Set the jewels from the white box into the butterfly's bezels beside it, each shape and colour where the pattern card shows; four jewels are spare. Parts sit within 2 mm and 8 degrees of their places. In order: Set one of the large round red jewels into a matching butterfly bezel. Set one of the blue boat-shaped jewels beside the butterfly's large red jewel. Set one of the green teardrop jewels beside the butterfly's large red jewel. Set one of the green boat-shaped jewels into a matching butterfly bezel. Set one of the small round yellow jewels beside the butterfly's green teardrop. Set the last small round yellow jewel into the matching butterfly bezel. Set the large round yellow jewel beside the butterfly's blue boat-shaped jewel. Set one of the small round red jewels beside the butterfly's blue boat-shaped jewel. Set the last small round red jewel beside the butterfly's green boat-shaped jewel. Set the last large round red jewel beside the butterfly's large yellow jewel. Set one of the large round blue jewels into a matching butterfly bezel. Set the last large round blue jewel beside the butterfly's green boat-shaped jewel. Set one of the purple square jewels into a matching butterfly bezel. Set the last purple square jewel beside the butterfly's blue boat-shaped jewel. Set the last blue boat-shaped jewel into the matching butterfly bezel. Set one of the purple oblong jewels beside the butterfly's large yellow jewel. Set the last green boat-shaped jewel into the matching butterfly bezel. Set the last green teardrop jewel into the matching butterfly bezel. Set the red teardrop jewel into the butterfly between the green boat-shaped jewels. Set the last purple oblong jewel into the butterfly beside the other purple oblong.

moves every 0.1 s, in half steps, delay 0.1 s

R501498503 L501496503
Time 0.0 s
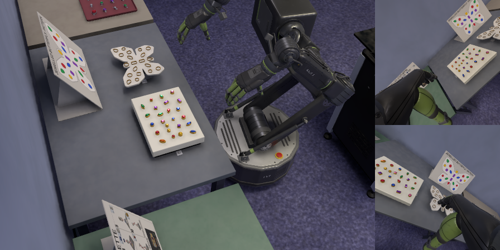C551 R519784596500600499402500481096t515488623i521606624m504606625r487607622l472604602e527740676 L559759493501600501598499519096t515512623i521394624m504394625r487393622l472396602e641758500

R501494503 L501492503
R501480503e501482496 L501480503e500486500
R501464503e501466496 L501464503e498470499
R501450503e501456496 L501450503e500452500
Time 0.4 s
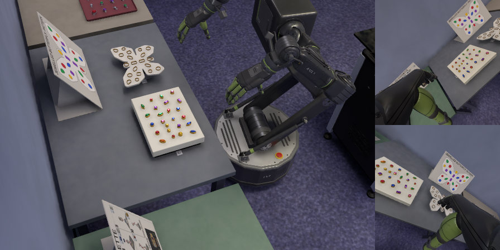C551 R519780596500600499402500481096t515488623i521606624m504606625r487607622l472604602e527736676 L559756493500600501598499519096t515512623i521394624m504394625r487393622l472396602e641754500

R501448503e501454496 L499444504e501446503
R501452503e501456496 L501450504e500454500
R503458503e501458496 L501456503e498464499
R503460503e501460496 L501458503e498464499
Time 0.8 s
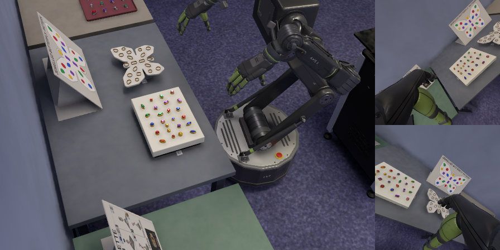C551 R519770596500600499402500481096t515488623i521606624m504606625r487607622l472604602e527726676 L559745493500600501598499519096t515512623i521394624m504394625r487393622l472396602e641743500

R503462503e499462497 L501460503e500464500
R501460503e499462497 L503460503e499466497
R501466503e499464497 L501464503e497474497
R501480503e497474497 L501478503e495488496
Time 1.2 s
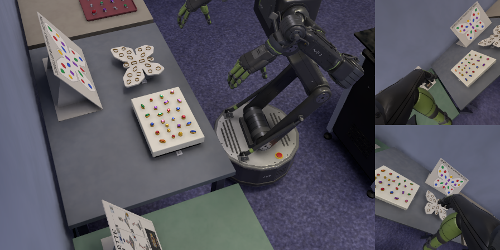C551 R519762596500600499402500481096t515488623i521606624m504606625r487607622l472604602e527718677 L559737493500600501598499519096t515512623i521394624m504394625r487393622l472396602e641735500

Le497500497
hold
hold
hold
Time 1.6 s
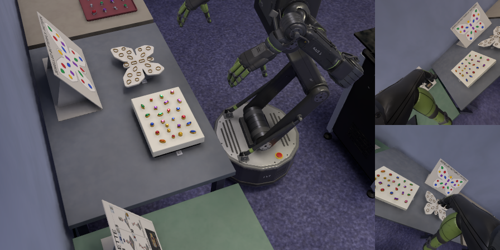C551 R519761596500600499402500481096t515488623i521606624m504606625r487607622l472604602e527717676 L558737493501600501598499519096t515512623i521394624m504394625r487393622l472396602e640735500

hold
Rm500498500
Ri498500500m500481499r500489501l500498501
Ri496500500m500456485r500458494l502476507
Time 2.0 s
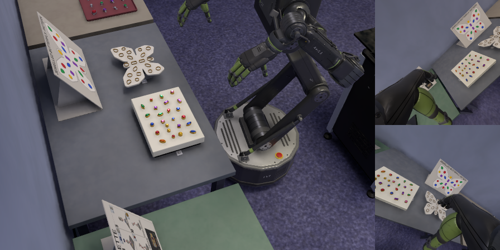C551 R519761596500600499402500481096t515488623i521606624m504600625r487604622l472604603e527717676 L559737493501600501598499519096t515512623i521394624m504394625r487393622l472396602e641735500

Ri495500500m502446462r502437467l506446496
Rm502461457r503451448l507440468
Ri498500500m502484471r502479458l505464455
Rl501490466
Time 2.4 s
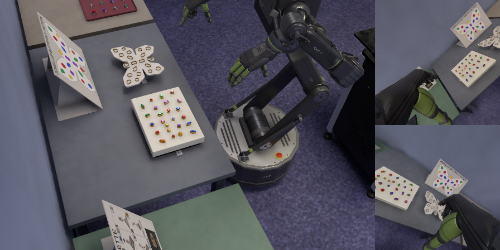C551 R519761596500600499402500481072t515488623i516604624m506544581r490539574l479538576e527717676 L559737493501600501598499519096t515512623i521394624m504394625r487393622l472396602e641735500

Rm500499494l500501485
Rt500501500i500499500m500500495r500501495
R503496503t500512501i500489501l501501497
R503494503t500515501i500487501
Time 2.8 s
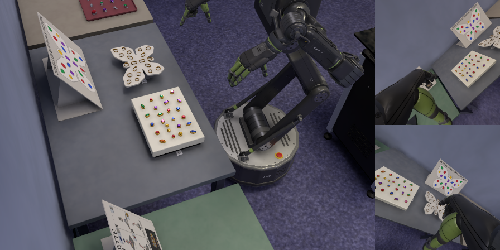C551 R519761596500600499402500481066t515492624i515601625m506544575r490540567l479539560e527717676 L559737493501600501598499519096t515512623i521394624m504394625r487393622l472396602e641735500

Rt500514501i500485501l500500499
R501496503t500513500i500486500
Rt500513500i500487500
Rt500513500i500488500
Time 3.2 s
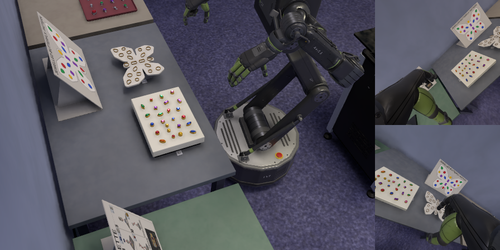C551 R519761596500600499402500481037t515510624i515581625m506544574r490540566l478539560e527717677 L559737493501600501598499519096t515512623i521394624m504394625r487393622l472396602e641735500

Rt500511500i500488500
Rt500509500i500489500
Rt500508500i500495500
R504496506t500502500i500497500
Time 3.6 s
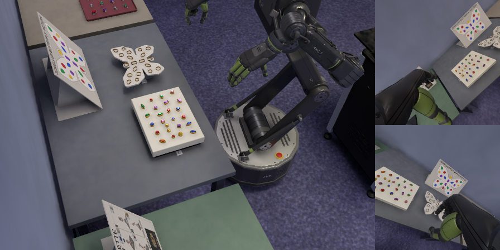C551 R519761596500600499402500481018t515523625i516569625m506544574r490540566l478539560e527717676 L559737493501600501598499519096t515512623i521394624m504394625r487393622l472396602e641735500

Rt500503500
Rt500504499i500495499
Rt501513497i501486497m500500497r500500498l501501498
Rt500505499i500495499m500500499r500500499l501500500
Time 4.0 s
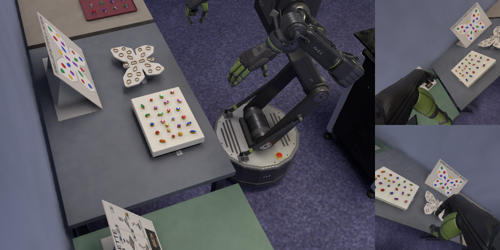C551 R519760596500600499402500481009t515529623i516562624m506544573r490540565l479539559e527716677 L559737493501600501598499519096t515512623i521394624m504394625r487393622l472396602e641735500

Rt499497501i499505501m500500501r500500501l500500501 B501501500
B505505502
L501498503 B512513507
B521523511
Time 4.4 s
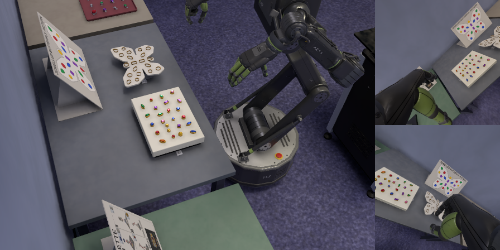C551 R518760594500600499402500480013t515527624i515567625m506544574r490540566l478539560e525716673 L559736491500600500598500520096t515512623i521394624m504394625r487393622l472396602e640735497

B529531514
B535538517
B539543520
B541546522
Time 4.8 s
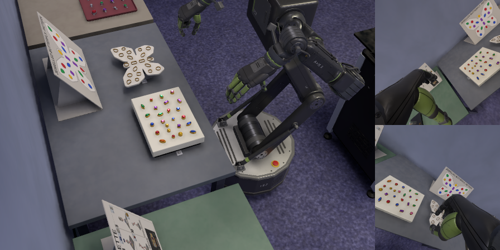C551 R509760569500600499403500475014t515527624i515567625m506544574r490540566l478539560e512716649 L554737468500600501597499525096t515512623i521394624m504394625r487393622l472396602e636735480

B542548523
B542547522
B541545521
B537541519
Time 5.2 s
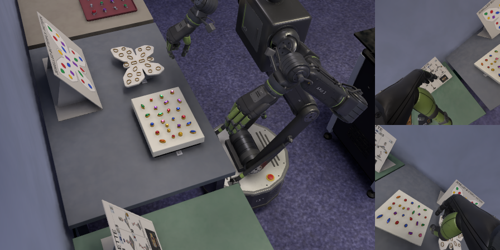C551 R500760537500600500405500469014t515527624i515567625m506544574r490540566l478539560e497716619 L552737440500600501595499531096t515512623i521394624m504394625r487393622l472396602e632735457

B532535516
B525527513
B518519509
B510510505
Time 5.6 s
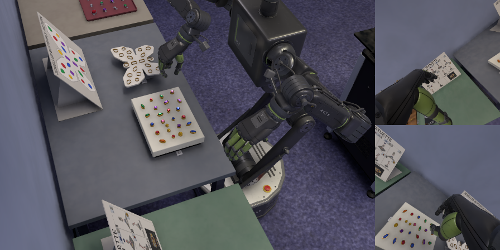C551 R495761518500600500406500465014t515527624i515567625m506544574r490540566l478539560e489716600 L551737422500600501594499535096t515512623i521394624m504394625r487393622l472396602e631735444

hold
hold
hold
hold
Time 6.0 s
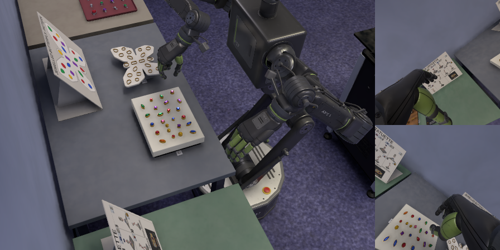C551 R495760518500600499406500465014t515527624i515567625m506544574r490540566l478539560e488716599 L551736423500600501594500535096t515512623i521394624m504394625r487393622l472396602e631735443

hold
hold
hold
hold
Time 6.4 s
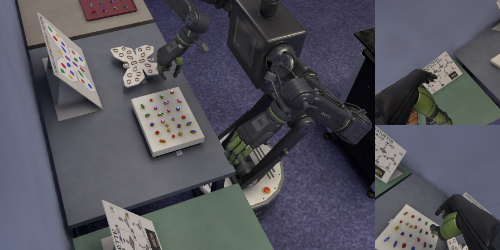C551 R494761517500600500406500465014t515527624i515567625m506544574r490540566l478539560e488716598 L551737422500600501594499535096t515512623i521394624m504394625r487393622l472396602e630735443

hold
hold
hold
R504502499499500496500
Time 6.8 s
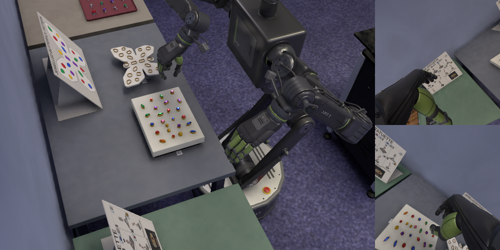C551 R494760517500600499406500465014t515527624i515567625m506544574r490540566l478539560e488716598 L551736422500600501594499535096t515512623i521394624m504394625r487393622l472396602e630735443

R513508498495500490500
R522512497492500482500e497506503
R530514498490502475500e497504508
R539514497489504466500e495508509
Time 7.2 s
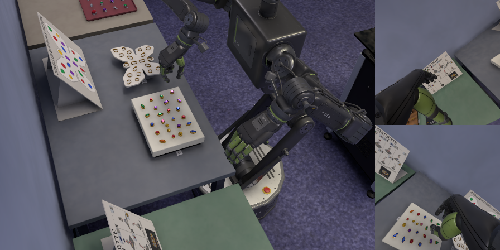C551 R499763516513599494407510465014t515527624i515567625m506544574r490540566l478539560e488718599 L551737422500600501594499535096t515512623i521394624m504394625r487393622l472396602e630735443

R549516494485506459500e492514510
R556512490483508452500e491516514
R563506489482510443500e490518517
R570494489481516434500e487526519
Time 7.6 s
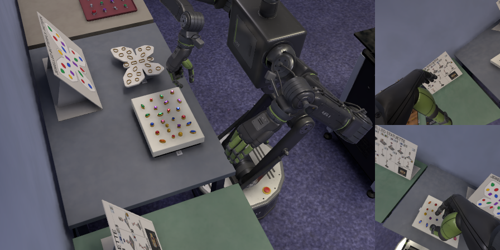C551 R512766513546587482414539467014t515526624i515567625m506544574r490540566l478539560e486721603 L551737422500600501594499535096t515512623i521394624m504394625r487393622l472396602e630735443

R574482488479520427500e488526523
R572468488479524421500e489526526
R566450487482530413500e488530528
R554432485485534405500e489534526
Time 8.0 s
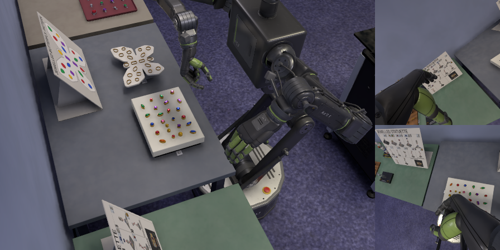C551 R529758509580544460443578472014t515526624i515567625m506544574r490540566l478539560e483727608 L551737422500600501594499535096t515512623i521394624m504394625r487393622l472396602e630735443

R536418483487538400500e489534530
R512408483491542395500e490536533
R486402485495546390500e492538533
R456406486500548387500e494538536
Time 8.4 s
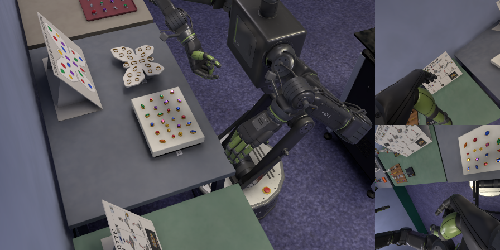C551 R532736503571478433506596474014t515526624i515567625m506544574r490540566l478539560e481734616 L551737422500600501594499535096t515512623i521394624m504394625r487393622l472396602e630735443

R426414488504550382500e495538537
R400432494507550379500e497538537
R379456501509550378500e499540538 L501498503
R363484509511550379500e501538539
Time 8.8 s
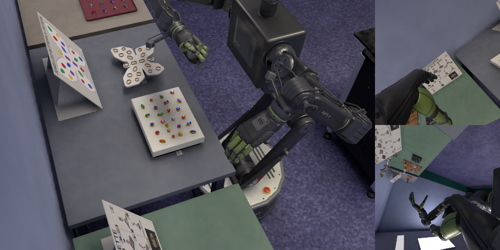C551 R508721500503446416570562464014t515526624i515567625m506544574r490540566l478539560e480741624 L551737422500600501594499535096t515512623i521394624m504394625r487393622l472396602e630735443

R357514519513550379500
R360544531515550380500
R371572541516548383500
R386594551517548387500e508536532
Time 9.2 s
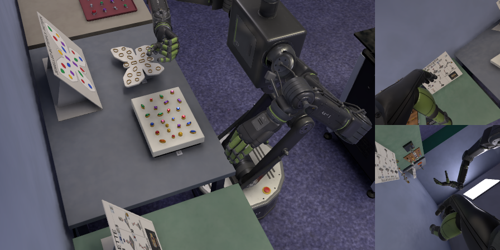C551 R475731506438485423578496438014t515526624i515567625m506544574r490540566l478539560e481747633 L551737422500600501594499535096t515512623i521394624m504394625r487393622l472396602e630735443

R406612560519548392500e509538533
R432622567521546399500
R453622572521544406500
R476620574521542410500
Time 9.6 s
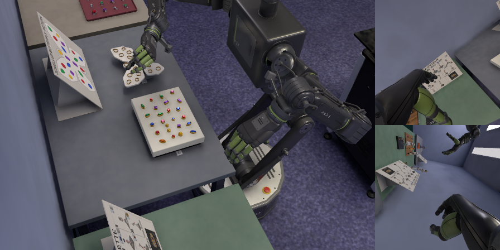C551 R458760521429550451533462414014t515526624i515567625m506544574r490540566l478539560e484754641 L551737422500600501594499535096t515512623i521394624m504394625r487393622l472396602e630735443

R497612575523538417500e511516529
R512602574522536425500e511520523
R521588571522532433500e510516519
R530574566521528442500
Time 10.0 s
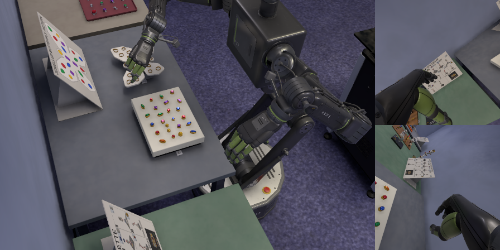C551 R461784538461589478487470405014t515526624i515567625m506544574r490540566l478539560e486757647 L551737422500600501594499535096t515512623i521394624m504394625r487393622l472396602e630735443

R534564561520526450500
R532550552519522458500
R531538543517516466500
R526528535514512473500
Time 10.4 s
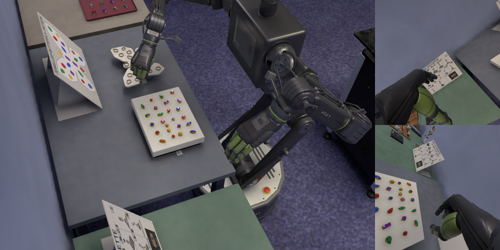C551 R469797550490599495465491407014t515526624i515567625m506544574r490540566l478539560e488758651 L551737422500600501594499535096t515512623i521394624m504394625r487393622l472396602e630735443

R520518528509510480500
R513508517507506487500e502508505
R506502508
hold
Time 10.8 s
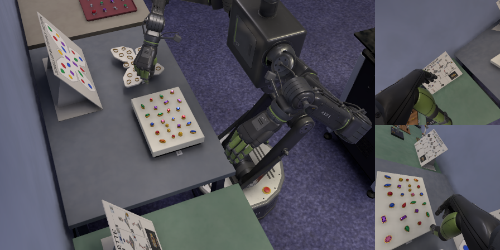C551 R472800554500600500460500408014t515526624i515567625m506544574r490540566l478539560e489759651 L551737422500600501594499535096t515512623i521394624m504394625r487393622l472396602e630735443

hold
hold
R510504495498500499500t501497500i500503500
R521512488498498499500
R534524476t500497500
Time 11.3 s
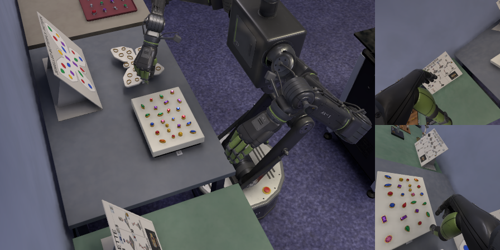C551 R474801552500600500460500408016t515525624i515569625m506544574r490540566l478539560e488760650 L551737422500600501594499535096t515512623i521394624m504394625r487393622l472396602e630735443

R546532466500496500500
R560540456
R567544449500498500500
R569548448500496500500
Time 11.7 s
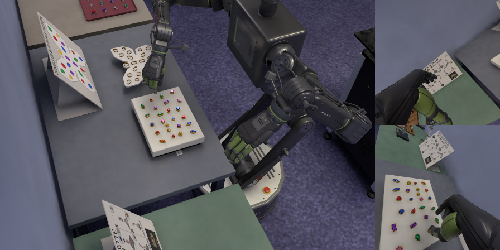C551 R485809544500600500462500407019t515523624i515570625m506544574r490540566l478539560e486767641 L551737422500600501594499535096t515512623i521394624m504394625r487393622l472396602e630735443

R567546449
R564544453498496499500
R557538459497496501500
R547530468499496502500e502526452
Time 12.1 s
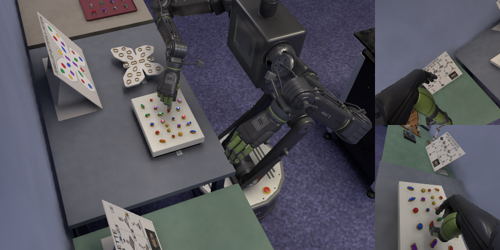C551 R498819532501600500465500406019t515523624i515570625m506544574r490540566l478539560e486776628 L551737422500600501594499535096t515512623i521394624m504394625r487393622l472396602e630735443

R537522475e501516462
R523516483500498500500
R516510491
R508504496
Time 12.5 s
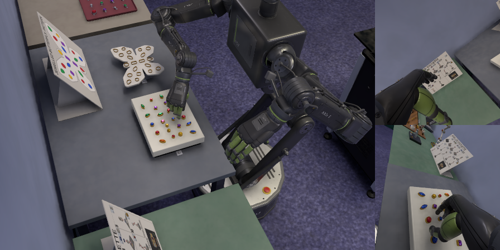C551 R505824527500600500467500406019t515523624i515570625m506544574r490540566l478539560e486779622 L551737422500600501594499535096t515512623i521394624m504394625r487393622l472396602e630735443

hold
hold
hold
R501500503
R500504500
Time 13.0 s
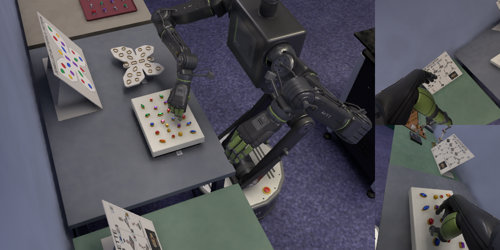C551 R506824526500600500467500406019t515523624i515570625m506544574r490540566l478539560e487779622 L551737422500600501594499535096t515512623i521394624m504394625r487393622l472396602e630735443

R498508499
R500508500
R501510503
R501510503
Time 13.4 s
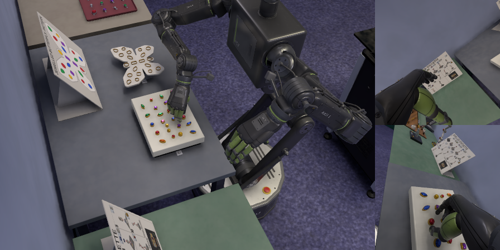C551 R506827526500600500467500406019t515523624i515570625m506544574r490540566l478539560e487781622 L551737422500600501594499535096t515512623i521394624m504394625r487393622l472396602e630735443

R499510502
R499508502
R501498503t500501500
hold
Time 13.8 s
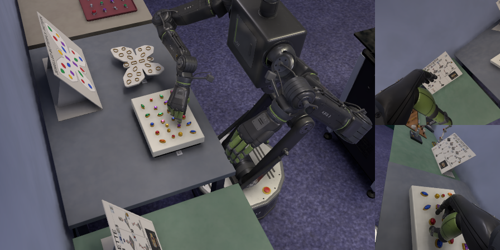C551 R506827526500600500467500406019t515523624i515570625m506544574r490540566l478539560e487781622 L551737422500600501594499535096t515512623i521394624m504394625r487393622l472396602e630735443

hold
hold
hold
hold
R507498509
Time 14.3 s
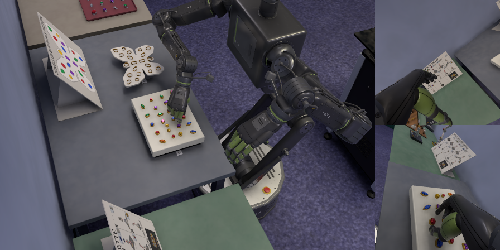C551 R506827526500600500467500406019t515523624i515570625m506544574r490540566l478539560e487781622 L551737422500600501594499535096t515512623i521394624m504394625r487393622l472396602e630735443

R514498514t500505500i500496500
hold
R505500504t500505500i500495500
Rt500505500i500495500
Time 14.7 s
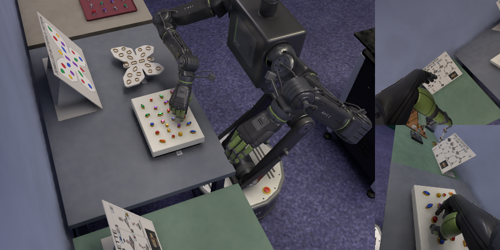C551 R507827527500600500467500406012t515528624i515566625m506544574r490540566l478539560e488782623 L551737422500600501594499535096t515512623i521394624m504394625r487393622l472396602e630735443

R502502501i500495500
Rt500505500i500495500
R501502503t500505500i500495500
Rt500506500i500494500
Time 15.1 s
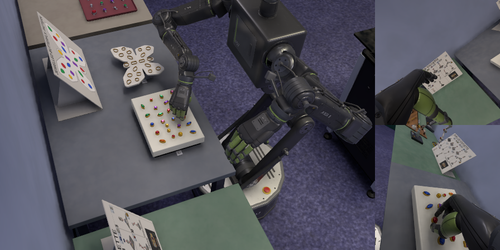C551 R508827527500600500467500406007t515531625i515562626m506544574r490540566l478539560e488782622 L551737422500600501594499535096t515512623i521394624m504394625r487393622l472396602e630735443

Rt501504499i501496499r500500499l501500499
Rt501506498i501494498m500500497r500500497l501500497
R501502504
R501494504m500500497r500500497l500500497
R501486504m500500497r500500497
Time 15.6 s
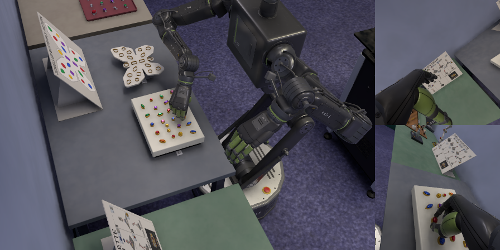C551 R508827527500600500467500406006t515532625i516561626m506544572r490540564l479539557e488782622 L551737422500600501594499535096t515512623i521394624m504394625r487393622l472396602e630735443

R501476504
R497472508m500500497r500501498l500501498
R487466519
R476464536
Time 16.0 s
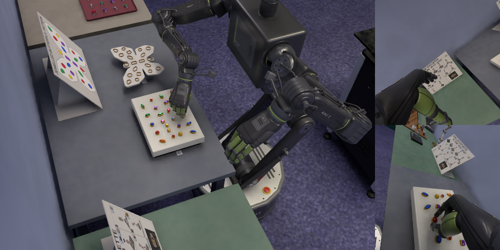C551 R507823528500600500467500406006t515532625i516561626m506544568r490540561l478540555e486779624 L551737422500600501594499535096t515512623i521394624m504394625r487393622l472396602e630735443

R460472558
R449482573
R440492585e516464599
R436496590e525462602
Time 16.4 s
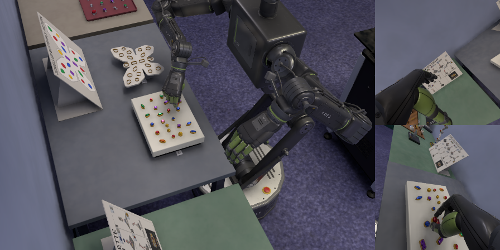C551 R497818541500600500467500406006t515532625i516561626m506544568r490541560l478540554e488772642 L551737422500600501594499535096t515512623i521394624m504394625r487393622l472396602e630735443

R434498591e533464597
R434498591e538464590
R434498591
R434498591
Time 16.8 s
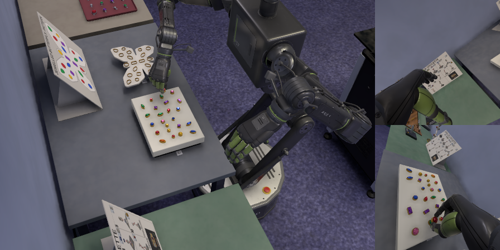C551 R483818561500600500467500406006t515532625i516561626m506544568r490541560l478540554e496764662 L551737422500600501594499535096t515512623i521394624m504394625r487393622l472396602e630735443

R432498590498500499500
R433500593
R433500593
R434498591
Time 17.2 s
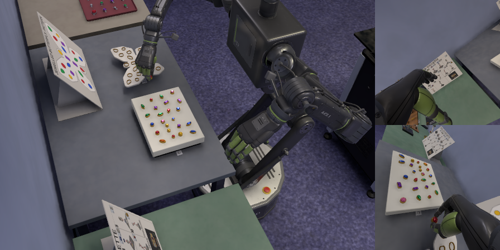C551 R468818581501600499467500406006t515532625i516561626m506544568r490541560l478540554e505759674 L551737422500600501594499535096t515512623i521394624m504394625r487393622l472396602e630735443

R434498591
R434500591
R434498591
R434500591
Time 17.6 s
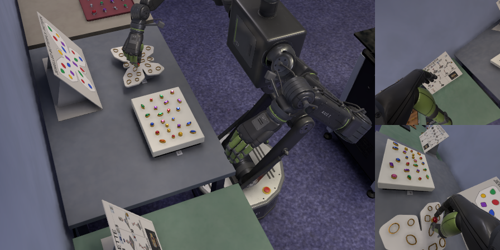C551 R453818600501600499467500406006t515532625i516561626m506544568r490541560l478540554e509757678 L551737422500600501594499535096t515512623i521394624m504394625r487393622l472396602e630735443

R438502584501500503500e498496499
R446508574e495496496
R455514560
R466522547
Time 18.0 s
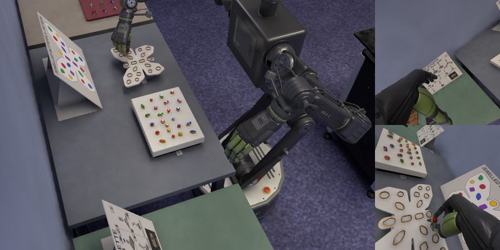C551 R440819618500600500467500406006t515532625i516561626m506544568r490541560l478540554e509757677 L551736422500600501594499535096t515512623i521394624m504394625r487393622l472396602e630736442

R478524532
R486520521
R495512509
hold
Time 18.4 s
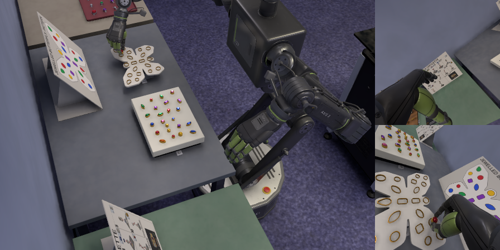C551 R435824624501600500467500406006t515532625i516561626m506544568r490541560l478540554e507759676 L551737422500600501594499535096t515512623i521394624m504394625r487393622l472396602e630736442

R502498501
hold
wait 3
R503496499
hold
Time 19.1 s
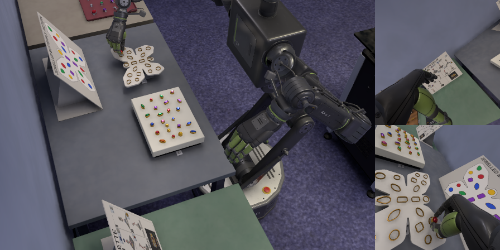C551 R435824624500600500467500406006t515532625i516561626m506544568r490541560l478540554e507759676 L551737422500600501594499535096t515512623i521394624m504394625r487393622l472396602e630736442

R502498501
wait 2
R500506500
R498514499
R498514499
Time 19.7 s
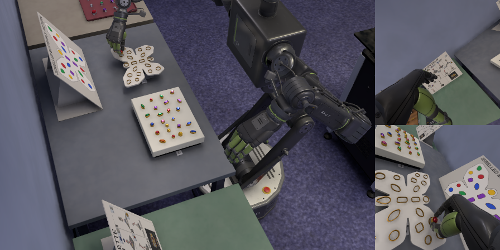C551 R435825624500600500467500406006t515532625i516561626m506544568r490541560l478540554e507760675 L551737422500600501594499535096t515512623i521394624m504394625r487393622l472396602e630736442

R500508500
R502504501
R502504501
hold
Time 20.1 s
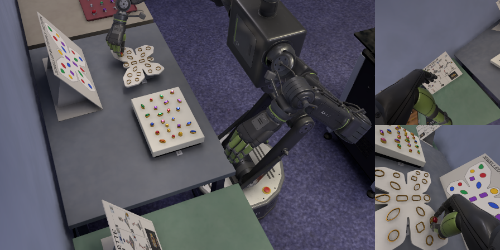C551 R435827624500600500467500406006t515531625i516560626m506544568r490541560l478540554e507761675 L551736422500600501594499535096t515512623i521394624m504394625r487393622l472396602e630736442

hold
R499502502
hold
hold
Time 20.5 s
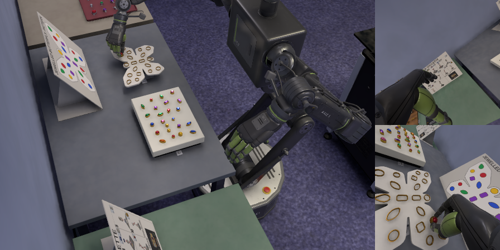C551 R435827624500600500467500406006t515531625i516560626m506544568r490541560l478540554e506761675 L551737422500600501594499535096t515512623i521394624m504394625r487393622l472396602e630736442

R500502500
R503502499
hold
R503502503
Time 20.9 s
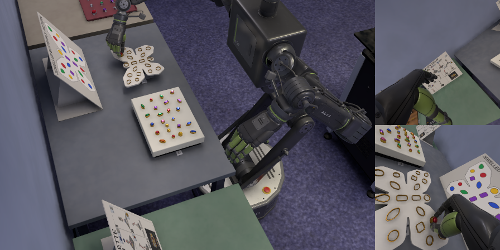C551 R435827623500600500467500406006t515531625i516560626m506544568r490541560l478540554e507761675 L551736422500600501594499535096t515512623i521394624m504394625r487393622l472396602e630736442

hold
R501502503
R499502502t500504499i501497499
Rt500501500i500499500
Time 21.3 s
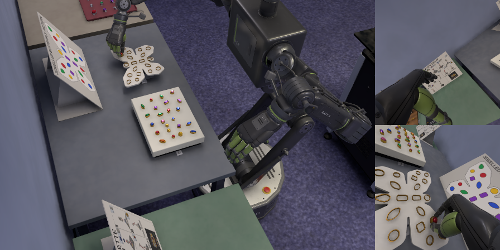C551 R435827624500600500467500406006t515531625i516560626m506544568r490541560l478540554e507761675 L551737422500600501594499535096t515512623i521394624m504394625r487393622l472396602e630736442

Rt500499500i500501500
Rt500497500i499503500
Rt500495500i499505500
R502500501t500495500i499507500m500500502r500500502l500500502
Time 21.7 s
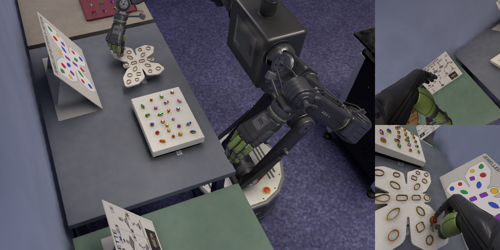C551 R435827624500600500467500406009t515529625i516562626m506544568r490541560l478540554e506761675 L551737422500600501594499535096t515512623i521394624m504394625r487393622l472396602e630736442

R502500501t500495500i500505500l500499504
Ri500502500m500501503r500500502
Rm500500502r500500502l501499503
Rt500498500m500500502r500500502
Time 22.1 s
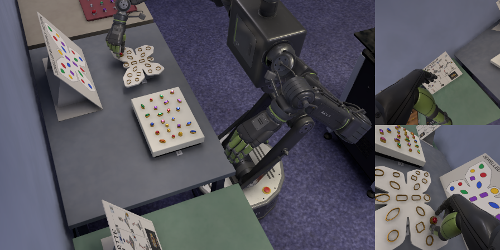C551 R435827623500600500467500406016t515525624i515568626m506544571r490541563l478539558e506761675 L551737422500600501594499535096t515512623i521394624m504394625r487393622l472396602e630736442

Ri500499500m500500502r500500502
Rm500500502r500500502
Rm500500502
Rt500500499i500498500
R501492503t500505499i500494498
R502482501t500506499m500500497r500500497l500500498
R503474499l500500497
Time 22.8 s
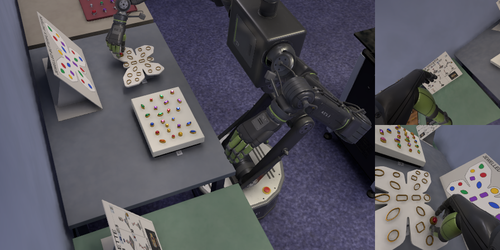C551 R435827624500600500467500406012t515527624i515563625m507544573r490541565l479539559e507760675 L551737422500600501594499535096t515512623i521394624m504394625r487393622l472396602e630736442

R506472496500498500500m500500497r500500497
R515468482500496500500t500498501i500503501m500499503r500500503l500500502
R527466467500496500500t500501500i500500501m500499501r500500501l500500501
R540472446500494500500t500498501i500504501m500500503r500500503l500500502
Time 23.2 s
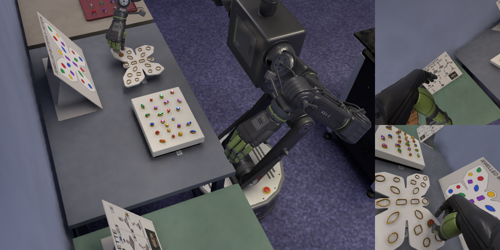C551 R437821621500600500469500405009t515529624i516563624m507543572r490540564l479539558e508758676 L551737422500600501594499535096t515512623i521394624m504394625r487393622l472396602e630736442

R552482431500494500500t500499501i499502501
R560492420500494500500
R564496415498494499500e493494495
R566498411498494499500
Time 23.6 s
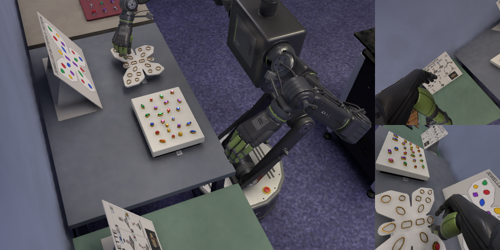C551 R448818605500600500473500404012t515528625i515565626m507544574r490540566l478539559e508757676 L551737422500600501594499535096t515512623i521394624m504394625r487393622l472396602e630736442

R566498411
R568498412500496500500
R567498413500494500500
R565498413498494499500
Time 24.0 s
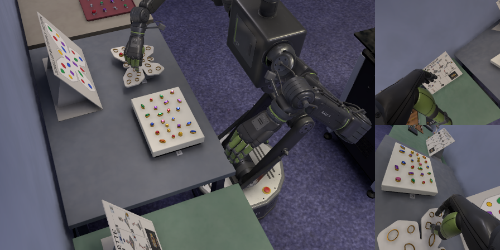C551 R462818585500600500476500403012t515528625i515565626m507544574r490540566l478539559e503759672 L551737422500600501594499535096t515512623i521394624m504394625r487393622l472396602e630736442

R566498411498494499500
R565498413500494500500e461514450
R565498413500494500500e459514443
R565498413500494500500e458518432
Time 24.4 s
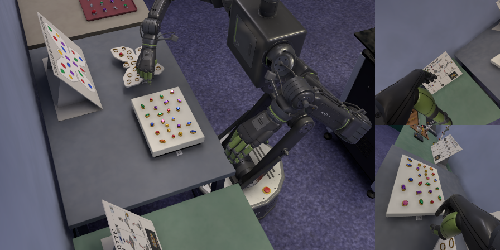C551 R476818566500600500481500402012t515528625i515565626m507544574r490540566l478539559e495762661 L551737422500600501594499535096t515512623i521394624m504394625r487393622l472396602e630736442

R565500413
R564498415498496499500
R564498415498494499500
R564498415500494500500
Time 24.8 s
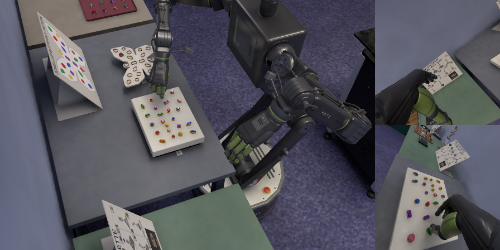C551 R490818546500600500484500401012t515528625i515565626m507544574r490540566l478539559e487768643 L551737422500600501594499535096t515512623i521394624m504394625r487393622l472396602e630736442

R565498413500494500500
R565498413500494500500e483516394
R562498414500494500500e490514397
R558500421497494501500e499512402
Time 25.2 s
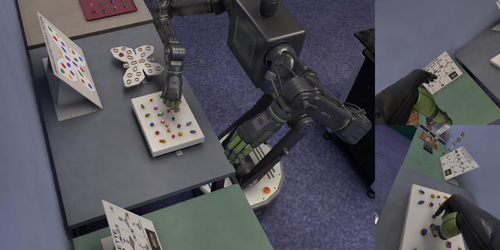C551 R504818526501600500489500401012t515528625i515565626m507544574r490540566l478539559e484772621 L551737422500600501594499535096t515512623i521394624m504394625r487393622l472396602e630735443

R555504430497496501500
R543510445500496500500
R534516459500494500500
R523518472
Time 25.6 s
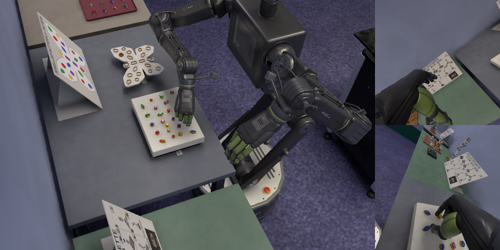C551 R514820511500600501492501400012t515528625i515565626m507544574r490540566l478539559e485775605 L551737422500600501594499535096t515512623i521394624m504394625r487393622l472396602e630735443

R514516484
R506510494
hold
R501498503
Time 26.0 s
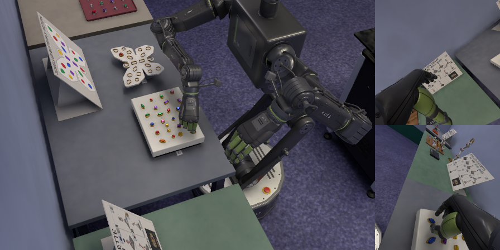C551 R517823508500600500494500400012t515528625i515565626m507544574r490540566l478539559e487777602 L551737422500600501594499535096t515512623i521394624m504394625r487393622l472396602e630735443

hold
R501498503500498500500
hold
R501504503
R502516501
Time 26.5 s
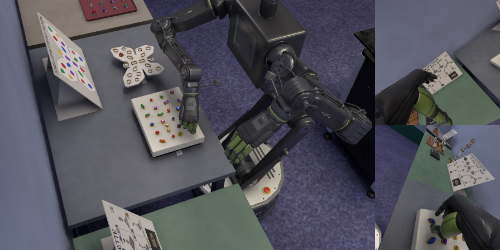C551 R517823508500600500494500400012t515528625i515565626m507544574r490540566l478539559e487777602 L551737422500600501594499535096t515512623i521394624m504394625r487393622l472396602e630735443

R502522501t500507500i501494500
R501518503
R501512503t500507500i501493500
Rt500506500i501493500
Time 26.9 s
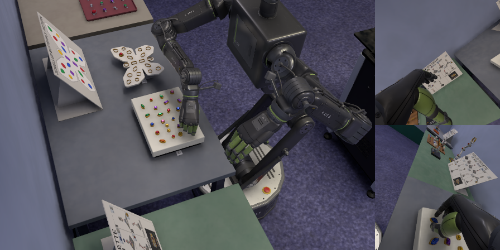C551 R517827508500600500495500400004t515534625i516560626m507544574r490540566l478539559e488779603 L551737422500600501594499535096t515512623i521394624m504394625r487393622l472396602e630735443

Rt500503499i500497499
Rt501506497i501494497m500500498r500500498l500501499
R501498503m500500497r500500497l501500497
R501490503t500509498i501492498m500500497l501500497
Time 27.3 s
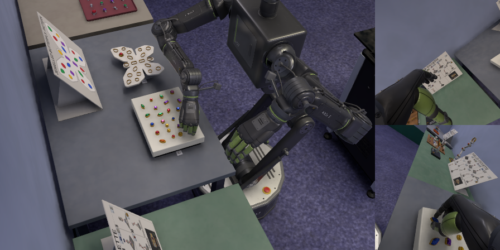C551 R517827508500600500494500400002t515534624i516558625m507544573r490540565l478539558e488779603 L551737422500600501594499535096t515512623i521394624m504394625r487393622l472396602e630735443

R501480504i501493499m500500497r500500497l501500498
R500472506500502500500
R495468515500504500500t501508498i501492498m500500497r499501498l500501498
R485466531500508500500
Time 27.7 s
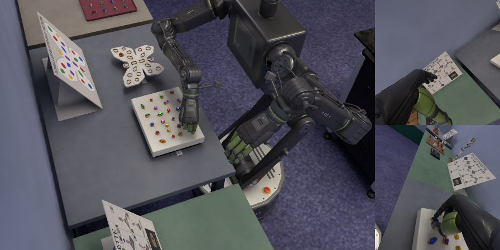C551 R517823508500600500494500400001t514535625i516559626m507544570r490540562l479539556e487777603 L551737422500600501594499535096t515512623i521394624m504394625r487393622l472396602e630735443

R470468549500510500500
R459476568500510500500
R449488584500512500500e491482590
R444494592500512500500e498480601
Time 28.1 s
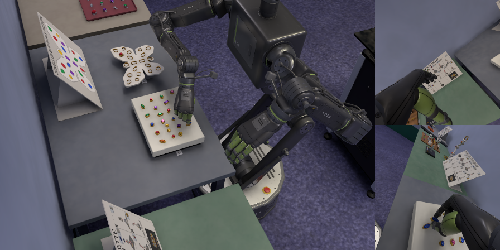C551 R509818520500600500486500401001t514535625i516559626m507544568r490541561l479540554e484774619 L551737422500600501594499535096t515512623i521394624m504394625r487393622l472396602e630735443

R442498596500512500500e507480606
R442500596500510500500
R443500594500510500500
R441498594500512500500
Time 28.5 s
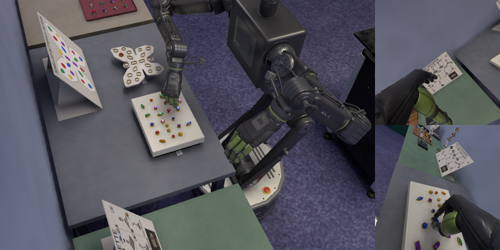C551 R496818540500600499478499403001t514535625i516559626m507544568r490541561l479540554e487769642 L551737422500600501594499535096t515512623i521394624m504394625r487393622l472396602e630736442

R440498596500512500500
R440498596500510500500
R440498596500510500500
R440498596500512500500
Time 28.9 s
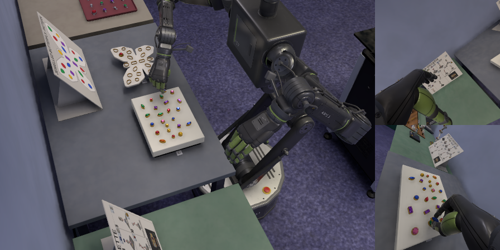C551 R483818561500600499470499405001t514535625i516559626m507544568r490541561l479540554e496764662 L551737422500600501594499535096t515512623i521394624m504394625r487393622l472396602e630736442

R440498597501512498500
R440500597501512498500
R440500596500512500500
R440498596501512503500
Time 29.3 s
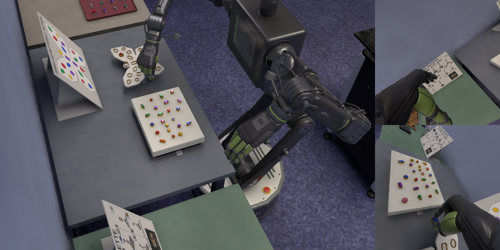C551 R470818582501600499461500408001t514535625i516559626m507544568r490541561l479540554e507758675 L551737422500600501594499535096t515512623i521394624m504394625r487393622l472396602e630736442

R440498596502512501500
R440498596500512500500
R443500590500510500500
R447504583500510500500t502507498r500500499
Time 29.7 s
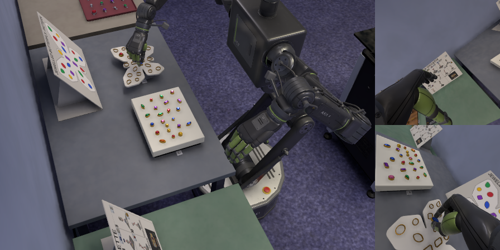C551 R456817602500600500453500412001t514535625i516559626m507544568r490541561l479540554e514755682 L551737422500600501594499535096t515512623i521394624m504394625r487393622l472396602e630736442

R456512571500512500500
R465518557499512502500
R474524542502510501500
R484524526502506501500
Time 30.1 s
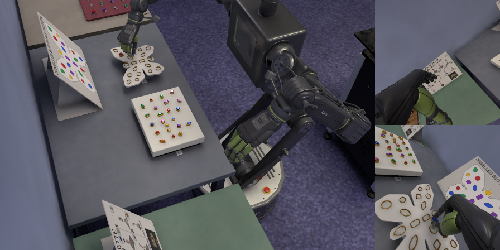C551 R447821617500600499446500416001t515535625i516559626m507544568r490541560l479540554e516755683 L551736422500600501594499535096t515512623i521394624m504394625r487393622l472396602e630736442

R493516514500504500500
R497506508
hold
hold
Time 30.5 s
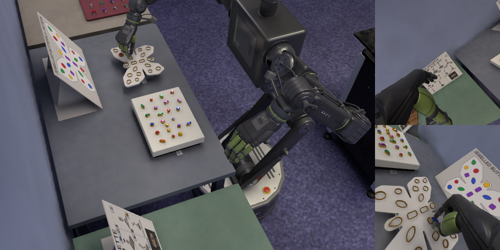C551 R446824619500600500444500417001t515535625i516559626m507544568r490541560l479540554e516755683 L551736422500600501594499535096t515512623i521394624m504394625r487393622l472396602e630736442

R502504501499506502500
R502510501499512502500
R502512501
R502508501
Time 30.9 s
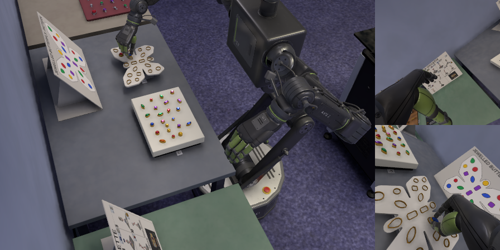C551 R446825619499600499440499420001t515535625i516559626m507544568r490541560l479540554e516756683 L551737422500600501594499535096t515512623i521394624m504394625r487393622l472396602e630736442

R501506503e494494498
R501506503
R499502502500502500500
hold
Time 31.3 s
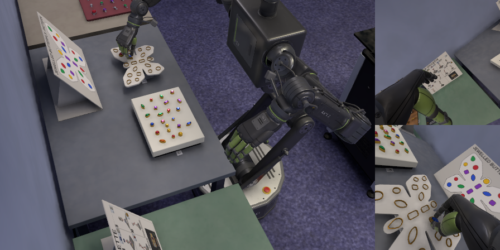C551 R446827619500600499440499420001t516535625i516558626m507544568r490541560l479540554e516755683 L551737422500600501594499535096t515512623i521394624m504394625r487393622l472396602e630736442

R502500501
hold
hold
Rt500505499i501494498
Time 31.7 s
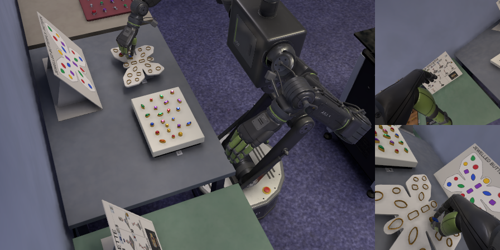C551 R446827619500600500439500421001t515535625i516558626m507544568r490541560l479540554e516755683 L551737422500600501594499535096t515512623i521394624m504394625r487393622l472396602e630736442

Rt500502500i500498500
Rt500499500i500501500
Rt500497500i499503500
Rt500495499i499505499
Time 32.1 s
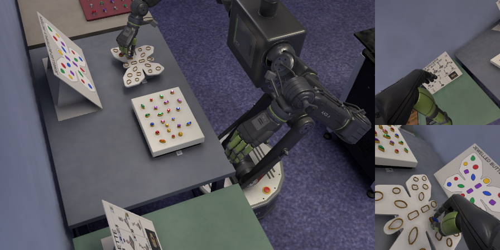C551 R446827619500600500439500421003t515533625i515560627m507544568r490541560l479540554e516755683 L551737422500600501594499535096t515512623i521394624m504394625r487393622l472396602e630736442

Rt500493499i499507499m500500502r500500502l500500502
Rt500497499r500500503
Ri500501500m500500502r500501503
R502496501t500501500m499500502r500500502l500500502
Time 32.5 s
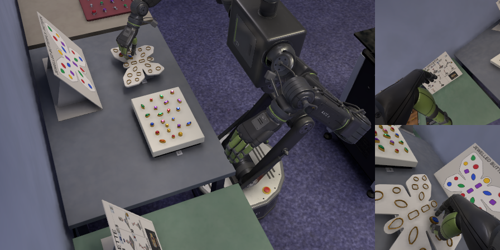C551 R446827619500600500439500421012t515528624i515566625m507544570r490541562l478540556e516755683 L551737422500600501594499535096t515512623i521394624m504394625r487393622l472396602e630736442

R501488503m499500502r500500502
R499480502m500500502l500500502
R501476498t500501500m500500502r500500502
R506474494t500499500i500501499m500500502
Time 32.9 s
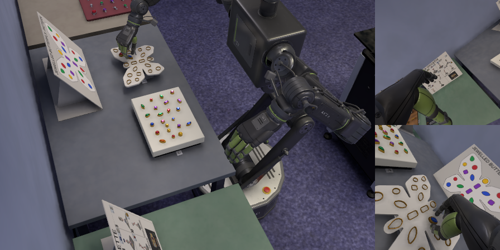C551 R446825619500600500439499421011t515529624i515565626m506544572r490541565l478540558e516754683 L551737422500600501594499535096t515512623i521394624m504394625r487393622l472396602e630736442

R512470483500502500500m500500502r500499501l501499501
R520468469500504500500i500501500
R533474450500506500500
R543484433500506500500
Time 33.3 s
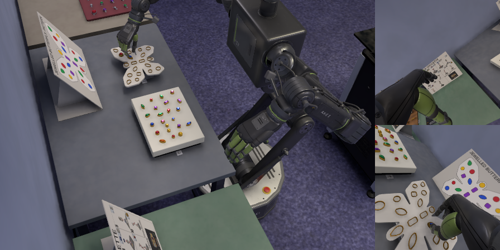C551 R449819614500600500437500422012t515528624i515566625m506544574r490540566l479539559e517753684 L551736422500600501594499535096t515512623i521394624m504394625r487393622l472396602e630736442

R550492420500504500500
R553496417501504498500
R554498415501506498500
R554500415500506500500
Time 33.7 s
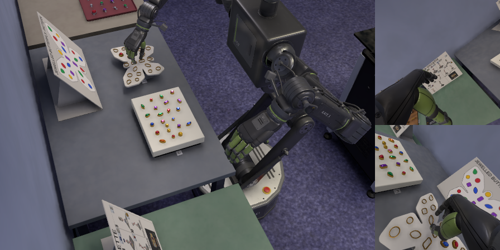C551 R459817597500600500434500425012t515528624i515566625m506544574r490540566l479539559e511756679 L551737422500600501594499535096t515512623i521394624m504394625r487393622l472396602e630736442

R554500415500506500500
R554498415498506499500e452524451
R554498415498506499500
R552498419500506500500
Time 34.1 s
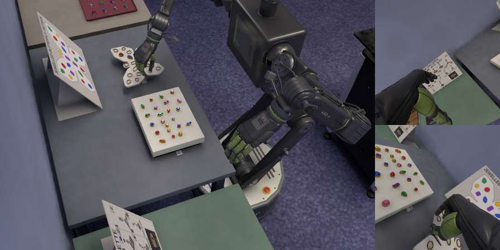C551 R471817578500600500431500428012t515528624i515566625m506544574r490540566l479539559e501762669 L551737422500600501594499535096t515512623i521394624m504394625r487393622l472396602e630736442

R548502424500506500500
R544506431500506500500
R537512445500504500500
R527516459500504500500
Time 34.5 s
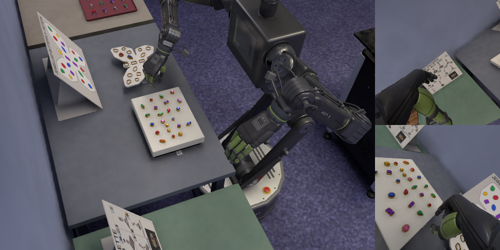C551 R481818561500600500428500431012t515528624i515566625m506544574r490540566l479539559e493769654 L551737422500600501593499535096t515512623i521394624m504394625r487393622l472396602e630736442

R518518473500504500500
R512518483
R506510494
hold
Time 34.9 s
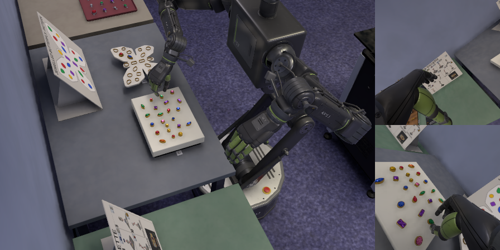C551 R484823555500600500426500432012t515528624i515566625m506544574r490540566l479539559e491773649 L551737422500600501594499535096t515512623i521394624m504394625r487393622l472396602e630736442

hold
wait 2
R501500504
hold
hold
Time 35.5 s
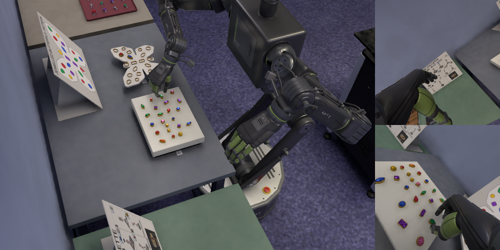C551 R484823556500600500426500432012t515528624i515566625m506544574r490540566l479539559e491773649 L551737422500600501594499535096t515512623i521394624m504394625r487393622l472396602e630736443

hold
R501510503e500498500
R501522503t500505500i500495500
R499522502
R501516503i500495500
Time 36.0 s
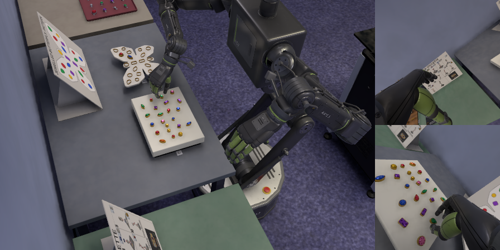C551 R484826556500600500426500432009t515530624i515564626m506544574r490540566l479539559e492774649 L551737422500600501594499535096t515512623i521394624m504394625r487393622l472396602e630736442

R501506503t500504500i500495500
R501502503t500504500i500495500
Rt500501500i500497499
Rt501504499i501494498m500500498r500500498l500500499
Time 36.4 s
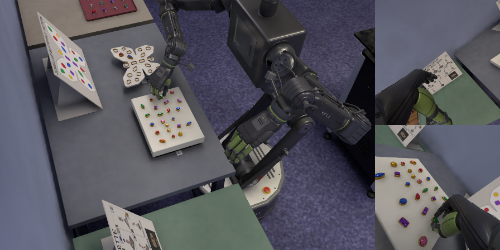C551 R484827555499600500427499432004t515533625i515560626m506544574r490540566l479539559e492775649 L551737422500600501594499535096t515512623i521394624m504394625r487393622l472396602e630736442

R503494503t501504498i501495498m500500497r500500497l500500497
R502484505t501506498i501493498m500500497r500500497
R499476504m500500497r500500497l501500497
R497472508500498500500
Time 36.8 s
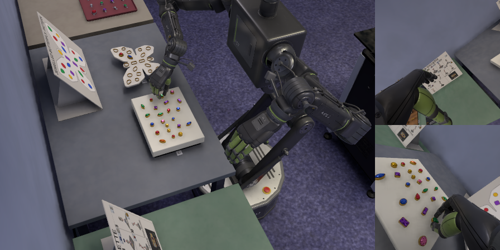C551 R484825556500600500426500432004t515533624i516559625m507544571r490540563l479539556e492774649 L551737422500600501594499535096t515512623i521394624m504394625r487393622l472396602e630736442

R488466521500496500500t500506499i501495499m500500497r500501498l500501498
R476464538500494500500
R461472556500494500500
R449482571500494500500
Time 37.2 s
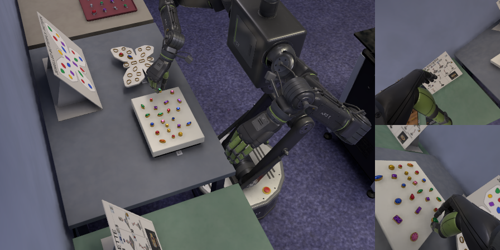C551 R480819561500600500429500430004t515533624i516559626m507544568r490541561l478540554e494767658 L551737422500600501594499535096t515512623i521394624m504394625r487393622l472396602e630736442

R441492581498494499500
R437496588498494499500
R434498591500494500500
R434498591499494502500
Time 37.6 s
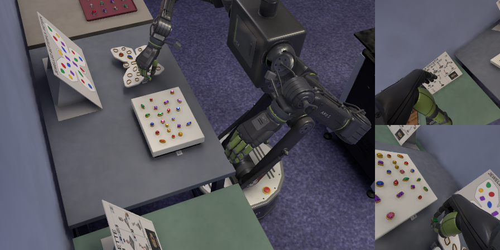C551 R467817579500600500432500427004t515533625i516559626m507544568r490541561l478540554e504760672 L551737422500600501594499535096t515512623i521394624m504394625r487393622l472396602e630736442

R434498589499494502500
R434498589500494500500
R434498589500494500500
R436498592500494500500
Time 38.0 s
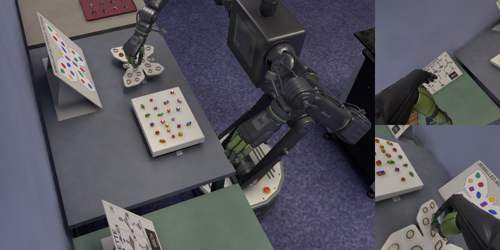C551 R452817598500600500435500424004t515533625i516559626m507544568r490541561l478540554e511756679 L551737422500600501594499535096t515512623i521394624m504394625r487393622l472396602e630736442

R436500592499494502500e509486510
R437500588499494502500
R441500581502494501500
R449508573502494501500
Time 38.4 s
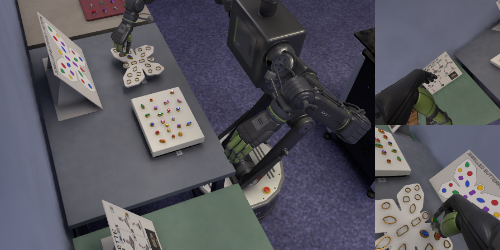C551 R438817618500600499439500421004t515533625i516559626m507544568r490541561l478540554e511755680 L551737422500600501594499535096t515512623i521394624m504394625r487393622l472396602e630736442

R456516559499494502500
R466520547499494502500
R479524531
R486520521502496501500
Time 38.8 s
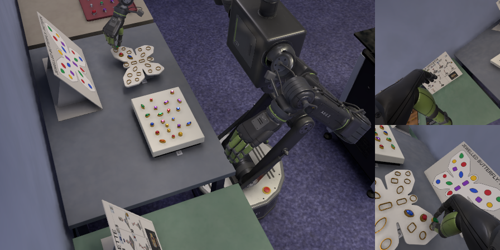C551 R429821630500600499442499418004t515533625i516559626m507544568r490541561l478540554e509757677 L551736422500600501594499535096t515512623i521394624m504394625r487393622l472396602e630736442

R495512509
hold
hold
hold
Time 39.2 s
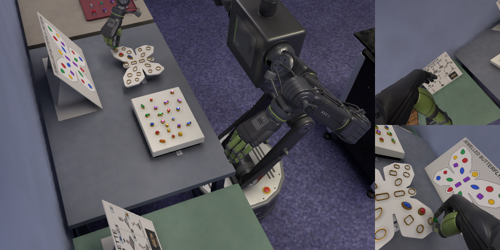C551 R428824631500600500443500418004t515533625i516559626m507544568r490541561l478540554e508758676 L551737422500600501594499535096t515512623i521394624m504394625r487393622l472396602e630736442

hold
hold
R504496499
hold
R502498501
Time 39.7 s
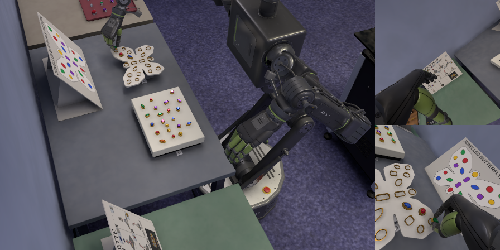C551 R428824631500600500443500418004t515533625i516559626m507544568r490541561l478540554e508758677 L551737422500600501594499535096t515512623i521394624m504394625r487393622l472396602e630736442

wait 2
R502504501
R504512501500498500500
R504512501
R502508501
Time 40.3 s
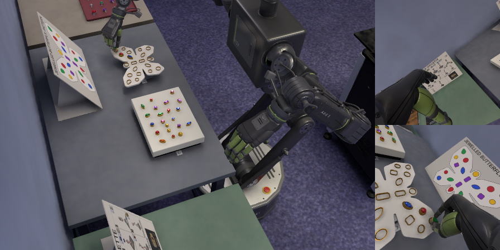C551 R429826631500600500444500417004t515533625i516559626m507544568r490541561l478540554e508759676 L551737422500600501594499535096t515512623i521394624m504394625r487393622l472396602e630736442

R500506500
R500504500
hold
hold
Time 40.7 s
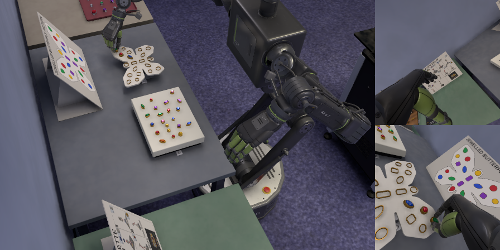C551 R428827631500600500444500417004t515533625i516559626m507544568r490541561l478540554e508759676 L551737422500600501594499535096t515512623i521394624m504394625r487393622l472396602e630736442

Rt501504499i500496499r500501499
Rt500501500i500498500r500500499
Rt500499500i500501500r500499500
Rt500497500i500503500r500500501
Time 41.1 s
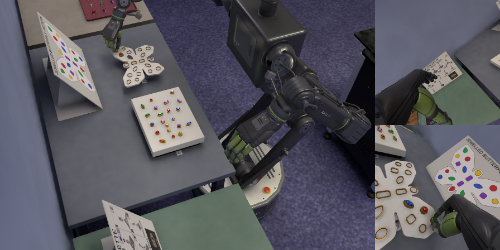C551 R428827631500600500444500417005t515532625i516560626m507544568r490541560l478540554e508759676 L551737422500600501594499535096t515512623i521394624m504394625r487393622l472396602e630736442

Rt500495500i500505500
Rt500495499i499507499m500500502r500500502l500500502
Rt500498500i499504500l501498503
Ri499501500m500500502r500500502
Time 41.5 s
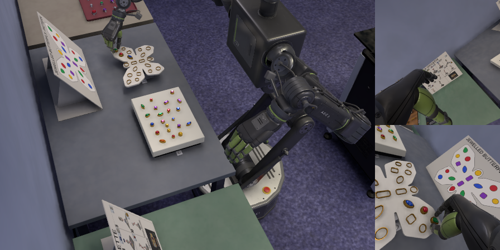C551 R428827631500600500444500417012t515527624i515565626m507544569r490541562l478540555e508760676 L551737422500600501594499535096t515512623i521394624m504394625r487393622l472396602e630736442

Rt500501500m500500502r500500502l500499502
R502490501m500500502r500500502
R502480501m500500502r500500502l500500501
R503474499m499500502r500500502l500500501
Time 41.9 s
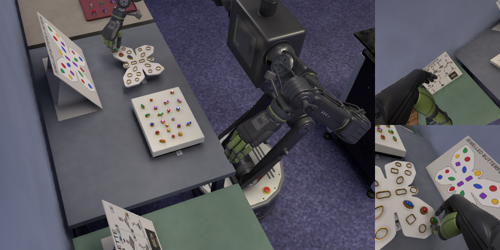C551 R428826631500600500444500417012t515528624i515566626m507544571r490541564l478538558e508759676 L551737422500600501594499535096t515512623i521394624m504394625r487393622l472396602e630736442

R506472496500502500500m499500502
R510470483498506499500m500500502l500501501
R517468466500508500500
R526474445500508500500m500500501
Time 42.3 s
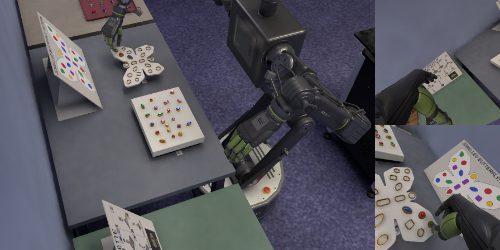C551 R430820627500600500441500419011t515528624i515566626m506543574r490541566l478539559e509757678 L551736422500600501594499535096t515512623i521394624m504394625r487393622l472396602e630736442

R532482429500510500500
R537490415500510500500
R539496408500510500500e485496488
R540498406498510499500
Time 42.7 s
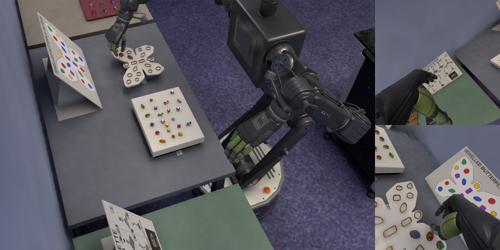C551 R437818609500600500435500424011t515528624i515566626m506543574r490541566l478539559e508756677 L551736422500600501594499535096t515512623i521394624m504394625r487393622l472396602e630736442

R540498406498510499500
R541500408500510500500
R541498408500510500500
R541498408501510498500
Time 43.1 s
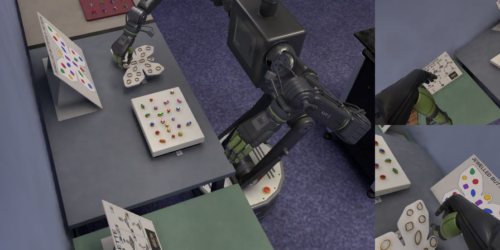C551 R446817589499600500430500429011t515528624i515566626m506543574r490541566l478539559e502758671 L551737422500600501594499535096t515512623i521394624m504394625r487393622l472396602e630736442

R539498410500510500500e461516450
R539498408498510499500e459514443
R539498408498510499500e459516437
R540498410500510500500
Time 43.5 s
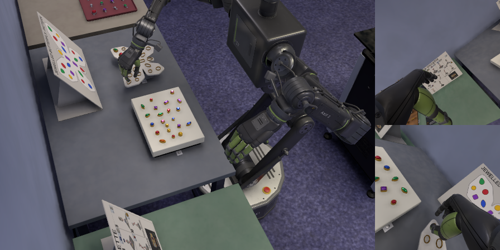C551 R454817568500600500425500434011t515528624i515566626m506543574r490541566l478539559e493762658 L551737422500600501594499535096t515512623i521394624m504394625r487393622l472396602e630736442

R540498412500510500500
R536500417500510500500
R532506427500510500500
R528512440500508500500
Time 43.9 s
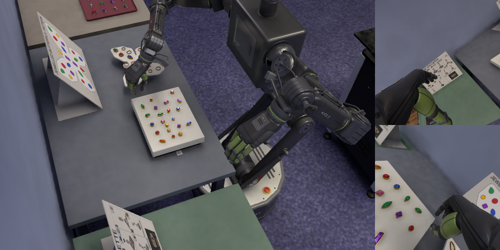C551 R461818550500600500420500440011t515528624i515566626m506543574r490541566l478539559e486767642 L551737422500600501594499535096t515512623i521394624m504394625r487393622l472396602e630736442

R521516454500508500500e487514447
R513518471500508500500e493510461
R508516484
R506510494
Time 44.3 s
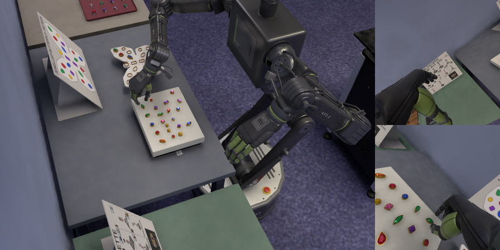C551 R465822542500600500417500444011t515528624i515566626m506543574r490541566l478539559e485770633 L551737422500600501594499535096t515512623i521394624m504394625r487393622l472396602e630736442

hold
R501498503
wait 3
R499498504
hold
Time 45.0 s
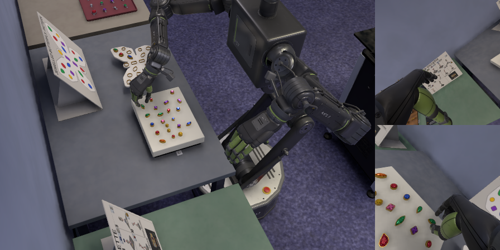C551 R465823541500600500417500444011t515528624i515566626m506543574r490541566l478539559e485770633 L551737422500600501594499535096t515512623i521394624m504394625r487393622l472396602e630736442

hold
hold
R501512503
R501524503t500504500i501493499
R501522503
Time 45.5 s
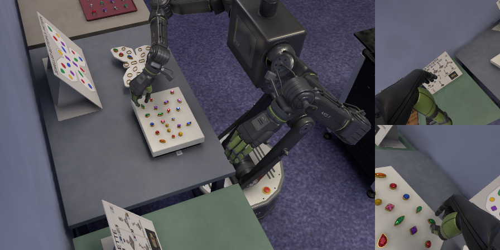C551 R465825542500600500417500444011t515528624i515565626m506543574r490541566l478539559e485771633 L551737422500600501594499535096t515512623i521394624m504394625r487393622l472396602e630736442

R501514503t500504500i501494500
R501508503t500504500i500496500
R501502503t500504500i500496500
Rt500502499i500498499
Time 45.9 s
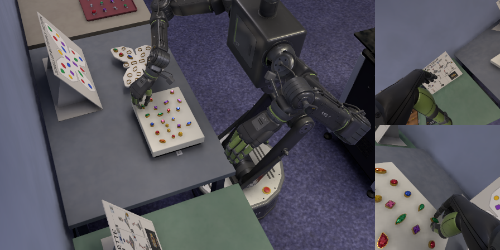C551 R465827541500600500417500444003t515533625i516558626m506543574r490541566l478539559e485772633 L551737422500600501594499535096t515512623i521394624m504394625r487393622l472396602e630736442

Rt501504498i501495498m500500498r500500498l501500498
R501494503m500500497r500500497
R502484505t501505499i501494499m500500497l501500497
R501474504500498500500m500500497r500500497
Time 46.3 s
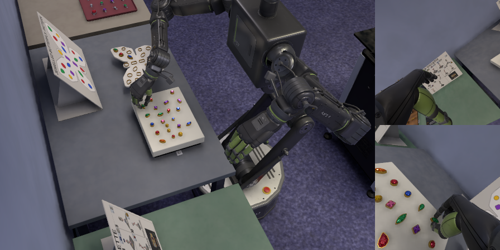C551 R465826542500600500417500444003t515533624i516557625m506544571r490541563l479539557e485772633 L551737422500600501594499535096t515512623i521394624m504394625r487393622l472396602e630736442

R501470509500494500500t500506499m500500497r500500497l500500498
R502466524500490500500m500500497l500501498
R504464542500486500500
R502472565498482499500e515470571
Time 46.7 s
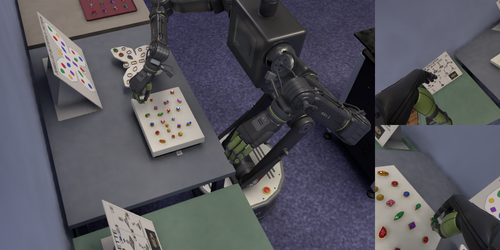C551 R465819546500600500421500438002t515533624i516557626m506544568r490541561l479540554e486768639 L551737422500600501594499535096t515512623i521394624m504394625r487393622l472396602e630736442

R505482582498480499500e526468588
R504492595500480500500
R506498602500480500500
R505500604500480500500t501505499r499501499
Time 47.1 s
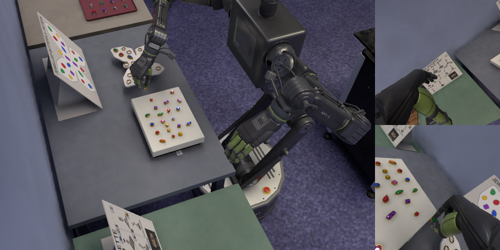C551 R466817566500600500431500427002t515533624i516557626m506544568r490541560l479540554e494762660 L551736422500600501594499535096t515512623i521394624m504394625r487393622l472396602e630736442

R505498604498482499500
R504498603498482499500
R504498601500480500500
R504502595500480500500
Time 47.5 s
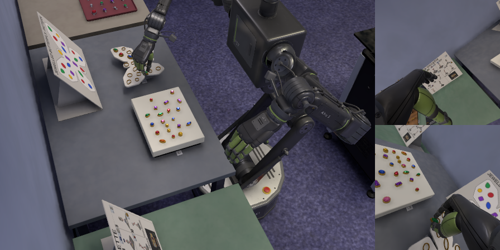C551 R466817588500600500443499418003t515533624i516557626m506544568r490541560l479540554e509756677 L551737422500600501594499535096t515512623i521394624m504394625r487393622l472396602e630736442

R503508586500482500500
R500516570500482500500
R502522554500482500500
R502524537500486500500
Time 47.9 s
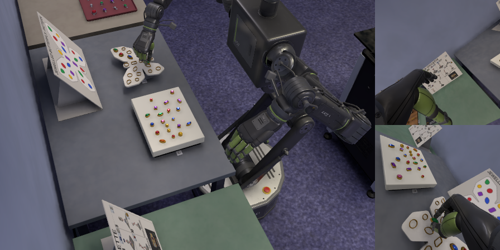C551 R467821603500600499454499411003t515533624i516557626m506544568r490541560l479540554e519752685 L551736422500600501594499535096t515512623i521394624m504394625r487393622l472396602e630736442

R501522522502490501500
R500512511503494499500
R501504504
R502500501500500500500
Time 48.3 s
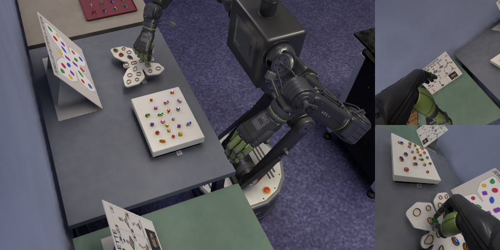C551 R467824607500600500459500409003t515533624i516557626m506544568r490541560l479540554e519753685 L551737422500600501594499535096t515512623i521394624m504394625r487393622l472396602e630736442

R502498501
hold
R500504500500502500500
R499512497
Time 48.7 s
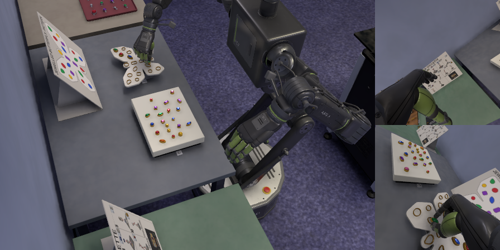C551 R467824606500600500458500409003t515533624i516557626m506544568r490541560l479540554e519753685 L551736422500600501594499535096t515512623i521394624m504394625r487393622l472396602e630736442

R499512497500502500500
R500508500
R502506501
R502504501
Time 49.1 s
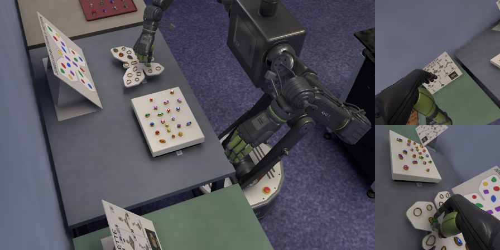C551 R467827606500600500457500410003t515533624i516557626m506544568r490541560l479540554e519753685 L551737422500600501594499535096t515512623i521394624m504394625r487393622l472396602e630736442

R500502500
hold
hold
hold
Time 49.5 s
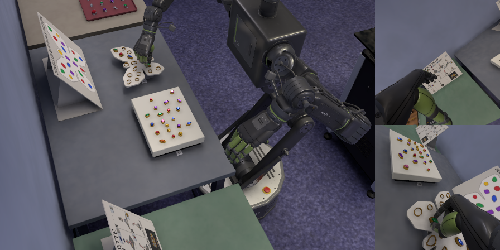C551 R467827606500600500457500410003t515533624i516557626m506544568r490541560l479540554e518754685 L551737422500600501594499535096t515512623i521394624m504394625r487393622l472396602e630736442

hold
R502500501
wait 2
Rt500504499i500496499
Rt500501500i500499500
Rt500499500i500501500
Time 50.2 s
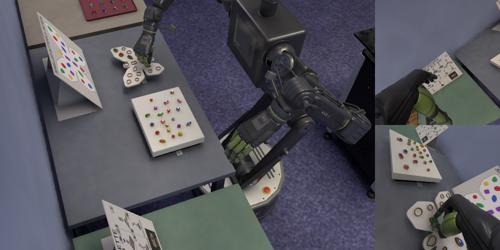C551 R467827606500600500457500410003t515533624i516557626m506544568r490541560l479540554e518754685 L551737422500600501594499535096t515512623i521394624m504394625r487393622l472396602e630736442

Rt500497500i500503500
Rt500495500i499505500
Rt500495500i499508500m500500502r500500502l500500502
Rt500499500i499505500m500500505r500500503l500499504
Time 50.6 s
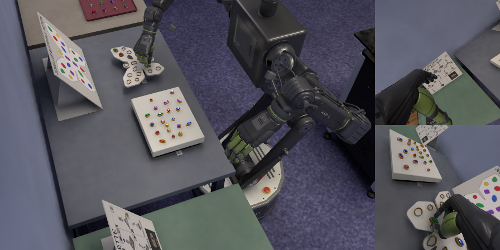C551 R467827606500600500457500410009t515529625i515561626m506544568r490541560l479540554e518754685 L551737422500600501594499535096t515512623i521394624m504394625r487393622l472396602e630736442

Rm500500505r500501503
Rt500502500r500500502l501499503
R500490500m500500502r500500502
R502480501
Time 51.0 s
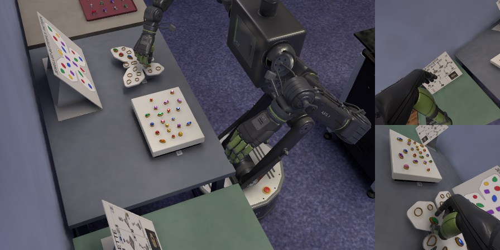C551 R467827606500600500457500410011t515529625i515565626m506543573r490541564l479539559e518753685 L551737422500600501594499535096t515512623i521394624m504394625r487393622l472396602e630736442

R503474499r500499501l500500501
R502474494t500499500i500501500r500499501
R505472480
R512470462500502500500r500500501
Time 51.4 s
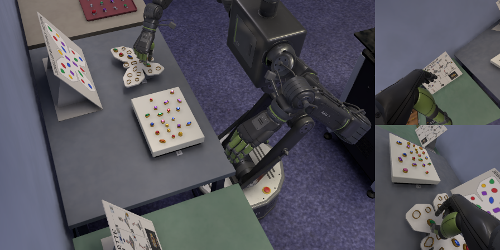C551 R467822605500600500457500410011t515529625i515565626m506543574r490540565l479539560e519753685 L551736422500600501594499535096t515512623i521394624m504394625r487393622l472396602e630736442

R518474436
R523484419500502500500e452508468
R527492406e440516453
R527496399500502500500e435526443
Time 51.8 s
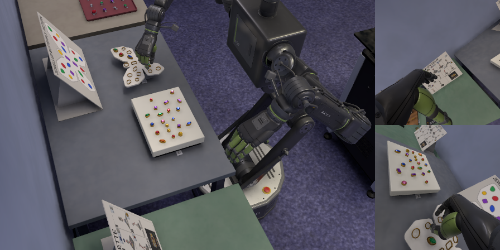C551 R471818590500600500456500410012t515528625i515566626m506543574r490541566l479539560e509755678 L551736422500600501594499535096t515512623i521394624m504394625r487393622l472396602e630736442

R531500396e432526433
R531498396500502500500
R531498396
R529498396498502499500
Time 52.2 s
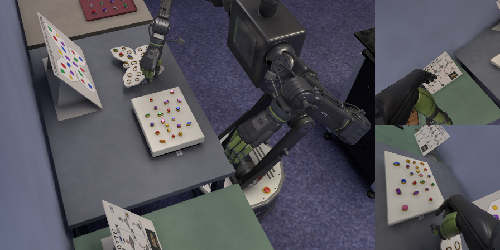C551 R477818566500600500455500411012t515528625i515566626m506543574r490541566l479539560e495761661 L551737422500600501594499535096t515512623i521394624m504394625r487393622l472396602e630736442

R528498397
R529498400499502502500
R530498398499504502500e464522392
R529498400e472514388
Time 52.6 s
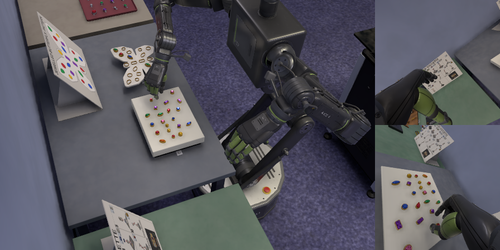C551 R483818543500600500453500412012t515528625i515566626m506543574r490541566l479539560e485767638 L551737422500600501594499535096t515512623i521394624m504394625r487393622l472396602e630736442

R527500408
R523504417500502500500
R520512433
R516516448
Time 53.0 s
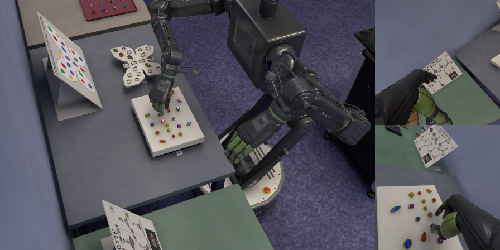C551 R489819523500600500452500412012t515528625i515566626m506543574r490541566l479539560e483770618 L551737422500600501594499535096t515512623i521394624m504394625r487393622l472396602e630736442

R511518468499502502500
R507516481
R503510492
hold
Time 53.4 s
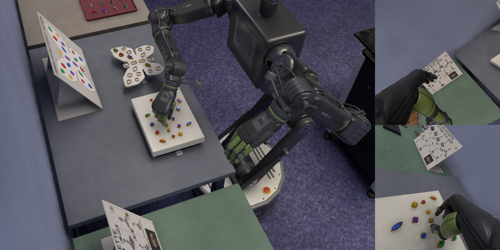C551 R491823516500600500451500413012t515528625i515566626m506543574r490541566l479539560e484773612 L551737422500600501594499535096t515512623i521394624m504394625r487393622l472396602e630736442

R501498503
hold
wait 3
R501496504
hold
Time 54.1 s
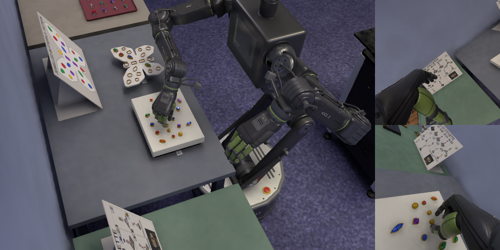C551 R491823516500600500451500413012t515528625i515566626m506543574r490541566l479539560e484773612 L551737422500600501594499535096t515512623i521394624m504394625r487393622l472396602e630736442

hold
hold
R501510503
R499522502t500506500i500493500
R499524502
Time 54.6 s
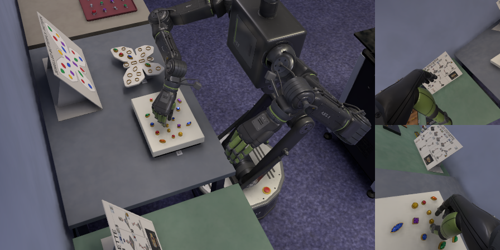C551 R491824516500600500451500413011t515528625i515566626m506543574r490541566l479539560e484775613 L551737422500600501594499535096t515512623i521394624m504394625r487393622l472396602e630736442

R501516503t500506500i501492500
R503508503t500506500i501492500
Rt501503499i501495498
Rt501506498i501493497m500500498r500500498l500500498
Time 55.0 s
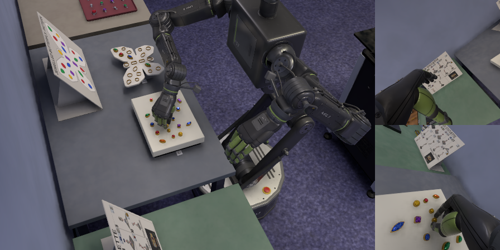C551 R491827516500600500451499413003t514533625i515559627m506543574r490541566l479539560e485776613 L551737422500600501594499535096t515512623i521394624m504394625r487393622l472396602e630736442

R501502503m500500497r500500497l501500497
R501494503i501494498m500500497r500500497
R501484504m500500497r500500497l501500497e494484498
R500476506
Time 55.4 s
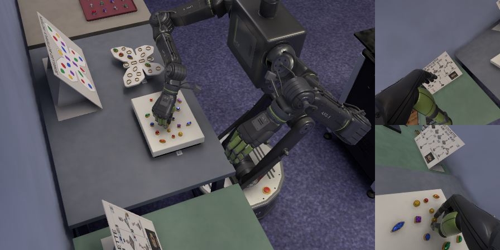C551 R491827516500600500451500413003t515533625i516558626m506544571r490540563l479539557e484774613 L551737422500600501594499535096t515512623i521394624m504394625r487393622l472396602e630736442

R499472510m500500497r500501498l500501498
R492466523
R484464539
R475472563
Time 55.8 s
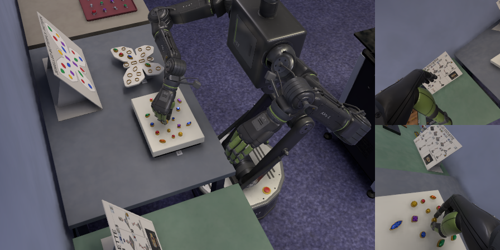C551 R489821519500600500451500413003t515533625i516558626m507544568r490541561l479540555e483771617 L551737422500600501594499535096t515512623i521394624m504394625r487393622l472396602e630736442

R465482581
R460490594
R458496600e517478602
R456498601e523474602 Le504496501
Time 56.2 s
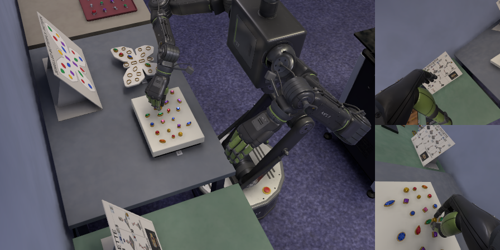C551 R481817537500600500451500413003t515533625i516558626m507544568r490541560l479540555e485767638 L551737422500600501594499535096t515512623i521394624m504394625r487393622l472396602e630736442

R456498601e530476594
R457498602e537478592
R455498603e543476588
R454498600e545476577
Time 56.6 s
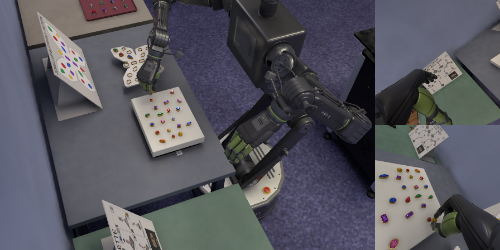C551 R471817559500600500451500413003t515533625i516558626m507544568r490541560l479540555e493761658 L551737422500600501594499535096t515512623i521394624m504394625r487393622l472396602e630735443

R453500602e547478570
R455500603e549480564
R455498603e546478555
R456498601
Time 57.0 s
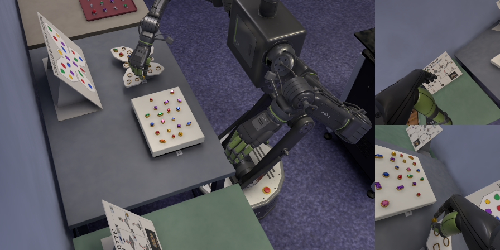C551 R461817581500600500451500413003t515533625i516558626m507544568r490541560l479540555e503757672 L551737422500600501594499535096t515512623i521394624m504394625r487393622l472396602e630735442

R456498601
R456498601
R455498603
R455500603500500500500
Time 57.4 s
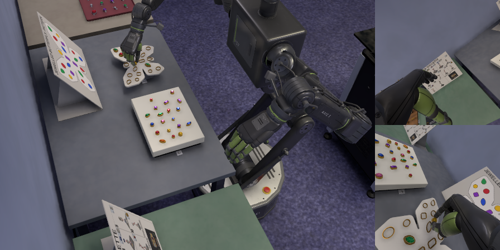C551 R451817603500600500451500413003t515533625i516558626m507544568r490541560l479540555e512754680 L551737422500600501594499535096t515512623i521394624m504394625r487393622l472396602e630735443

R456500601
R458502593
R464508583
R470516566
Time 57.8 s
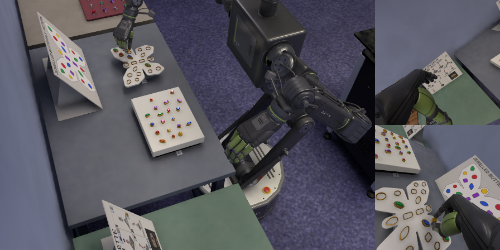C551 R442818624500600500451500413003t515533625i516558626m507544568r490541560l479540555e515754682 L551736422500600501594499535096t515512623i521394624m504394625r487393622l472396602e630735443

R477522551
R485522535
R492520523
R497512509
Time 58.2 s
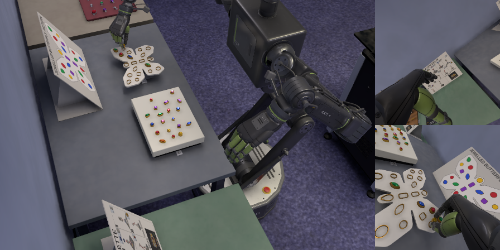C551 R437823634501600500451500413003t515533625i516558626m507544568r490541560l479540555e514755681 L551736422500600501594499535096t515512623i521394624m504394625r487393622l472396602e630735443

hold
hold
R502498501499500502500
hold
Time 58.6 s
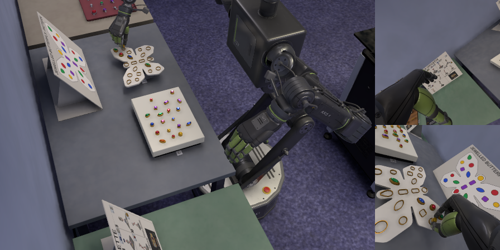C551 R437824634500600500451500413003t515533625i516558626m507544568r490541560l479540555e514756681 L551737422500600501594499535096t515512623i521394624m504394625r487393622l472396602e630735443

hold
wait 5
R502504501
R500510500
R500512500
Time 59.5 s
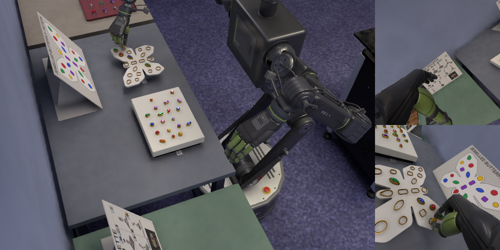C551 R437825634500600500451500413003t515533625i516558626m507544568r490541560l479540555e514756681 L551736422500600501594499535096t515512623i521394624m504394625r487393622l472396602e630735443

R500508500
R503506499
R503504499
hold
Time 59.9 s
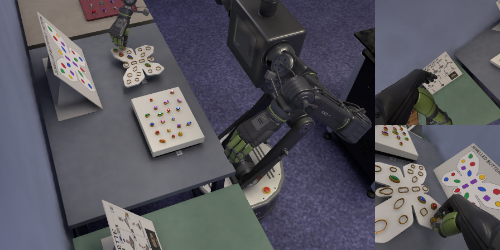C551 R437827634500600500451500413003t515533625i516558626m507544568r490541560l479540555e513757681 L551736422500600501594499535096t515512623i521394624m504394625r487393622l472396602e630735443

Rt501506498i500496499r500500499
hold
hold
Rt500503499i500497499
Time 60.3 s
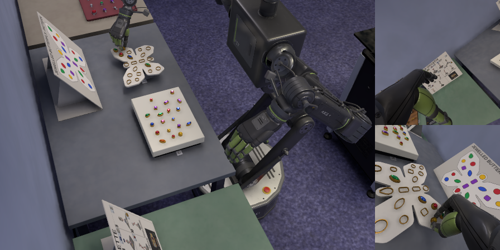C551 R437827634500600500451500413003t515533624i516559626m507544568r490541560l479540555e513757681 L551736422500600501594499535096t515512623i521394624m504394625r487393622l472396602e630735443

Rt500499500i500499500
Rt500497500i500502500
R502500501t500496500i500504499
Rt500495500i499508499m500500502r500500502l500500501
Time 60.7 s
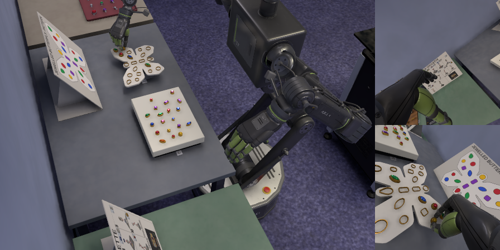C551 R437827634500600500451500413006t515531624i516559626m507544568r490541560l479540555e513757681 L551737422500600501594499535096t515512623i521394624m504394625r487393622l472396602e630735443

Rt500498500i499506500r500499504l500500502
Ri499503500m500501503r500499505
Rm500500502r500499503l500500502
R500494500i500499500m500500502r500500502
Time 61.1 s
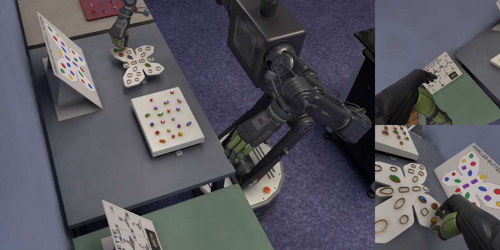C551 R437827634500600500451500413012t515528624i515566625m507544570r490540564l478540556e513757681 L551736422500600501594499535096t515512623i521394624m504394625r487393622l472396602e630735443

R500484500m500500502l500500502
R502476501m499500502
R503474499m499500502
R508472488t500499500i500501500m500500502e502482505
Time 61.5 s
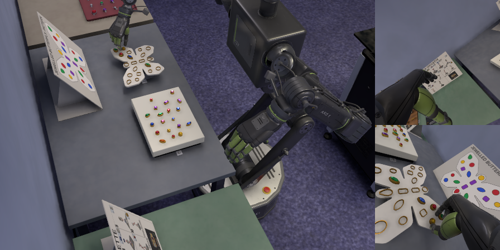C551 R437824634500600500451500413011t515528624i515565626m506544573r490540566l478540559e514756681 L551737422500600501594499535096t515512623i521394624m504394625r487393622l472396602e630735443

R514468473l501499501e503484503
R523470453
R534480434
R538486418
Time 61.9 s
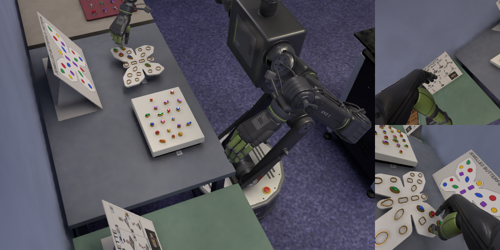C551 R441819626500600500451500413013t515527624i515566626m507544574r490540566l479539560e515753682 L551736422500600501594499535096t515512623i521394624m504394625r487393622l472396602e630736442

R543494409
R545498403
R545498403
R545498403
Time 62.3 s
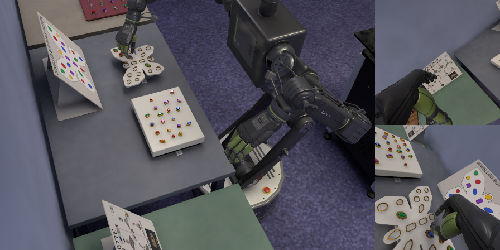C551 R449817606499600500451500413013t515527624i515566626m507544574r490540566l479539560e511754679 L551737422500600501594499535096t515512623i521394624m504394625r487393622l472396602e630736442

R547498404499500497500e464506470
R547498404e460506464
R544498405500500500500
R544500405
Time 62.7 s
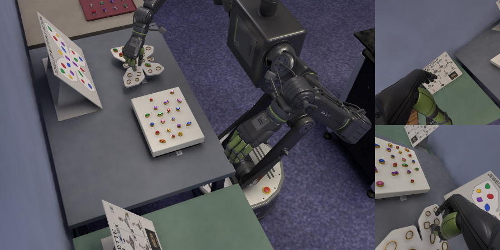C551 R459817585500600500451500413013t515527624i515566626m507544574r490540566l479539560e502757672 L551737422500600501594499535096t515512623i521394624m504394625r487393622l472396602e630736442

R544498405
R544498405
R546498406
R546498406e456518421
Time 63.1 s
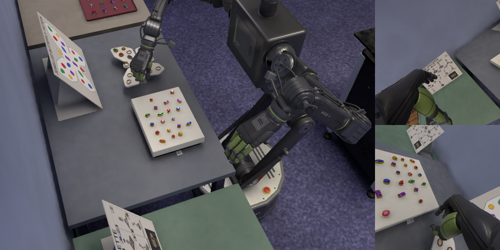C551 R468818564500600500451500413013t515527624i515566626m507544574r490540566l479539560e493762658 L551737422500600501594499535096t515512623i521394624m504394625r487393622l472396602e630736442

R544498405e458514415
R544498407500500500500
R546498408
R544498407
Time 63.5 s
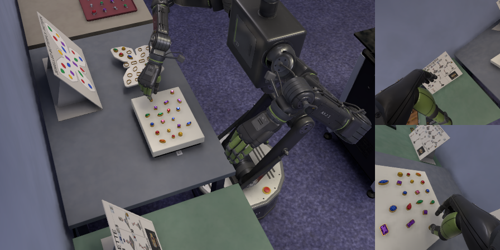C551 R478818542500600500451500413013t515527624i515566626m507544574r490540566l479539560e485766638 L551737422500600501594499535096t515512623i521394624m504394625r487393622l472396602e630736442

R544498405
R543500409e489510399
R540502419
R532506433
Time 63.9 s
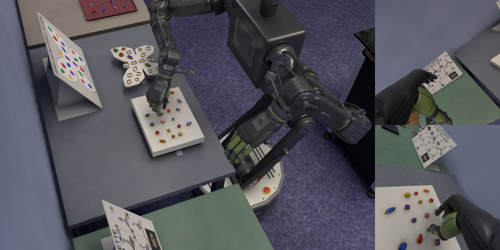C551 R487818522500600500451500413013t515527624i515566626m507544574r490540566l479539560e482768616 L551737422500600501594499535096t515512623i521394624m504394625r487393622l472396602e630736442

R528514446
R520518462
R512518477
R507512487
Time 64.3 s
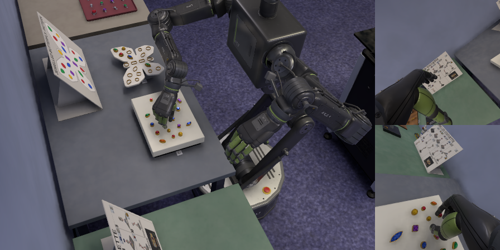C551 R492821511500600500451500413013t515527624i515566626m507544574r490540566l479539560e484772606 L551737422500600501594499535096t515512623i521394624m504394625r487393622l472396602e630735442

R503504497
hold
R501498503
hold
R501506503
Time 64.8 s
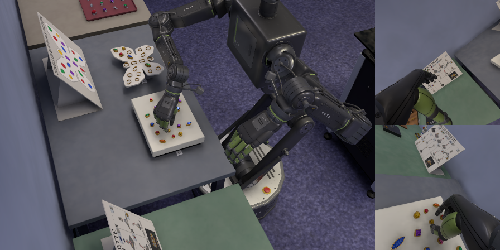C551 R493823509500600500451500413013t515527624i515566626m507544574r490540566l479539560e484772606 L551737422500600501594499535096t515512623i521394624m504394625r487393622l472396602e630735443

R501518504
R501522504t500506500i500494500
R501518503
R501510503t500505500i501494500
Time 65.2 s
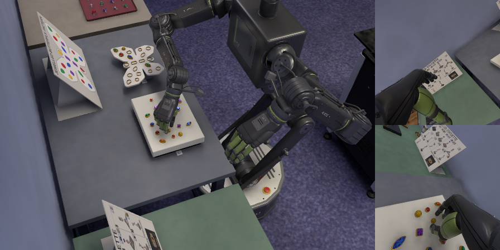C551 R493827509500600500451500413008t515530625i515563626m507544574r490540566l479539560e485775606 L551737422500600501594499535096t515512623i521394624m504394625r487393622l472396602e630736442

R501504503t500505500i501494500
Rt500505500i501494500
Rt500501499i500497499
R501498504t501505498i501493497m500500498r500500499l500500499
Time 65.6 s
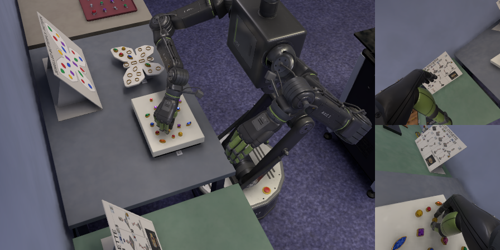C551 R493827509500600499451499413003t515534625i516559627m507544574r490540566l479539560e485775606 L551737422500600501594499535096t515512623i521394624m504394625r487393622l472396602e630736442

R501490504m500500497r500500497l500500497
R501480504t501507498m500500497
R500472506t501506499i501495499m500500497r500500497l500500497e493478495
R495468515t500506499m500500497r500501498l500501498
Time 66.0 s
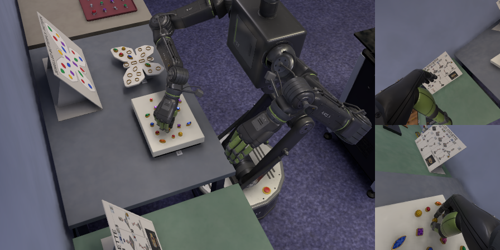C551 R492825510500600500451500413003t515533624i516558625m507544571r490540563l479539557e484773606 L551737422500600501594499535096t515512623i521394624m504394625r487393622l472396602e630736442

R487466529
R477468551
R468476571
R458486587
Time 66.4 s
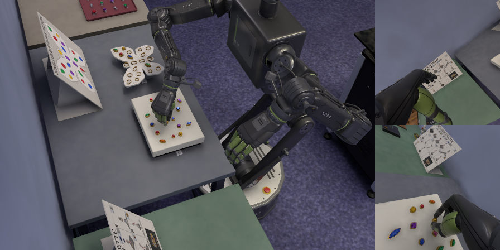C551 R489818518500600500451500413003t515534625i516558626m507544569r490541561l479540555e483769617 L551737422500600501594499535096t515512623i521394624m504394625r487393622l472396602e630735443

R453494596
R454498600e511480600
R454498600e518476598
R452498600e526480594
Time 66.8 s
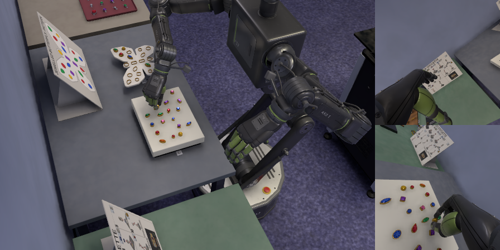C551 R478817538500600499451499413003t515534625i516558626m507544569r491541561l479540555e485765639 L551737422500600501594499535096t515512623i521394624m504394625r487393622l472396602e630736442

R452500600e532480590
R452500600e536478585
R452498600e538476577
R453500596
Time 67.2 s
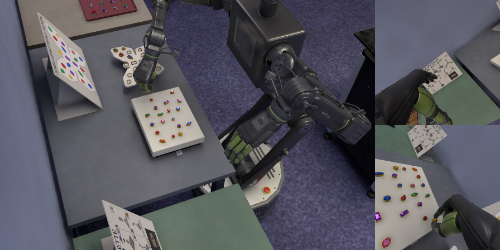C551 R467818560500600500451500413003t515534625i516558626m507544569r490541561l479540555e493760658 L551737422500600501594499535096t515512623i521394624m504394625r487393622l472396602e630736442

R456502586
R463510574
R472520560
R480524544t502506498m500500499r499501499
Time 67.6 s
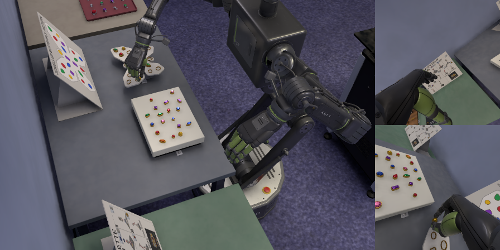C551 R459819577500600500451500413003t515534625i516558626m507544569r491541561l479540555e500758668 L551737422500600501594499535096t515512623i521394624m504394625r487393622l472396602e630736442

R485522529
R494516517
hold
R501500503
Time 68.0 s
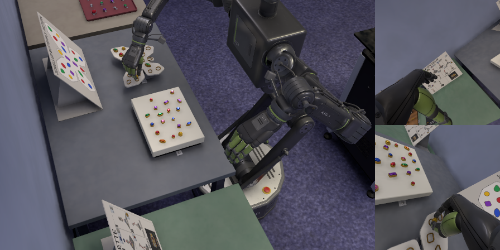C551 R456824583500600500451500413003t516534624i516559626m507544568r490542561l478540555e501759670 L551737422500600501594499535096t515512623i521394624m504394625r487393622l472396602e630736442

hold
hold
R502504501
R502512501
R501512503
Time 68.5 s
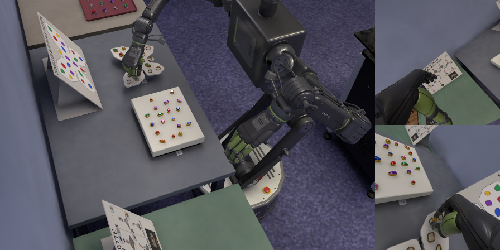C551 R456825583500600500451500413002t516534624i516559626m507544568r490542560l478540555e501760669 L551737422500600501594499535096t515512623i521394624m504394625r487393622l472396602e630736442

R501508503
R501506503
R501506503
hold
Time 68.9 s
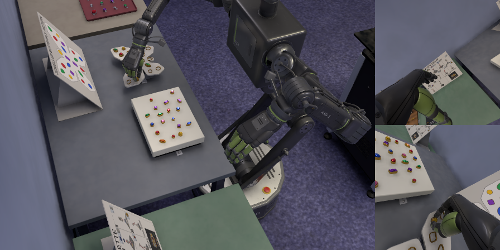C551 R456827583500600500451500413002t516534624i516559626m507544568r490542560l478540555e501760669 L551737422500600501594499535096t515512623i521394624m504394625r487393622l472396602e630736442

hold
Rt500504499i500496499
Rt500501500i500499500
Rt500499500i500501500
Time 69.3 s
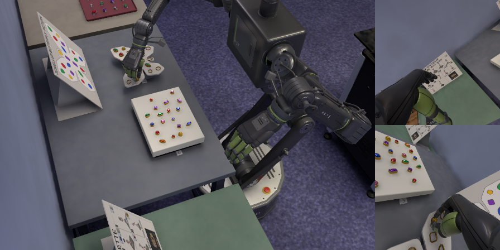C551 R456827583500600500451500413003t516534624i516559626m507544568r490542560l478540555e501760669 L551737422500600501594499535096t515512623i521394624m504394625r487393622l472396602e630736442

Rt500497500i500503500
Rt500495500i500505500
Rt500494500i499507499m500500502r500500502l500500502
Rt500498500
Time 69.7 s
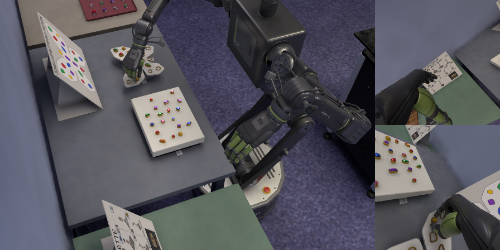C551 R456827583500600500451500413010t516529625i516563626m507544569r490542561l478540556e501760669 L551737422500600501594499535096t515512623i521394624m504394625r487393622l472396602e630736442

Ri499504499m500500502r500500502
R500496500t499501500i499500500m500500502r500500502l500500502
R500490500m500500502r500500502
R502480501i500498501m499500502
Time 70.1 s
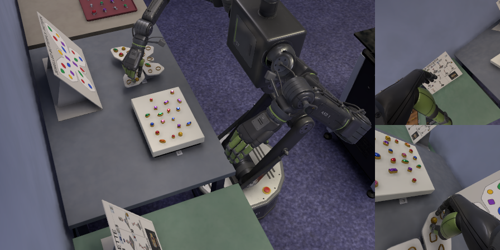C551 R456827583500600500451500413012t515529624i515566625m507544571r490541564l478540558e501760669 L551737422500600501594499535096t515512623i521394624m504394625r487393622l472396602e630736442

R504474501i500498500m499500502r500499501
R505472498t500497500i500502500m500500502r500499501l501499501
R512470483
R523468466i500502500m500500501r500500501
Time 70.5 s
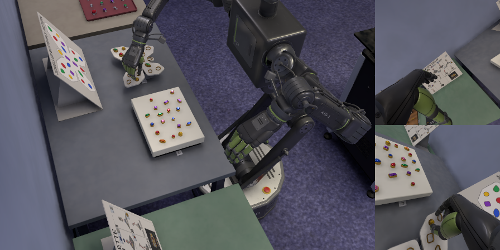C551 R457821581500600500451500413014t515527625i515567626m506544574r490541565l478539559e501759669 L551737422500600501594499535096t515512623i521394624m504394625r487393622l472396602e630736442

R536474447r500500501e477494475
R546482429
R554490419
R557496412
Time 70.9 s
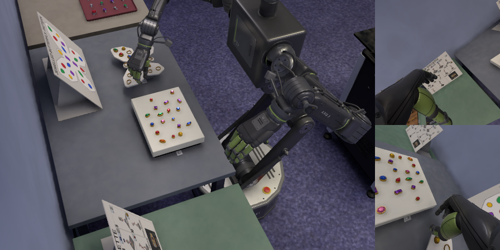C551 R466817566500600500451500413015t515526624i515568625m506544574r490540566l479539559e494760661 L551737422500600501594499535096t515512623i521394624m504394625r487393622l472396602e630736442

R557498410
R559500411
R559500413
R559498413e470518405
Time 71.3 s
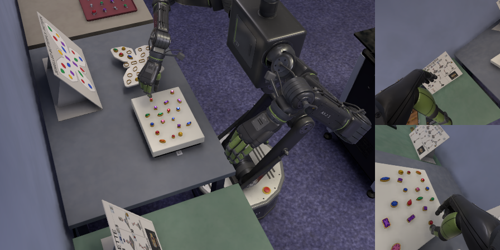C551 R478818546500600500451500413015t515526624i515568625m506544574r490540566l479539559e487765644 L551737422500600501594499535096t515512623i521394624m504394625r487393622l472396602e630736442

R559496411e475516402
R557498412e482514396
R557498412
R556498414
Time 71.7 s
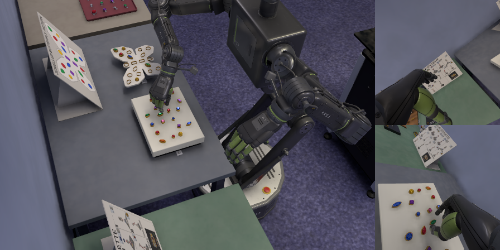C551 R491817526500600500451500413015t515526624i515568625m506544574r490540566l479539559e483768622 L551737422500600501594499535096t515512623i521394624m504394625r487393622l472396602e630736442

R552500419
R547506428
R540512442
R531516456e514510443
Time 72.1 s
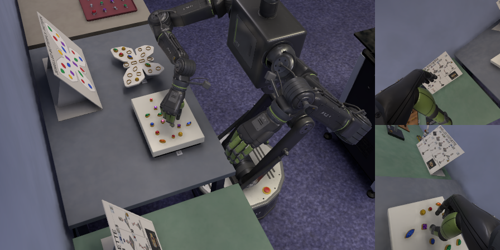C551 R501819509500600500451500413015t515526624i515568625m506544574r490540566l479539559e485772603 L551737422500600501594499535096t515512623i521394624m504394625r487393622l472396602e630736442

R520518473
R512516483
R506508494
hold
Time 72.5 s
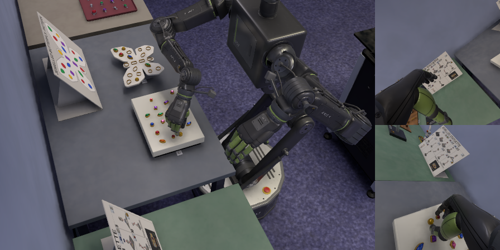C551 R504823505500600500451500413015t515526624i515568625m506544574r490540566l479539559e487774598 L551737422500600501594499535096t515512623i521394624m504394625r487393622l472396602e630736442

hold
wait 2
R501500504
hold
hold
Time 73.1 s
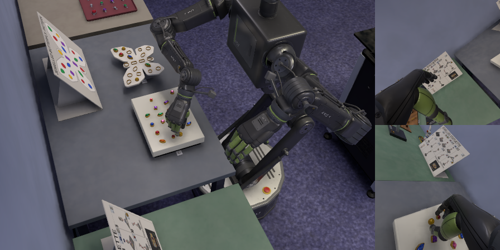C551 R504823505500600500451500413015t515526624i515568625m506544574r490540566l479539559e486774598 L551737422500600501594499535096t515512623i521394624m504394625r487393622l472396602e630736442

hold
R501510503
R503520503t500506500i500495500
R503520503
R501514503t500505500i500494500
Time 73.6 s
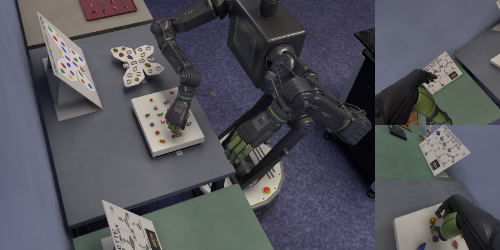C551 R504826505500600500451500413011t515529625i515565626m506544574r490540566l479539559e487776599 L551737422500600501594499535096t515512623i521394624m504394625r487393622l472396602e630736442

R501508503t500505500i500494500
R501502503t500502500i500496500
Rt501504498i501496498m500500499r500500499
Rt501505498i501495498m500500497r500500497l500500498
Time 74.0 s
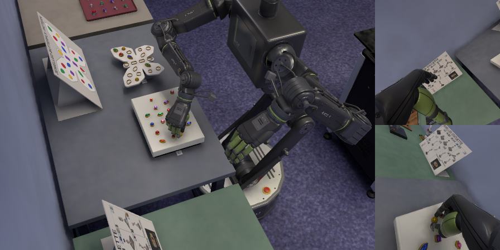C551 R504827505500600499451499413006t515532624i515561625m506544574r490540565l479539559e487777599 L551737422500600501594499535096t515512623i521394624m504394625r487393622l472396602e630736442

R501492504t501507498i501493498l501500497
R501482504t500507499m500500497r500500497
R499474504m500500497r500500497l501501498
R497472508
R490468522
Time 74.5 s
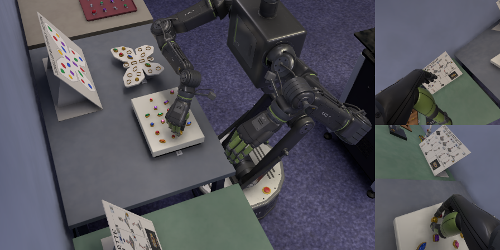C551 R504824505500600500451500413006t515532625i515561626m506544570r490540562l479540556e487775599 L551737422500600501594499535096t515512623i521394624m504394625r487393622l472396602e630736442

R480464539m500500498r500501498l500500499e483472534
R466470560
R455482578
R449492590
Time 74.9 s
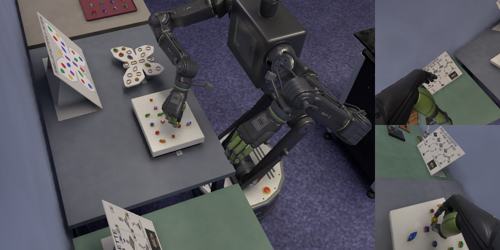C551 R498818515500600499451499413006t515532625i515561626m506544568r490541560l479540555e483770612 L551737422500600501594499535096t515512623i521394624m504394625r487393622l472396602e630736442

R445496595
R444498597e506478602
R445498595
R445498595
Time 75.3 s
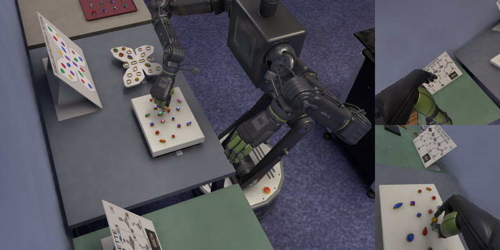C551 R486817535500600500451499413006t515532625i515561626m506544567r490541560l479540555e484766636 L551737422500600501594499535096t515512623i521394624m504394625r487393622l472396602e630736442

R444498597
R444498599
R442498596
R442498596e539470575
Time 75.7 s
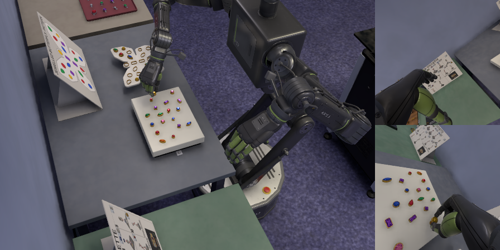C551 R473817556500600500451500413006t515532625i515561626m506544567r490541560l479540555e492762656 L551737422500600501594499535096t515512623i521394624m504394625r487393622l472396602e630736442

R442498596
R442498596
R442498596
R442498598
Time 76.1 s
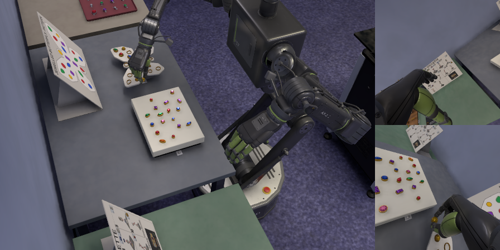C551 R461817577500600500451500413006t515532625i515561626m506544567r490541560l479540555e501757670 L551737422500600501594499535096t515512623i521394624m504394625r487393622l472396602e630736442

R444500597
R449504590
R453508579
R462514565
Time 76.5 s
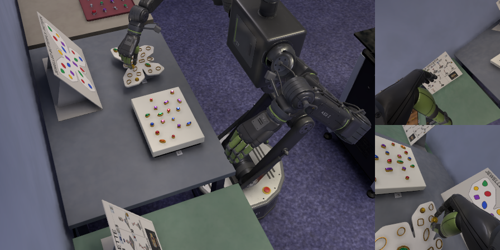C551 R449818597500600500451500413006t515532625i515561626m506544567r490541560l479540555e507756676 L551737422500600501594499535096t515512623i521394624m504394625r487393622l472396602e630736442

R472522549
R481524536499502502500
R488520521
R496512511
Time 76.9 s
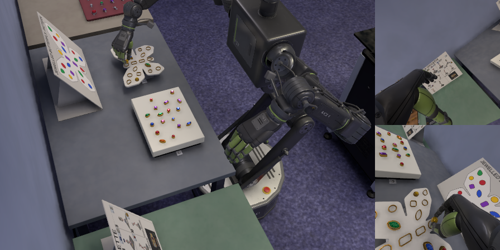C551 R443823607500600500451500413006t515532625i515561626m506544567r490541560l479540555e508757677 L551737422500600501594499535096t515512623i521394624m504394625r487393622l472396602e630736442

hold
hold
hold
hold
hold
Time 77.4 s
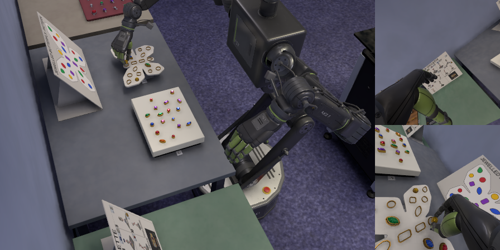C551 R442824607500600500450500413006t515532625i515561626m506544567r490541560l479540555e508757676 L551737422500600501594499535096t515512623i521394624m504394625r487393622l472396602e630736442

R503498499
hold
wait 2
R501504503t502507498
R501510503
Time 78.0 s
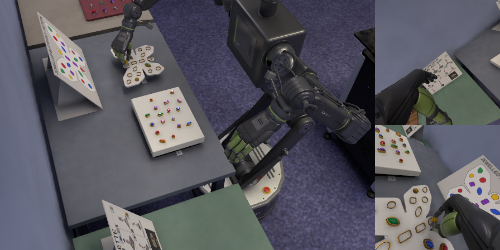C551 R442824607500600500450500413006t515532625i515561626m506544567r490541560l479540555e508757676 L551737422500600501594499535096t515512623i521394624m504394625r487393622l472396602e630736442

R502510501
R502508501
R502506501
R502504501
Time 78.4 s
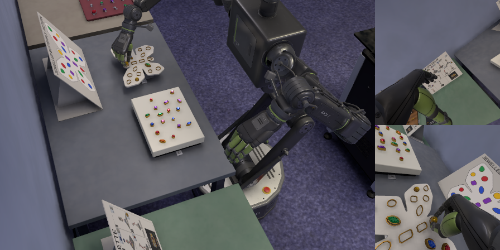C551 R443827607500600500450500413005t516532625i515561626m506544567r490541560l479540555e507758676 L551737422500600501594499535096t515512623i521394624m504394625r487393622l472396602e630736442

hold
hold
hold
Rt500503499i501497499
Rt500501500i500500501
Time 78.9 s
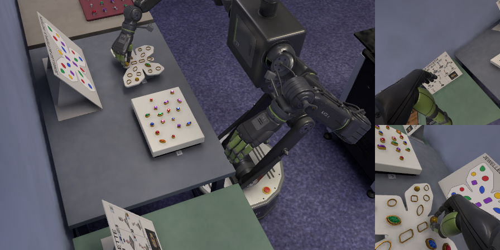C551 R443827607500600500450500413006t516532625i515561626m506544567r490541560l479540555e507758676 L551737422500600501594499535096t515512623i521394624m504394625r487393622l472396602e630736442

Rt500498500i500502500
Rt500496500i499504500
Rt500494500i499506499m500500502r500500502l500500501
Rt500496500i500504500m500499503r500499503l500500502
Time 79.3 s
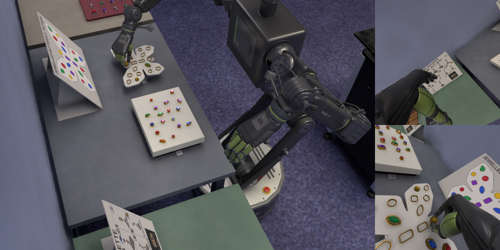C551 R443827607500600500451500413010t516529625i515564626m506544567r490541560l479540555e507758676 L551737422500600501594499535096t515512623i521394624m504394625r487393622l472396602e630736442

Rt500499500m500499504r500499505l500500503
Rm500499504r500499503
R501494503t499501500m500500502r500500502l500500502
R501486503m500500502r500500502e499488502
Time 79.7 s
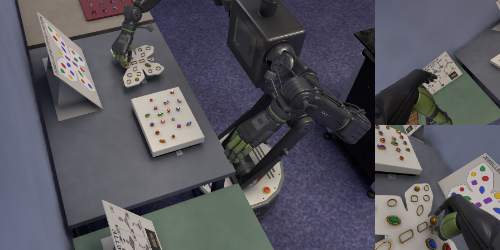C551 R443827607500600500451500413014t516527625i516567626m506543572r490540564l478540558e507758676 L551737422500600501594499535096t515512623i521394624m504394625r487393622l472396602e630736442

R502478501m500501502
R504474499
R510472491l501499501
R515470476
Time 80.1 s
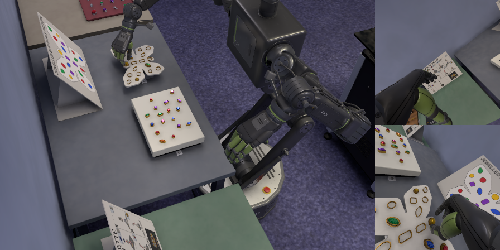C551 R443822607500600500450500413014t515527625i516567626m507544574r490540566l478540559e508756677 L551737422500600501594499535096t515512623i521394624m504394625r487393622l472396602e630736442

R526474458
R537480439
R544488424
R548494417
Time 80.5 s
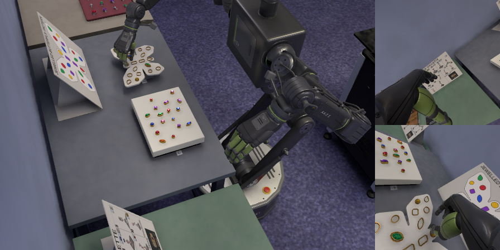C551 R449818596500600500450499413014t515527625i516567626m507544574r490540566l479539560e505756674 L551737422500600501594499535096t515512623i521394624m504394625r487393622l472396602e630736442

R550498414
R551498412
R550498414e461506454
R550498414501500498500e459508447
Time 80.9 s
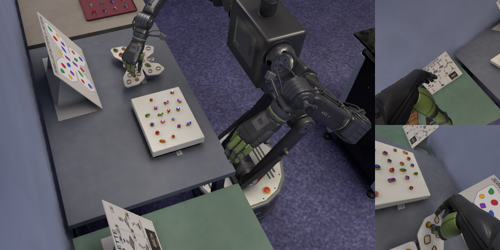C551 R459818577500600500450500413014t515527625i516567626m507544574r490540566l479539560e498758666 L551737422500600501594499535096t515512623i521394624m504394625r487393622l472396602e630736442

R548498417
R546504425
R537508437
R531514449
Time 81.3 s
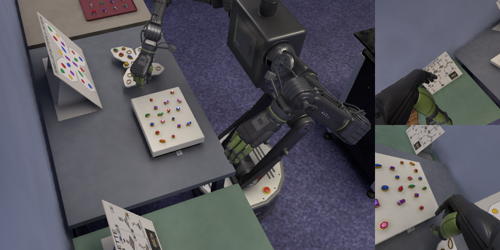C551 R469818559500600500450500413014t515527625i516567626m507544574r490540566l479539560e491762654 L551737422500600501594499535096t515512623i521394624m504394625r487393622l472396602e630736442

R523518466
R514518479
R508514490
hold
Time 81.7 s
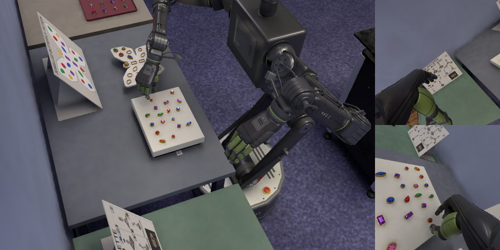C551 R473822551500600500450500413014t515527625i516567626m507544574r490540566l479539560e489765649 L551737422500600501594499535096t515512623i521394624m504394625r487393622l472396602e630736442

hold
hold
hold
R501498503500498500500
R499498504
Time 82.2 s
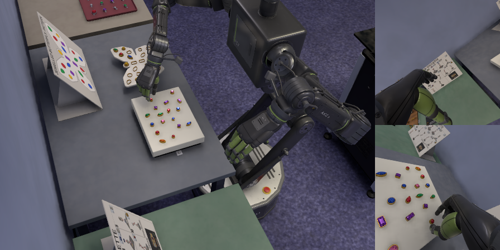C551 R473823551500600500450500413014t515527625i516567626m507544574r490540566l479539560e489765649 L551737422500600501594499535096t515512623i521394624m504394625r487393622l472396602e630736442

hold
hold
hold
R501510503
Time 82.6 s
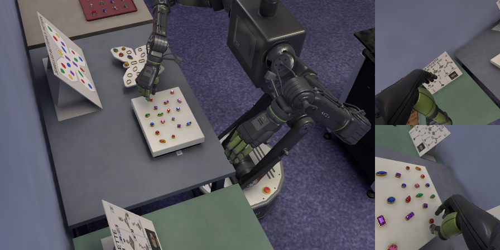C551 R473823551500600500451500413014t515527625i516567626m507544574r490540566l479539560e489765649 L551737422500600501594499535096t515512623i521394624m504394625r487393622l472396602e630736442

R501522503t500506500i500493500
R502524501
R501516503t500506500i500492500
R501508503t500506500i501492500
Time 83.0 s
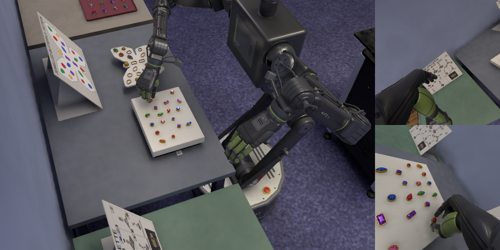C551 R473827551500600500451500413005t515533625i515560626m507544574r490540566l479539560e489768648 L551737422500600501594499535096t515512623i521394624m504394625r487393622l472396602e630736442

Rt500503500i501492500
Rt501504498i501494497m500500499r500500499
R503502503500500500500t501506498i501494497m500500497r500500497l500500498
R503494503l500500497
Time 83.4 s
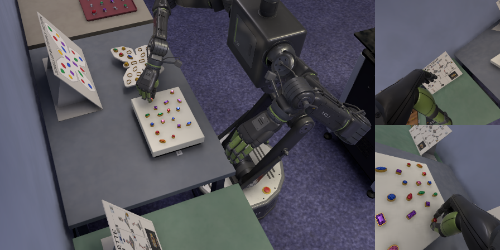C551 R473827551500600500451500413003t515533625i516558626m507544573r490540565l479539559e489768648 L551737422500600501594499535096t515512623i521394624m504394625r487393622l472396602e630736442

R502484505m500500497r500500497e496484501
R501476504m500500497r500500497l501501498e495480502
R499472508e498482506
R496466522m500500497r500501498l500501498e505482517
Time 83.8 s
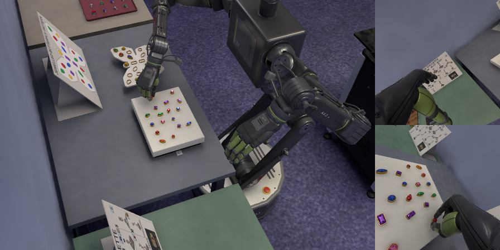C551 R473823552500600500451500413003t515533625i516558626m507544569r490540562l479540556e489764649 L551737422500600501594499535096t515512623i521394624m504394625r487393622l472396602e630736442

R495464538
R489472560
R485482578
R482492591
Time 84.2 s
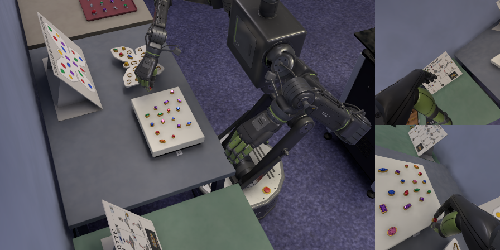C551 R470818564500600500451500413003t515533625i516558626m507544567r490541560l479540555e494760660 L551737422500600501594499535096t515512623i521394624m504394625r487393622l472396602e630736442

R483496596
R482498598
R480498597
R480500597
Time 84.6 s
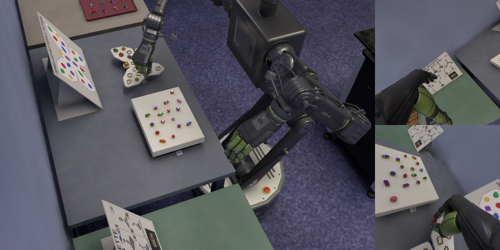C551 R466817585500600500451500413003t515533625i516558626m507544567r490541560l479540555e506756675 L551737422500600501594499535096t515512623i521394624m504394625r487393622l472396602e630736442

R480500597
R482498598
R480498597
R480500597500500500500
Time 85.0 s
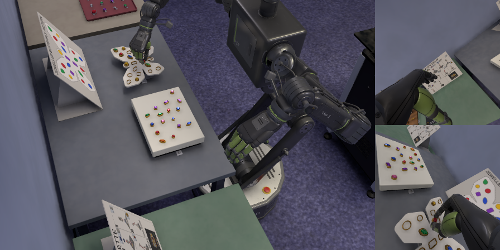C551 R462817606500600500451500413003t515533625i516558626m507544567r490541560l479540555e518752685 L551737422500600501594499535096t515512623i521394624m504394625r487393622l472396602e630736442

R480500597
R483502589
R484508579
R487516566
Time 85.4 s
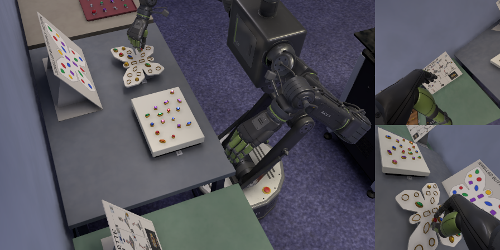C551 R458818625500600500451500413003t515533625i516558626m507544567r490541560l479540555e526749689 L551736422500600501594499535096t515512623i521394624m504394625r487393622l472396602e630736442

R490522552
R494524534
R496520522
R499512510
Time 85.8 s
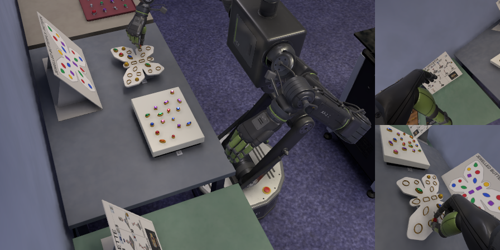C551 R457823633500600500451500413003t515533625i516558626m507544567r490541560l479540555e527749689 L551736422500600501594499535096t515512623i521394624m504394625r487393622l472396602e630736442

hold
R500500500499502502500
hold
R502498501
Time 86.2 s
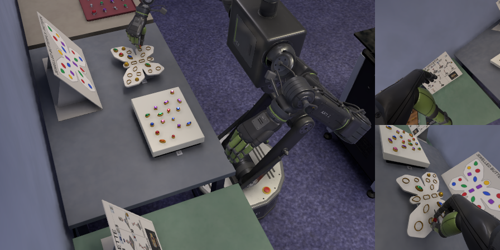C551 R456824634500600500451500413003t515533625i516558626m507544567r490541560l479540555e527749689 L551736422500600501594499535096t515512623i521394624m504394625r487393622l472396602e630736442

hold
R501504498
R501510498
R500512500
R500508500
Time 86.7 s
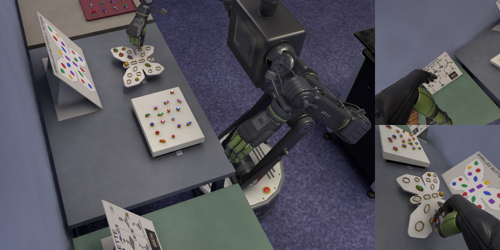C551 R457825633500600500451500413003t515533625i516558626m507544567r490541560l479540555e527749689 L551736422500600501594499535096t515512623i521394624m504394625r487393622l472396602e630736442

R502506501
R502504501
hold
hold
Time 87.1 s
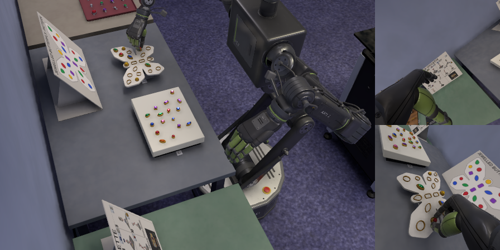C551 R457827633500600500451500413003t515533625i516558626m507544567r490541560l479540555e526749689 L551736422500600501594499535096t515512623i521394624m504394625r487393622l472396602e630736442

R500500500
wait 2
R502500501
hold
R503502499
hold
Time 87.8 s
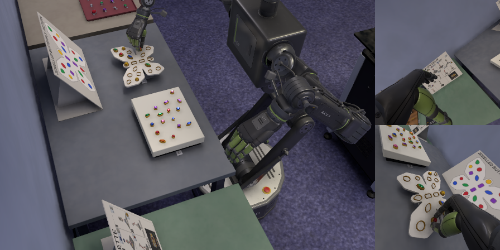C551 R457827633500600500451499413003t515533625i516558626m507544567r490541560l479540555e526749689 L551736422500600501594499535096t515512623i521394624m504394625r487393622l472396602e630736442

hold
hold
Rt500503499i500498499
Rt501500500i500499500
Rt500498500i500502500
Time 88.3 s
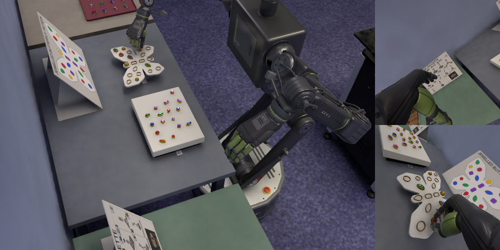C551 R457827633500600500451499413004t515533625i516558626m507544567r490541560l479540555e526749689 L551736422500600501594499535096t515512623i521394624m504394625r487393622l472396602e630736442

Rt500496500i500504500
Rt500494500i499507500m500500502r500500501l500500501
Rt500496500i499508500r500500502l500499502
Rt500497500i499504500m500500502r500499503l500499504
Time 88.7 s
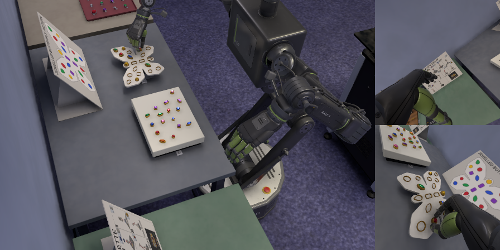C551 R457827633500600500451500413010t515529625i515563626m507544569r490541561l478540555e526750689 L551736422500600501594499535096t515512623i521394624m504394625r487393622l472396602e630736442

Ri500501500m500500502r500499503l501499503
R502494501i500499500m500500502l500500502
R502486501t500499500m499500502r500500502l500500501
R500478500t500501500m499500502l500500501
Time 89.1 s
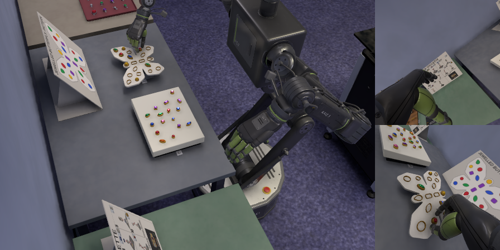C551 R457827633500600500451500413013t515527625i515566626m507544571r491540564l479539559e527749689 L551736422500600501594499535096t515512623i521394624m504394625r487393622l472396602e630736442

R501474498m500500502
R505472487t501500500i500501500m500500502
R510468472t500499500m500500502
R516470450
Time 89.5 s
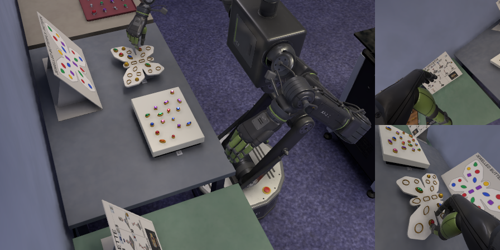C551 R458821631500600500451500413013t515528625i515566626m506544573r491540565l479539559e528748690 L551736422500600501594499535096t515512623i521394624m504394625r487393622l472396602e630736442

R523478430
R529488413
R530494403
R534498399501500498500e453516477
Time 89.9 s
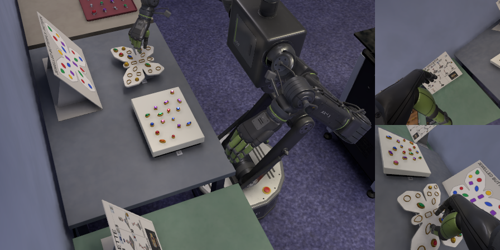C551 R462817615499600500451500413014t515527625i515567626m506544574r491540565l479539559e523750687 L551736422500600501594499535096t515512623i521394624m504394625r487393622l472396602e630736442

R534500399e447514470
R532498399e441514462
R534498399
R534498399
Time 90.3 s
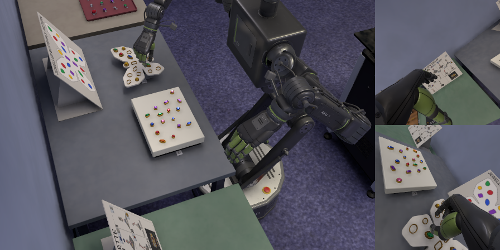C551 R469818592500600500451500413014t515527625i515567626m506544574r491540565l479539559e511754679 L551737422500600501594499535096t515512623i521394624m504394625r487393622l472396602e630736442

R534500399
R534500399
R533498401
R531498401
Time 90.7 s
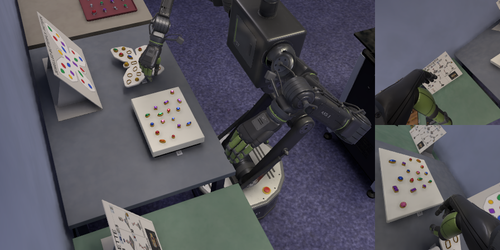C551 R476818570500600500450500413014t515527625i515567626m506544574r491540565l479539559e497760664 L551737422500600501594499535096t515512623i521394624m504394625r487393622l472396602e630736442

R531498401500498500500e444522406
R533498401e451518400
R533498401e460520399
R533498401e468520393
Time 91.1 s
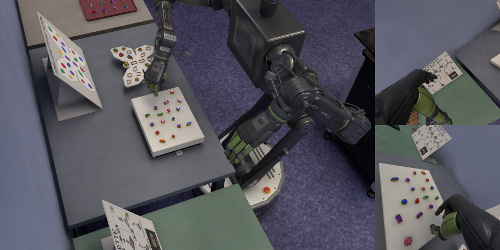C551 R483818547500600500451500413014t515527625i515567626m506544574r491540565l479539559e486765642 L551737422500600501594499535096t515512623i521394624m504394625r487393622l472396602e630736442

R533498401
R533496401
R533496401
R532500405
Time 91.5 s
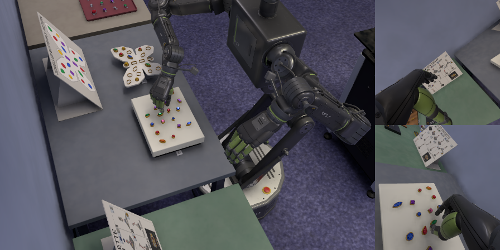C551 R490818525501600500451500413014t515527625i515567626m506544574r491540565l479539559e483769618 L551737422500600501594499535096t515512623i521394624m504394625r487393622l472396602e630736442

R528502415e506506405
R524508428e509502420
R518514443
R514518460
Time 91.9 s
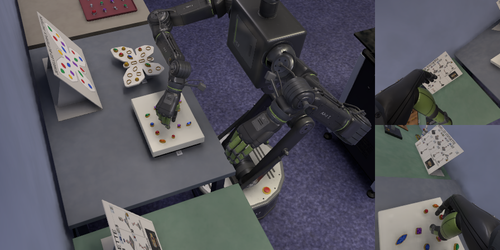C551 R496819507500600500451500413014t515527625i515567626m506544574r491540565l479539559e485770601 L551737422500600501594499535096t515512623i521394624m504394625r487393622l472396602e630736442

R511516476
R507512487
hold
hold
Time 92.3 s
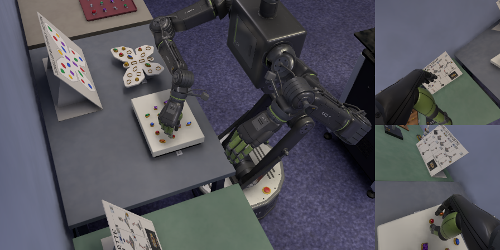C551 R497823502500600500451500413014t515527625i515567626m506544574r491540565l479539559e486772597 L551737422500600501594499535096t515512623i521394624m504394625r487393622l472396602e630736442

hold
R501498503
hold
R499496502
hold
R501496504
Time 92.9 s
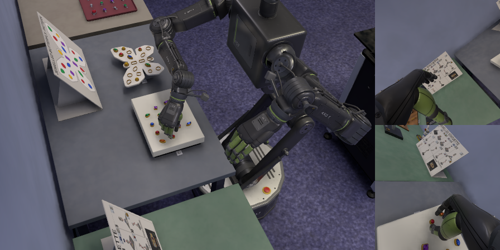C551 R497823501500600500451500413014t515527625i515567626m506544574r491540565l479539559e486772597 L551737422500600501594499535096t515512623i521394624m504394625r487393622l472396602e630736442

hold
R501498503
R501500503
R501510503
R501522503t500506500i500494500
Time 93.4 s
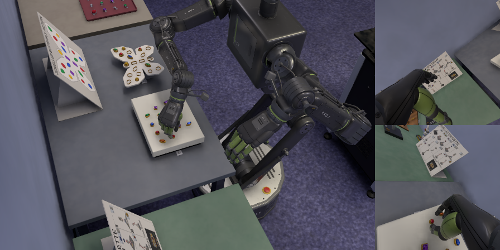C551 R497823502500600500451500413014t515527625i515567626m506544574r491540565l479539559e486773597 L551737422500600501594499535096t515512623i521394624m504394625r487393622l472396602e630736442

R501522503
R501516504t500506500i500493500
Rt500505500i501493500
R501502503t500505500i501493500
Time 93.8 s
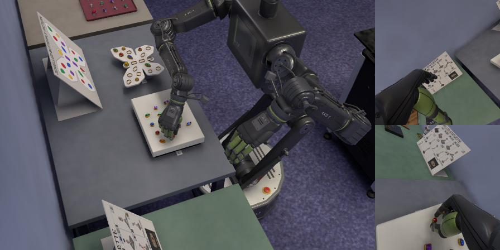C551 R497827502500600500451500413004t515533625i515560626m506544574r491540565l479539559e487775598 L551737422500600501594499535096t515512623i521394624m504394625r487393622l472396602e630736442

Rt500502499i501495498
R501502504t500505498i501494497m500500497r499501498l500500498
R501494504r500500497l501500497
R501484504t501508498i501493498m500500497r500500497
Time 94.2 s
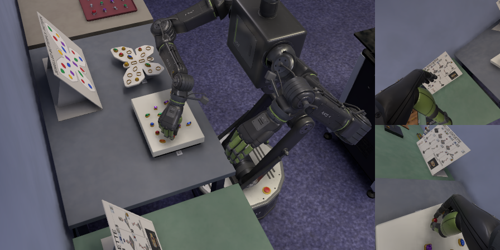C551 R497827502500600500451500413003t515533625i516558625m506544573r490540564l478539558e487775598 L551737422500600501594499535096t515512623i521394624m504394625r487393622l472396602e630736442

R501474504t501507499i501494499m500500497r500501497l501501498
R501472509m500500497
R496468522l500501499
R490464539i501493498l500500499
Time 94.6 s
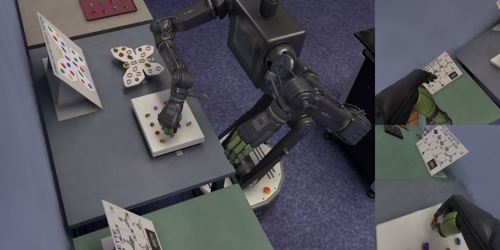C551 R497823503500600500451500413003t515534625i516558626m506544569r490541561l479540556e486772599 L551737422500600501594499535096t515512623i521394624m504394625r487393622l472396602e630736442

R482470562e482476555
R479482582
R475492593
R476498598
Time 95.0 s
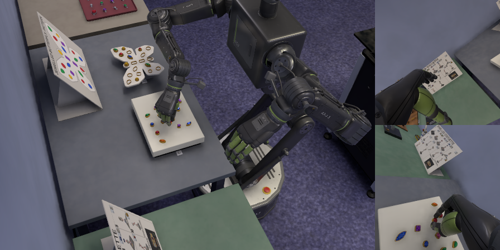C551 R493817517500600499451499413003t515533625i516558626m506544569r490541561l479540555e483769616 L551737422500600501594499535096t515512623i521394624m504394625r487393622l472396602e630736442

R473498599
R473498601e512484602
R473498601e519478602
R473498599e526476600
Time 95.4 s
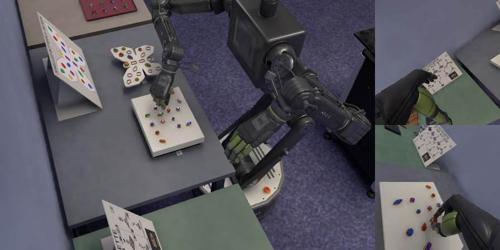C551 R487817539500600500451500413003t515533625i516558626m506544569r490541561l479540555e485766639 L551737422500600501594499535096t515512623i521394624m504394625r487393622l472396602e630736442

R473498599
R473498601
R473498601
R473498601
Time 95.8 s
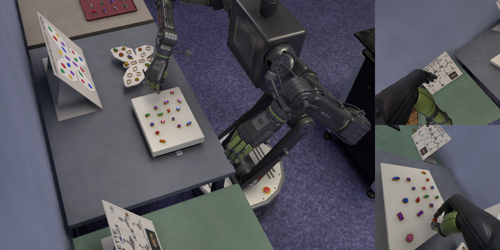C551 R480817560500600500451500413003t515533625i516558626m506544569r490541561l479540555e494761661 L551737422500600501594499535096t515512623i521394624m504394625r487393622l472396602e630736442

R473500599
R473500599
R473502592
R477506581
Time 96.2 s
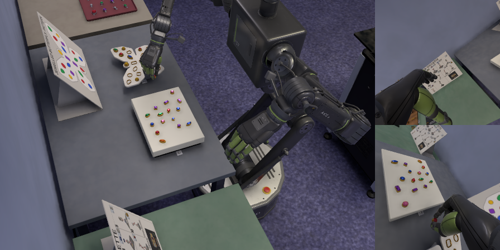C551 R474817581500600500451500413003t515533625i516558626m506544569r490541561l479540555e508756676 L551737422500600501594499535096t515512623i521394624m504394625r487393622l472396602e630736442

R483516566t502507498
R486522552500502500500
R489524536
R494522523500500500500
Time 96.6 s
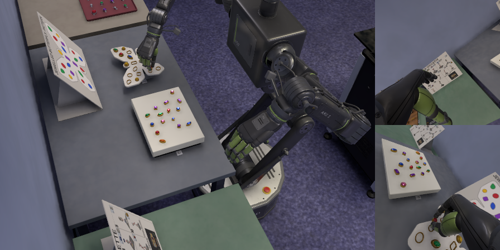C551 R471821595500600500450500413003t516534625i516558626m506544569r490541561l479540555e514754682 L551737422500600501594499535096t515512623i521394624m504394625r487393622l472396602e630736442

R499514510
R499504504
hold
hold
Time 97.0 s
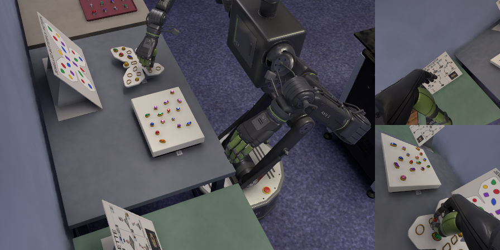C551 R470824597500600500451500413003t516534625i516558626m506544569r490541561l479540555e515754682 L551737422500600501594499535096t515512623i521394624m504394625r487393622l472396602e630736442

hold
R502498501
hold
R503498499
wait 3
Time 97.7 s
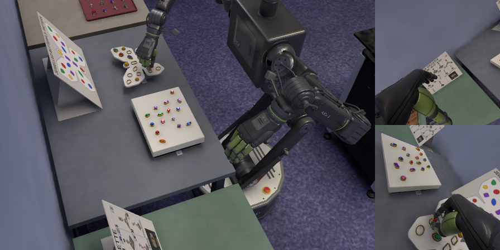C551 R470824596500600500451500413003t516534625i516558626m506544569r490541561l479540555e515754682 L551737422500600501594499535096t515512623i521394624m504394625r487393622l472396602e630736442

R501504503
R501510503
R499512502
R499508502
R502506501
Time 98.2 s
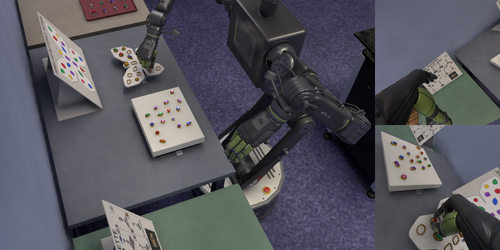C551 R470826597500600500451500413003t516534625i516558626m506544569r490541561l479540555e514755682 L551737422500600501594499535096t515512623i521394624m504394625r487393622l472396602e630736442

R502504501
hold
R499500502
hold
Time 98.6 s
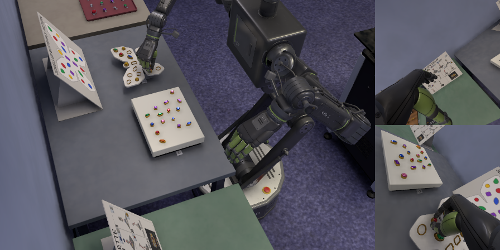C551 R470827596500600500451500413003t516534625i516558626m506544569r490541561l479540555e514755682 L551737422500600501594499535096t515512623i521394624m504394625r487393622l472396602e630736442

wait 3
R501500503
hold
hold
Rt500504499i500497499
Rt500499500i500499500
Rt500498500i500502500
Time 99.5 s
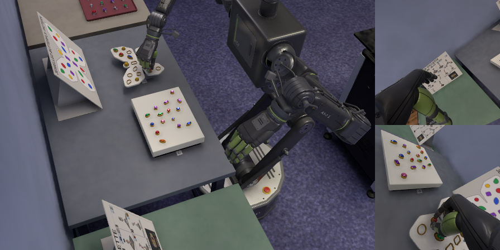C551 R470827597500600500451500413004t516533625i516559626m506544569r490541561l479540555e514755682 L551737422500600501594499535096t515512623i521394624m504394625r487393622l472396602e630736442

Rt500496500i500504500
Rt500494499i499508499m500500501r500500501l500500501
Rt500496499i499508499m500499503r500500502l500500502
Rt500499500i499504500m500499504r500499503
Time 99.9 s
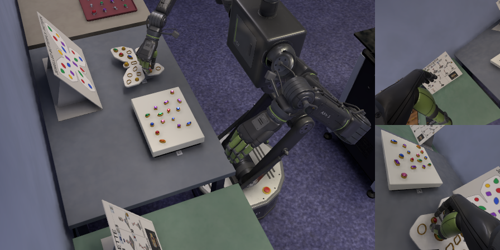C551 R470827597500600500451500413012t515527624i515565625m506544570r490541562l479540556e514755682 L551737422500600501594499535096t515512623i521394624m504394625r487393622l472396602e630736442

Ri499500500r500499503l500500502
R500494500i500498500m500500502r500500502l500500502
R500486500m500501502r500500502
R500478500
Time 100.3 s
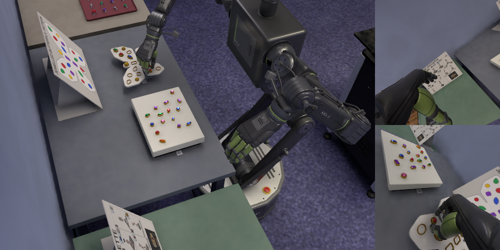C551 R470826597500600500451500413011t516528625i515565625m506543573r490540565l478540558e514755682 L551737422500600501594499535096t515512623i521394624m504394625r487393622l472396602e630736442

R503474499l500499501
R504472489t500498500i500503500
R504470472
R507472450l501500500e466502475
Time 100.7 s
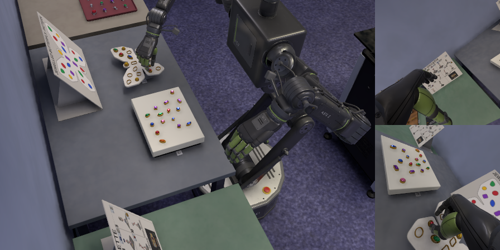C551 R470820593500600500451500413014t515527625i515567625m506544574r490540566l478539559e513755681 L551736422500600501594499535096t515512623i521394624m504394625r487393622l472396602e630736442

R509480427e448506460 Le504496501
R511488410
R514494401
R515498397
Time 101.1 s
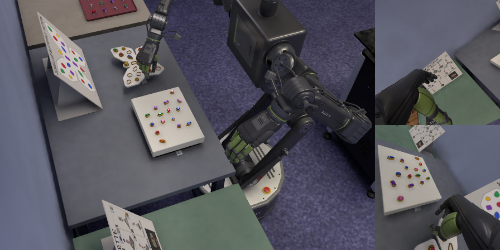C551 R473817575500600500451500413015t515526625i515568625m506544574r490540566l479539559e501758670 L551737422500600501594499535096t515512623i521394624m504394625r487393622l472396602e630736442

R513500397
R513498397e442518407
R515496397
R515496397
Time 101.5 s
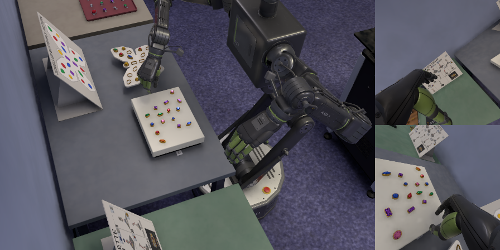C551 R475818551500600500451500413015t515526625i515568625m506544574r490540566l479539559e488762649 L551737422501600501594499535096t515512623i521394624m504394625r487393622l472396602e630735443

R513498397
R513498398
R515498399e481506391
R513498403
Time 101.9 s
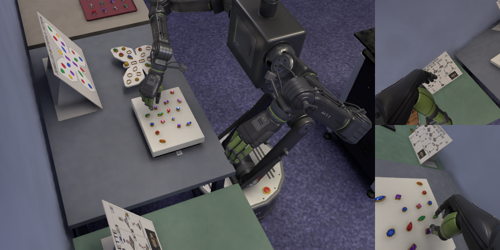C551 R478818528500600500451500413015t515526625i515568625m506544574r490540566l479539559e482765626 L551737422500600501594499535096t515512623i521394624m504394625r487393622l472396602e630735443

R513500411
R512508426
R509514439
R507518458
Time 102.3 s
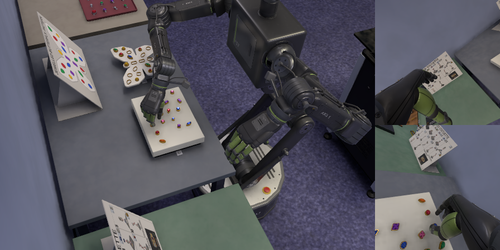C551 R481820511500600500451500413015t515526625i515568625m506544574r490540566l479539559e483768609 L551737422500600501594499535096t515512623i521394624m504394625r487393622l472396602e630735443

R505518474
R502514488
hold
hold
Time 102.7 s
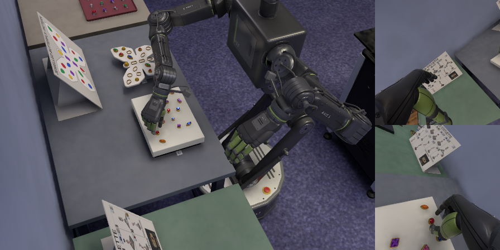C551 R481823507500600500451500413015t515526625i515568625m506544574r490540566l479539559e484770605 L551737422500600501594499535096t515512623i521394624m504394625r487393622l472396602e630735443

hold
hold
hold
R501496503
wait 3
R501510503
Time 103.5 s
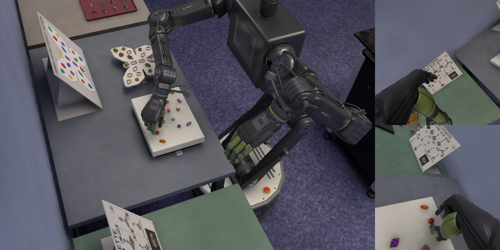C551 R481823507500600500451500413015t515526625i515568625m506544574r490540566l479539559e484770605 L551737422500600501594499535096t515512623i521394624m504394625r487393622l472396602e630735443

R501522503t500507500i500495500
R504522501
R501516503t500506500i500495500
R501508503t499506500i500494500
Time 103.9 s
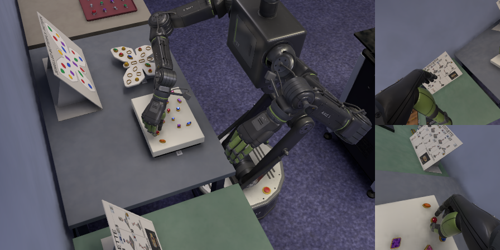C551 R481827507500600500451500413007t516532625i515564626m506544574r490540566l479539559e485772605 L551737422500600501594499535096t515512623i521394624m504394625r487393622l472396602e630735443

Rt500501500i500498500
Rt500505498i501495498m500500499r500500499
Rt500506498m500500497r500500497l500500498
R501492503t500508498i501493498
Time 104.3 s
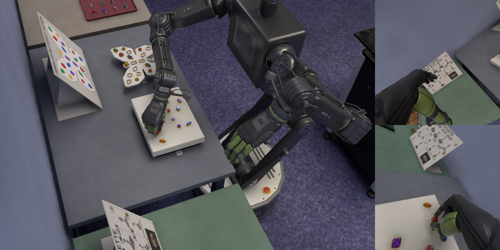C551 R481827507500600500451500413006t515533625i516562625m506544573r490540565l479539559e485772605 L551737422500600501594499535096t515512623i521394624m504394625r487393622l472396602e630735443

R501484503m500500497r500500497l500500497
R499474504m500500497e494480498
R499472510
R494468523t501507498m500500497r500501498l500501498
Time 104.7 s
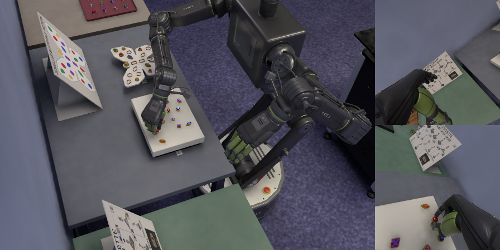C551 R481823507500600500450500413005t515533625i516562625m507544569r490540562l479539556e484769605 L551737422500600501594499535096t515512623i521394624m504394625r487393622l472396602e630736442

R486464540
R478470562
R470482578
R465490592
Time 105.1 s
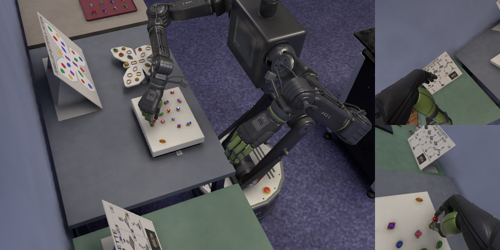C551 R476818519500600500450499413005t515534625i516562626m507544567r490541560l479540554e482766618 L551737422500600501594499535096t515512623i521394624m504394625r487393622l472396602e630736442

R463496597e505484589
R463500599
R461498599
R463498599
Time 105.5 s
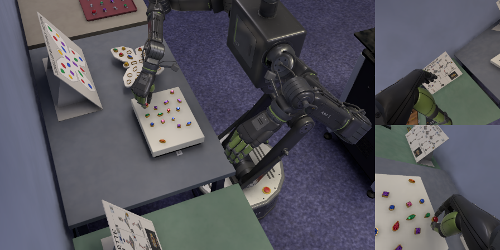C551 R467817540500600499451499413005t515534625i516562626m507544567r490541560l479540554e484763638 L551737422500600501594499535096t515512623i521394624m504394625r487393622l472396602e630736443

R463498599
R463498599
R460498600e533476573
R460498600
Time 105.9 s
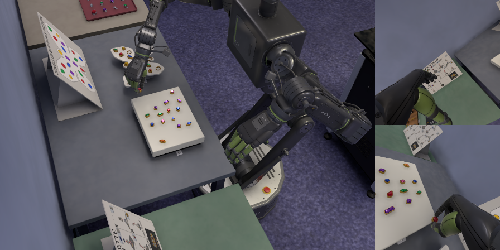C551 R459817562500600500451500413005t515534625i516562626m507544567r490541560l479540554e491760656 L551737422500600501594499535096t515512623i521394624m504394625r487393622l472396602e630736442

R461498597
R464502589
R467508582
R474516567
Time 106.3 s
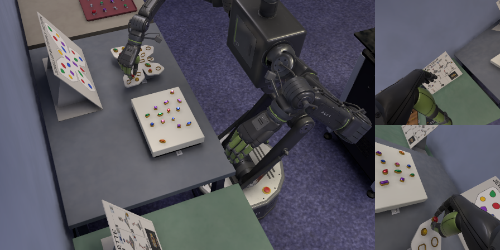C551 R451818581500600500451500413005t515534625i516562626m507544567r490541560l479540554e499758667 L551737422500600501594499535096t515512623i521394624m504394625r487393622l472396602e630736443

R481522553
R487524536
R492520523
R498512512
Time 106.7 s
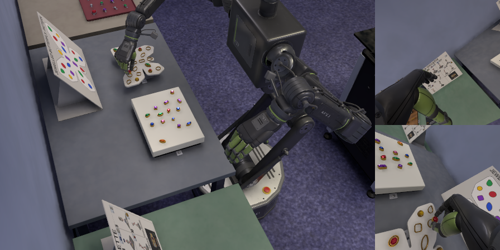C551 R447823590500600500451500413005t515534625i516562626m507544567r490541560l479540554e502759670 L551737422500600501594499535096t515512623i521394624m504394625r487393622l472396602e630735443

hold
R502498501
hold
hold
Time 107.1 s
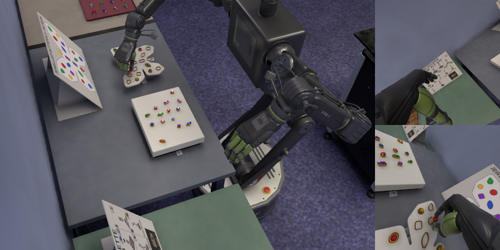C551 R447824590500600500451500413005t515534625i516562626m507544567r490541560l479540554e502759670 L551737422500600501594499535096t515512623i521394624m504394625r487393622l472396602e630735443

hold
hold
R502498501
Rt502507498r499501500
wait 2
R503506503
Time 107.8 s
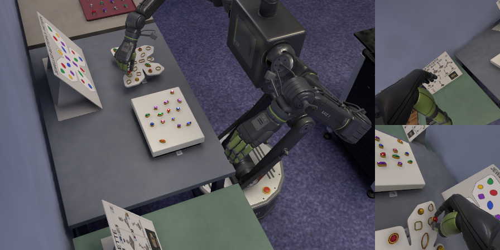C551 R447824590500600500451500413005t516534625i516562626m507544567r490541560l478540554e502759670 L551737422500600501594499535096t515512623i521394624m504394625r487393622l472396602e630735443

R505512504
R505512504
R503508503
R502506501
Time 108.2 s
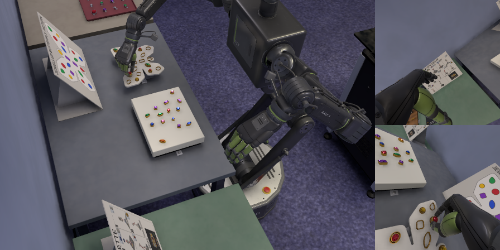C551 R448826590500600500451500413005t516534625i516562626m507544567r490542560l478540554e502759670 L551737422500600501594499535096t515512623i521394624m504394625r487393622l472396602e630735443

R502504501
hold
hold
Rt500505499i500495499
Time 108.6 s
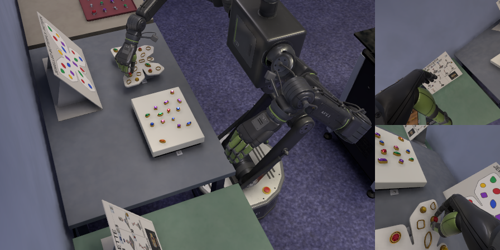C551 R448827590500600500451500413005t516534625i515562625m507544567r490542560l478540554e502760670 L551737422500600501594499535096t515512623i521394624m504394625r487393622l472396602e630735443

Rt500502500i500498500
Rt500499500i500501500
Rt500497500i500503500
Rt500495500i500505500
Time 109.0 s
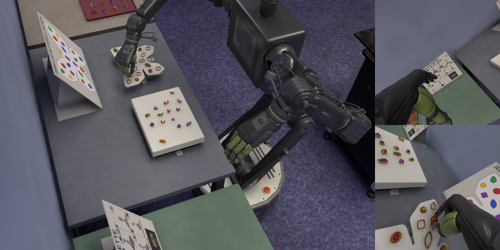C551 R448827590500600500451500413007t515532625i515563626m507544567r490542560l478540554e502760670 L551737422500600501594499535096t515512623i521394624m504394625r487393622l472396602e630735443

Rt500494500i500505500m500500502r500500502l500500502
Ri500502500r500498503l500499504
Rt500498499m500500502r500499505
Ri500499500m500500502r500499503l501499503
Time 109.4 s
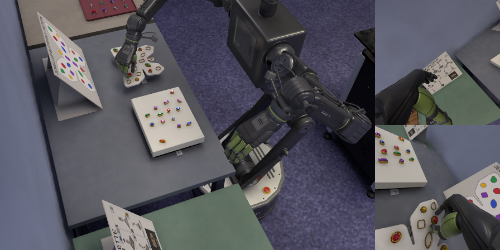C551 R448827590500600500451500413015t515526625i515568626m507544569r490540563l478540557e502760670 L551737422500600501594499535096t515512623i521394624m504394625r487393622l472396602e630735443

R501488503m500500502r500500502
R501480503m500500502r500500501
R502476501m500500502
R506474496t500499500i500501499m499500502
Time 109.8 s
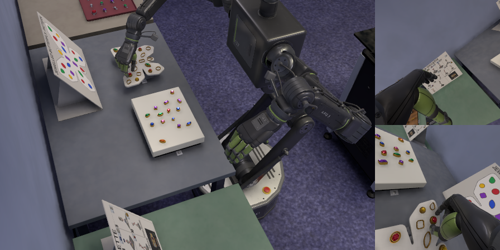C551 R448825590500600500451500413015t515526624i515567626m507544571r490540565l479539559e502759671 L551737422500600501594499535096t515512623i521394624m504394625r487393622l472396602e630735443

R517470487m499500502
R530468475m500500502
R546474459e493486495
R559482447e488494487
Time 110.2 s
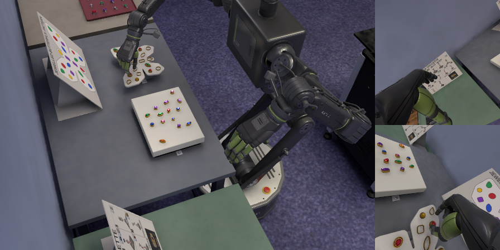C551 R452819586500600500451500413016t515525624i516568625m506544574r490540566l479539559e501757671 L551737422500600501594499535096t515512623i521394624m504394625r487393622l472396602e630736442

R566490439e483504481
R573498433
R575498431
R575498431
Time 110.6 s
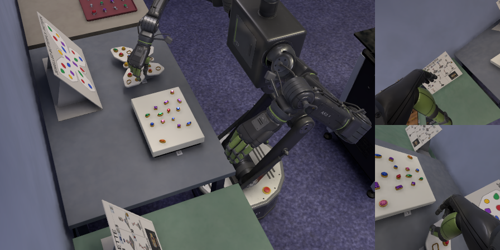C551 R467817572500600500451500413016t515525624i516568625m506544574r490540566l479539559e497759665 L551737422500600501594499535096t515512623i521394624m504394625r487393622l472396602e630735443

R575500433
R575500433
R575498433
R573498433e467522427
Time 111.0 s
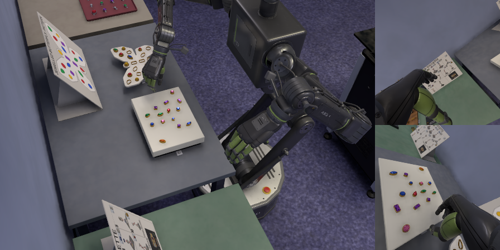C551 R483817556500600500450500413016t515525624i516568625m506544574r490540566l479539559e490765652 L551737422500600501594499535096t515512623i521394624m504394625r487393622l472396602e630735443

R566502439
R561506447
R551512457
R539516467
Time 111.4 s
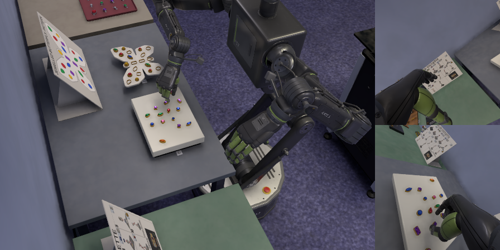C551 R497819543500600500450500413016t515525624i516568625m506544574r490540566l479539559e486770637 L551737422500600501594499535096t515512623i521394624m504394625r487393622l472396602e630736442

R527518478
R517518489
R508510496
hold
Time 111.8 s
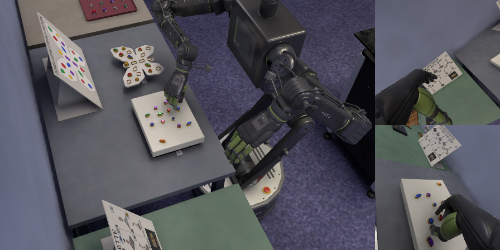C551 R502823538500600500450500413016t515525624i516568625m506544574r490540566l479539559e486774632 L551737422500600501594499535096t515512623i521394624m504394625r487393622l472396602e630736442

hold
hold
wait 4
R499512504
R499524504t500504500i500497500
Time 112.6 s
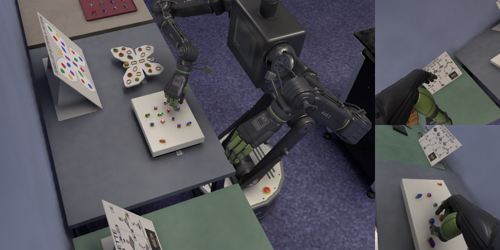C551 R502823538500600499451499413016t515525624i516568625m506544574r490540566l479539559e486775632 L551737422500600501594499535096t515512623i521394624m504394625r487393622l472396602e630736442

R501522504
R501514503t500504500
R501508503t500503500i500497500
R502502501500500500500t500503500
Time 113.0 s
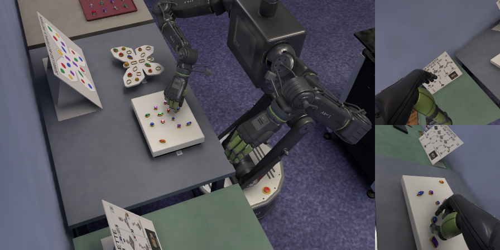C551 R502827538500600500451500413011t515529624i516566625m506544574r490540566l479539559e487777632 L551737422500600501594499535096t515512623i521394624m504394625r487393622l472396602e630736442

Rt500503500i500497500
R499500502t500504500i500497500
R499492502t500504500i500497500
R499484502t500505500i500496500e493484495
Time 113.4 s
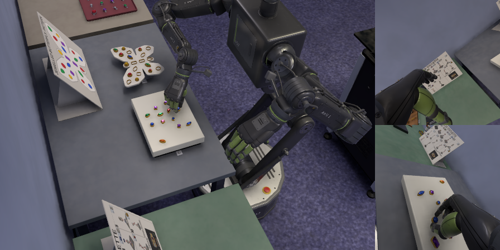C551 R502827538500600500451500413007t515531624i516563625m506544574r490540566l479539559e487777632 L551737422500600501594499535096t515512623i521394624m504394625r487393622l472396602e630736442

R501476504t500502499i500498499e492482497
R500472511t500504498i500496498m500500497r500501498l500501498
R493468525t501506498i501494498r500500497l500500497
R487464542m500500497r500500497
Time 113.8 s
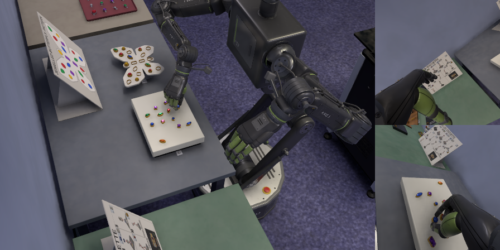C551 R502822539500600500451500413006t515532624i515562625m507544573r490541564l479539558e486773634 L551737422500600501594499535096t515512623i521394624m504394625r487393622l472396602e630735443

R478472562m500500497r500500497l501500498
R473482582
R468490595t500505499m500500497r500501498l500501498
R466496601e552460610
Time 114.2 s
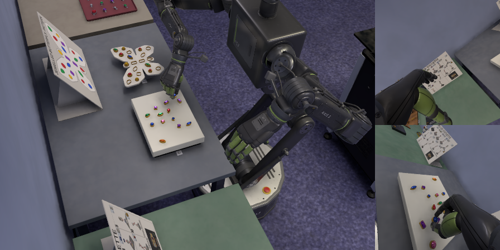C551 R496817554500600500451500413005t515533624i516562625m507544569r490541561l479539555e491766654 L551737422500600501594499535096t515512623i521394624m504394625r487393622l472396602e630735443

R463500604e564456608
R463498604e572458596
R466498602e577460587
R464498602
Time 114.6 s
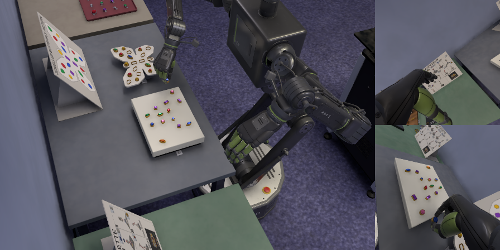C551 R488817576500600500451500413006t515532624i516561625m507544568r490541560l478540554e506757675 L551737422500600501594499535096t515512623i521394624m504394625r487393622l472396602e630736442

R461500603
R463500604
R463500604
R461498603
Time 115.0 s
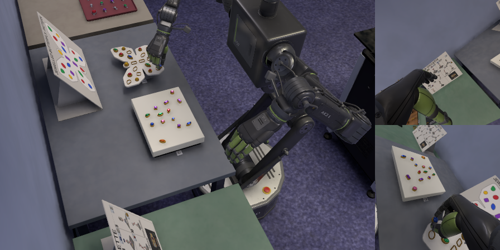C551 R480817599500600500451500413006t515532624i516561625m507544568r490541560l478540554e524750688 L551736422500600501594499535096t515512623i521394624m504394625r487393622l472396602e630736442

R461498603
R463500599
R467504592
R470508585
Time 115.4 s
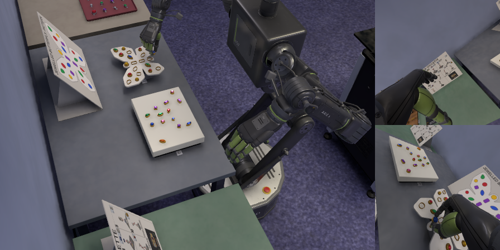C551 R472817620500600500451500413006t515532624i516561625m507544568r490541560l478540554e534746692 L551736422500600501594499535096t515512623i521394624m504394625r487393622l472396602e630736442

R475516570
R481522553
R487524536
R492522523
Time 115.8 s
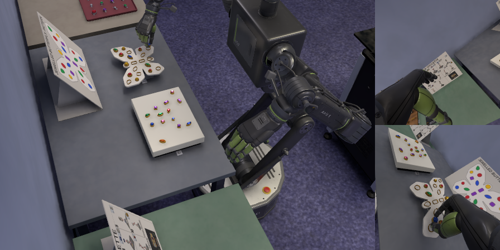C551 R467821634500600500451500413006t515532624i516561625m507544568r490541560l478540554e536745692 L551736422500600501594499535096t515512623i521394624m504394625r487393622l472396602e630736442

R497514509
R499504502499500502500
R500498500
hold
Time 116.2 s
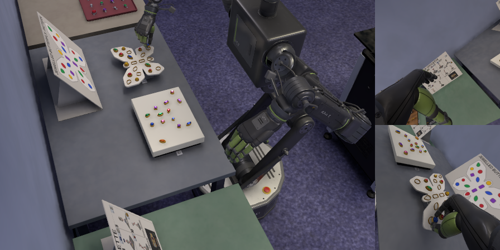C551 R466824636500600500451500413006t515532624i516561625m507544568r490541560l478540554e535746692 L551736422500600501594499535096t515512623i521394624m504394625r487393622l472396602e630736442

hold
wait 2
R499500497
hold
hold
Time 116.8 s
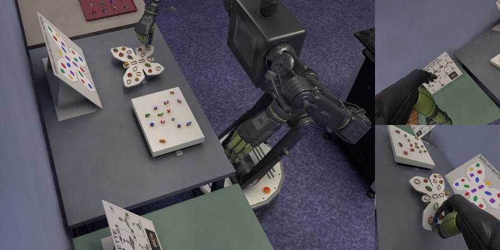C551 R466824636500600500451500413006t515532624i516561625m507544568r490541560l478540554e535746692 L551736422500600501594499535096t515512623i521394624m504394625r487393622l472396602e630736442

R502498501
hold
R502502501
R502508501
R502512501
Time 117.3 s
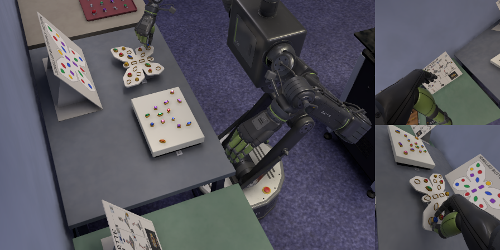C551 R466825636500600500451500413006t515532624i516561625m507544568r490541560l478540554e535746692 L551736422500600501594499535096t515512623i521394624m504394625r487393622l472396602e630736442

R502512501
R502508501
R500506500
hold
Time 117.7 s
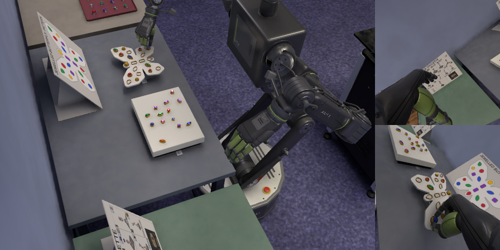C551 R467827636500600500451500413006t515532624i516561625m507544568r490541560l478540554e534746692 L551736422500600501594499535096t515512623i521394624m504394625r487393622l472396602e630736442

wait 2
Rt500503500i500498500
Rt500499500i500499500
Rt500498500i500502500
Rt500496500i500504500
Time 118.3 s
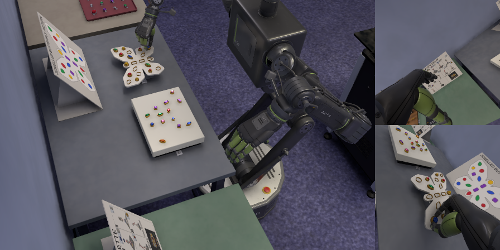C551 R467827636500600500451500413007t515531625i516562625m507544568r490541560l478540554e534746692 L551736422500600501594499535096t515512623i521394624m504394625r487393622l472396602e630736442

hold
Rt500497500i500502500
Rm500500502r500500502l500500502
Rl501499502
R502494501i499501500m500500502r500500502l501499503
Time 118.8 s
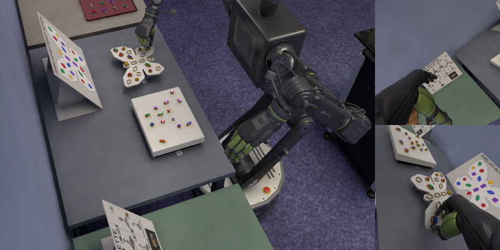C551 R466827636500600500451500413013t515527625i516566625m507544569r490541561l478540555e534746692 L551736422500600501594499535096t515512623i521394624m504394625r487393622l472396602e630736442

R502486501m500500502r500500502
R500478500m500500502r500500502l500500502
R499476496m500500502r500500502l500500502
R501474485t500498500i500502500m499500502r500500502
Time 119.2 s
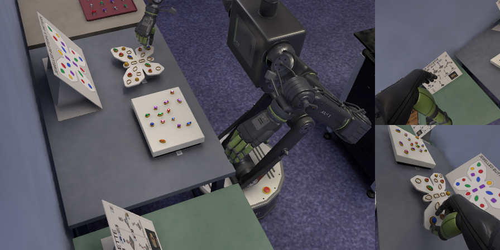C551 R467824636500600500451500413013t515527625i515567625m507544571r490541564l479539558e535745692 L551736422500600501594499535096t515512623i521394624m504394625r487393622l472396602e630736442

R503468469m499500502
R504470446m500500502r500499501
R507480422
R509488403m500500501
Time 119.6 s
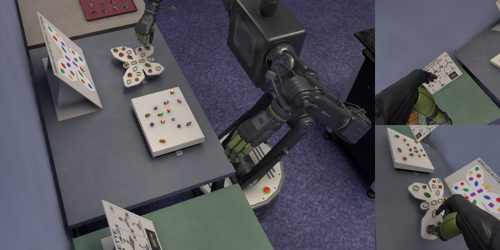C551 R467818627500600500451500413016t514525625i515568625m506544573r490540566l479539559e532746691 L551736422500600501594499535096t515512623i521394624m504394625r487393622l472396602e630736442

R510494395
R509498391
R510500389e425526461
R509498391501500498500e420522450
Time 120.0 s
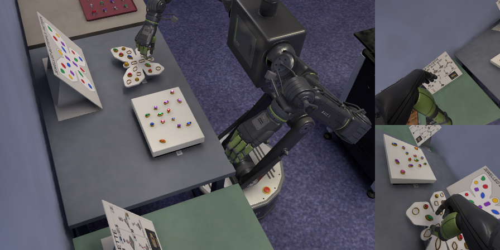C551 R469818604500600500451500413016t515525625i515569625m506544574r490540566l479539559e518752685 L551736422500600501594499535096t515512623i521394624m504394625r487393622l472396602e630736442

R509496391
R509498391
R509498391
R509498391
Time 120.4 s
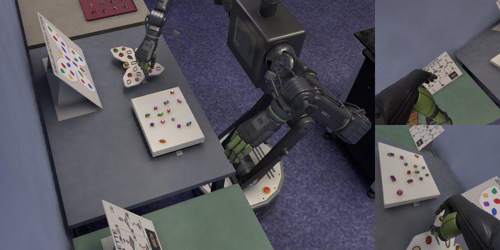C551 R471817579500600500451501413016t515525625i515569625m506544574r490540566l479539559e501757670 L551737422500600501594499535096t515512623i521394624m504394625r487393622l472396602e630736442

R511500391
R510498393e441518405
R510498393e448516401
R509498391e456516397
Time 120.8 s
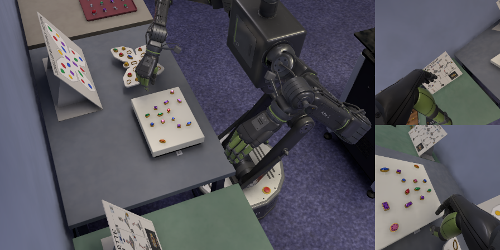C551 R472818555500600500451501413016t515525625i515569625m506544574r490540566l479539559e488762649 L551737422500600501594499535096t515512623i521394624m504394625r487393622l472396602e630736442

R509498391e464516392
R509498397e474512395
R508500407
R507508422
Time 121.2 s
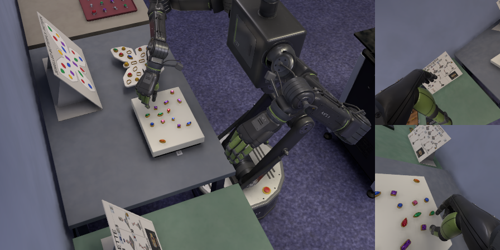C551 R474818531501600500451501413016t515525625i515569625m506544574r490540566l479539559e482765627 L551737422500600501594499535096t515512623i521394624m504394625r487393622l472396602e630736442

R507514439
R505518455
R504518472
R503512486
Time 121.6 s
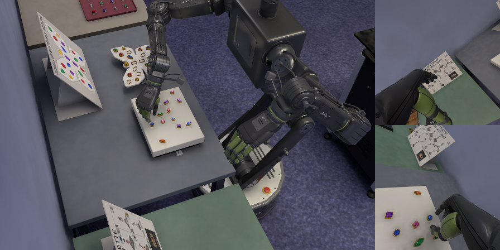C551 R475821518501600500451501413016t515525625i515569625m506544574r490540566l479539559e482768616 L551737422500600501594499535096t515512623i521394624m504394625r487393622l472396602e630736442

R501504496
hold
hold
hold
hold
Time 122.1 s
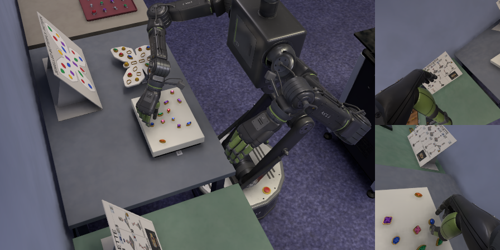C551 R475823517500600500451500413016t515525625i515569625m506544574r490540566l479539559e483769615 L551737422500600501594499535096t515512623i521394624m504394625r487393622l472396602e630736442

R501498504
hold
R502498505
hold
hold
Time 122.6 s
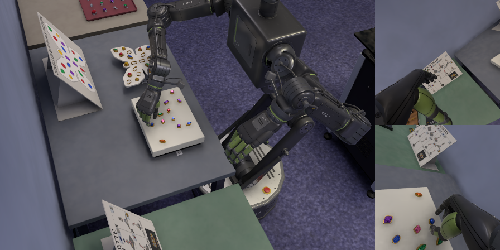C551 R476823517500600500451500413016t515525625i515569625m506544574r490540566l479539559e483769616 L551737422500600501594499535096t515512623i521394624m504394625r487393622l472396602e630736442

hold
R499510502
R499522502t501506500i500496500
R501522503
R501514503t500506500i500496500
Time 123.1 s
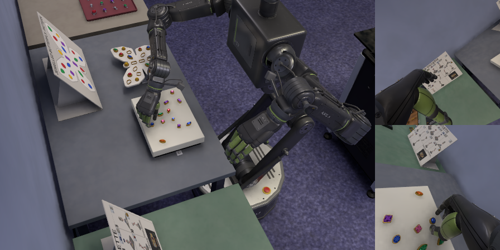C551 R475826517500600500451500413012t515528625i515567625m506544574r490540566l479539559e483771615 L551737422500600501594499535096t515512623i521394624m504394625r487393622l472396602e630736442

R501506503t500505500i500495500
R501502503t500505500
Rt500505500i500495500
R501500503t500504499i500497499
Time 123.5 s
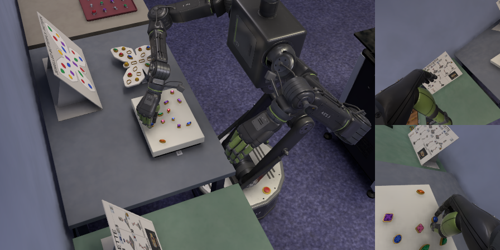C551 R475827517500600500451500413006t515532625i515563626m506544574r490540566l479539559e483771615 L551737422500600501594499535096t515512623i521394624m504394625r487393622l472396602e630736442

R499492502t501506498i501495498m500500497r500501498l500500498
R499484502r500500497
R501476504t500507498i501493499m500500497r500500497l501500497e494482498
R503472510m500500497r500500497
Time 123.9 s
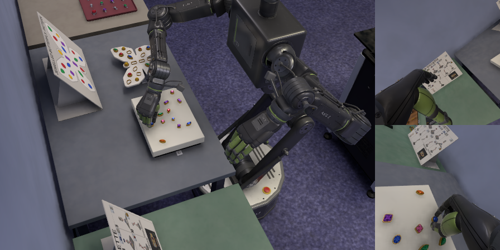C551 R475825517500600500451500413005t515533625i516562625m506544571r490540564l478539557e483769615 L551737422500600501594499535096t515512623i521394624m504394625r487393622l472396602e630736442

R504466525
R503464539i501493498m500500497r500501498l500501498
R504472561
R503482580
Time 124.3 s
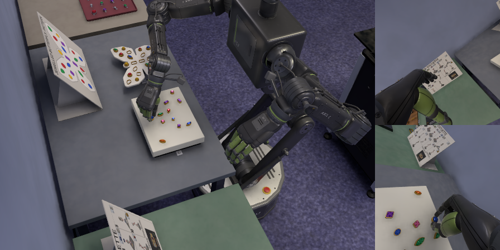C551 R476819523500600500451500413005t515533625i515562626m506544568r490541561l479540555e482766624 L551737422500600501594499535096t515512623i521394624m504394625r487393622l472396602e630736442

R505490593
R505496599e519486590
R507500600e526484594
R507500600e534484595
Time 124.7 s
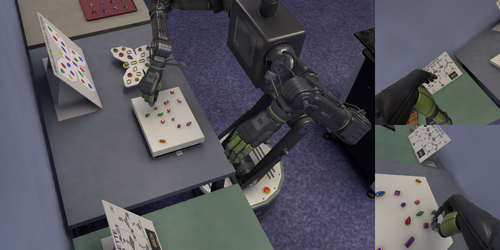C551 R476817543500600500451500413005t515533625i516562626m506544567r490541560l479540554e486763644 L551736422500600501594499535096t515512623i521394624m504394625r487393622l472396602e630736442

R507500600
R505498599
R505498599
R505498599
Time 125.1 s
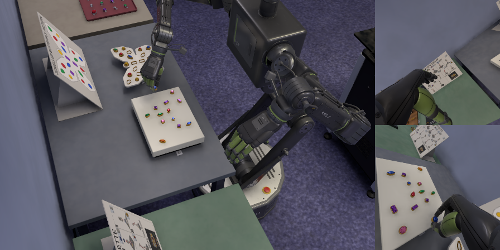C551 R477817565500600500451500413005t515533625i516562626m506544567r490541560l479540554e497760665 L551737422500600501594499535096t515512623i521394624m504394625r487393622l472396602e630736442

R505500599
R505500599
R505502593500500500500
R505506582
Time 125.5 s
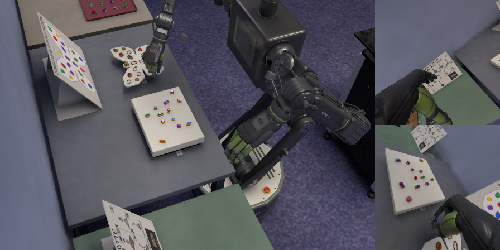C551 R478817586500600500451500413005t515533625i516562626m506544567r490541560l479540554e513754681 L551737422500600501594499535096t515512623i521394624m504394625r487393622l472396602e630736442

R502516566
R501522551t502507498r500501499
R501524534
R501522522
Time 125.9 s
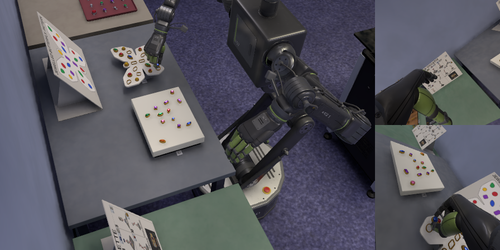C551 R479821599500600500451500413005t515533625i516562626m506544567r490542560l479540554e521751686 L551736422500600501594499535096t515512623i521394624m504394625r487393622l472396602e630736442

R500514511
hold
hold
hold
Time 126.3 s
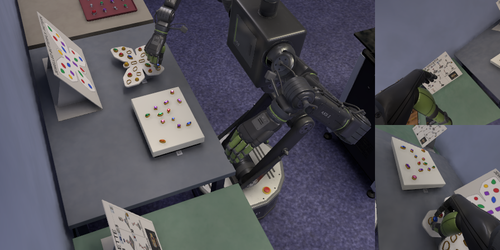C551 R479824601500600500451500413005t516533625i516562626m506544567r490542560l479540554e522751687 L551737422500600501594499535096t515512623i521394624m504394625r487393622l472396602e630736442

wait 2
Rt500507498
hold
R500500500
hold
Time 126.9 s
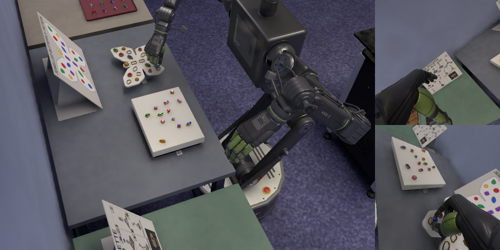C551 R479824601500600500451500413005t516533625i516562626m506544567r490542560l479540554e522751687 L551737422500600501594499535096t515512623i521394624m504394625r487393622l472396602e630736442

hold
R501504503
R502510505
R502512505
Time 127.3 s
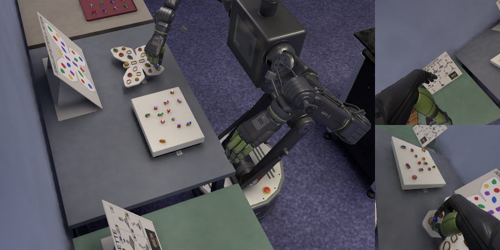C551 R479825601500600500451500413005t516533625i516562626m506544567r490542560l479540554e522752687 L551737422500600501594499535096t515512623i521394624m504394625r487393622l472396602e630736442

R501510503
R500506500
R499504502
hold
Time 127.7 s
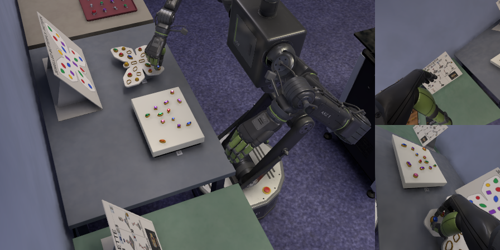C551 R479827601500600500451500413005t516533625i516562626m506544567r490542560l479540554e521752686 L551737422500600501594499535096t515512623i521394624m504394625r487393622l472396602e630736442

hold
hold
hold
hold
R501500503
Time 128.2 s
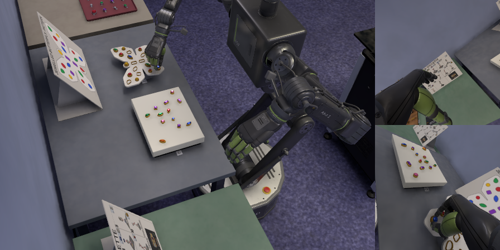C551 R479827602500600500451500413005t516534625i515562626m506544567r490542560l479540554e521752686 L551737422500600501594499535096t515512623i521394624m504394625r487393622l472396602e630736442

Rt499506499i501493498
hold
hold
Rt500503499i500496499
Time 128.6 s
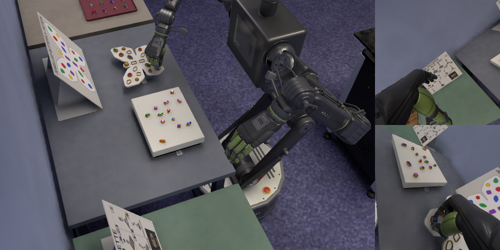C551 R479827602500600500451500413005t515533625i516562626m506544567r490542560l479540554e522752686 L551737422500600501594499535096t515512623i521394624m504394625r487393622l472396602e630736442

Rt501500500i500501500
Rt501498500i500502500
Rt501496500i500504500
Rt500493500i500505500m500500502r500499502l500500501
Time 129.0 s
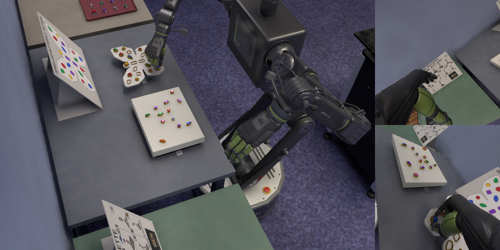C551 R479827602500600500451500413008t515531625i515564626m506544567r490542560l479540554e522752686 L551737422500600501594499535096t515512623i521394624m504394625r487393622l472396602e630736442

Rt500495500i500505500r500498503l500500502
R500500500t500498499i500502499m500501503r500499505l500500503
Ri500499499m500500502
R500494500m500500502r500500502l500500502
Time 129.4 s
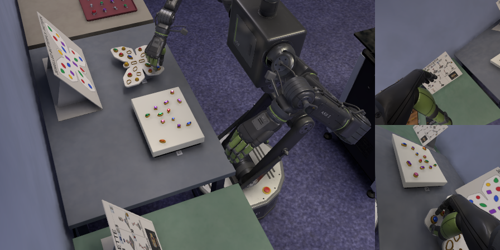C551 R479827602500600500451500413014t515527624i516568625m506544570r490540564l478540557e521752686 L551737422500600501594499535096t515512623i521394624m504394625r487393622l472396602e630736442

R499486502m500500502r500500501
R502478501m500500502l500500501
R503474499500498500500m500500502r500500501
R505472487500494500500
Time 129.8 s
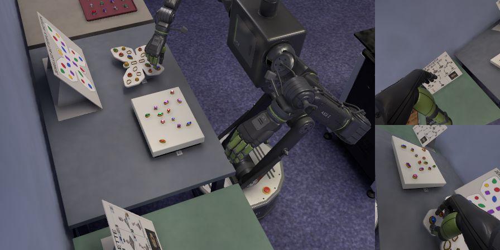C551 R479823602500600500451500413014t515527624i516567625m506544573r490540565l478540558e522751687 L551736422500600501594499535096t515512623i521394624m504394625r487393622l472396602e630736442

R508470471500490500500m500500502l500499501
R514472450500488500500l501499501
R518480430500486500500
R524488415500486500500e433518455
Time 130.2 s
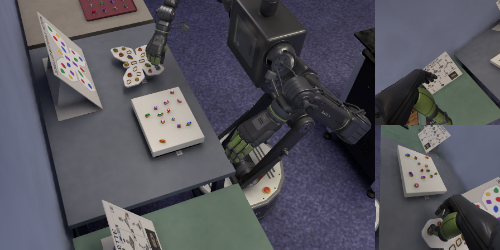C551 R482818591500600500459500409014t515527624i516567625m507544574r490540566l479539559e516753683 L551736422500600501594499535096t515512623i521394624m504394625r487393622l472396602e630736442

R527494406500488500500
R529498402500488500500
R529498400500486500500
R529498402500486500500
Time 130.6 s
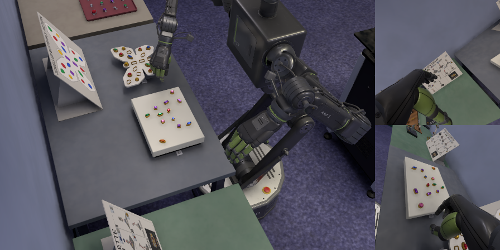C551 R488818569500600501468501405014t515527624i516567625m507544574r491540566l479539559e499759668 L551737422500600501594499535096t515512623i521394624m504394625r487393622l472396602e630736442

R529498402498486499500
R529498402497486501500e446518402
R529498402499486502500
R529498402499486502500
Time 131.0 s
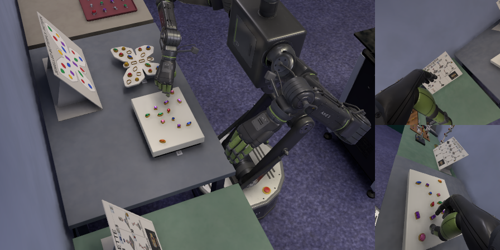C551 R494818547500600500478500402014t515527624i516567625m507544574r491540566l479539559e487763646 L551737422500600501594499535096t515512623i521394624m504394625r487393622l472396602e630736442

R530498403500488500500
R528500408498488499500
R526502416498486499500
R522508427497486501500e492502421
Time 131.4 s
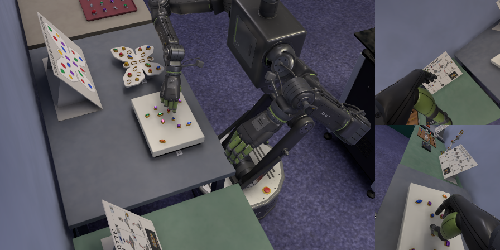C551 R500818526501600501488501401014t515527624i516567625m507544574r491540566l479539559e482767624 L551737422500600501594499535096t515512623i521394624m504394625r487393622l472396602e630736442

R516514442497488501500e498504435
R512516460499490502500
R509516476500492500500
R507512487498494499500
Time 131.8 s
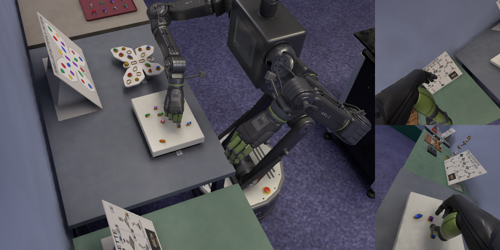C551 R503822516500600501496501400014t515527624i516567625m507544574r491540566l479539559e482768614 L551737422500600501594499535096t515512623i521394624m504394625r487393622l472396602e630736442

R503506497
hold
hold
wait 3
R501496504
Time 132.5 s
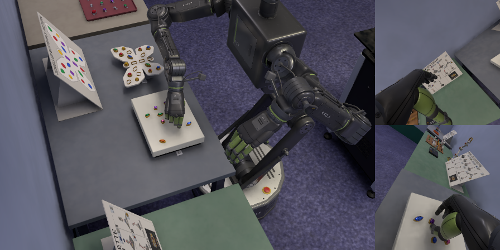C551 R503823515500600500498500400014t515527624i516567625m507544574r491540566l479539559e483769613 L551737422500600501594499535096t515512623i521394624m504394625r487393622l472396602e630736442

hold
hold
hold
R501512503
R502524501t500504500i500497500
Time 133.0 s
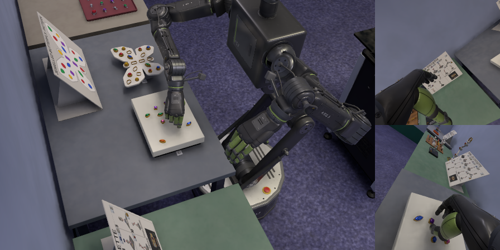C551 R503823515500600500497500400014t515527624i516567625m507544574r491540566l479539559e483769613 L551737422500600501594499535096t515512623i521394624m504394625r487393622l472396602e630736442

R501522503
R501514503
R501508503t500503500i500497500
Rt500503500
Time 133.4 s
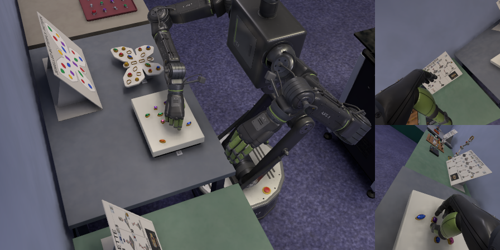C551 R503828515500600500498500400009t515531624i516565625m507544574r491540566l479539559e483772613 L551737422500600501594499535096t515512623i521394624m504394625r487393622l472396602e630736442

Ri500497500
Rt500504500i500497500
Rt500504500i500497500
Rt500504500i500497500
R501492503t500502499i500499500
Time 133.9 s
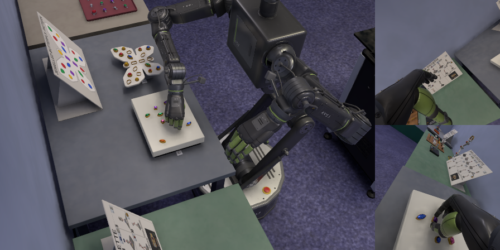C551 R503827515500600500498500400005t516533625i516561625m507544575r491540566l479539559e483771613 L551737422500600501594499535096t515512623i521394624m504394625r487393622l472396602e630736442

R501484503t500505498i500496499m500500498r500500498l500500499
R499476504m500500497r500500497l500500497
R497472509t500505499i501495499m500500497
R490466522500498500500m500500497r500500497l500500497
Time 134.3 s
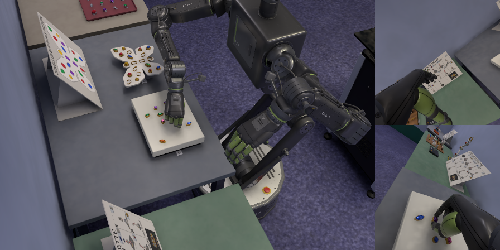C551 R502823516500600500498500400004t515534624i516560625m507544572r491540563l479539557e483769614 L551737422500600501594499535096t515512623i521394624m504394625r487393622l472396602e630736442

R481464536m500500497l500501498
R469472557500496500500m500500497r499501498
R459482573
R453490583500496500500e507478587
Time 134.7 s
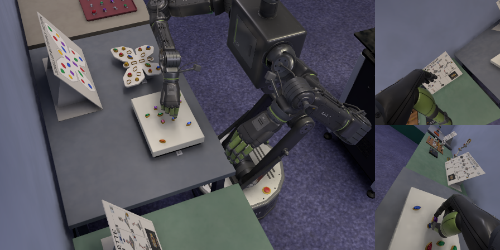C551 R496818527500600500500500400004t515534624i516560626m507544568r490541561l479540555e482765626 L551737422500600501594499535096t515512623i521394624m504394625r487393622l472396602e630736442

R449496590e513478588 Le502496501
R446498591500498500500e520482588
R448500592500496500500e526486583
R449498590500496500500
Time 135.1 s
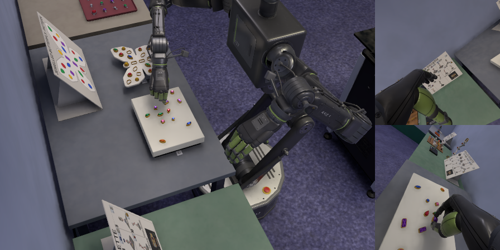C551 R484817546500600500502500400003t515534624i516560626m507544568r490541561l478540555e486761646 L551737422500600501594499535096t515512623i521394624m504394625r487393622l472396602e630735443

R449498590500496500500
R448500592
R446498591500496500500
R446498591
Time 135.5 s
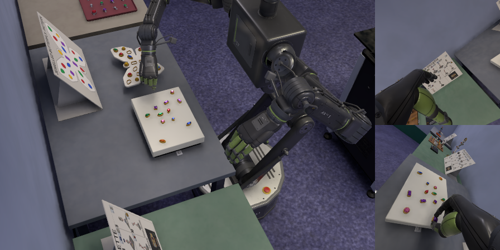C551 R473817566500600500505500400003t515534624i516560626m507544568r490541561l478540555e494759660 L551737422500600501594499535096t515512623i521394624m504394625r487393622l472396602e630736442

R447500589500496500500
R453504585
R458508576500496500500e520492526
R465514562
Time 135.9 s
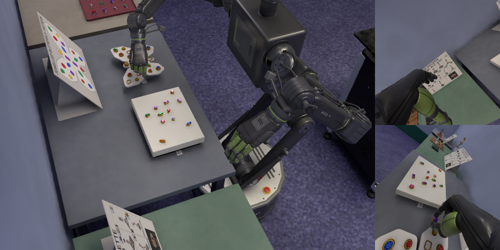C551 R462818584500600499508499400003t515534624i516560626m507544568r490541561l478540555e500758668 L551737422500600501594499535096t515512623i521394624m504394625r487393622l472396602e630735443

R472520548502498501500
R482524532502498501500
R489522519
R496512511
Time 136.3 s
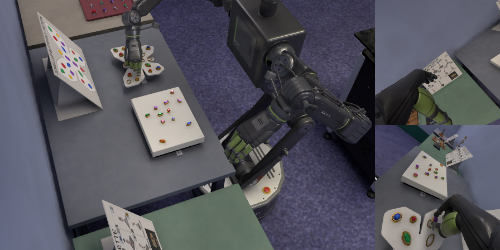C551 R458823592500600500509500400003t515534624i516560626m507544568r490541561l478540555e501759669 L551737422500600501594499535096t515512623i521394624m504394625r487393622l472396602e630735443

R501502504
hold
R502498501500498500500
hold
hold
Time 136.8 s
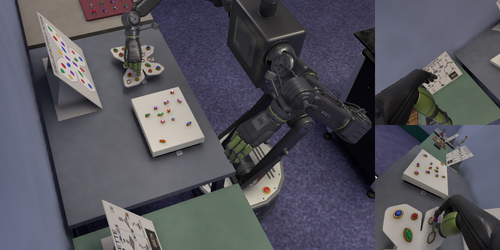C551 R457824592500600500510500400003t515534624i516560626m507544568r490541561l478540555e501760669 L551737422500600501594499535096t515512623i521394624m504394625r487393622l472396602e630735443

R503504503500504500500
R503512503500506500500
R503512503
R501508503
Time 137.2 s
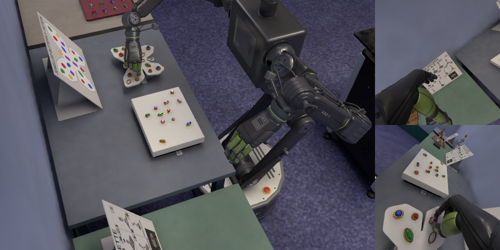C551 R458826592500600500507500400003t515534624i516560626m507544568r490541561l478540555e501760670 L551737422500600501594499535096t515512623i521394624m504394625r487393622l472396602e630735443

R501506503
R501504503
R502502501
hold
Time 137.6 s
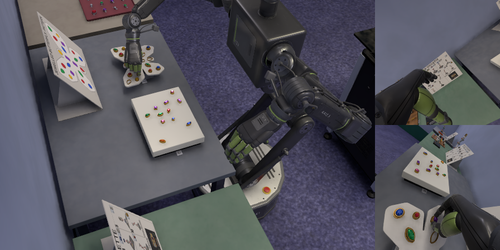C551 R458827592500600500507500400003t515534624i516560626m507544568r490541561l478540555e501761669 L551737422500600501594499535096t515512623i521394624m504394625r487393622l472396602e630735443

hold
Rt501503499m500500499r500500499l500500499
Rt500501500i500499500l500500499
Rt500499500i500501500m500500501r500500501l500500501
Rt500497500i500503500m500500501r500500501l500500501
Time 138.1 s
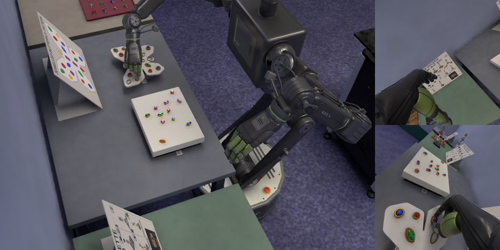C551 R458827592500600500507500400004t515533624i516561626m507544568r490541560l478540554e501761669 L551737422500600501594499535096t515512623i521394624m504394625r487393622l472396602e630735443

Rt500496500i500505500
Rt500496500
R501498503i499502500m500500501r500500501l501500501
Rm500500502r500500502
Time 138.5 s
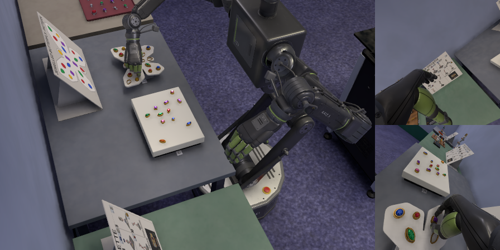C551 R458827592500600500507500400011t515529624i516565626m507544569r490541561l478540555e501761669 L551737422500600501594499535096t515512623i521394624m504394625r487393622l472396602e630735443

R501496503l500500502
R501490503m500499503r500500502l500499502
R502480501m499499503r500500502l500499503
R503476499m499500502r500500502l501500501
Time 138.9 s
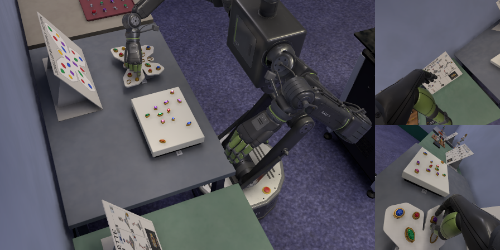C551 R458826592500600500507500400011t515529624i515565626m507543572r490541564l478539558e501760670 L551737422500600501594499535096t515512623i521394624m504394625r487393622l472396602e630735443

R504472495500502500500t500498500i500501500m500500502r500500502l501500501
R509470482
R517470464500502500500m500500501
R525476441500502500500
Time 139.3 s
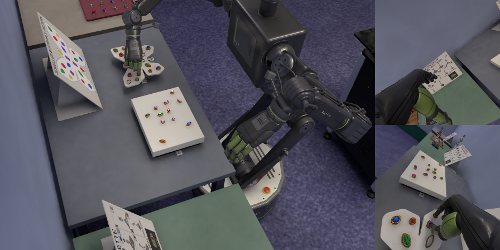C551 R459820588500600500506500400013t515527624i515566626m506543574r490541566l479539559e501759669 L551737422500600501594499535096t515512623i521394624m504394625r487393622l472396602e630735443

R532482422500504500500e473494469
R539490410e466496458
R541494404499502502500e463502449
R543498403500502500500e462510440
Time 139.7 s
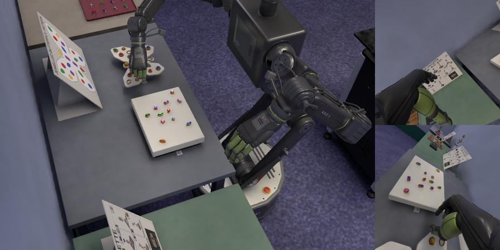C551 R467818569500600500504500400013t515527624i515567626m506543574r490541566l479539559e494758660 L551737422500600501594499535096t515512623i521394624m504394625r487393622l472396602e630735442

R543500403500504500500e463510436
R538502412e467508433
R533504420497504501500e472504437
R527510435
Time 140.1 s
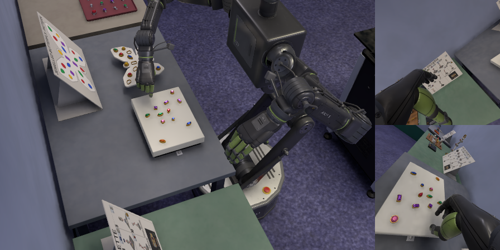C551 R475818548500600500501500400013t515527624i515567626m506543574r490541566l479539559e486760646 L551737422500600501594499535096t515512623i521394624m504394625r487393622l472396602e630735443

R523516453
R515518469500502500500
R509518482
R505510493
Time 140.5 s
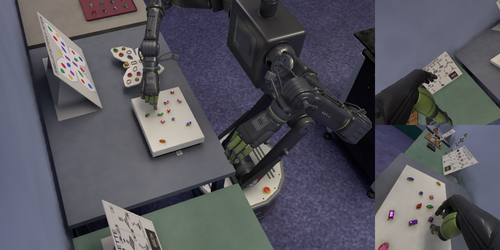C551 R478822540500600500500500400013t515527624i515567626m506543574r490541566l479539559e484763638 L551737422500600501594499535096t515512623i521394624m504394625r487393622l472396602e630735443

hold
hold
R501510503
R500522500498498499500t500505500i500494500
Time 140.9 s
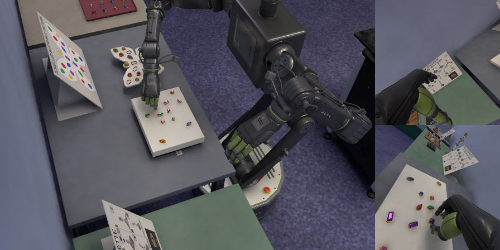C551 R478824540500600500500500400013t515527624i515567626m506543574r490541566l479539559e484763638 L551737422500600501594499535096t515512623i521394624m504394625r487393622l472396602e630735443

R502522501
R501514503t500505500i500493500
R501506503t500505500i501493500
R501502503t500504500i501493500
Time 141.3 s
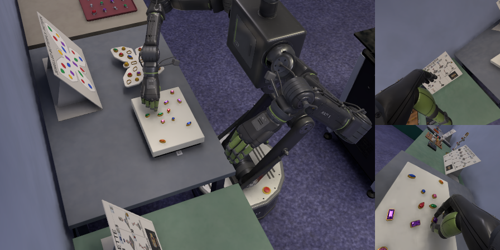C551 R478827540500600500501500400005t515532625i515560626m506543574r490541566l479539559e485765638 L551737422500600501594499535096t515512623i521394624m504394625r487393622l472396602e630735443

Rt500502499i501496498
Rt500505498i501494497m500500498r500500498l500500498
R501494504m500500497r500500497
R501484504t501507499i501493499m500500497r500500497l500500497
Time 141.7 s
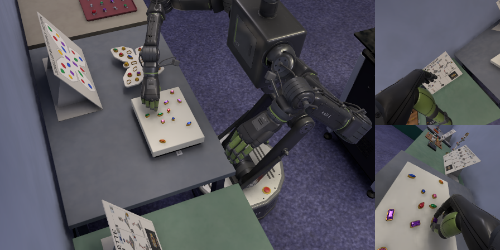C551 R478827540500600500501500400004t515532624i516558625m506544572r490541564l479539558e485765638 L551737422500600501594499535096t515512623i521394624m504394625r487393622l472396602e630735443

R501474504500498500500m500500497r500500497
R499472508500496500500
R494466523500490500500t501507498i501493498m500500497r500501498l500501498
R485464541500486500500
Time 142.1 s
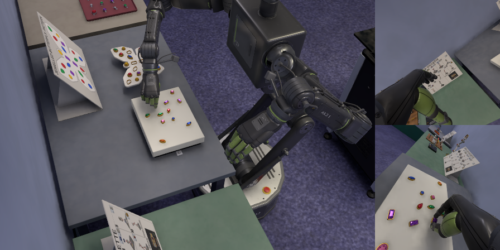C551 R478822542500600500504500400004t515532625i516558626m506544569r490541561l478540555e485763640 L551737422500600501594499535096t515512623i521394624m504394625r487393622l472396602e630735443

R477472566500484500500
R470482585500484500500e522486559
R463492597500484500500e527488563
R461496603500484500500e530494559
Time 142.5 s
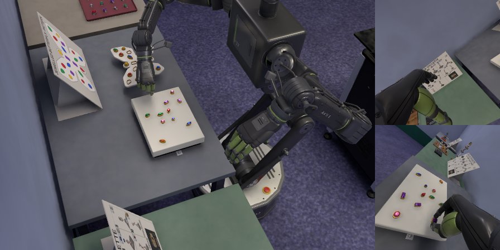C551 R471817559500600500516500401004t515532625i516558626m506544568r490541560l478540554e489760652 L551736422500600501594499535096t515512623i521394624m504394625r487393622l472396602e630735443

R461498605500482500500e530496553
R461498605500482500500
R461500605500482500500
R461500605500482500500
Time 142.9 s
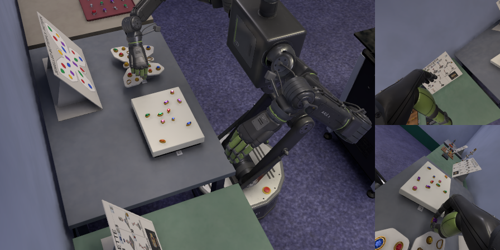C551 R462817581500600500529500404004t515532625i516558626m506544568r490541560l478540554e496759663 L551737422500600501594499535096t515512623i521394624m504394625r487393622l472396602e630735443

R461500605500482500500
R461498605502484501500
R460498607502484501500e512490515
R461500603502482501500e504490506
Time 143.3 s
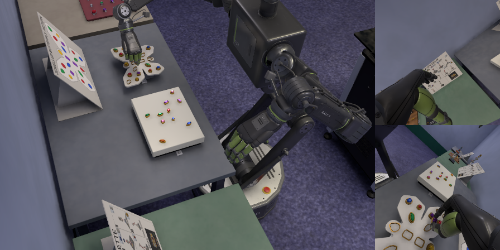C551 R454817604500600500541499409004t515532625i516558626m506544568r490541560l478540554e499758668 L551737422500600501594499535096t515512623i521394624m504394625r487393622l472396602e630735443

R464504595502482501500e497496497
R469508587500482500500
R475514572500484500500
R481522555502484501500
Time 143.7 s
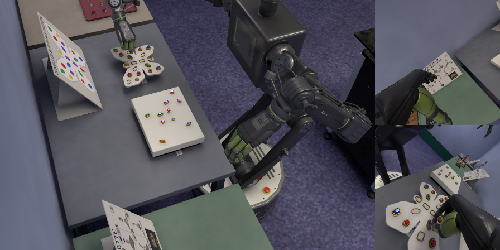C551 R447819623501600499552499415004t515532625i516558626m506544568r490541560l478540554e498759667 L551737422500600501594499535096t515512623i521394624m504394625r487393622l472396602e630735443

R487524536501486503500
R493522521502492501500
R497512509502496501500
hold
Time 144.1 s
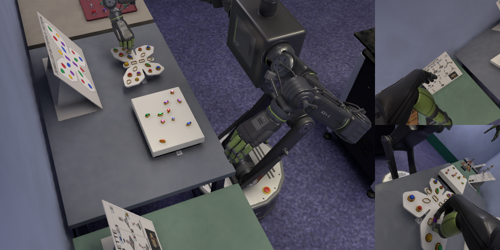C551 R444824628501600499558499419004t515532625i516558626m506544568r490541560l478540554e496761664 L551737422500600501594499535096t515512623i521394624m504394625r487393622l472396602e630736443

R501498503
hold
hold
R502504501500504500500
R503510499500506500500
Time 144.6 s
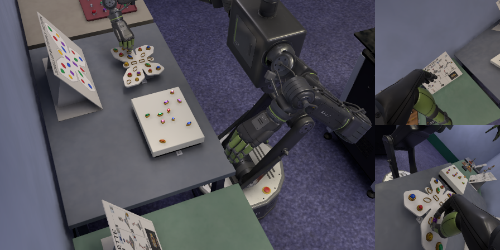C551 R444824628500600500557500418004t515532625i516558626m506544568r490541560l478540554e497761664 L551736422500600501594499535096t515512623i521394624m504394625r487393622l472396602e630735443

R504510499
R502508501
R502506501
R502504501
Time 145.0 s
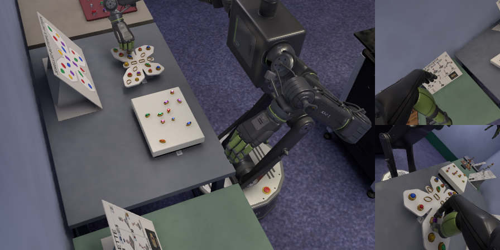C551 R445827628500600500556500417004t515532625i516558626m506544568r490541560l478540554e497762664 L551736422500600501594499535096t515512623i521394624m504394625r487393622l472396602e630735443

hold
Rt502507499r500500499
hold
hold
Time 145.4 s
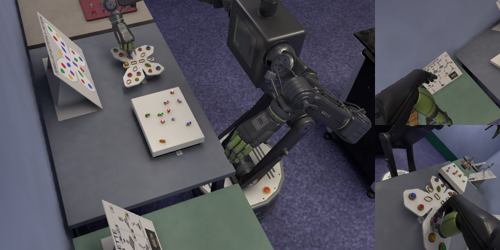C551 R445827628500600500556500417004t516532625i516558626m506544568r490541560l478540554e497762664 L551737422500600501594499535096t515512623i521394624m504394625r487393622l472396602e630735443

Rt500504499i500497499
Rt499500500i500500501
R502500501t500498500i500502500
Rt500496499i500504499
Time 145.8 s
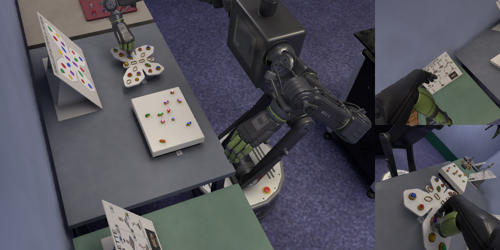C551 R445827628500600500556500417006t515531625i516559627m506544568r490541560l478540554e497762664 L551737422500600501594499535096t515512623i521394624m504394625r487393622l472396602e630735443

Rt500493499i499512499m500500502r500500502l500500501
Ri499514498m500500504r500500503l500500502
Rt499500500i499506498m500499504r500501503
Rt500503500i500498499m500499503r500500502l500500502
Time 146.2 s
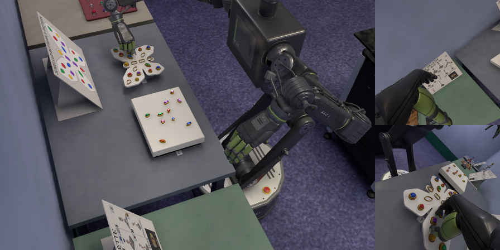C551 R445827628500600500556500417017t515525624i515570625m506543571r490541562l478540556e497762664 L551737422500600501594499535096t515512623i521394624m504394625r487393622l472396602e630735443

R501492503i500495500m500500502r500500502
R501484503m500501502l500500502
R502478501r500500502
R503476497r500499501
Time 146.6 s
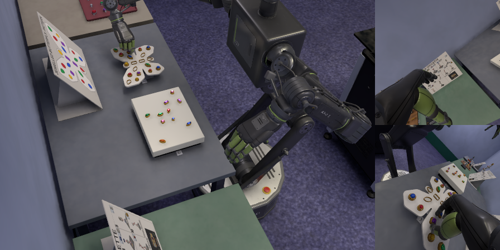C551 R445825628500600500556500417012t515528624i515566625m506543574r490541565l478540558e497761664 L551736422500600501594499535096t515512623i521394624m504394625r487393622l472396602e630735443

R510472489r500499501
R519468475r500499501l501499501
R531472456500498500500e508484513
R542480436
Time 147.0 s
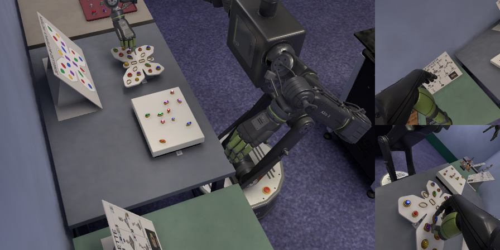C551 R448819623500600500556500417012t515528624i515566625m506543574r490540566l479539559e499758667 L551736422500600501594499535096t515512623i521394624m504394625r487393622l472396602e630736442

R552488421
R559494413
R560496409498498499500
R560498409e489502488
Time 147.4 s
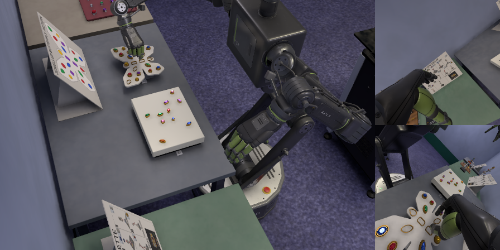C551 R460817604500600500557500418012t515528624i515566625m506543574r490540566l479539559e499759668 L551737422500600501594499535096t515512623i521394624m504394625r487393622l472396602e630736442

R560498409e485502482
R560498409500498500500e483508477
R562498410e477508469
R560498409498498499500e475506463
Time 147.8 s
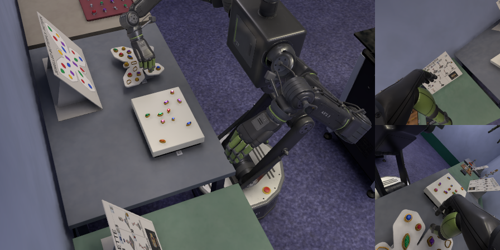C551 R473818583500600501558501419012t515528624i515566625m506543574r490540566l479539559e495760663 L551737422500600501594499535096t515512623i521394624m504394625r487393622l472396602e630736442

R560496409
R559498411
R559500411500498500500
R559498411
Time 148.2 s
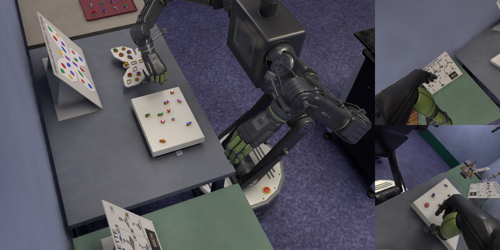C551 R485818563500600501559500419012t515528624i515566625m506543574r490540566l479539559e489762651 L551737422500600501594499535096t515512623i521394624m504394625r487393622l472396602e630736442

R560498409e470502430
R559498411498498499500
R559496411
R559498411
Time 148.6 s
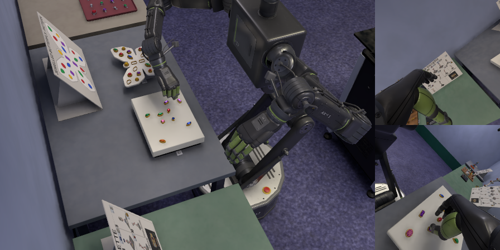C551 R498818543500600501560500420012t515528624i515566625m506543574r490540566l479539559e483763634 L551737422500600501594499535096t515512623i521394624m504394625r487393622l472396602e630736443

R555500416
R551502423499498502500e492502416
R544508435e497502425
R536514447498498499500e502510441
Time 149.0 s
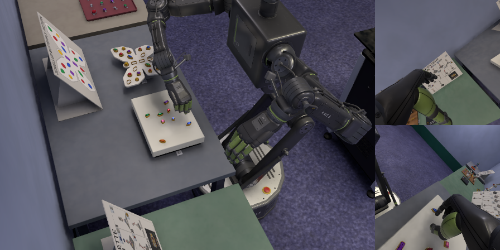C551 R509819525500600501561501421012t515528624i515566625m506543574r490540566l479539559e481764616 L551737422500600501594499535096t515512623i521394624m504394625r487393622l472396602e630735442

R526518463e505514457
R517518476
R508512490
R504506499
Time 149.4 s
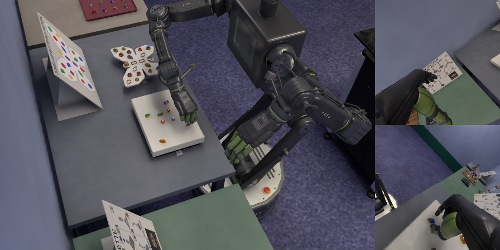C551 R513823519500600500561500421012t515528624i515566625m506543574r490540566l479539559e482767609 L551737422500600501594499535096t515512623i521394624m504394625r487393622l472396602e630735442

hold
R501498503
hold
R499504502
R499516502
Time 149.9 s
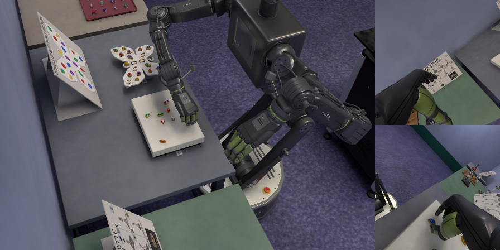C551 R513823518500600500561500421012t515528624i515566625m506543574r490540566l479539559e483767609 L551737422500600501594499535096t515512623i521394624m504394625r487393622l472396602e630735442

R501522503t500505500i500495500
R502518501
R502510501t500505500i501495500
R501504503t500504500i501495500
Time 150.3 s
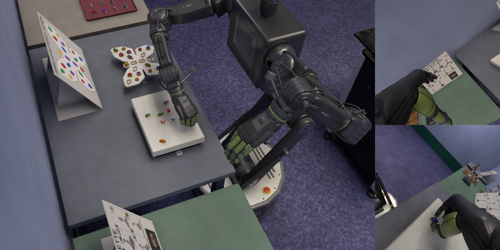C551 R513827518500600500561500421005t515533624i515561626m506544574r490540566l479539559e483770609 L551737422500600501594499535096t515512623i521394624m504394625r487393622l472396602e630736442

Rt500504500i501495500
Rt500505500i501494500
R501496504t500504498i500495498r500500499
R501488504t500505498i500495498m500500497r500500497l500500498
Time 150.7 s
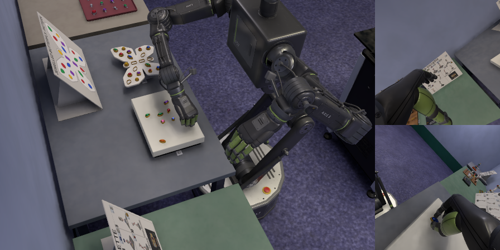C551 R513827518500600500561500421002t515534625i516559626m506544574r490540566l479539559e483770609 L551737422500600501594499535096t515512623i521394624m504394625r487393622l472396602e630736442

R501480504
R500474506500496500500m500500497r500500497l500500497
R493470513500492500500m500500497r500500497
R482464526500490500500
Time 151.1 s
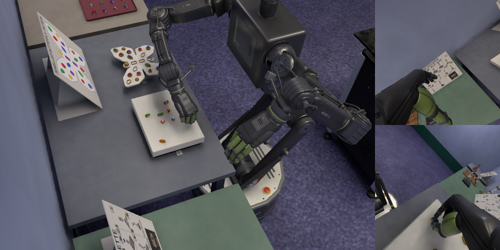C551 R512822519500600500564500423002t515534624i516558626m506544570r490540562l479539556e483768610 L551737422500600501594499535096t515512623i521394624m504394625r487393622l472396602e630736442

R469468544500486500500m500500497r500501498l500501498
R459478562500484500500e495484549
R448486575500484500500
R443494584500484500500
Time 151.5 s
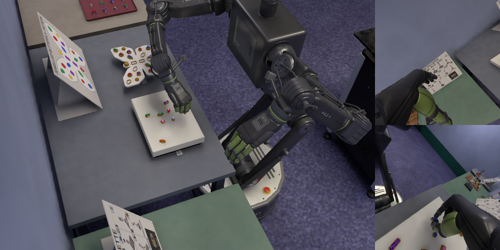C551 R503817531500600500572500430002t515534624i516558626m507544567r490541560l478540554e482764621 L551737422500600501594499535096t515512623i521394624m504394625r487393622l472396602e630735442

R439498587500484500500
R439500587500484500500
R440498585500482500500e508492550
R440498585502482501500e507484545
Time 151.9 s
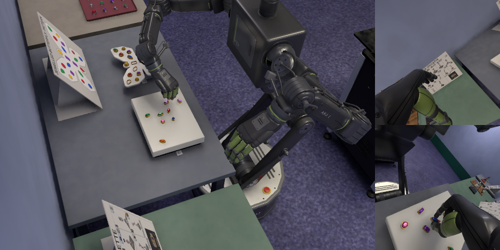C551 R490817550500600499580499440002t515534624i516558626m507544567r490541560l478540554e484764635 L551737422500600501594499535096t515512623i521394624m504394625r487393622l472396602e630736442

R438498586502484501500
R437500588500484500500
R439500587500484500500
R438498586502484501500
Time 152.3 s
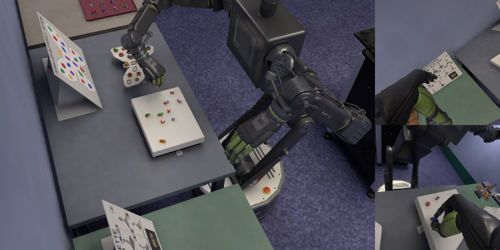C551 R476817569500600499587499450002t515534624i516558626m507544567r490541560l478540554e486763644 L551737422500600501594499535096t515512623i521394624m504394625r487393622l472396602e630736442

R439498587502482501500e504486518
R439498587502482501500e504486514
R441500583501484503500e501488509
R446506574499484502500
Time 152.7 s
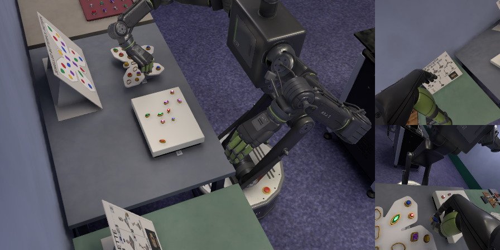C551 R463817587500600500592500461002t515534624i516558626m507544567r490541560l478540554e487760648 L551737422500600501594499535096t515512623i521394624m504394625r487393622l472396602e630736442

R454512564500484500500
R464518553502484501500
R474522537502486501500
R483524524502490501500
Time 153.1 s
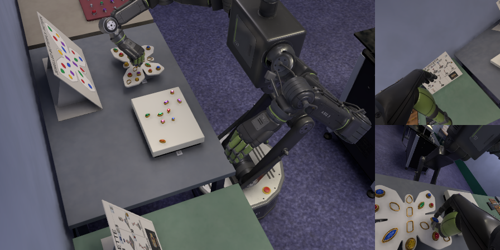C551 R455821598501600499596499472002t515534624i516558626m507544567r490541560l478540554e487761646 L551737422500600501594499535096t515512623i521394624m504394625r487393622l472396602e630736443

R491518514501494503500
hold
hold
R502498501500500500500
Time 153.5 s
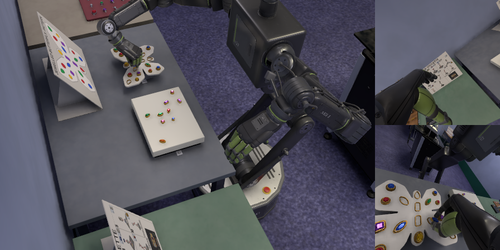C551 R453824600500600500597500475002t515534624i516558626m507544567r490541560l478540554e486762645 L551737422500600501594499535096t515512623i521394624m504394625r487393622l472396602e630736443

hold
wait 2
R501506503500506500500
R501512503500512500500
R502512505500510500500
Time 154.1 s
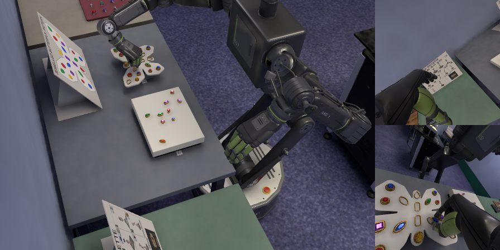C551 R453825600500600500596500472002t515534624i516558626m507544567r490541560l478540554e487763645 L551737422500600501594499535096t515512623i521394624m504394625r487393622l472396602e630736443

R501508503
R501506503
R502506501
hold
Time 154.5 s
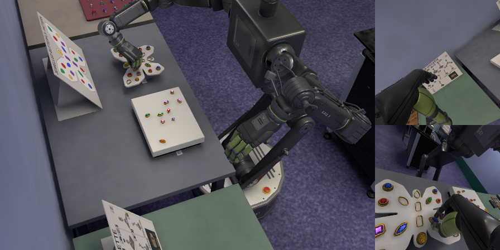C551 R453827600500600500595500469002t515534624i516558626m507544567r490541560l478540554e487764645 L551737422500600501594499535096t515512623i521394624m504394625r487393622l472396602e630736443

hold
hold
Rt501502499i501498499
Rt500499500i500499500
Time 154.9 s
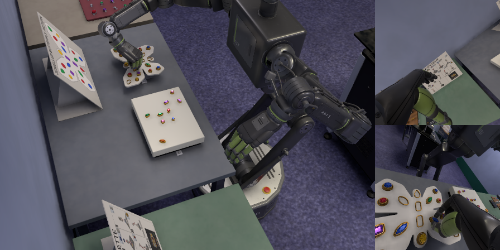C551 R453827600500600500595500469002t515534624i516558626m507544567r490541560l478540554e487764645 L551737422500600501594499535096t515512623i521394624m504394625r487393622l472396602e630736443

Rt500498500i500502500
Rt500496500i499504500
Rt500495500i499507500m500500502r500500502l500500501
Rt500497500l500500502
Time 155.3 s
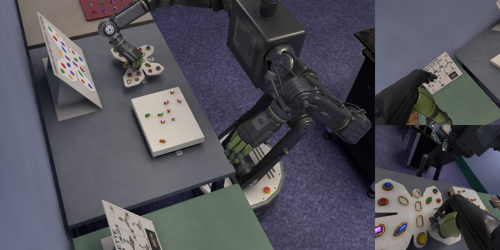C551 R453827600500600500595500469007t515531624i516561626m507544567r490541560l478540554e487764645 L551737422500600501594499535096t515512623i521394624m504394625r487393622l472396602e630736443

Ri500503500m500500502r500500503l500500503
R501498503m500500502l500500502
R501494503m500500502r500500502l500500502
R501486503m500500502r500500502
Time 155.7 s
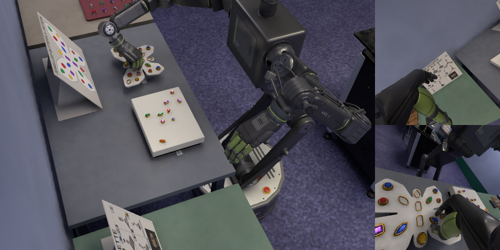C551 R453827600500600500595500469011t515529624i515565626m507544570r490541563l478540557e487764645 L551737422500600501594499535096t515512623i521394624m504394625r487393622l472396602e630736443

R502478501500502500500m500500502
R504474499500504500500i500499500m500500502r500499502l501499502
R509472493500508500500m500500502
R517468481500512500500e502484511
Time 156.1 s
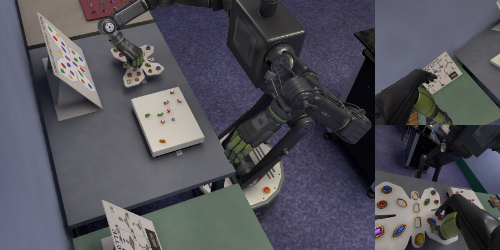C551 R454823600500600500594500467011t515529624i515565626m507544573r491540566l479539559e487762647 L551737422500600501594499535096t515512623i521394624m504394625r487393622l472396602e630736443

R529472461498516499500e502486511
R542480443498518499500
R552488431500518500500
R557492425500520500500
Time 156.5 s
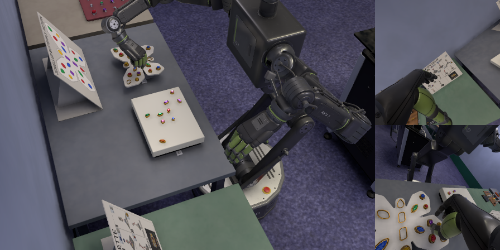C551 R461818589500600500590500456011t515529624i515565626m507544574r491540566l479539560e488761649 L551737422500600501594499535096t515512623i521394624m504394625r487393622l472396602e630736443

R558496421498520499500
R559498419498518499500e493504483
R559500419498518499500
R559498419498518499500
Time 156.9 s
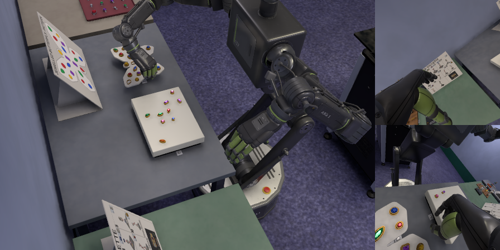C551 R473817572500600500583501444011t515529624i515565626m507544574r491540566l479539560e486762645 L551737422500600501594499535096t515512623i521394624m504394625r487393622l472396602e630736442

R557500425498520499500
R552502431500520500500
R544508443500518500500e492504474
R536514453498518499500e495506479
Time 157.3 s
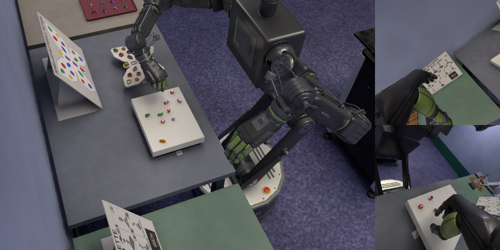C551 R485818555500600501574501432011t515529624i515565626m507544574r491540566l479539560e485764639 L551737422500600501594499535096t515512623i521394624m504394625r487393622l472396602e630736442

R527518467498516499500e497508484
R516520480498512499500
R510514491
hold
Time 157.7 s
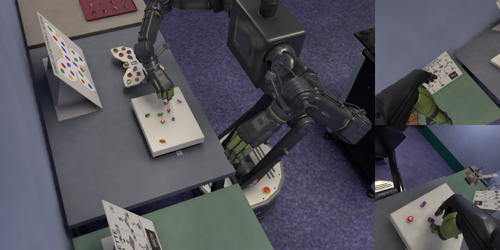C551 R489822548500600500566500425011t515529624i515565626m507544574r491540566l479539560e484766637 L551737422500600501594499535096t515512623i521394624m504394625r487393622l472396602e630736442

hold
hold
R499512502
R499524502t500505500i500494500
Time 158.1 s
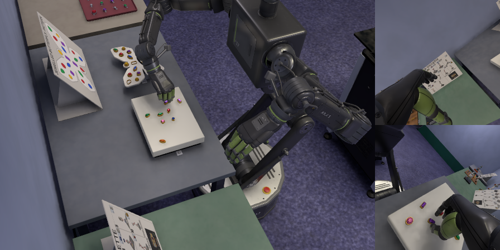C551 R489824548500600500566500425011t515529624i515565626m507544574r491540566l479539560e485766636 L551737422500600501594499535096t515512623i521394624m504394625r487393622l472396602e630736442

R499522502
R499514502t500505500i500494500
R501508503t500504500i501494500
Rt500504500i501494500
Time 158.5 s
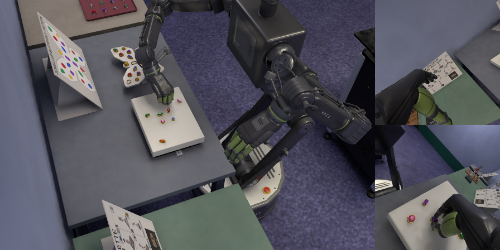C551 R489827548500600500566500425003t515533625i516558626m507544574r491540566l479539560e485768636 L551737422500600501594499535096t515512623i521394624m504394625r487393622l472396602e630736442

Rt501503499i501496499l500500499
Rt501505498i501495497m500500498r500500497l500500497
R501494504m500500497
R501484504t500508498i501492498m500500497r500500497l500500497
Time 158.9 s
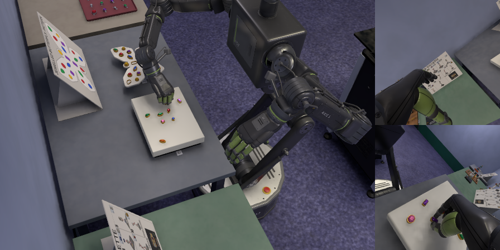C551 R489827548500600500566500425002t515534624i516557625m507544572r491540564l479539557e485768636 L551737422500600501594499535096t515512623i521394624m504394625r487393622l472396602e630736442

R501474504500502500500m500500497r500500497
R499472508500504500500
R491468520500506500500m500500497r499501498l500501498
R482466534500508500500
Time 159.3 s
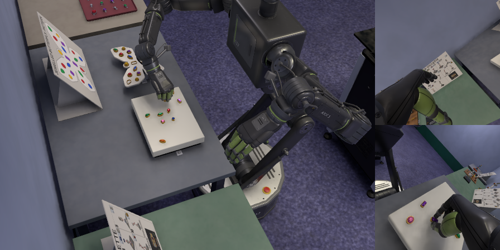C551 R488822550500600500564500423001t515534624i516557626m507544569r490540561l479540555e485765639 L551737422500600501594499535096t515512623i521394624m504394625r487393622l472396602e630736442

R470472553500510500500
R461482569500512500500e518480557
R455492579500512500500
R451496584500512500500
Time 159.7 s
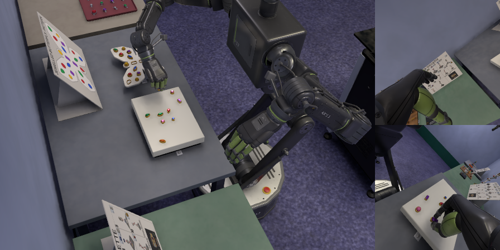C551 R480818563500600500558500418001t515534624i516557626m507544567r490541560l478540554e489762651 L551737422500600501594499535096t515512623i521394624m504394625r487393622l472396602e630736442

R448498586500510500500
R449498584500510500500
R451500584500512500500
R448500586500512500500e525486538
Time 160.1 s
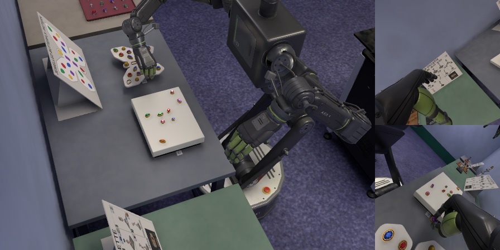C551 R469817581500600499550500414001t515534624i516557626m507544567r490541560l478540554e495761662 L551737422500600501594499535096t515512623i521394624m504394625r487393622l472396602e630736442

R448500586500510500500
R451498584502510501500
R455502578502512501500
R458508570500512500500t502507499r500501499
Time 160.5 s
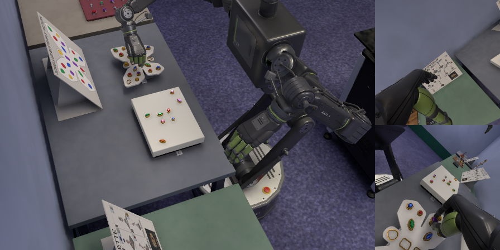C551 R458818599500600500543500410001t515534624i516557626m507544567r490541560l478540554e499759668 L551737422500600501594499535096t515512623i521394624m504394625r487393622l472396602e630736442

R467514558500510500500
R476520544502510501500
R483524530502508501500
R489520519500506500500
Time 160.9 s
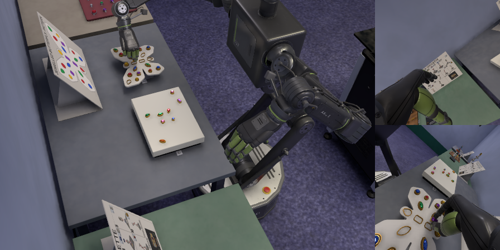C551 R452822609500600500536500407002t515534625i516556626m507544567r490541560l478540554e501760669 L551737422500600501594499535096t515512623i521394624m504394625r487393622l472396602e630736442

R497510509
hold
R502500501501500503500
hold
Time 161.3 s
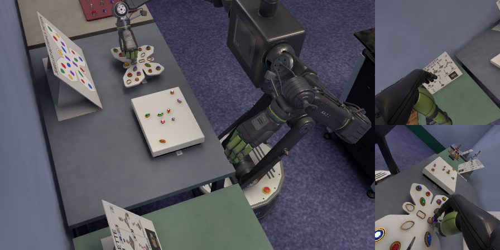C551 R451824610500600500535500406002t516534625i516556626m507544567r490541560l478540554e501761669 L551737422500600501594499535096t515512623i521394624m504394625r487393622l472396602e630736442

hold
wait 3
R503496499
hold
R502498501
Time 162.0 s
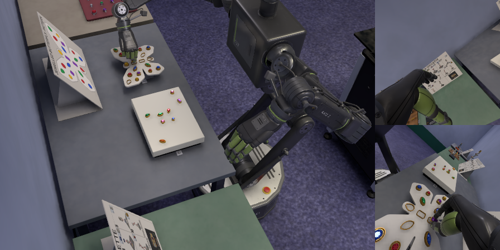C551 R451824610500600500535500406002t516534625i516556626m507544567r490541560l478540554e501761669 L551737422500600501594499535096t515512623i521394624m504394625r487393622l472396602e630736443

hold
hold
R502504501498502499500
R502510501498504499500
R501510503
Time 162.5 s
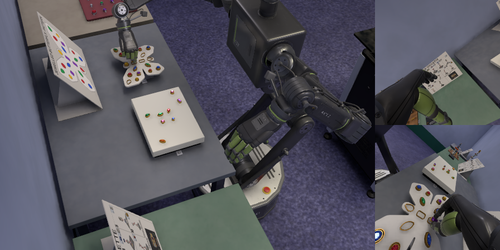C551 R451825610500600500534500406002t516534625i516556626m507544567r490541560l478540554e501761669 L551737422500600501594499535096t515512623i521394624m504394625r487393622l472396602e630736443

R501508503
R502506501
R502504501
hold
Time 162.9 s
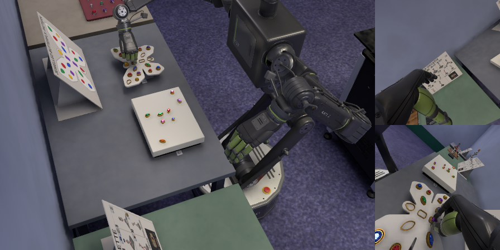C551 R451827610500600500533500406002t515534625i516556626m507544567r490541560l478540554e501762669 L551737422500600501594499535096t515512623i521394624m504394625r487393622l472396602e630736443

hold
hold
Rt500504499i500497499
Rt500501500i500499500
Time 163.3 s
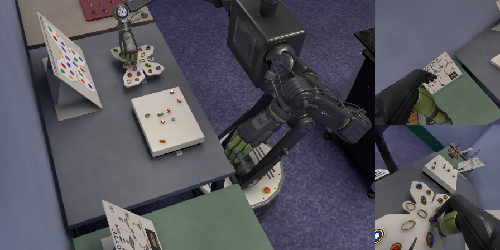C551 R451827610500600500533500406002t515534625i516556626m507544567r490541560l478540554e501762669 L551737422500600501594499535096t515512623i521394624m504394625r487393622l472396602e630736443

Rt500498500i500502500
Rt500496500i499504500
Rt500493499i499509499m500500502r500500502l500500501
Rt500496499i499507499l500500502
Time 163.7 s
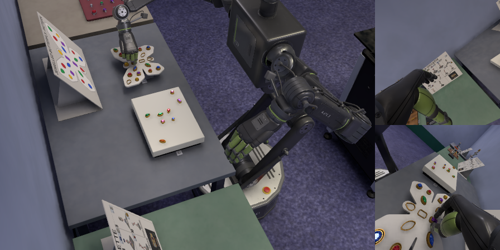C551 R451827610500600500533500406008t515529625i515561626m507544568r490541560l478540554e501762669 L551737422500600501594499535096t515512623i521394624m504394625r487393622l472396602e630736442

Rt500500499i500504499m500500502l500500503
Ri500501500m499500502r500500502l500500502
R502494501i500499500m499500502r500500502l500500502e496492499
R502486501t500501500m500500502r500500502
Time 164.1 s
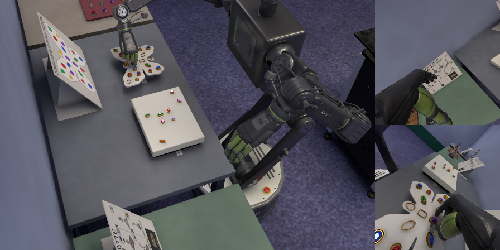C551 R451827610500600500533500406010t515529624i515565625m506544571r490541563l478540557e501761669 L551737422500600501594499535096t515512623i521394624m504394625r487393622l472396602e630736442

R502478501m500500502r500500502
R503474499m500500502r500500502l501500501
R506472489t500499500i500501500m500500502
R512470477500498500500m500500502r500499501l501499501
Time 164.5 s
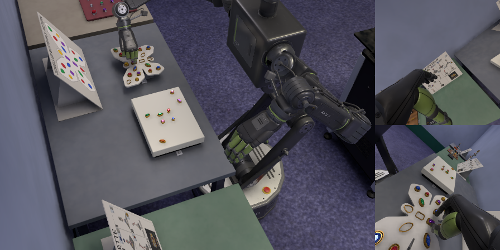C551 R452822609500600500533500406010t515529624i515564625m506544573r490541565l478540559e501759670 L551736422500600501594499535096t515512623i521394624m504394625r487393622l472396602e630736442

R520472456r500499501
R529480436500498500500
R534488421500498500500
R537494413500498500500e478502473
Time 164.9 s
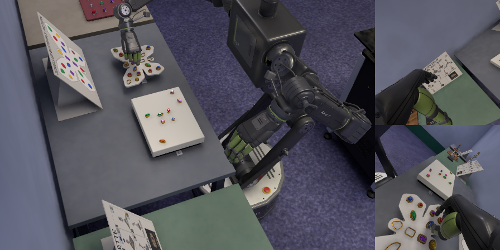C551 R457818596500600500535500406011t515528624i515565625m506543574r490540566l479539559e499759667 L551737422500600501594499535096t515512623i521394624m504394625r487393622l472396602e630736442

R540496410500498500500e473498467
R541496408500496500500
R541498408
R542498411498498499500
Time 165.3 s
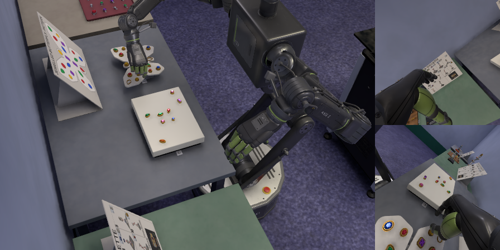C551 R465818575500600501537501407011t515528624i515565625m506543574r490540566l479539559e493760659 L551737422500600501594499535096t515512623i521394624m504394625r487393622l472396602e630736442

R540498410498498499500
R540498410
R540498410500498500500e472504437
R539498410e472498430
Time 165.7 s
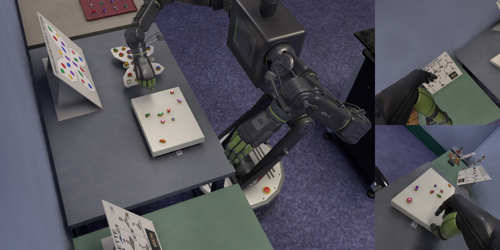C551 R474818555500600500538500408011t515528624i515565625m506543574r490540566l479539559e487762646 L551737422500600501594499535096t515512623i521394624m504394625r487393622l472396602e630736442

R537500413499496502500e476500430
R534502421e482506432
R530506434498498499500e487508440
R523514449498498499500
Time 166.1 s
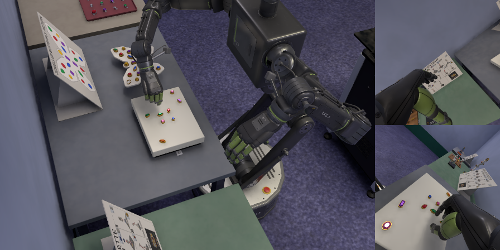C551 R481819537500600500540500408011t515528624i515565625m506543574r490540566l479539559e483763631 L551737422500600501594499535096t515512623i521394624m504394625r487393622l472396602e630736442

R517518464
R512518479
R508514490
hold
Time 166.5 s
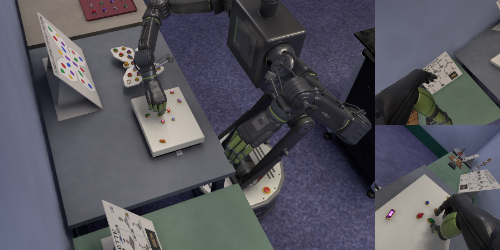C551 R484823531500600500541500409011t515528624i515565625m506543574r490540566l479539559e482765626 L551737422500600501594499535096t515512623i521394624m504394625r487393622l472396602e630736442

hold
hold
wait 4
R501510504
R499522504t500505500i500496500
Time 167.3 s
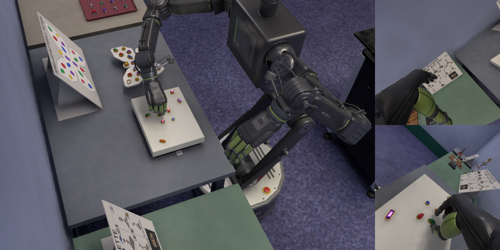C551 R484823531500600500541500409011t515528624i515565625m506543574r490540566l479539559e482766626 L551737422500600501594499535096t515512623i521394624m504394625r487393622l472396602e630736442

R499522502
R502514501i500495500
R503508503t500504500i501495500
R501502503t500504500i501495500
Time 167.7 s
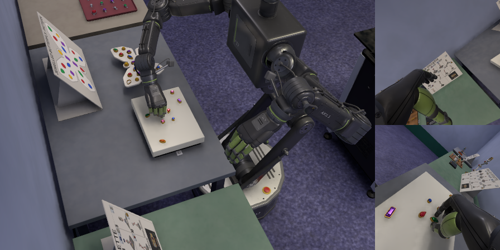C551 R484828531500600500541500409004t515533624i515561625m506544574r490540566l479539559e483768625 L551737422500600501594499535096t515512623i521394624m504394625r487393622l472396602e630736442

Rt500504500i501495500
R501500504500498500500t500503499i500496499m500500499
R501492504t500504498i500495498m500500497r500500497l500500498
R501484504t500507498i501492498
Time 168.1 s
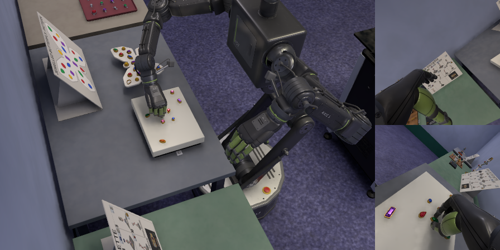C551 R484827531500600500541500409002t515534625i516559626m506544574r490540566l479539559e483768625 L551737422500600501594499535096t515512623i521394624m504394625r487393622l472396602e630736442

R501476504500498500500i501493498m500500497r500500497l500500497
R501472509500496500500m500500497r500500497
R498466525500490500500
R491464543500484500500t501507498m500500497r500501498l500501498e500480530
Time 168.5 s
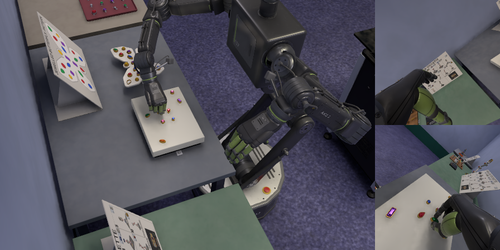C551 R484823532500600500544500410002t515534625i516558626m506544570r490540562l479539556e482765627 L551737422500600501594499535096t515512623i521394624m504394625r487393622l472396602e630736442

R484472569500482500500e505484546
R479484588500480500500e511490559
R476492602500480500500e516492567
R474496608500480500500
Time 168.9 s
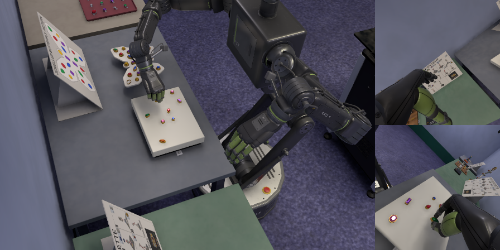C551 R479818548500600500556500417002t515534625i516558626m507544567r490541560l478540554e485762640 L551737422500600501594499535096t515512623i521394624m504394625r487393622l472396602e630736442

R475498612500480500500
R475500612500480500500
R473498611500480500500
R473500611503480499500e525486549
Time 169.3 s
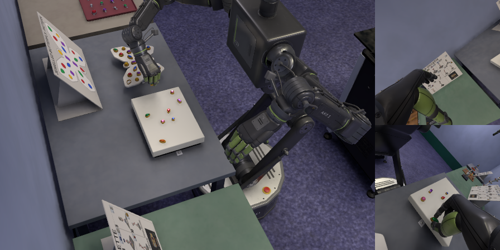C551 R474817572500600499568500426002t515534625i516558626m507544567r490541560l478540554e491762654 L551737422500600501594499535096t515512623i521394624m504394625r487393622l472396602e630736442

R474500610503480499500e523486542
R474500610502480501500e523490538
R473500611500480500500e523490536
R474498610500480500500e518490528
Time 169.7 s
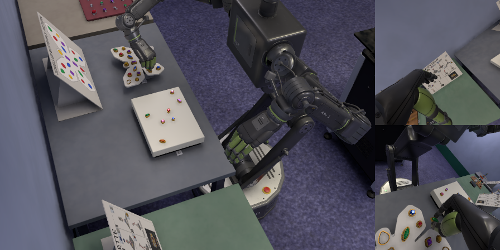C551 R468818596500600500578500437002t515534625i516558626m507544567r490541560l478540554e496759663 L551737422500600501594499535096t515512623i521394624m504394625r487393622l472396602e630736442

R476502602502480501500e512490519
R479508590502480501500
R482516574502480501500
R486522557502482501500
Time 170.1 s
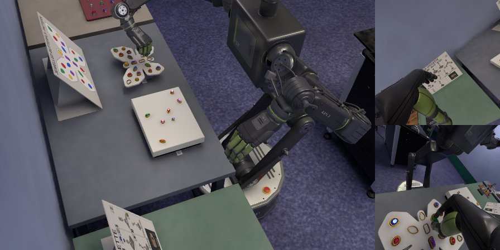C551 R463819617500600499586500450002t515534625i516558626m507544567r490541560l478540554e499758667 L551737422500600501594499535096t515512623i521394624m504394625r487393622l472396602e630736442

R490522539502486501500
R496520524502490501500
R500512513
hold
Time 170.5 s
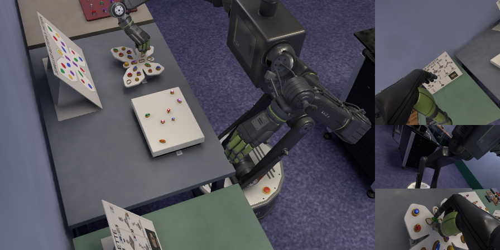C551 R461823624500600500591500458002t515534625i516558626m507544567r490541560l478540554e498759667 L551737422500600501594499535096t515512623i521394624m504394625r487393622l472396602e630736442

hold
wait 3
R503500499
hold
R502498501
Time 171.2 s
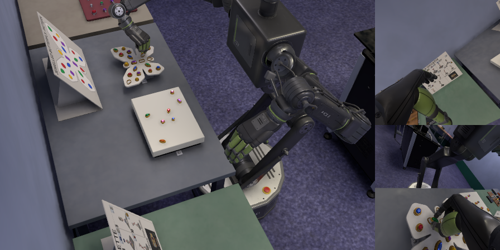C551 R461824624500600500591500458002t515534625i516558626m507544567r490541560l478540554e498760666 L551737422500600501594499535096t515512623i521394624m504394625r487393622l472396602e630736442

hold
hold
R501504503500502500500
R501510503500506500500
R502512501
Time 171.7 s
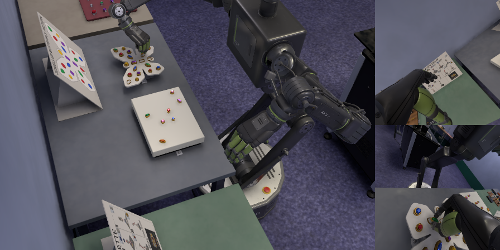C551 R461825624500600500590500457002t515534625i516558626m507544567r490541560l478540554e499760666 L551737422500600501594499535096t515512623i521394624m504394625r487393622l472396602e630736442

R501508503t502507498
R502506501
R502504501
R502502501
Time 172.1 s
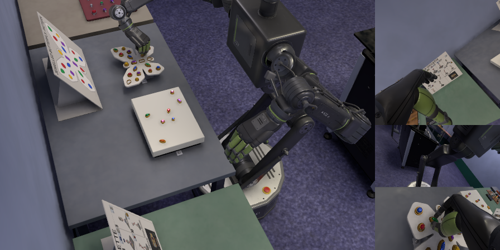C551 R461827624500600500590500456002t516534624i516558626m507544567r490541560l478540554e498761666 L551737422500600501594499535096t515512623i521394624m504394625r487393622l472396602e630736442

hold
hold
Rt501505499i501495499
Rt500502500i500498500
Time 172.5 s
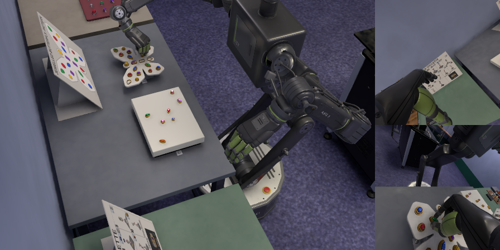C551 R461827624500600500590500456002t516534624i516558626m507544567r490541560l478540554e498761666 L551737422500600501594499535096t515512623i521394624m504394625r487393622l472396602e630736442

Rt500499500i500501500
Rt500497500i500503500
Rt500495499i499505499
Rt500495499i499506499m500500502r500500502l500500502
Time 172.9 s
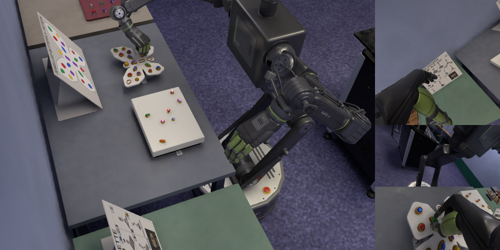C551 R461827624500600500590500456005t516532625i516560626m507544567r490541560l478540554e498761666 L551737422500600501594499535096t515512623i521394624m504394625r487393622l472396602e630736442

Rt499498500m500500505l501498503
Ri500502500m500500505r500500502
R502496501m500499503r500500502l501499502
R501490503i500499500m500500502r500500502l500500502
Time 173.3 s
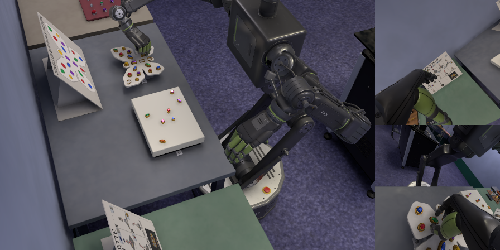C551 R461827624500600500590500456011t515529624i515565625m507544572r490541562l479538557e499761666 L551737422500600501594499535096t515512623i521394624m504394625r487393622l472396602e630736442

R502482501r500500502
R503476499498502499500m500500501r500500502
R502472494500504500500t500498500i500502500
R503472480500508500500r500499501l500500501
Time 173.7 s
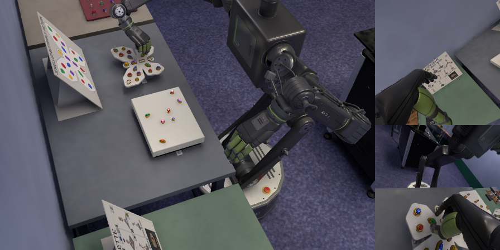C551 R461823624500600500589500455010t515529625i515565625m507543574r490541565l479539559e499759667 L551737422500600501594499535096t515512623i521394624m504394625r487393622l472396602e630736442

R506472460500512500500i500501500
R509476433500514500500
R510484412500514500500e481498476
R510492400500514500500e477500469
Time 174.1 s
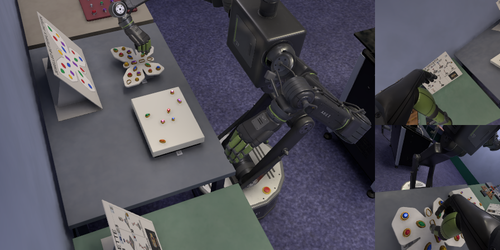C551 R462818613500600500585500447013t515527625i515566625m507543574r490540566l479539560e496759664 L551737422500600501594499535096t515512623i521394624m504394625r487393622l472396602e630736442

R512496394498516499500e474506461
R514496390498516499500
R514498390499514502500
R513498392499514502500
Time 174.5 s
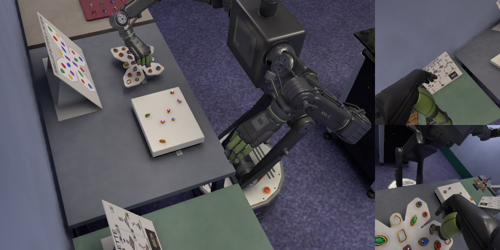C551 R464818589500600500578500438013t515527625i515566625m507543574r490540566l479539560e490761654 L551737422500600501594499535096t515512623i521394624m504394625r487393622l472396602e630736442

R513498392498516499500e472504441
R512498390498516499500
R511496391499516502500
R513498392499516502500
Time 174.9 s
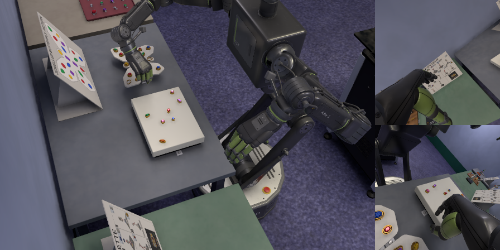C551 R467818564500600501571500429013t515527625i515566625m507543574r490540566l479539560e484762640 L551737422500600501594499535096t515512623i521394624m504394625r487393622l472396602e630736442

R512498394497514501500
R511502402498514499500e488506428
R510506412498516499500e490500433
R508510429499516502500
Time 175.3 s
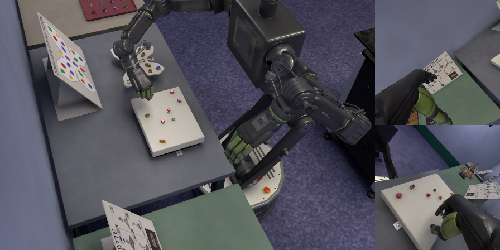C551 R469818541501600501562500422013t515527625i515566625m507543574r490540566l479539560e482763624 L551737422500600501594499535096t515512623i521394624m504394625r487393622l472396602e630736442

R507514445499514502500
R504518465497510501500
R503518480497506501500
R501510492499504502500
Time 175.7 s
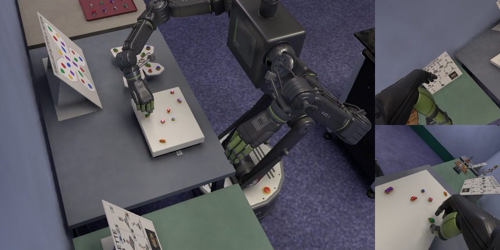C551 R470822530500600500555500416013t515527625i515566625m507543574r490540566l479539560e482765617 L551737422500600501594499535096t515512623i521394624m504394625r487393622l472396602e630736442

R502502501500502500500
hold
hold
hold
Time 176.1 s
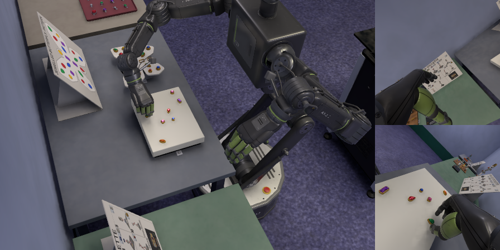C551 R470823529500600500554500416013t515527625i515566625m507543574r490540566l479539560e482766617 L551737422500600501594499535096t515512623i521394624m504394625r487393622l472396602e630736442

hold
hold
R501498504
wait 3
R501510503
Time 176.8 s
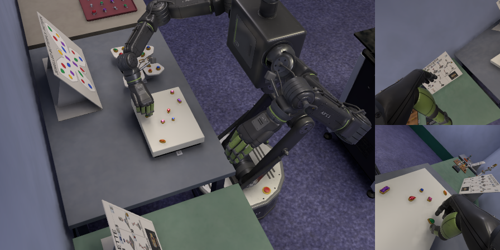C551 R470823530500600500554500416013t515527625i515566625m507543574r490540566l479539560e482766617 L551737422500600501594499535096t515512623i521394624m504394625r487393622l472396602e630736442

R499522502t500506500i500496500
R500522500
R502514501t500506500i500496500
Rt500505500i500495500
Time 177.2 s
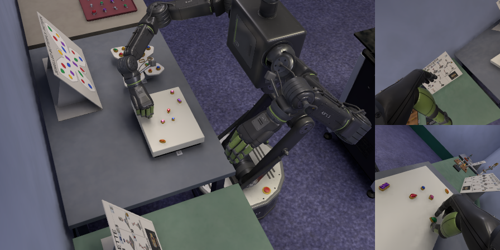C551 R470827529500600500554500416005t515533625i515562625m507543574r490540566l479539560e482768616 L551737422500600501594499535096t515512623i521394624m504394625r487393622l472396602e630736442

R501502503t500505500
Rt500502499i500499499
R501500503t501506498i501495498m500500499r500501499l500501498
R501492503m500500497r500500497l501500497
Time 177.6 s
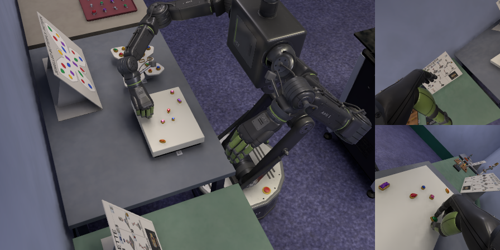C551 R470828529500600500554500416003t515534625i515561625m507543574r490540566l478539559e482768616 L551737422500600501594499535096t515512623i521394624m504394625r487393622l472396602e630736442

R501484503l501500497
R501476504500504500500t500504499m500500497r500500497l501500497
R502472505500510500500m500500497
R499466510498520499500r500501498l500501499
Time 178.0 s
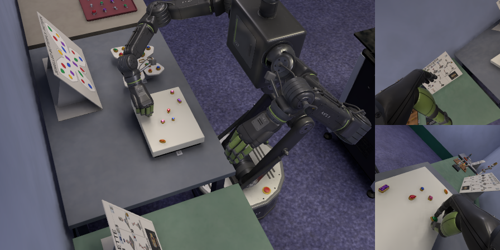C551 R470824530500600500551500414003t515534625i516561625m507543570r490540562l479539556e482766618 L551737422500600501594499535096t515512623i521394624m504394625r487393622l472396602e630736442

R495464515498530499500t500505499e496474535
R493472521500536500500
R491482526500536500500
R489492530500538500500
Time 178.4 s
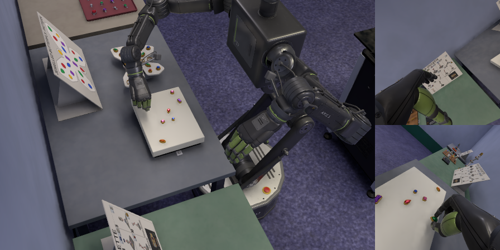C551 R468818534500600500528500404003t515534625i516561625m507543569r491541561l479540555e482761627 L551737422500600501594499535096t515512623i521394624m504394625r487393622l472396602e630736442

R489496532500538500500
R488498534500538500500
R488498534500538500500
R488498534500538500500
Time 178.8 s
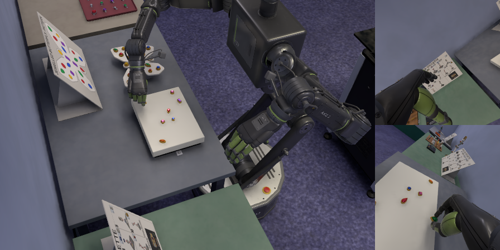C551 R465818540500600500499500400003t515534625i516561625m507543569r491541561l479540555e483759636 L551737422500600501594499535096t515512623i521394624m504394625r487393622l472396602e630736442

R486498533500538500500e506482530
R486498533500538500500
R489498532500538500500
R488498534500538500500
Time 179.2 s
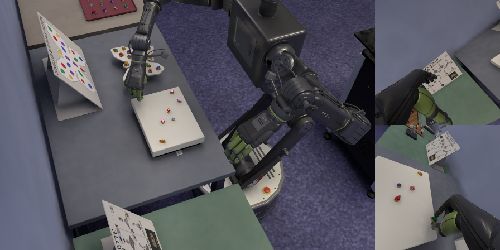C551 R462818547500600500471500404003t515534625i516561625m507543569r491541561l479540555e485756643 L551737422500600501594499535096t515512623i521394624m504394625r487393622l472396602e630736442

R486498533500538500500
R488498534500538500500
R488498534500538500500
R486498533500538500500
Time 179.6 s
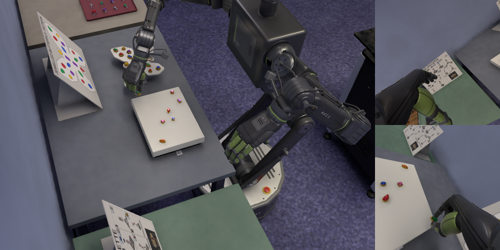C551 R459817554499600500445500416003t515534625i516561625m507543569r490541561l479540555e487756649 L551737422500600501594499535096t515512623i521394624m504394625r487393622l472396602e630736442

R486500533500538500500
R489500532501538498500
R488498534501538498500
R488498534500538500500
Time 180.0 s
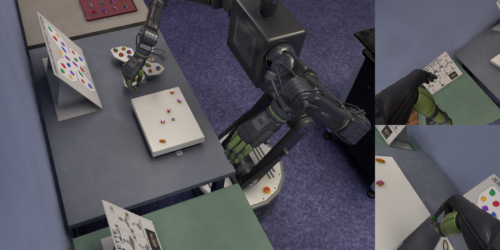C551 R456817561500600500424500436003t515534625i516561625m507543569r491541561l479540555e489758652 L551737422500600501594499535096t515512623i521394624m504394625r487393622l472396602e630736442

R486500533500538500500e502498505
R487498531502538501500
R486498533502538501500
R489500532500538500500
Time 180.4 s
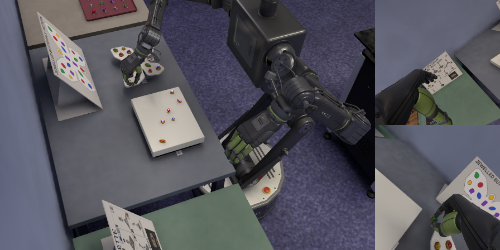C551 R453817567500600500408500460003t515534625i516561625m507543569r491541561l479540555e489758653 L551737422500600501594499535096t515512623i521394624m504394625r487393622l472396602e630736442

R486498533500538500500
R486498533500538500500
R486500533500538500500
R489502530502538501500
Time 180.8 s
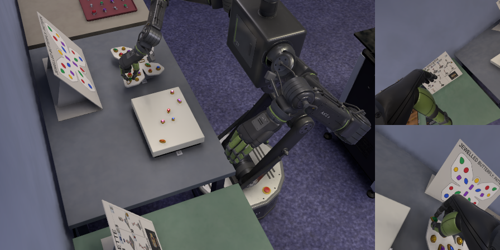C551 R449818574500600500401500488003t515534625i516561625m507543569r491541561l479540555e489759653 L551737422500600501594499535096t515512623i521394624m504394625r487393622l472396602e630736442

R491506526502536501500
R492514523500536500500e493504485
R493520519500534500500
R495522513500526500500
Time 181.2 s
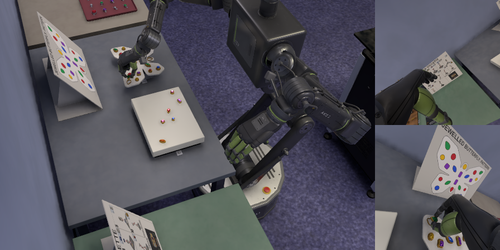C551 R448821579500600500401500515003t515534625i516561625m507543569r491541561l479540555e488761650 L551737422500600501594499535096t515512623i521394624m504394625r487393622l472396602e630736442

R497520509500518500500
R501512504500510500500
R501502503
hold
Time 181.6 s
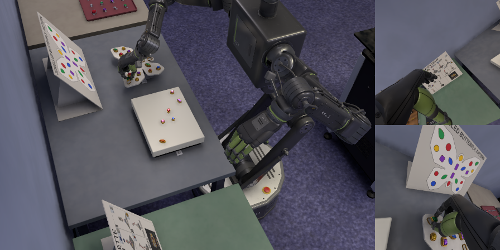C551 R447824580500600500403500524003t515534625i516561625m507543569r491541561l479540555e488763648 L551737422500600501594499535096t515512623i521394624m504394625r487393622l472396602e630736442

hold
R504504501500498500500
R504510501500496500500
R504512501
R501510503
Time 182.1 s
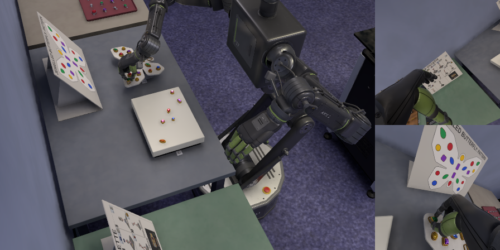C551 R447826580500600500403500522003t515534625i516561625m507543569r490541561l479540555e488763648 L551737422500600501594499535096t515512623i521394624m504394625r487393622l472396602e630736442

R501506503
R501504503
hold
hold
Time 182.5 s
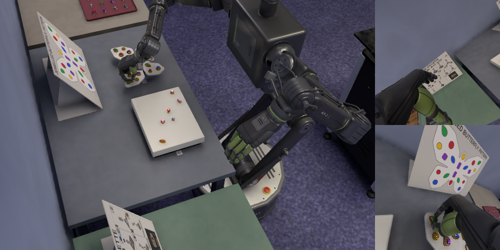C551 R447827580500600500403500522003t515534625i516561625m507543569r490541561l479540555e488764648 L551737422500600501594499535096t515512623i521394624m504394625r487393622l472396602e630736442

hold
Rt501503499i500498500
Rt500499500i500499500
Rt500498500i500502500
Rt500496500i500504500
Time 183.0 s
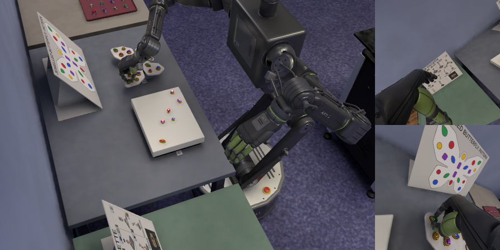C551 R447827580500600500403500522004t515533625i516561626m507543569r490541561l479540555e488764648 L551737422500600501594499535096t515512623i521394624m504394625r487393622l472396602e630736442

Rt500496500
Rt500495500i500502500m500500502r500500501l500500501
Rt500497500r500500502l500500502
Rt500499500m500499503
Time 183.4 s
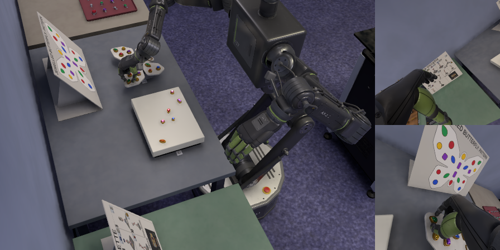C551 R447827580500600500403500522011t515528625i516565625m507543570r491541562l479540556e488764648 L551737422500600501594499535096t515512623i521394624m504394625r487393622l472396602e630736442

R501494503i499500500m499500502r500500502l500500502
R501486503m499500502r500500502l500500502
R502478501m500500502
R504474499m500500502r499500502
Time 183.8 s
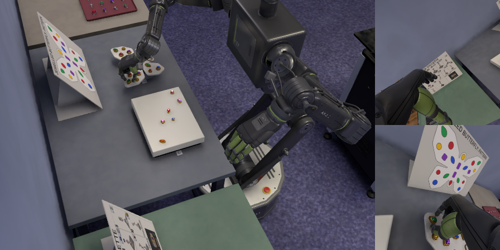C551 R447825580500600500403500522011t515528625i515565626m506543572r491541564l479540558e488763648 L551737422500600501594499535096t515512623i521394624m504394625r487393622l472396602e630736442

R511472493500498500500t500499500i500501500m500501502l500499501
R521470484
R534472470500496500500i500501500
R550478454e484494462
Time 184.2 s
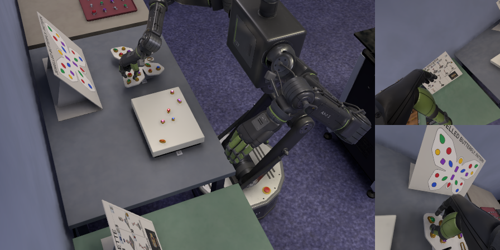C551 R451819577500600500402500521013t515527625i515566626m506543574r490541566l478539560e487762646 L551737422500600501594499535096t515512623i521394624m504394625r487393622l472396602e630736442

R563488444501498498500
R567494437501496498500
R570498434
R572500434500496500500
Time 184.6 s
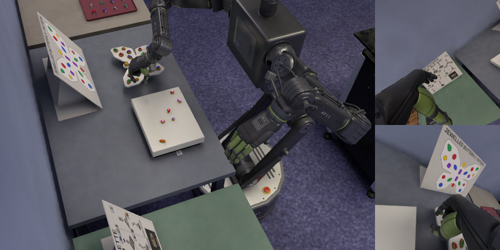C551 R464817563500600500402500518013t515527625i515567626m506543574r490541566l478539560e483764633 L551737422500600501594499535096t515512623i521394624m504394625r487393622l472396602e630736442

R572500436e489508418
R572498434500498500500e488484409
R569500438500496500500e490466407
R563504444e495460411
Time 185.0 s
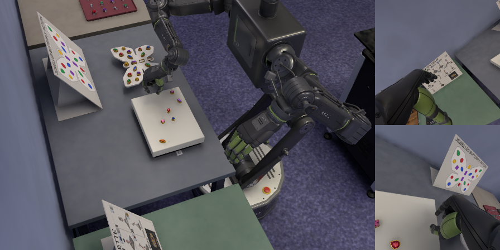C551 R480817548500600500401500517013t515527625i515567626m506543574r490541566l478539560e481762614 L551737422500600501594499535096t515512623i521394624m504394625r487393622l472396602e630736442

R553508453500498500500e502470422
R542514464500496500500e505478438
R531516473e506486453
R521518484
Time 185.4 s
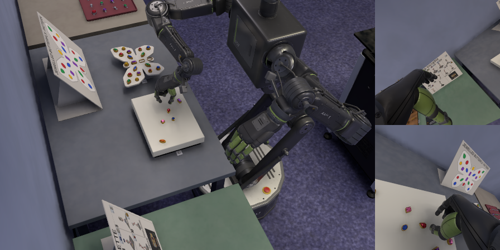C551 R490820538499600500401499514013t515527625i515567626m506543574r490541566l478539560e482757600 L551737422500600501594499535096t515512623i521394624m504394625r487393622l472396602e630736442

R511512493
R504506499
hold
hold
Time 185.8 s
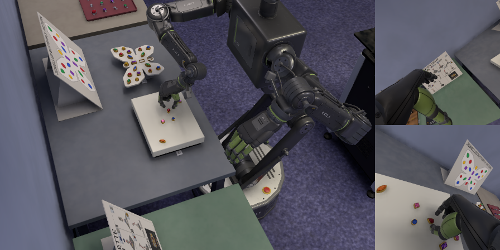C551 R492822536500600500401500514013t515527625i515567626m506543574r490541566l478539560e482758599 L551737422500600501594499535096t515512623i521394624m504394625r487393622l472396602e630736442

R502510501
R502522501t500507500i500494500
R502522501
R500514500t500507500i500494500
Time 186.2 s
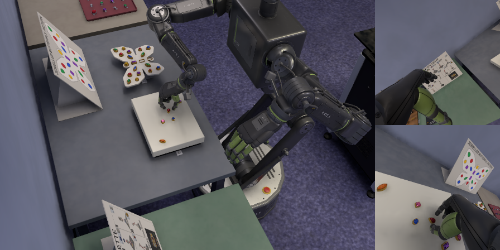C551 R492826536500600500401500514009t515530625i515564626m506543574r490541566l478539560e483760598 L551737422500600501594499535096t515512623i521394624m504394625r487393622l472396602e630736442

R501508503t500506500i501494500
Rt500501499i500497499
Rt501505498i501494498m500500499r500500499l501500499
R501502503t501506498m500500497r500500497l501500497
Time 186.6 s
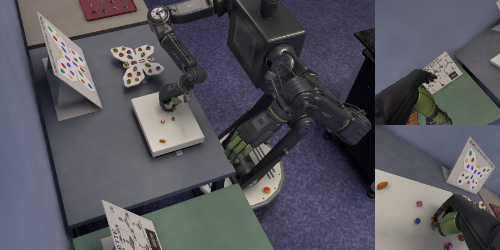C551 R492827536499600500401499514004t515534625i515560626m506544574r490541566l478539560e483761598 L551737422500600501594499535096t515512623i521394624m504394625r487393622l472396602e630736442

R501492503t501507498
R501484503m500500497r500500497l500500497
R501476504500496500500m500500497r500500497l500501498
R502472507500490500500t500505499m500500497r500501498
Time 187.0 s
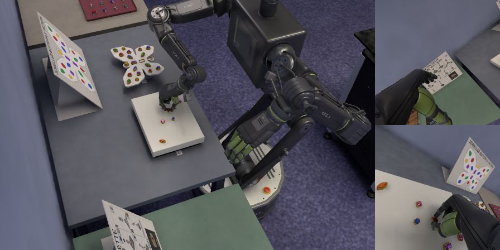C551 R492825536500600500401500513003t515534624i516560626m506544571r490540562l479539556e483759599 L551737422500600501594499535096t515512623i521394624m504394625r487393622l472396602e630736442

R499468515500480500500
R495466526500470500500e490464541
R490470539500464500500e488462564
R487482548501464498500e491470580
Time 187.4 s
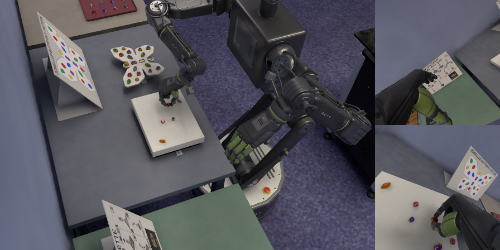C551 R491819539499600500400499496003t515534625i516560626m506544569r490541561l478540555e480752608 L551737422500600501594499535096t515512623i521394624m504394625r487393622l472396602e630736442

R485492554499462497500e498478590
R486496559498462499500e503478599
R485498560500462500500e511480601
R486498559500462500500e518482604
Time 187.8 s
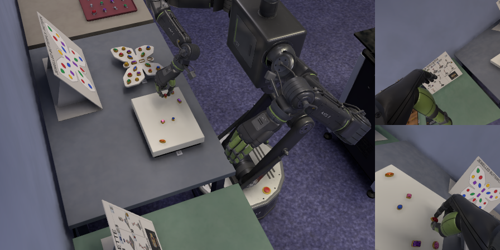C551 R488817551500600500405500468003t515534625i516560626m506544569r490541561l478540555e481748630 L551737422500600501594499535096t515512623i521394624m504394625r487393622l472396602e630736442

R486498559498462499500e528486606
R485498560498462499500e537484604
R485496560498462499500
R485498560498464499500t501506498m500500499
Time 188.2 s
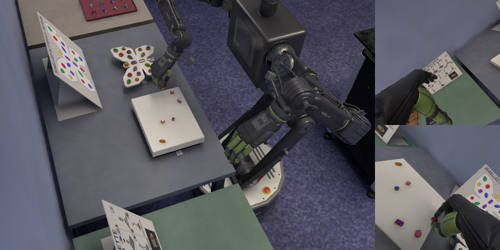C551 R484817564500600500419500442003t515534625i516560626m506544569r490541561l478540555e488744652 L551737422500600501594499535096t515512623i521394624m504394625r487393622l472396602e630736442

R485498560500462500500r500500499l500500499
R483498560500462500500
R484498558500462500500m500500499
R484498558500462500500e555504560
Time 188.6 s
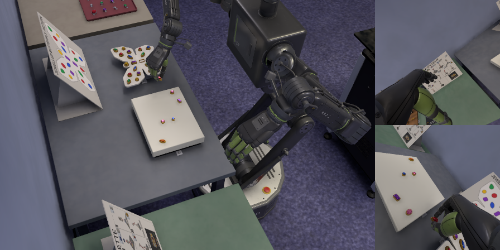C551 R480817577500600501438501422003t515534624i516560626m506544568r490541560l478540554e500742670 L551737422500600501594499535096t515512623i521394624m504394625r487393622l472396602e630736442

R483498560497462501500e557516554
R483498560497462501500e552512546
R483498560499462502500
R483500560502460501500
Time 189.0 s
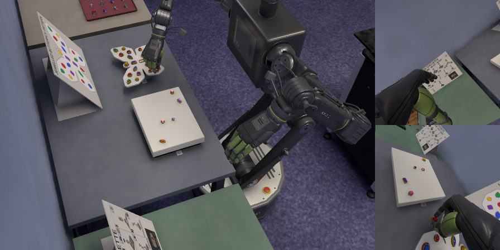C551 R477817589500600500462500407003t515534624i516560626m506544567r490541560l478540554e511745680 L551736422500600501594499535096t515512623i521394624m504394625r487393622l472396602e630736442

R484500558500460500500
R484498558500460500500
R484498558500460500500
R484498558500460500500t501505499m500500501
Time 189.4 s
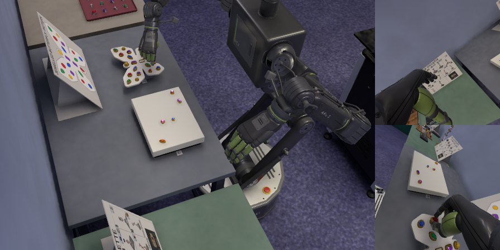C551 R473817602500600500490500400003t515534624i516560626m506544567r490541560l478540554e516746683 L551737422500600501594499535096t515512623i521394624m504394625r487393622l472396602e630736442

R488502553500460500500
R488508547500462500500
R488516538500464500500
R491522531499466502500
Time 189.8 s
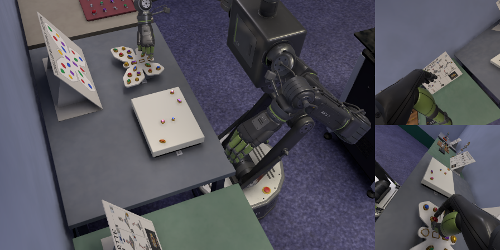C551 R470818613500600500519500402003t515534624i516560626m507544568r490541560l478540554e514747682 L551736422500600501594499535096t515512623i521394624m504394625r487393622l472396602e630736442

R495526521500472500500
R498524512502480501500
R500514506502490501500
hold
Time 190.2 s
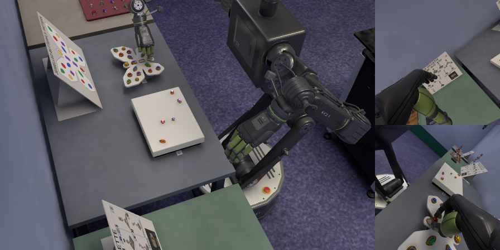C551 R469824617500600500537500407003t515534624i516560626m507544568r490541560l478540554e511748680 L551737422500600501594499535096t515512623i521394624m504394625r487393622l472396602e630736442

hold
hold
R501504503
R501512503500502500500
R501514503
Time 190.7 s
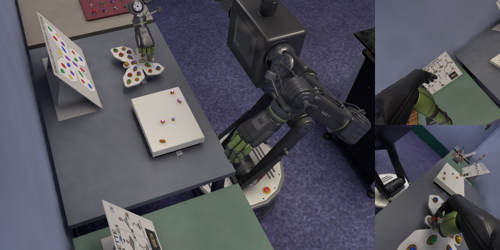C551 R469825617500600500537500407003t515534624i516560626m507544568r490541560l478540554e510748679 L551737422500600501594499535096t515512623i521394624m504394625r487393622l472396602e630736442

R501508503
R502506501
R502504501
hold
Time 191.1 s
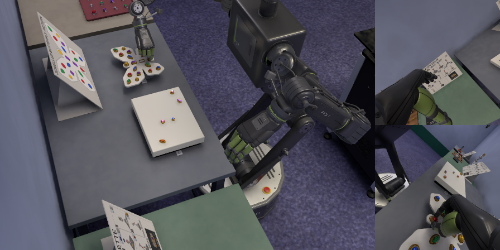C551 R469827617500600500536500407003t515534624i516560626m507544568r490541560l478540554e510748679 L551737422500600501594499535096t515512623i521394624m504394625r487393622l472396602e630736442

R501500503
hold
hold
Rt501504499i501496499
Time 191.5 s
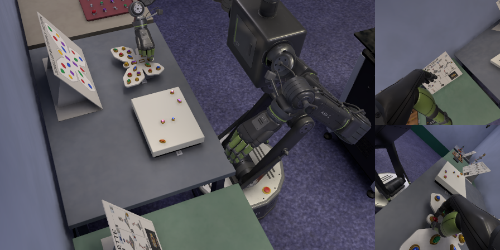C551 R469827617500600500536500407003t515534624i516560626m507544568r490541560l478540554e510748679 L551737422500600501594499535096t515512623i521394624m504394625r487393622l472396602e630736442

Rt500501500i500499500
Rt500499500i500501500
Rt500497500i499503500
Rt500495500i499505500
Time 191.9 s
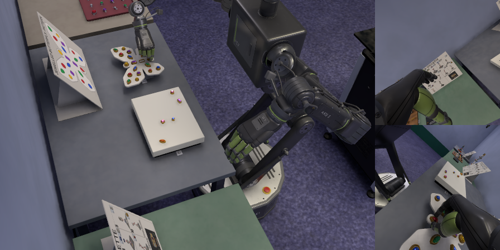C551 R469827617500600500536500407005t515533625i516561626m507544568r490541560l478540554e510748679 L551737422500600501594499535096t515512623i521394624m504394625r487393622l472396602e630736442

Rt500495500i499505500m500500502r500500502l500500502
Rm500499504r500500503l500500503
Rt500499500i500501500r500501503
Rm500500503r500500502
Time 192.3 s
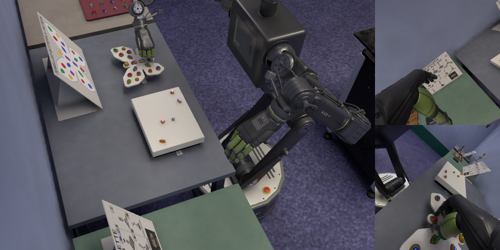C551 R469827617500600500536500407011t515528625i515566626m507543572r490541563l478540557e510748679 L551737422500600501594499535096t515512623i521394624m504394625r487393622l472396602e630736442

R502490501i500499500r500500502l501500502e499494502
R502480501m500500502e503490503 Le502498501
R503474499500504500500r500500502
R504474495500510500500r500499501l500499501
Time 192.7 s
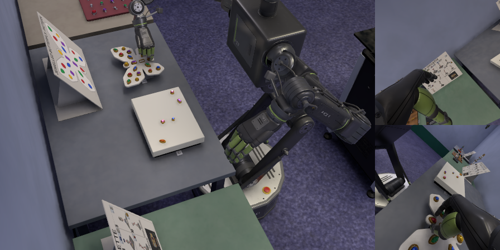C551 R469824617500600500535500406011t515528625i515565626m507543574r490541565l479540559e511747680 L551737422500600501594499535096t515512623i521394624m504394625r487393622l472396602e630736442

R510470484500520500500r500499501
R517466470500528500500
R525472454500534500500
R534482440500536500500
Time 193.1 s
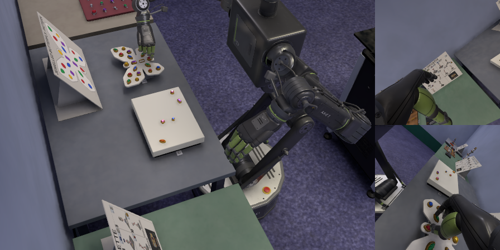C551 R472818611500600501516501401011t515528625i515565626m507543574r490540566l478539559e515746683 L551736422500600501594499535096t515512623i521394624m504394625r487393622l472396602e630736442

R539492431500538500500
R539498425500538500500
R540498423498538499500
R542498424498536499500
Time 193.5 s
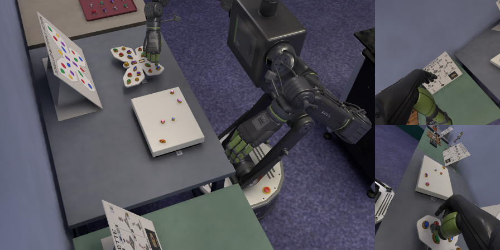C551 R480817595500600501488501401011t515528625i515565626m507543574r490540566l478539559e514746682 L551737422500600501594499535096t515512623i521394624m504394625r487393622l472396602e630736442

R543498428500536500500
R540500429500536500500e454516467
R539500427498536499500e448528454 Le502498501
R539500427500538500500
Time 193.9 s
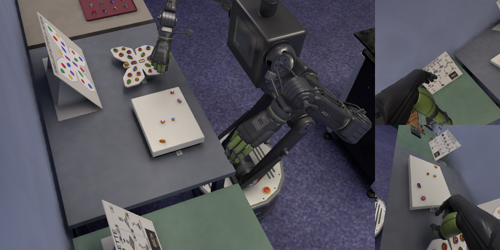C551 R489818578500600501463501407011t515528625i515565626m507543574r490540566l478539559e504749674 L551737422501600501594499535096t515512623i521394624m504394625r487393622l472396602e630735443

R538496424500540500500
R538498422498540499500
R537500426497538501500
R536504434499538502500e443536380
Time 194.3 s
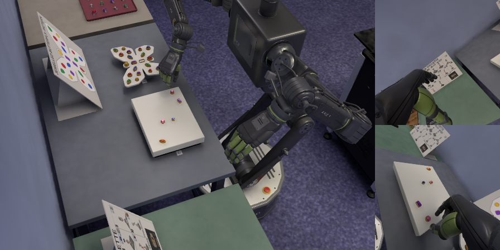C551 R497817561500600500438500421011t515528625i515565626m507543574r490540566l478539559e489756653 L551737422500600501594499535096t515512623i521394624m504394625r487393622l472396602e630735442

R530510447500538500500
R523516459500536500500
R516518472500530500500
R510518483500522500500
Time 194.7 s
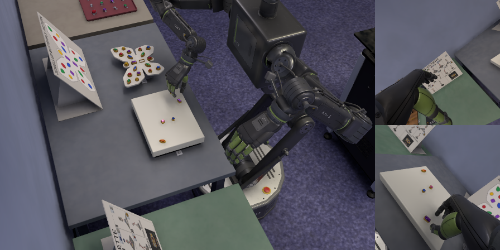C551 R503821551500600500420500440011t515528625i515565626m507543574r490540566l478539559e483764632 L551737422500600501594499535096t515512623i521394624m504394625r487393622l472396602e630735443

R505512493500512500500
hold
R503500503
hold
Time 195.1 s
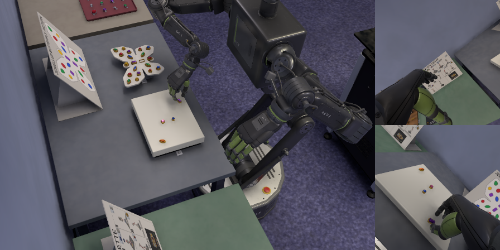C551 R503822550500600500417500445011t515528625i515565626m507543574r490540566l478539559e483766629 L551737422500600501594499535096t515512623i521394624m504394625r487393622l472396602e630735443

hold
hold
R499510502
R499522502t500506500i501493500
R499522502
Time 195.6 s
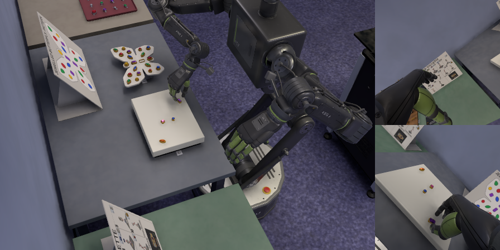C551 R503824550501600500417500444011t515528625i515565626m507543574r490540566l478539559e483768629 L551737422500600501594499535096t515512623i521394624m504394625r487393622l472396602e630735443

R501516503t500506500i501493500
R501508503t500505500i501493500
Rt500501499i500497499
Rt501506498i501494498m500500499r500500499l501500499
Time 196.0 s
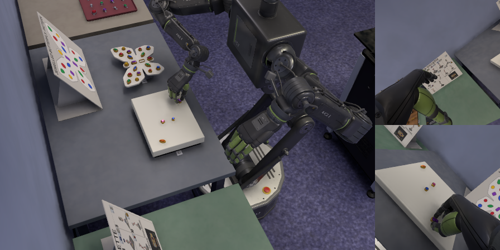C551 R503827550500600500417500444002t515534625i516558627m507543574r490540566l478539559e484769629 L551737422500600501594499535096t515512623i521394624m504394625r487393622l472396602e630735443

Rm500500497r500500497l501500497
R503494503t501507498i501494498
R503484503500498500500m500500497r500500497l500500497
R501476504499496502500m500500497r500500497l500501498e494476500
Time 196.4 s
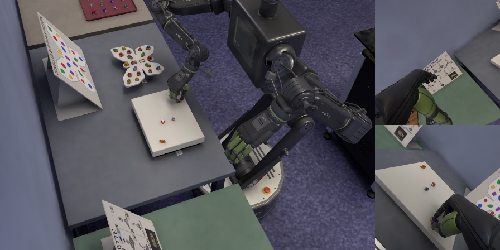C551 R503826550500600500417500444001t515534624i516557626m507543572r490540563l479539557e484769629 L551737422500600501594499535096t515512623i521394624m504394625r487393622l472396602e630735443

R497472508500490500500e496472511
R490468517500480500500m500500497r500501498l500501499e500464540
R480466531500472500500
R472472549500466500500
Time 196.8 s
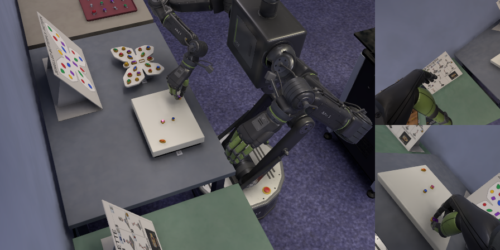C551 R501820552500600500424500435001t515535624i516557626m507544568r490541560l478540555e484761638 L551737422500600501594499535096t515512623i521394624m504394625r487393622l472396602e630735443

R463482561500464500500
R456490569498462499500
R452496574498462499500
R449498577498462499500
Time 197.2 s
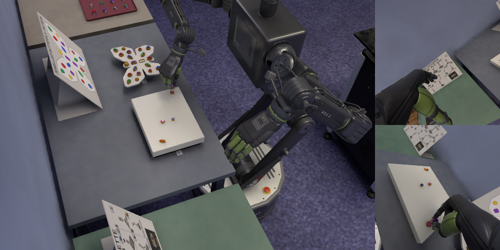C551 R493817565500600500444500417001t515535624i516557626m507543567r490541560l478540555e494752663 L551737422500600501594499535096t515512623i521394624m504394625r487393622l472396602e630735443

R450498576500464500500
R451496572500464500500
R454498571500464500500
R451498572499466502500
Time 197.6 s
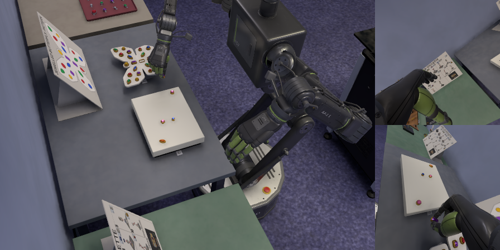C551 R482817581500600501468501405001t515535624i516557626m507543567r490541560l478540555e506748676 L551737422500600501594499535096t515512623i521394624m504394625r487393622l472396602e630735443

R451498572499466502500
R453498572500464500500
R452500574500460500500e507498509
R454502571500460500500e497496497
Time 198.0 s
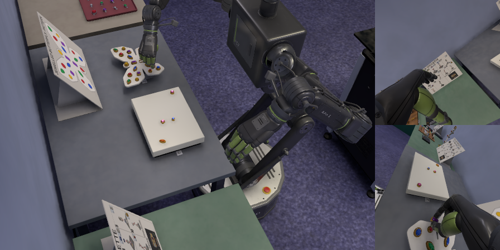C551 R471817597500600501493501400001t515535624i516557626m507543567r490541560l478540555e511748680 L551737422500600501594499535096t515512623i521394624m504394625r487393622l472396602e630735443

R456504563500462500500
R464512553500462500500
R472522543500464500500
R481524529499470502500
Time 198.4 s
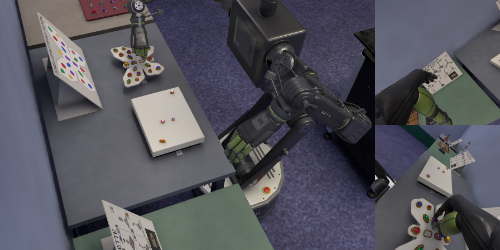C551 R462819610500600500522500402001t515535624i516557626m507543567r490541560l478540555e508749677 L551737422500600501594499535096t515512623i521394624m504394625r487393622l472396602e630735442

R489524519499478502500
R496516511500488500500
hold
R502500501502500501500
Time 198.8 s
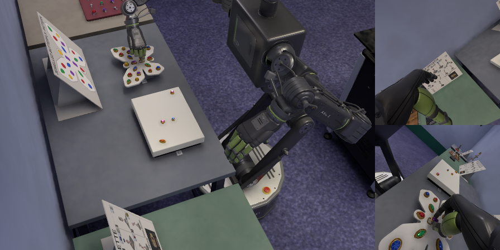C551 R460824614500600499535499406001t515535624i516557626m507543567r490541560l478540555e505750675 L551737422500600501594499535096t515512623i521394624m504394625r487393622l472396602e630735442

hold
hold
R501502503500502500500
R501508503500506500500
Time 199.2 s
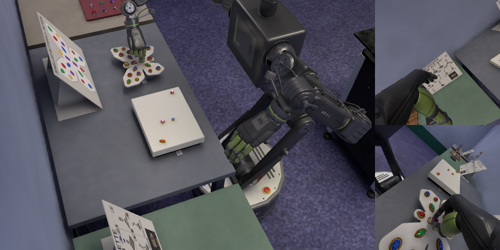C551 R460824613500600500535500406001t515535624i516557626m507543567r490541560l478540555e505750675 L551737422500600501594499535096t515512623i521394624m504394625r487393622l472396602e630735443

R503510503
R504510501
R502506501
R500504500
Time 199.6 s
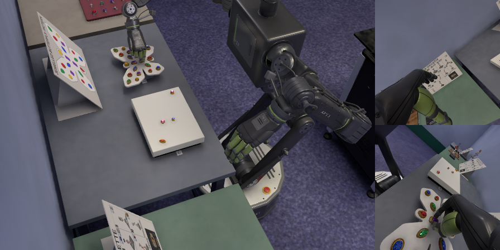C551 R460826614500600500532500405001t515535624i516557626m507543567r490541560l478540555e505751675 L551737422500600501594499535096t515512623i521394624m504394625r487393622l472396602e630735443

hold
hold
R501500503t500505499
Rt500502499i500497499
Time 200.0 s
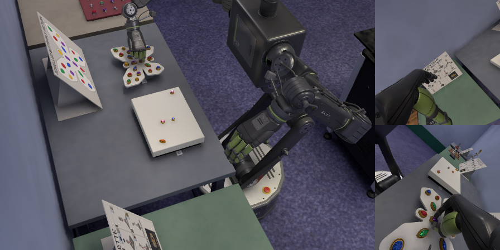C551 R460827614500600500532500405001t515535624i516557626m507543567r490541560l478540555e505751675 L551737422500600501594499535096t515512623i521394624m504394625r487393622l472396602e630735443

Rt500499500i500501500
Rt500498500i500503500
Rt500496500i499505500
Rt500495500i499507500m500500502r500500502l500500502
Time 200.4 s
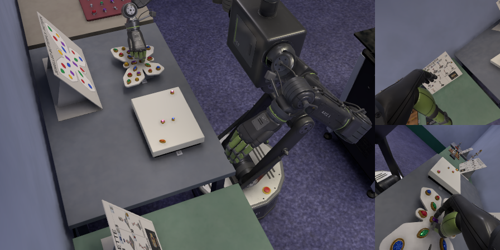C551 R460827614500600500532500405004t515533624i516559626m507543567r490541560l478540555e505751675 L551737422500600501594499535096t515512623i521394624m504394625r487393622l472396602e630735443

Rt500498500r500499504
R502498501i500502500m500500502r500499504
Rm500500502r500500502l500500502
R502492501i500499500m499500502r500500502
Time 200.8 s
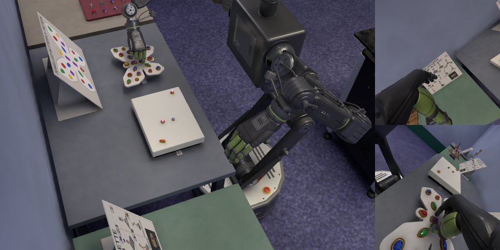C551 R460827614500600500532500405010t515530624i515565626m507543569r490540564l478540557e505751675 L551737422500600501594499535096t515512623i521394624m504394625r487393622l472396602e630735443

R502482501m499500502
R502472501m500500502l500500501
R500464500m500500502r500500501l501499502
R490454499m500500502
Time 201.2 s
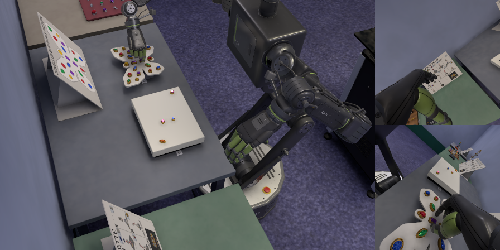C551 R460823614500600500532500405009t515530624i515564626m506543572r490540565l478540558e506750676 L551737422500600501594499535096t515512623i521394624m504394625r487393622l472396602e630735443

R478444496m500500502e491482495
R466438494e482480485
R458436492e477480475
R458442493
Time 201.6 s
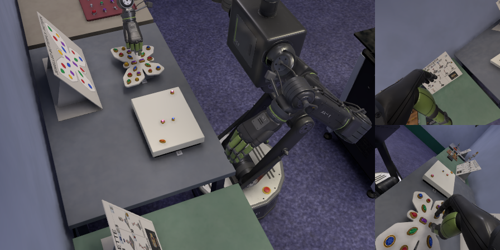C551 R454811613500600500532500405009t515530624i515564626m506543574r490540566l479539560e503746673 L551736422500600501594499535096t515512623i521394624m504394625r487393622l472396602e630735442

R460448492
R470462494
R480476497
R489488500
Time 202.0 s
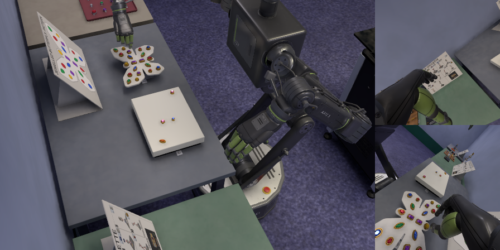C551 R446802611500600500532500405009t515530624i515564626m506543574r490540566l479539560e499744668 L551737422500600501594499535096t515512623i521394624m504394625r487393622l472396602e630735443

hold
hold
hold
hold
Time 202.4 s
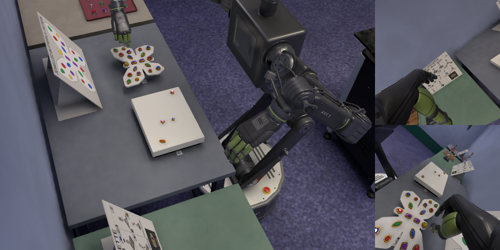C551 R445801611500600500532500405009t515530624i515564626m506543574r490540566l479539560e498744668 L551736422500600501594499535096t515512623i521394624m504394625r487393622l472396602e630735443

hold
hold
hold
R502498501
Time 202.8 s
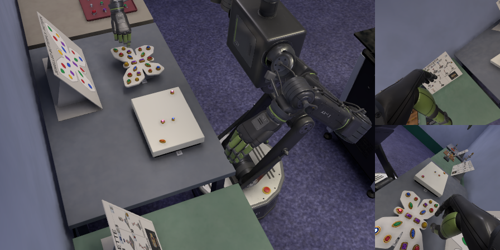C551 R445801611500600500532500405009t515530624i515564626m506543574r490540566l479539560e498744668 L551737422500600501594499535096t515512623i521394624m504394625r487393622l472396602e630735443

hold
hold
hold
hold
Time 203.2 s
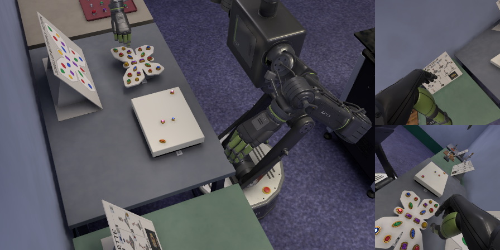C551 R445801611500600500532500405009t515530624i515564626m506543574r490540566l479539560e498744668 L551737422500600501594499535096t515512623i521394624m504394625r487393622l472396602e630735443

done
